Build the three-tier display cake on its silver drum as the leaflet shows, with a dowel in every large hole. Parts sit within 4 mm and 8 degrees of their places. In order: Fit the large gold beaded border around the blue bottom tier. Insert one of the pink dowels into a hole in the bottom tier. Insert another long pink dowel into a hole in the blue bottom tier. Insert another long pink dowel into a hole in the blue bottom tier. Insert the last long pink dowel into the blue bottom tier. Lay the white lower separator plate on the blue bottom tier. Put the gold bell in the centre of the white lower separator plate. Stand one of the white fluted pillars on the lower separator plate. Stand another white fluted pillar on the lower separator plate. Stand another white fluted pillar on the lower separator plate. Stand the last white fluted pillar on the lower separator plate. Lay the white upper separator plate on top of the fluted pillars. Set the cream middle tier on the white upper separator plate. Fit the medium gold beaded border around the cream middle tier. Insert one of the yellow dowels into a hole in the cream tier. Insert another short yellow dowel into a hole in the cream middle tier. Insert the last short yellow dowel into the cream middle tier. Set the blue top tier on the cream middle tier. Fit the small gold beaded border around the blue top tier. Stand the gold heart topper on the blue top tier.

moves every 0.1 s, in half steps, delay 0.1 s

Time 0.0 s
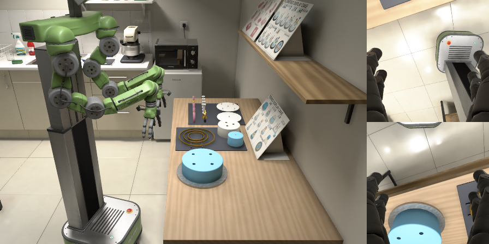C526 R455699629500600500531500595126t518426647i518574647m482574647r482426647e385652599 L459699699500600500470500405126t518574647i518426647m482426647r482574647e387658682

R498498500 L498498500
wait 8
R496500496 L497500494500502500500t500499500i500501500m500501500r500499500
R500502484t500502501i500497501m500497501r500503501 L499504472500510500500t500498501i500504501m500504501r500496501
R501502470t500507502i500490503m500490503r500510503 L504508448500522500500t500493502i500510503m500510503r500490503
R503504454500498500500t500502501i500498501m500498501r500502501 L505508436500538500500t500498501i500503501m500503501r500497501
R506506442t500505501i500493502m500493502r500507502 L505508436500552500500t500495501i500507502m500507502r500493502
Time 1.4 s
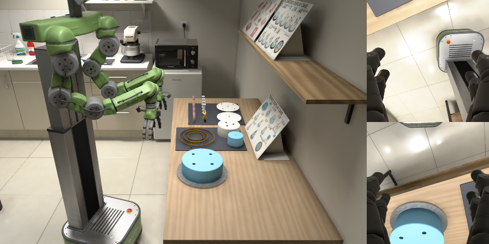C526 R456700623500600500530500595121t518431648i518568649m482568649r482432649e384652597 L460701690499600500455500411121t518569648i518432648m482432648r482568648e386659683

R509506431500496500500t500498499i500502499m500502499r500498499 L504508442498558500500t500503498i500495498m500495498r500505498
R510508425500494500500t500503500i500495501m500495501r500505501 L504508448498558500500
R508508422500492500500t500496499i500505498m500505498r500495498e499500490 L503506452498558500500e508516503
R509508420498492500500t500497499e498498484 L503504456500560498500t500501500i500498499m500498499r500502499e506510501
R508508422498492498500e500498484 L502504458500560500500
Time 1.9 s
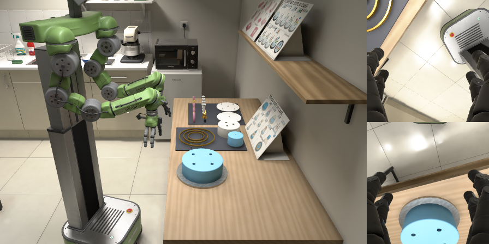C526 R459702603500600501525499597124t518429647i518569648m482569648r482431648e384652593 L461703677500600501415500447126t518572646i518428647m482428647r482572647e388662684

R508508422498492498500 L502506460498558500500
R508510422498492500500 L502506460498558500500
R511508421498490500500 L502504460500558500500
R511508421500490500500 L502506460500558500500
R510506423500490500500 L502506462500558500500
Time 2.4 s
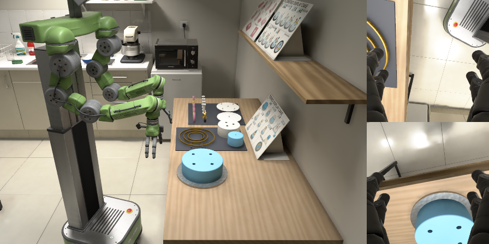C526 R462705582500600501516499599126t518428647i518571647m482571647r482429647e386652588 L462705666500600501400500499126t518572647i518428647m482428647r482572647e391663684

R510508423498490500500 L502506462498558500500
R510508423498490500500 L502504460498558500500
R510508423498490500500 L502504460500558500500
R508508422498490498500 L502506462500558500500
R511506421498490498500 L502506462500558500500
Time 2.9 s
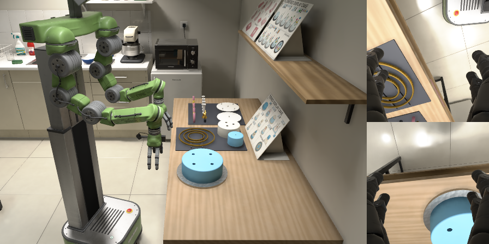C526 R465707561500600501507499600126t518428647i518571647m482571647r482429647e391651582 L464707655500600501414500551126t518572647i518428647m482428647r482572647e395665683

R510508423498492500500 L504504460500560500500
R510506423498492500500 L502506458500560500500
R508508422498492500500 L503506456498558502500
R510508423498492498500 L503506454498558500500
R510506425498494498500 L505506454500558500500
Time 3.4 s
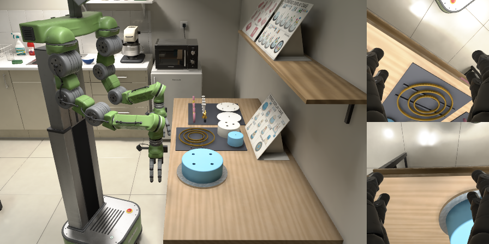C526 R468710540500600500499500600126t518428647i518571647m482571647r482429647e398648573 L465708644500600500453500588126t518572647i518428647m482428647r482572647e400667680

R507504432498496500500 L504508448500558500500
R506504442 L504508440498556500500
R505504454e519482474 L505508438498544500500
R504502466 L504508444500528500500
R502500482 L502504464498514500500
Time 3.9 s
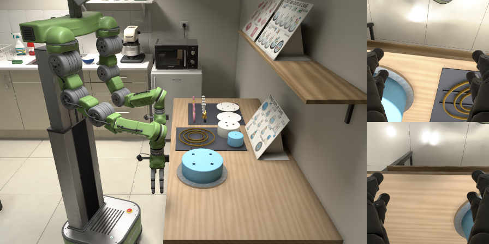C526 R470711526500600500497500600126t518428647i518571647m482571647r482429647e404644565 L467711629500600501494499600126t518572647i518428647m482428647r482572647e407667673

R498498496 L499500488498504500500
hold
hold
hold
R500498502500498500500
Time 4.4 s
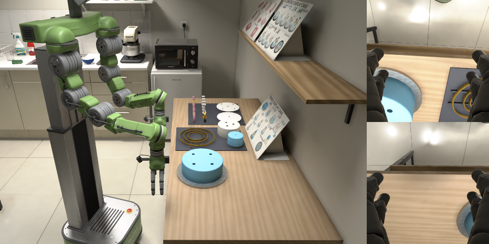C526 R470711525500600500497500600126t518428647i518571647m482571647r482429647e404644565 L467711627500600500496500600126t518572647i518428647m482428647r482572647e407667673

L500498502
L500498504
hold
hold
hold
B501501503
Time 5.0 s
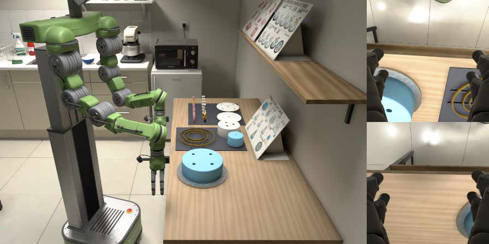C526 R471711525500600500496500600126t518428647i518571647m482571647r482429647e404644565 L467711627500600500496500600126t518572647i518428647m482428647r482572647e407667673

B505506513
B510513526
B515520540
B519525552
B523530563
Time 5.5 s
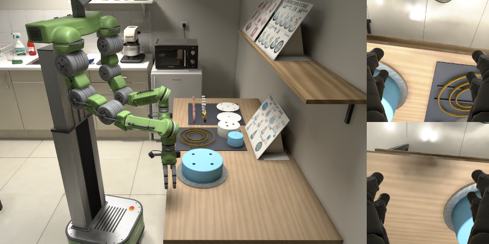C526 R490711543500600500485500599126t518428647i518571647m482571647r482429647e421644576 L475711644500600500485500599126t518572647i518428647m482428647r482572647e412667683

B526534570
B527537574
R494498500 B527538576
B527537576
B525535572
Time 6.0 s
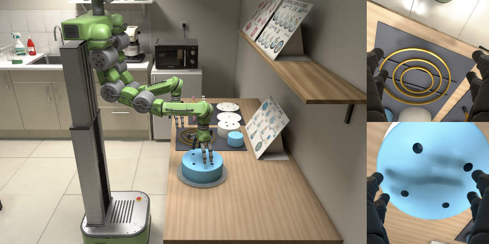C526 R531712598500600500459500591126t518428647i518571647m482571647r482429647e454644610 L489711691500600500459500591126t518572647i518428647m482428647r482572647e417667711

B523532565
B520528557
B517521546
B512515532
B507508518
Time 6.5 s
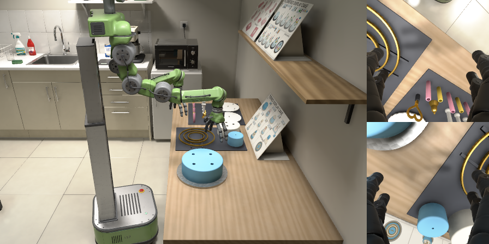C526 R550711643500600499442501582126t518428647i518571647m482571647r482429647e472644639 L491711727500600499442500582126t518572647i518428647m482428647r482572647e416667731

hold
hold
hold
hold
hold
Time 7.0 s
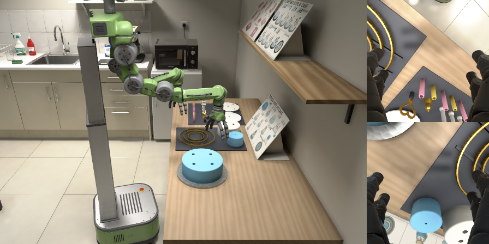C526 R550711643500600500442500581126t518428647i518571647m482571647r482429647e473644641 L490711727500600500442500581126t518572647i518428647m482428647r482572647e416667732

hold
hold
hold
hold
hold
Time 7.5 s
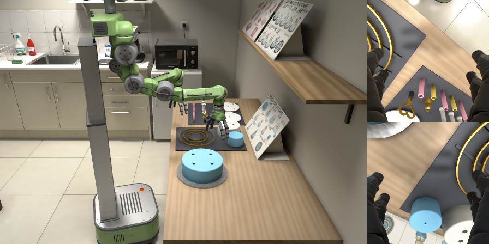C526 R550711644500600500441500581126t518428647i518571647m482571647r482429647e473644641 L491711727500600500442500581126t518572647i518428647m482428647r482572647e416667732

R500522497 L500522497
R503548497 L501548496
R503562497 L502564494
R504562495 L504564495
R502566494 L502566494
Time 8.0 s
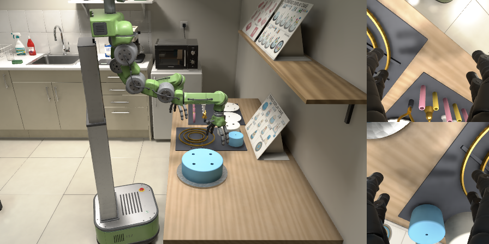C526 R551723643499600500441500581126t518428647i518571647m482571647r482429647e475647640 L491723726499600500442500581126t518572647i518428647m482428647r482572647e415669732

R502564494 L501564493
R501556496 L499556494
R498546499 L498548496
R496534502 L500538497
R493526505501500498500 L501528496
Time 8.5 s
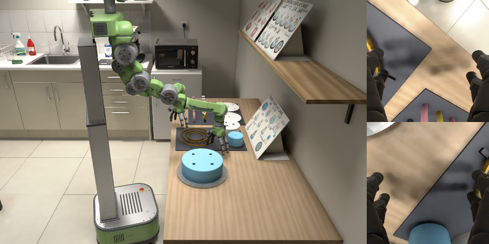C526 R552738642499600500441500581126t518428647i518571647m482571647r482429647e479649640 L492738725499600500442500581126t518572647i518428647m482428647r482572647e415671732

R491514508 L504514493
R491502511 L506502489
R492496509 L504498493500500500500
Rm500502499 L501496496i500499500
R495492503i500503499 L498490499m500496499
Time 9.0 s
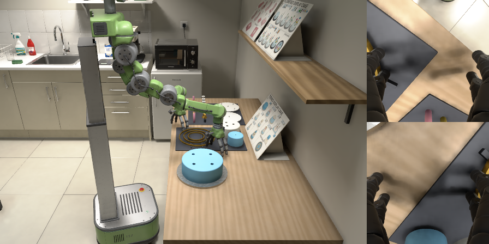C526 R551739644500600500442500581125t518428647i518569648m482569648r482429647e478650641 L493740723499600500442499581126t518572647i518430647m482431648r482572647e417671731

R496482502m500505498 L500482500i500497499
R496474502i500504498 L500474500m500494498
R496466502i500505498m500506498 L500464500i500496499
R496448502 L498446499m500494498
R495432503i500505498m500507498 L498430499m500493498
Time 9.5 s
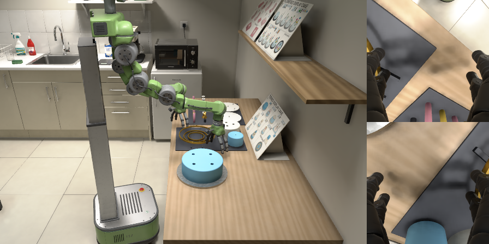C526 R551732644500600500441500581126t518428647i518570647m482569648r482429647e475650641 L493732723499600500442499581126t518572647i518430648m482431648r482572647e416670731

R495420503i500506498m500507497 L501420498i500495498m500493497
R495420503m500507497 L501418498m500492497
R496432502 L501430498
R497448503i500506498m500508497 L501448498i500494497m500491496
R496472505i500506497m500508497 L501470498m500491496
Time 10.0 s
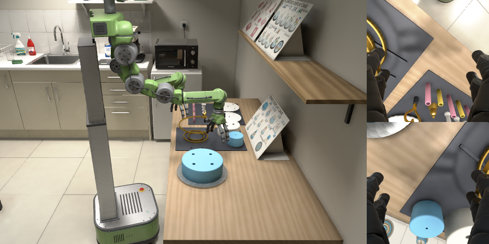C526 R551714643501600500442500581126t518428647i518571647m482570647r482429647e473646640 L493714723500600500442499581126t518572647i518429647m482430648r482572647e418667731

R496488505 Li500494497
Ri500507497 L500496497m500490496
Rm500509496 L500496497
Li500493498m500489496
Rm500510496
Ri500508497
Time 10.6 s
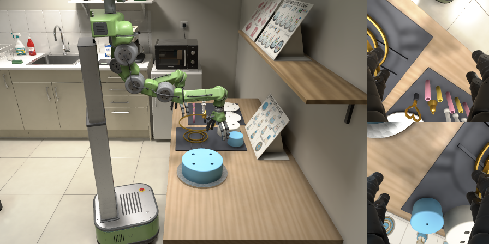C526 R551712643500600500442500581126t518428647i518571647m482570647r482429647e473646640 L493713723499600501442499581126t518572647i518428647m482429647r482572647e419666731

Li500494497m500489495 B500500499
Rm500510496 B501499497
Rm500510496 Lm500488495 B501498496
Rm500510496 Li500493497 B501498495
B502498494
Ri500508497m500511496 Lm500487495 B502497493
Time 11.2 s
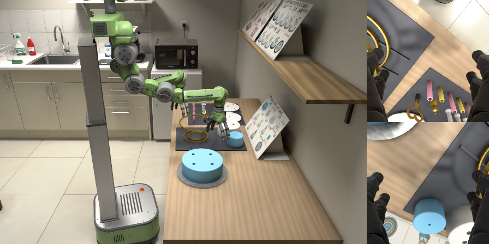C526 R551712641500600500443500582126t518428647i518572647m482571647r482429647e474646639 L494713722499600501443499582126t518572647i518429646m482429647r482572647e420666730

B502496492
Rm500511495 Li500493498m500487494 B502496491
B503496490
B503496489
Lm500487494 B503496488
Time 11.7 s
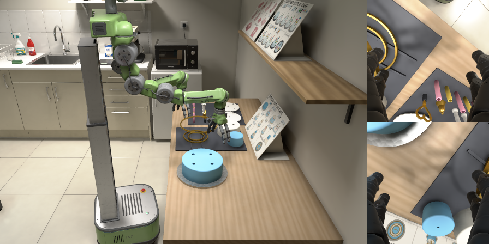C526 R552712634500600500445500584126t518428647i518572647m482571647r482429647e474646634 L497713717499600501445499584126t518572647i518428647m482429647r482572647e424666727

Rm500512495 Li500493497 B503495487
Lm500486494 B503495487
B503494486
B503494485
B504494484
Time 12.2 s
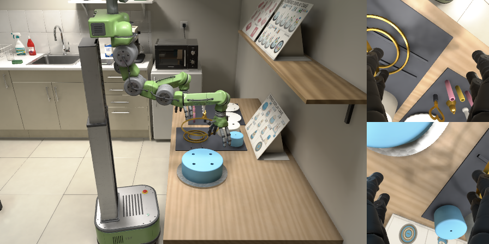C526 R551712624500600500450501586126t518428647i518572647m482571647r482429647e474646628 L501713709499600501450499586126t518572647i518428647m482429647r482572647e428666723

B504494484
Rm500513495 Lm500486493 B504493484
Ri500509496m500513494 Li500494497 B504493483
R493500507 B504493482
B504493482
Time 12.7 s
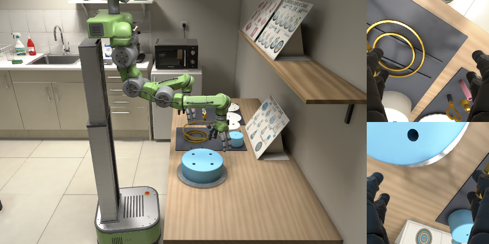C526 R551712611500600500455500589126t518428647i518572647m482572647r482429647e473646620 L506713700499600501455499589126t518572647i518428647m482429647r482572647e434666718

B505493482
Lm500485493 B505493482
B504492482
Lm500484493 B504492482
B505493482
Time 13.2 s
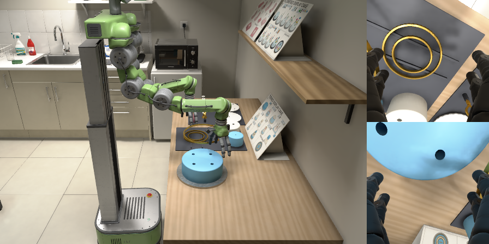C526 R549713598500600500461501592126t518428647i518572647m482572647r482429647e472646611 L510713689499600501461499592126t518572647i518428646m482429646r482572647e439666712

B505493481
B504493481
Rm500514494 B504493482
B504493483
B504493483
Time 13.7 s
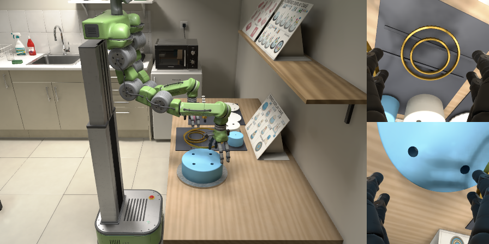C526 R546712584500600500467501595126t518428647i518572647m482571647r482429647e471646603 L513713678499600501467499594126t518572647i518428646m482429646r482572647e445666706

Lm500484494 B504493483
Li500494498 B504493483
Lm500484493 B504493484
Lm500484492 B504494484
Rm500514494 B504494485
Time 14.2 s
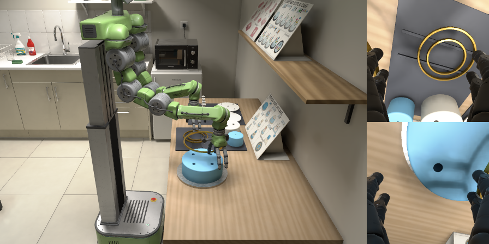C526 R543712572500600500473500596126t518428647i518572646m482572647r482429647e469646595 L516713667499600501473499596126t518572647i518428647m482428648r482572647e449666700

B503495486
Ri500508497 Lm500483492 B503495487
B503495487
B503495488
Lm500483491 B503496489
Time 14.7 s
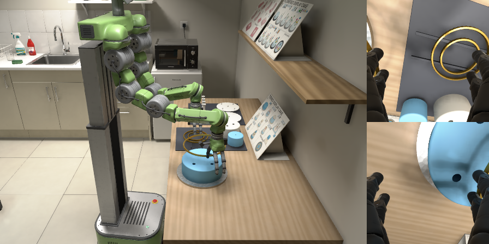C526 R539712562500600499478501598126t518428647i518572647m482572647r482429647e467646590 L517713659499600501478499598126t518572647i518428647m482428647r482572647e452666695

B503496490
B502496491
B502497492
B502497493
B501498494
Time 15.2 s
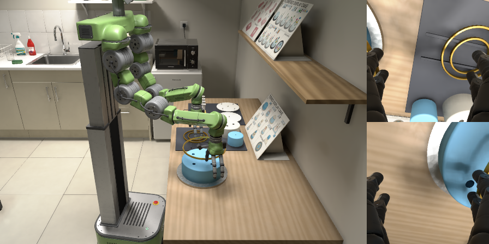C526 R537712555500600500482500598126t518428647i518572647m482572647r482429647e465646586 L518713653499600501481499598126t518572647i518428647m482429647r482572647e454666691

B501498496
Ri500507497 Lm500482492 B501499497
B501499497
hold
Ri500507496 Li500495498 B501498496
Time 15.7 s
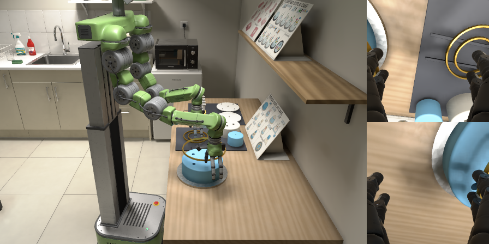C526 R536712553500600499483501599126t518428647i518572647m482572647r482429647e465646584 L519713651499600501483499599126t518572647i518427647m482428647r482572647e455666690

Rm500515493 B503494486
Lm500483491 B506489473
B507488469
Ri500508497 Li500496498 B506491478
R497502506502500500500
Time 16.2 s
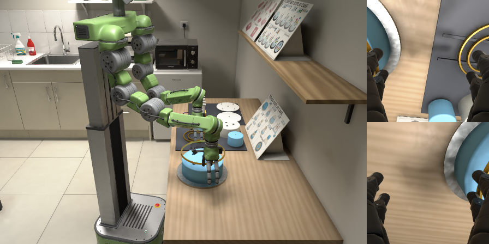C526 R530712540500600499490501600126t518428647i518572646m482571647r482429647e461646575 L520713638499600501490499599126t518572647i518427647m482428646r482572647e459666681

hold
hold
hold
Ri500508498m500515493 Lm500482492
hold
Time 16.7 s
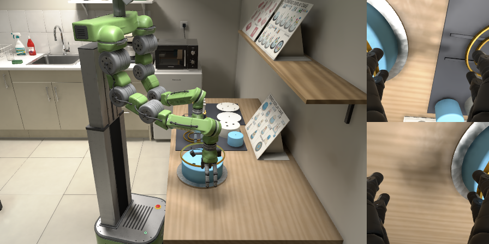C526 R529712539501600499491501600126t518428647i518572646m482572647r482429647e460646575 L519713638500600501490499600126t518572647i518428646m482429646r482572647e459666681

hold
Lm500481491
hold
hold
Li500496499
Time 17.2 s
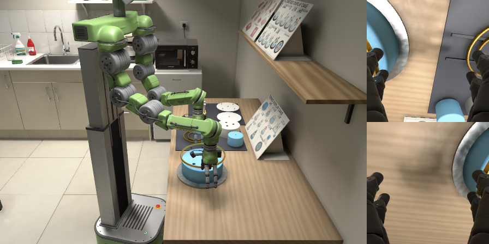C526 R529713538500600499491501600126t518428647i518572647m482572647r482429647e461646575 L520713637499600501490499600126t518572647i518428646m482428647r482572647e459666681

Rm500516493
Ri500507496m500516492
R499502508
R498506510 L499500494
R500514512 L501508496
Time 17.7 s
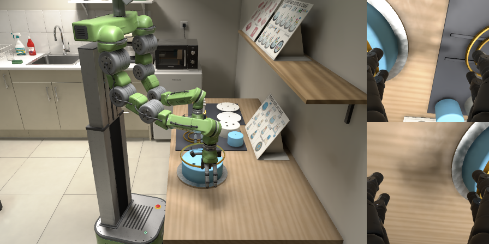C526 R529713538500600499491501600126t518428647i518572646m482572647r482429647e461646575 L520713637499600501490499600126t518572647i518427647m482428647r482572647e459666681

R500522514 L502516498
R500526514 L504520499
R500524512 L502516498
R500514512 L501506496
Li500497499
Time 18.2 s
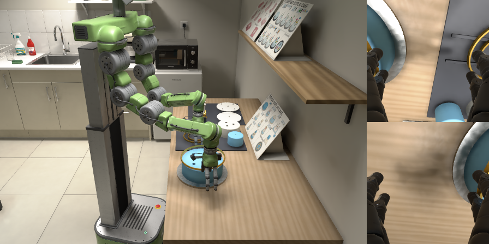C526 R530718539500600499491501600126t518428647i518572646m482572646r482429647e461647575 L520718638499600501490499600126t518572647i518427647m482428647r482572647e459668682

L499496494
Ri500507498
R496504512 L499500494i500498498
R496512512m500516493 L499508494
R496522512 L499518494
R498530510 L499524494m500481490
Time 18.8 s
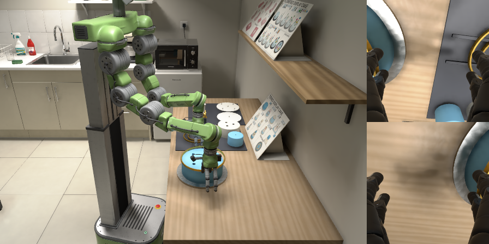C526 R530720539500600499491501600126t518428647i518573647m482572646r482429647e461648575 L520720638499600501490499600126t518572647i518428646m482429647r482572647e459668682

R498538510i500506497 L499534494i500497499
R498550512 L497548493
R496556510 L497554493
R496558510 L497556491
R497550508i500503499m500513494 L497552493i500500501m500487493
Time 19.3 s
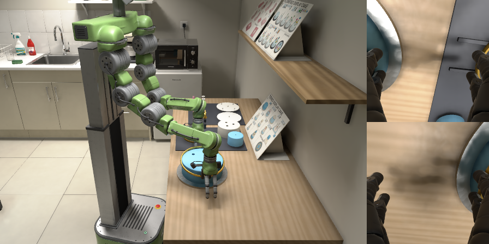C526 R530731539500600500491500600126t518428647i518575645m482576645r482429647e464650574 L521731638499600500490500599126t518572647i518426645m482424645r482572647e458670682

R497540508m500510495 L497540495i500502501m500487494
R495528507i500501500m500508496 L497526495i500502501m500488494
R495514507i500499500m500505497 Lm500488495
Rm500504497 Lm500489495
Ri500498501m500503498 Lm500490495
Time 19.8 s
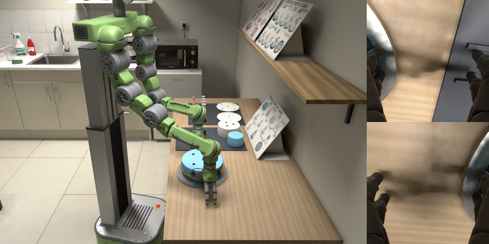C526 R530739540500600500491500600126t518428647i518575645m482578645r482429647e465651573 L521739637500600500490500599126t518572647i518428646m482424645r482572647e458670682

Ri500498501m500503498 Lm500490495
Rm500503498 Lm500491496
R496500501m500503498 L496500497m500492496
R496500499m500503499 Lm500492497
R498500500m500502499 L496500499m500493497
R498500498i500499500 Lm500494497
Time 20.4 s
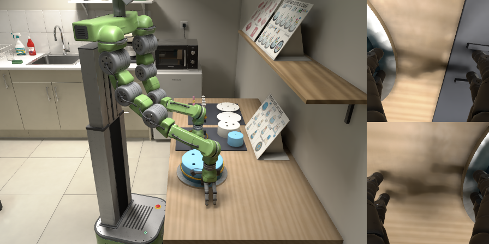C526 R530739540500600500491500600126t518428647i518573646m482576645r482429647e465651573 L521739637500600500490500599126t518572647i518428646m482424645r482572647e458670682

Rm500500499 Lm500495498
R498498498m500499500 L496500499m500496498
R498498498m500498501 L496500501m500497499
R498498498m500497502 Lm500498499
R499498496 L498498502m500499499
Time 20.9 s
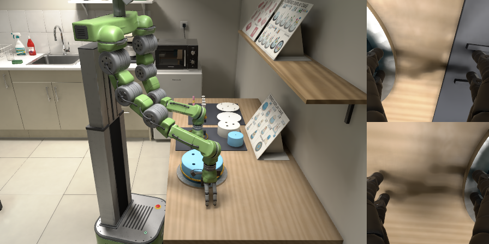C526 R530739539500600500491500600126t518428647i518572646m482574645r482429647e465650573 L520739638500600500490500600126t518572647i518428646m482423645r482572647e458671683

Lm500500499
R498496500
Lm500501500
hold
Lm500501501
hold
Lm500501501
R498496502 Lm500502501
hold
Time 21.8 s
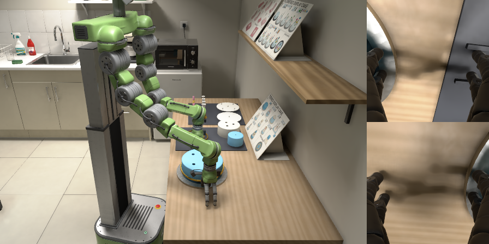C526 R530739538500600500491500600126t518428647i518572646m482572646r482429647e465650573 L520739637499600500491500600126t518572647i518428646m482426646r482572647e458670682

hold
hold
L499500504
L499500506
L497498508
R498496502 L497498508
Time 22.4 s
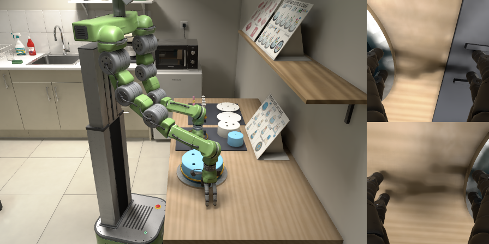C526 R530739538500600500491500600126t518428647i518572646m482572646r482429647e465650573 L520739638499600500491500600126t518572647i518428646m482427647r482572647e458671683

R496496499
L499498506
L499498506
L499498506
hold
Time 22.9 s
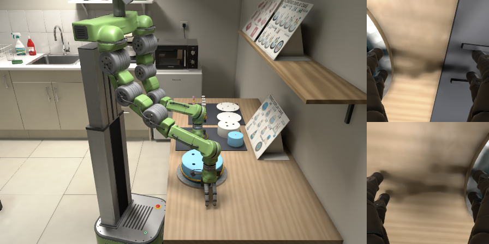C526 R530739538500600500491500600126t518428647i518572646m482572646r482429647e465650573 L520739639499600500491500600126t518572647i518428646m482427647r482572647e457671683

hold
hold
R498496498 L498478502
R499496496 L498456502
R499496496 L498444502
R499496496 L498442502
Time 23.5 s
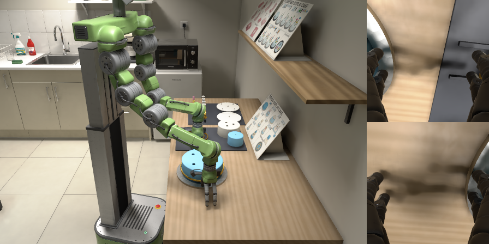C526 R530739537500600500491500600126t518428647i518572646m482572646r482429647e466650572 L520733640500600500491500600126t518572647i518428646m482427647r482572647e457670684

R499494496 L501448496
R499494496 L500460490
R498496498 L501474484
R498496498 L501486482
L500496488
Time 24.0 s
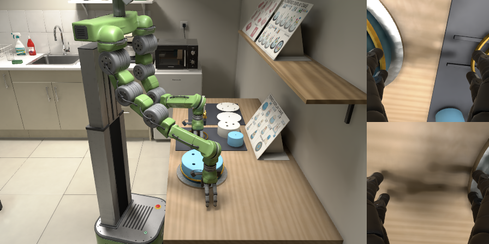C526 R530738536500600500491500600126t518428647i518572646m482572646r482429647e466649571 L520722637500600500491500600126t518572647i518428646m482427647r482572647e459668682

hold
hold
R500492490 L500492524t500498500i500502500m500501499r500497500
R500486478 L506482550t500492500i500507500m500506499r500492500
R497480469 L524482579500498498500t500489500i500511500m500511500r500488500
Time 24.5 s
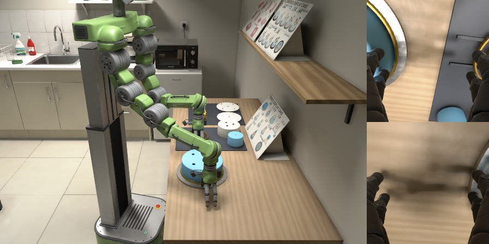C526 R530737534500600500491500600126t518428647i518572646m482572646r482429647e467648570 L521721639499600500491500600124t518570647i518430647m482430647r482570647e458668683

R490476464 L538486600501496496500t500490500i500511500m500511500r500489500
R484468461 L549488611501496494500t500492500i500510500m500511500r500489500
R480464460 L552490616501496494500t500495500i500510500m500511500r500489500
R478466462 L549492620503496494500t500495500i500510500m500511500r500489500e513506518
R479472466e495484483 L545490621503494492500t500494500i500510500m500511499r500489498e515506519
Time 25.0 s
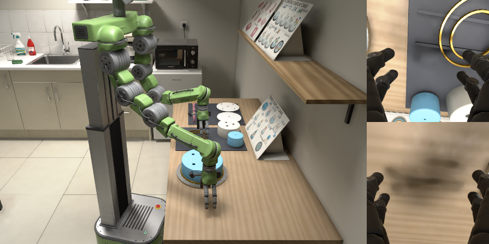C526 R527730523500600500491500600126t518428647i518572646m482572646r482429647e465646565 L532718666503600500488501599094t518556647i518447647m482447647r482552647e458669689

R482478473e498482486 L541490622503494492500t500493499i500511495m500511494r500488493e513504518
R487482480e500488488 L537490624503494492500t500492499i500511491m500512489r500488488e515500521
R491490490e501496494 L530490625503494492500t500491498i500512486m500513485r500488486e515500521
Re503498496 L526488628504492490500t500491495i500511488m500511489r500489490e515500523
L519488629504492490500t500491492i500511492m500511494r500489495e514500525
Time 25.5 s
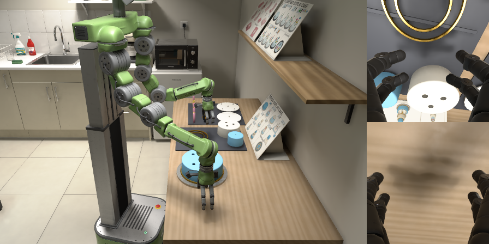C526 R524726518500600500491500600126t518428647i518572646m482572646r482429647e464644563 L542715698509600501482501598063t518544645i518465636m482467634r482533634e462669695

L513486630504492490500t500491488i500510496m500509498r500491498
L505486629504492490500t500489489i500506499m500505500r500495500
L499484628506492491500t500491493i500505500m500504500r500497500
L493484627506492491500t500492497
L487484628504492490500t500492499i500502500
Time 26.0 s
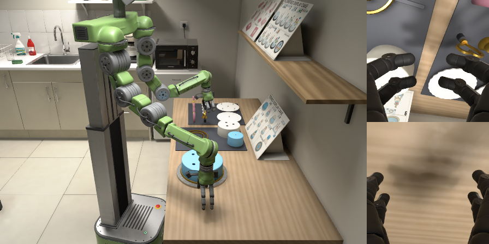C526 R524726518500600500491500600126t518428647i518572646m482572646r482429647e464644563 L545712731517599504476501597036t518529631i518477631m482477631r482523631e465668703

L481486629504490490500t500498498i500505498m500505498r500495498
L477486628506490489500t500499500i500501500m500501500r500499500
L471488625506490489500t500500499i500502499m500502499r500498499
L466486624506490489500t500497501i500498501m500498501r500502501
L462488623506490491500
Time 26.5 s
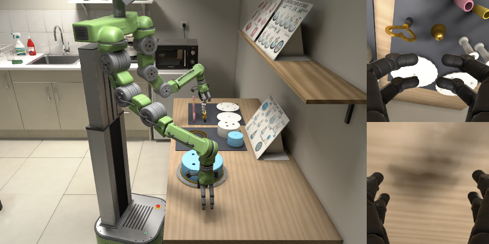C526 R524726518500600500491500600126t518428647i518572646m482572646r482429647e464644563 L540708765525596508468501595029t518524630i518480630m482480630r482520630e466666714

L458492623506490491500
L456494620506490489500
L454498620506488489500
L452504620508488489500
L452508618508488489500
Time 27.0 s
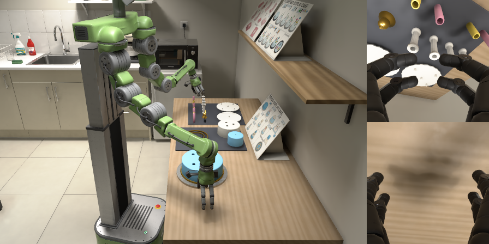C526 R524726518500600500491500600126t518428647i518572646m482572646r482429647e464644563 L529707797533593513459501591028t518522631i518478631m482478631r482522631e465663728

L457518615508488487500
L464528608508488487500
L478534586508490491500
L492534562507492495500
L504534535505496497500
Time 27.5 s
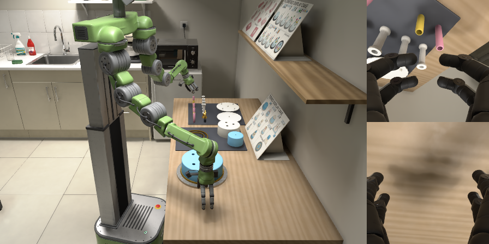C526 R524725518500600500491500600126t518428647i518572646m482572646r482429647e464644563 L520714824540589521451501587028t518522631i518478631m482478631r482522631e464657741

L512534516
L510520504
hold
L498498500
hold
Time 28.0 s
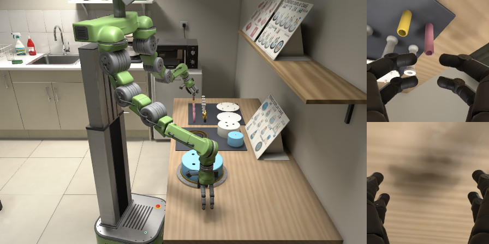C526 R524726518500600500491500600126t518428647i518572646m482572646r482429647e464644563 L522720827541588523450500587028t518522631i518478631m482478631r482522631e465655743

hold
hold
R498500498 L499498496
hold
R496500497
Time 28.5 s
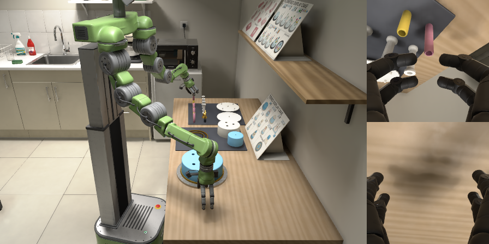C526 R524726518500600500491500600126t518428647i518572646m482572646r482429647e464644563 L522720827541588523450500587028t518522631i518478631m482478631r482522631e465656743

L498496498
hold
hold
L505514505
L513530510
L516534511
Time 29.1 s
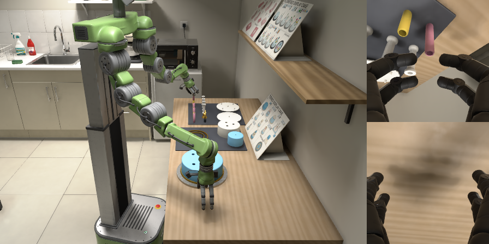C526 R524726518500600500491500600126t518428647i518572646m482572646r482429647e464644563 L523722828541588523450500587028t518522631i518478631m482478631r482522631e466654745

L513528508502498500500
L508516503
hold
hold
hold
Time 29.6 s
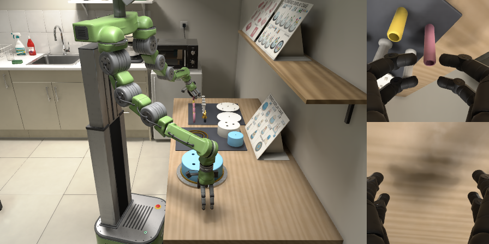C526 R524726518500600500491500600126t518428647i518572646m482572646r482429647e464644563 L526727830540588524450500586028t518522631i518478631m482478631r482522631e468651747

hold
hold
L498500502t500494500i500506500m500506500r500494500
L497502504t500489500i500511500m500511500r500489500
Lt500497498i500505498m500505498r500495498
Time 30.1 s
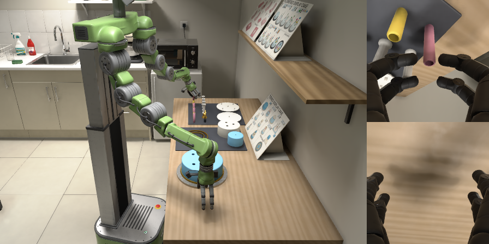C526 R524726518500600500491500600126t518428647i518572646m482572646r482429647e464644563 L526728830540588524450500586018t518516631i518483631m482483631r482517631e469651748

Lt500501500i500501500m500501500r500499500
Lt500504500i500501500m500504500r500496500
Lt500497498i500508497m500508497r500492497
Lt500491494i500516491m500516491r500484491
L498494500t500495500i500503500m500501500r500499500
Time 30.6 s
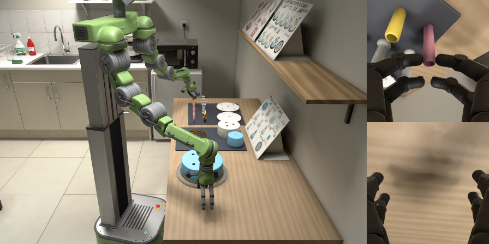C526 R524726518500600500491500600126t518428647i518572646m482572646r482429647e464644563 L526728830540588524450500586011t518515629i518489629m482493627r482508627e469651748

L498476500t500497500i500504499m500501501r500499501
L500454498t500492497i500511494m500507497r500493497
L509440485500502500500t500489492i500518488m500514491r500486491
L519432469t500491494i500515490m500510493r500490493
L540430444500504500500t500491496i500515492m500510495r500490495
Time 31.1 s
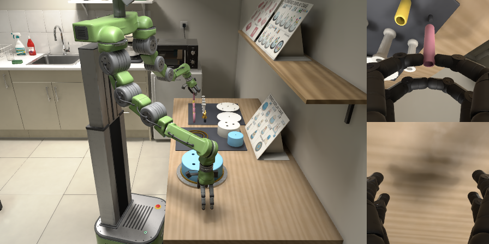C526 R524726518500600500491500600126t518428647i518572646m482572646r482429647e464644563 L528716827541588524450499587010t518514629i518488630m482494628r482506628e468654744

L557430422498506500500t500492497i500513494m500508496r500492496
L565436409498506500500t500493497i500512494m500507497r500493497
L567442401498506500500t500494497i500510495m500506497r500494497
L567450398498508500500t500495497i500509495m500504498r500496498
L568452396500510500500t500496498i500508496m500503499r500497499
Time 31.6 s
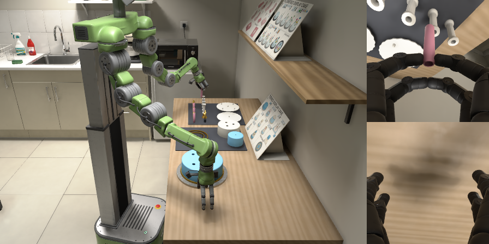C526 R524726518500600500491500600126t518428647i518572646m482572646r482429647e464644563 L545700804542588522454499589010t518514630i518488631m482494628r482506628e472658731

L564456393500510500500i500507497m500502500r500498500
L562458391498508500500t500497499i500506497
L561462388498508500500m500501500r500499500
L559464386498510500500i500505497
L555466385498510500500i500505498
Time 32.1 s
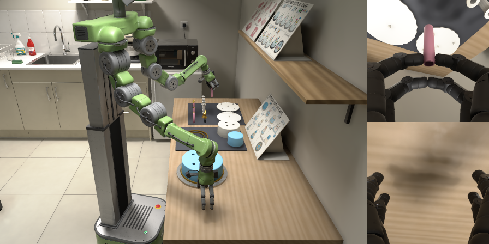C526 R524726518500600500491500600126t518428647i518572646m482572646r482429647e464644563 L562690776543588519461499592011t518514631i518488631m482494630r482507630e476659720

L552468383498510500500t500497499i500504498m500500499r500500499
L548470380498512500500
L542472377498512500500
L536474376498512500500
L533478376498512500500t500497498i500505498m500501500r500499500
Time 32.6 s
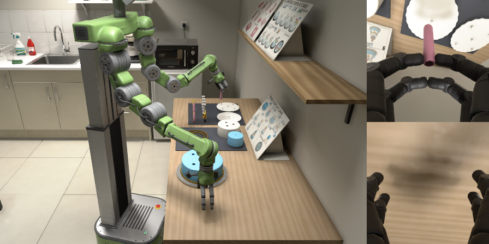C526 R524726518500600500491500600126t518428647i518572646m482572646r482429647e464644563 L574682744545588515470499595011t518515631i518488631m482493629r482507629e481658709

L527480373498512500500i500505497
L521482372498512500500t500496498
L513486372500512500500m500502499r500498499
L505488371500512500500
L499490370498512500500
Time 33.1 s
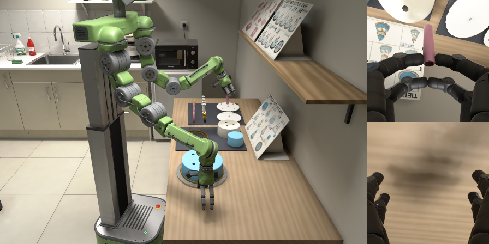C526 R524726518500600500491500600126t518428647i518572646m482572646r482429647e464644563 L580678710546588510480499598011t518514631i518488631m482493629r482507629e482658697

L491492371498512500500
L484496372498512500500
L478496373498512500500
L470500375498512500500
L465502377498512500500
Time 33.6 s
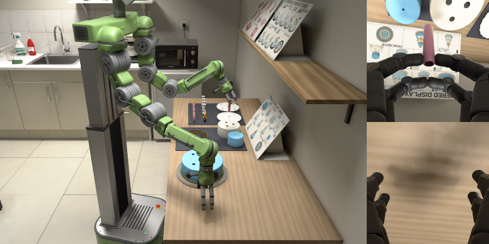C526 R524726518500600500491500600126t518428647i518572646m482572646r482429647e464644563 L575677675547588505490499600011t518514631i518488631m482493629r482507629e479658686

L459504378498512500500
L455506381500512500500
L450508382498510500500
L446510384498510502500
L439512387498510502500
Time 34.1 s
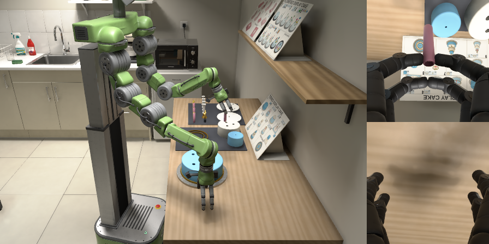C526 R524726517500600500491500600126t518428647i518572646m482572646r482429647e464644563 L564679643548588501500499600011t518514631i518488631m482493629r482507629e473658676

L437512388500510500500
L433514390500510500500
L431516391498510502500
L428520395498510502500
L433518404498508500500
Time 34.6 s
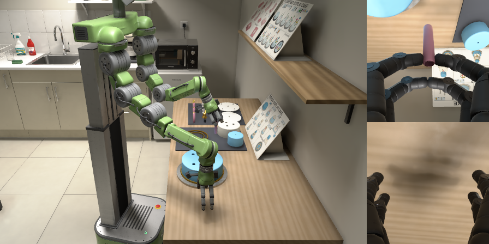C526 R524726517500600500491500600126t518428647i518572646m482572646r482429647e464644563 L546684613547588497508499600011t518514631i518488631m482493629r482507629e467658667

L457510440
L483502481
hold
hold
hold
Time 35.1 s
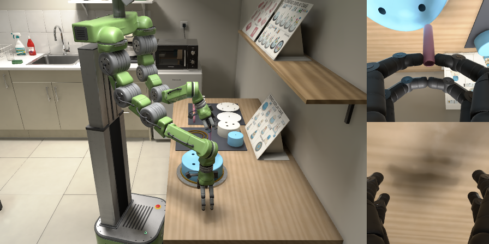C526 R524726517500600500491500600126t518428647i518572646m482572646r482429647e464644563 L541685605547588496510500600011t518514631i518488631m482493629r482507629e466657664

hold
hold
L497500504
hold
L499498506
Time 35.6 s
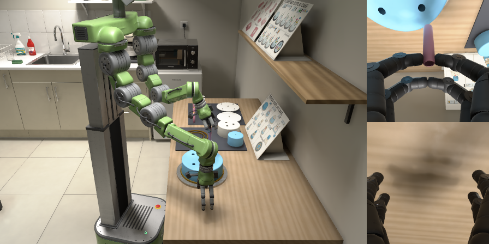C526 R524726517500600500491500600126t518428647i518572646m482572646r482429647e464644563 L541686605547588496510500600011t518514631i518488631m482493629r482507629e466657664

hold
hold
L466510460500504500500
L435522416500506500500
L419530400500508500500
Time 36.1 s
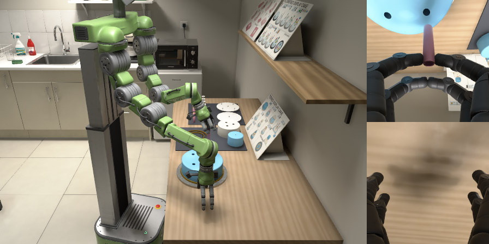C526 R524726518500600500491500600126t518428647i518572646m482572646r482429647e464644563 L534688596547588495512500599011t518514631i518488631m482493629r482507629e464657661

L420534404500508500500
L428540417
L444544436498504500500
L465548464
L484546487
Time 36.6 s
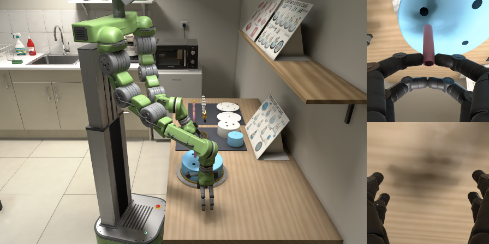C526 R524726517500600500491500600126t518428647i518572646m482572646r482429647e464644563 L518699576547588493516499599011t518514631i518488631m482493629r482507629e460655652

L494530499
hold
hold
hold
L498504502502502500500
L495510503
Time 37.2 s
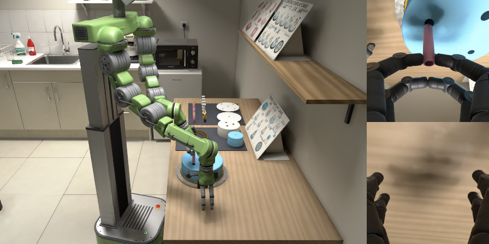C526 R524726517500600500491500600126t518428647i518572646m482572646r482429647e464644563 L518703576547588493517499599011t518514631i518488631m482493629r482507629e459656652

L495514503502500502500
L497514504
L500514502502500500500
L497514504
hold
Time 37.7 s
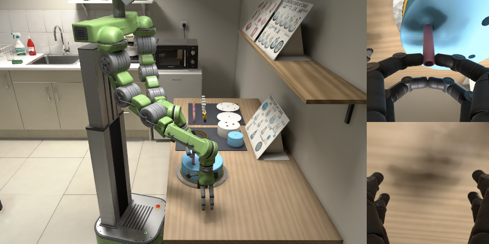C526 R524726517500600500491500600126t518428647i518572646m482572646r482429647e464644563 L518707576546589494517498598011t518514631i518488630m482493629r482507629e459656651

hold
L500500502t500496498i500506498m500502499r500498499
hold
L500498502
L499488504
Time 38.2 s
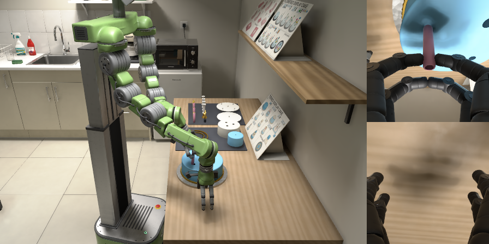C526 R524726517500600500491500600126t518428647i518572646m482572646r482429647e464644563 L517708576546589494517497598011t518514631i518488630m482493629r482507629e459656651

L499476504
L500478502
Li500505498m500501499
Lt500497498r500499499
L498498502
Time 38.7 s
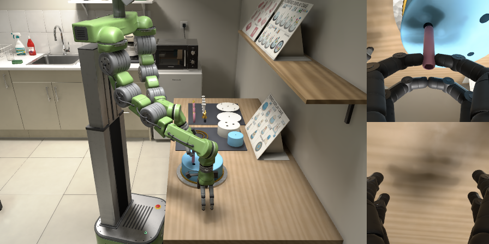C526 R524726517500600500491500600126t518428647i518572646m482572646r482429647e464644563 L517705576546589494517497598011t518514631i518488631m482493629r482507629e459656651

L498500502m500501500r500499500
L497508504496500497500
L495514503493500495500
L495518505495500495500
L497518504
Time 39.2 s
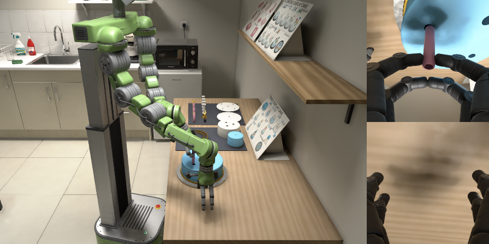C526 R524726517500600500491500600126t518428647i518572646m482572646r482429647e464644563 L517707576548587492517500599011t518514631i518488631m482493629r482507629e458658653

hold
hold
L500500502498500500500
hold
hold
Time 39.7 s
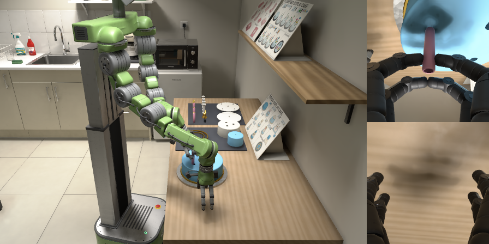C526 R524726517500600500491500600126t518428647i518572646m482572646r482429647e464644563 L517709576548587491517500599011t518514630i518488631m482493629r482507629e458658653

L497486504t500496499i500506498m500502499r500498499
L497474504
L500476502
hold
Lt500497498i500505497m500501499r500499499
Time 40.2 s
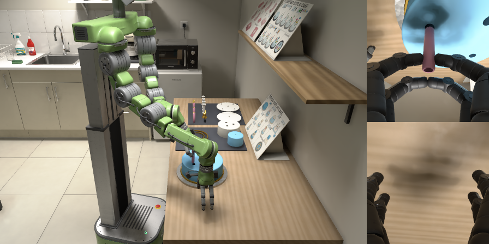C526 R524726517500600500491500600126t518428647i518572646m482572646r482429647e464644563 L517705576548587491517501599011t518514631i518488631m482493629r482507629e458657653

Li500505498
Lt500498499i500504498m500500499r500501500
L497504504m500500501
L497510504498500498500m500501500r500499500
L497514504t500497498i500505497
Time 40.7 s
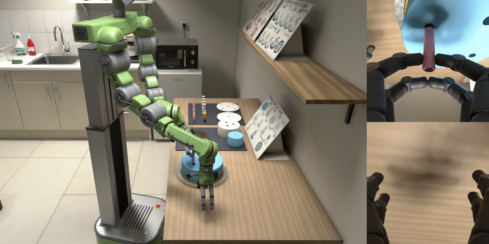C526 R524726517500600500491500600126t518428647i518572646m482572646r482429647e464644563 L517706576549587491517501599011t518514631i518488631m482493630r482508629e458658654

L498514502r500498499
L497514504
L497514504
hold
Lt500496499i500506498m500503498r500498499
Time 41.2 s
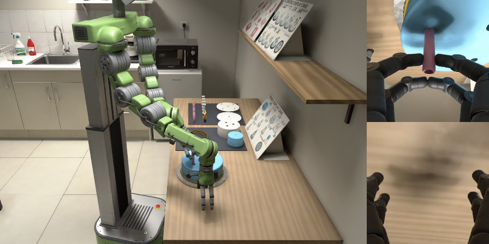C526 R524726517500600500491500600126t518428647i518572646m482572646r482429647e464644563 L517710576549587491517501599011t518514630i518488630m482493630r482507629e458659654

L500500502i500507497r500497498
hold
L499498504i500506498
L499486504r500498499
L500476502
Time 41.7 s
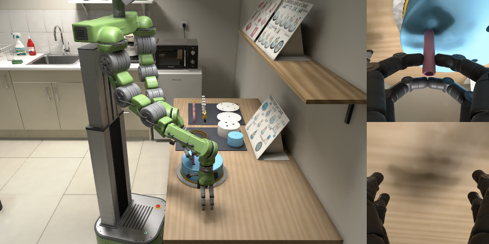C526 R524726517500600500491500600126t518428647i518572646m482572646r482429647e464644563 L517709576549587491517501599011t518514631i518488631m482494629r482507629e458658654

L498480502m500502499
L497492504m500501500r500499500
Lt500497498i500505498
L500496502
Lm500501500r500499500
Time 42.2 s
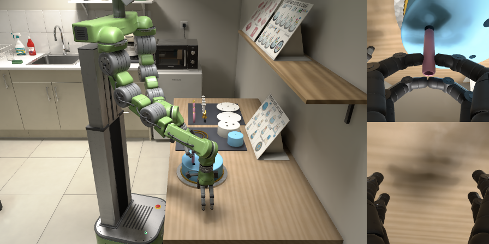C526 R524726517500600500491500600126t518428647i518572646m482572646r482429647e464644563 L517706576549586491517501599011t518514631i518488631m482493629r482507629e458658654

hold
L500502502t500497499i500504498
L504508501m500500499
L504512501r500500499
L502512502
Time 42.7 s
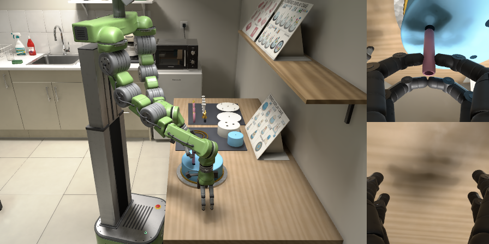C526 R524726517500600500491500600126t518428647i518572646m482572646r482429647e464644563 L518708576549586491517501599011t518514631i518488631m482493629r482507630e458658654

L500512502498500502500
L500512502i500505498m500501500r500499500
L500510502i500505497
Lt500496498i500506497m500502499r500498499
L498500502m500502499
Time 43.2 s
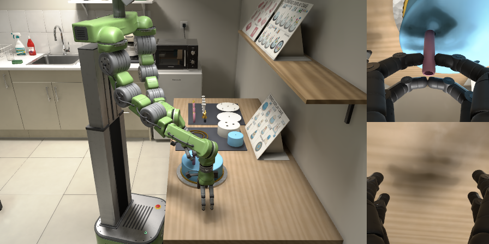C526 R524726517500600500491500600126t518428647i518572646m482572646r482429647e464644563 L518711576549587490517502599011t518514631i518488631m482493629r482507629e458658654

Lr500499499
Lt500497498i500505498
L499508504t500498499i500503499m500501500
L499526504t500500501i500501500m500499500r500499500
L498540502t500501500i500499500r500501500
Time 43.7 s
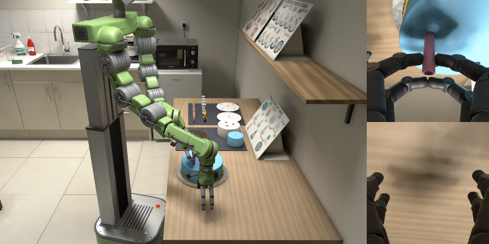C526 R524726517500600500491500600126t518428647i518572646m482572646r482429647e464644563 L518714576549587490517502599012t518515631i518487631m482493629r482507629e458659654

L498544502t500502500i500498500m500498500r500502500
L497532504t500502499i500498499m500497500r500503500
Lt500503499i500497499m500497500r500504500
L499486504t500507500i500492500m500489501r500511501
L499464504t500506500i500493500m500488501r500512501
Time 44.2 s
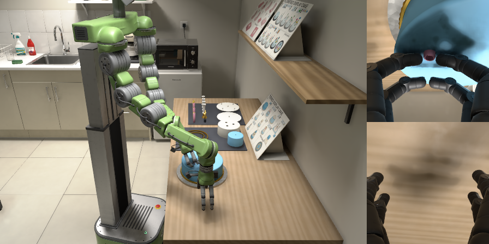C526 R524726517500600500491500600126t518428647i518572646m482572646r482429647e464644563 L518719576549587490517502599020t518519631i518483631m482488630r482512629e458660654

L510450516t500503500
L524450538
L542452564
L559456587502502502500
L569462600
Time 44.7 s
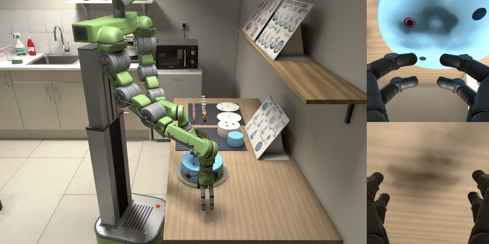C526 R524726517500600500491500600126t518428647i518572646m482572646r482429647e464644563 L526707588548587489518502598028t518522631i518478631m482478630r482522630e459661662

L572468605e512514549
L570472605502502500500e513512545
L570474607502502502500e514508541
L569476609e514502537
L567480610502502502500e517502535
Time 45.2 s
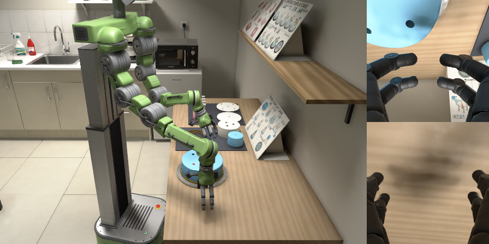C526 R524726517500600500491500600126t518428647i518572646m482572646r482429647e464644563 L545700616546588489520502598028t518522631i518478631m482478630r482522630e462663675

L563480612e516500529
L561484613504502503500e518498527
L558484615e520496526
L556484619502502502500e520496526
L547488621502502502500e520498528
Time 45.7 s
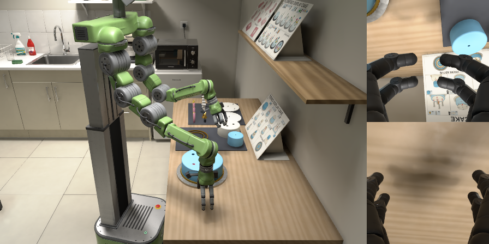C526 R524726517500600500491500600126t518428647i518572646m482572646r482429647e464644563 L561696645543589488522502597028t518522631i518478631m482478630r482522630e467663683

L543490623502502502500e522496528
L534492625502502502500e519496530
L526494626502504502500e519496532
L517496629504504503500e515496533
L509498629504502503500e513496534
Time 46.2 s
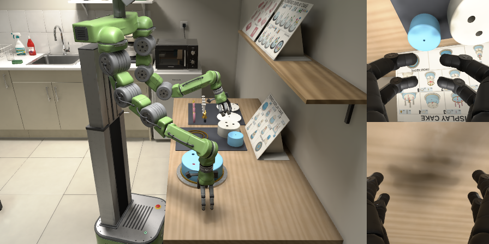C526 R524726518500600500491500600126t518428647i518572646m482572646r482429647e464644563 L570694678541591488526502597028t518522631i518478631m482478630r482522630e471662692

L497500629504502503500e508496536
L487502630502502502500e504498537
L479504628502504502500e500498536
L469506627503504505500e498500536
L462508623e494500536
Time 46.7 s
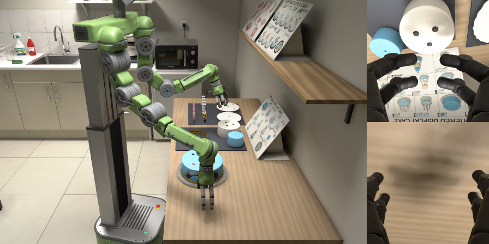C526 R524726518500600500491500600126t518428647i518572646m482572646r482429647e464644563 L566695712538592488529501596028t518522631i518478631m482478630r482522630e472662701

L456510620502502502500e490500535
L448512617502502502500e488500535
L443512614503502505500e488500535
L439514614e490500535
L437516611502502502500e490500537
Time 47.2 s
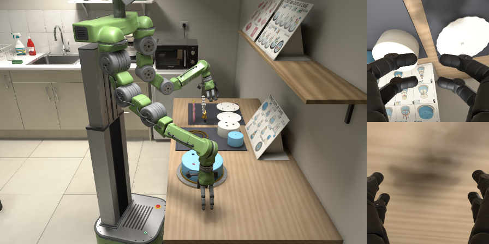C526 R524726518500600500491500600126t518428647i518572646m482572646r482429647e464644563 L553699743535593488531501595028t518522631i518478631m482478630r482522630e468662711

L434518609502502502500e488498537
L430520608504502503500e488498539
L428520606504502503500e491498541
L428524604
L429528600502500502500
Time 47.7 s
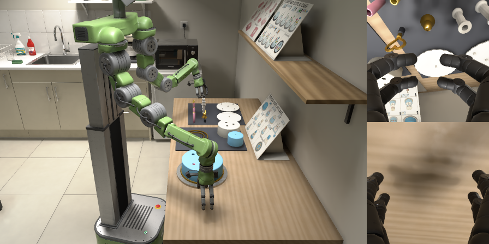C526 R524726518500600500491500600126t518428647i518572646m482572646r482429647e464645563 L535704772534593487533501594028t518522631i518478631m482478630r482522630e465661722

L430534596502502502500
L438538583
L455542562504500503500
L478544535
L500546510
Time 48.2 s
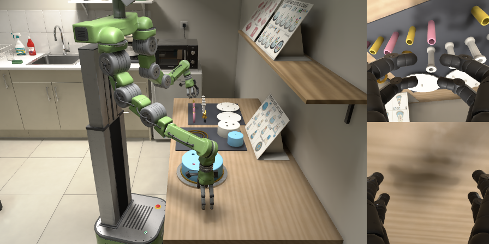C526 R524726518500600500491500600126t518428647i518572646m482572646r482429647e464645563 L522715791532594487535501594028t518522631i518478631m482478630r482522630e464660732

L509536497
L507518495
hold
hold
hold
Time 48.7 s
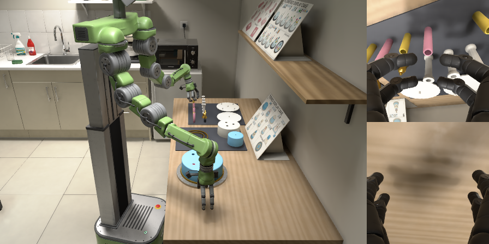C526 R524726518500600500491500600126t518428647i518572646m482572646r482429647e464645563 L523720791532594488534500594028t518522631i518478631m482478630r482522630e464661731

hold
L498498498
L499498496
L499498496
hold
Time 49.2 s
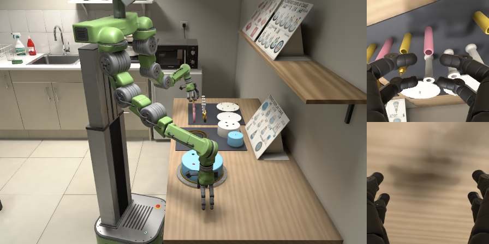C526 R524726518500600500491500600126t518428647i518572646m482572646r482429647e464645563 L523720790532594488534500594028t518522631i518478631m482478630r482522630e464661731

hold
Re505486497 L505516497e506484503
L511532496e510486504
L513538494e510494504
L511534494e508504501
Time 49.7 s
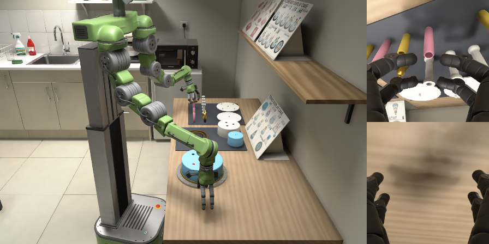C526 R524726518500600500491500600126t518428647i518572646m482572646r482429647e464643563 L525726789532594488534501594028t518522631i518478631m482478630r482522630e465659732

L506516499e506502501
Le502502500
L496500499500500500500
hold
hold
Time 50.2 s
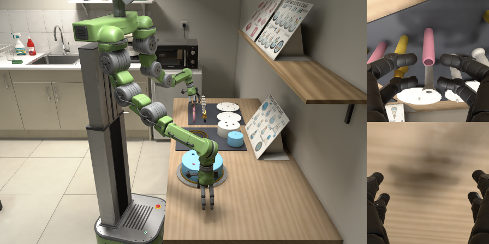C526 R524726518500600500491500600126t518428647i518572646m482572646r482429647e464644563 L526728789532594488534500594028t518522631i518478631m482478630r482522630e466659732

Lt500495500i500503500m500503500r500498500
L498500500t500493500i500509500m500508500r500492500
Li500511500m500511501r500489501
Li500505500m500505500r500495500
Lt500498500i500505500m500505500r500495500
Lt500500499i500504498m500504498r500497498
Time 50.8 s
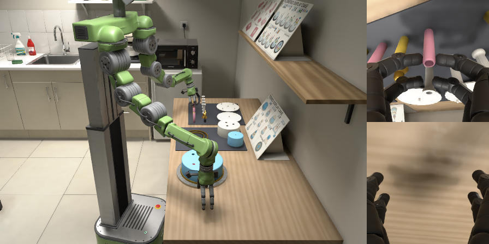C526 R524726518500600500491500600126t518428647i518572646m482572646r482429647e464644563 L526729789532594488534500594014t518516631i518487631m482487631r482513631e466659732

Lt500495496i500512493m500511494r500489494
L498494500t500490492i500518487m500517488r500483488
L498476500t500489493i500517489m500515490r500485490
L498456498t500488494i500518490m500513493r500487493
L510444487t500490495i500517491m500511495r500489495
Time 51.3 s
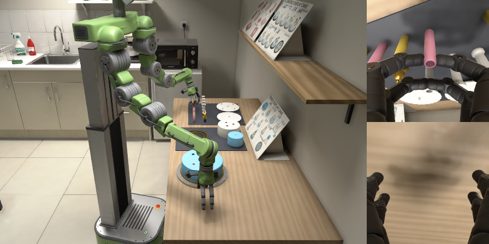C526 R524726518500600500491500600126t518428647i518572646m482572646r482429647e464644563 L526726789532594488534500594010t518515629i518489630m482495626r482506626e466659731

L525442472t500491496i500516492m500510496r500490496
L545442447t500492496i500514492m500508496r500492496
L561444425t500494497i500511494m500506497r500494498
L570448408t500495498i500509495m500504498r500496499
Re502496498 L569452400t500496498i500508496m500502499r500498499e519506460
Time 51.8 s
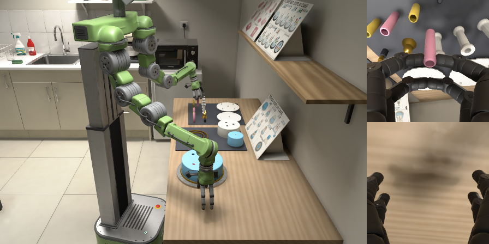C526 R524726518500600500491500600126t518428647i518572646m482572646r482429647e464644563 L537711777532594489534500594010t518515630i518489631m482495628r482506628e468658724

L566456395t500497499i500506497m500501499r500499500
L562460391i500505497m500501499
L557462388t500497499r500499500
L551466385i500505498m500501500r500500499
L548468382
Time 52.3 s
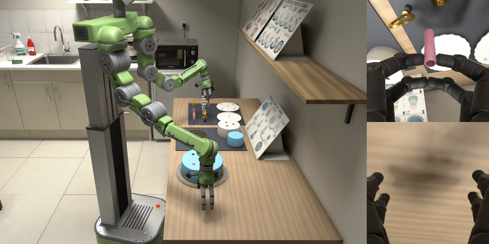C526 R524726518500600500491500600126t518428647i518572646m482572646r482429647e464643563 L554700749532594489534500594011t518516631i518489631m482493629r482507629e472659712

L544470382t500497498i500504498
L538472379m500501499r500499500
L534472378
L529474375i500506497
L523476374t500496498r500498499
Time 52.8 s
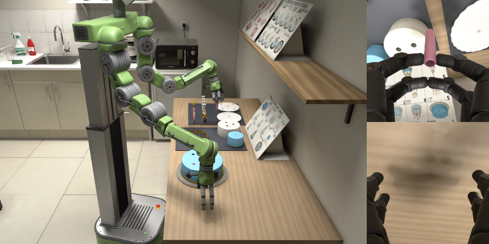C526 R524726518500600500491500600126t518428647i518572646m482572646r482429647e464643563 L565693716532594489534500594011t518516631i518489631m482494629r482507629e475657702

L517478373m500502499
L511480372
L507482371498500498500
L501484372t500497498
L497486372
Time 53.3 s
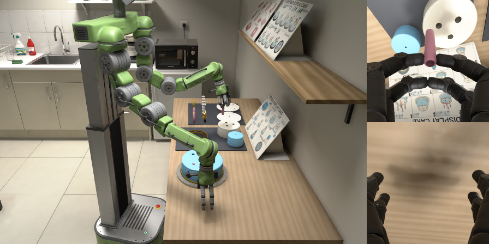C526 R524726518500600500491500600126t518428647i518572646m482572646r482429647e464643563 L569688682532594489534499594011t518516631i518489631m482494629r482507629e476655691

L491488371
L484492372
L482494373
L478496373
L472498374
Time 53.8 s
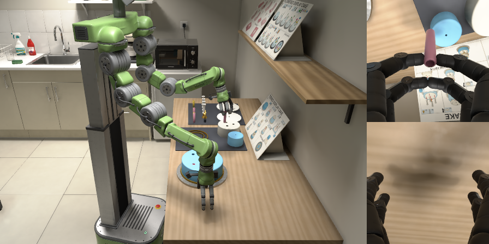C526 R524726517500600500491500600126t518428647i518572646m482572646r482429647e464643563 L566686648532594489534499594011t518516630i518489631m482494629r482507629e478652679

L468502375
L465506377
L461508378
L457510379
L455516381
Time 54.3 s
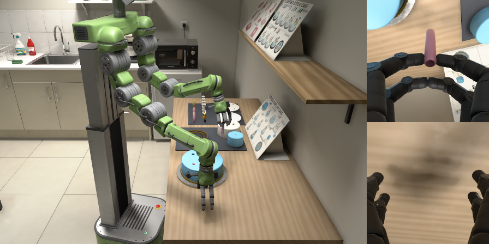C526 R524726517500600500491500600126t518428647i518572646m482572646r482429647e464643563 L558688614532594489534499594011t518516630i518489631m482494629r482507629e478649665

L454520383
L452526385
L451532391
L457538406
L465542427t500496499i500507496r500498499
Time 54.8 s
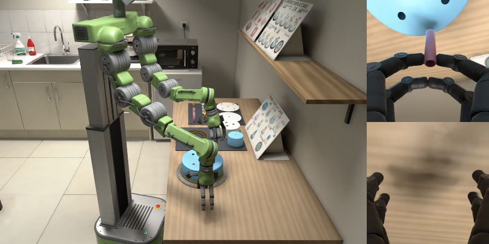C526 R524726517500600500491500600126t518428647i518572646m482572646r482429647e464643563 L546695583532594490534499594011t518516630i518489631m482494629r482507629e477643648

L479544458496502499500
L490540484
L498524502
hold
hold
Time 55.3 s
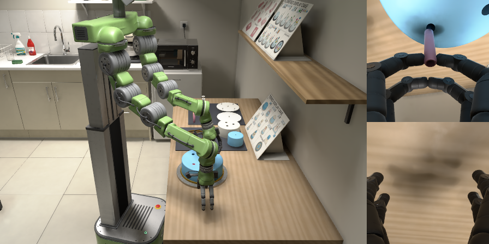C526 R524726517500600500491500600126t518428647i518572646m482572646r482429647e464643563 L542704574532594488534500594011t518516631i518489631m482494629r482507629e477643645

Lt500497498i500505497m500501499r500499499
hold
hold
L497498506i500506497
L499498508t500496498m500502499r500498499
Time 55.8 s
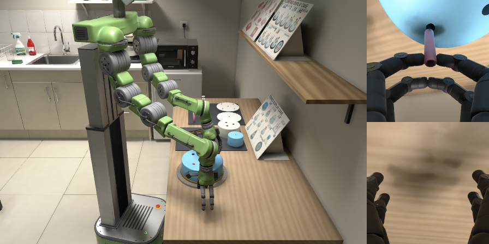C526 R524726517500600500491500600126t518428647i518572646m482572646r482429647e464643563 L542704574532594488534500594011t518516631i518489631m482493629r482507628e477644645

Li500507497
hold
L498498502
hold
L498502502502500498500
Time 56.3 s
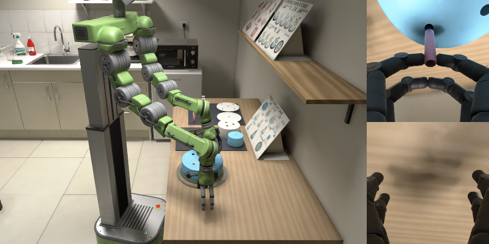C526 R524726517500600500491500600126t518428647i518572646m482572646r482429647e464643563 L542704575532594488534500594011t518516631i518490631m482494629r482507628e477644646

L496508499504500499500
L496512499
L496514499502500500500
L498514502
L497514504
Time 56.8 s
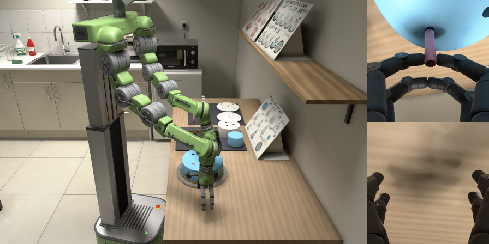C526 R524726517500600500491500600126t518428647i518572646m482572646r482429647e464643563 L542707574532594490534498594011t518516631i518490631m482494629r482507628e477643644

L497510504
hold
hold
hold
L498522502t500498499i500503498m500501499r500499499
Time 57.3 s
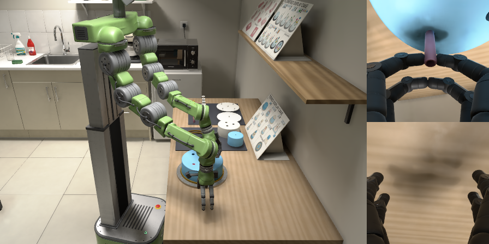C526 R524726517500600500491500600126t518428647i518572646m482572646r482429647e464643563 L542709574532594490534498594011t518516631i518490631m482494629r482507628e477644644

L498546502t500501500i500501500m500501500r500499500
L499556504i500499500m500499500r500501500
L499552504t500502500i500498500m500498500r500502500
L497530504t500502500i500498500m500497500r500503500
L497502504t500503500i500497500m500497500r500503500
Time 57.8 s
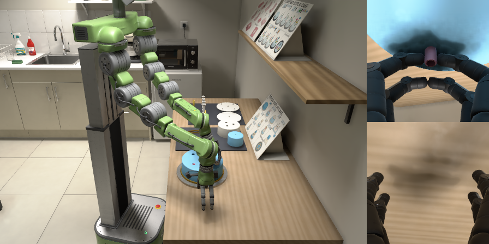C526 R524726517500600500491500600126t518428647i518572646m482572646r482429647e464643563 L542722574532594491534498594015t518518631i518488631m482492629r482509628e478644642

L497474504t500507500i500491500m500488501r500511501
L500456510t500505500i500491499m500488501r500511501
L509448532t500501499m500490501r500510501
L519452560t500499500m500495501r500505501
L530456590502500502500
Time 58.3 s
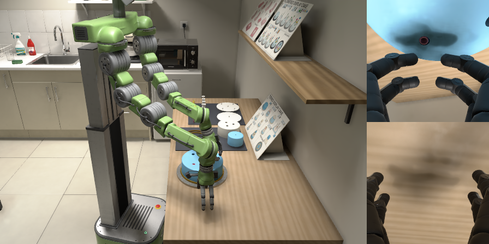C526 R524726517500600500491500600126t518428647i518572646m482572646r482429647e464643563 L544712580533594490535498594029t518523630i518478630m482479630r482521630e476647648

L537458611t500499500r500501501
L539464622501500504500m500499500
L538470626
L538474628502498502500
L536478629504498503500
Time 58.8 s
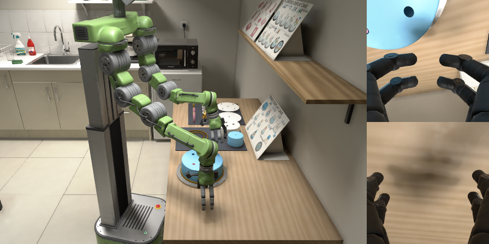C526 R524726518500600500491500600126t518428647i518572646m482572646r482429647e464643563 L554703611531595490535499594028t518522630i518478630m482478630r482521631e475652666

L533480631
L529482630502500502500
L525486632501500504500
L523488633
L518490635502498502500
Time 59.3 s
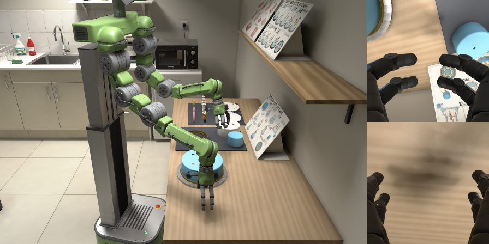C526 R524726517500600500491500600126t518428647i518572646m482572646r482429647e464643563 L561698645528595491535499594028t518522630i518478630m482478630r482522631e474654680

L515492634502498502500
L508494635503500505500
L502496634
L496498633502500502500
L491502632502500502500
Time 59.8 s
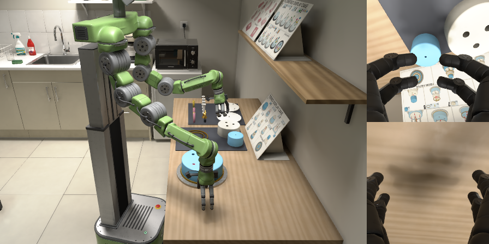C526 R524726518500600500491500600126t518428647i518572646m482572646r482429647e464643563 L563697680526596491535499594028t518522630i518478630m482478630r482522631e472655691

L485502631502498502500
L479504630502498502500
L471508629502500502500
L463510628503500505500
L457512625
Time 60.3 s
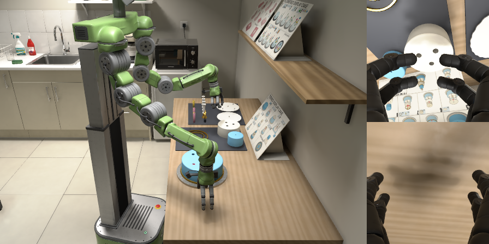C526 R524726518500600500491500600126t518428647i518572646m482572646r482429647e464643563 L557699714523597491535500594028t518522630i518478630m482478630r482522631e469656701

L452514622
L442516618502500502500
L437518615
L431522610502498502500
L426526605503498505500
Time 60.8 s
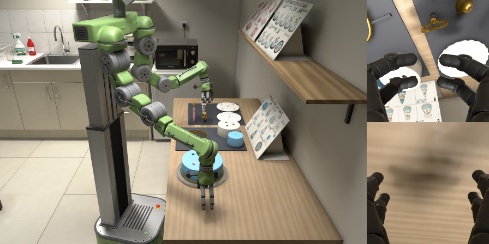C526 R524726518500600500491500600126t518428647i518572646m482572646r482429647e464643563 L542704745522597492534500594028t518522630i518478630m482478630r482522631e465657709

L421532599
L421538588
L434542566502500502500
L452544545
L478546523
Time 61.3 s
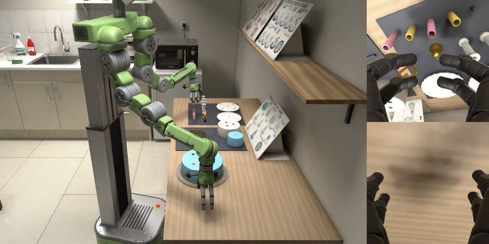C526 R524726518500600500491500600126t518428647i518572646m482572646r482429647e464643563 L524714766520598492535501594028t518522630i518478630m482478630r482522631e460660714

L497544506
L503528496
hold
hold
hold
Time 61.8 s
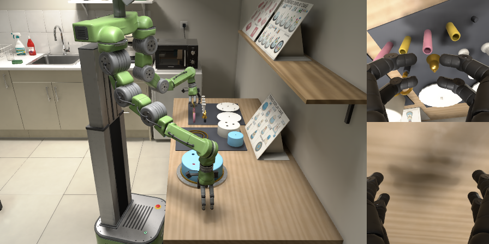C526 R524726518500600500491500600126t518428647i518572646m482572646r482429647e464643563 L524720766520598493534500594028t518522630i518478630m482478630r482522631e460661714

hold
hold
hold
L498500498
hold
hold
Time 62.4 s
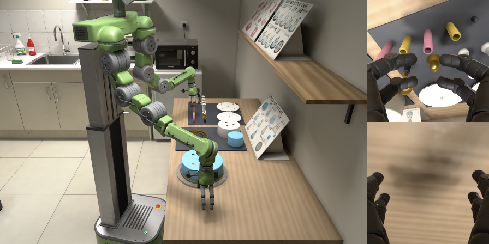C526 R524726518500600500491500600126t518428647i518572646m482572646r482429647e464643563 L524720766520598493534500594028t518522630i518478630m482478630r482522631e460662713

hold
L500518500
L502536498
L505540497
L504534499
L502520498
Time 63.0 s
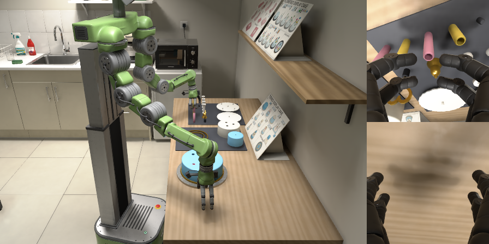C526 R524726518500600500491500600126t518428647i518572646m482572646r482429647e464643563 L525727766519598493534500594028t518522630i518478630m482478630r482522631e461663714

hold
hold
hold
L498500500
Lt500497500i500503500m500502500r500497500
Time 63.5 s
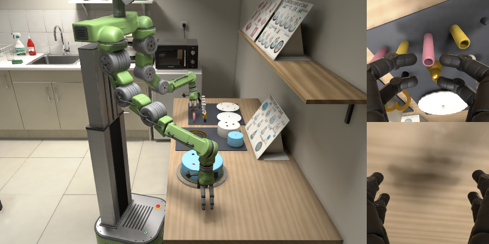C526 R524726518500600500491500600126t518428647i518572646m482572646r482429647e464643563 L525729766520598493534500594028t518522630i518478630m482478630r482522631e461663714

L498502500500500502500t500492500i500508500m500508500r500492500
Lt500497500i500503500m500504500r500497500
Lt500497498i500505497m500506497r500494497
Lt500501500i500502500m500502500r500498500
Lt500498501i500504501m500504501r500496501
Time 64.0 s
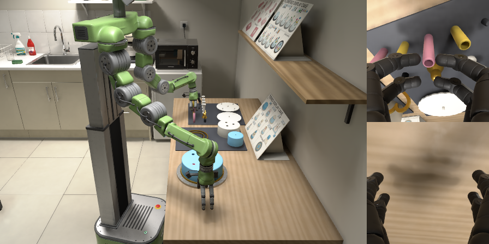C526 R524726518500600500491500600126t518428647i518572646m482572646r482429647e464643563 L525729766519598493534500594017t518516629i518484629m482484629r482515629e461663714

Lt500497502r500497502
Lt500496500i500504500m500504500r500496500
L500496500t500500499i500502499m500501499r500499499
L498478500t500495496i500509495m500508495r500492495
L500456500t500491493i500516490m500514491r500486490
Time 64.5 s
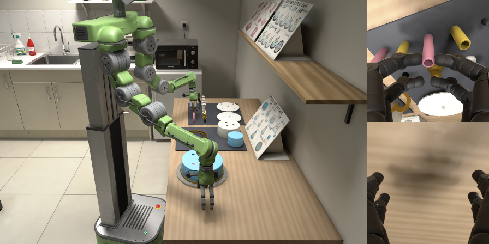C526 R524726518500600500491500600126t518428647i518572646m482572646r482429647e464643563 L525729766519598493534500594013t518515631i518486631m482488630r482511630e461663714

L508438491t500488493i500518489m500516490r500484489
L522428479t500490495i500515491m500510495r500490494
L543422460500500500500t500489495i500516491r500490495
L560418443t500490495i500515492m500508496r500491496
L570422428t500492496i500513493m500506497r500493497
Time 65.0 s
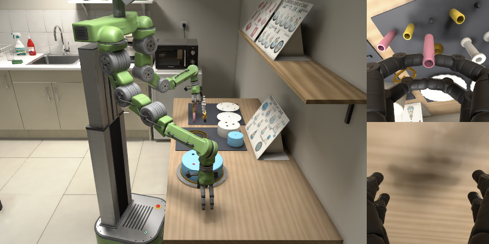C526 R524726518500600500491500600126t518428647i518572646m482572646r482429647e464643563 L532711760519598494534499594010t518513630i518488630m482494627r482506627e464658712

L572428421t500493496i500512494m500505498r500495497
L569432414t500494497i500510495m500503499r500496498
L565436409t500495498i500509496m500502500r500497499
L560444404t500496498i500508496m500501500r500498499
L557446400498500498500i500507496m500501500r500499499
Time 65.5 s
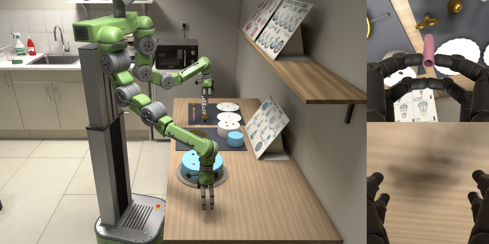C526 R524726518500600500491500600126t518428647i518572646m482572646r482429647e464643563 L551693738519598494534499594010t518513630i518488630m482494628r482506628e473650708

L550452393t500497498i500506497m500501500r500499500
L545456388m500501500
L535464384m500499500r500499500
L526468381
L512474376i500505498
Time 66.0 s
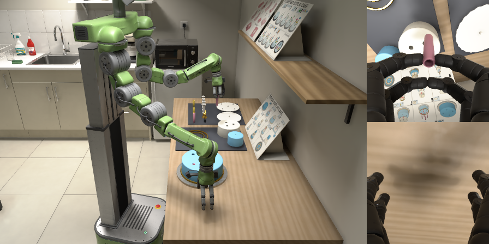C526 R524726518500600500491500600126t518428647i518572646m482572646r482429647e464643563 L563682708519598494534499594011t518514630i518488630m482492629r482507629e479645699

L502480375i500506497m500501499
L490488375
L482494375m500502499r500499499
L471500378t500496498e486506461
L465504379i500507497e484508463
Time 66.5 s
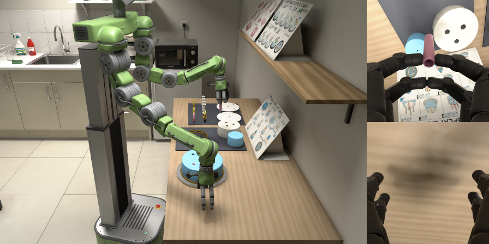C526 R524726518500600500491500600126t518428647i518572646m482572646r482429647e464644563 L562678675520598494534499594011t518514630i518488631m482492628r482506628e477643688

L457510381e480508464
L450514384e477506466
L443518389498502500500e473508469
L439520391e475508469
L436524394e478508472
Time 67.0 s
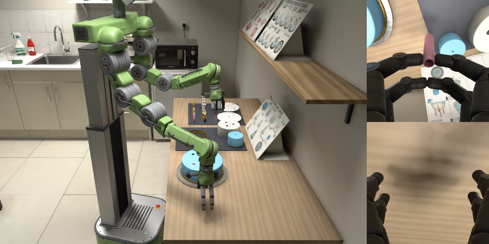C526 R524726517500600500491500600126t518428647i518572646m482572646r482429647e464644563 L550682643520598494534499594011t518514630i518488631m482493628r482506628e470645679

L432528396e479508470
L429530399e478508472
Re502498498 L429532403e481510470
L426536405
L426540409
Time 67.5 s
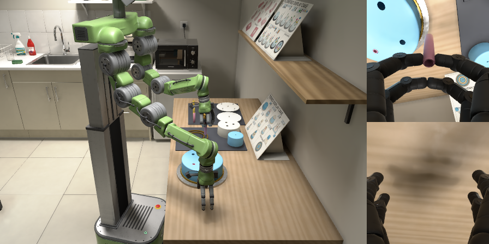C526 R524726517500600500491500600126t518428647i518572646m482572646r482429647e464644563 L532690616520598494534499594011t518514630i518488631m482493628r482506628e465648671

L434544422
L447546441496500499500
L467548466
L486544488
L496526501
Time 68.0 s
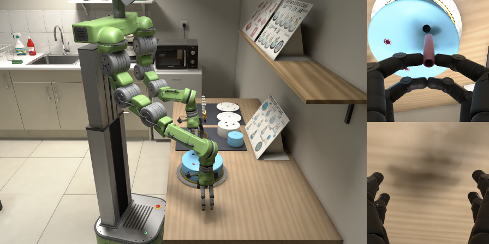C526 R524726517500600500491500600126t518428647i518572646m482572646r482429647e464644563 L518703599520598493534499594011t518514630i518488631m482493628r482506628e461651666

L499508504
hold
hold
hold
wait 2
L499498506
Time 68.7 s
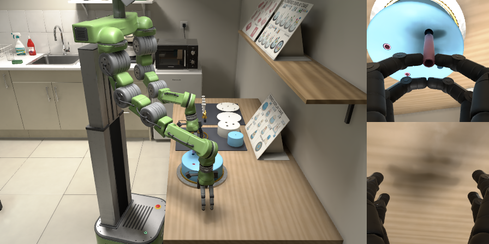C526 R524726517500600500491500600126t518428647i518572646m482572646r482429647e464644563 L518705599520598493534500594011t518514630i518488631m482493628r482506628e461651667

hold
L497498504
hold
hold
Re507482495 L498506502e503488496
L496512501500500502500e502490498
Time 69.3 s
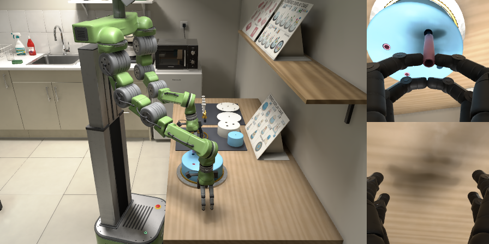C526 R524726517500600500491500600126t518428647i518572646m482572646r482429647e464643563 L518705599520598493534500594011t518514630i518488631m482493628r482506628e461650667

L496514501e502496498
L495516503e502506498
L498512502e502504498
L497514504e502504498
Le502502498
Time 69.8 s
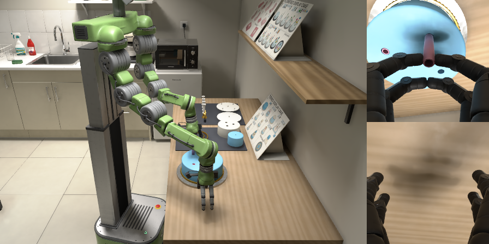C526 R524726517500600500491500600126t518428647i518572646m482572646r482429647e464642563 L518709599519598493534500594011t518514630i518488631m482493628r482506628e461651667

hold
hold
L498522502t500498499i500504498m500501500
L500548502t500501500i500501500m500501500r500499500
L500558502i500499500m500499500r500501500
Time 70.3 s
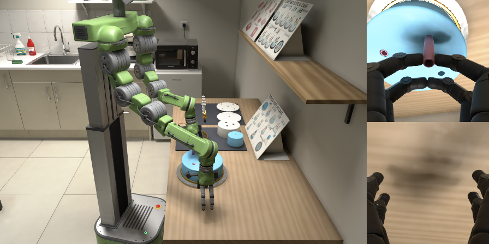C526 R524726517500600500491500600126t518428647i518572646m482572646r482429647e464642563 L517713599519598493534500594011t518514631i518488631m482492628r482506628e461652667

L500552502t500501500i500498500m500498500r500502500
L497530504t500502500i500497500m500497500r500503500
L497502504t500503500i500497500m500497500r500504500
L497476504t500508500i500492500m500489501r500512501
L501460506t500505500m500489502r500512502
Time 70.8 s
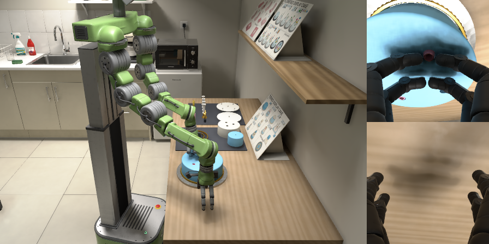C526 R524726517500600500491500600126t518428647i518572646m482572646r482429647e464642563 L518721599519598493534500594018t518518631i518484631m482489628r482510629e461654667

L515454523500502500500
L529456545500506500500m500495501r500505501
L547458571500510498500
L562460591500512498500
L566464602500514498500r500501500
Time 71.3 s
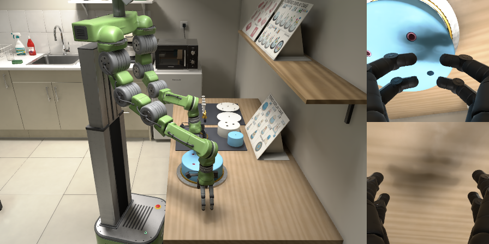C526 R524726517500600500491500600126t518428647i518572646m482572646r482429647e464642563 L525710610520598491539500592029t518522631i518478631m482479630r482521630e461652674

L566466604500514498500
L566470604500514498500
L565474608501516496500
L561478609499516496500
L557480613499516496500
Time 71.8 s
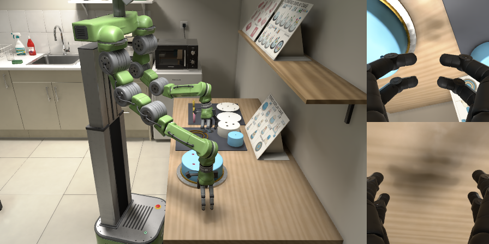C526 R524726517500600500491500600126t518428647i518572646m482572646r482429647e464642563 L543702637520597487552501585029t518522631i518478631m482478630r482522630e464652683

Re502496498 L550482616501518496500e520506526
L545484619501518496500
L537488622498518498500
L530488625498518498500
L518492627499520496500
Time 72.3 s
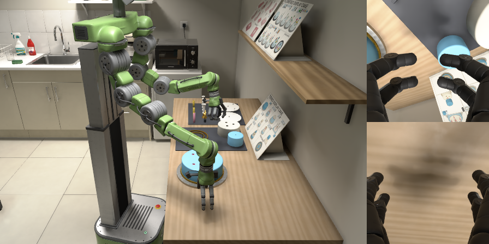C526 R524726517500600500491500600126t518428647i518572646m482572646r482429647e464642563 L555698668520596481566501576029t518522631i518478631m482478630r482522630e468652691

L506496627499520496500
L493502627500520498500
L481504627500520498500
L468510622498518498500
L454514618498518498500
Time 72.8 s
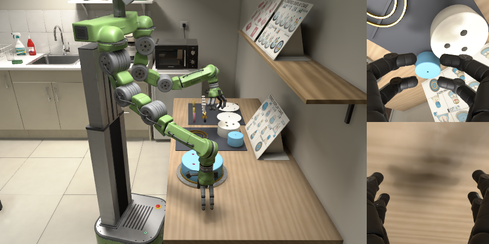C526 R524726518500600500491500600126t518428647i518572646m482572646r482429647e464642563 L555698701519595476579500562029t518522631i518478631m482478630r482522630e469653701

L441518612498518498500
L432520606500516498500
L425526597500514500500
L418530590500514500500
L414536581500512500500
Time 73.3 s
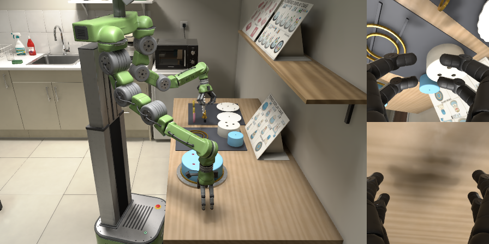C526 R524726518500600500491500600126t518428647i518572646m482572646r482429647e464642562 L538704729517594471587500549029t518522631i518478631m482478630r482522630e462655707

L415542571500510500500
L431544550500508502500
L453544527500506502500
L479546507
L495542493
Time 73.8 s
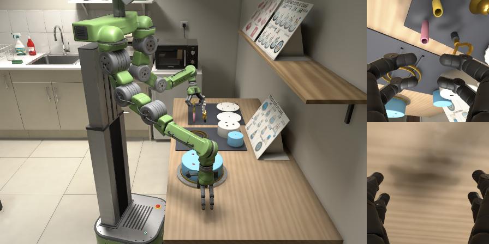C526 R524726518500600500491500600126t518428647i518572646m482572646r482429647e464641562 L521715743515594468591500542029t518522631i518478631m482478630r482522630e457659708

L501526492502500500500
L501508496
hold
hold
hold
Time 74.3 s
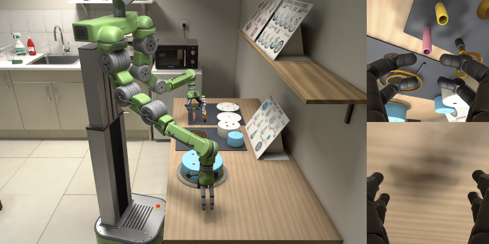C526 R524726518500600500491500600126t518428647i518572646m482572646r482429647e464641562 L521720742514594469591500542029t518522631i518478631m482478630r482522630e457660708

hold
L498500500
L498500498
hold
hold
hold
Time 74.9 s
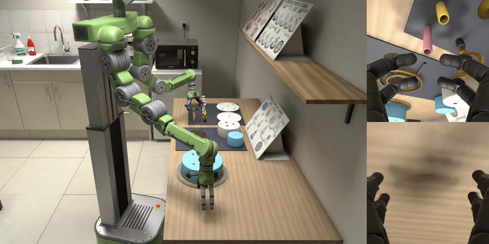C526 R524726518500600500491500600126t518428647i518572646m482572646r482429647e464641562 L521720741514594469591500542029t518522631i518478631m482478630r482522630e457660707

L501516494
L502534488
L502538486
L502532490
L501520494
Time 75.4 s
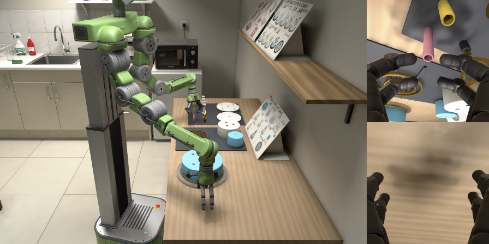C526 R524726518500600500491500600126t518428647i518572646m482572646r482429647e464641562 L522727739514594469591500542029t518522631i518478631m482478630r482522630e456663707

hold
hold
hold
L498500502t500494499i500506499m500505500r500495500
L497500504t500488499i500512499m500511500r500489500
Lt500498499i500504498m500503499r500497499
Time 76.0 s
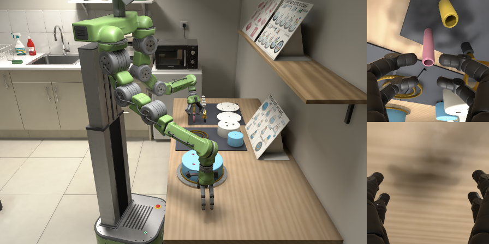C526 R524726518500600500491500600126t518428647i518572646m482572646r482429647e464641562 L522728739514594469591500542019t518517630i518482631m482482630r482518631e456663707

Lt500496497i500509495m500508495r500491495
L498500500t500504500i500500501m500503500r500497500
Lt500503502i500498502
Lt500504502m500501503r500498503
L498496500t500495498i500506497m500504498r500495498
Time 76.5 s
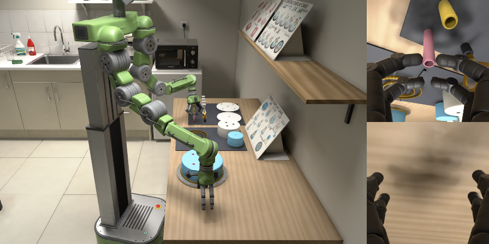C526 R524726518500600500491500600126t518428647i518572646m482572646r482429647e464641562 L522729739514594469591500542018t518519631i518485631m482488630r482512630e456663707

L498478500t500488494i500516492m500512492r500487492
L500458500t500494500i500504500m500501500r500500501
L510450491t500498500i500502500m500501501r500499501
L522452479t500494497i500510495m500506498r500493497
L544452456t500490493i500516489m500513492r500486491
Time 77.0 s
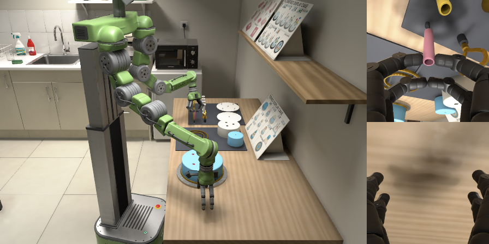C526 R524726518500600500491500600126t518428647i518572646m482572646r482429647e464641562 L525719737515594470591500542011t518514630i518487630m482493628r482506629e457660706

L560452433t500492495i500514491m500510494r500490493
L568454416t500491496i500513493m500510495r500490495
L568456406t500493497i500511495m500507497r500493497
L563460399t500494498i500510496m500506498r500494498
L554462393t500495498i500509496m500505498r500495498
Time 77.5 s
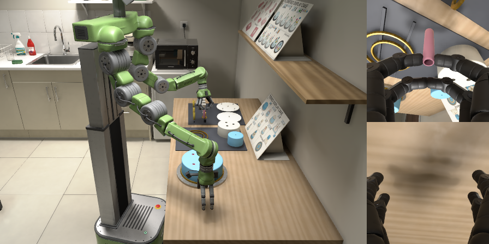C526 R524726518500600500491500600126t518428647i518572646m482572646r482429647e464641563 L542708715514594470591500542010t518513630i518488630m482494628r482505629e463656703

L547466388t500496498i500507496m500503499r500496498
L541468385t500496498i500506497m500502499r500498498
L535472382t500497499i500505498m500501500r500499499
L530472379t500498499i500504498r500499500
L520476378m500501500r500499500
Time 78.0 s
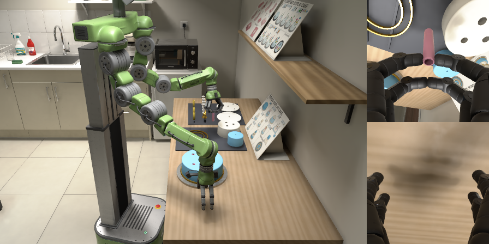C526 R524726518500600500491500600126t518428647i518572646m482572646r482429647e464642563 L553700684514594470591500542011t518514631i518487631m482493629r482506629e468653696

L512478376m500501500r500499500
L506482377i500503498m500500499
L500484376m500500499
L494486375
L488488376i500504498m500501500
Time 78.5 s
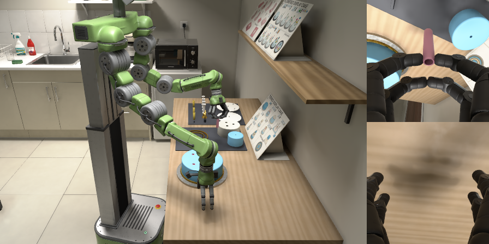C526 R524726517500600500491500600126t518428647i518572646m482572646r482429647e464642563 L555695651514594470591500542011t518514631i518487630m482492629r482506630e472651687

L482492377t500497499i500505498m500502500r500498499
L475496378m500502499
L469500379
L465502381
L458508384r500499499
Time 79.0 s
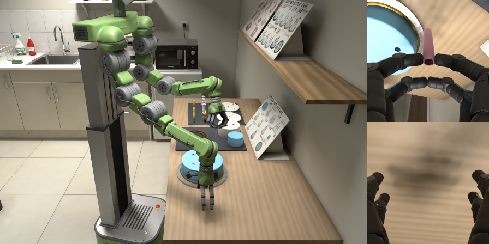C526 R524726517500600500491500600126t518428647i518572646m482572646r482429647e464642563 L548695618514594470591500542011t518514631i518487630m482493629r482506630e474649675

L455516391i500504498m500501500
L460522410496500497500
L468526434
L481532467
L491532490
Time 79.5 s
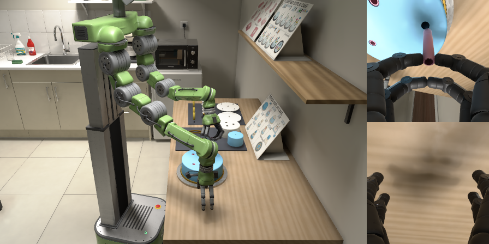C526 R524726517500600500491500600126t518428647i518572646m482572646r482429647e464642563 L539702596515594469591500542011t518514631i518487630m482493630r482506630e473650667

L498520502
hold
hold
hold
hold
hold
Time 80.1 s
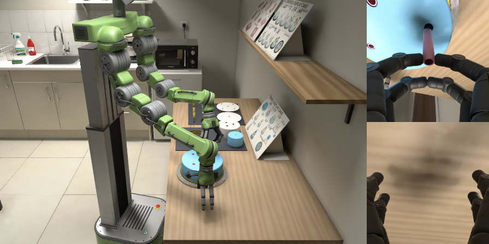C526 R524726517500600500491500600126t518428647i518572646m482572646r482429647e464642563 L539704596515594469591500542011t518514631i518487630m482493630r482506630e472651667

hold
L499498506
hold
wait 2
L496506501502500498500
L495514503505500495500
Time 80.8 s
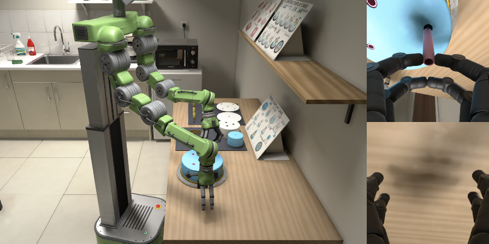C526 R524726517500600500491500600126t518428647i518572646m482572646r482429647e464642563 L539704596515594469591500542011t518514631i518487630m482493630r482506630e472651667

L497518504
L497518504
L498510502
hold
hold
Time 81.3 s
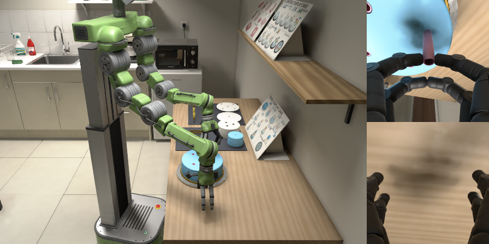C526 R524726517500600500491500600126t518428647i518572646m482572646r482429647e464642563 L539708596517594471591497542011t518514631i518487630m482493630r482506630e471652667

hold
R487498494 L497524504t500499499i500502499m500501500r500499500
R472498483 L497550504t500499500i500501500m500501500r500499500
R460498473 L498562502t500501500i500499500m500499500r500501500
R455496466 L500556502t500502500i500498500m500498500r500502500
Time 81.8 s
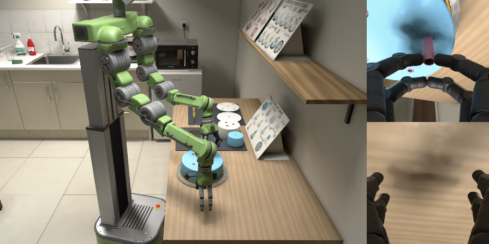C526 R520726515500600500491500600126t518428647i518572646m482572646r482429647e461642562 L539715596517594471591497542012t518515631i518487631m482492630r482507630e472654667

R444498458 L498532502t500503500i500498500m500497500r500503500
R439498453 L497504504t500503500i500497500m500496500r500503500
R435498453 L497478504498496498500t500507500i500492500m500489500r500512500
R437498453 L499466506498490498500t500505500m500489501r500513501
R436498455 L501470508498470500500i500495500m500491501
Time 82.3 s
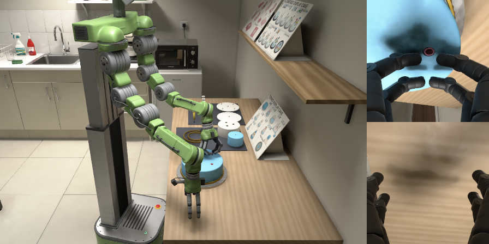C526 R505726503500600500491500600126t518428647i518572646m482572646r482429647e454644557 L539719596518594471590496544024t518521631i518481631m482485630r482514630e471655667

R437498453 L504484515496450499500t500500499
R435498453 L506492525494440497500r500502500
R435498453 L509492534494438497500m500499500
R437498453 L510494548496438497500
R439498453 L514496563497438495500
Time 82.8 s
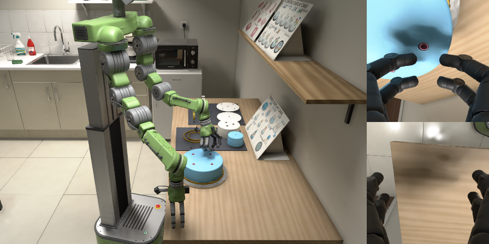C526 R489726489500600500491500600126t518428647i518572646m482572646r482429647e447643551 L541715602531593479560498580028t518522630i518478631m482479631r482522631e466655670

R444498460 L517498582497438495500
R451496464 L522500599497438495500
R460498473 L526500614499442494500
R471496481 L528502624499448494500
R483498493 L530504628499454496500
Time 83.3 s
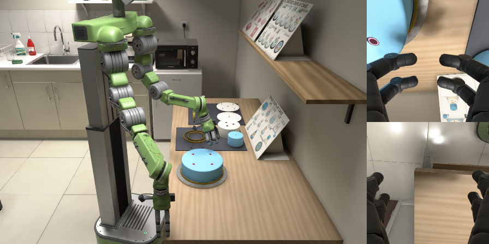C526 R476726479500600500491500600126t518428647i518572646m482572646r482429647e443642546 L547715627542591497509499600028t518522630i518478631m482478631r482522631e461657679

R494498499 L529506630501458496500
L530504628501464496500
L530506628502470498500
L532506629502472498500
L531508631503476496500
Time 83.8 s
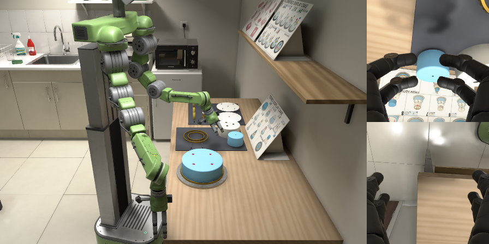C526 R475726478500600500491500600126t518428647i518572646m482572646r482429647e443642545 L556716661543590511475500597028t518522630i518478631m482478631r482522631e459659687

L529508630503478496500
L529508630500480498500
L529508630500482498500
L532508629502486498500
L530508628502488498500
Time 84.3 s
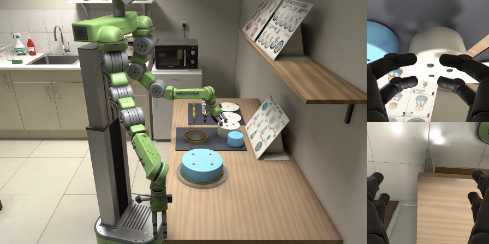C526 R475726478500600500491500600126t518428647i518572646m482572646r482429647e443642545 L564719696541589519457500590028t518522630i518478631m482478631r482522631e462659692

L531506631502488498500
L531508631502490498500
L531508631502492498500
L529510630500492498500
L529508630500494498500
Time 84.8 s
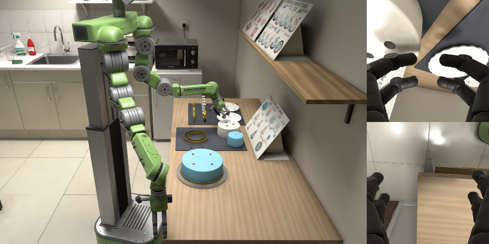C526 R475726478500600500491500600126t518428647i518572646m482572646r482429647e443642545 L572721730540589524449500586028t518522630i518478631m482478631r482522631e473658701

L530508626502496500500
L529506622502498500500
L524504601
L518502576
L509500542
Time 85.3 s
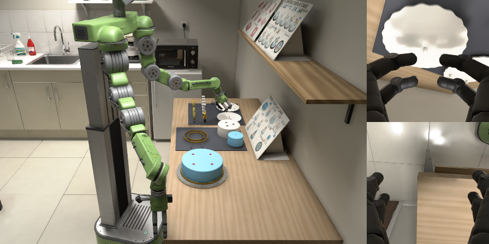C526 R475726479500600500491500600126t518428647i518572646m482572646r482429647e443642545 L579724760539589525446500584028t518522630i518478631m482478631r482522631e486652714

hold
hold
hold
hold
hold
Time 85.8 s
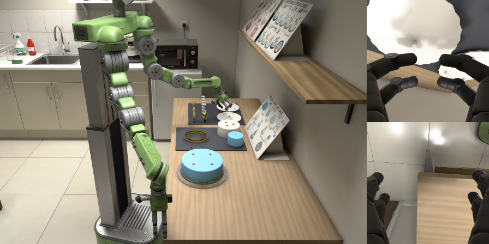C526 R475726479500600500491500600126t518428647i518572646m482572646r482429647e442642545 L580723763539588525446500584028t518522630i518478631m482478631r482522631e487651715

L500500500
R499496504 L500500500
hold
L498500500
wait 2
B502503502
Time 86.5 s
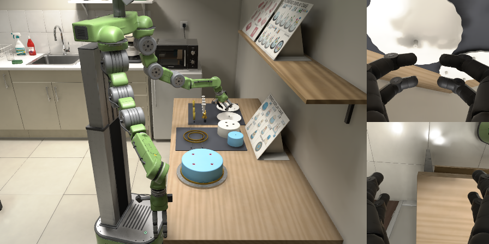C526 R475726479500600500491500600126t518428647i518572646m482572646r482429647e442642546 L580724763539588525446500584028t518522630i518478631m482478631r482522631e487651715

B509512507
B518525514
R505496507 B526537521
B531544526
B533547527
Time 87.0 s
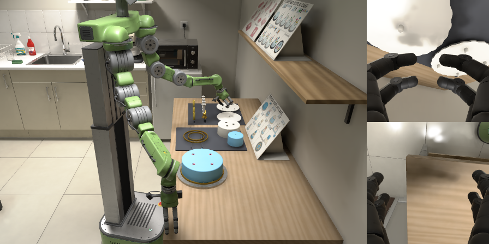C526 R493727490501600500486500599126t518428647i518572646m482572646r482429647e462642559 L585722779539588528442500582028t518522630i518478631m482478631r482522631e497651731

B532545526
B527538522
B519527516
B509513508
hold
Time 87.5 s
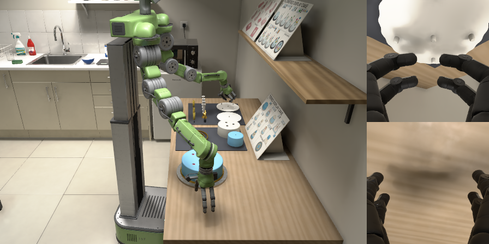C526 R525726515499600499478501598126t518428647i518572646m482572646r482429647e484642576 L594725810536589530436500577028t518522630i518478631m482478631r482522631e506652750

hold
hold
hold
hold
hold
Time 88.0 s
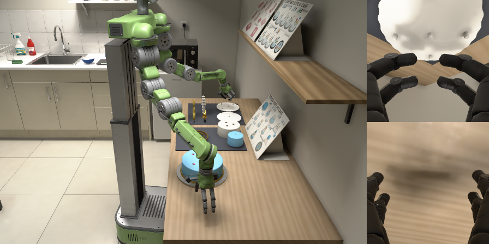C526 R524727513500600500478500598126t518428647i518572646m482572646r482429647e484642576 L592723808536588530436500577028t518522630i518478631m482478631r482522631e507651750

hold
hold
hold
hold
L490510493i500501500r500499500
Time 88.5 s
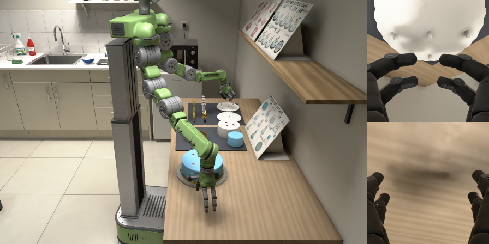C526 R524726514500600500478500598126t518428647i518572646m482572646r482429647e484642576 L593724809536588530436500577028t518522630i518478631m482478631r482522631e507652750

L487526488t500497499i500505498m500504498r500496498
L493538496t500498500i500503500m500502500r500498500
L504536507t500497499i500504498m500504498r500496498
L506522508t500495498i500507497m500508497r500492497
Lt500501500i500501500m500501500r500499500
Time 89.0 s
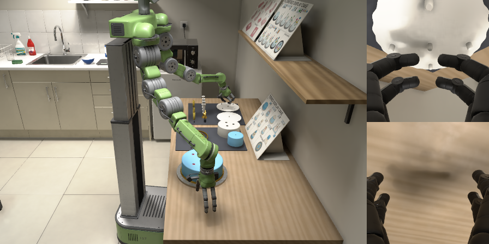C526 R524726514500600500478500598126t518428647i518572646m482572646r482429647e484642576 L592731808536588530436500577021t518519630i518482630m482482629r482518630e508652750

Lt500498499i500504499m500504499r500496499
Lt500502502i500496503m500496503r500504503
Li500497502m500497502r500503502
hold
L498500501i500498500
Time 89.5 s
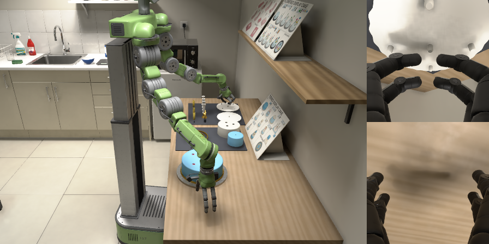C526 R524726514500600500478500598126t518428647i518572646m482572646r482429647e484642576 L592731808536588530436500577021t518519631i518482631m482482631r482518631e507653750

L497500503m500499500r500501500
hold
hold
hold
L505516506
L509532511
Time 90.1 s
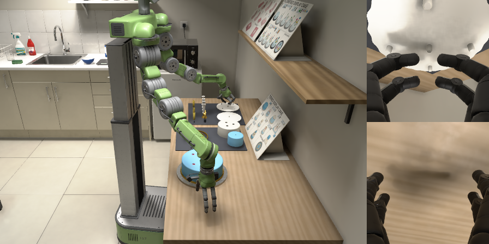C526 R524726514500600500478500598126t518428647i518572646m482572646r482429647e484642576 L592732809536588530436500577022t518519631i518481630m482481631r482519631e508652751

L512536514
L511530512
L506516508
L499504502
hold
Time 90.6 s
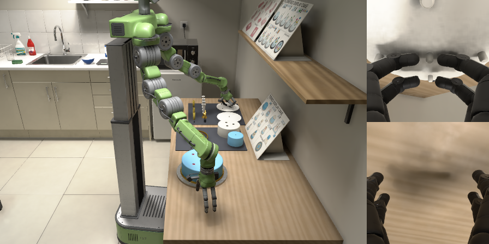C526 R524726514500600500478500598126t518428647i518572646m482572646r482429647e484642576 L595739812536588530436500577022t518519631i518481630m482481631r482519631e515649755

hold
hold
hold
L498500501t500495500i500505500m500505500r500495500
L497500503
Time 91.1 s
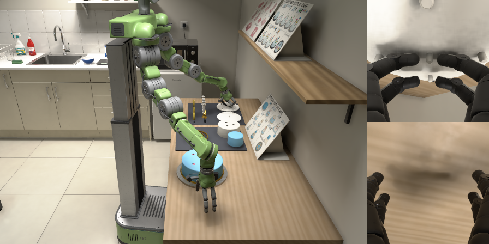C526 R524726514500600500478500598126t518428647i518572646m482572646r482429647e484642576 L595739811536588530436500577021t518518631i518482630m482482631r482518631e514649755

Lt500495500m500505500r500495500
L498500501t500497500i500505500m500505500r500495500
Lt500498500m500505500r500495500
Lt500497500i500504500m500505500r500495500
Li500504501m500505500r500495500
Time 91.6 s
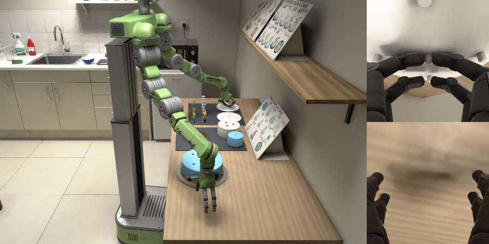C526 R524726514500600500478500598126t518428647i518572646m482572646r482429647e484642576 L595739812536588530436500577008t518512630i518488630m482490631r482510631e515649755

Lt500501501i500499501m500505500r500495500
Lt500502500i500499500m500505500r500495500
Lt500498498i500504497m500503497r500496497
Lt500494497i500509495m500507494r500493494
L498498499t500492496i500513493m500510492r500490492
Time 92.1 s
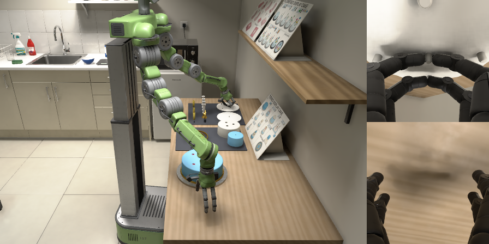C526 R524726514500600500478500598126t518428647i518572646m482572646r482429647e484642576 L595739812536588530436500577006t518511629i518490630m482494630r482506630e515649755

L499480498t500494497i500510495m500508495r500492495
L497458489t500496499i500507498m500505498r500495498
L493446460500504500500t500497499i500506498r500496498
L488448428500510500500t500496498i500507497m500506497r500494497
L485454402500514500500t500494497i500509495m500507496r500493496
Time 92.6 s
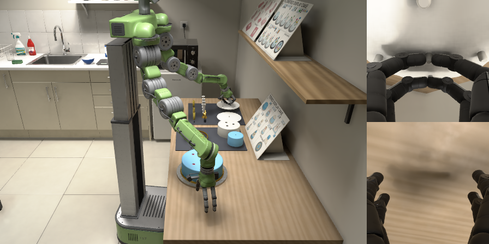C526 R524726514500600500478500598126t518428647i518572646m482572646r482429647e484642576 L594730804537588529439500579005t518511631i518490631m482494630r482506630e507653748

L482458386500516500500t500493496i500510494m500508495r500492495
L480466377498516499500i500511493m500509494r500491494
L479470375498518499500t500492495i500512492m500510493r500490493
L476474376500518500500
L474476377499518502500m500510494r500490494
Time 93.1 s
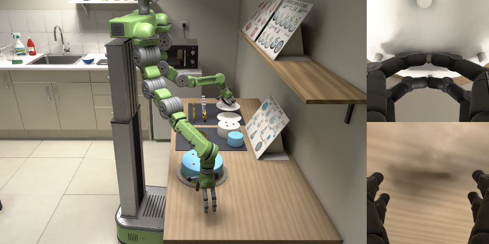C526 R524726514500600500478500598126t518428647i518572646m482572646r482429647e484642576 L589721772541588524451499587004t518510630i518490630m482494629r482506629e490658732

L472478377498520501500
L470478376498520499500
L468480376498520499500
L468480376498520499500
L468482376498520501500
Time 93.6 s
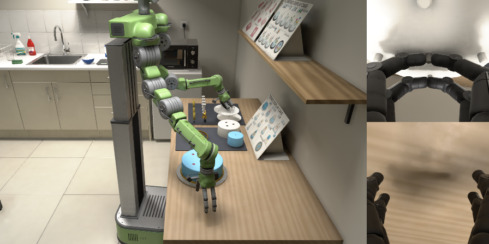C526 R524726514500600500478500598126t518428647i518572646m482572646r482429647e484642576 L581715738544588516467499594004t518510630i518490630m482494629r482506629e476659724

L466482375498520501500
L466484377498520499500
L463486378498520499500
L461486378498522501500
L462486376498522501500
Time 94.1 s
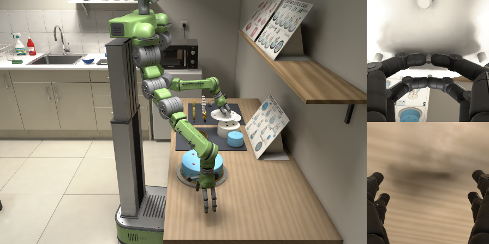C526 R524726514500600500478500598126t518428647i518572646m482572646r482429647e484642576 L572711706546588508484499599004t518510630i518490630m482494629r482506629e469657722

L462486376498522499500
L459486377498522499500
L459488377498524501500
L457488377499524502500
L457488377499524502500
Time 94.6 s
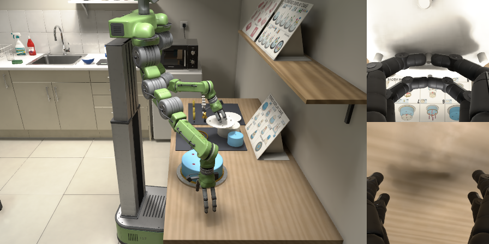C526 R524726514500600500478500598126t518428647i518572646m482572646r482429647e484642576 L562708673547588499504499600004t518510630i518490630m482494629r482506629e470656719

L455488376498524501500
L455492378498524501500
L452492379498526501500
L452492379498528501500
L452494379498528499500
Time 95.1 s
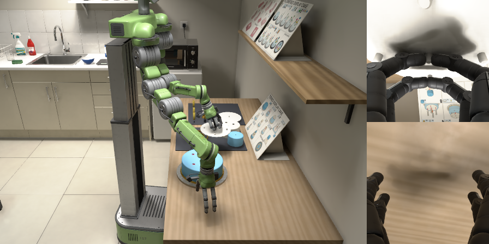C526 R524726514500600500478500598126t518428647i518572646m482572646r482429647e484642576 L550706640545588489526499597004t518510630i518490630m482494629r482506629e475655709

L450496379498528499500
L450496379498530501500
L450500381498532501500
L450502381498534501500
L447508382498536501500
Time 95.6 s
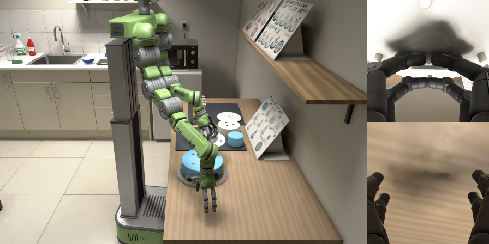C526 R524726514500600500478500598126t518428647i518572646m482572646r482429647e484642576 L538706608541588477551499586004t518510630i518490630m482494629r482506629e479652693

L451510392498536499500
L467506434498524499500
L487500475
L496498499
hold
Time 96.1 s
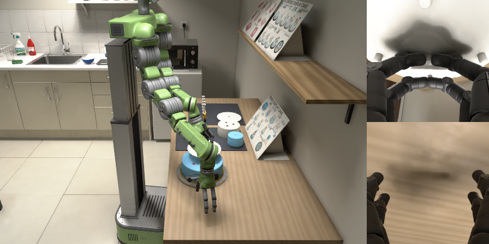C526 R524726514500600500478500598126t518428647i518572646m482572646r482429647e484642577 L531708593536588470564500577004t518510630i518490630m482494629r482506629e480649684

hold
hold
L485510473500514500500
L475522451500526500500
L480530461500524500500
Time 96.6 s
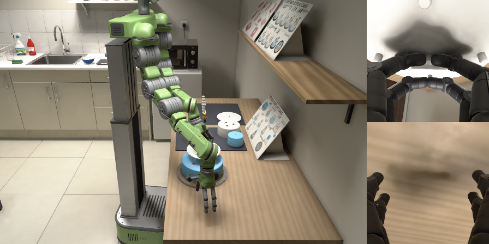C526 R524726514500600500478500598126t518428647i518572646m482572646r482429647e484642576 L529710587533588467571500570004t518510630i518490630m482494629r482506629e481649681

L490530485500514500500
L496520499
hold
hold
L497496503
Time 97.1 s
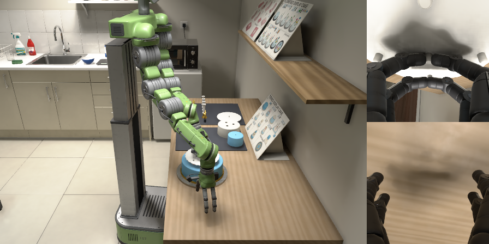C526 R524726514500600500478500598126t518428647i518572646m482572646r482429647e484642577 L528715585531588465575500566004t518510630i518490630m482494629r482506629e481649679

L498498501
L499504502498500501500
L501510504496500501500
L500514506
L498514506
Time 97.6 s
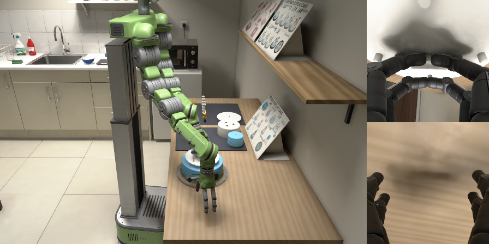C526 R524726514500600500478500598126t518428647i518572646m482572646r482429647e484642576 L528717585531588463575501566004t518510630i518490630m482494629r482506629e481650680

L499514504
L497512503
L498506501
hold
hold
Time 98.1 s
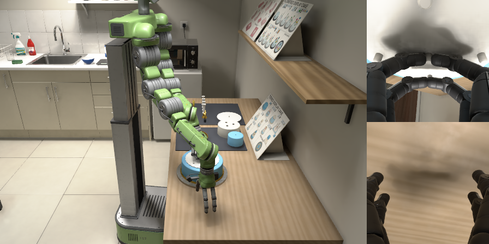C526 R524726514500600500478500598126t518428647i518572646m482572646r482429647e484642576 L528720585531588463575501566004t518510630i518490630m482494629r482506629e481651680

hold
hold
L499496504
L499496504
L499496504
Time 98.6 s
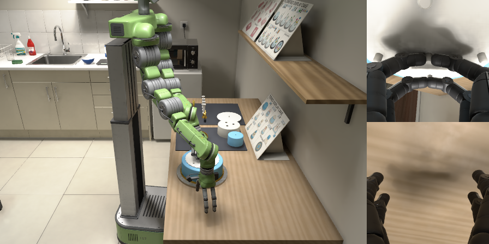C526 R524726514500600500478500598126t518428647i518572646m482572646r482429647e484642576 L528720585531588463575501566004t518510630i518490630m482494629r482506629e481651680

hold
hold
Lt500496498i500506497m500505497r500495497
Lt500501500i500501500m500501500r500499500
Li500499500m500499500r500501500
L499496502t500502500i500499500m500498500r500502500
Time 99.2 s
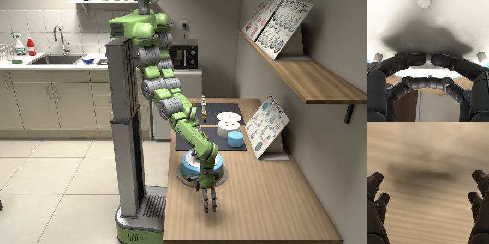C526 R524726514500600500478500598126t518428647i518572646m482572646r482429647e484642576 L528720586531588463575501566006t518512631i518490631m482494630r482506630e481651680

L499494504t500502499i500498499m500498499r500502499
L497490503t500503499i500497499m500497499r500503499
L497478503t500508500i500492499m500490500r500511500
L500462506t500512500i500487500m500484501r500516501
L511458526t500512500i500486500m500483501r500517501
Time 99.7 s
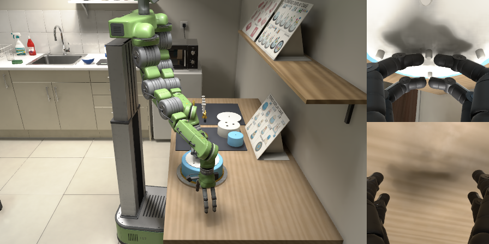C526 R524726514500600500478500598126t518428647i518572646m482572646r482429647e484642576 L528716586531588463575502566018t518518630i518484630m482487629r482513629e481650681

L523458549501502502500m500488501r500512501
L536462575503506503500i500495500
L549462596505508504500
L557468609505508504500t500500501e507510561
L558472613505508504500e506512556
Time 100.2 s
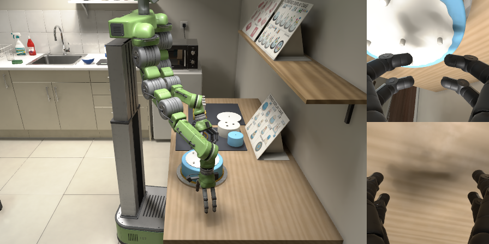C526 R524726514500600500478500598126t518428647i518572646m482572646r482429647e484642576 L537706603527589463578502563040t518528630i518472630m482473630r482528630e482652695

L558478615506510502500
L555482617506510502500
L553486618508508502500
L552488620507508504500
L550490621505508504500
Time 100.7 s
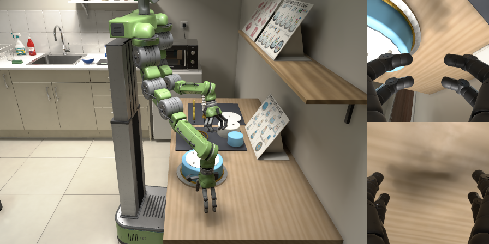C526 R524726514500600500478500598126t518428647i518572646m482572646r482429647e484642576 L552701633522591465583501556040t518528631i518472630m482472630r482528630e482653708

L547492622506508502500
L545496624508508502500
L543496623506508502500
L538498626506508502500
L533500629508508502500
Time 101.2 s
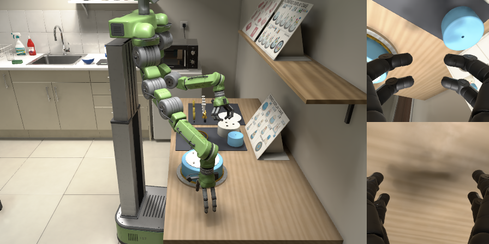C526 R524726514500600500478500598126t518428647i518572646m482572646r482429647e484642576 L564699665518593467587501549040t518528631i518472630m482472630r482528630e483653716

L529502628508508502500
L524504628508508502500
L518508628506508502500
L513510631506508502500
L505512631508508502500
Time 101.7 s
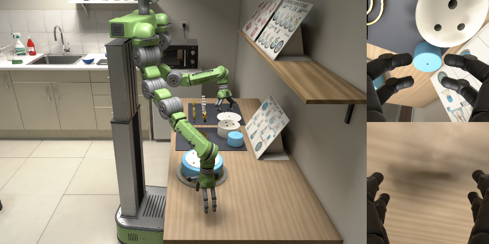C526 R524726514500600500478500598126t518428647i518572646m482572646r482429647e484642576 L570700698513594470590501543040t518528631i518472630m482472630r482528630e486652723

L499512631508508502500
L487516630508508502500
L479520627508508502500
L467524624508510502500
L456526620508510502500
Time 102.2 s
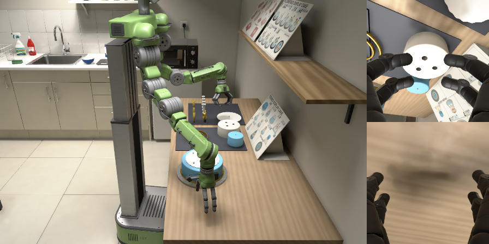C526 R524726514500600500478500598126t518428647i518572646m482572646r482429647e484642576 L568704732509596474594501535040t518528631i518472630m482472630r482528630e488653730

L442530612508508502500
L431532605508508502500
L420538593506508502500
L415542577506508502500
L426542553506506502500
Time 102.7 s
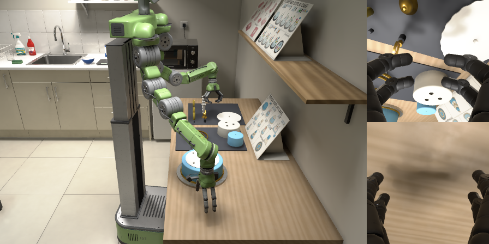C526 R524726514500600500478500598126t518428647i518572646m482572646r482429647e484642576 L551713759506597477596500528040t518528631i518472630m482472630r482528630e480657733

L443542529
L468544509
L490542499
L501528498
hold
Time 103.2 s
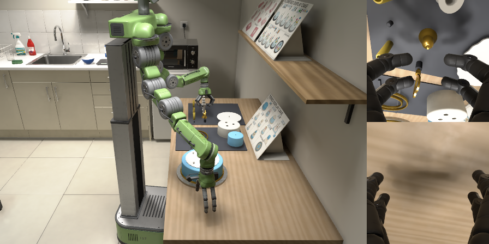C526 R524726514500600500478500598126t518428647i518572646m482572646r482429647e484642576 L541724763505598479597500526040t518528631i518472630m482472630r482528630e476661731

hold
hold
hold
hold
L498500499
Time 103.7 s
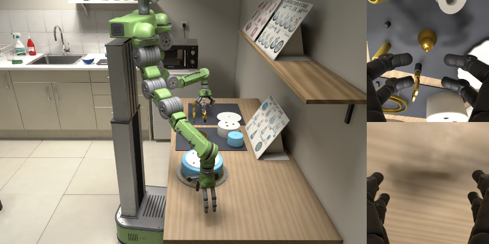C526 R524726514500600500478500598126t518428647i518572646m482572646r482429647e484642576 L541724763505598480597500526040t518528631i518472630m482472630r482528630e476661731

L498502499
hold
hold
hold
L499520498
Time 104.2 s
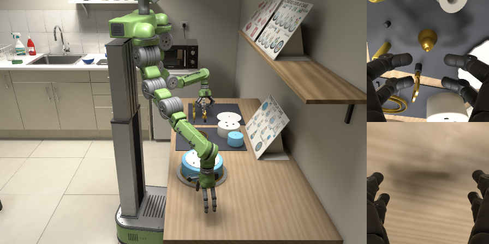C526 R524726514500600500478500598126t518428647i518572646m482572646r482429647e484642576 L541725763505598480597500526040t518528631i518472630m482472630r482528630e476661731

L498542493502502501500
L498550491
L500546494
L500544494
L502538494
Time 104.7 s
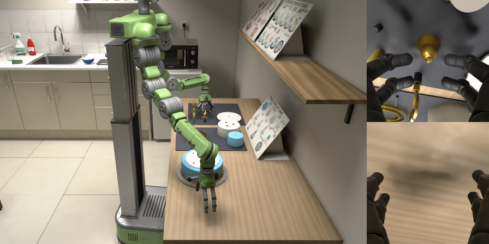C526 R524726514500600500478500598126t518428647i518572646m482572646r482429647e484642576 L542737761504598480597501525040t518528631i518472630m482472630r482528630e476664731

L499522496
L498508499
hold
hold
L498500501t500497499i500502500m500502500r500497500
L499502502t500491499i500508500m500508500r500492500
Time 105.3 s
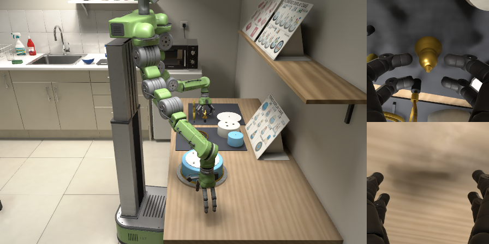C526 R524726514500600500478500598126t518428647i518572646m482572646r482429647e484642576 L542740760505598480597500525039t518527631i518473630m482473630r482527630e476665731

Lt500488499i500512500m500512500r500488500
Lt500490500i500512500m500512500r500488500
L498500501t500493500i500507500m500507500r500495500
Lt500507500i500499500m500505500r500495500
Lt500503498i500505497m500503498r500497498
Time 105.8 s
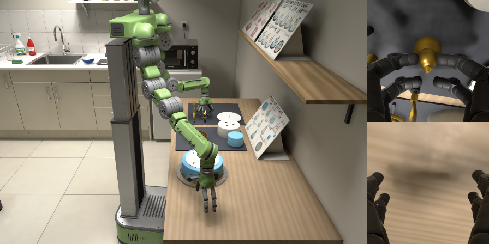C526 R524726514500600500478500598126t518428647i518572646m482572646r482429647e484642576 L542740760505598481597500525021t518518631i518481631m482486630r482515631e476665731

Lt500497496i500514493m500510494r500489494
Lt500486493i500522487m500518488r500481488
L499496502t500486493i500522488m500518489r500482489
L501476502t500485493i500523487m500513493r500486493
L501454502m500513494r500487494
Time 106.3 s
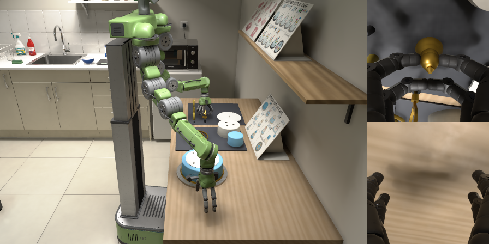C526 R524726514500600500478500598126t518428647i518572646m482572646r482429647e484642576 L542738760505598481597500525019t518519630i518484631m482494625r482506626e476664730

L506430502t500487493i500522487m500512494r500488494
L513416500t500488494i500520488m500510495r500490495
L532410491t500490495i500518490m500507496r500493496
L552412478t500492496i500516492m500505498r500494497
L569426456t500493496i500514492m500504498r500496497
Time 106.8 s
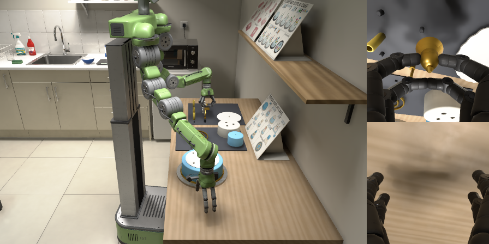C526 R524726514500600500478500598126t518428647i518572646m482572646r482429647e484642576 L548717758505598481597500525018t518519631i518485631m482494627r482506627e479658731

L576444433t500494497i500513493m500503499r500497498
L569458408498500499500i500511494m500502499r500498499
L554468389t500495497m500501499r500498499
L536476379r500498499
L521480375t500495498i500510495m500501500
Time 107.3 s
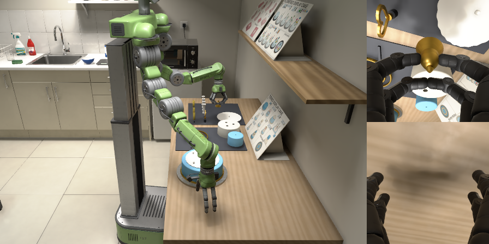C526 R524726514500600500478500598126t518428647i518572646m482572646r482429647e484642576 L565707733505598481597500525019t518519630i518485631m482493628r482506628e487653728

L508480373
L501482371i500511494m500502499
L494484371
L488486373
L481486373
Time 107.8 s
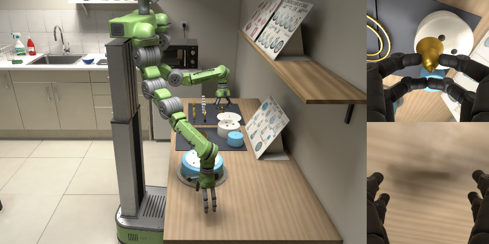C526 R524726514500600500478500598126t518428647i518572646m482572646r482429647e484642576 L566702699505598481597500525019t518520631i518485631m482493628r482506628e487651720

L475486374
L471486374
L468486376
L466488375
L464488377
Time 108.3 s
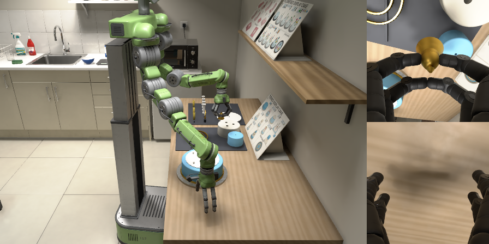C526 R524726514500600500478500598126t518428647i518572646m482572646r482429647e484642576 L559698665505598481597500525019t518520631i518485631m482493628r482506628e488649712

L459492377
L457492377
L455494378
L452496379
L452498381
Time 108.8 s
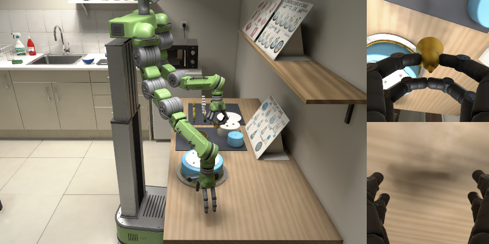C526 R524726514500600500478500598126t518428647i518572646m482572646r482429647e484642576 L548697632505598481597500525019t518520631i518485631m482493628r482506628e490645698

L450500381
L447506382
L447512384
L446520386
L446528392496500499500
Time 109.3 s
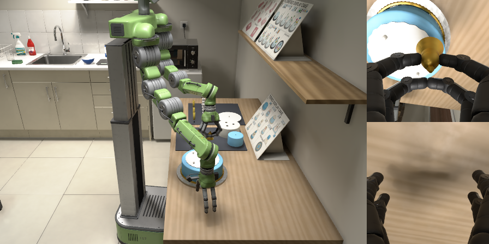C526 R524726514500600500478500598126t518428647i518572646m482572646r482429647e484642577 L534700600504598482597500525019t518520631i518485631m482493628r482506628e492640678

L453536411
L463542435
L477542464
L491536489
L499522502
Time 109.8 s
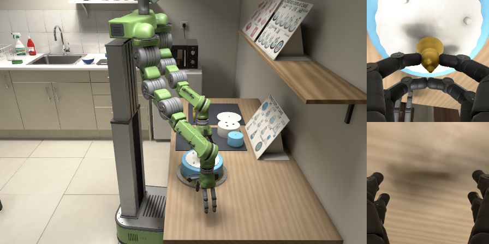C526 R524726514500600500478500598126t518428647i518572646m482572646r482429647e484642577 L526710584505598481597500525019t518520631i518485631m482493628r482506628e491637666

L501508504
hold
hold
hold
hold
hold
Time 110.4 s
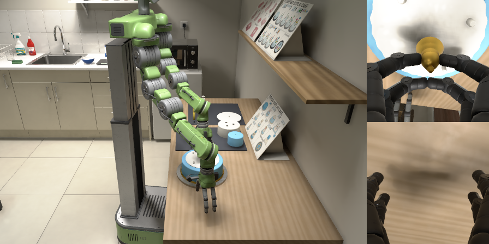C526 R524726514500600500478500598126t518428647i518572646m482572646r482429647e484642577 L526712584505598480597500525019t518520631i518485631m482493628r482506628e491637666

L499496504
hold
hold
hold
L494508505501502498500
L492516506503502497500
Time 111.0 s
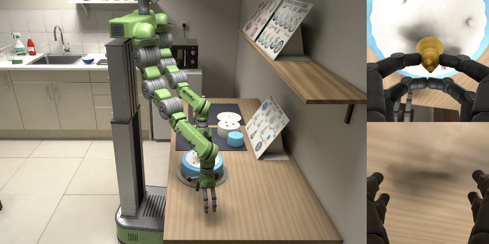C526 R524726514500600500478500598126t518428647i518572646m482572646r482429647e484642577 L527711584505598480597500525019t518520631i518485631m482493628r482506628e491638666

L493520504
L495516503
L497516503
L499516504
L499510504
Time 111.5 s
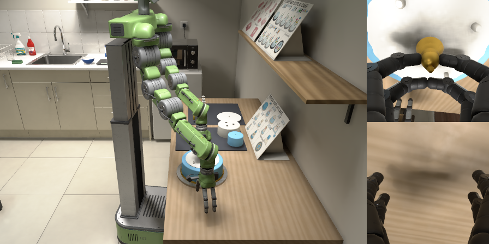C526 R524726514500600500478500598126t518428647i518572646m482572646r482429647e484642577 L526717585506598482597499524019t518520631i518485631m482493628r482506628e491639665

hold
hold
R488498497501504498500 L497498503t500497498i500506497m500501499r500499499
R476498491501508496500 Lt500499500i500501500m500501500r500499500
R466496488500514492500 Lt500501500i500499500m500499500r500501500
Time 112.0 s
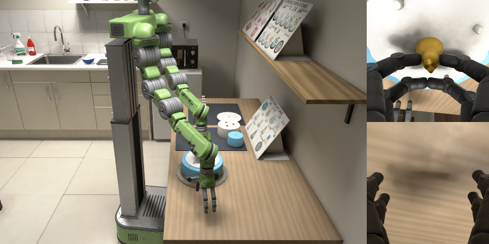C526 R523726513501600500480500598126t518428647i518572646m482572646r482429647e482642576 L526718585506598482597499524019t518520631i518485631m482493628r482506628e491639665

R461496484501522488500 Lt500502500i500498500m500498500r500502500
R460496482500526487500 L497496503t500502500i500498500m500497500r500503500
R459498484500528485500 L498490501t500503500i500497500m500497500r500503500
R461498484500528485500 L499470502t500507500i500492499m500487501r500513501
R461498482500526487500 L501450504t500509501i500489500m500483502r500518502
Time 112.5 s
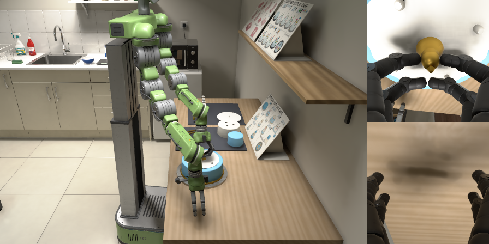C526 R513726508512599500502500600126t518428647i518572646m482572646r482429647e473646577 L525716585506598482597499524026t518523631i518482631m482490628r482510628e490638666

R467498486498518491500 L503444511500498500500t500505501i500491500m500485502
R473498492499510496500 L510448524t500501500i500495500m500490501r500510501e501500517
R484498497 L527450550500496500500t500498500m500495501
L544450578500492500500
L554454598500490500500t500499499
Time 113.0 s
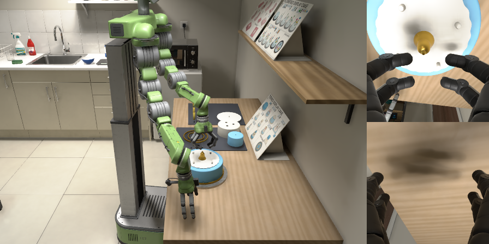C526 R507726505517598498513500599126t518428647i518572646m482572646r482429647e470647577 L530702592507598481596498527041t518529632i518472631m482473630r482527630e490640675

L560462606502490501500
L563468611501490502500
L563470612501488502500
L560474614502488501500
L560478614502488501500
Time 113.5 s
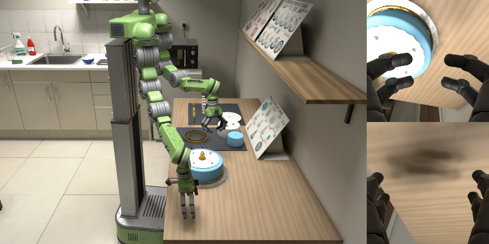C526 R507726505517599498513500599126t518428647i518572646m482572646r482429647e470647577 L546693619508598481593499536040t518528630i518472631m482472631r482528630e492642692

L560480616502488501500
L557482617502488501500
L554486620502486501500
L551488622502486501500
L550490621502486499500
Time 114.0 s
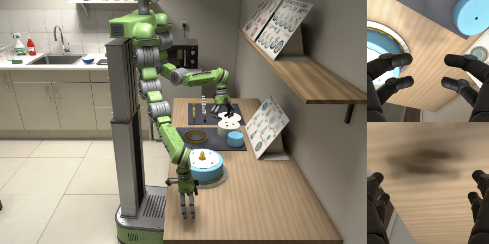C526 R507726505517599498513500599126t518428647i518572646m482572646r482429647e470647577 L561688650510598482589500547040t518528630i518472631m482472631r482528630e493643705

L547492622502486499500
L545494624502486501500
L540494625500486500500
Re501498498 L535496627500486500500e509508534
L531498628502486501500
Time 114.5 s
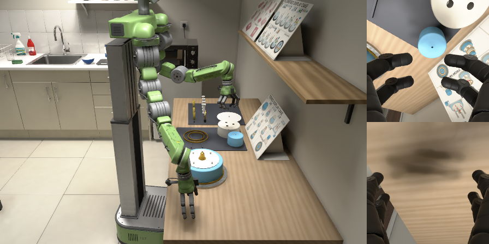C526 R507726505517599498513500599126t518428647i518572646m482572646r482429647e470647577 L573686681512598483582500557040t518528630i518472631m482472631r482528630e494643715

L526500629502486501500
L522500630502484499500
L516504630501484498500
L509506630501486498500
L503508630502486501500
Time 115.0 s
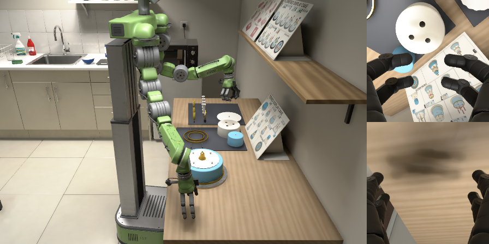C526 R507726505517599498513500599126t518428647i518572646m482572646r482429647e470647577 L579687715514598485574500567040t518528630i518472631m482472631r482528630e496644725

L499508631502486501500
L493510629502486501500
L487512630502486499500
L481514628501486498500
L474514628500486500500
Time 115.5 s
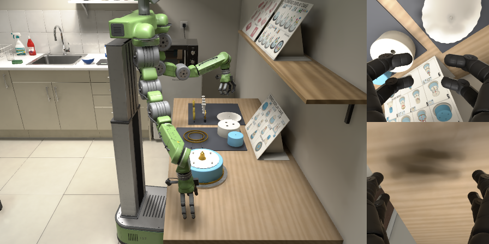C526 R507726505517599498513500599126t518428647i518572646m482572646r482429647e470647577 L578690749516598487565500576040t518528630i518472631m482472631r482528630e497645735

L469516626502486501500
L463518625502486501500
L458520621502488499500
L454522620502488499500
L449524616502488501500
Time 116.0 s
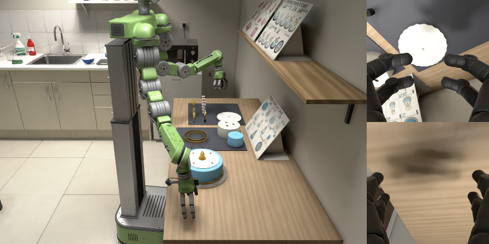C526 R507726505517599498513500599126t518428647i518572646m482572646r482429647e470647577 L569695782518598488556500583040t518528630i518472631m482472631r482528630e496645747

L443524615502488501500
L440528611502488501500
L437532608502490501500
L436538604502490501500
L439540594502492499500
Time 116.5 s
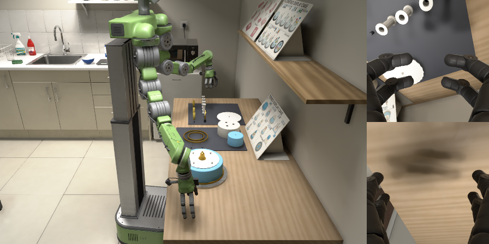C526 R507726505517599498513500599126t518428647i518572646m482572646r482429647e470647577 L554702812518598490547501588040t518528630i518472631m482472631r482528630e494646760

L460526557502494499500
L484508520
hold
hold
hold
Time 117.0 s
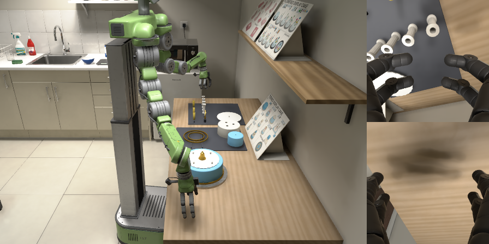C526 R507726505517599498513500599126t518428647i518572646m482572646r482429647e470647577 L547707822519598491544500590040t518528630i518472631m482472631r482528630e492646764

hold
L498500499
L498502499
hold
hold
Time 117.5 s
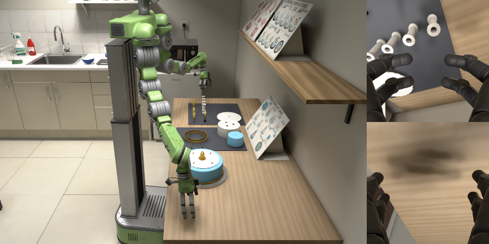C526 R507726505517599498513500599126t518428647i518572646m482572646r482429647e470647577 L547707821519598491544500590040t518528630i518472631m482472631r482528630e492646763

hold
Re501488498 L487520517e498492512
Re501486496 L476540532500498500500e498498522
L482552526
L495550509500498500500
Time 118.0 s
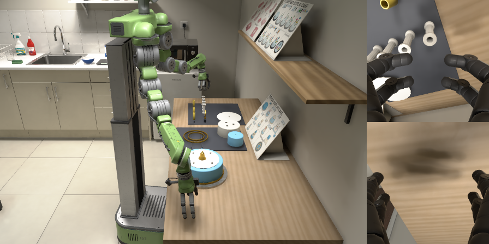C526 R507726505517599498513500599126t518428647i518572646m482572646r482429647e470645576 L544714826519598491543500590040t518528630i518472631m482472631r482528630e492646766

L502530501
hold
hold
hold
L498500499
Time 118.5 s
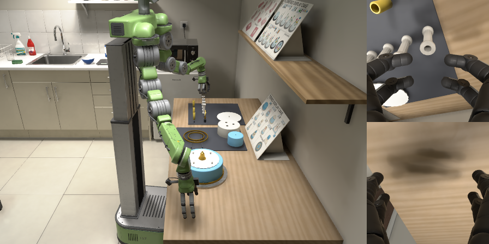C526 R507726505517599498513500599126t518428647i518572646m482572646r482429647e470645576 L545718826519598491543500590040t518528630i518472631m482472631r482528630e492647767

hold
L500512500t500499500
L501530498
L501544496
L503544497
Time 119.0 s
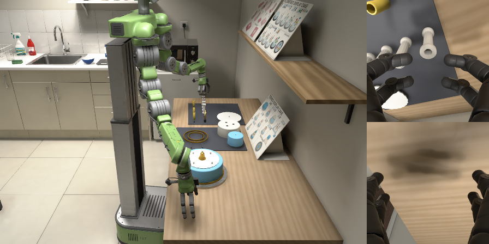C526 R507726505517599498513500599126t518428647i518572646m482572646r482429647e470645576 L545724825519598491543500590039t518527630i518472631m482472631r482528630e493649767

L502530499
L501514498
hold
hold
L498498501
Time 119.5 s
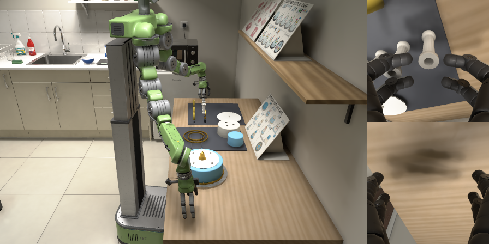C526 R507726505517599498513500599126t518428647i518572646m482572646r482429647e470645576 L546728825519598491543500590039t518527630i518472631m482472631r482528630e494649767

Lt500495500i500506500m500506500r500495501
L499500502t500489500i500511500m500511500r500489501
Lt500489500i500512500m500512500r500488500
L500500500t500492500i500511500m500511500r500488500
Lt500503500i500500499m500505500r500494500
L498500499t500506500i500502499m500501500r500499500
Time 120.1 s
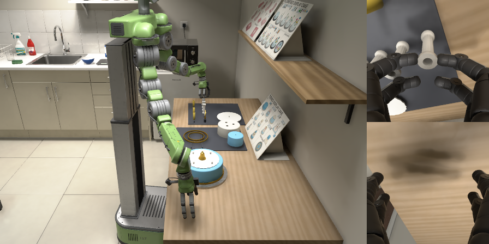C526 R507726505517599498513500599126t518428647i518572646m482572646r482429647e470645576 L546728825519598491543500590020t518518631i518481632m482485631r482515631e494649768

Lt500499497i500510495m500506496r500494496
Lt500489494i500520490m500516490r500484490
Lt500484492i500523487m500521487r500479487
Lm500515491r500485491
L498486499t500484493i500521489m500513494r500487494
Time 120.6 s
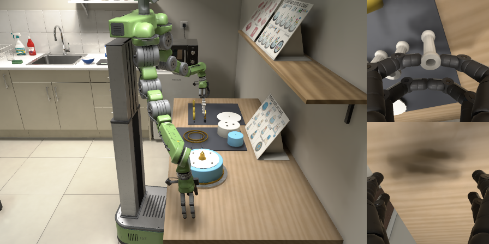C526 R507726505517599498513500599126t518428647i518572646m482572646r482429647e470645576 L546728825519598491543500590018t518520630i518486629m482494625r482505626e494649768

L498466499t500485493m500512494r500488494
L504448495t500486493i500519490m500511495r500489494
L517436486t500488493i500518491m500509495r500491495
L535432467500504500500t500490495i500515493m500506497r500494497
L556430444498508499500t500491495i500513494m500504498r500496497
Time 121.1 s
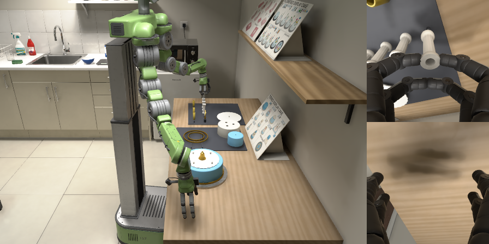C526 R507726505517599498513500599126t518428647i518572646m482572646r482429647e470645576 L549717823519598492543499590018t518519631i518485631m482494627r482505627e494647764

L568434424498512501500t500493496i500512494m500503499r500497498
L570440410498512501500i500511494m500502499r500498498
L569446402498512499500t500494497i500510495m500501500r500498499
L562450397498514499500r500498499
L555452393498516499500
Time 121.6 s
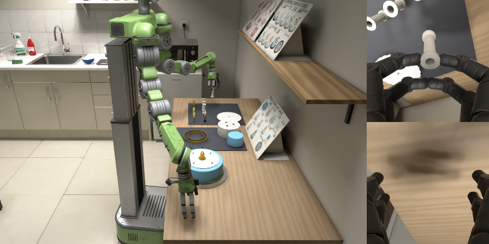C526 R507726505517599498513500599126t518428647i518572646m482572646r482429647e470645576 L566701801518598490552499586019t518520631i518485631m482494628r482506628e499644754

L550456390498516499500
L543460383498516501500m500501499
L537462382498516501500r500499499
L531462380498516499500
L524464378498516499500
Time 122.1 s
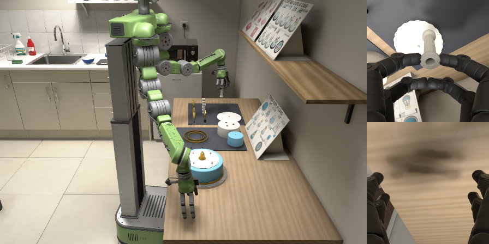C526 R507726505517599498513500599126t518428647i518572646m482572646r482429647e470645576 L578690771516598488563499578019t518520631i518485631m482493628r482507628e501641742

L517468374498518501500
L510470374498518501500
L504472374498518499500m500502499r500497499
L498474372498518499500
L494476373498518501500
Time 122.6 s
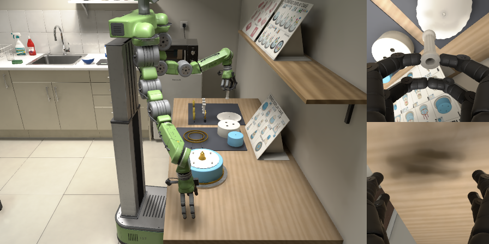C526 R507726505517599498513500599126t518428647i518572646m482572646r482429647e470645576 L582682738514598486574499567019t518520631i518485631m482493628r482507628e499639730

L488476373498518501500
L481480373498518501500r500498499
L477482374496518501500
L474482376496516501500
L469484374498516499500
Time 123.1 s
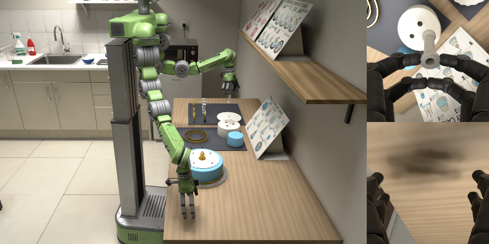C526 R507726505517599498513500599126t518428647i518572646m482572646r482429647e470645576 L578676704511598483584500555019t518520631i518485631m482493628r482506628e497636720

L464488377498518499500
L461490378498518501500
L457492379498518501500
L454492380498518501500
L452494381498518499500
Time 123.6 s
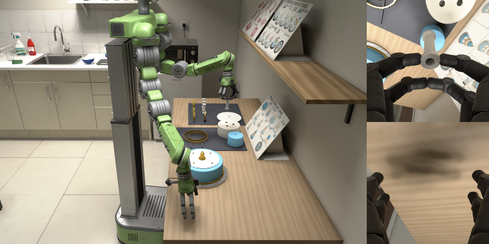C526 R507726505517599498513500599126t518428647i518572646m482572646r482429647e470645577 L568673671509598482591500541019t518520631i518485631m482493628r482506628e494634710

L449496383498516499500
L445500383498516501500
L442502385498516501500
L440504386498518499500
L439506388498518499500
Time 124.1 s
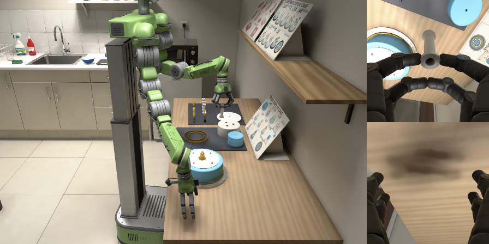C526 R507726505517599498513500599126t518428647i518572646m482572646r482429647e470645577 L554673640506598481596500527019t518520631i518485631m482493628r482506628e493633698

L437510389498516501500
L434512391498516501500
L448510416498512499500
L474504461498506499500
hold
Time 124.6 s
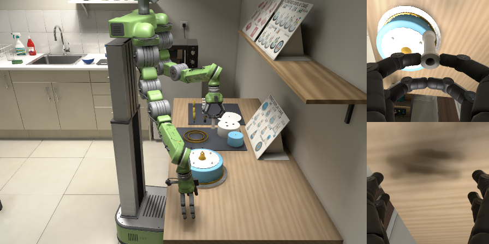C526 R507726505517599498513500599126t518428647i518572646m482572646r482429647e470645577 L540676613503598480599500514019t518520631i518485631m482493628r482506628e493631686

hold
hold
hold
hold
L497498503
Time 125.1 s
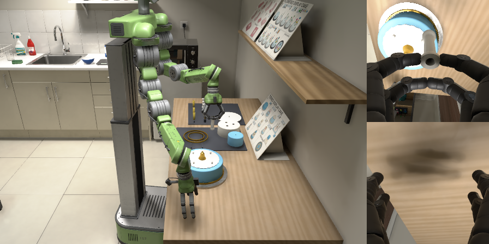C526 R507726505517599498513500599126t518428647i518572646m482572646r482429647e470645577 L540676613503598479599500514019t518520631i518485631m482493628r482506628e493631686

hold
hold
hold
L472508460500508500500
L444520415500514500500
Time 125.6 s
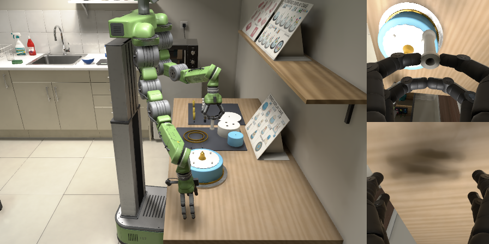C526 R507726505517599498513500599126t518428647i518572646m482572646r482429647e470645577 L540676613503598479599500513019t518520631i518485631m482493628r482506628e492631685

L430526392501516498500
L427530393498516499500
L426536397498516499500
L428544404498516499500
L437552417496514499500
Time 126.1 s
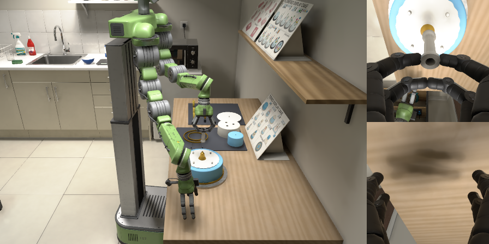C526 R507727505517599498513500599126t518428647i518572646m482572646r482429647e470645577 L522685585499598481600501498019t518520631i518485631m482493628r482506628e490628666

L448558435496512499500
L466556461496508499500
L484550483
L493530496
hold
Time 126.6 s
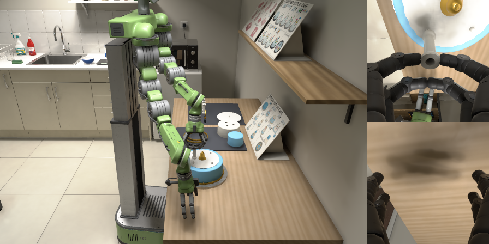C526 R507726505517599498513500599126t518428647i518572646m482572646r482429647e470645577 L513700573498598480600500491019t518520631i518485631m482493628r482506628e488628658

hold
hold
hold
hold
hold
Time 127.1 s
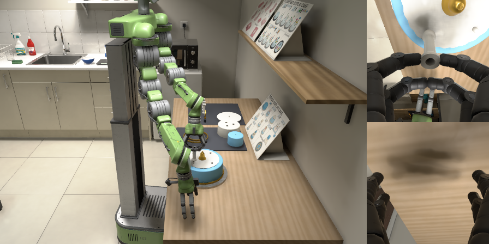C526 R507726505517599498513500599126t518428647i518572646m482572646r482429647e470645577 L513700572498598479600500491019t518520631i518485631m482493628r482506628e488629658

L498498501
hold
hold
hold
L496504507499500498500
L493512508
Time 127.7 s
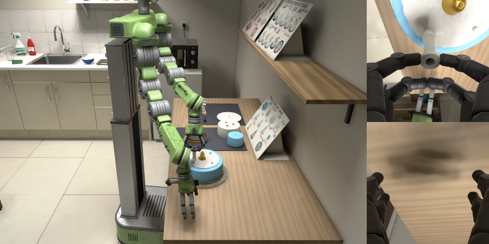C526 R507726505517599498513500599126t518428647i518572646m482572646r482429647e470645577 L513700572499598479600499491019t518520631i518485631m482493628r482506628e488629658

L494516507499500498500
L496516505
L497516503
L497514503
L497506503
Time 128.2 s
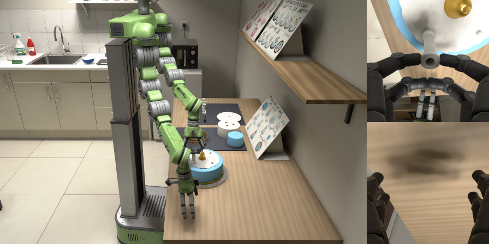C526 R507726505517599498513500599126t518428647i518572646m482572646r482429647e470645577 L512705573500598478600498491019t518520631i518485631m482493628r482506628e487631659

hold
hold
L499498504
hold
Lt500497499i500506498m500501500r500499500
Lt500499500i500501500m500501500r500499500
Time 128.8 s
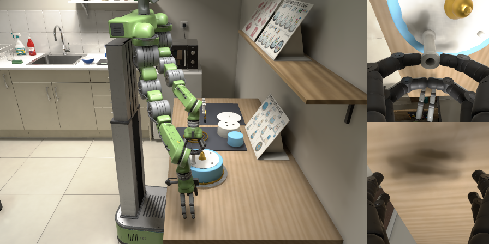C526 R507726505517599498513500599126t518428647i518572646m482572646r482429647e470645577 L512705573500598478600498491019t518520631i518485631m482493628r482506628e487631659

L497496503t500501500i500499500m500499500r500501500
Lt500501500i500498500m500498500r500502500
Lt500502499i500498499m500497499r500503499
L497496503t500503499i500498499m500497500r500503500
L499482504t500507500i500493499m500487501r500513501
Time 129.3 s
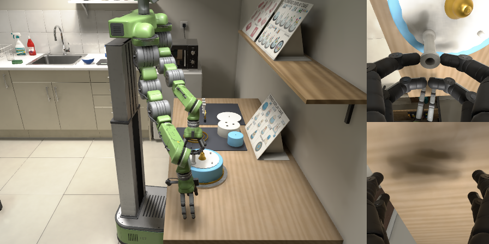C526 R507726505517599498513500599126t518428647i518572646m482572646r482429647e470645577 L512705573500598478600498491025t518523631i518482631m482491628r482509628e487631659

L501462504t500508500i500490499m500483502r500517502
L509446517t500504501m500485502r500515502
L525446543500498500500r500509501e507508533
L544450569500494500500t500498500m500496501e512524551
Re501504498 L559456590500490500500r500502500e515524563
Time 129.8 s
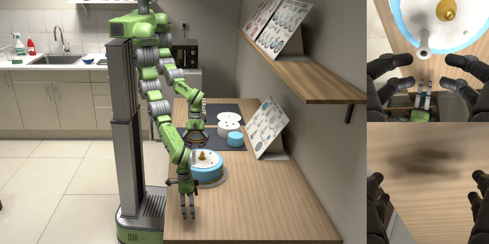C526 R507726505517599498513500599126t518428647i518572646m482572646r482429647e470645577 L517693580501597478600498493041t518529632i518473631m482474630r482526630e488633667

L567460603500490500500t500499498
L572466609499490502500t500499499
L572470609499488502500
L572476609502488501500
L572478609502488501500
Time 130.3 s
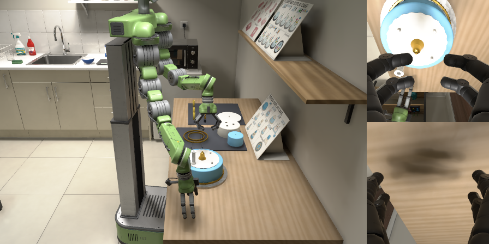C526 R507726505517599498513500599126t518428647i518572646m482572646r482429647e470646577 L536684608503597476600498503039t518527631i518472630m482473630r482527630e491638685

L571478611502488501500
L569478612500486500500
L568480614500486500500
L568482616500484500500
L565484617500484500500
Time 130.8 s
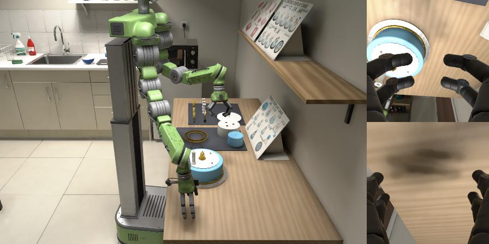C526 R507726505517599498513500599126t518428647i518572646m482572646r482429647e470646577 L555679637505597475599499516039t518527631i518472630m482473630r482527630e494639700

L563486619500484500500
L561486618500484500500
L558488620500482500500
L554490620500482500500
L551490624500482500500
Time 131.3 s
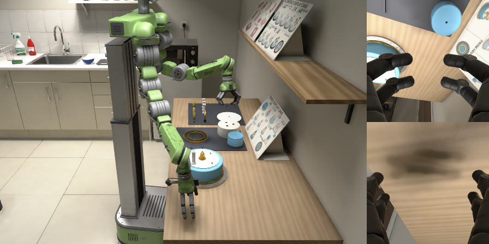C526 R507726505517599498513500599126t518428647i518572646m482572646r482429647e470646577 L571676667509596475595499531039t518527631i518472630m482473630r482527630e497638711

L547490624501482498500
L542494625501480498500
L537496628499478498500
L530498630498478499500
L522502630498478499500
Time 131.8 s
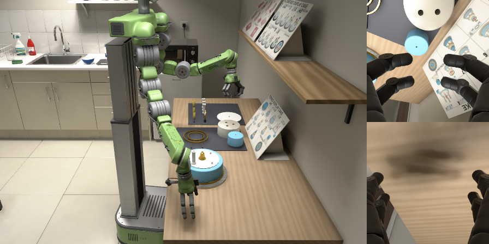C526 R507726505517599498513500599126t518428647i518572646m482572646r482429647e470646577 L582674701514596475588500548039t518527631i518472630m482473630r482527630e500637721

L515506632501478498500
L507508631501478498500
L499510631501478498500
L488514632499478498500
L480518630499478498500
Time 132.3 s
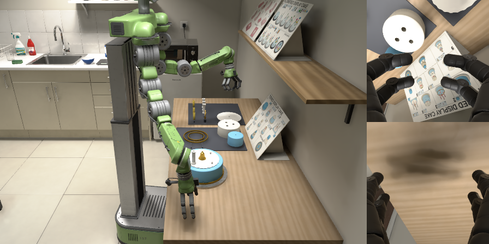C526 R507726505517599498513500599126t518428647i518572646m482572646r482429647e470646577 L584677735520595477577500564039t518527631i518472630m482473630r482527630e499638732

Re502498501 L471524627501478498500e487520536
L463526625501478498500
L455530622500480500500
L448532618500480500500
L442536612501480498500
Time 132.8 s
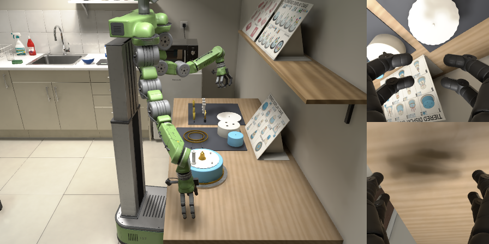C526 R507726505517599498513500599126t518428647i518572646m482572646r482429647e470645576 L574684768525595480563500578039t518527631i518472630m482473630r482527630e494642741

L437540608501482498500
L433542607500484500500
L430546602500484500500
L427550599501484498500
L425556592501486498500
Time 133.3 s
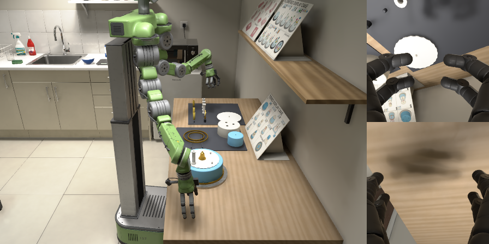C526 R507726505517599498513500599126t518428647i518572646m482572646r482429647e470645576 L556696795529594483551500586039t518527631i518472630m482473630r482527630e488647749

L426560589500486500500
L441550566502490501500
L469524533
hold
L500498500
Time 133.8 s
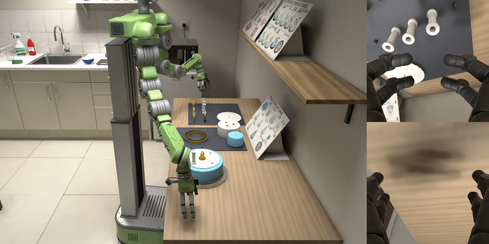C526 R507726505517599498513500599126t518428647i518572646m482572646r482429647e470645576 L545706809530594485545500589039t518527631i518472630m482473630r482527630e484650754

hold
L491512508500498500500
L479536523500496500500
L480552525
L494554513501498498500
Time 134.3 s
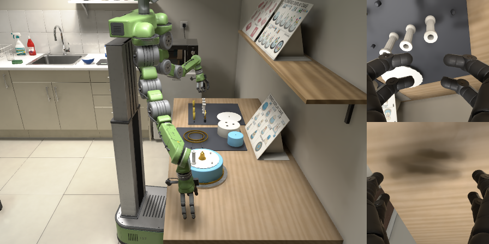C526 R507726505517599498513500599126t518428647i518572646m482572646r482429647e470645576 L542712812530594485543500590039t518527631i518472630m482473630r482527630e484652756

L506542502
hold
L501502498
hold
hold
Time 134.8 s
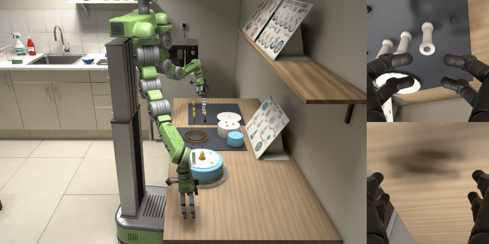C526 R507726505517599498513500599126t518428647i518572646m482572646r482429647e470645576 L543717812531594486543500590039t518527631i518472630m482473630r482527630e484653756

hold
hold
L498502499
hold
hold
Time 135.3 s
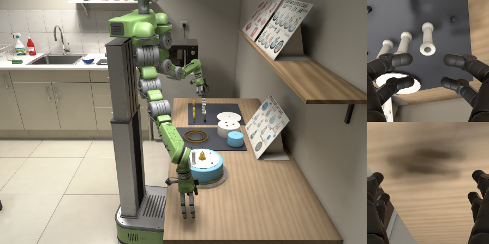C526 R507726505517599498513500599126t518428647i518572646m482572646r482429647e470645576 L543718812531594486543499590039t518527631i518472630m482473630r482527630e484653755

hold
L505518497499500502500
L512538495
L512544493
L512536495
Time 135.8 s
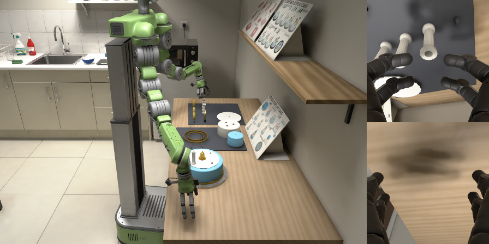C526 R507726505517599498513500599126t518428647i518572646m482572646r482429647e470645576 L545724811530594485543500590039t518527631i518472630m482473630r482527630e486655756

L505522497
L500506500
hold
hold
Lt500497500i500503500m500503500r500498500
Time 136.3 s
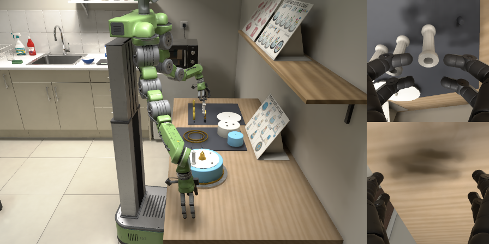C526 R507726505517599498513500599126t518428647i518572646m482572646r482429647e470645576 L546727811530594486543500590039t518527631i518472630m482473630r482527630e486655756

L499502502t500492500i500508500m500508500r500492500
Lt500488500i500512500m500512500r500488500
Li500512500m500512500r500488500
Lt500493500i500505500m500505500r500495500
Lt500507499i500499499m500505500r500495500
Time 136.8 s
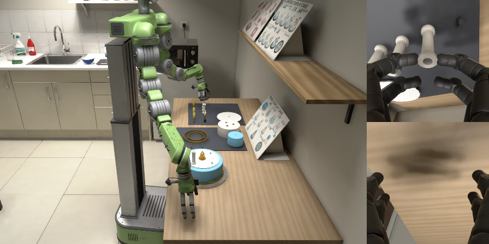C526 R507726505517599498513500599126t518428647i518572646m482572646r482429647e470645576 L546727811530594486543500590020t518517632i518481632m482485631r482515630e486655756

Lt500502498i500506497m500504498r500497498
Lt500496495i500515492m500511493r500489493
Lt500486493i500523487m500519488r500481488
L498496499t500485493i500521488m500517489r500482490
L498476499t500484493i500521489m500513493r500487494
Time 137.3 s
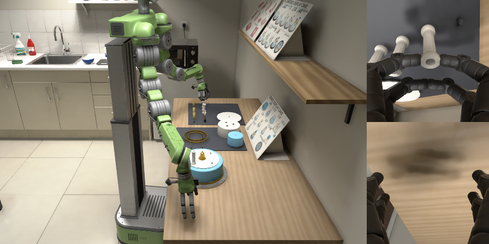C526 R507726505517599498513500599126t518428647i518572646m482572646r482429647e470645576 L546727811530594486543500590018t518520630i518486629m482494626r482506625e486655756

L501456498i500520490m500513494
L513448491t500486493i500520490m500512494r500489494
L528450477t500488493i500518491m500510495r500491495
L551448455498502499500t500490494i500516492m500507496r500493496
L570448433498504499500t500491495i500514493m500505497r500495497
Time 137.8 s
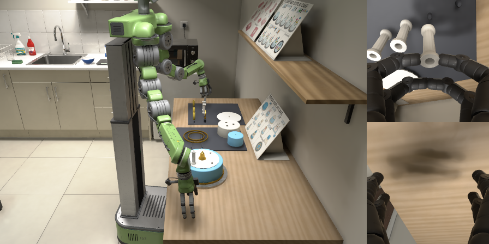C526 R507726505517599498513500599126t518428647i518572646m482572646r482429647e470645576 L552714806530594486543500590018t518519631i518485631m482495627r482506627e487653753

L579450417498506499500t500492496i500513494m500504498r500496498
L576456406498506499500t500493496i500511495m500503498r500497499
L568458397498506499500r500498499
L561462393498508499500t500494496i500510495m500502498
L556464389498508499500t500494497m500502499
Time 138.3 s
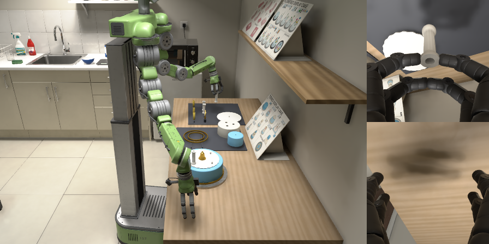C526 R507726505517599498513500599126t518428647i518572646m482572646r482429647e470645576 L572703780529594484548500588019t518519631i518485631m482494628r482506627e492650744

L549466385498506499500r500499499
L542468381498506499500t500493497r500498499
L536470379498508499500
L528472377498508499500
L522474375498508499500
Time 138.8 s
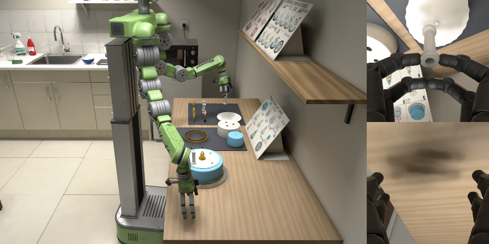C526 R507726505517599498513500599126t518428647i518572646m482572646r482429647e470645576 L583695748528594483553500585019t518520631i518485631m482494628r482507627e494648734

L516476375498508499500
L510478374498508499500
L505478372498508499500
L500480373498508499500
L494480373498508499500
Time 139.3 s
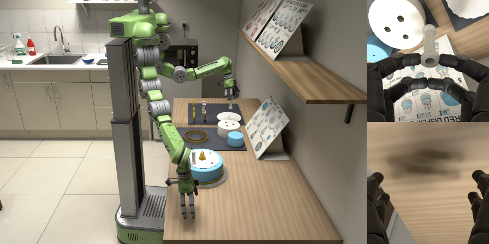C526 R507726505517599498513500599126t518428647i518572646m482572646r482429647e470645576 L586689714527594481558499581019t518520631i518485631m482494628r482507627e493647724

L489484374498508499500
L486484373498508499500
L481486373498508501500
L477488374498508501500
L472488375498508499500
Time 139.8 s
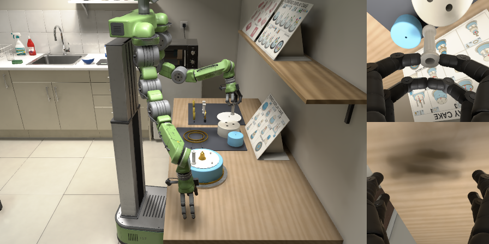C526 R507726505517599498513500599126t518428647i518572646m482572646r482429647e470645577 L582685680526594479564500577019t518520631i518485631m482494628r482507627e494644714

L468490376498508499500
L466492375498508499500
L463494378498508499500
L459494377498508499500
L457496379498508501500
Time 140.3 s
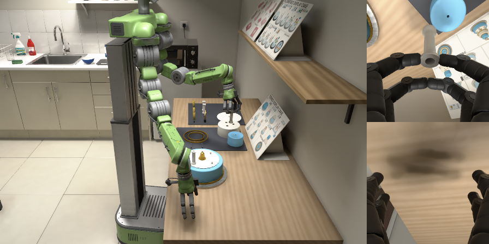C526 R507726505517599498513500599126t518428647i518572646m482572646r482429647e470645577 L573684646525594477569499572019t518520631i518485631m482494628r482507627e495642702

L454498380498508501500
L452500381498508499500
L449502383498508499500
L447504384498508499500
L444506385498510499500
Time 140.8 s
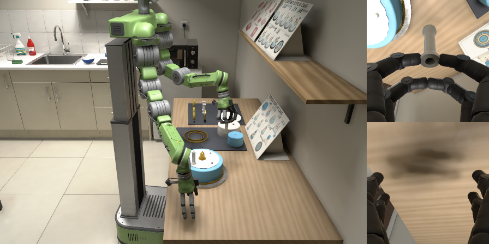C526 R507726505517599498513500599126t518428647i518572646m482572646r482429647e470646577 L561684613522594476574500568019t518520631i518485631m482494628r482507627e496637686

L442512385498510499500
L446514394498510499500
L465508435
L485500479
hold
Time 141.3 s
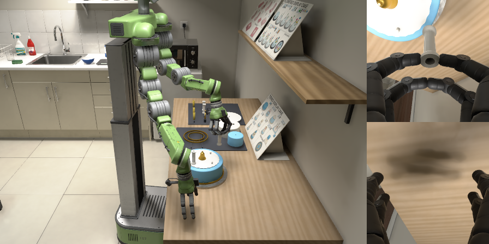C526 R507727505517599498513500599126t518428647i518572646m482572646r482429647e470646577 L550687591521594475578500563019t518520631i518485631m482494628r482507627e496633674

hold
L500498506498500499500
hold
L486506477500502500500
L462518432500506500500
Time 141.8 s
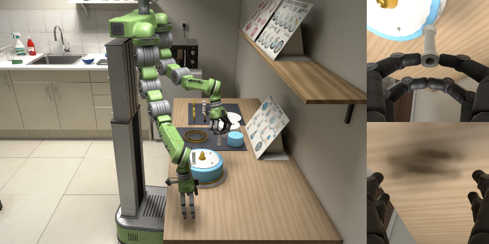C526 R507726505517599498513500599126t518428647i518572646m482572646r482429647e470646577 L549688590521594474578500562019t518520631i518485631m482494628r482507627e496633673

L449528412500510500500
L453534419498510499500
L466536446498506499500
L482536476498504499500
L493528496
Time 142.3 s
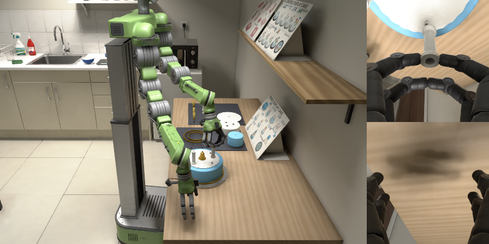C526 R507727504517599498513500599126t518428647i518572646m482572646r482429647e470646577 L540697573519594473582500557019t518520631i518485631m482494628r482507627e495627660

hold
hold
L497498503
hold
L495504503501500498500
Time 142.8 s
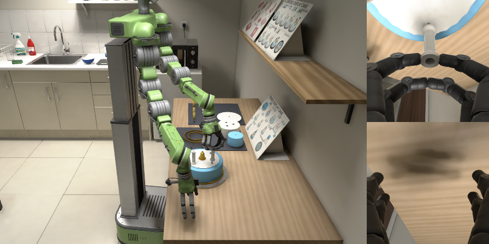C526 R507726505517599498513500599126t518428647i518572646m482572646r482429647e470646577 L540699573519594472582500557019t518520631i518485631m482494628r482507627e495628660

L493510504499500496500
L493514504
L494516505
L497516503i500511494
L499516504
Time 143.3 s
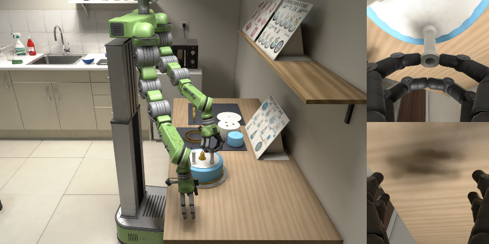C526 R507726505517599498513500599126t518428647i518572646m482572646r482429647e470646577 L539703573521594472582499557019t518520631i518485631m482494628r482507627e494630660

L499512504
hold
hold
hold
Lt500497498i500506497m500502499r500499499
L497498503t500501500i500501500m500501500r500499500
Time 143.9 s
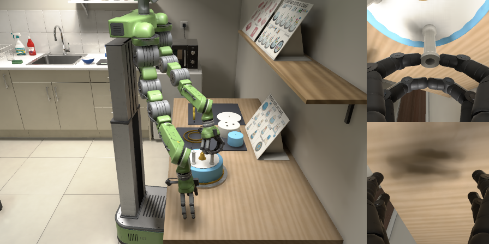C526 R507726505517599498513500599126t518428647i518572646m482572646r482429647e470646577 L539705573521594472582499557019t518520631i518485631m482494628r482507627e494630659

Li500499500m500499500r500501500
Lt500501500i500498500m500498500r500502500
L499496504t500502500i500498500m500497500r500503500
L499490504t500503500i500497500m500497500r500503500
L498472506t500507500i500492499m500487501r500513501
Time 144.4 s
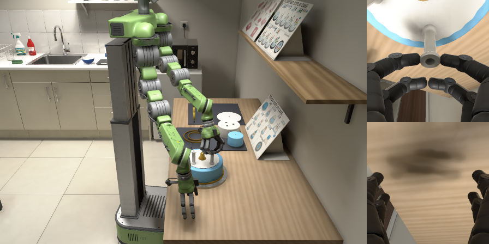C526 R507726505517599498513500599126t518428647i518572646m482572646r482429647e470646577 L539704573521594472582499557025t518523631i518482631m482491628r482509628e494630660

L501456511t500508501i500490500m500483502r500517502
L511448533500498500500t500504501i500492500m500485502r500515502
L525448557502496501500m500491501
L537454586502496501500t500498500r500504501e506524556
L550458607502494501500m500498501e510532564
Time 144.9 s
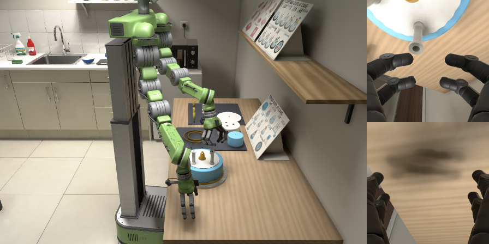C526 R507726505517599498513500599126t518428647i518572646m482572646r482429647e470645577 L544692583521594472581499559040t518529632i518473631m482474630r482526630e494633669

Re502498494 L555464618501492502500t500499499e509524567
L556468619503492503500
L555474618504494501500
L554478620504494501500
L553480622504492501500
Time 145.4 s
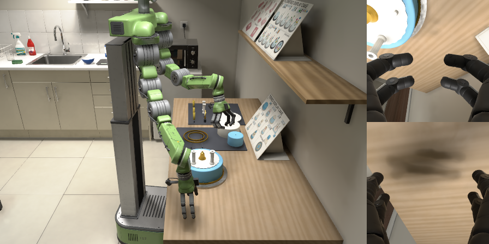C526 R507726505517599498513500599126t518428647i518572646m482572646r482429647e470645577 L559684614522594475577499563039t518528631i518473631m482473631r482527630e495639688

L551484624503492503500
L550486626503492503500
L550488626504492501500
L546490626504490501500
L543492628503490503500
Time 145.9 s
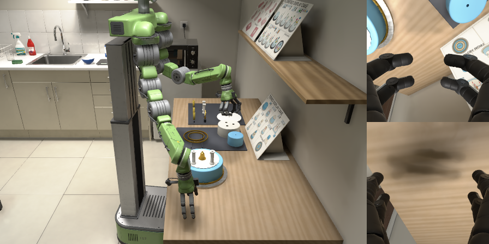C526 R507726505517599498513500599126t518428647i518572646m482572646r482429647e470645577 L572681647522595478572499569039t518528631i518473631m482473631r482527630e496640702

L541494629501492502500
L537498630502492501500
L532500631504490501500
L530500630503490503500
L526502631503490503500
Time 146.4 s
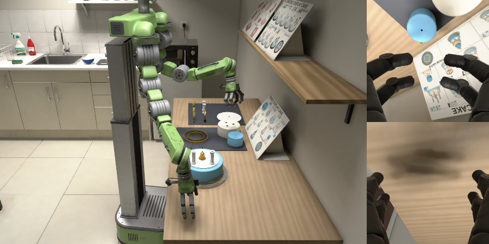C526 R507726505517599498513500599126t518428647i518572646m482572646r482429647e470645577 L582680680522596481567500574039t518528631i518473631m482473631r482527630e497641714

L519506633504492501500
L513508631504492501500
L506510633504490501500
L500512634501490502500
L494514632501490502500
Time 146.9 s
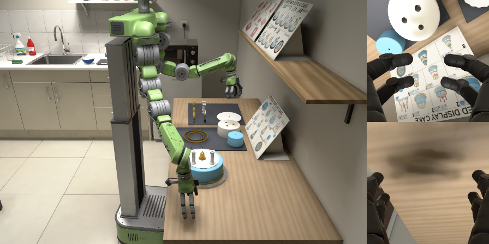C526 R507726505517599498513500599126t518428647i518572646m482572646r482429647e470645576 L585683715521596484561500579039t518528631i518473631m482473631r482527630e497642724

L486516631504490501500
L480520632504490501500
L471524627503490503500e492514535
L463524625503490503500e490516533
L455528622503492503500
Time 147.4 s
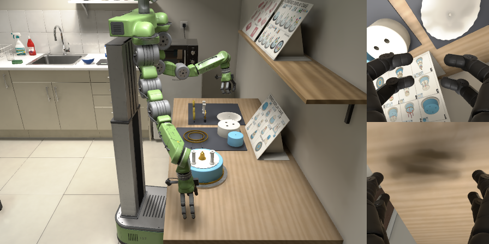C526 R507726505517599498513500599126t518428647i518572646m482572646r482429647e470646577 L579688749520597487554500584039t518528631i518473631m482473631r482527630e495644733

L448530620502492501500
L439532613502492501500
L432536609503492503500
L426538603503492503500
L421542598501492502500
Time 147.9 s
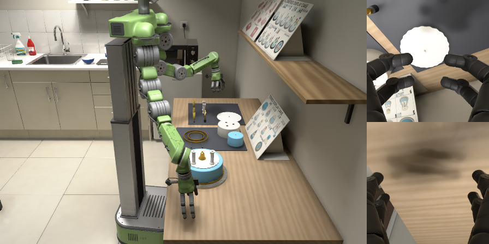C526 R507726505517599498513500599126t518428647i518572646m482572646r482429647e470646577 L563697779520597489548500588039t518528631i518473631m482473631r482527630e489648741

L417548590501492502500
L417552582503492503500
L429556562
L448556541502496501500
L475554520
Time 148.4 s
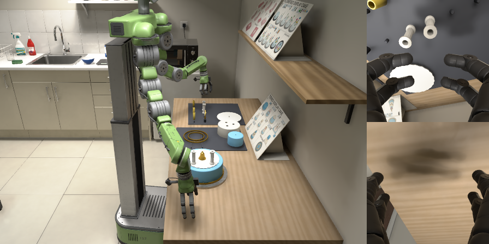C526 R507726505517599498513500599126t518428647i518572646m482572646r482429647e470646577 L544711797519598490543501590039t518528631i518473631m482473631r482527630e483653745

L496550505
L502530499
L501510498
hold
hold
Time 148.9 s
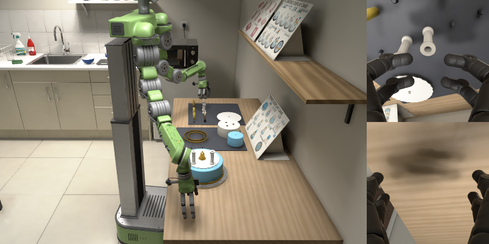C526 R507726505517599498513500599126t518428647i518572646m482572646r482429647e470646577 L544718798519598491542500591039t518528631i518473631m482473631r482527630e483655744

L502518499
L505540497
L506546495
L507538498502500501500
L502522499
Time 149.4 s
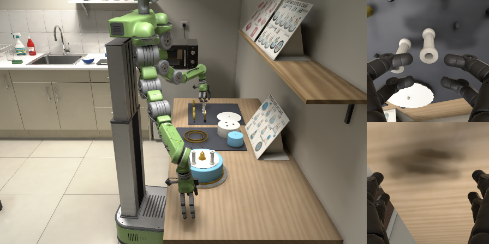C526 R507726505517599498513500599126t518428647i518572646m482572646r482429647e470646577 L545726797518598491542500591039t518528631i518473631m482473631r482527630e484658745

L498508499
hold
hold
L499500502t500494500i500506500m500506500r500495501
L499502504t500488500i500511500m500512500r500489501
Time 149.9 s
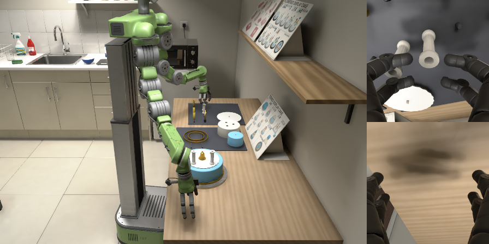C526 R507726505517599498513500599126t518428647i518572646m482572646r482429647e470646577 L545728797519598492542500591038t518527631i518474631m482474631r482526631e484658745

Lt500488500i500512500m500512500r500488500
L498500501t500491500i500511500m500508500r500489500
Lt500506499i500500499m500506499r500494499
Lt500503498i500505497m500504498r500497498
Lt500496495i500513492m500511493r500491493
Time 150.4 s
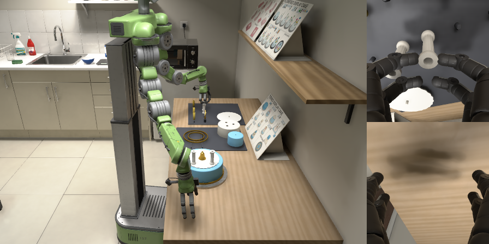C526 R507726505517599498513500599126t518428647i518572646m482572646r482429647e470646577 L545728797518598492542500591023t518521631i518482631m482487630r482513630e484658745

Lt500486493i500522488m500519488r500482488
Lt500485493i500521488m500518489r500482489
L499496502t500485493i500521489m500514493r500486493
L498478501r500486493
L500458500t500486493i500520490m500513493r500487493
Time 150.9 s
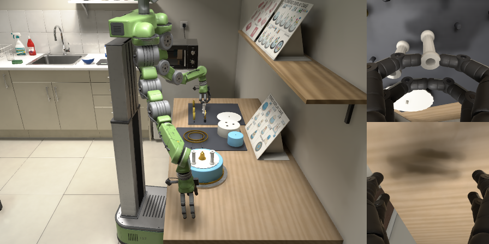C526 R507726505517599498513500599126t518428647i518572646m482572646r482429647e470646577 L545726797518598492542500591018t518519630i518486630m482494627r482507627e484658745

L511452491t500487493i500518490m500511493r500489493
L527456481t500489494i500516492m500509495r500491495
L549458460500502500500t500490495i500514493m500507496r500493496
L569460437t500491496i500513494m500505497r500494497
L574462418498502499500t500492496i500512494m500504497r500496497
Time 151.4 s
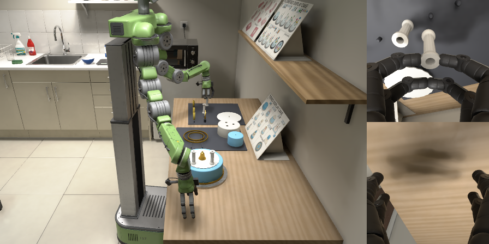C526 R507726505517599498513500599126t518428647i518572646m482572646r482429647e470646577 L555714789518598492543499590019t518520631i518485631m482494628r482506628e487654742

L572464407498502499500t500493496i500511495m500503498r500496498
L564466398498502499500i500510495r500497498
L555468391498504499500t500493497
L546472386m500502499r500498499
L537474384
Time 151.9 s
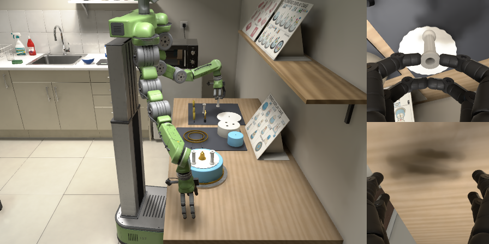C526 R507726505517599498513500599126t518428647i518572646m482572646r482429647e470646577 L572706761518598492545499589019t518520631i518485631m482494628r482507628e491651735

L527474381498502499500
L517474378498504499500
L509476378498504499500
L501478377498504499500
L493478377
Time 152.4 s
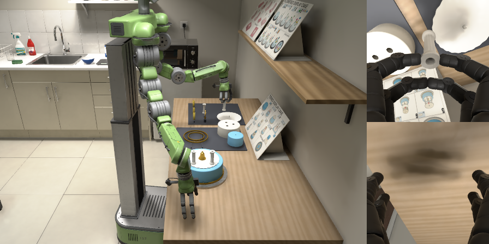C526 R507726505517599498513500599126t518428647i518572646m482572646r482429647e470646577 L577700728518598492547499588019t518520631i518485631m482494628r482507628e490649726

L488480378
L480482377498504499500
L476482378
L469482380496504501500
L464484381
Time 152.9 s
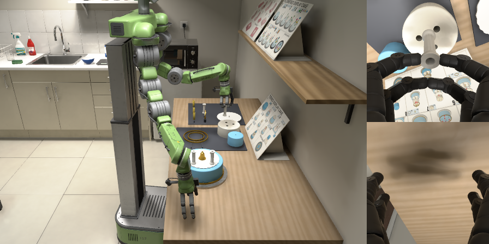C526 R507726505517599498513500599126t518428647i518572646m482572646r482429647e470646577 L572695695518598491549499587019t518520631i518485631m482494628r482507628e487647718

L460486382498504499500
Re501498498 L456488383e496500472
L451488385498504501500
L446488386
L444490387
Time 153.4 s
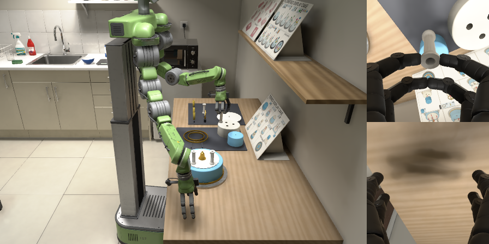C526 R507726505517599498513500599126t518428647i518572646m482572646r482429647e470646577 L560691663518598491551499586019t518520631i518485631m482494628r482507628e485646710

L441492389498504499500
L436494391
L434494393498504501500
L431496394
L431498394498504501500
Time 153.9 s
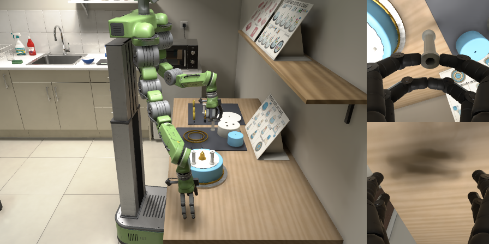C526 R507726505517599498513500599126t518428647i518572646m482572646r482429647e470646577 L543690634518598490553499585019t518520631i518485631m482494628r482507628e484642699

L428502397
L426506399498504499500
L423510402498504499500
L423514408498504501500
L435520424498504501500
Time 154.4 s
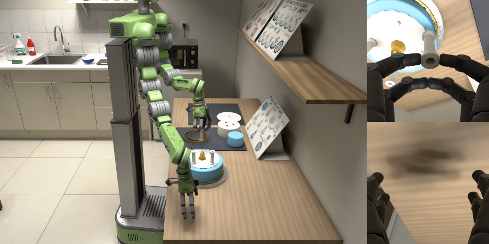C526 R507726505517599498513500599126t518428647i518572646m482572646r482429647e470646577 L524693607517598490556499583019t518520631i518485631m482494628r482507628e482639684

L450522443498504499500
L473514471
hold
hold
hold
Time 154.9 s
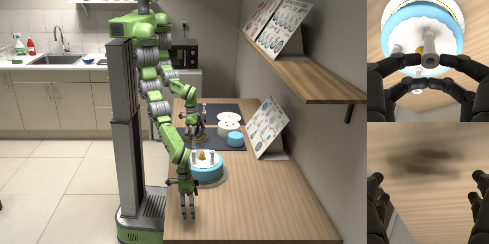C526 R507726505517599498513500599126t518428647i518572646m482572646r482429647e470646577 L518696599517598489557499582019t518520631i518485631m482494628r482507628e481638679

hold
L498500501
L496508501
L496522499
L496524499
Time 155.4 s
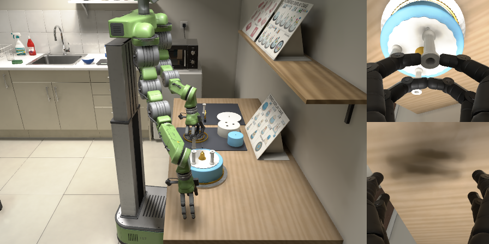C526 R507726505517599498513500599126t518428647i518572646m482572646r482429647e470646577 L517698598517598489557499582019t518520631i518485631m482494628r482507628e481639678

hold
hold
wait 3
L499498504
hold
L499498504
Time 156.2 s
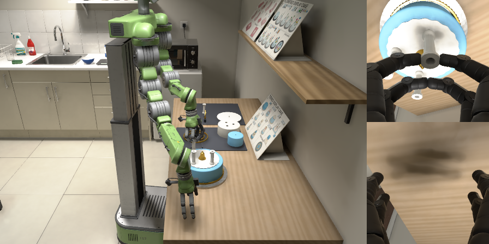C526 R507726505517599498513500599126t518428647i518572646m482572646r482429647e470646577 L517700598517598489557499582019t518520631i518485631m482494628r482507628e480640678

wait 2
L495506503
L494514500502500499500
L496518501503502497500
L498516501
L497516503
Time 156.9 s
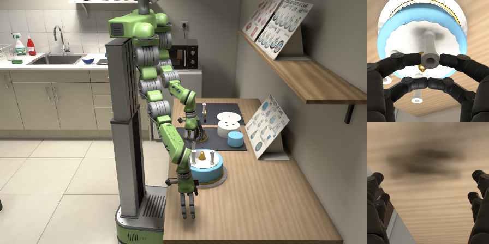C526 R507726505517599498513500599126t518428647i518572646m482572646r482429647e470646577 L517703598518598490558497582019t518520631i518485631m482494628r482507628e480641678

L497514503
hold
hold
hold
Lt500495498i500507497
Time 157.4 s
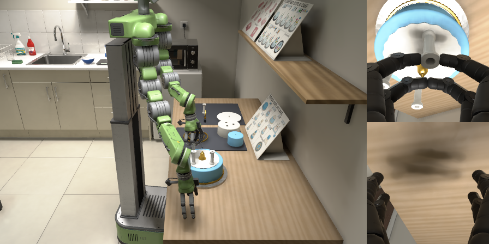C526 R507726505517599498513500599126t518428647i518572646m482572646r482429647e470646577 L517705598519598490558497582019t518520631i518485631m482494628r482507628e480641678

L499498502t500498499i500503499m500501500r500499500
Lt500501500i500499500m500499500r500501500
Lt500501500
L497496503t500502500i500498500m500498500r500502500
L497490503t500502500i500498500m500497500r500503500
L499474504t500506500i500495499m500492500r500508500
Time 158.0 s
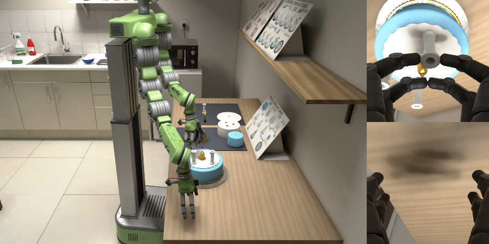C526 R507726505517599498513500599126t518428647i518572646m482572646r482429647e470646577 L517705598519598490558497582024t518523631i518483632m482492628r482509628e480641678

L504458507t500508500i500490499m500484501r500516501
L517452528500498500500t500506499m500483502r500516502
L535454550t500501499r500512502
L556460577
L570466596t500498501r500503501
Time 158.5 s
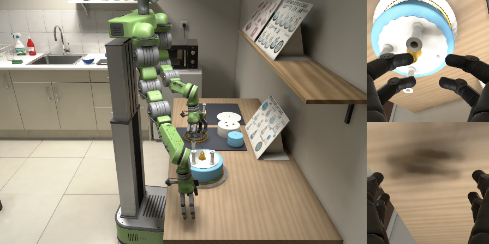C526 R507726505517599498513500599126t518428647i518572646m482572646r482429647e470646577 L524693607519598489557498582040t518529630i518473631m482474630r482526630e481640685

Re501496496 L575472606t500499500e515512556
L576478608502498501500e514510552
R498498501 L576482610e512506550
L574486610502498501500e511504547
L571488611e510506543
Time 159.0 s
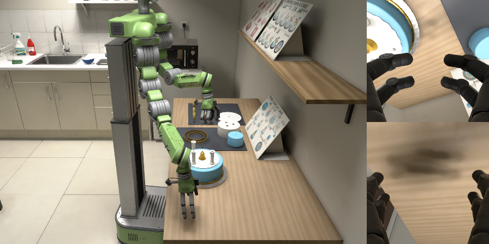C526 R507726505517599498513500599126t518428647i518572646m482572646r482429647e470645576 L544688635518598489557499582039t518528630i518473631m482473630r482527631e484642700

L571490613e509506540
L568492616e510504536
L567494618501496498500e511504533
L563496619e514504531
Re501498498 L558498620502498501500e517506528
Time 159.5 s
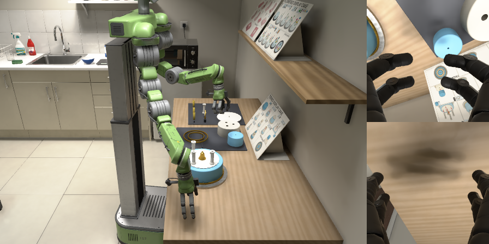C526 R507726505517599498513500599126t518428647i518572646m482572646r482429647e470645577 L562686665518598489555499583039t518528630i518473631m482473630r482527631e486643710

L556500621502498501500
L553502622
L548504625
L542504627501498498500
L535508627
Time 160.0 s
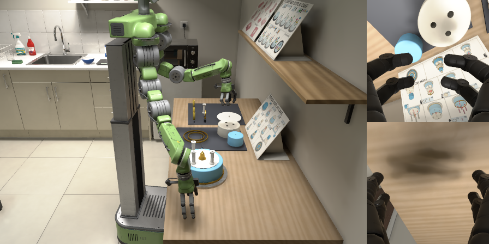C526 R507726505517599498513500599126t518428647i518572646m482572646r482429647e470645576 L576687697518598489555500584039t518528630i518473631m482473630r482527631e491644718

L528510629502496499500
L520514631
L509516632
L499520631500498500500
L488522630
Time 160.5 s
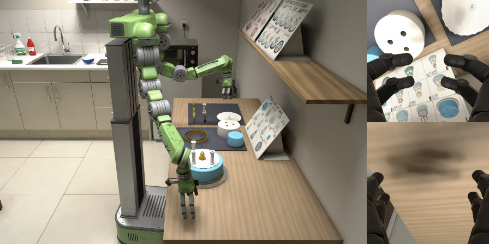C526 R507726505517599498513500599126t518428647i518572646m482572646r482429647e470645576 L580691731518598489553500585039t518528630i518473631m482473630r482527631e494646727

L474526628
L461528624502496501500
L446532618
L434534610
L422538602502498501500
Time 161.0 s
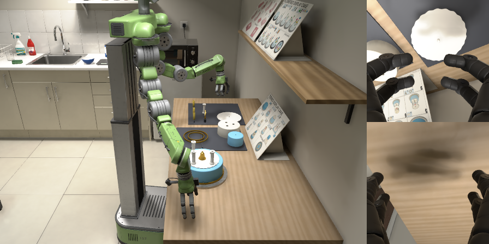C526 R507726505517599498513500599126t518428647i518572646m482572646r482429647e470645576 L569698763518598489552500586039t518528630i518473631m482473630r482527631e490649736

L414540593
L405544580
L405544568500498500500
L421544548
L445544530
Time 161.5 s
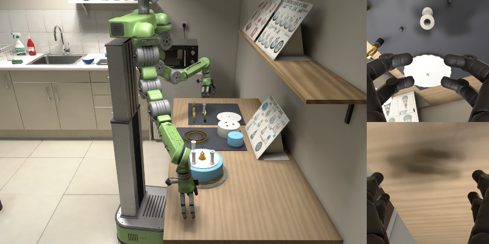C526 R507726505517599498513500599126t518428647i518572646m482572646r482429647e470645576 L547710782519598489550500586039t518528630i518473631m482473630r482527631e479654737

L473544513
L493542502
L502528499
hold
hold
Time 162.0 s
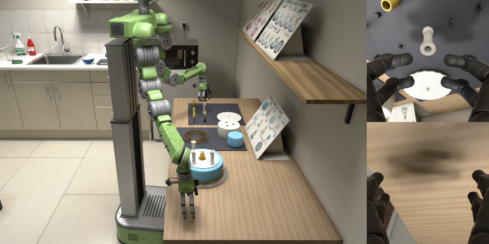C526 R507726505517599498513500599126t518428647i518572646m482572646r482429647e470645576 L544718784518598489550500586039t518528630i518473631m482473630r482527631e478657736

hold
hold
hold
L498500499
hold
hold
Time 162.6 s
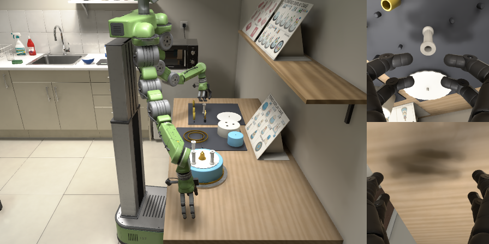C526 R507726505517599498513500599126t518428647i518572646m482572646r482429647e470645576 L544718783518598489550500586039t518528630i518473631m482473630r482527631e478657736

hold
L500522500
L502542499501500502500
L505548497
L507540498
L502524499
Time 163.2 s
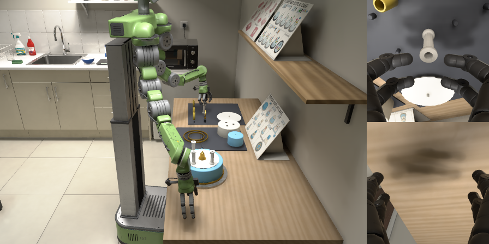C526 R507726505517599498513500599126t518428647i518572646m482572646r482429647e470645576 L545726783517598490550500586039t518528630i518473631m482473630r482527631e479659736

hold
hold
L498500501t500497500i500503500m500502500r500497500
Lt500491500i500508500m500508500r500492500
L499502502t500488500i500512500m500511500r500488500
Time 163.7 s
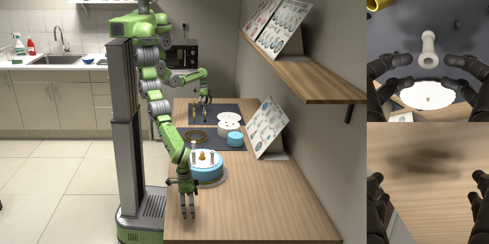C526 R507726505517599498513500599126t518428647i518572646m482572646r482429647e470645576 L545728783517598490550500586036t518526630i518474631m482474630r482526631e479660736

Lt500490500i500512500m500511500r500488500
Lt500493500i500505500m500504500r500495500
Lt500507500i500499499m500504500r500495500
Lt500503498i500506497m500503499r500496498
Lt500497495i500515492m500511494r500489493
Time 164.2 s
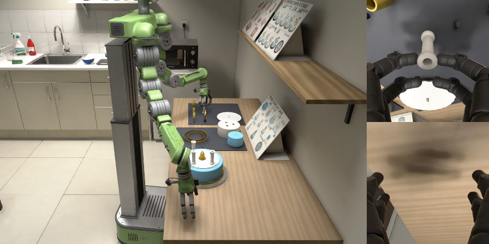C526 R507726505517599498513500599126t518428647i518572646m482572646r482429647e470645576 L545728783517598490550500586024t518520631i518481631m482485630r482514631e479660736

Lt500486493i500523488m500519489r500481488
L498496501t500485493i500521488m500518489r500482489
L498478501t500484493i500521489m500513493r500487494
L500458500
L512450493t500486493i500520490m500512494r500489494
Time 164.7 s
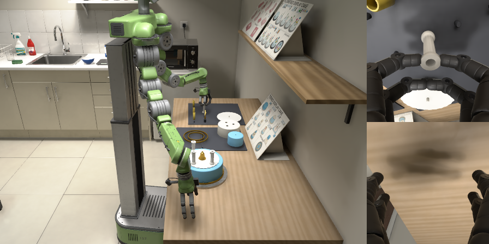C526 R507726505517599498513500599126t518428647i518572646m482572646r482429647e470645576 L545725783517598490550500586018t518519630i518486630m482493627r482505626e478659736

L530452482t500487493i500518490m500510494r500491494
L556454460t500489494i500516492m500508496r500493496
L574454441t500491495i500514493m500506497r500495497
L580454421i500513494m500505498r500496498
L575456408t500492496i500512494m500504498r500497498
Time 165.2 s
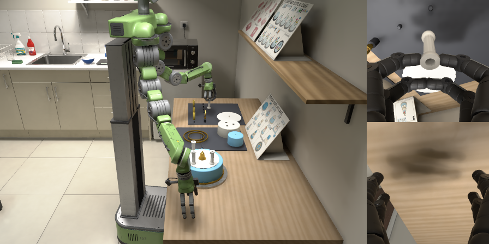C526 R507726505517599498513500599126t518428647i518572646m482572646r482429647e470645576 L558713772517598491550500586018t518519631i518485631m482493627r482505627e485654735

L566458397i500511495m500503499r500497499
L555462391t500493497r500498499
L546464386m500502499
L537466384i500510495r500498499
L528468379t500494497
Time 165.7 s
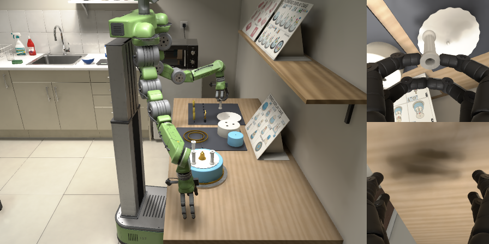C526 R507726505517599498513500599126t518428647i518572646m482572646r482429647e470645576 L574702744517598491550499586019t518520631i518485631m482493628r482506628e490650729

L518470376m500502499r500499499
L508472375
L502472375
Re501498498 L493476375e503496468
L489476376
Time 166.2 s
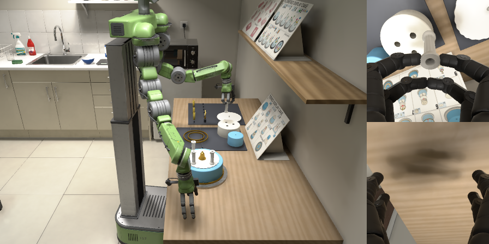C526 R507726505517599498513500599126t518428647i518572646m482572646r482429647e470645576 L578695710517598491550499587019t518520631i518485631m482493628r482506628e492647720

L483480376
L479480375496500499500
L472482375
L468482376
L463486378
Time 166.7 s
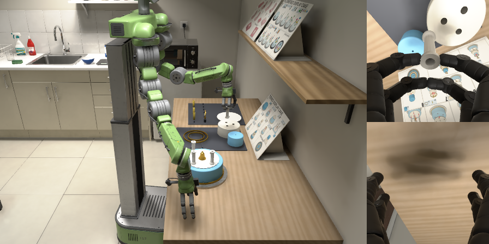C526 R507726505517599498513500599126t518428647i518572646m482572646r482429647e470645576 L573690676517598490550500587019t518520631i518485631m482493628r482506628e492644711

L461488380
L457490379
L454492380
L449496383
L447500384
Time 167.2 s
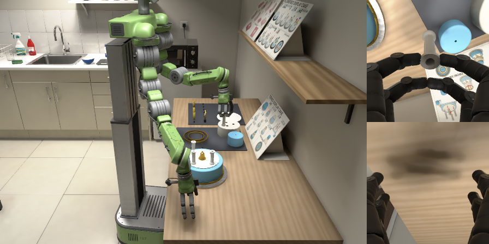C526 R507726505517599498513500599126t518428647i518572646m482572646r482429647e470645577 L562688643517598491550499587019t518520631i518485631m482493628r482506628e493640697

L445504383
L445506383
L444512385
L445520392
L452530409
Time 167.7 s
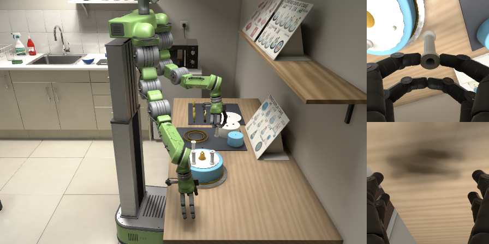C526 R507726505517599498513500599126t518428647i518572646m482572646r482429647e470645577 L548690612517598491550499587019t518520631i518485631m482493628r482506628e493635680

L465536429
L480540461
L493538488
L498524501
hold
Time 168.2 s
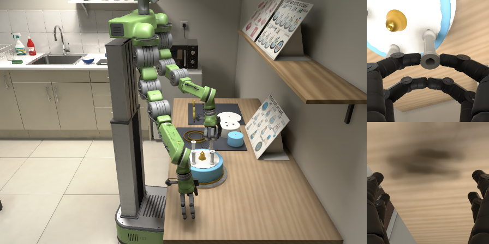C526 R507726505517599498513500599126t518428647i518572646m482572646r482429647e470645577 L541700598517598491550500587019t518520631i518485631m482493628r482506628e493635672

hold
L499498502
hold
hold
L498506501501500498500
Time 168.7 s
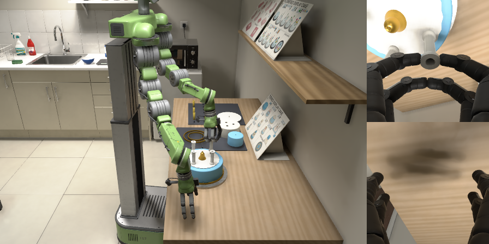C526 R507726505517599498513500599126t518428647i518572646m482572646r482429647e470645577 L541700598517598490550500587019t518520631i518485631m482493628r482506628e493635672

L496512501501500496500
L496516501501500496500
L497514503
L497514503
L497514503
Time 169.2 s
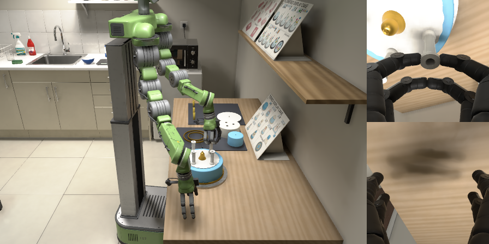C526 R507726505517599498513500599126t518428647i518572646m482572646r482429647e470645577 L541704598519598491550498587019t518520631i518485631m482493628r482506628e492637672

hold
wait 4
L499498504
hold
hold
hold
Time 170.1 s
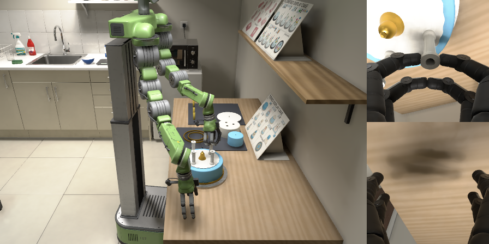C526 R507726505517599498513500599126t518428647i518572646m482572646r482429647e470645577 L541706598519598491550498587019t518520631i518485631m482493628r482506628e492637672

R502492515501498498500 Lt500497498i500506497m500501499
R504484530499496498500 L499496504t500501500i500501500m500501500r500499500
R506480543499488496500 Li500499500m500499500r500501500
R508476550498480491500 Lt500501500i500498500m500498500r500502500
R508476550500472487500 L497496503t500502500i500498500m500497500r500503500
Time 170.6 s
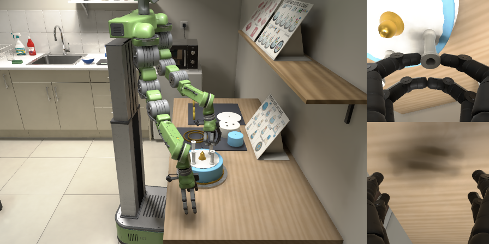C526 R509723512521598498505501600126t518428647i518572646m482572647r482429647e468647585 L541705598519598491550498587023t518522631i518483632m482492628r482507628e492637672

R505480545502468486500 L498492501t500503500i500497500m500497500r500503500
R504482537503466484500 L498478501t500507500i500492499m500487501r500513501
R503486532503466484500 L498464506t500508500i500490499m500483502r500517502
R503486526505466485500 L503462524500498500500t500504500r500516502
R503488526506466485500 L510468549500496500500t500500501
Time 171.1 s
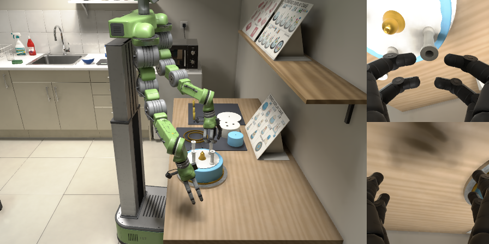C526 R511719522533594508474500597126t518428647i518572646m482572647r482429647e465651590 L542699600519598491550498587040t518530631i518474631m482477630r482523629e492636674

R503488524506466485500 L519476583500494500500t500498500
R502490521506466487500 L526480608500494500500r500502501e492528571
R503488520506466487500 L531486622502494501500t500499499
R503490520508466486500 L531492626502494501500m500499500
R503492518508466488500 L531498626501494502500
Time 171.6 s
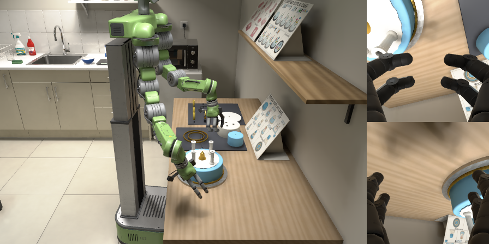C526 R512716528539589525446500584126t518428647i518572646m482572647r482429647e465653585 L549694627520598491545499589040t518528631i518472631m482473630r482527631e489642693

R502492515508466488500 L533502627501494502500
R502492515510466488500 L534504625502494501500
R504492514512466489500 L533508627
R504492516511466491500 L533510627502494501500
R504490516511466491500 L533512627502494501500
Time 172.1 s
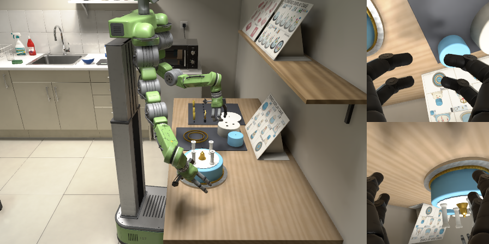C526 R513714532536581545422500563126t518428647i518572646m482572647r482429647e468647576 L558696659519598492541500591040t518528631i518472631m482473630r482527631e484646710

R506490516511466491500 L536514625502494499500
R508490517512466493500 L534518625
R507492519512466495500 L534520625502494501500
R506490521512466495500 L534520625500494500500
R509488526514466496500 L536522625500494500500
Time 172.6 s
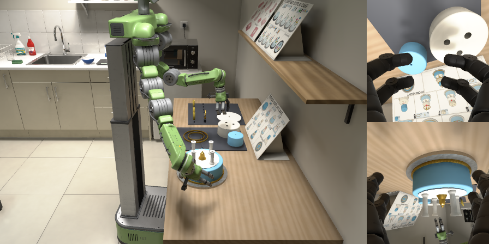C526 R515712537524573564406500535126t518428647i518572646m482572647r482429647e475636563 L567700692519598492537500593040t518528631i518472631m482473630r482527631e481649718

R512484529514468496500 L534526625
R512484531509478497500 L534528623502494499500e522518519
R508486529504486499500 L535530621502494499500
R502490521502494501500 L537532622502494499500
L537536622501494498500
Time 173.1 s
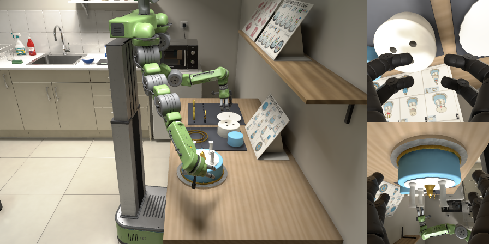C526 R518709543513567573402500517126t518428647i518572646m482572647r482429647e481630559 L577708723519598493533500594040t518528631i518472631m482473630r482527631e488652724

L536540619501494498500
R499498502 L537544615502494499500
L537552609502494499500
L534556602502494499500
L529552579501494498500
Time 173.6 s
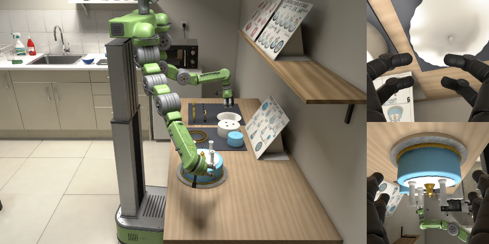C526 R518709543513567573402500518126t518428647i518572646m482572647r482429647e482630559 L586721752519598494528501596040t518528631i518472631m482473630r482527631e500653734

L522546552
L513544525502498499500
L508540509
L504526499
hold
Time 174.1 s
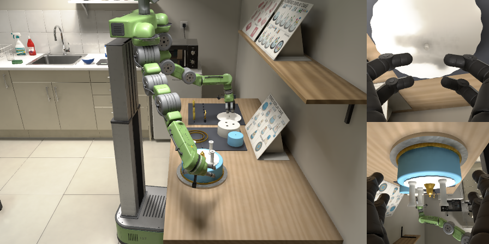C526 R518709543513567573402500518126t518428647i518572646m482572647r482429647e481630559 L590731759520598494526500596040t518528631i518472631m482473630r482527631e507653738

hold
hold
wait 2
L498500501
R496498505
hold
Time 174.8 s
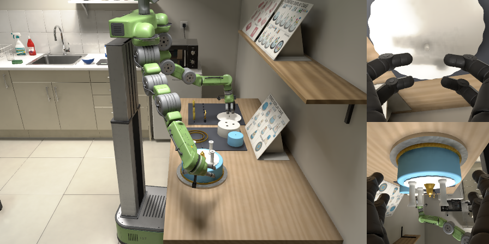C526 R518709543513567573402500518126t518428647i518572646m482572647r482429647e481630560 L590732759520598495526500596040t518528631i518472631m482473630r482527631e506653738

hold
R499496502
hold
L500510500t500495500i500505500m500505501r500495500
L501526498
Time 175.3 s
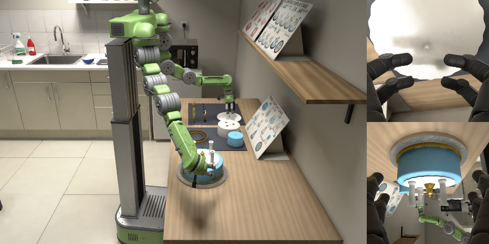C526 R518709544513567573402500518126t518428647i518572646m482572647r482429647e481630560 L590732759520598495526500596039t518528631i518472631m482473630r482527631e507653738

L501538496t500495500i500505500m500505500r500495500
L504538499i500505500m500505500r500495500
L502528499t500498500i500504500
L500512500t500498500m500503500
Lt500500499i500501500m500501500
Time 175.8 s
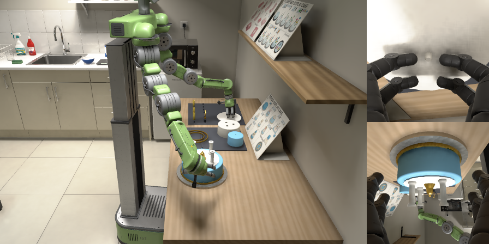C526 R518709544513567573402500518126t518428647i518572646m482572647r482429647e481630560 L591740758520598495526500596026t518521631i518480631m482480631r482520631e509654738

Lt500499499i500505498m500505498r500495498
Lt500499500i500501500m500501500r500499500
Lt500495500i500505500m500505500r500495500
L499502502i500504501m500504501r500496501
Lt500496500i500505500m500505500
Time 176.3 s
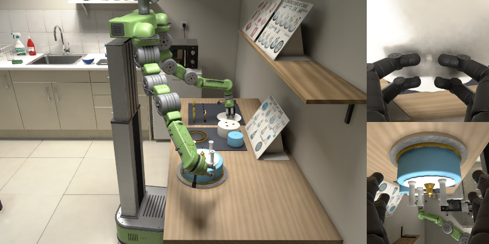C526 R518709544513567573402500518126t518428647i518572646m482572647r482429647e481630560 L591740758520598495526500596019t518518630i518484630m482484631r482516630e509654738

Lt500496500i500505500m500505500r500495500
Li500505500m500505500r500495500
L496500501t500496500i500505500m500505500r500495500
Lt500496500i500502500m500505500r500495500
Lt500496500i500499500m500505500r500495500
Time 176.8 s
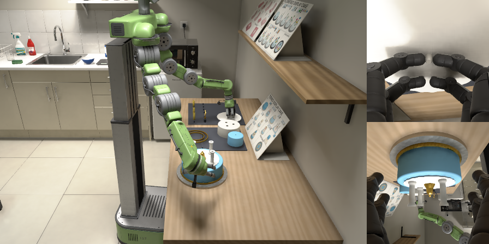C526 R518709544513567573402500518126t518428647i518572646m482572647r482429647e481630560 L591741758520598495526500597007t518513631i518490631m482491631r482509631e509654738

Lt500499499i500503499m500502499r500498499
Lt500497497i500508495m500505496r500495496
L498500501t500495496i500513493m500509493r500491493
Lt500493496i500513492m500510493r500490493
L498486501t500492496i500513493m500511494r500489494
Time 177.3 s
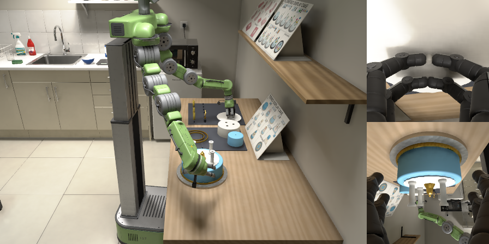C526 R518709544513567573402500518126t518428647i518572646m482572647r482429647e481630560 L591741758520598495526500596005t518512630i518491630m482494629r482506629e509654738

L496462499
R497498503 L492436483498498499500
L483418459
L475412436
L470414420
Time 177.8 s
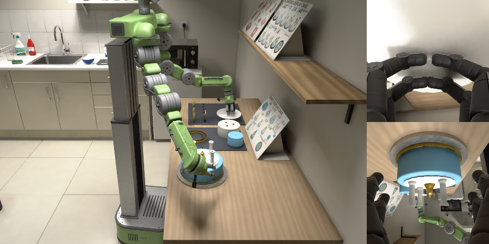C526 R518709544513567573402500518126t518428647i518572646m482572647r482429647e481630560 L589727752520598495525500597004t518511630i518491631m482494630r482506630e501654733

L465420408
L463428401
L462436397
L462442397
L460446394
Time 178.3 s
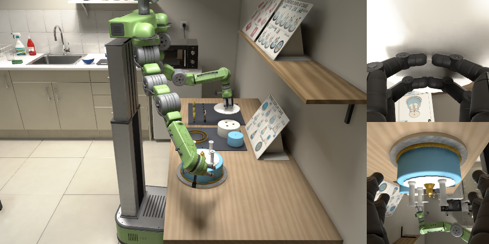C526 R518709544513567573402500518126t518428647i518572646m482572647r482429647e481630560 L579708727521598495525499597004t518511630i518491631m482494630r482506630e489651724

L460450390
L458454387
L458458387
L457462385
L457464385
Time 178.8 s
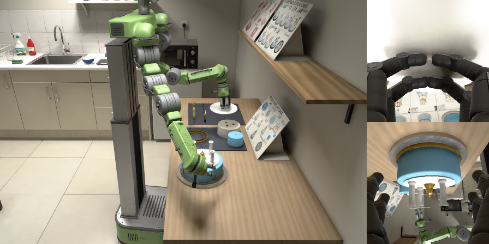C526 R518709544513567573402500518126t518428647i518572646m482572647r482429647e481630560 L569696698521598495525499597004t518511630i518491631m482494630r482506630e482647718

L457468385
L458472383
L456476381
L456476383
L456480383
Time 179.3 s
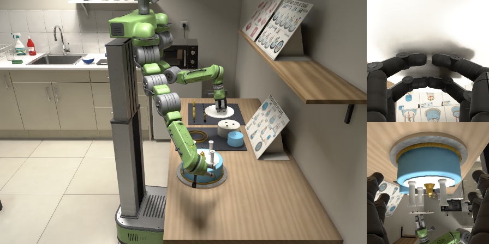C526 R518709544513567573402500518126t518428647i518572646m482572647r482429647e481630560 L558689667520598495525499597004t518511630i518491631m482494630r482506630e483643710

L456482383498500499500
L456486381
L456488381
L456492383
L454496382
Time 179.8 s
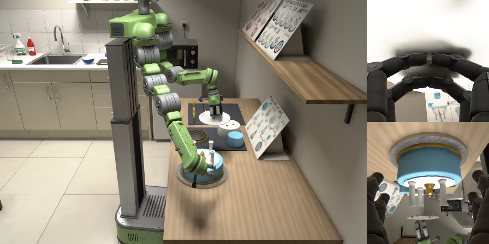C526 R518709544513567573402500518126t518428647i518572646m482572647r482429647e481630560 L547685635521598496525499597004t518511630i518491631m482494630r482506630e487637695

L454500382
L454504382
L456508383e507478412
Re501500498 L457514385e505478412
L461522399
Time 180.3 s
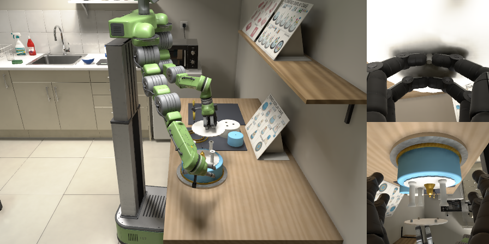C526 R518709544513567573402500518126t518428647i518572646m482572647r482429647e481630560 L536687604520598496525499597004t518511630i518491631m482494630r482506630e489631673

L466526419
L476528449
L488530478
L495526494
L498512501
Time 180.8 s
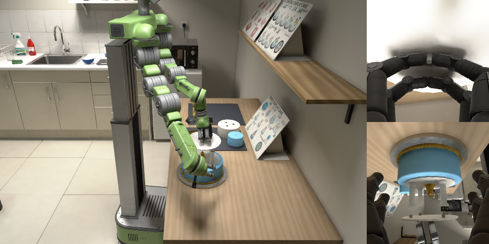C526 R518709543513567573402500518126t518428647i518572646m482572647r482429647e481630560 L530696588520598496525499597004t518511630i518491631m482494630r482506630e489629663

L497500503498500499500
hold
hold
hold
hold
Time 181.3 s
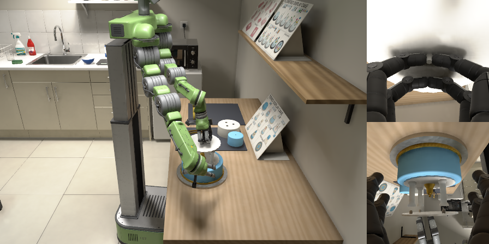C526 R518709543513567573402500518126t518428647i518572646m482572647r482429647e481630560 L530696588520598495525500597004t518511630i518491631m482494630r482506630e489629663

L499496504
hold
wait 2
L495506503498500501500
L493514504495500503500
L494516505
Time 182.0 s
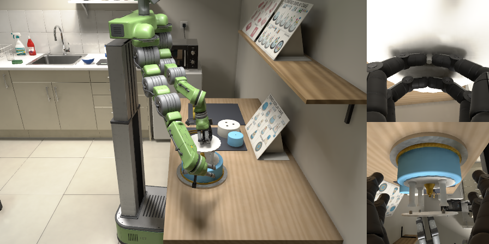C526 R518709543513567573402500518126t518428647i518572646m482572647r482429647e481630560 L530697588520598494525501597004t518511630i518491631m482494630r482506630e488630664

L497514503
L499514504
L497512503
L497508503
hold
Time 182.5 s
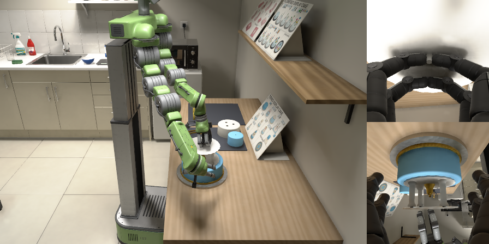C526 R518709543513567573402500518126t518428647i518572646m482572647r482429647e481630560 L530702588519598493525502597004t518511630i518491631m482494630r482506630e489632664

hold
Rt500498500i500502500m500502500r500497500 Lt500494497i500510494m500508495r500492495
L497496503t500498499i500504498m500503498r500497498
Rm500501500 Lt500501500i500499500m500499500r500501500
R500494506 Lt500501500
R519484514e507508512 L499496504t500502500i500498500m500498500r500502500
R541470523498502499500e512522529 L499492504t500502500i500498500m500498500r500502500
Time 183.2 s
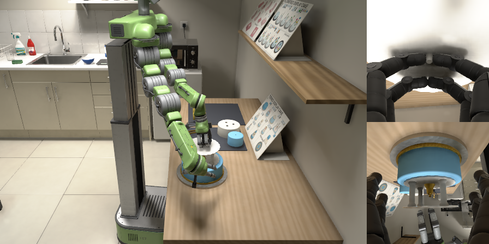C526 R518709544513567573402500518126t518426647i518574646m482574646r482425647e482630561 L530702588519598493525502597008t518513631i518490631m482493630r482507630e488632664

R563454533496504501500e515536548 L499478504t500506500i500494499m500493500r500507500
R580442540493510502500 L498464508t500507500i500492499m500489500r500510500
R591438546487516502500 L501464523t500504500
R592436548482522503500 L505470545m500494501r500506501
R588440555477532508500 L511480574t500499500e493530558
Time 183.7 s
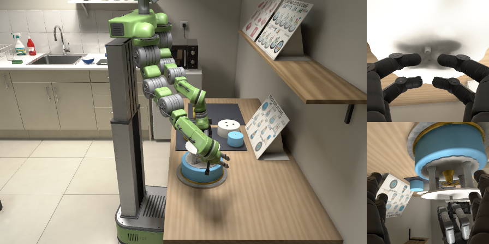C526 R539696552518573566404500526126t518426647i518574646m482574647r482425647e485639577 L530695590519598493525502597022t518520631i518482630m482483630r482517630e488631668

R584446560471538512500 L517488599500500500500
R575462570469542514500 L518498616
R568478581470544516500 L519504620
R558498592474542517500 L520510623
R555512602476538518500 L520512621
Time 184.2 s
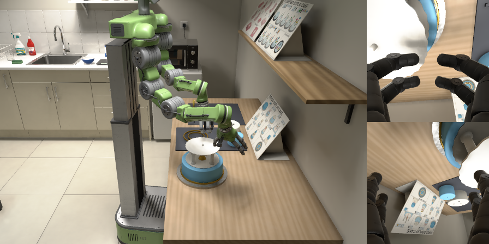C526 R560687569525590535419500559126t518426647i518574646m482574647r482425647e487651598 L535694617519598492526503597022t518519631i518481630m482481631r482519631e484641692

R552522607480534517500 L521516619
R549526610483528516500 L521518619
R545530609488522513500 L520518621
R545532609491518510500 L520516621
R545532609493514508500e515502525 L519516618e467520555
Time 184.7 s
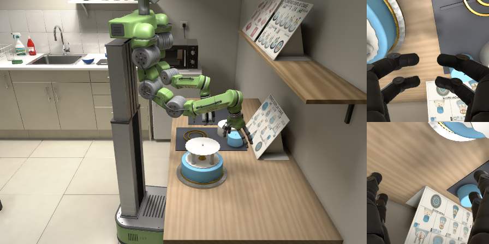C526 R573694597518597514437500578126t518426647i518574646m482574646r482425647e492655613 L540697648519598492526503597022t518519631i518481630m482481631r482519631e476646712

R543530609494512507500 L519516610
R543532609496510507500 L515514590
R543532609496508505500 L511510568
R542532604499506502500 L506506537
R540530597500504500500 L500502513
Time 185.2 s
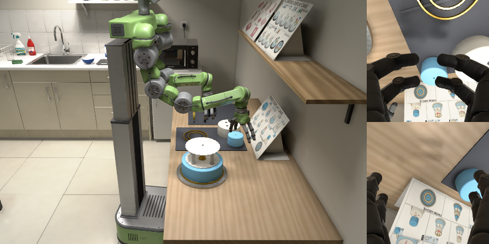C526 R585703626512599508445500583126t518426647i518574646m482574646r482425647e502653625 L545701672519598492525503597022t518519631i518481630m482481631r482519631e469649720

R533524579500502500500
R522518559
R509508532
R502502509
hold
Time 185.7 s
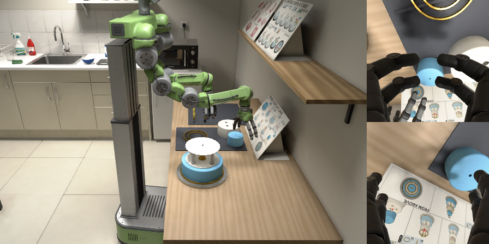C526 R592708642511599507446500584126t518426647i518574646m482574646r482425647e507650630 L545701672519598492525503597022t518519631i518481630m482481631r482519631e469649720

hold
hold
R498498499
R499498498 L498500499
L499500498
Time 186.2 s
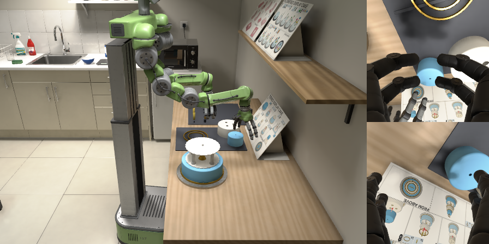C526 R592708641512599507446500584126t518426647i518574646m482574647r482425647e507651630 L545701672519598492525503597022t518519631i518481630m482481631r482519631e469649720

hold
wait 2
Rt500499499i500502499m500502499r500499499
Rt500491495i500509496m500509496r500491495
Rt500482488i500519489m500519489r500481489
Rt500476483i500524485m500524485r500476484
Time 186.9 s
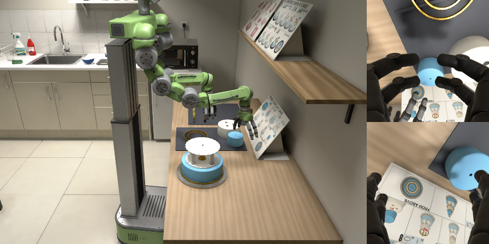C526 R592708641512599507446500584126t518421644i518579644m482579644r482421645e507651630 L545701672519598492525503597022t518519631i518481630m482481631r482519631e469649720

Rt500482485i500520486m500520486r500480486
Rt500490491
hold
Rr500498498
Ri500501499m500501499
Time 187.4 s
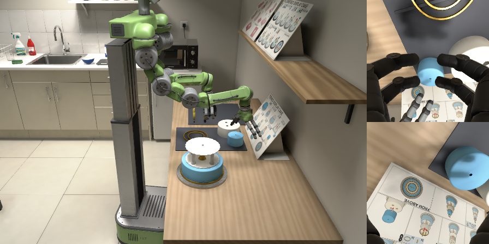C526 R592708641512599507446500584126t518399627i518602629m482601629r482398629e507651630 L545701672519598492525503597022t518519631i518481630m482481631r482519631e469649720

B498503502
B493513506
R496498501 B484525513
B476537519
B471545523
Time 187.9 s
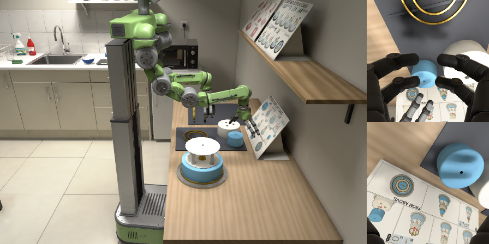C526 R589709654511599509443499582126t518399627i518602629m482602629r482398629e504651642 L541701684519598494522502598022t518519631i518481630m482481631r482519631e463649731

B468549525
B468548525
B471544523
B478535518
B485524513
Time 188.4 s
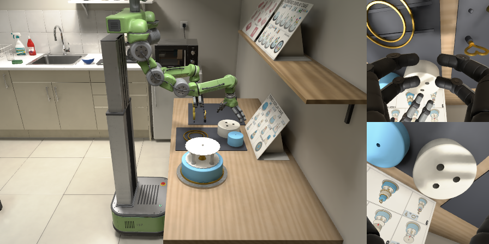C526 R576708695511599508436501577126t518399627i518602629m482602629r482398629e494651673 L526701721520598494514503599022t518519631i518481630m482481631r482519631e446649758

B493511506
hold
hold
hold
hold
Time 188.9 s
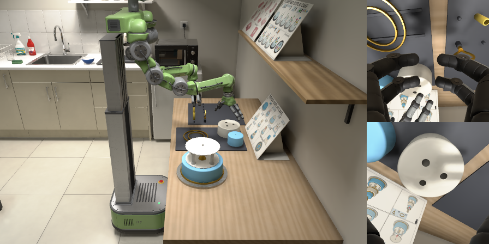C526 R576709697510599509436500577126t518399627i518602629m482602629r482398629e493651676 L525701722520598495513502599022t518519631i518481630m482481631r482519631e444649761

hold
hold
hold
hold
hold
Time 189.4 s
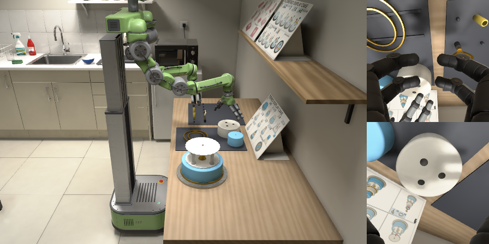C526 R575708699511599509436500577126t518399627i518602629m482602629r482398629e493651677 L524701724520598495513503599022t518519631i518481630m482481631r482519631e444649761

hold
R500522504t500505504i500494504m500494504r500506504e504488502 Le500490500
R502544510e507490505
R501558512i500494504m500494504r500506504
R504558511i500498501m500498501r500502501
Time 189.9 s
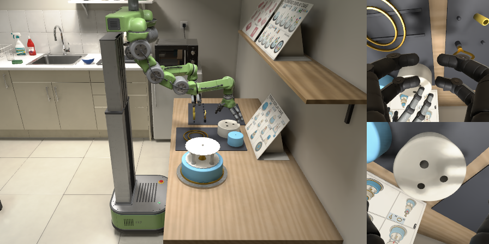C526 R576717700510599509436500577126t518404631i518596633m482596633r482404633e494649677 L524701723520598495513503599022t518519631i518481630m482481631r482519631e444648761

R506550507501502498500t500505503i500494504m500494504r500506504
R503544503t500502502i500499501m500499501r500501501
R501538503t500503502i500495503m500495503r500505503
R501530503t500508505i500487507m500487507r500513507
R499518502t500501501i500499500m500499500r500501500
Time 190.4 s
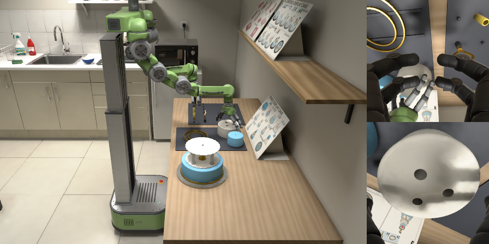C526 R578728701511599509436500577126t518409634i518590637m482590637r482411637e497648679 L525701723520598495513503599022t518519631i518481630m482481631r482519631e444648761

Ri500504497m500504497r500496497
Rt500496498
hold
Rt500502502i500496503m500496503r500504503
Rt500508506i500490507m500489507r500510507
R497498501t500513509i500488508m500488508r500511508
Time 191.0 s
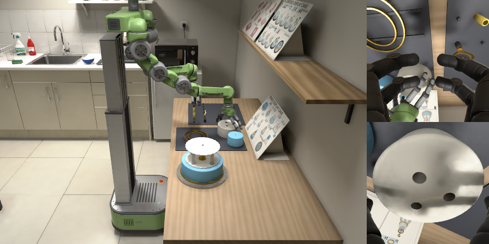C526 R577729701511599509436500577126t518409635i518591636m482591636r482409636e497648679 L525701723520598495513503599022t518519631i518481630m482481631r482519631e444648761

Rt500512508i500487508m500488508r500513508
Rt500511507i500488507m500490507r500512507
Rt500509504i500499500m500502499r500505502
Rt500501500i500493503m500492503r500508503
Rt500510503i500477507m500476507r500522507
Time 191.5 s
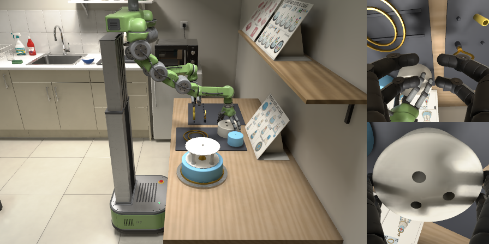C526 R577729701511599509436500577126t518422644i518582642m482583642r482420643e497648679 L525701723520598495513503599022t518519631i518481630m482481631r482519631e444648761

Rt500519505i500460510m500459510r500537509
Rt500523506i500459509m500459509r500540509
R498500499i500462508r500541508
hold
R498496499
R498478499
R497452497
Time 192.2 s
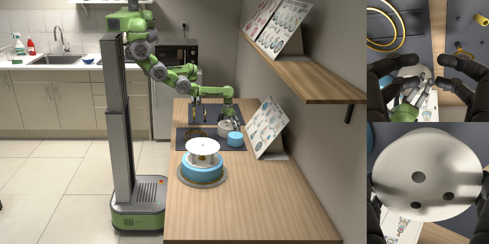C526 R577729702511599509436500577126t519422644i518577644m482579643r482421643e497649679 L525701723520598495513503599022t518519631i518481630m482481631r482519631e444648761

R496422489
R493402477
R486394452
R480398428
R477412404
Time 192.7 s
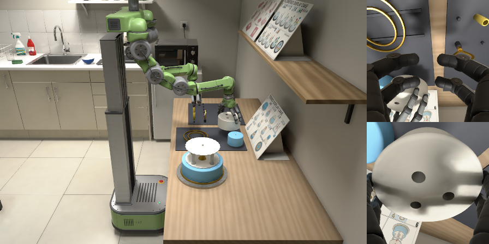C526 R575707694512599509436500577126t519422644i518577644m482579643r482421643e491650674 L525701723520598495513503599022t518519631i518481630m482481631r482519631e444648761

R477424394
R475438384
R474446381
R473452379
R471454378
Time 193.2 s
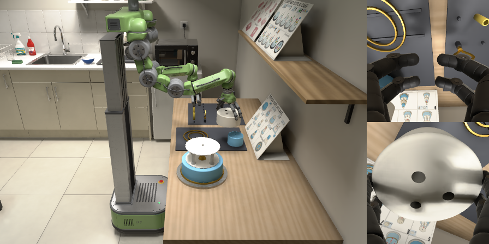C526 R569690665512599510436500577126t519422644i518577644m482579643r482421643e487648661 L525701723520598495513503599022t518519631i518481630m482481631r482519631e444648761

R470458375
R470462375
R471466373
R469468372
R468470374
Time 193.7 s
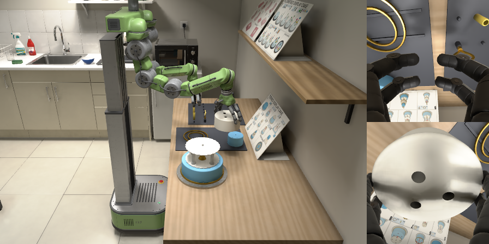C526 R562681632511599510436500577126t519422644i518577644m482579643r482421643e485643648 L525701723520598495513503599022t518519631i518481630m482481631r482519631e444648761

R466472375t499523506i501464508m501462508r501540508
R463474376
R462476378
R458480378
R455484379
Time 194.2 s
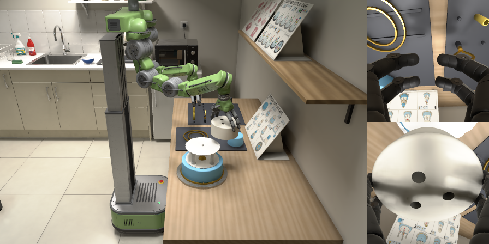C526 R553676599511599510436499577126t519422643i518578644m482579643r482421643e484635632 L525701723520598495513503599022t518519631i518481630m482481631r482519631e444648761

R449490388498498499500
R444496403
R447504437
R456510472
R464516506
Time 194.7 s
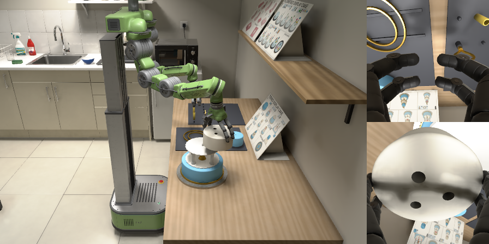C526 R540676574511599510435500576126t519422643i518578644m482579643r482421643e480632622 L525701723520598495513502599022t518519631i518481630m482481631r482519631e444648761

R469518526
R481510522t498524506i501464508m501462508r501541508
hold
hold
R497498501
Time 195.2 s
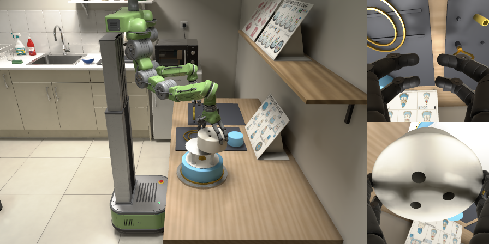C526 R536679577511599509435500576126t518422643i518578644m482579643r482421643e477636625 L525701723520598495513503599022t518519631i518481630m482481631r482519631e444648761

R496498505
R486498516i501464507m501462508r501541508
R474500528i501464507m501462508r501541508
R469502535i501464508m501462508r501540508
R469502535502502501500i501464508m501462508r501540508
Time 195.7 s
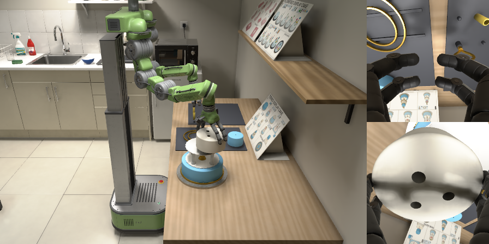C526 R532680580511599509436500576126t518422643i518578643m482579643r482421643e473639629 L525701723520598495513502599022t518519631i518481630m482481631r482519631e444648761

R470504533
R472506529
R475506526
R480508522i501464508m501463508r501540508
R487510514
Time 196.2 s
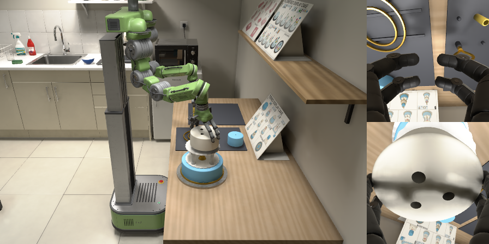C526 R526682587511599509436500577126t518422643i518578643m482579643r482421643e467643636 L525701723520598495513502599022t518519631i518481630m482481631r482519631e444648761

R495512507501500498500
R497514503
R497512501
R497506501
hold
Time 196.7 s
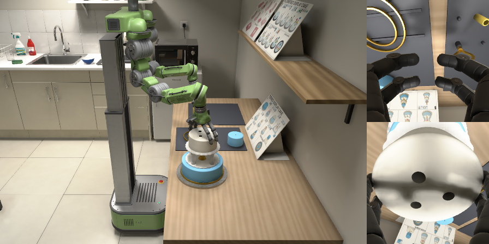C526 R525686588512599510436500577126t518422643i518578643m482579643r482421643e466645636 L525701723520598495513502599022t518519631i518481630m482481631r482519631e444648761

hold
hold
hold
R498496505
hold
R496496505
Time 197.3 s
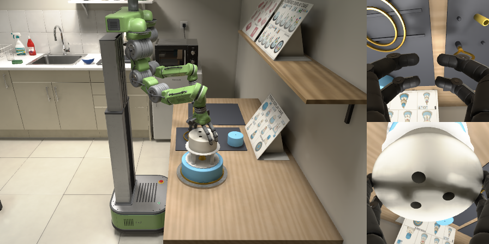C526 R525687589512599510436500577126t518422643i518578643m482579643r482421643e466645636 L525701723520598495513502599022t518519631i518481630m482481631r482519631e444648761

R497496503i501465508m501463508r501540508
hold
hold
R500496500
R501498498
R501498498
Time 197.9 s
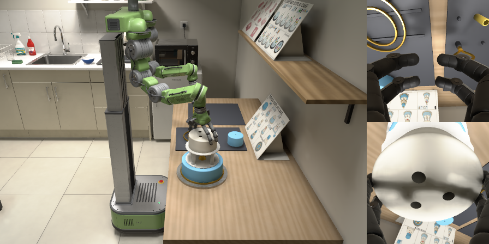C526 R525687588512599510436500577126t518422643i518578643m482579643r482421643e466645636 L525701723520598495513502599022t518519631i518481630m482481631r482519631e444648761

hold
hold
Rt499518506i501474508m501472508r501530508 L508504492500498500500t500502500i500498501m500497500r500503500
Rt500506503i500491504m500491504r500510504 L518510479501494503500t500508500i500492501m500492500r500508500
Rt500499500i500501500m500501500r500499500 L529516469501488507500t500513502i500487501m500487500r500513500
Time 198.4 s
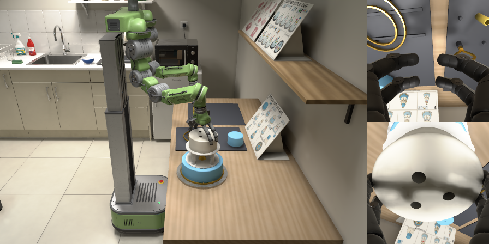C526 R525687588512599510436500577126t518422643i518579643m482580643r482421643e466645636 L527702721519598496511502599027t518521631i518479631m482479631r482521631e447648760

Rt500499499i500501499m500501499r500499499 L536520463501482513500t500515506i500483508m500483508r500517508
Rt500499499i500501499m500501499r500499499 L544524456501476518500t500515512i500482515m500482515r500518515
Rt500498499i500501499m500501499r500499499 L545526452503472519500t500518514i500481514m500481514r500519514
R497494501t500493495i500505496m500505496r500495496 L542522455502474516500t500519509i500486507m500487507r500513507
R497490503t500487491i500515491m500514491r500487492 L537518462499480513500t500519504i500483503m500483503r500517503
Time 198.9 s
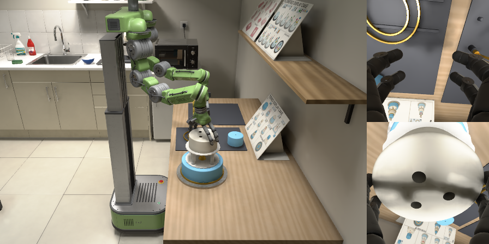C526 R525686588512599510436500577126t519418641i518582641m482583641r482418641e466645636 L537709709504600501489500599081t518548646i518452646m482452646r482548646e468644747

R497474503i500516490m500514491r500489493 L529516469497486507500t500516501i500482501m500482501r500518501
R498456504i500509494m500508495 L520512478498492504500t500517500i500480500m500480500r500520500
R505452504499506502500t500498499i500501499m500500499 L509504491t500511500m500486499r500514499
R517460510498514504500i500497501m500498501 L501500498t500507499
R545470518497524507500e535474496 Lt500504500m500497500r500503500
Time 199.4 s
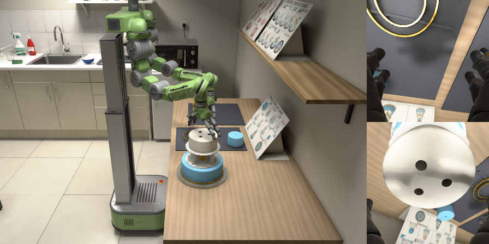C526 R527678589511599509440500580126t519406633i518594634m482593634r482407634e468640635 L542712704500600501482499598126t518570647i518429647m482429646r482571646e476642742

R574478526494532508500e553472499
R590496540493538510500i500501500e561490505 Lt500501500e503496499
R588520552494538508500 Lt500499500
R577546563495532507500
R563566570495528507500
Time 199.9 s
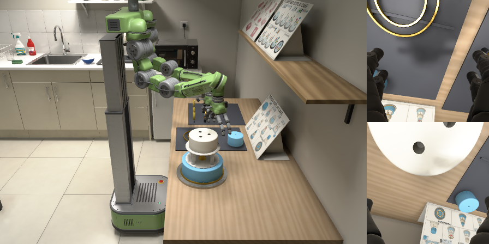C526 R548680599504600502468499595126t519407634i518593634m482593634r482407634e483639638 L543712704500600500483500598126t518572647i518428647m482428647r482572647e476641742

R542584573498522505500
R526592575499516502500
R514594572500512500500
R508592567498508499500
R502578555498504499500
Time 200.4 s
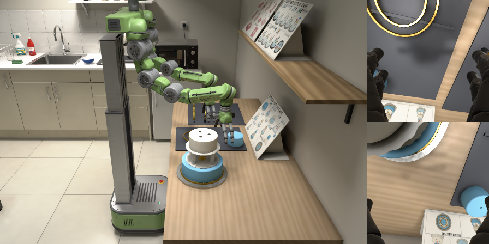C526 R556704617499600500482500598126t519407634i518593634m482593634r482407634e485650646 L542712704500600500483500598126t518572647i518428647m482428647r482572647e476641742

R499560541
R498532523
R498510510501500498500
R497498503
hold
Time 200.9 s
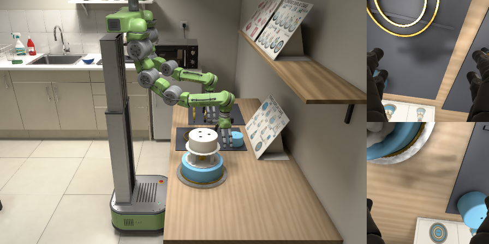C526 R556712623500600500483500599126t519407634i518593634m482593634r482407634e484654649 L542712704500600500483500598126t518572647i518428647m482428647r482572647e476641742

hold
hold
L498498504
hold
L497498503
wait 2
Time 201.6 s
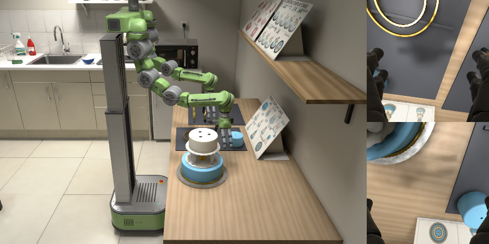C526 R556712623500600500483500599126t519407634i518593634m482593634r482407634e483654649 L542712704500600500483500598126t518572647i518428647m482428647r482572647e475641742

hold
B496499504
B486497514
B471493528
B457489540
B448485549
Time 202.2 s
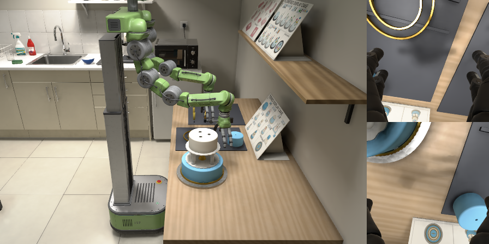C526 R555713629499600500477500597126t519407634i518593634m482593634r482407634e477654651 L536713709499600500477499597126t518572647i518428647m482428647r482572647e462641744

B444484553
B445485552
B452487545
B464490535
B479494522
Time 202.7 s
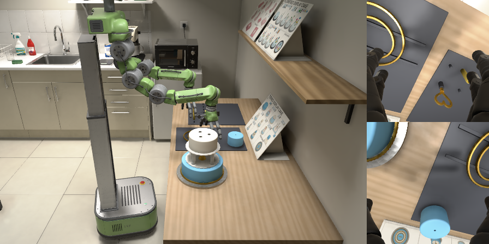C526 R538711645500600500460500592126t519407634i518593634m482593634r482407634e462654654 L505711721501600500460500592126t518572647i518428647m482428647r482572647e431641742

hold
hold
hold
L497500503
hold
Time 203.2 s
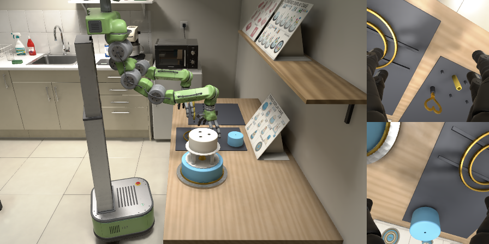C526 R539713648499600500458500591126t519407634i518593634m482593634r482407634e461654654 L504712723499600500458500591126t518572647i518428647m482428647r482572647e429641742

hold
hold
hold
hold
hold
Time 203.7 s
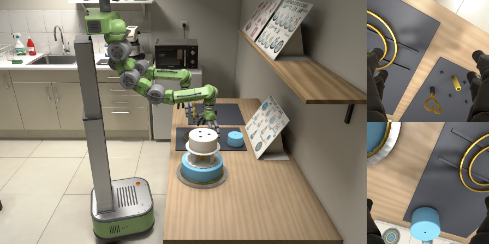C526 R537712647500600500458500591126t519407634i518593634m482593634r482407634e461654654 L503712722500600500458500591126t518572647i518428647m482428647r482572647e429641742

R502528501t500503502i500499500m500498501r500501501 L500528503
R502556501t500508506i500493504m500492505r500507505 L499558504
R499570502t500513509i500489508m500488509r500512508 L499570504
R499562502t500512508i500488508m500488508 L499564502
R499540502t500511507i500489508m500489508r500512508 L499540502
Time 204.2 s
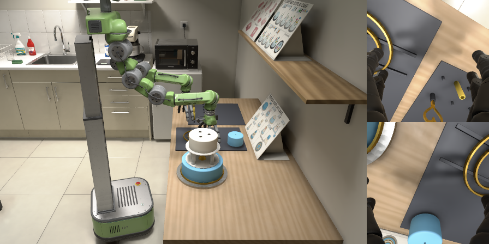C526 R538724647499600500458500591126t519416641i518586639m482586640r482414639e462656654 L504723723499600500458499591126t518572647i518428647m482428647r482572647e431645742

Rt500509505i500488506m500488506r500512506
Rt500507503i500495503m500495503r500505503
Rt500499500i500494502m500494502r500506502
Rt500498500
Rt500499500
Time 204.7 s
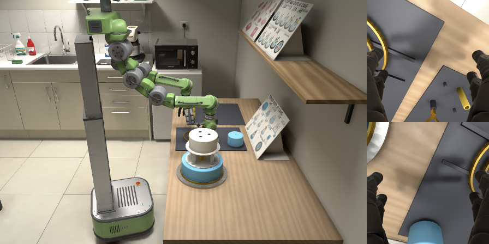C526 R539727647500600500458500591126t519425646i518574646m482574646r482426646e462656654 L504727723500600500458500591126t518572647i518428647m482428647r482572647e431646742

Rt500501500i500496501m500497501r500504501 L498500499
R498500499t500506502i500490503m500491503r500510503
Rt500502501i500497501m500498501r500502501 L497498500
Rt500501500i500502499m500502499r500497499
hold
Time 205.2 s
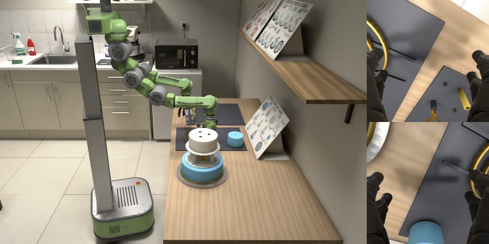C526 R539727647500600500458500591123t519428648i518567648m482568648r482432648e462656654 L504727723500600500458500591126t518572647i518428647m482428647r482572647e431646742

Rt500500499i500504499r500497499
R494508501500502500500 L499510502500502500500
R487530500500506500500 L502532504500506500500
R484544500500506500500 L502548507500508500500
R487546500500506500500 L501548506
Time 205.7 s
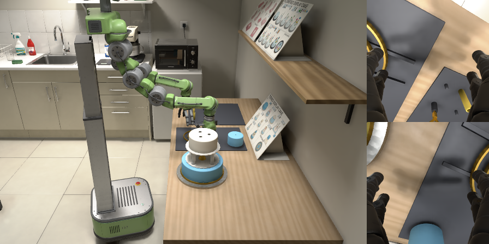C526 R537732647500600500461500592126t519428647i518572647m482572647r482428647e461658654 L504732723499600501460499592126t518572647i518428647m482428647r482572647e433647741

R493536502 L499538502498502499500
R495528503 L498528499
R492518509 L499518494
R493504512 L502506488
R493498512 L503500490
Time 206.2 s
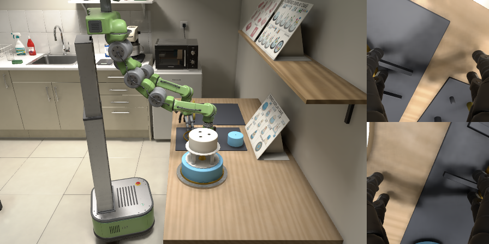C526 R536740648499600500462500593126t519428647i518571647m482571647r482428647e461659654 L505740723499600500462500592126t518572647i518428647m482429647r482572647e436648740

R494498508
R493494505m500504499 L500492497i500496499
R495486503i500505498 L498484499m500495498
R496474505i500506498m500506498 L498470499i500494498m500494498
R495460503i500507497m500507497 L498456499m500493497
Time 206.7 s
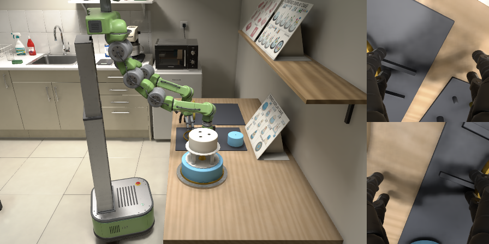C526 R536738649500600500462500593124t519428647i518568648m482568648r482428647e460659654 L505739722499600500462500593125t518572647i518431648m482432648r482572647e435648740

R495440503i500508497 L498438499i500493498
R495420503500500500500m500508497 L500418497i500493497m500492497
R496406505i500508497 L500404497i500492497m500491497
R496400505i500509497m500508497 L500398497m500491497
R496398505m500509497 L500396497i500492497
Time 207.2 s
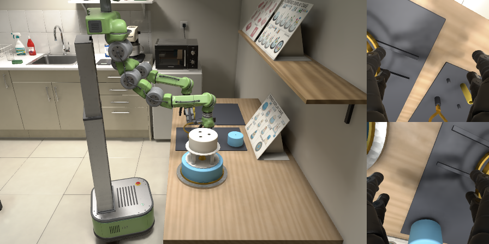C526 R536719648501600500462501593125t519428647i518569647m482569647r482428647e458657655 L505720722500600500462500593126t518572647i518430648m482431648r482572647e431642742

R496400505i500510496 L501396496i500492496m500491496
R495400506m500509497 L501396496i500491496m500490496
R495400506m500509496 L500398497
R497398507i500510496m500510496 L498396496i500490496m500489496
R497398507 L498396496i500490496m500489495
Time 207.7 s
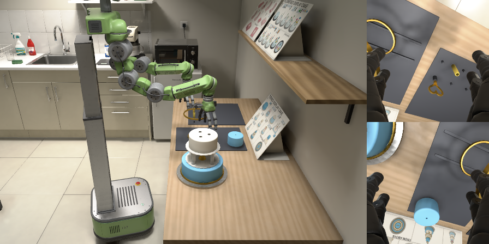C526 R536693648501600499462501593126t519428646i518571647m482570647r482428647e460648654 L505694722500600500462500593126t518572647i518430647m482430647r482572647e430631742

R497408507i500510496 L499406494i500490496m500489495
R495424506m500510496e512464502 L499422494m500488495e514466496
R494450508m500511495 L498446496i500489496e513480497
R497474507i500511495
L499490494i500489496m500488495
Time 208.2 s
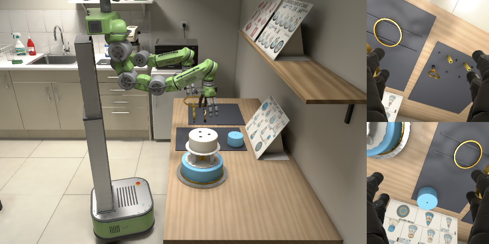C526 R536674648501600499462501593126t519428646i518571647m482570647r482428647e463639654 L505675722500600500462499592126t518572647i518429647m482429647r482572647e432624742

Rm500512495 Lm500488495
hold
Ri500512495m500513495 Li500489495
Lm500488495 B501497497
Ri500513495m500513494 B504489487
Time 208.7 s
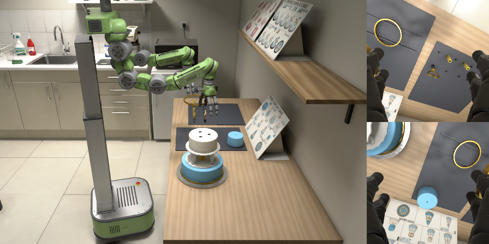C526 R536674648500600499462501593126t519428646i518571647m482570647r482428647e463639653 L505675722499600501462499593126t518572647i518429647m482429647r482572647e432624741

R497500507m500513494 Lm500487494 B508477472
Rm500513494 B512466458
Li500488495 B515456447
Rm500513494 Lm500486494 B518450440
B519446436
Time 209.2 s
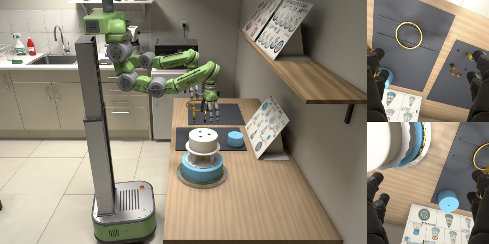C526 R536674614500600499475501597126t519428646i518572647m482571647r482428647e466639624 L516675692499600500475500597126t518572647i518429647m482429647r482572647e449624716

Ri500512494 B518446436
Rm500514494 Li500487494m500486494 B516450440
B514456447
Ri500513494 Lm500486494 B512465457
B509476470
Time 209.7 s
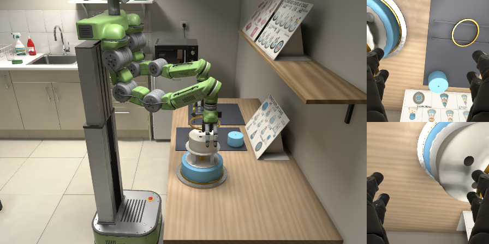C526 R528675557500600500497500600126t519428646i518571647m482571647r482428647e461639586 L525675637500600501496499600126t518572647i518429647m482429647r482572647e463624680

Lm500485494 B505488485
hold
Rm500515494 Lm500485493
hold
Ri500513495 Li500487494
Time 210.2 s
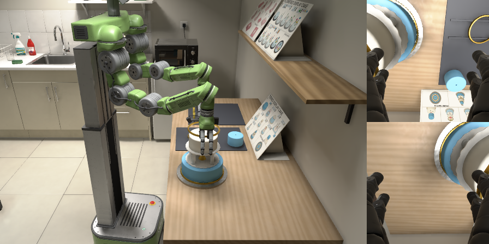C526 R525674549500600499501501600126t519428646i518572646m482571647r482428647e460639582 L526675629500600501500499600126t518572647i518429647m482429647r482572647e464624675

hold
Ri500513495
Rm500514493
Li500486494m500484492
hold
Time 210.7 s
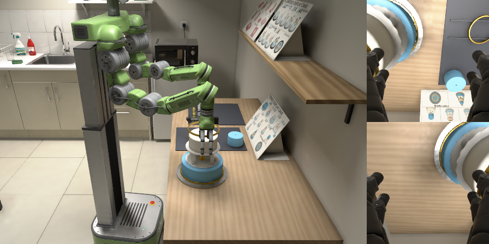C526 R525674547500600499501501600126t519428646i518572647m482572647r482428647e460639581 L525675628500600501500499600126t518572647i518429647m482429647r482572647e465624674

hold
hold
hold
Rm500515492 L496496491
R499504510i500513493 L496498491
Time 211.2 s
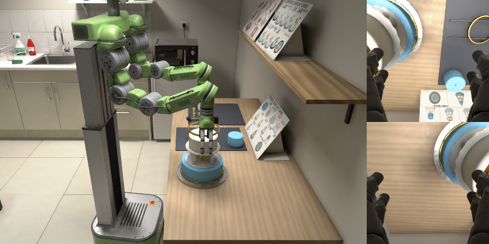C526 R525674548500600499501501600126t519428646i518572647m482571647r482428647e460639582 L525675629500600501500499600126t518572647i518428647m482428646r482572647e465624674

R499512512 L496508493
R499522512 L495516494
R499526512m500516493 L495520494
R499522512i500514494m500516493e499512504 L496516493
R499512512m500516493e499504504 L496508493
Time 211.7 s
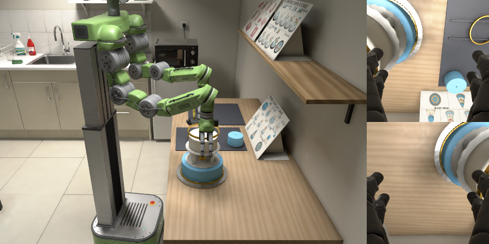C526 R525679548500600499501501600126t519428646i518571646m482571646r482428647e460642582 L525679629499600501500499600126t518572647i518428647m482428646r482572647e464626675

Re501502504
L496496493
hold
R498502514 L496498493
R500510515 L497506495
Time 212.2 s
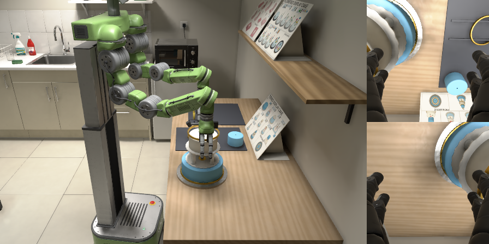C526 R525680548500600499501501600126t519428646i518572646m482572646r482428647e459643582 L525680629500600501500499600126t518572647i518428647m482428646r482572647e464627675

R500518515m500516494e498508506 L497512495
R500524515e498508506 L498518493
R498530514i500513495e493510504 L496526493
R498542514 L496538493m500485493
R498548514 L496544491
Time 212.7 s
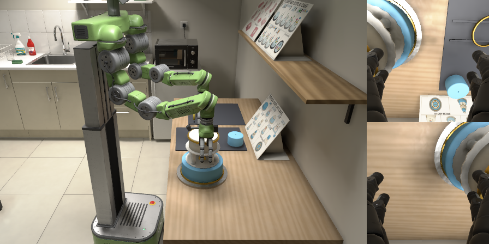C526 R525687548500600499501501600126t519428646i518572647m482572647r482428647e458645583 L525687629499600501500499600126t518572647i518428647m482428646r482572647e464631675

R498550514 L496548491i500487494
R500546515i500513494m500516492 L496542491
R500536515 L496530491m500484493
R499524512 L496518493
R496510505m500516491 L496506499
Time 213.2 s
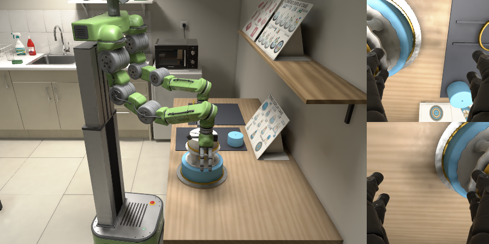C526 R525698548500600499501501600126t519428646i518571647m482571648r482428647e457651583 L525698629499600501500499600126t518572647i518428647m482429647r482572647e464635675

R498502499i500514493 L496498505
R497500495 L497496510
R498496491i500510495 L498494514i500491495
R499492489i500506496m500509495 L499492516i500494497m500491496
R499488489i500502499m500505498 L499488516i500498499m500495498
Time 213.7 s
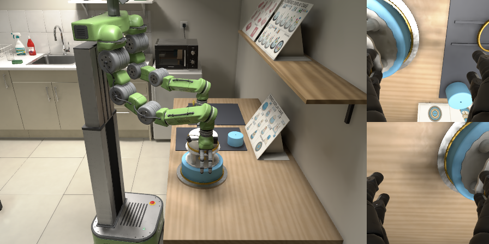C526 R525698545500600500501500600126t519428646i518583642m482583641r482428647e458650581 L525698632500600500500500600126t518572647i518417642m482417642r482572647e463636677

R496484491i500494503m500500501 L498484514i500507504m500499500
R496482493i500490505m500491505 L496484513i500510505m500509504
Ri500490504m500488506 L498488508i500510504m500512505
R498494499i500493503m500489505 Lm500511504
hold
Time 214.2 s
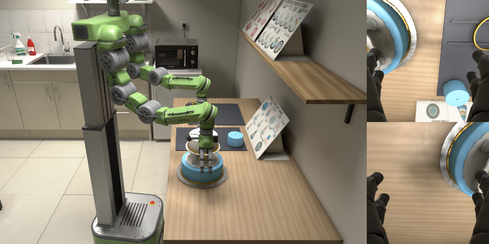C526 R525696544500600500501500600126t519428646i518573646m482575645r482428647e458649580 L525695634500600500500500600126t518572647i518427646m482425646r482572647e462635678

hold
R499492498 L501490525t500498500i500505501m500505501r500496500
R497488489 L506480552t500492500i500510500m500510500r500491500
R495490482 L514484581501498498500t500489500i500512500m500513500r500488500
R492496477 L522494604t500490500i500511500m500511500r500489500
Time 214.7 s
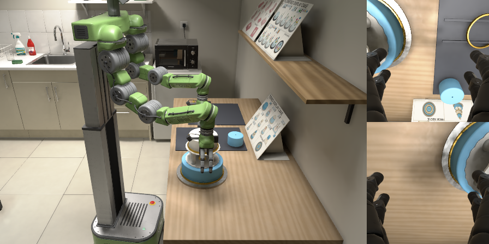C526 R525694541500600500501500600126t519428647i518572647m482573647r482428647e459647579 L527692643500600500500500600112t518565647i518437647m482437647r482564647e460635683

R491500468 L525504620501496498500t500493500i500511500m500512500r500489500
R490500455 L526508626501496496500t500495500i500512500m500512500r500489500
R489502445 L523512628502496494500t500495500i500511500m500512500r500489500
R488504440 L519514626502496494500t500493499i500512496m500512496r500489498
R487504444 L515514627501496496500t500492499i500512491m500512491r500489493
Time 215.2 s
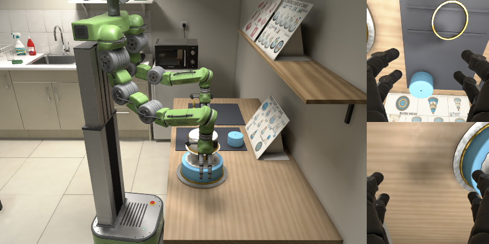C526 R523695528500600500501500600126t519428647i518572647m482573647r482428647e460645572 L534695676504600500497501600084t518554647i518454646m482454646r482547647e457639695

R487502450 L513514629501494496500t500491499i500513486m500513486r500488488
R490500462e502492486 L510514630502494494500t500491498i500512488m500512488r500488486e497524532
R494500471 L508514629502494494500t500491494i500511492m500511492r500489490
R496500486 L506514631504494495500t500491491i500510497m500510497r500489495
R497496497 L506514631504494493500t500489487i500506499m500506499r500491499
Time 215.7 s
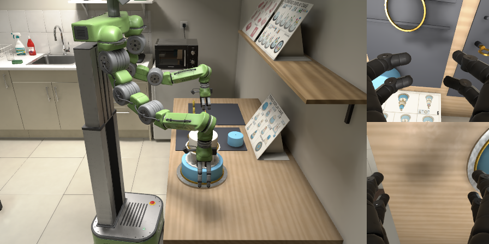C526 R521696518500600500501500600126t519428647i518572647m482573647r482428647e461643567 L537698709508600500492501600050t518539641i518473631m482473631r482529631e455644704

L502516630502494492500t500489490i500505500m500505500r500494500
L498514629502494492500t500491494
L494512629502494492500t500493498i500502500
L490514628504494493500t500494500
L488514628504492493500t500499499r500499499
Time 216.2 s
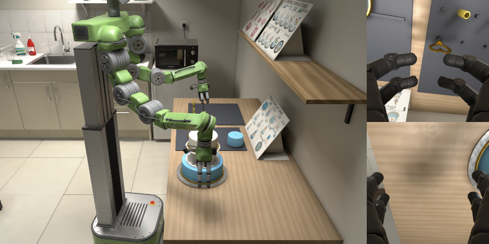C526 R521696518500600500501500600126t519428647i518572647m482573647r482428647e461643567 L536703743514599501487501599031t518525631i518478631m482478631r482523631e456646713

L486514627502492492500t500497500r500499500
L481514628502492492500
L480514627505492491500
L476516626505492491500t500499500
L474518626505490491500
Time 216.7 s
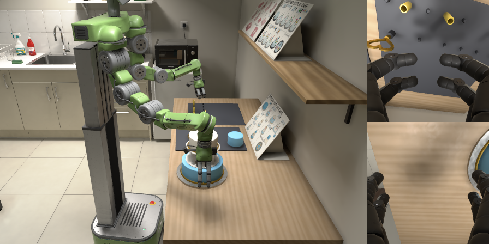C526 R521696519500600500501500600126t519428647i518572647m482573647r482428647e461643567 L532707777520598504480501598028t518522631i518478631m482478631r482522631e459647726

L470520625503490490500
L469524622505490489500
L468530618506488487500
L471536608506488487500
L480538584505488489500
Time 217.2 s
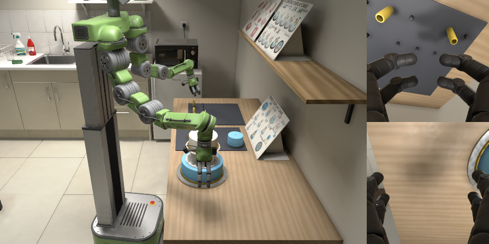C526 R521696519500600500501500600126t519428647i518572647m482573647r482428647e461643567 L524715808529595508471501596028t518522631i518478631m482478631r482522631e459646742

L492540556505490491500
L504542528
L509538511
L510522501
hold
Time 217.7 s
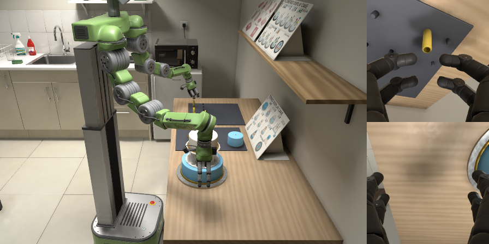C526 R521696519500600500501500600126t519428647i518572647m482573647r482428647e461643567 L524724817532594511467501594028t518522631i518478631m482478631r482522631e461646749

hold
hold
hold
hold
R499500498 L499498498
L501498496
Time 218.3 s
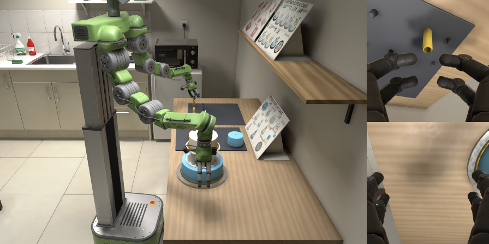C526 R521696519500600500501500600126t519428647i518572647m482573647r482428647e461643567 L524724817532594511467500594028t518522631i518478631m482478631r482522631e461646748

R497500497
hold
hold
hold
L498516499
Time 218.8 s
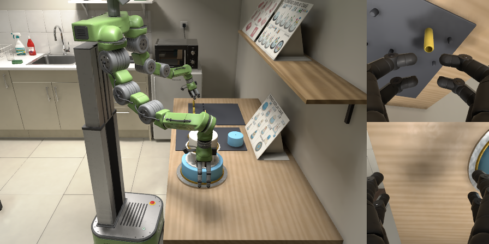C526 R521696518500600500501500600126t519428647i518572647m482573647r482428647e461643567 L525724816532594511467500594028t518522631i518478631m482478631r482522631e462646748

L500534500502498501500
L506540502
L507532504
L504518501
hold
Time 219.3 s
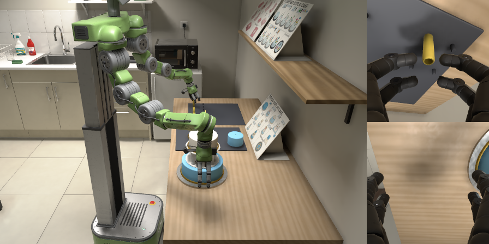C526 R521696518500600500501500600126t519428647i518572647m482573647r482428647e461643567 L526733817532594512466499594028t518522631i518478631m482478631r482522631e464646751

hold
hold
hold
L500500500t500497500i500503500m500503500r500497500
L499500502t500492500i500509500m500509500r500491500
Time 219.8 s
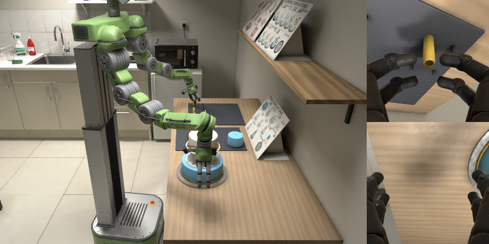C526 R521696518500600500501500600126t519428647i518572647m482573647r482428647e461643567 L526733817532594512466499594027t518521631i518479631m482479631r482521631e464646751

Lt500497499i500503499m500503499r500497499
Lt500497498i500506497m500506497r500494497
Lt500501500i500502500m500502500r500498500
Lt500498501i500504501m500504501r500496501
Lt500497501i500503501m500503501r500497501
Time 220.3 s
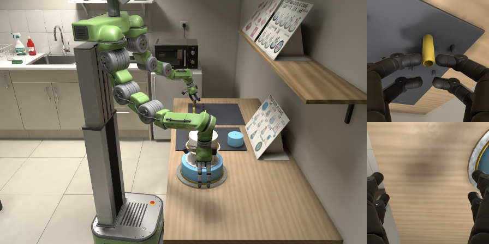C526 R521696518500600500501500600126t519428647i518572647m482573647r482428647e461643567 L526733817532594512466499594015t518517630i518486630m482486630r482514630e464646751

L498496499t500495500i500504500m500504500r500496500
L498478499t500499499i500502499m500502499r500498499
L499456496t500495496i500510494m500508495r500491495
L506442485t500491493i500517489m500514490r500486490
L516438467t500489494i500517489m500514491r500486491
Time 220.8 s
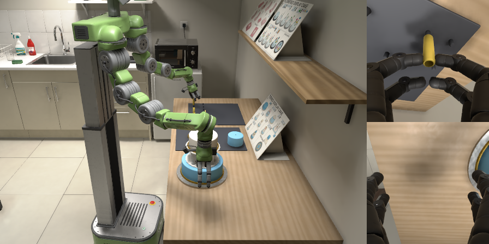C526 R521696518500600500501500600126t519428647i518572647m482573647r482428647e461643567 L527726816532594513466499594010t518514629i518488630m482494627r482506627e463646748

L531434442498502499500i500517491m500511495r500489495
L544432419498504499500i500516492m500510496r500491496
L551432404500504500500t500491496i500515493m500508497
L549436398500504500500t500492496i500513493m500506497r500494497
L548440393498506499500t500494497i500510494m500504498r500496498
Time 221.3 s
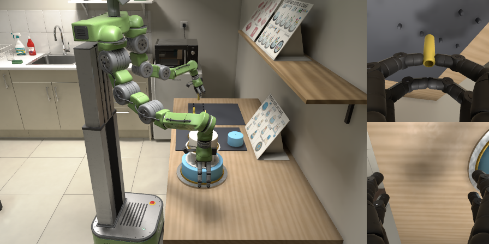C526 R521696518500600500501500600126t519428647i518572647m482573647r482428647e461643567 L538708796532594512468498595010t518514630i518488631m482495627r482506628e462647734

L545442390t500495497i500509495m500502499r500498498
L543444390498504501500t500496498i500507496m500501500r500499499
L541446389498506501500t500497499i500506497m500500501r500499500
L537446388498506499500r500499500
L534448385498506499500r500499500
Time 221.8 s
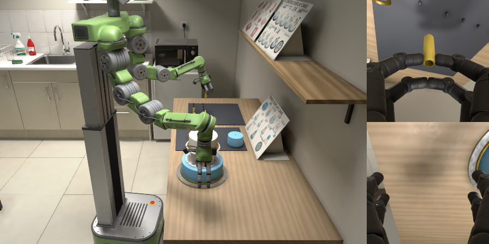C526 R521696518500600500501500600126t519428647i518572647m482573647r482428647e461643567 L549694767533594511472499596011t518514631i518488631m482493629r482507629e463645722

L530448384498506499500i500505497m500500499r500500499
L526450383498506499500m500499500
L522450381498506499500t500497498r500501500
L520452381498506501500r500499500
L518454380498506501500t500496498i500506497m500501499
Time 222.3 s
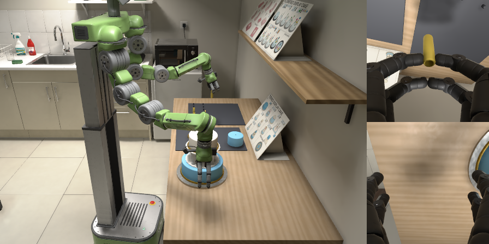C526 R521696518500600500501500600126t519428647i518572647m482573647r482428647e461643567 L556681736533594509477499597011t518515631i518488631m482492629r482508629e463641711

L514456379m500502499r500498499
L511456378498506499500i500507497r500498499
L507456377498506499500
L503460376498506501500
L499462375498506501500i500506497
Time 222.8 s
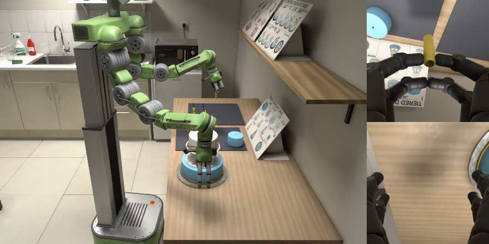C526 R521696518500600500501500600126t519428647i518572647m482573647r482428647e461643567 L559669703534594507481499598011t518515631i518488631m482493628r482507628e465635701

L495462376500506500500
L490466376500506500500
Re502496499 L488466378498506499500e515482454
L483470378498506501500r500499500
L479474377498508501500
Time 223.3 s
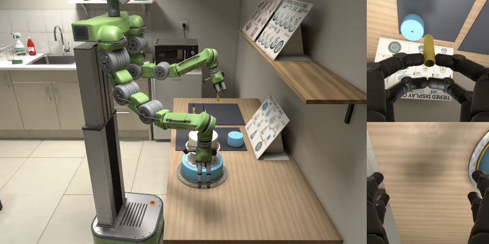C526 R521696518500600500501500600126t519428647i518572647m482573647r482428647e461642567 L557661670534594506486499599011t518515631i518488631m482493628r482507628e468630689

L475476378498508499500m500501500
L471478377498506499500
L469482378498506499500
L464486379498506499500
L460490380498506499500i500505497
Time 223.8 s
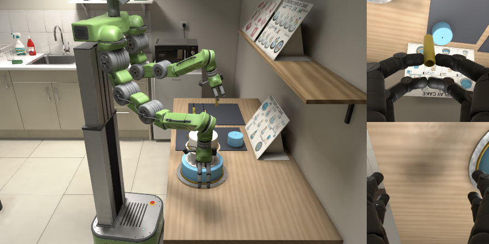C526 R521696518500600500501500600126t519428647i518572647m482573647r482428647e461643567 L550656636534594504491499600011t518515631i518488631m482493629r482507629e468623675

L457496381498506499500
L455500383498506499500
L451506384498506499500
L448510385498506499500
L445520388498506499500
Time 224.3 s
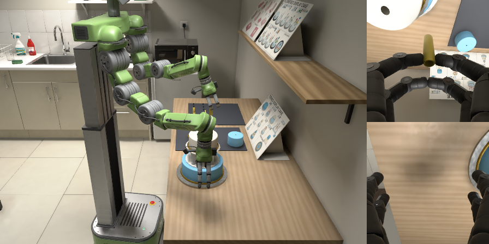C526 R521696518500600500501500600126t519428647i518572647m482573647r482428647e461643567 L538657604534594503496499600011t518514631i518488631m482493629r482507629e467618659

L446524399498506499500
L464518437
hold
hold
L500498508
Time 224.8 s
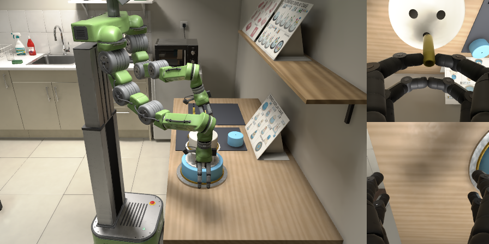C526 R521696518500600500501500600126t519428647i518572647m482573647r482428647e461643567 L531661590535594501498499600011t518514631i518488631m482493629r482507629e465616651

hold
hold
hold
L495498503
L496498505
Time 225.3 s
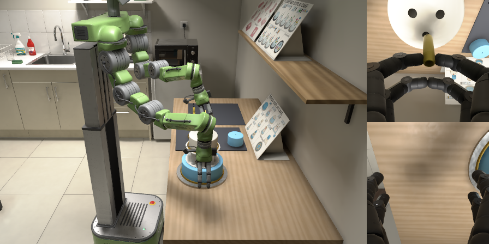C526 R521696518500600500501500600126t519428647i518572647m482573647r482428647e461643567 L531661590535594501499499600011t518514631i518488631m482493629r482507629e465616651

hold
L498498506
hold
L489508488
L474526459500502500500
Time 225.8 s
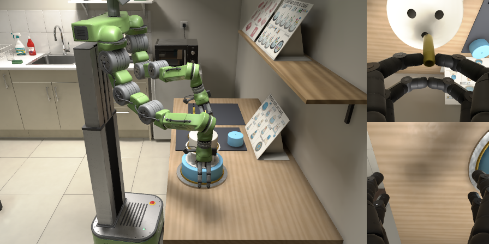C526 R521696518500600500501500600126t519428647i518572647m482573647r482428647e461643567 L531661589534594501499500600011t518514631i518488631m482493629r482507629e465617651

L470540454
L477544470
L490534491
L496516501
hold
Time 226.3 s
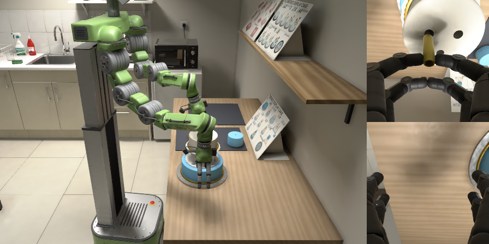C526 R521696518500600500501500600126t519428647i518572647m482573647r482428647e461643567 L527670582534594501499499600011t518514631i518488631m482493629r482507629e463619647

hold
hold
L498504501502502501500
L499510502506502502500
L499514502
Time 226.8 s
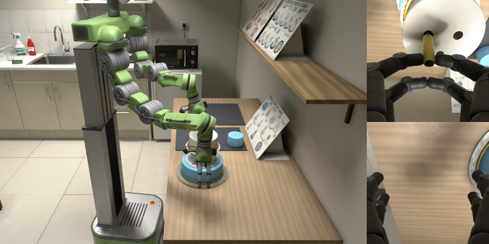C526 R521696518500600500501500600126t519428647i518572647m482573647r482428647e461643567 L527671582534594502500497600011t518514631i518488631m482493629r482507629e464618646

L499514504
L499514504
L499512504
L497506503
L497500503501500498500
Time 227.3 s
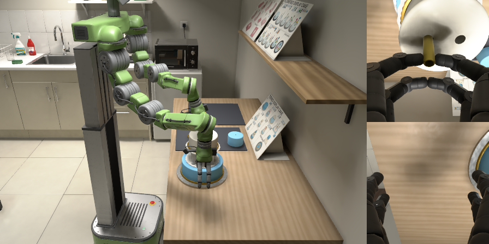C526 R521696518500600500501500600126t519428647i518572647m482573647r482428647e461643567 L527675582534594503500497600011t518514631i518488631m482493629r482507629e464620646

hold
hold
L497514503t500497499i500504499m500500499r500500499
L497528503t500499500i500501500m500500499r500500499
L497536503t500501500i500499500m500499500r500501500
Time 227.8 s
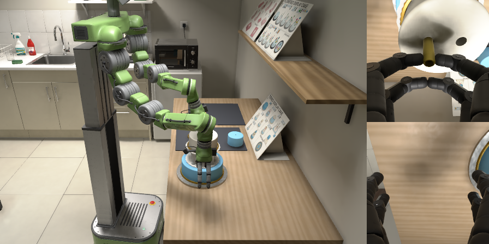C526 R521696518500600500501500600126t519428647i518572647m482573647r482428647e461643567 L527678582534594504500496600011t518515631i518488631m482493628r482507628e464621646

L497532503t500501500
L497518503500500500500t500502499i500498499m500498500r500502500
L499500504t500503499i500498499m500497500r500503500
L499478504t500506500i500494500m500492501r500508501
L500464508t500507500i500492500m500488501r500512501
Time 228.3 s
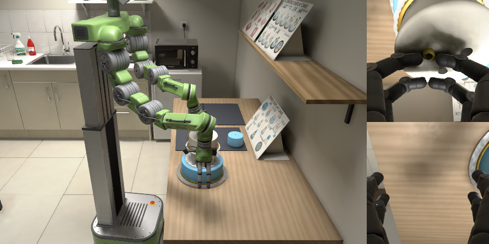C526 R521696518500600500501500600126t519428647i518572647m482573647r482428647e461643567 L527681582534594504500496600019t518519631i518484630m482489629r482511629e464622646

L507460525499496502500t500504500m500489502r500511502
Re503496497 L518466547499494504500t500501500m500493501e510500522
L530474577499492504500i500499500e513512541
L539482601499490504500e513518554
L543492617499490504500
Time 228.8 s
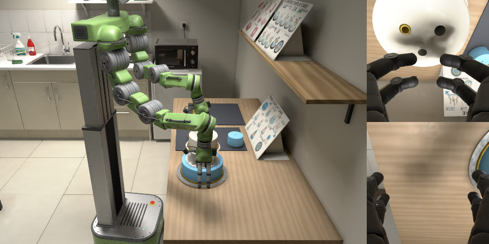C526 R521696518500600500501500600126t519428647i518572647m482573647r482428647e461642567 L533673597532595504495497600029t518522631i518478631m482479630r482521630e465624655

L541498622501492502500
L537504623501492502500
L533508622501492502500
R498498501 L531512624501492504500
L528512625501492504500
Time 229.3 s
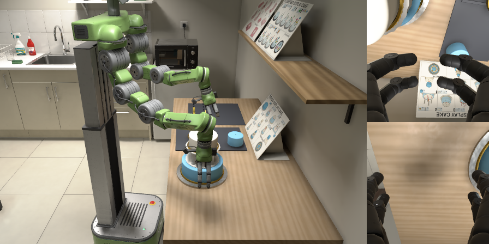C526 R521696518500600500501500600126t519428647i518572647m482573647r482428647e461642567 L543675628529596506488498599029t518522631i518478631m482479630r482521631e466630672

L524514626499494502500
L521518627499494502500
L517520626501494502500
L514520625501492502500
L509522626
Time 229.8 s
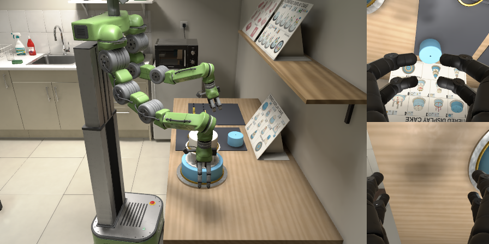C526 R521696518500600500501500600126t519428647i518572647m482573647r482428647e461642567 L549680661526596506482498598029t518522631i518478631m482479630r482521631e463635687

L507524625499494502500
L503526626499494502500
Re502496499 L499526627499494502500e489524538
Re502506499 L495528626502494501500e496514522
L491528622502494501500
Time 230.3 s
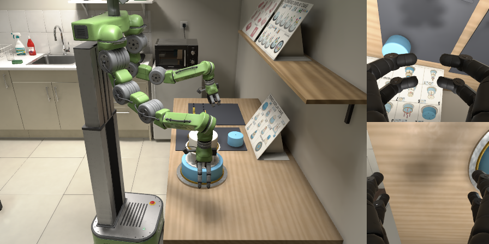C526 R521696518500600500501500600126t519428647i518572647m482573647r482428647e461642567 L550687694524597506478499597029t518522631i518478631m482479630r482521631e459640699

L487530623499494502500
L483530622499494502500
L479534621502494501500
L475534622502494501500
L472534619
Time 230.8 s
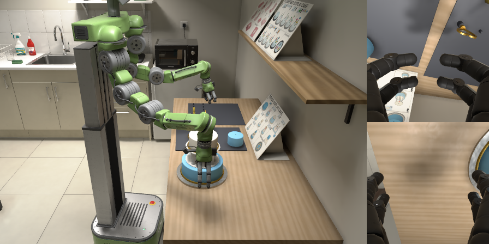C526 R521696518500600500501500600126t519428647i518572647m482573647r482428647e461643567 L545696726522597507473499596029t518522631i518478631m482479630r482521631e456644707

L468534618499496502500
L464536617499494502500
L460538615
L455540610502496501500
L450544608502494501500
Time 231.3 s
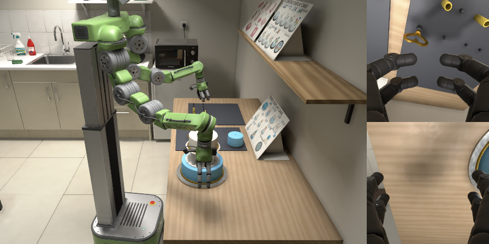C526 R521696518500600500501500600126t519428647i518572647m482573647r482428647e461643567 L535706757521598506470500595029t518522631i518478631m482479630r482521631e455647716

L447546603
L447550597499496502500
L455550576
L467548555502498501500
L485548529
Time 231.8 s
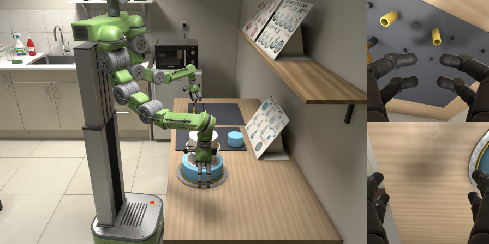C526 R521696518500600500501500600126t519428647i518572647m482573647r482428647e461643567 L523719779520598506467501594029t518522631i518478631m482479630r482521631e454651724

L499544512
L503528503
hold
hold
hold
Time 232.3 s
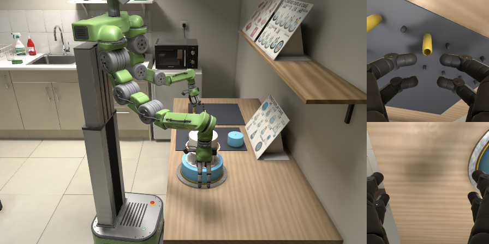C526 R521696518500600500501500600126t519428647i518572647m482573647r482428647e461643567 L524725781520598507466500594029t518522631i518478631m482479630r482521631e455652726

hold
hold
L499498498
L501500498
L501500498
hold
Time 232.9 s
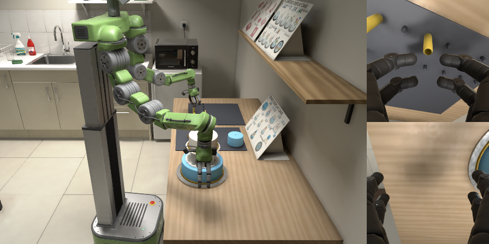C526 R521696518500600500501500600126t519428647i518572647m482573647r482428647e461643567 L524725781520598507466500594029t518522631i518478631m482479630r482521631e455652725

hold
hold
L499516502500498500500
L503534503
L506540502
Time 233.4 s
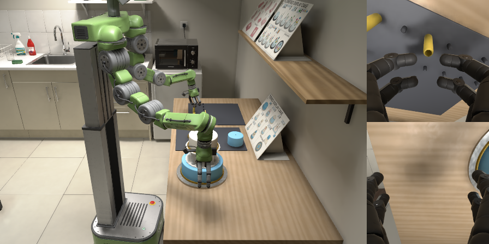C526 R521696518500600500501500600126t519428647i518572647m482573647r482428647e461643567 L524729781519598507466500594029t518522631i518478631m482479630r482521631e456653726

L508534502500500500500
L503520503
hold
hold
hold
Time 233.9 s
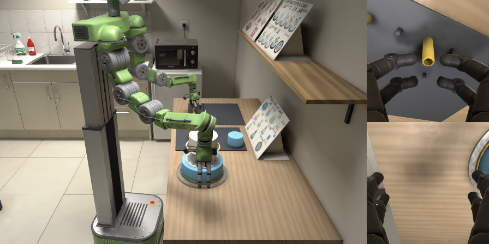C526 R521696518500600500501500600126t519428647i518572647m482573647r482428647e461643567 L526734781519598507466500594029t518522631i518478631m482479630r482521631e457654727

hold
hold
L498502499t500493500i500506500m500505500r500495500
Lt500488500i500511500m500511500r500489500
L498502499t500496498i500505498m500505498r500495498
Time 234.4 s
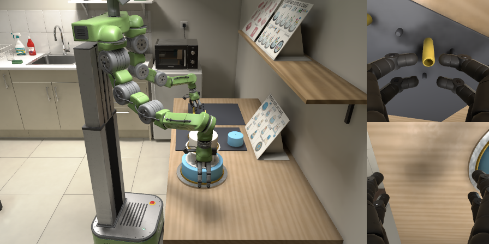C526 R521696518500600500501500600126t519428647i518572647m482573647r482428647e461643567 L525734781519598507466500594018t518516631i518483631m482482630r482518631e457654727

Lt500501500i500501500m500501500r500499500
Li500500499m500503500r500497500
Lt500498499i500507498m500506498r500494498
Lt500492495i500515493m500514493r500485493
L498494499t500495500i500503501m500502501r500498501
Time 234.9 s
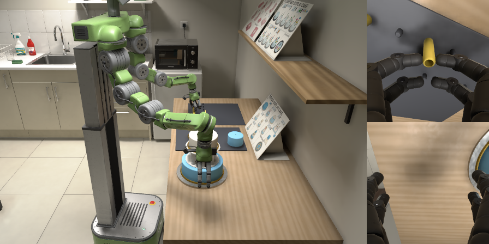C526 R521696518500600500501500600126t519428647i518572647m482573647r482428647e461643567 L525734781519598507466500594011t518515630i518489629m482491628r482509628e457654727

L498476499t500497499i500502499m500501500r500499500
L499456498t500492496i500510494m500506497r500494497
L506444487t500489492i500517488m500513491r500487490
Re502496499 L515442469t500491494i500514491m500510494r500490493e501494484
L528440439t500490496i500515493m500509496r500491496
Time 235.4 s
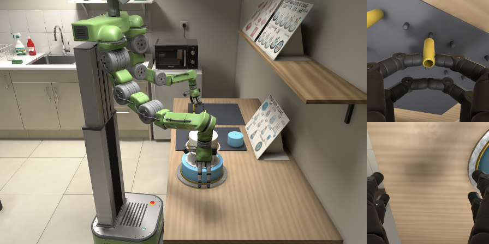C526 R521696518500600500501500600126t519428647i518572647m482573647r482428647e461642567 L527723778519598507466500594010t518513629i518488629m482494626r482506627e456652725

L538438413500502500500t500492497i500513494m500507498r500492497
L540440397m500506498r500493497
L538442390498504501500t500494497i500511495m500505498r500495498
L535446385t500495498i500509496m500503499r500497499
L534448385t500496498i500507497m500501500r500498499
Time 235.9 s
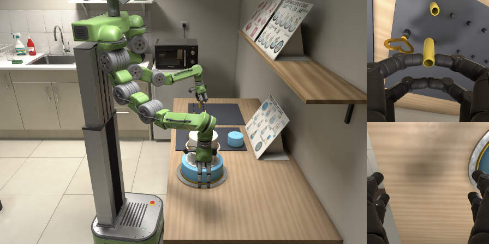C526 R521696518500600500501500600126t519428647i518572647m482573647r482428647e461642567 L537708752519598507468499595010t518513631i518488630m482494628r482506629e455649714

L528450383498502499500t500497498i500506497r500499499
L526452383498504499500t500497498i500505497m500499500r500500499
L523454380i500504498r500501500
L519454378t500497499
L517454378498502499500i500505498r500499500
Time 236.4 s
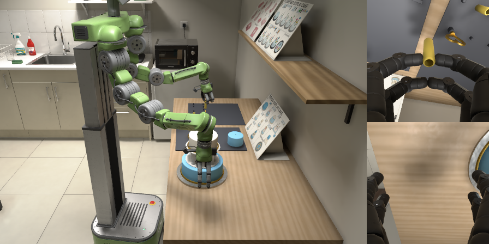C526 R521696518500600500501500600126t519428647i518572647m482573647r482428647e461642567 L544695720520598507469499595011t518514631i518487630m482493629r482507629e456644706

L515454377498504499500t500496498i500506497m500502499r500498499
L511456378498504501500
L509456378498504501500
L507458377
L505458376498504499500m500501500
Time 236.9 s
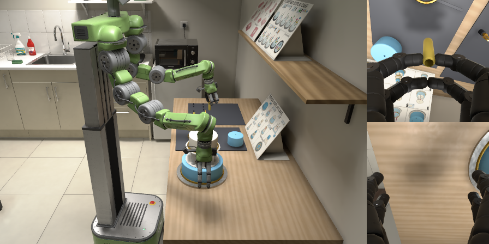C526 R521696518500600500501500600126t519428647i518572647m482573647r482428647e461642567 L548684688520598507472499596011t518514631i518488630m482493628r482507629e460637697

L500460377
L498458377498504499500
L494460377
L492462377498504499500
L490464376
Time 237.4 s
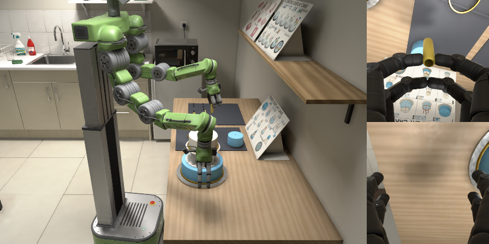C526 R521696518500600500501500600126t519428647i518572647m482573647r482428647e461642567 L547674654520598506475499597011t518514631i518488630m482493629r482507629e467629684

Re502496499 L490466378498504499500e529470438
L486468377498504499500e527468437
L484470377498504499500e524464432
L481474378498504499500
Re502496499 L478478377498504499500e519470426
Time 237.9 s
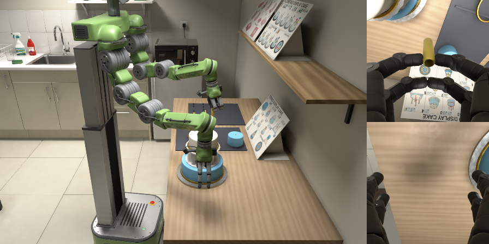C526 R521696518500600500501500600126t519428647i518572647m482573647r482428647e461642567 L544666621520598506477499597011t518514631i518488630m482493629r482507629e473619666

L476484376496506499500e517474422
Re503498497 L475494380496506499500e514472425
L475506399498506499500
L479518423
L488530457
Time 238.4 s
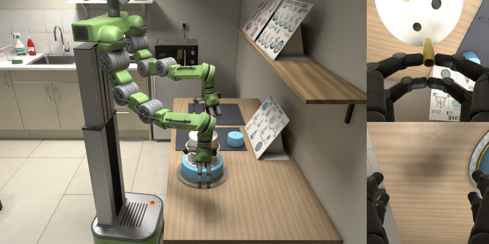C526 R521696518500600500501500600126t519428647i518572647m482573647r482428647e461642567 L538666591520598505481499598011t518514631i518488630m482493629r482507629e475611647

L496532486496502499500
L498522501
L498508506
hold
hold
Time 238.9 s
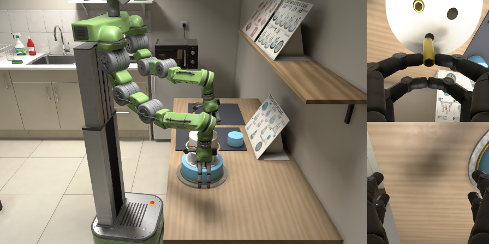C526 R521696518500600500501500600126t519428647i518572647m482573647r482428647e461642567 L538671589520598504482500598011t518514631i518488630m482493629r482507629e475614646

hold
hold
L496498505
L496498507
hold
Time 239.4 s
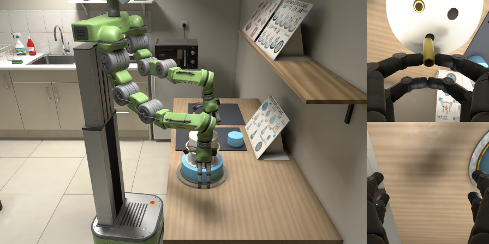C526 R521696518500600500501500600126t519428647i518572647m482573647r482428647e461642567 L538671589520598503482500598011t518514631i518488630m482493629r482507629e475614647

hold
hold
hold
L497504503504500501500
L497510503506500502500
L496514501
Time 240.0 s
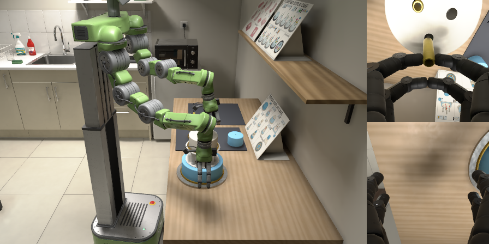C526 R521696518500600500501500600126t519428647i518572647m482573647r482428647e461642567 L538672589520598505482498598011t518514631i518488630m482493629r482507629e476613645

L495516503502500501500
L497514503
L497512503
L497506503
hold
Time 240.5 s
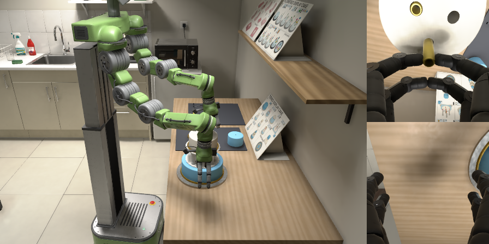C526 R521696518500600500501500600126t519428647i518572647m482573647r482428647e461642567 L538676589519598507482497598011t518514631i518488630m482493629r482507629e476614645

hold
L497514503t500497499i500504498r500499500
L497530503t500499500i500502500m500501500r500499500
L496538505t500501500i500499500m500499500r500501500
L499532504t500501500m500498500
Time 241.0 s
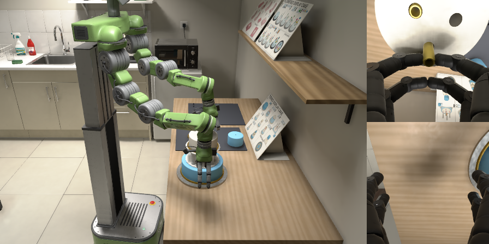C526 R521696518500600500501500600126t519428647i518572647m482573647r482428647e461642567 L538680589519598507482497598012t518515632i518487631m482493629r482507629e476616645

Lt500502500i500498500m500497500r500502500
L497498503t500503500i500498500m500497500r500503500
L496478505t500506499i500494499m500492500r500508500
L497462510t500507500i500492500m500489501r500512501
L504460530t500504499i500494500m500490501r500511501
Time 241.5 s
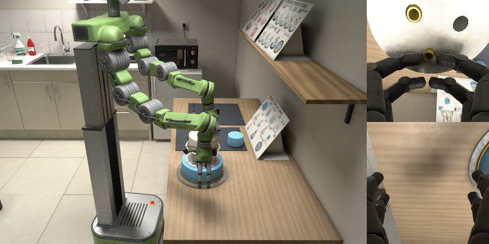C526 R521696518500600500501500600126t519428647i518572647m482573647r482428647e461642567 L538681589519598507482497598021t518520631i518483630m482487629r482512629e476616645

L510468557500498500500m500493501
L517480590500496500500r500504501
L524488617500494500500
L524500632500494500500
L523508634
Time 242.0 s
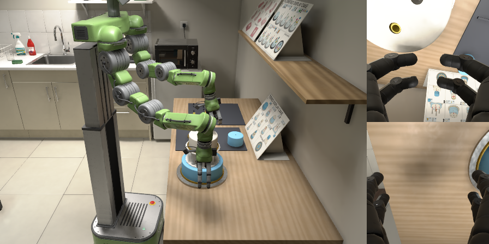C526 R521696518500600500501500600126t519428647i518572647m482573647r482428647e461641567 L542675610520598506479498598029t518523630i518478631m482478630r482522630e473623661

L520514633502496501500
L518518632502494501500
L514522631
L511524632502496501500
L509526634502496501500
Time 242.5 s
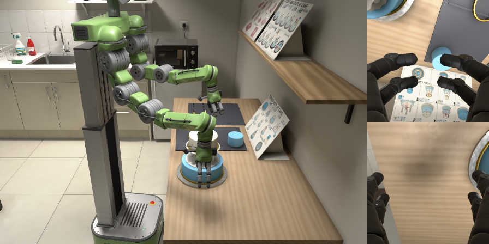C526 R521696518500600500501500600126t519428647i518572647m482573647r482428647e461641567 L547679644520598506476499597029t518523630i518478631m482478630r482522631e468632680

L505528635500496500500
L501530632500496500500
L497530630
L495532630502496501500
L492534629
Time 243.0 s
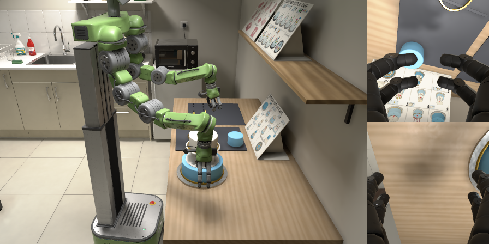C526 R521696518500600500501500600126t519428647i518572647m482573647r482428647e461641567 L548687678520598506474499596029t518523630i518478631m482478630r482522631e462639695

L488536628500496500500
L484538627500496500500
L478538625501496498500
L472540623502496499500
L467542622
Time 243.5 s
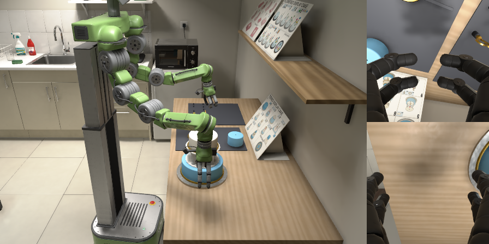C526 R521696518500600500501500600126t519428647i518572647m482573647r482428647e461641567 L545697712519598506470500596029t518523630i518478631m482478630r482522631e455646704

L463542620500496500500
L456546616500496500500
L449546612
L440550605502496499500
L437552596
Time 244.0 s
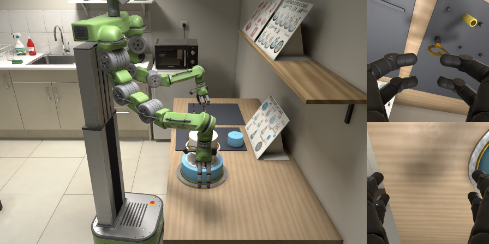C526 R521696518500600500501500600126t519428647i518572647m482573647r482428647e461641567 L533709742519598506468500595029t518523630i518478631m482478630r482522631e448651711

L443550573
L454548549500498500500
L478548527
L497544512502498501500
L503528503
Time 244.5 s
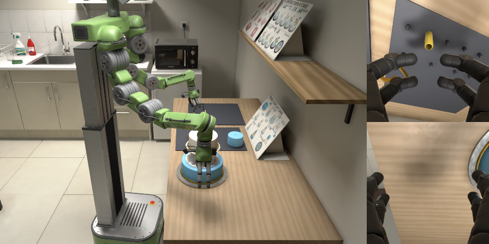C526 R521696518500600500501500600126t519428647i518572647m482573647r482428647e461641567 L523722757519598506466501594029t518523630i518478631m482478630r482522631e446655712

hold
hold
hold
hold
hold
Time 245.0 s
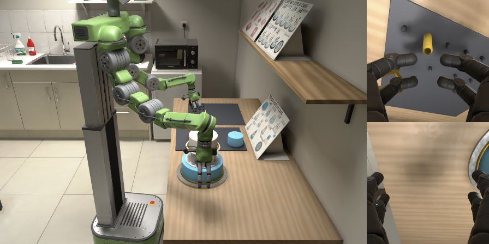C526 R521696518500600500501500600126t519428647i518572647m482573647r482428647e461641567 L523725757519598507466500594029t518523630i518478631m482478630r482522631e446656712

L500500500
L501500498
hold
hold
hold
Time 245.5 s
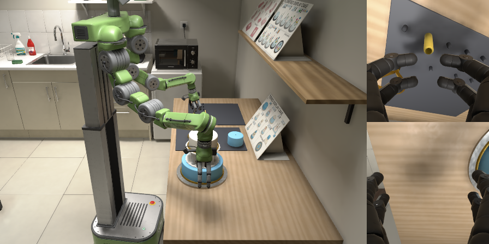C526 R521696518500600500501500600126t519428647i518572647m482573647r482428647e461641567 L524725756519598507466500594029t518523630i518478631m482478630r482522631e446656712

L499518502
L501536502
L503542503
L505536504500502500500
L503522503
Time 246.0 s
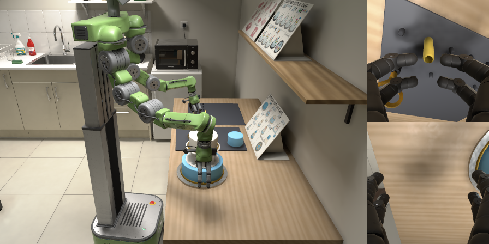C526 R521696518500600500501500600126t519428647i518572647m482573647r482428647e461641567 L525733757519598507466500594029t518523630i518478631m482478630r482522631e448657714

hold
hold
hold
Lt500496500i500503500m500502500r500497500
L499500502t500490500i500508500m500508500r500492500
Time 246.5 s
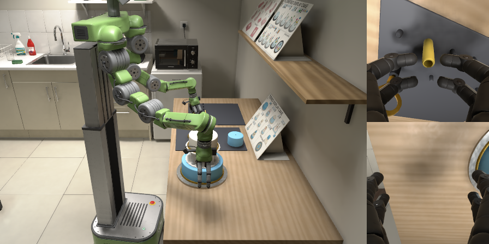C526 R521696518500600500501500600126t519428647i518572647m482573647r482428647e461641567 L525734757519598507467500594027t518522630i518479631m482478630r482522631e448658714

Lt500497500i500503500m500503500r500497500
Lt500497498i500506497m500505498r500494497
Lt500501500i500502500m500501500r500498500
Lt500498501i500504501m500504501r500496501
Lt500497501i500503501r500497501
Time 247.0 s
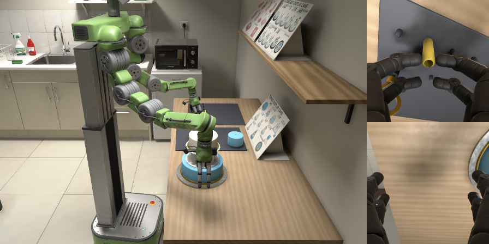C526 R521696518500600500501500600126t519428647i518572647m482573647r482428647e461641567 L525734757519598507467500594015t518516630i518485630m482484630r482515630e448658714

L498496501t500496500i500504500m500504500r500496500
L498478501t500499499i500503499m500502499r500498499
L501456498t500495496i500511494m500509495r500491495
L508446488t500490493i500517489m500515490r500485490
L517444470t500488493i500518488m500515490r500485490
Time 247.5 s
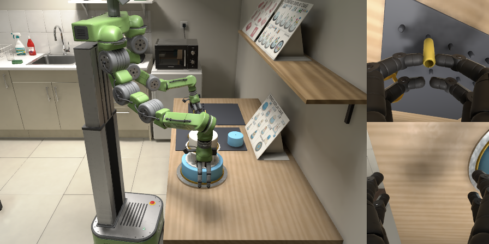C526 R521696518500600500501500600126t519428647i518572647m482573647r482428647e461641567 L526726756520598507467500594010t518514630i518488630m482493627r482506627e447656713

L533440443t500488494i500518490m500511494r500489494
L543436417t500489495i500517491m500510496r500490496
L546436401498502499500t500490495i500515491m500508496r500491496
L543440394498504499500t500492495i500514492m500507496r500493496
L538442390t500493496i500511493m500504497r500496497
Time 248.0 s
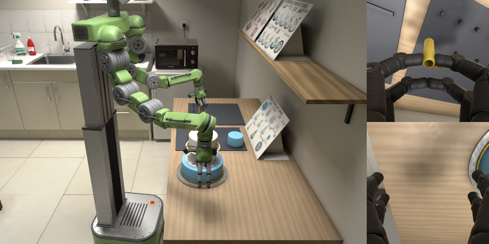C526 R521696518500600500501500600126t519428647i518572647m482573647r482428647e461641567 L536710735520598507468500595010t518513630i518488631m482493628r482506628e450651708

L533444387498504501500t500495497i500509495m500503498r500497498
L525446384t500496498i500508496m500501499r500499499
L521446383498504499500i500507496
L518446382t500496498m500500501r500500501
L514448381498504499500i500507497
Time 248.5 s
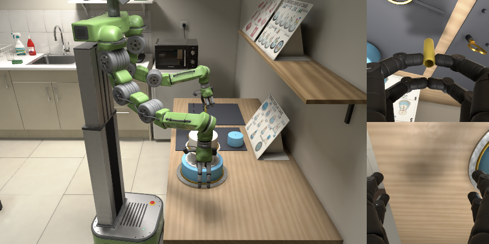C526 R521696518500600500501500600126t519428647i518572647m482573647r482428647e461641567 L544696704520598507470499595010t518514631i518488631m482493628r482506628e454645702

L508450379
L504450380498504501500m500501499r500500499
L499450381m500500499
L495452380498504501500t500497499i500506497
L490454378500504500500
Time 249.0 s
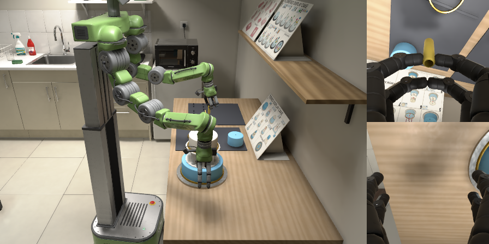C526 R521696518500600500501500600126t519428647i518572647m482573647r482428647e461641567 L545683672520598506473500596011t518514631i518488631m482492628r482507628e460637692

L487454380500504500500t500496498i500507496m500501500r500499500
L483454380498504499500
L479458379498504501500
L475460380498504501500m500501499
L472462381498504499500
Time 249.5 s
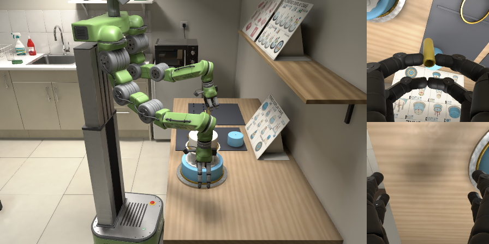C526 R521696518500600500501500600126t519428647i518572647m482573647r482428647e461641567 L540672639520598506476499597011t518514631i518488631m482492628r482507628e465627677

L468466382498506499500
L464468381498506499500
L459476382498506499500
Re502496499 L456484385498506499500e506484431
Re502494499 L460498401498506499500e503502438
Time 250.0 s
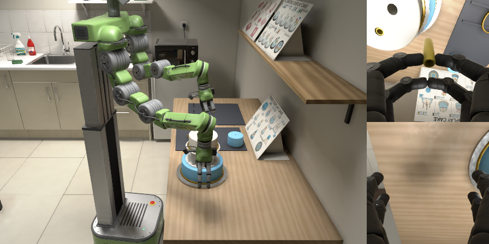C526 R521696518500600500501500600126t519428647i518572647m482573647r482428647e461641567 L531665607520598505481499598011t518514631i518488631m482493628r482507628e467619660

L468512424
L481526459496504499500
L491532487
L497524503
hold
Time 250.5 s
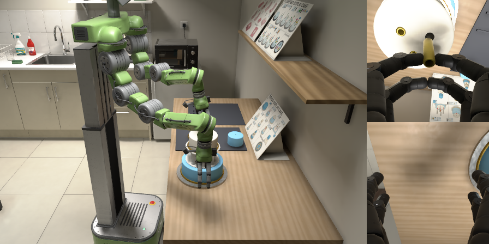C526 R521696518500600500501500600126t519428647i518572647m482573647r482428647e461641567 L527671595521598504483500599011t518514631i518488631m482493628r482507628e466621654

L497500503
hold
hold
hold
L498498506
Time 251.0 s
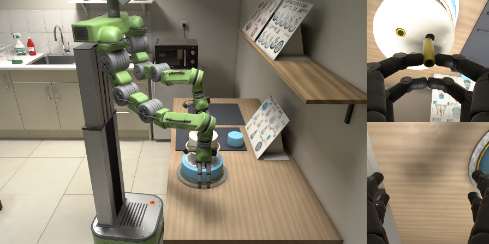C526 R521696518500600500501500600126t519428647i518572647m482573647r482428647e461641567 L527671595521598503484500599011t518514631i518488631m482493628r482507628e466622654

hold
L496498505
hold
hold
hold
Re502486501 L499504502504500501500
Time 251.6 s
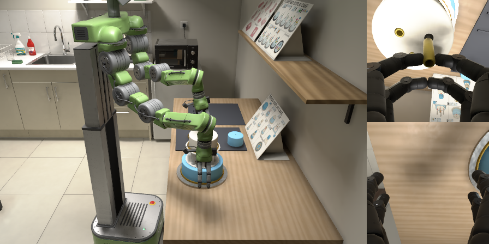C526 R521696518500600500501500600126t519428647i518572647m482573647r482428647e461641567 L527671596521598503483500599011t518514631i518488631m482493628r482507628e466622654

L499510502508500502500
L499514502
L497516503
L497514503
L497512503
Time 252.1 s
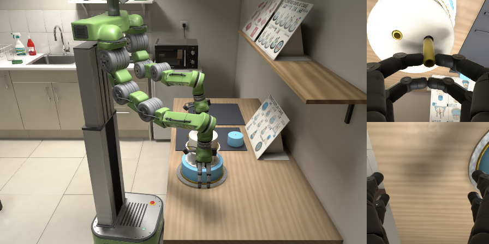C526 R521696518500600500501500600126t519428647i518572647m482573647r482428647e461639567 L527674596520598507483497599010t518514631i518488630m482493628r482507628e467621652

L496510505
Lt500494497i500508497m500503499r500497498
Li500509496m500504498r500496497
hold
L501506504502500499500
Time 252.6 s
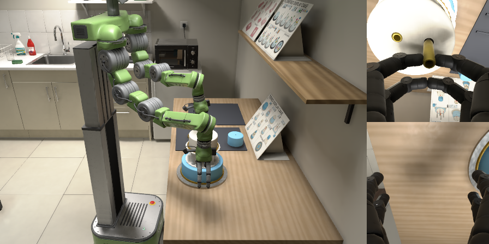C526 R521696518500600500501500600126t519428647i518572647m482573647r482428647e461639567 L527675595520598506483497599010t518514630i518488630m482493628r482506628e467621653

L498492506t500494498r500497499
L498480506
L499482504500500500500i500510496
L497490503i500509496m500502499
Lt500495497r500498499
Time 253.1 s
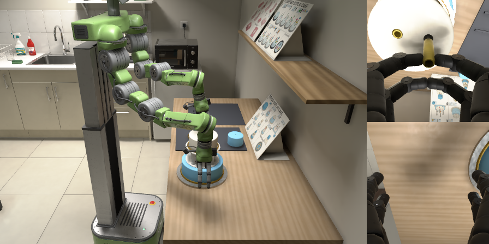C526 R521696518500600500501500600126t519428647i518572647m482573647r482428647e461639567 L527672596520598507483496599010t518514630i518488631m482493628r482506628e467620652

Li500508497m500501500
Lt500496498i500507497r500499500
L497506503496500501500m500500501
L494514505494500500500r500500499
L496518505496500501500i500506497r500500499
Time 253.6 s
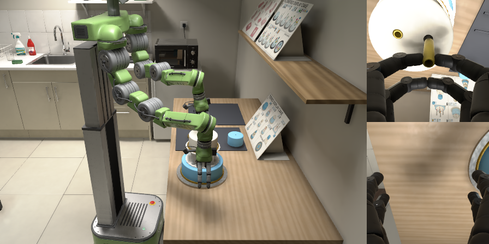C526 R521696518500600500501500600126t519428647i518572647m482573647r482428647e461639567 L527673596519598505483498599010t518514631i518488631m482493629r482506628e466621654

L497514503t500497498m500500499r500501500
L497508503
hold
Lt500496498i500507497r500499500
Li500507496m500501499r500498499
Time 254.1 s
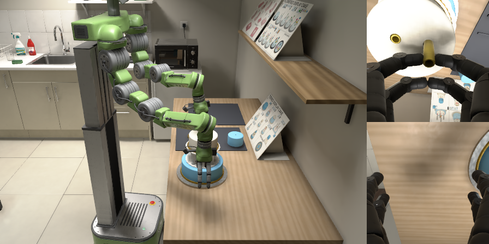C526 R521696518500600500501500600126t519428647i518572647m482573647r482428647e461639567 L526676596519598504483499599011t518514631i518488631m482492628r482507628e466622654

R500496506t500502500i500498500m500498500r500502500 L497502503i500506497
R511496520t500504501i500495502m500494502r500506502 L499514504t500499499i500502499m500501500r500499500
R523494536501504498500t500501500i500499500m500498500r500501500 L499526502t500501500i500499500m500499500r500501500
R538492555499510496500t500503501i500495501m500494501r500506501 L499534502t500502500i500498500m500498500r500502500
R549490568500516494500t500499500i500501499m500501499r500498499 L497532503t500502500i500498500m500497500r500503500
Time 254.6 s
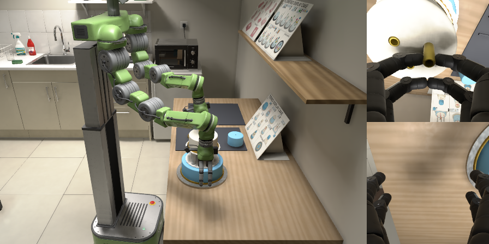C526 R524696523501600500503500600122t519431647i518569648m482569647r482431647e462640570 L527680596519598504483499599013t518515631i518487631m482492628r482507628e466624654

R554490578500522494500 Lt500502500i500498500m500497500r500504500
R557490583498526491500i500503499 L497498503498500499500t500505500i500495500m500492501r500508501
R559490584497530489500 L497480503t500509501i500490500m500487502r500514502
R559490584498532487500 L498466506t500513501i500485500m500482502r500518502
R557488583497532489500 L497466518
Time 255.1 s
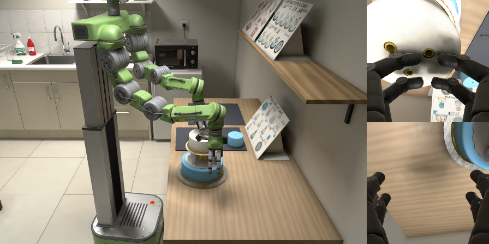C526 R540694543508600497526501597123t519430647i518569647m482569647r482430647e467643580 L526681596519598504483499599028t518523631i518480631m482482629r482518630e466624654

R559488584497532489500 L498474537
R559488584497530489500 L500478565t500501500r500504500
R559490584497528489500 L503478588
R556490579496524491500 L503478603t500499499
R550490573496518493500 L504478607
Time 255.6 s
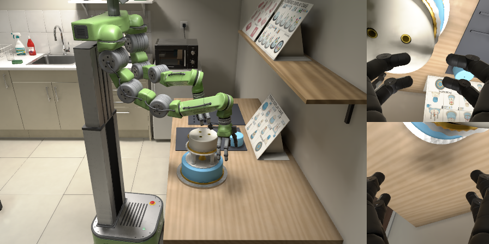C526 R557692564515598491551500586124t519430647i518570647m482569647r482430647e474643590 L527674610520598503484500599045t518530632i518470631m482471630r482530630e462627667

R540490557497512495500 L504482593
R529494542 L503488568
R514496523 L502494536
L499498512
hold
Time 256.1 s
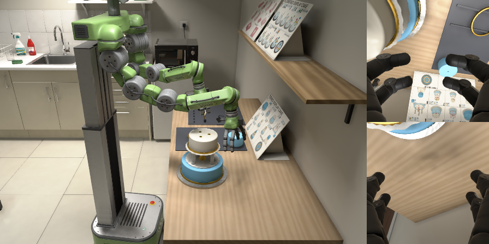C526 R565690576517598488558500582124t519430647i518570647m482569647r482430647e478639595 L528671628519598503484500599045t518530631i518470631m482471630r482530630e459628675

hold
hold
hold
hold
R499496504
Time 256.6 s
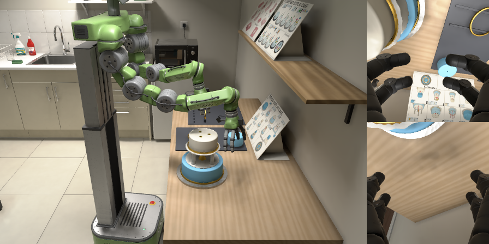C526 R565690576517598488557500582124t519430647i518570647m482569647r482430647e478640595 L528671628519598504483499599045t518530631i518470631m482471630r482530630e459628675

hold
hold
hold
B500502500
B501508500
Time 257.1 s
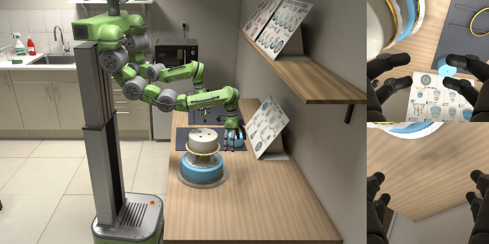C526 R565690576517598488557500582124t519430647i518570647m482569647r482430647e478640595 L528671628519598504483499599045t518530631i518470631m482471630r482530630e459628675

R497498503 B502518500
B503528500
B504538500
B505546500
B505553500
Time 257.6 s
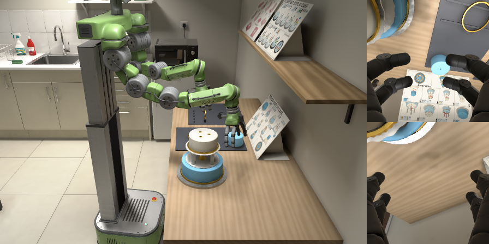C526 R569690591517598488557500582124t519430647i518570647m482569647r482430647e482640611 L532671644519598504483499599045t518530631i518470631m482471630r482530630e463628691

B505558500
B506562500
B507564500
B507566500
B507566500
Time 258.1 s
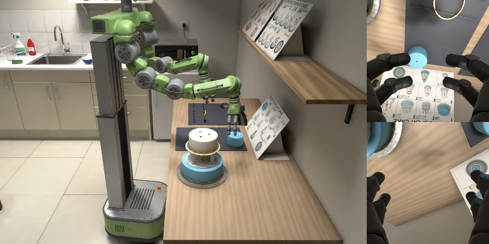C526 R577690623517598488557500582124t519430647i518570647m482569647r482430647e490640643 L539671676519598504483499599045t518530631i518470631m482471630r482530630e471628723

B506564500
B506561500
B506556500
B505550500
B504542500
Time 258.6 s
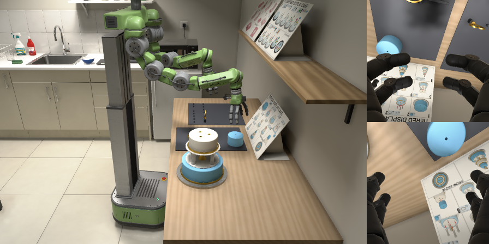C526 R584690655517598488557500582124t519430647i518570647m482569647r482430647e497640673 L547671707519598503483500599045t518530631i518470631m482471630r482530630e478628753

B503534500
B503525500
B502516500
hold
hold
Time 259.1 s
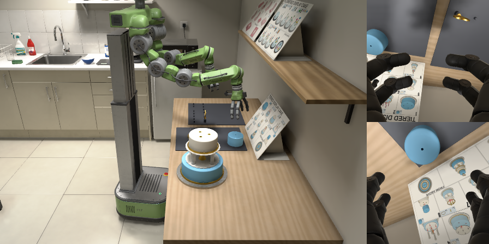C526 R587690667517598488557500582124t519430647i518570647m482569647r482430647e500640685 L550671719519598503483500599045t518530631i518470631m482471630r482530630e481628765

hold
L497498497
hold
hold
hold
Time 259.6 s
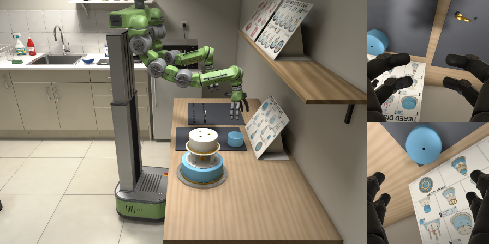C526 R587690665517598488557500582124t519430647i518570647m482569647r482430647e500640684 L550671717519598504483499599045t518530631i518470631m482471630r482530630e481628765

hold
hold
hold
R492524500
R487550502
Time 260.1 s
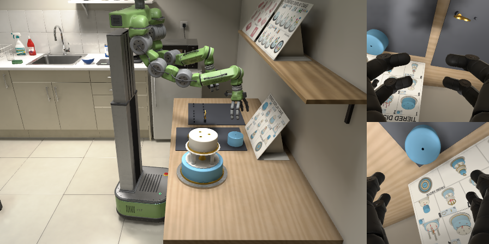C526 R587692665517598488557500582124t519430647i518570647m482569647r482430647e500640685 L550671718519598504483499599045t518530631i518470631m482471630r482530630e481628765

R484568504
R484574504
R480580503
R480578503
R485572500
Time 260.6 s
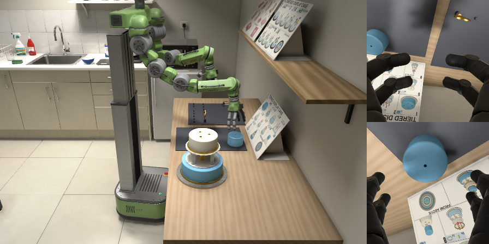C526 R583712666517598488557500582124t519430647i518570647m482569647r482430647e495648685 L550671718519598504483499599045t518530631i518470631m482471630r482530630e481628765

R490566499
R496554499
R501546498
R503538497
R502532499
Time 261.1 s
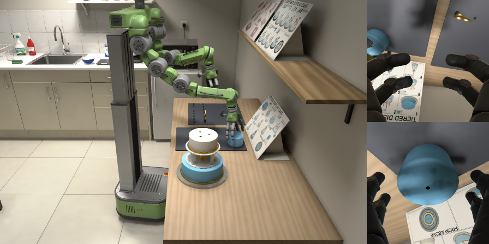C526 R582727665517598488557500582124t519430647i518570647m482569647r482430647e497648684 L550671718519598504483499599045t518530631i518470631m482471630r482530630e481628765

R500516500
hold
hold
R498498501t500503500i500498500m500497500r500503500
R500500500t500508500i500492500m500492500r500508500
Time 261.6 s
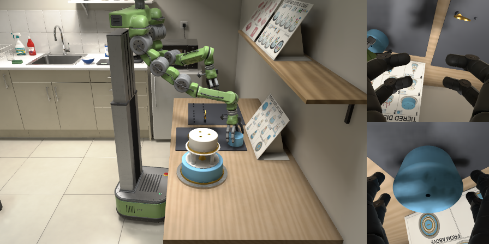C526 R583729665517598488557500582123t519430647i518569647m482569647r482431647e498647684 L550671718519598504483499599045t518530631i518470631m482471630r482530630e481628765

Rt500511500i500489500m500488500r500512500
R498498501t500510500i500489500m500489500r500511500
Rt500507500i500489500m500489500r500511500
Rt500505500i500489500m500490500r500511500
Rt500505500i500496500m500496500r500504500
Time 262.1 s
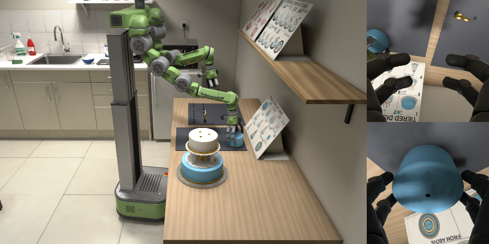C526 R583730664517598488557500582093t519444647i518553647m482552647r482447647e499647684 L550671718519598504483499599045t518530631i518470631m482471630r482530630e481628765

Rt500506500i500501500m500496500r500499500
Rt500502500i500494500m500494500r500506500
Rt500508500i500478499m500479499r500522499
Rt500519500i500463496m500465496r500536496
R498494501t500523499i500461494m500461494r500540494 L498500501
R496476501i500463494m500464494r500539494 L493504490
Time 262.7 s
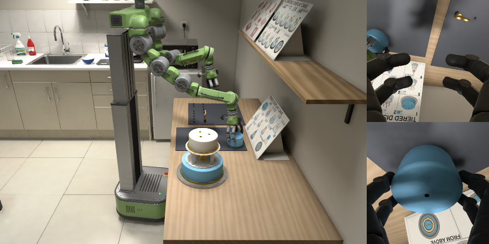C526 R583730664517598488557500582086t519447647i518549647m482548647r482448647e499647684 L550671718519598504483499599045t518530631i518470631m482471630r482530630e481628765

R494454498t499521499i500466495m500467495r500538495 L487508473501504498500
R489436488500502500500t499519500i500469496m500469496r500535496 L481512459501508496500
R478424477t499517500i500471497m500472497r500532497 L475516449500514494500
R466412461t500515500i500474497m500475497r500530497 L472520440499524489500
R455402447t500514500i500476498m500477498r500528498 L471522435500530487500
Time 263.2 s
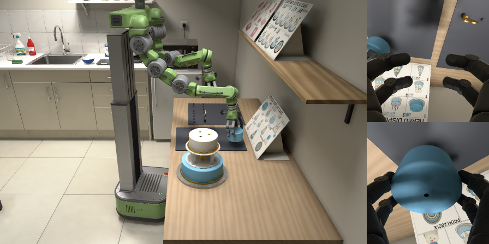C526 R580716661517598488558500581086t519447647i518549647m482548647r482448647e492650683 L546675708522597503491499600045t518530631i518470631m482471630r482530630e479631760

R451398440t500513500i500477498m500478498r500526498 L470522439498534485500
R448402435t499512500i500478498m500479498r500525498 L473520444498536485500
R447404432i500479499r500525499 L474520447496536484500
R445406432m500480499r500524499 L477518450496536486500
R443410429i500480499 L478518454494536486500
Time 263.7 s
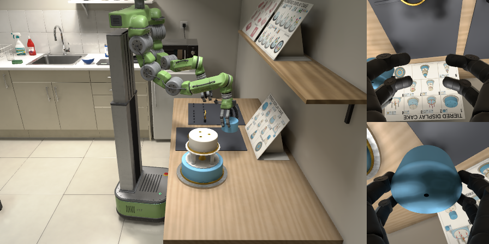C526 R567690644518598488558499582087t519447647i518549647m482548647r482448647e485649676 L540680691534594493523499597045t518530631i518470631m482471630r482530630e474637757

R440414426 L478518454494536486500
R439416424 L478518454492536485500
R437418421 L478514454491536487500
R437422417499498502500i500478498m500479498r500525498 L477516456491536487500
R433428416 L479518456491536487500
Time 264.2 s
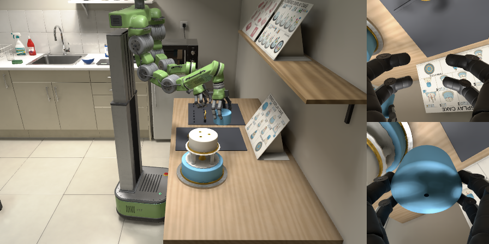C526 R551669624518598488558499582087t519447647i518550647m482548647r482448647e480640666 L535685677540588476553499585045t518530631i518470631m482471630r482530630e470643758

R431436413 L479518456489536488500
R430442411 L479516456488536490500
R429454407 L479516456486536490500
R431470409 L480516455486536490500
R439492422 L480518453486536492500
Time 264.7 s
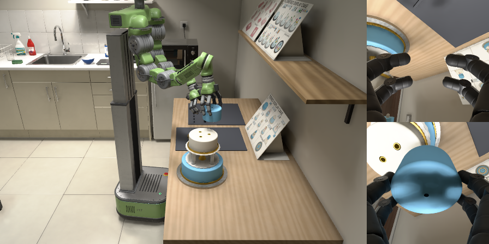C526 R534655599517598489557499582087t519447647i518549647m482548647r482448647e475631654 L530690664537581455578500563045t518530631i518470631m482471630r482530630e468648760

R453510440 L479518450486536492500
R472524467 L479520450485536494500
R489526488e492512500 L478520448485536496500
R498516501i500479499r500525499 L477520443485536496500
L476522439487532496500
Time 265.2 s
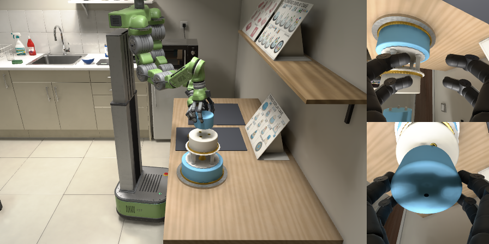C526 R526660588517598489557500582087t519447647i518549647m482548647r482448647e472632650 L524695649524573435594500534045t518530631i518470631m482471630r482530630e471651756

L477520441488526497500
L478518448492518500500
L481512459496510501500
L484508470
L490504485498502501500
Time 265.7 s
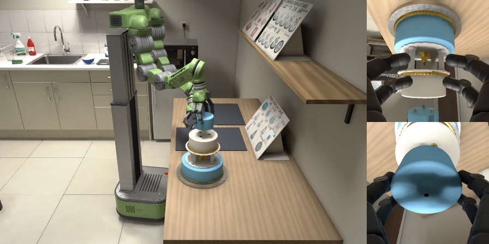C526 R526660588517598488557500582087t519447647i518549647m482548647r482448647e472632650 L519700635513568427598500517045t518530631i518470631m482471630r482530630e474649748

hold
hold
hold
R497498503
hold
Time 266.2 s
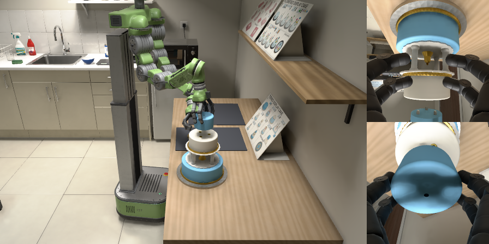C526 R526660588517598488557500582087t519447647i518549647m482548647r482448647e472632650 L518701633512567427599501517045t518530631i518470631m482471630r482530630e474649747

R497500503500488500500
R497502503500466500500
R495506503500450500500
R495506503498446499500
R497508503498446499500
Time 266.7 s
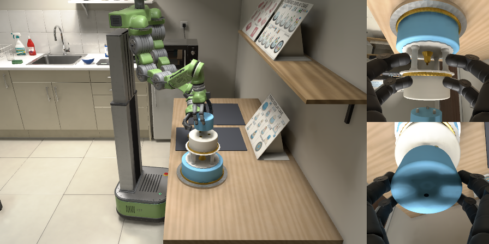C526 R525661588519598493534500594087t519447647i518549647m482548647r482448647e470631649 L518701633512567427599501517045t518530631i518470631m482471630r482530630e474649747

R496508505500446500500
R496506505500446500500
R497506503498446499500
R497506503498446499500
R497506503498446499500
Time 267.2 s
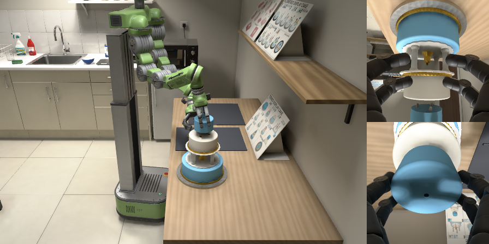C526 R525664589520598503484501599087t519447647i518549647m482548647r482448647e470628647 L518701633512567427599501517045t518530631i518470631m482471630r482530630e474649747

R497506503498446499500
R497506503500446500500
R496508505499446502500
R497506503498448499500
R499504504498460499500
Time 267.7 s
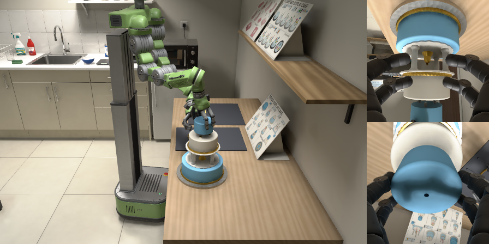C526 R525667589516598512439501579087t519447647i518549647m482548647r482448647e472622644 L518701633512567427599501517045t518530631i518470631m482471630r482530630e474649747

R497500503500480500500
hold
hold
hold
hold
hold
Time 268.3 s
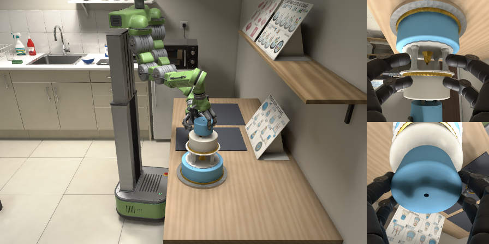C526 R525668589515598514429501570087t519447647i518549647m482548647r482448647e472621643 L518701633512567427599501517045t518530631i518470631m482471630r482530630e474649747

R498498506
hold
R499496504
hold
hold
R496506505
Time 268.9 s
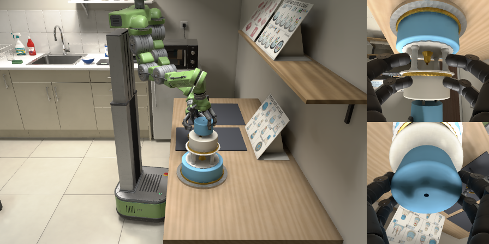C526 R525668589515598514429501570087t519447647i518549647m482548647r482448647e472621644 L518701633512567427599501517045t518530631i518470631m482471630r482530630e474649747

R496514505
R498514506
R498510506498498499500
R496514505
R496518505
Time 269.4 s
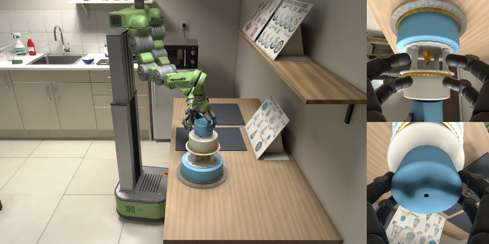C526 R525670590515598513428502569087t519447647i518550647m482548646r482448647e472623644 L518701633512567427599501517045t518530631i518470631m482471630r482530630e474649747

hold
hold
R499504502i501480499m501481499
R499490504
R499478504
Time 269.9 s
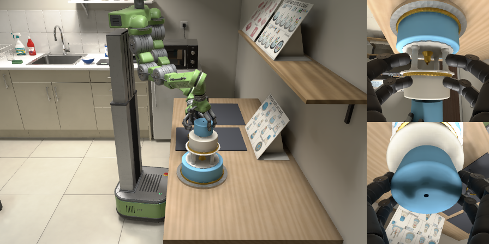C526 R525670590514598513428501569087t519447647i518549647m482548646r482448647e472623644 L518701633512567427599501517045t518530631i518470631m482471630r482530630e474649747

R497466503500500500500
R496462505
R496464507
R496476505
hold
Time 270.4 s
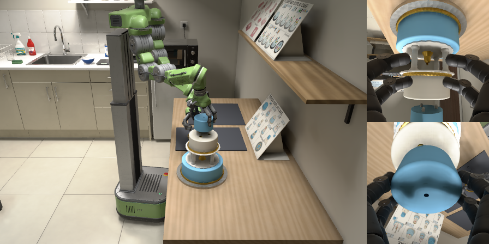C526 R525662590514598513428501570087t519447647i518549647m482548646r482448647e472618644 L518701633512567427599501517045t518530631i518470631m482471630r482530630e474649747

hold
hold
hold
hold
R497512503
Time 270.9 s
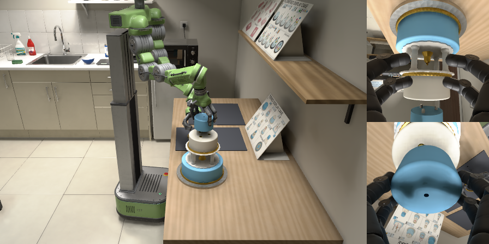C526 R525663590514598514428501569087t519447647i518549647m482548646r482448647e472618644 L518701633512567427599501517045t518530631i518470631m482471630r482530630e474649747

R498526499
R499532498
R499528498
R498522501
R497514503498502499500
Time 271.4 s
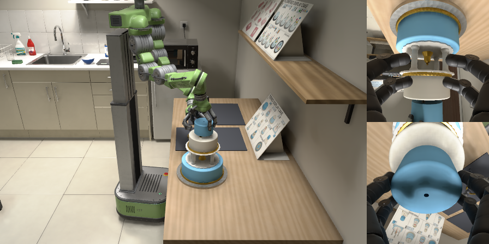C526 R525670589514598514428501569087t519447647i518549647m482548646r482448647e472623643 L518701633512567427599501517045t518530631i518470631m482471630r482530630e474649747

R496510505
R498510506
hold
hold
R498500501
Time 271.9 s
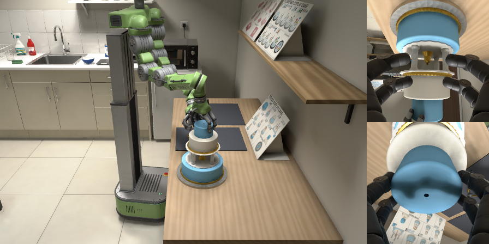C526 R525672589514598513429501570087t519447647i518550647m482548646r482448647e472624644 L518701633512567427599501517045t518530631i518470631m482471630r482530630e474649747

hold
Rt500508501i500485500m500485500r500519500 L501498504
Rt500503500i500495500m500495500r500506500 L512496510
Rt500499500i500501500m500501500r500499500 L525494516
R499498504t500499500i500501500m500501500r500499500 L539490524
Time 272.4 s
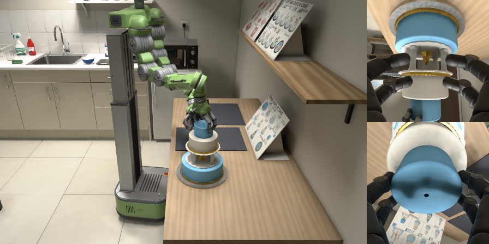C526 R525672589514598513429501570089t519446647i518551647m482549646r482447646e472624644 L521700635512567427599501517045t518530631i518470631m482471630r482530630e475649748

Rt500498500i500502500m500502500r500499500 L549488531
R499496504t500498500i500502500m500502500r500498500 L560486536
R497490503t500495500i500506500m500507500r500494500 L567484540
R497472503t500491500i500511500m500512500r500489500 L569482541
R499454504500502500500t500488500i500515500m500516500r500485500 L569484543
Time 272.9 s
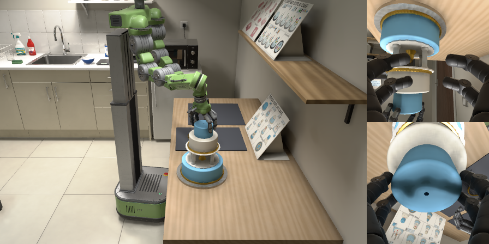C526 R525670589514598513429501570102t519440647i518557647m482557647r482441647e472623644 L537697644512567427599501517045t518530631i518470631m482471630r482530630e482648751

R505448512500510500500t500489500i500514500m500514500r500488500 L569484541
R515456527499522502500t500494500 L569484541
R536468556499538504500 L569482541
R556478581499552504500 L569484543
R564498602499556504500 L569482543
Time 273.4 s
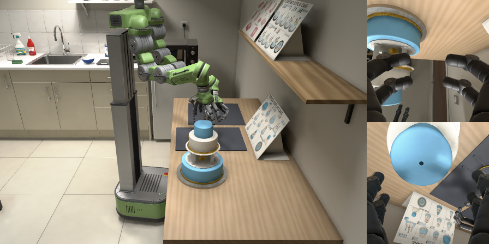C526 R533660599516598508450501586126t519429647i518571647m482571647r482428647e475623650 L556693654512567427599501517045t518530631i518470631m482471630r482530630e492644753

R565514613499558504500 L569482543
R558530617499556504500 L567482540
R547542616501554504500 L567482540
R537552615501552502500 L567484540
R529558615501550502500e499548560 L565484540
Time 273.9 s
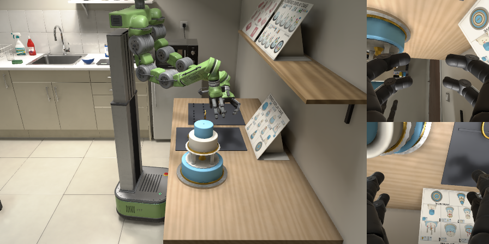C526 R548669629514599499498502600126t519429647i518571647m482571647r482429647e479638668 L575689664512567426599501517045t518530631i518470631m482471630r482530630e504637754

R516564615503548503500 L560484536
R504568614503548503500 L553484534
R491572610503546503500 L540486526
R479576606503544503500 L527490520
R464578602503542503500 L513494512
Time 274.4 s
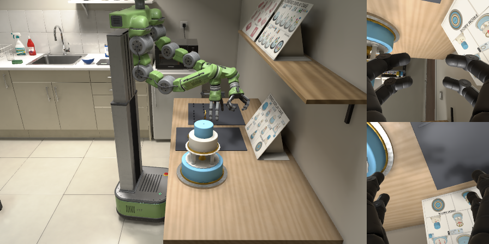C526 R548688658510599495540501591126t519429647i518571647m482571647r482429647e472652683 L588686671512567426599501517045t518530631i518470631m482471630r482530630e514628755

R452578594503542503500
R439578587502538501500
R428578581502536501500
R419576570504532501500
R416572559504528501500
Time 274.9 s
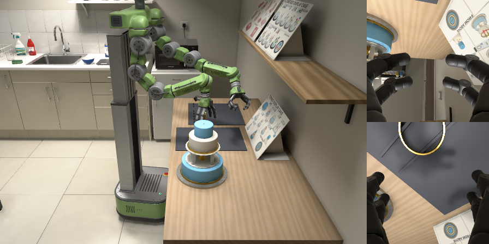C526 R532709680506600494569500573126t519429647i518571647m482571647r482429647e453665692 L589686672512567427599501517045t518530631i518470631m482471630r482530630e515628755

R428562541503522503500
R445550526501514502500
R470544510
R489542503500502500500
R500526500
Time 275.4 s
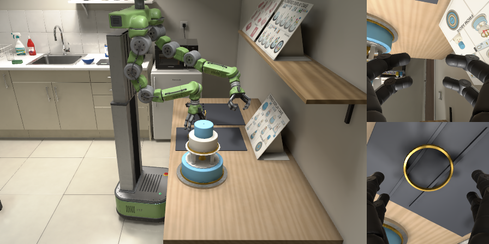C526 R520723686504600494577500564126t519429647i518571647m482571647r482429647e441670694 L589686672512567427599501517045t518530631i518470631m482471630r482530630e515628755

R499510502
hold
hold
hold
hold
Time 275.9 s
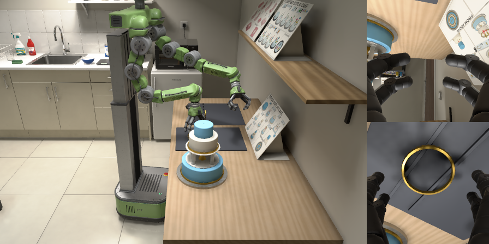C526 R520725686504600494577500564126t519429647i518571647m482571647r482429647e440670694 L589686672512567427599501517045t518530631i518470631m482471630r482530630e515628755

R498498499
hold
hold
hold
R499520502
R502542501
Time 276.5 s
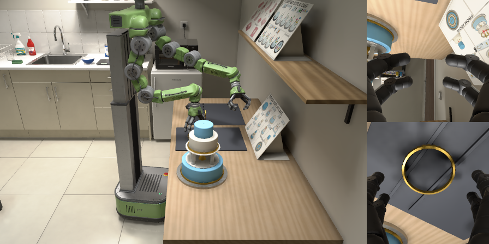C526 R520725686505600494577500564126t519429647i518571647m482571647r482429647e440670694 L589686672512567427599501517045t518530631i518470631m482471630r482530630e515628755

R502548501
R502544501502500499500
R502540501
R500536500
R498520499
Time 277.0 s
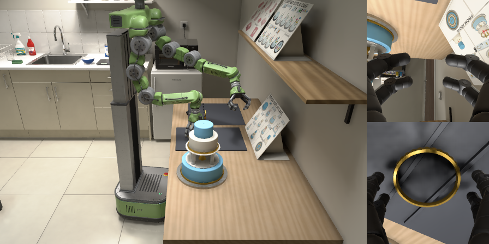C526 R521737686504600495577500564126t519429647i518571647m482571647r482429647e441672694 L589686672512567427599501517045t518530631i518470631m482471630r482530630e515628755

hold
hold
Ri500499500
Rt499502500i500497500m500497500r500503500
R498500501t499508500i500492500m500492500r500508500
R498502499t500511500i500488500m500488500r500512500
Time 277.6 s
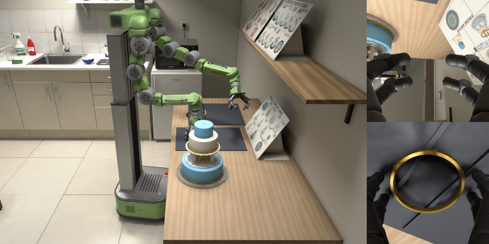C526 R521739685505600495577499564124t519430647i518570647m482569647r482430647e441672694 L589686672512567427599501517045t518530631i518470631m482471630r482530630e515628755

Rt500510499i500488500m500489500r500511500
Rt500507500i500488501m500496500r500505500
Rt500494500i500497501m500499500r500501500
Rt500498502i500490503m500491502r500508502
Rt500504502i500484503m500483502r500515502
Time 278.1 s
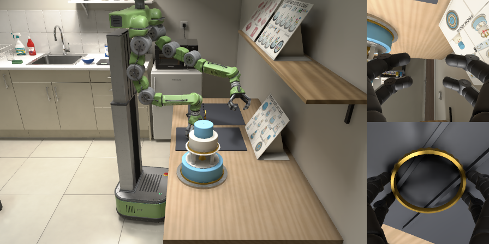C526 R522739685505600495577499564111t518437647i518564646m482562646r482438646e441672694 L589686672512567427599501517045t518530631i518470631m482471630r482530630e515628755

Rt500511502i500478503m500479502r500521502
hold
R494500500i500479502m500479501
R496482499m500480502
R499458496
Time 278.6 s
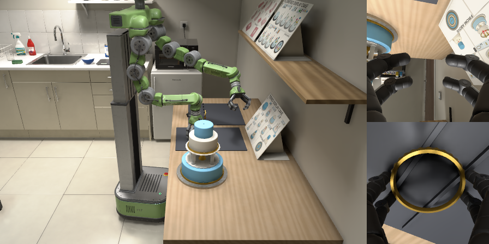C526 R522739685505600495577499563105t519440648i518561647m482560647r482440647e441672694 L589686672512567427599501517045t518530631i518470631m482471630r482530630e515628755

R515434484i500483501m500479501
R533420472i500484501m500480501
R545408459
R549402447
R545402438
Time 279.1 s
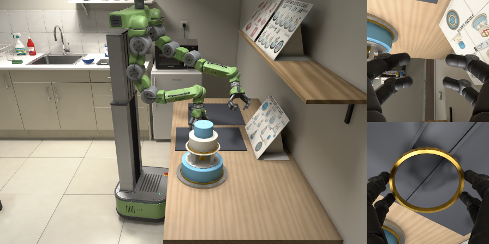C526 R528720678505600496577499564104t519438648i518559647m482558647r482439647e451668692 L589686672512567427599501517045t518530631i518470631m482471630r482530630e515628755

R539402432
R534402427
R526404424
R521406421
R518410418e549430460 Le502498499
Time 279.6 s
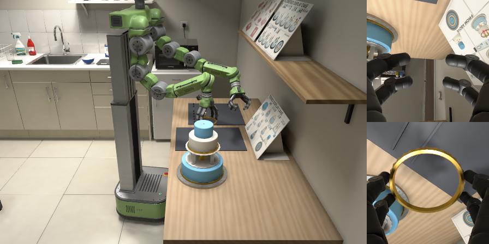C526 R538694659505600496577499564104t519438648i518559647m482558647r482439647e467656684 L589686672512567427599501517045t518530631i518470631m482471630r482530630e515628755

R513414414e528456477 Le505490497
R505416412
R498420406
R493422404
R483428401
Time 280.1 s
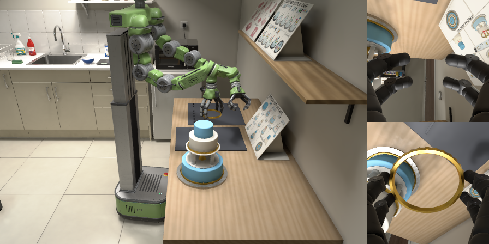C526 R540673634505600496577499564104t519438648i518559647m482558647r482439647e476640671 L589686672512567427599501517045t518530631i518470631m482471630r482530630e515627755

R477434400
R472444396
R466452394
R458468394t500509501i500486501
R453484397
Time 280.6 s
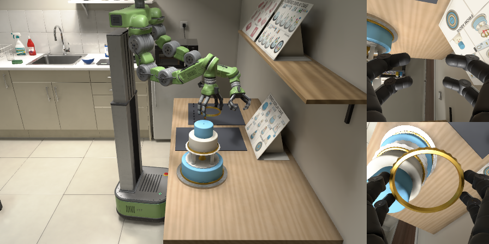C526 R534658606505600496577499564104t519438648i518559647m482558647r482439647e478626655 L589686672512567427599501517045t518530631i518470631m482471630r482530630e515627755

R458504415
R466520438
R480532469
R490532491
R495520503
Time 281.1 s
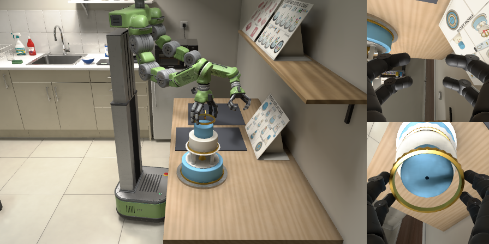C526 R526662588505600496577499564104t519439648i518559647m482558647r482439647e476629647 L589686672512567427599500517045t518530631i518470631m482471630r482530630e515627755

R498506506
Rr500521502
hold
R497500503
R499506504502500501500
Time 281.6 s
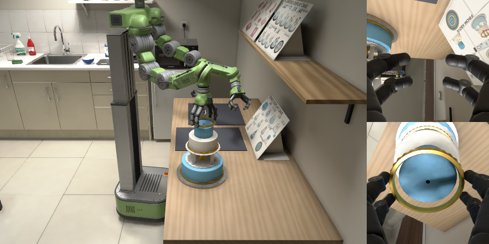C526 R526664588505600495577499564104t519439648i518559647m482558647r482439647e476630647 L589686672512567427599501517045t518530631i518470631m482471630r482530630e515627755

R498512506503500503500
R498518506
R499520504
R499530504
R497540503
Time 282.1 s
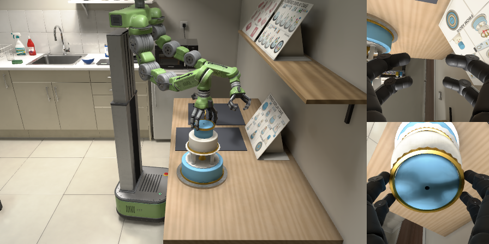C526 R526670589503600497577500564104t519439648i518559647m482558647r482439647e476633647 L589686672512567427599501517045t518530631i518470631m482471630r482530630e515627755

R497544503
R497538503
R497530503
R497522503
R497510503
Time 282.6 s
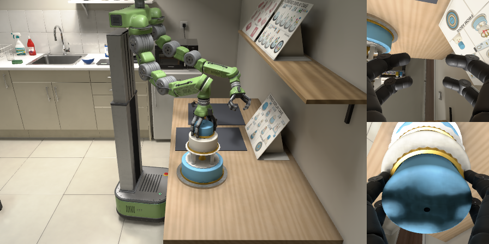C526 R526680589503600497577500564104t519439648i518559647m482558647r482439647e475639648 L589686672512567427599501517045t518530631i518470631m482471630r482530630e515627755

hold
hold
hold
Rt500505501i500493501m500490501r500511502 L489502530501498498500t500498500i500502499m500501500r500498500
Rt501500500i500499500m500500501r500500501 L482508561502496499500t500496499i500506498m500505499r500495499
R497498503t500499500i500501500m500501500r500499500 L473518592506492502500t500499500i500502499m500501500r500499500
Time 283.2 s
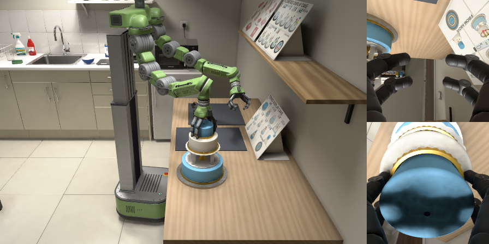C526 R526681589503600497577500564105t519438648i518559647m482559647r482439647e476639648 L588687676513567427598500518043t518529631i518470631m482471630r482529630e511634759

Rt500498500i500502500m500501500r500499500 L470518610508484502500t500497499i500504499m500504499r500496499
R497496503t500498500i500502500m500502500r500498500 L465522619512478503500t500501501i500499501m500499501r500501501
R497492503t500497500i500502500m500502500r500498500 L465520621513472506500
R498480501t499491499i500508500m500509500r500492500 L467520622515468506500
R498468501t499493499i500508500m500509500 L466524623517464507500r500501500
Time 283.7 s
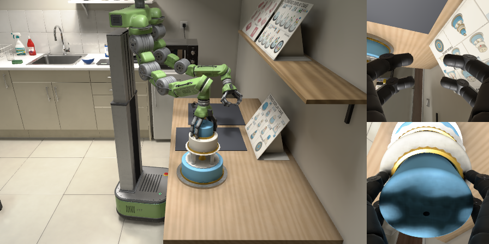C526 R526680589503600497577500564112t519434648i518563647m482562647r482435647e476638648 L580692705524574437593500536039t518528631i518473630m482473631r482527631e492649775

R498460501t499496499r500495500 L468524624518462509500
R499458504i500502500 L469522622519460512500
R499456502i500501500 L469522622519460514500
R499458504 L469522622518458516500t500500499
R497458503 L468524624516458517500
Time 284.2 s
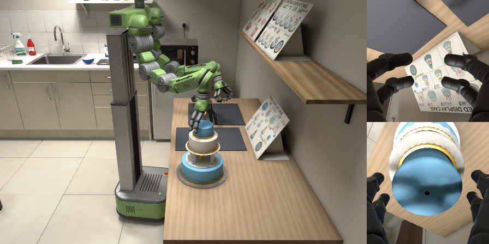C526 R526670589504600497577499564126t518429647i518571647m482571647r482429647e477632647 L572699737534585461575500566040t518528631i518472631m482472631r482528631e476654784

R497462503 L469522622516458517500
R496466501 L468522624515458519500
R494474498 L470522625513458518500
R486480492 L470524625511460518500
R477480485 L470524625511462520500
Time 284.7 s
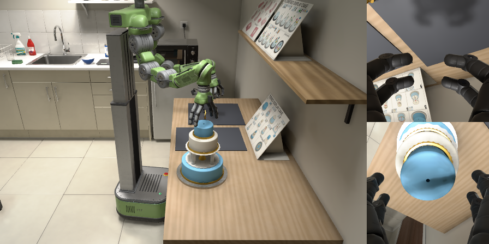C526 R525662588503600497577500564126t518429646i518571647m482571647r482429647e477627646 L564705769531594484545501589040t518528630i518472631m482472631r482528631e469654790

R469480478 L470522625509466519500
R464478475 L468522624506470516500
R465480477 L469524622504474514500
R472484481 L470522616505480510500
R484490491 L475518599504488507500
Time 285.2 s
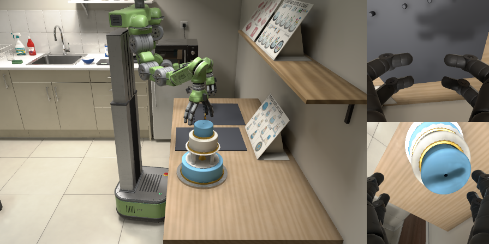C526 R517657582504600497577499564126t518429646i518571647m482571647r482429647e473623642 L556711801519598495519501598040t518528630i518472631m482472631r482528631e468654795

L481514574
L490508541502496501500
R498498501 L496502515
L497498503
hold
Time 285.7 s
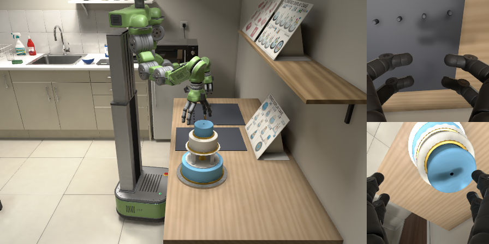C526 R516656581503600497577500564126t518429646i518571647m482571647r482429647e473622642 L553714814518598497515500599040t518528630i518472631m482472631r482528631e468654796

R497498503
B500495501
B500487503
B500477506
B500469508
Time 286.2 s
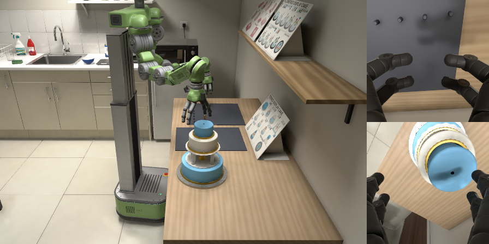C526 R517655580503600496576500564126t518429646i518571647m482571647r482429647e473623637 L553714812517598497514500599040t518528630i518472631m482472631r482528631e467654792

B500461510
B501454511
B501448513
B501444514
B500442515
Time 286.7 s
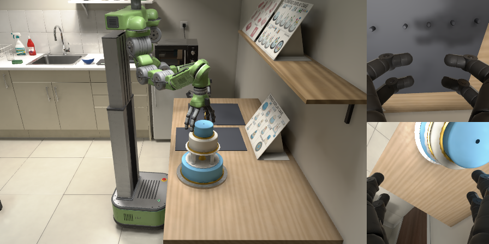C526 R521656559504600497574500568126t518429646i518571647m482571647r482429647e475623615 L547713793518598498510500599040t518528630i518472631m482472631r482528631e462654769

B501441515
B501441514
B501443514
B500448513
B500453512
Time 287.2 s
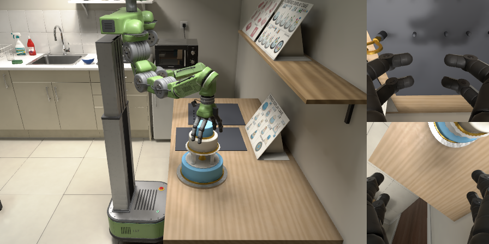C526 R527656533504600497570499571126t518429646i518571647m482571647r482429647e479622588 L541713769518598500505500600040t518528630i518472631m482472631r482528631e457654741

B500460510
B500468508
B500476506
B500485504
hold
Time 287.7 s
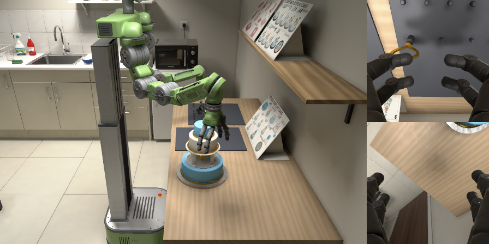C526 R531656519504600497568499574126t518429646i518571647m482571647r482429647e481622574 L538713755518598500502500600040t518528630i518472631m482472631r482528631e455654726

hold
hold
hold
hold
hold
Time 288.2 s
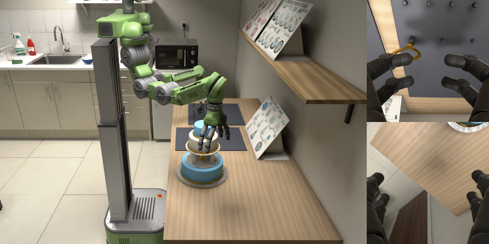C526 R532656520504600497568500574126t518429646i518571647m482571647r482429647e481622574 L538714755518598500502500600040t518528630i518472631m482472631r482528631e455654726

L498512519
L497528542
L485534553
L470534548
R498496505 L456530526
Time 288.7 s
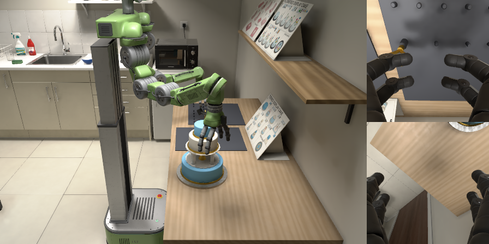C526 R532656519504600497568499574126t518429646i518571647m482571647r482429647e481622574 L536719762518598500502500600040t518528630i518472631m482472631r482528631e456656728

L446528498
L447528466
L456530441
L476534426
L492536424
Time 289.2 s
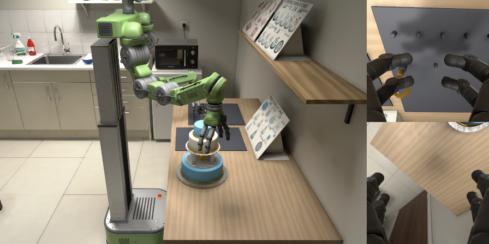C526 R531656519504600497568499574126t518429646i518571647m482571647r482429647e481622574 L524727756518598500501500600040t518528630i518472631m482472631r482528631e444659721

L506532442
L516526463
L527524483
L530520496
L520514500
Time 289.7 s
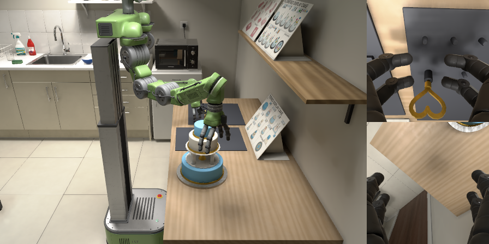C526 R532656519504600497568500574126t518429646i518571647m482571647r482429647e481622574 L528735744517598500502499600040t518528630i518472631m482472631r482528631e446660722

hold
hold
hold
L514500504
L530502507
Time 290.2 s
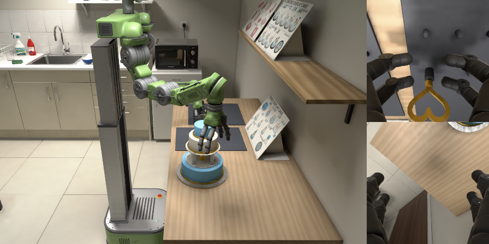C526 R532656519504600497568499574126t518429646i518571647m482571647r482429647e481622574 L530736744518598500502500600040t518528630i518472631m482472631r482528631e448660722

L537502505499500502500
L534502502
L532500501
L530500500
L530500500
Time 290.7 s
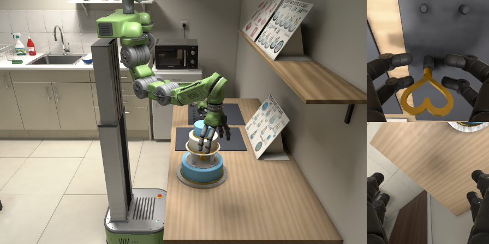C526 R532656519504600497568500574126t518429646i518571647m482571647r482429647e481622574 L540737745517599500501500600040t518528630i518472631m482472631r482528631e458659725

L526502501
L517500501
hold
hold
hold
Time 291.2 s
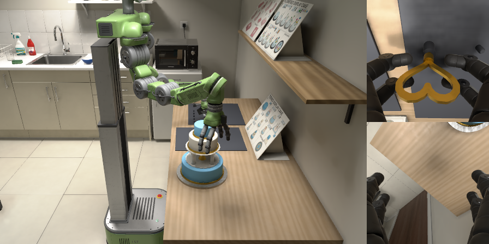C526 R532656519504600497568500574126t518429646i518571647m482571647r482429647e481622574 L545737745517599500502500600040t518528630i518472631m482472631r482528631e462659725

L497500503t500497500i500503500m500503500r500497500
Lt500495500i500505500m500505500r500495500
Li500505500m500505500r500495500
Lt500497500i500505500m500505500r500495500
Lt500498500i500505500m500505500r500495500
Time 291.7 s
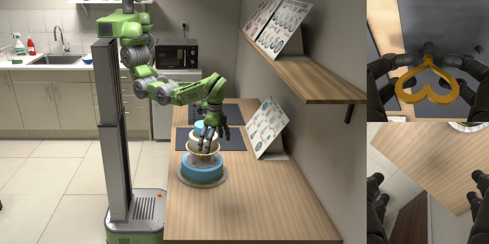C526 R532656519504600497568500574126t518429646i518571647m482571647r482429647e481622574 L545737745517599500502500600030t518523630i518477631m482477631r482523631e461659725

Lt500498500i500505500m500505500r500495500
Lt500497500i500505500m500505500r500495500
Lt500497500i500505500m500505500r500495500
Lt500496500i500505500m500505500r500495500
Lt500496500i500505500m500505500r500495500
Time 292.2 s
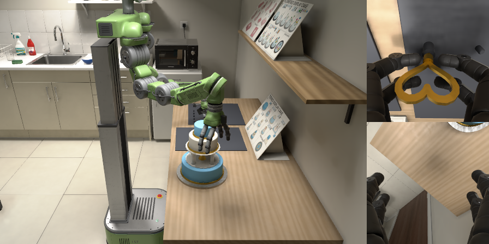C526 R532656519504600497568500574126t518429646i518571647m482571647r482429647e481622574 L545737745517599500502500600019t518519630i518485631m482485631r482516631e461659725

Lt500496500i500505500m500505500r500495500
L497496501t500496500i500504500m500504500r500495500
L497478501t500496500i500503500m500503500
L497460501t500501500i500501500m500501500r500499500
L497450501t500496497i500509495m500508496r500493496
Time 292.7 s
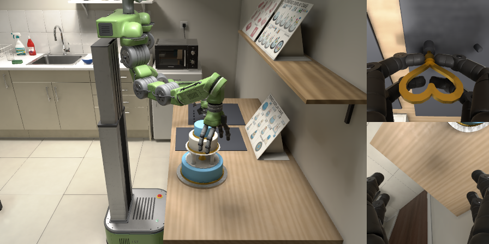C526 R532656519504600497568500574126t518429646i518571647m482571647r482429647e481622574 L545733745517599500501500600011t518515631i518488631m482490631r482510631e460658725

L496448498t500491494i500516490m500514491r500487491
L495448481t500488493i500517488m500516489r500485489
L492446459t500490495i500514491m500511493r500489493
L488436433i500514492m500511494r500489494
L486428413t500491496i500513493m500510495r500490495
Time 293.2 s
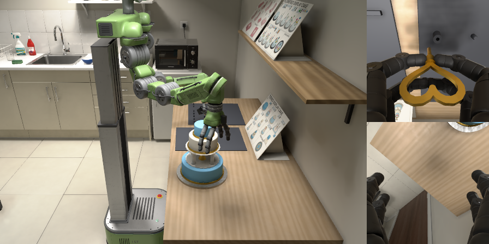C526 R532656519504600497568500574126t518429646i518571647m482571647r482429647e481622574 L543718736517598500501500600007t518514630i518491630m482495628r482506627e456655722

L485426401498500499500t500492496i500512494m500509496r500491496
L484428397i500511494m500507496r500493496
L484430397t500494497i500510495m500506497r500494497
L487432396i500509496m500505498r500495498
L487434396t500495498i500508496m500504498r500496498
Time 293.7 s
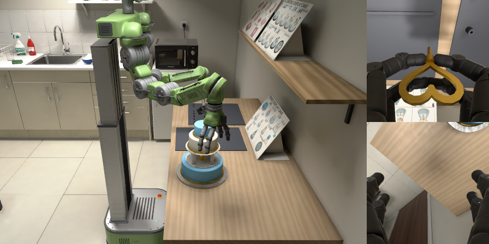C526 R532656519504600497568500574126t518429646i518571647m482571647r482429647e481622574 L540699709518598500501499600008t518514630i518491631m482495629r482506628e452649718

L486434393t500496498m500503498r500497499
L487434391i500507496m500503498
L487434391497498501500t500496498m500502498r500498499e529474469
L487436391i500506497m500502499e533480464
L488438390497500501500e536476457
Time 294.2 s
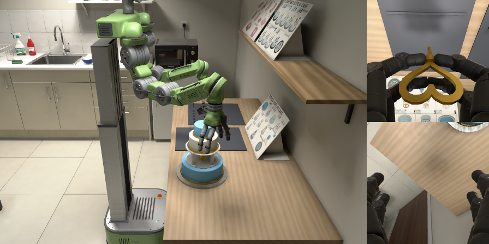C526 R532656519504600497568500574126t518429646i518571647m482571647r482429647e481623574 L537682681518598500500500600008t518514631i518490631m482494629r482506629e458642711

L490438389e540472450
L488440388t500497498e540468443
L488442388497500501500
L488444388
L488446388
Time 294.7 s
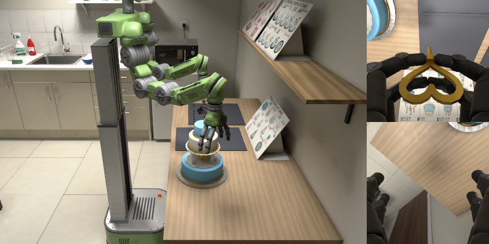C526 R532656519504600497568500574126t518429646i518571647m482571647r482429647e481622574 L535667650517598500500500600009t518515630i518490631m482494629r482506629e467632696

L488448388t500496498m500503498
L487452385
L488456383496500498500i500507496
L489462381
L489468381
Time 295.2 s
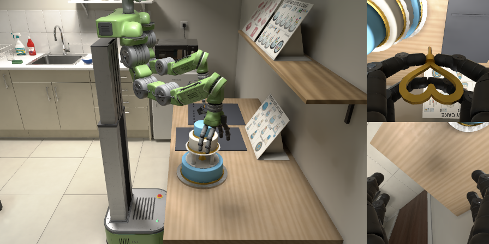C526 R532656519504600497568500574126t518429646i518571647m482571647r482429647e481622574 L532656619517599500500500600008t518515630i518490631m482494629r482506629e474617676

L490478380e521452413
L491492382496500498500e517456416
Re503498497 L491510402e514470428
L493522427
L495534461t500495498m500504498r500497498
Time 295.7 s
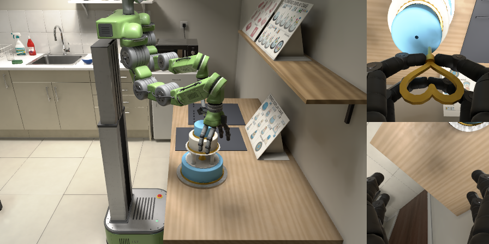C526 R532656519504600497568500574126t518429646i518571647m482571647r482429647e481622574 L530656591517599500500500600008t518515630i518491631m482494629r482506629e478606656

L499534488
L499524502496500498500
Lm500503498
hold
hold
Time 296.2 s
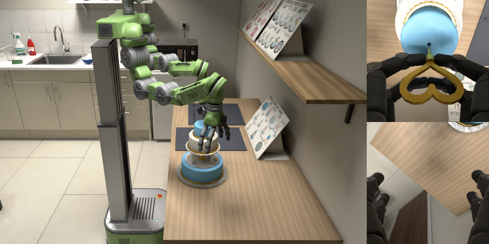C526 R532656519504600497568500574126t518429646i518571647m482571647r482429647e481622574 L530660589518598498500502600008t518514631i518490631m482494629r482506629e478608655

hold
hold
L498498505
hold
hold
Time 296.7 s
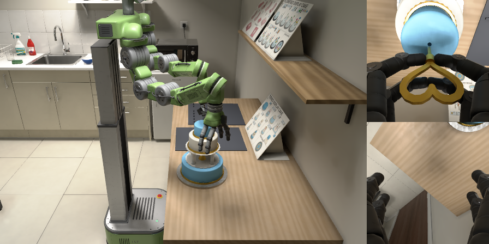C526 R532656519504600497568499574126t518429646i518571647m482571647r482429647e481622574 L530661589518598498500502600008t518514631i518490631m482494629r482506629e478609655

L498498505
hold
hold
L497506501506498501500t500496498i500506497m500503499r500497499
L496512500510498502500
L496516500508500501500
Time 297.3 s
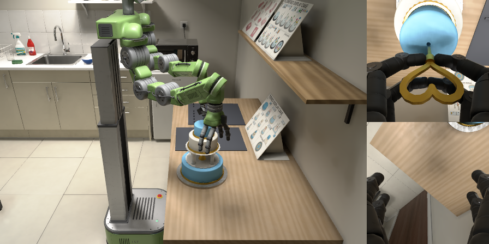C526 R532656519504600497568500574126t518429646i518571647m482571647r482429647e481622574 L530662589517599502499499600008t518514631i518490631m482494629r482506629e479606653

L495516502
hold
L496502505
hold
hold
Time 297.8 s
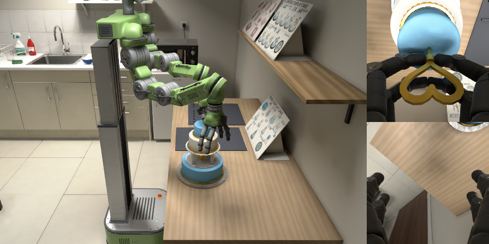C526 R532656519504600497568500574126t518429646i518571647m482571647r482429647e481622574 L530664589517599504499496600008t518514631i518490631m482494629r482506629e479607653

L496508505m500502499r500498499
L497518503
L498522504
L498516504
L498510505
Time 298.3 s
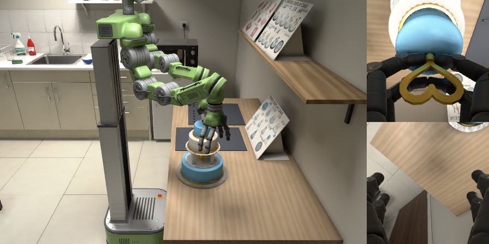C526 R532656519504600497568499574126t518429646i518571647m482571647r482429647e481622574 L530668589517599504499496600008t518514631i518490631m482494629r482507629e479609653

hold
L496498505
hold
Lt500497499i500504498
L497496503t500499500i500502500m500501500r500499500
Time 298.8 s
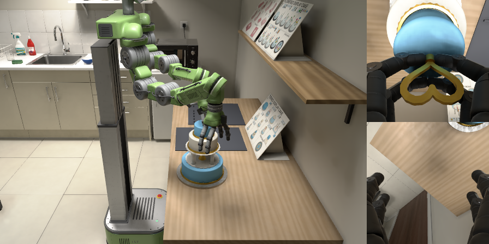C526 R532656519504600497568499574126t518429646i518571647m482571647r482429647e481622574 L530669589517599504499496600008t518514631i518490631m482494629r482507629e479609653

Lt500501500i500499500m500499500r500501500
hold
Lt500502499i500498499m500498499r500502499
Lt500503500i500498500m500497500r500503500
Lt500506500i500493499m500492500r500508500
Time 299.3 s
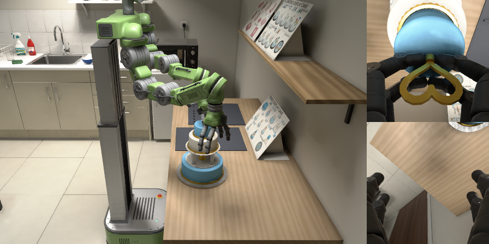C526 R532656519504600497568500574126t518429646i518571647m482571647r482429647e481622574 L530669589517599504499496600013t518517631i518488631m482492629r482509629e479609653

Lt500509500i500488499m500486501r500514501
Lt500513500i500484500m500482501r500518501
L496496505t500511500i500486500m500484501r500516501
L494494504t500505500m500489500
L479492504
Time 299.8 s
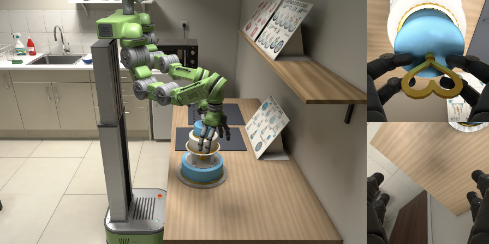C526 R532656519504600497568500574126t518429646i518571647m482571647r482429647e481622574 L530669589517599504499496600045t518532631i518471631m482472631r482529630e479609653

L461494505
L452496505m500499500r500501500
L450494504
L453494503
L461496505
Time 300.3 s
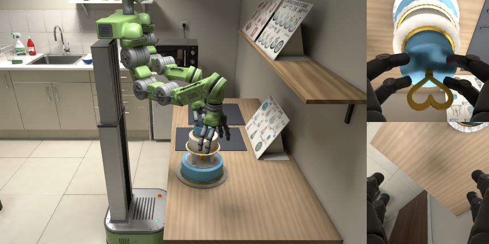C526 R532656519504600497568499574126t518429646i518571647m482571647r482429647e481622574 L519667589517598503499497600046t518531631i518469631m482469630r482531630e472612655

L476496505
L489498504
hold
hold
L486496507
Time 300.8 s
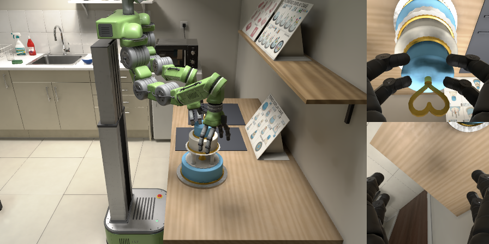C526 R532656519504600497568500574126t518429646i518571647m482571647r482429647e481622574 L516667589517599504499496600046t518531631i518469631m482469630r482531630e471613655

L475492513e487512510
L474490534e485524524
L480490559
L489496589
L498502608
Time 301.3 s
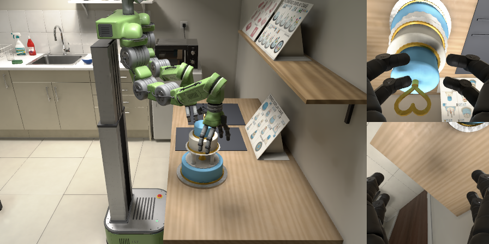C526 R532656519504600497568499574126t518429646i518571647m482571647r482429647e481622574 L512665600517598503499497600046t518531631i518469631m482469630r482531630e466620666

L503506617
L503508611
L502508590504498502500
Re501500498 L500506565e492522538
L500504535
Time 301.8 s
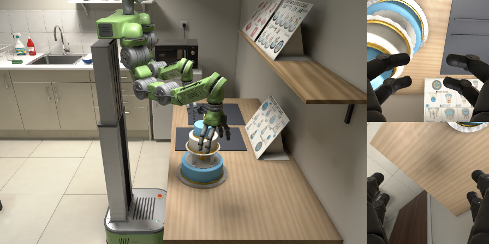C526 R532656519504600497568499574126t518429646i518571647m482571647r482429647e481622574 L513667625517598503499497600046t518531631i518469631m482469630r482531630e461628684

L501502513
hold
hold
hold
hold
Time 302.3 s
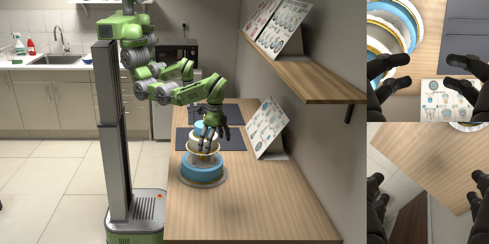C526 R532656519504600497568499574126t518429646i518571647m482571647r482429647e481622574 L513667626517599504499496600046t518531631i518469631m482469630r482531630e461629685

hold
hold
hold
hold
hold
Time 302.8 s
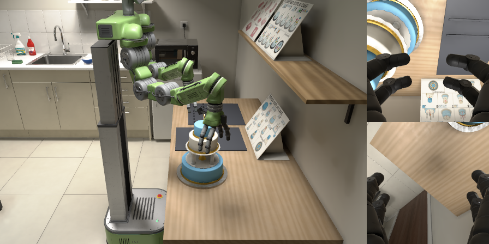C526 R532656519504600497568499574126t518429646i518571647m482571647r482429647e481622574 L513667626517599504499496600046t518531631i518469631m482469630r482531630e461629685

hold
hold
hold
hold
hold
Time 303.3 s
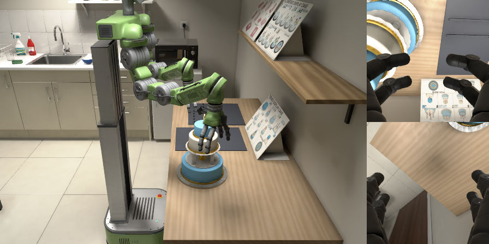C526 R532656519504600497568500574126t518429646i518571647m482571647r482429647e481622574 L513667626517599504499496600046t518531631i518469631m482469630r482531630e461629685

done
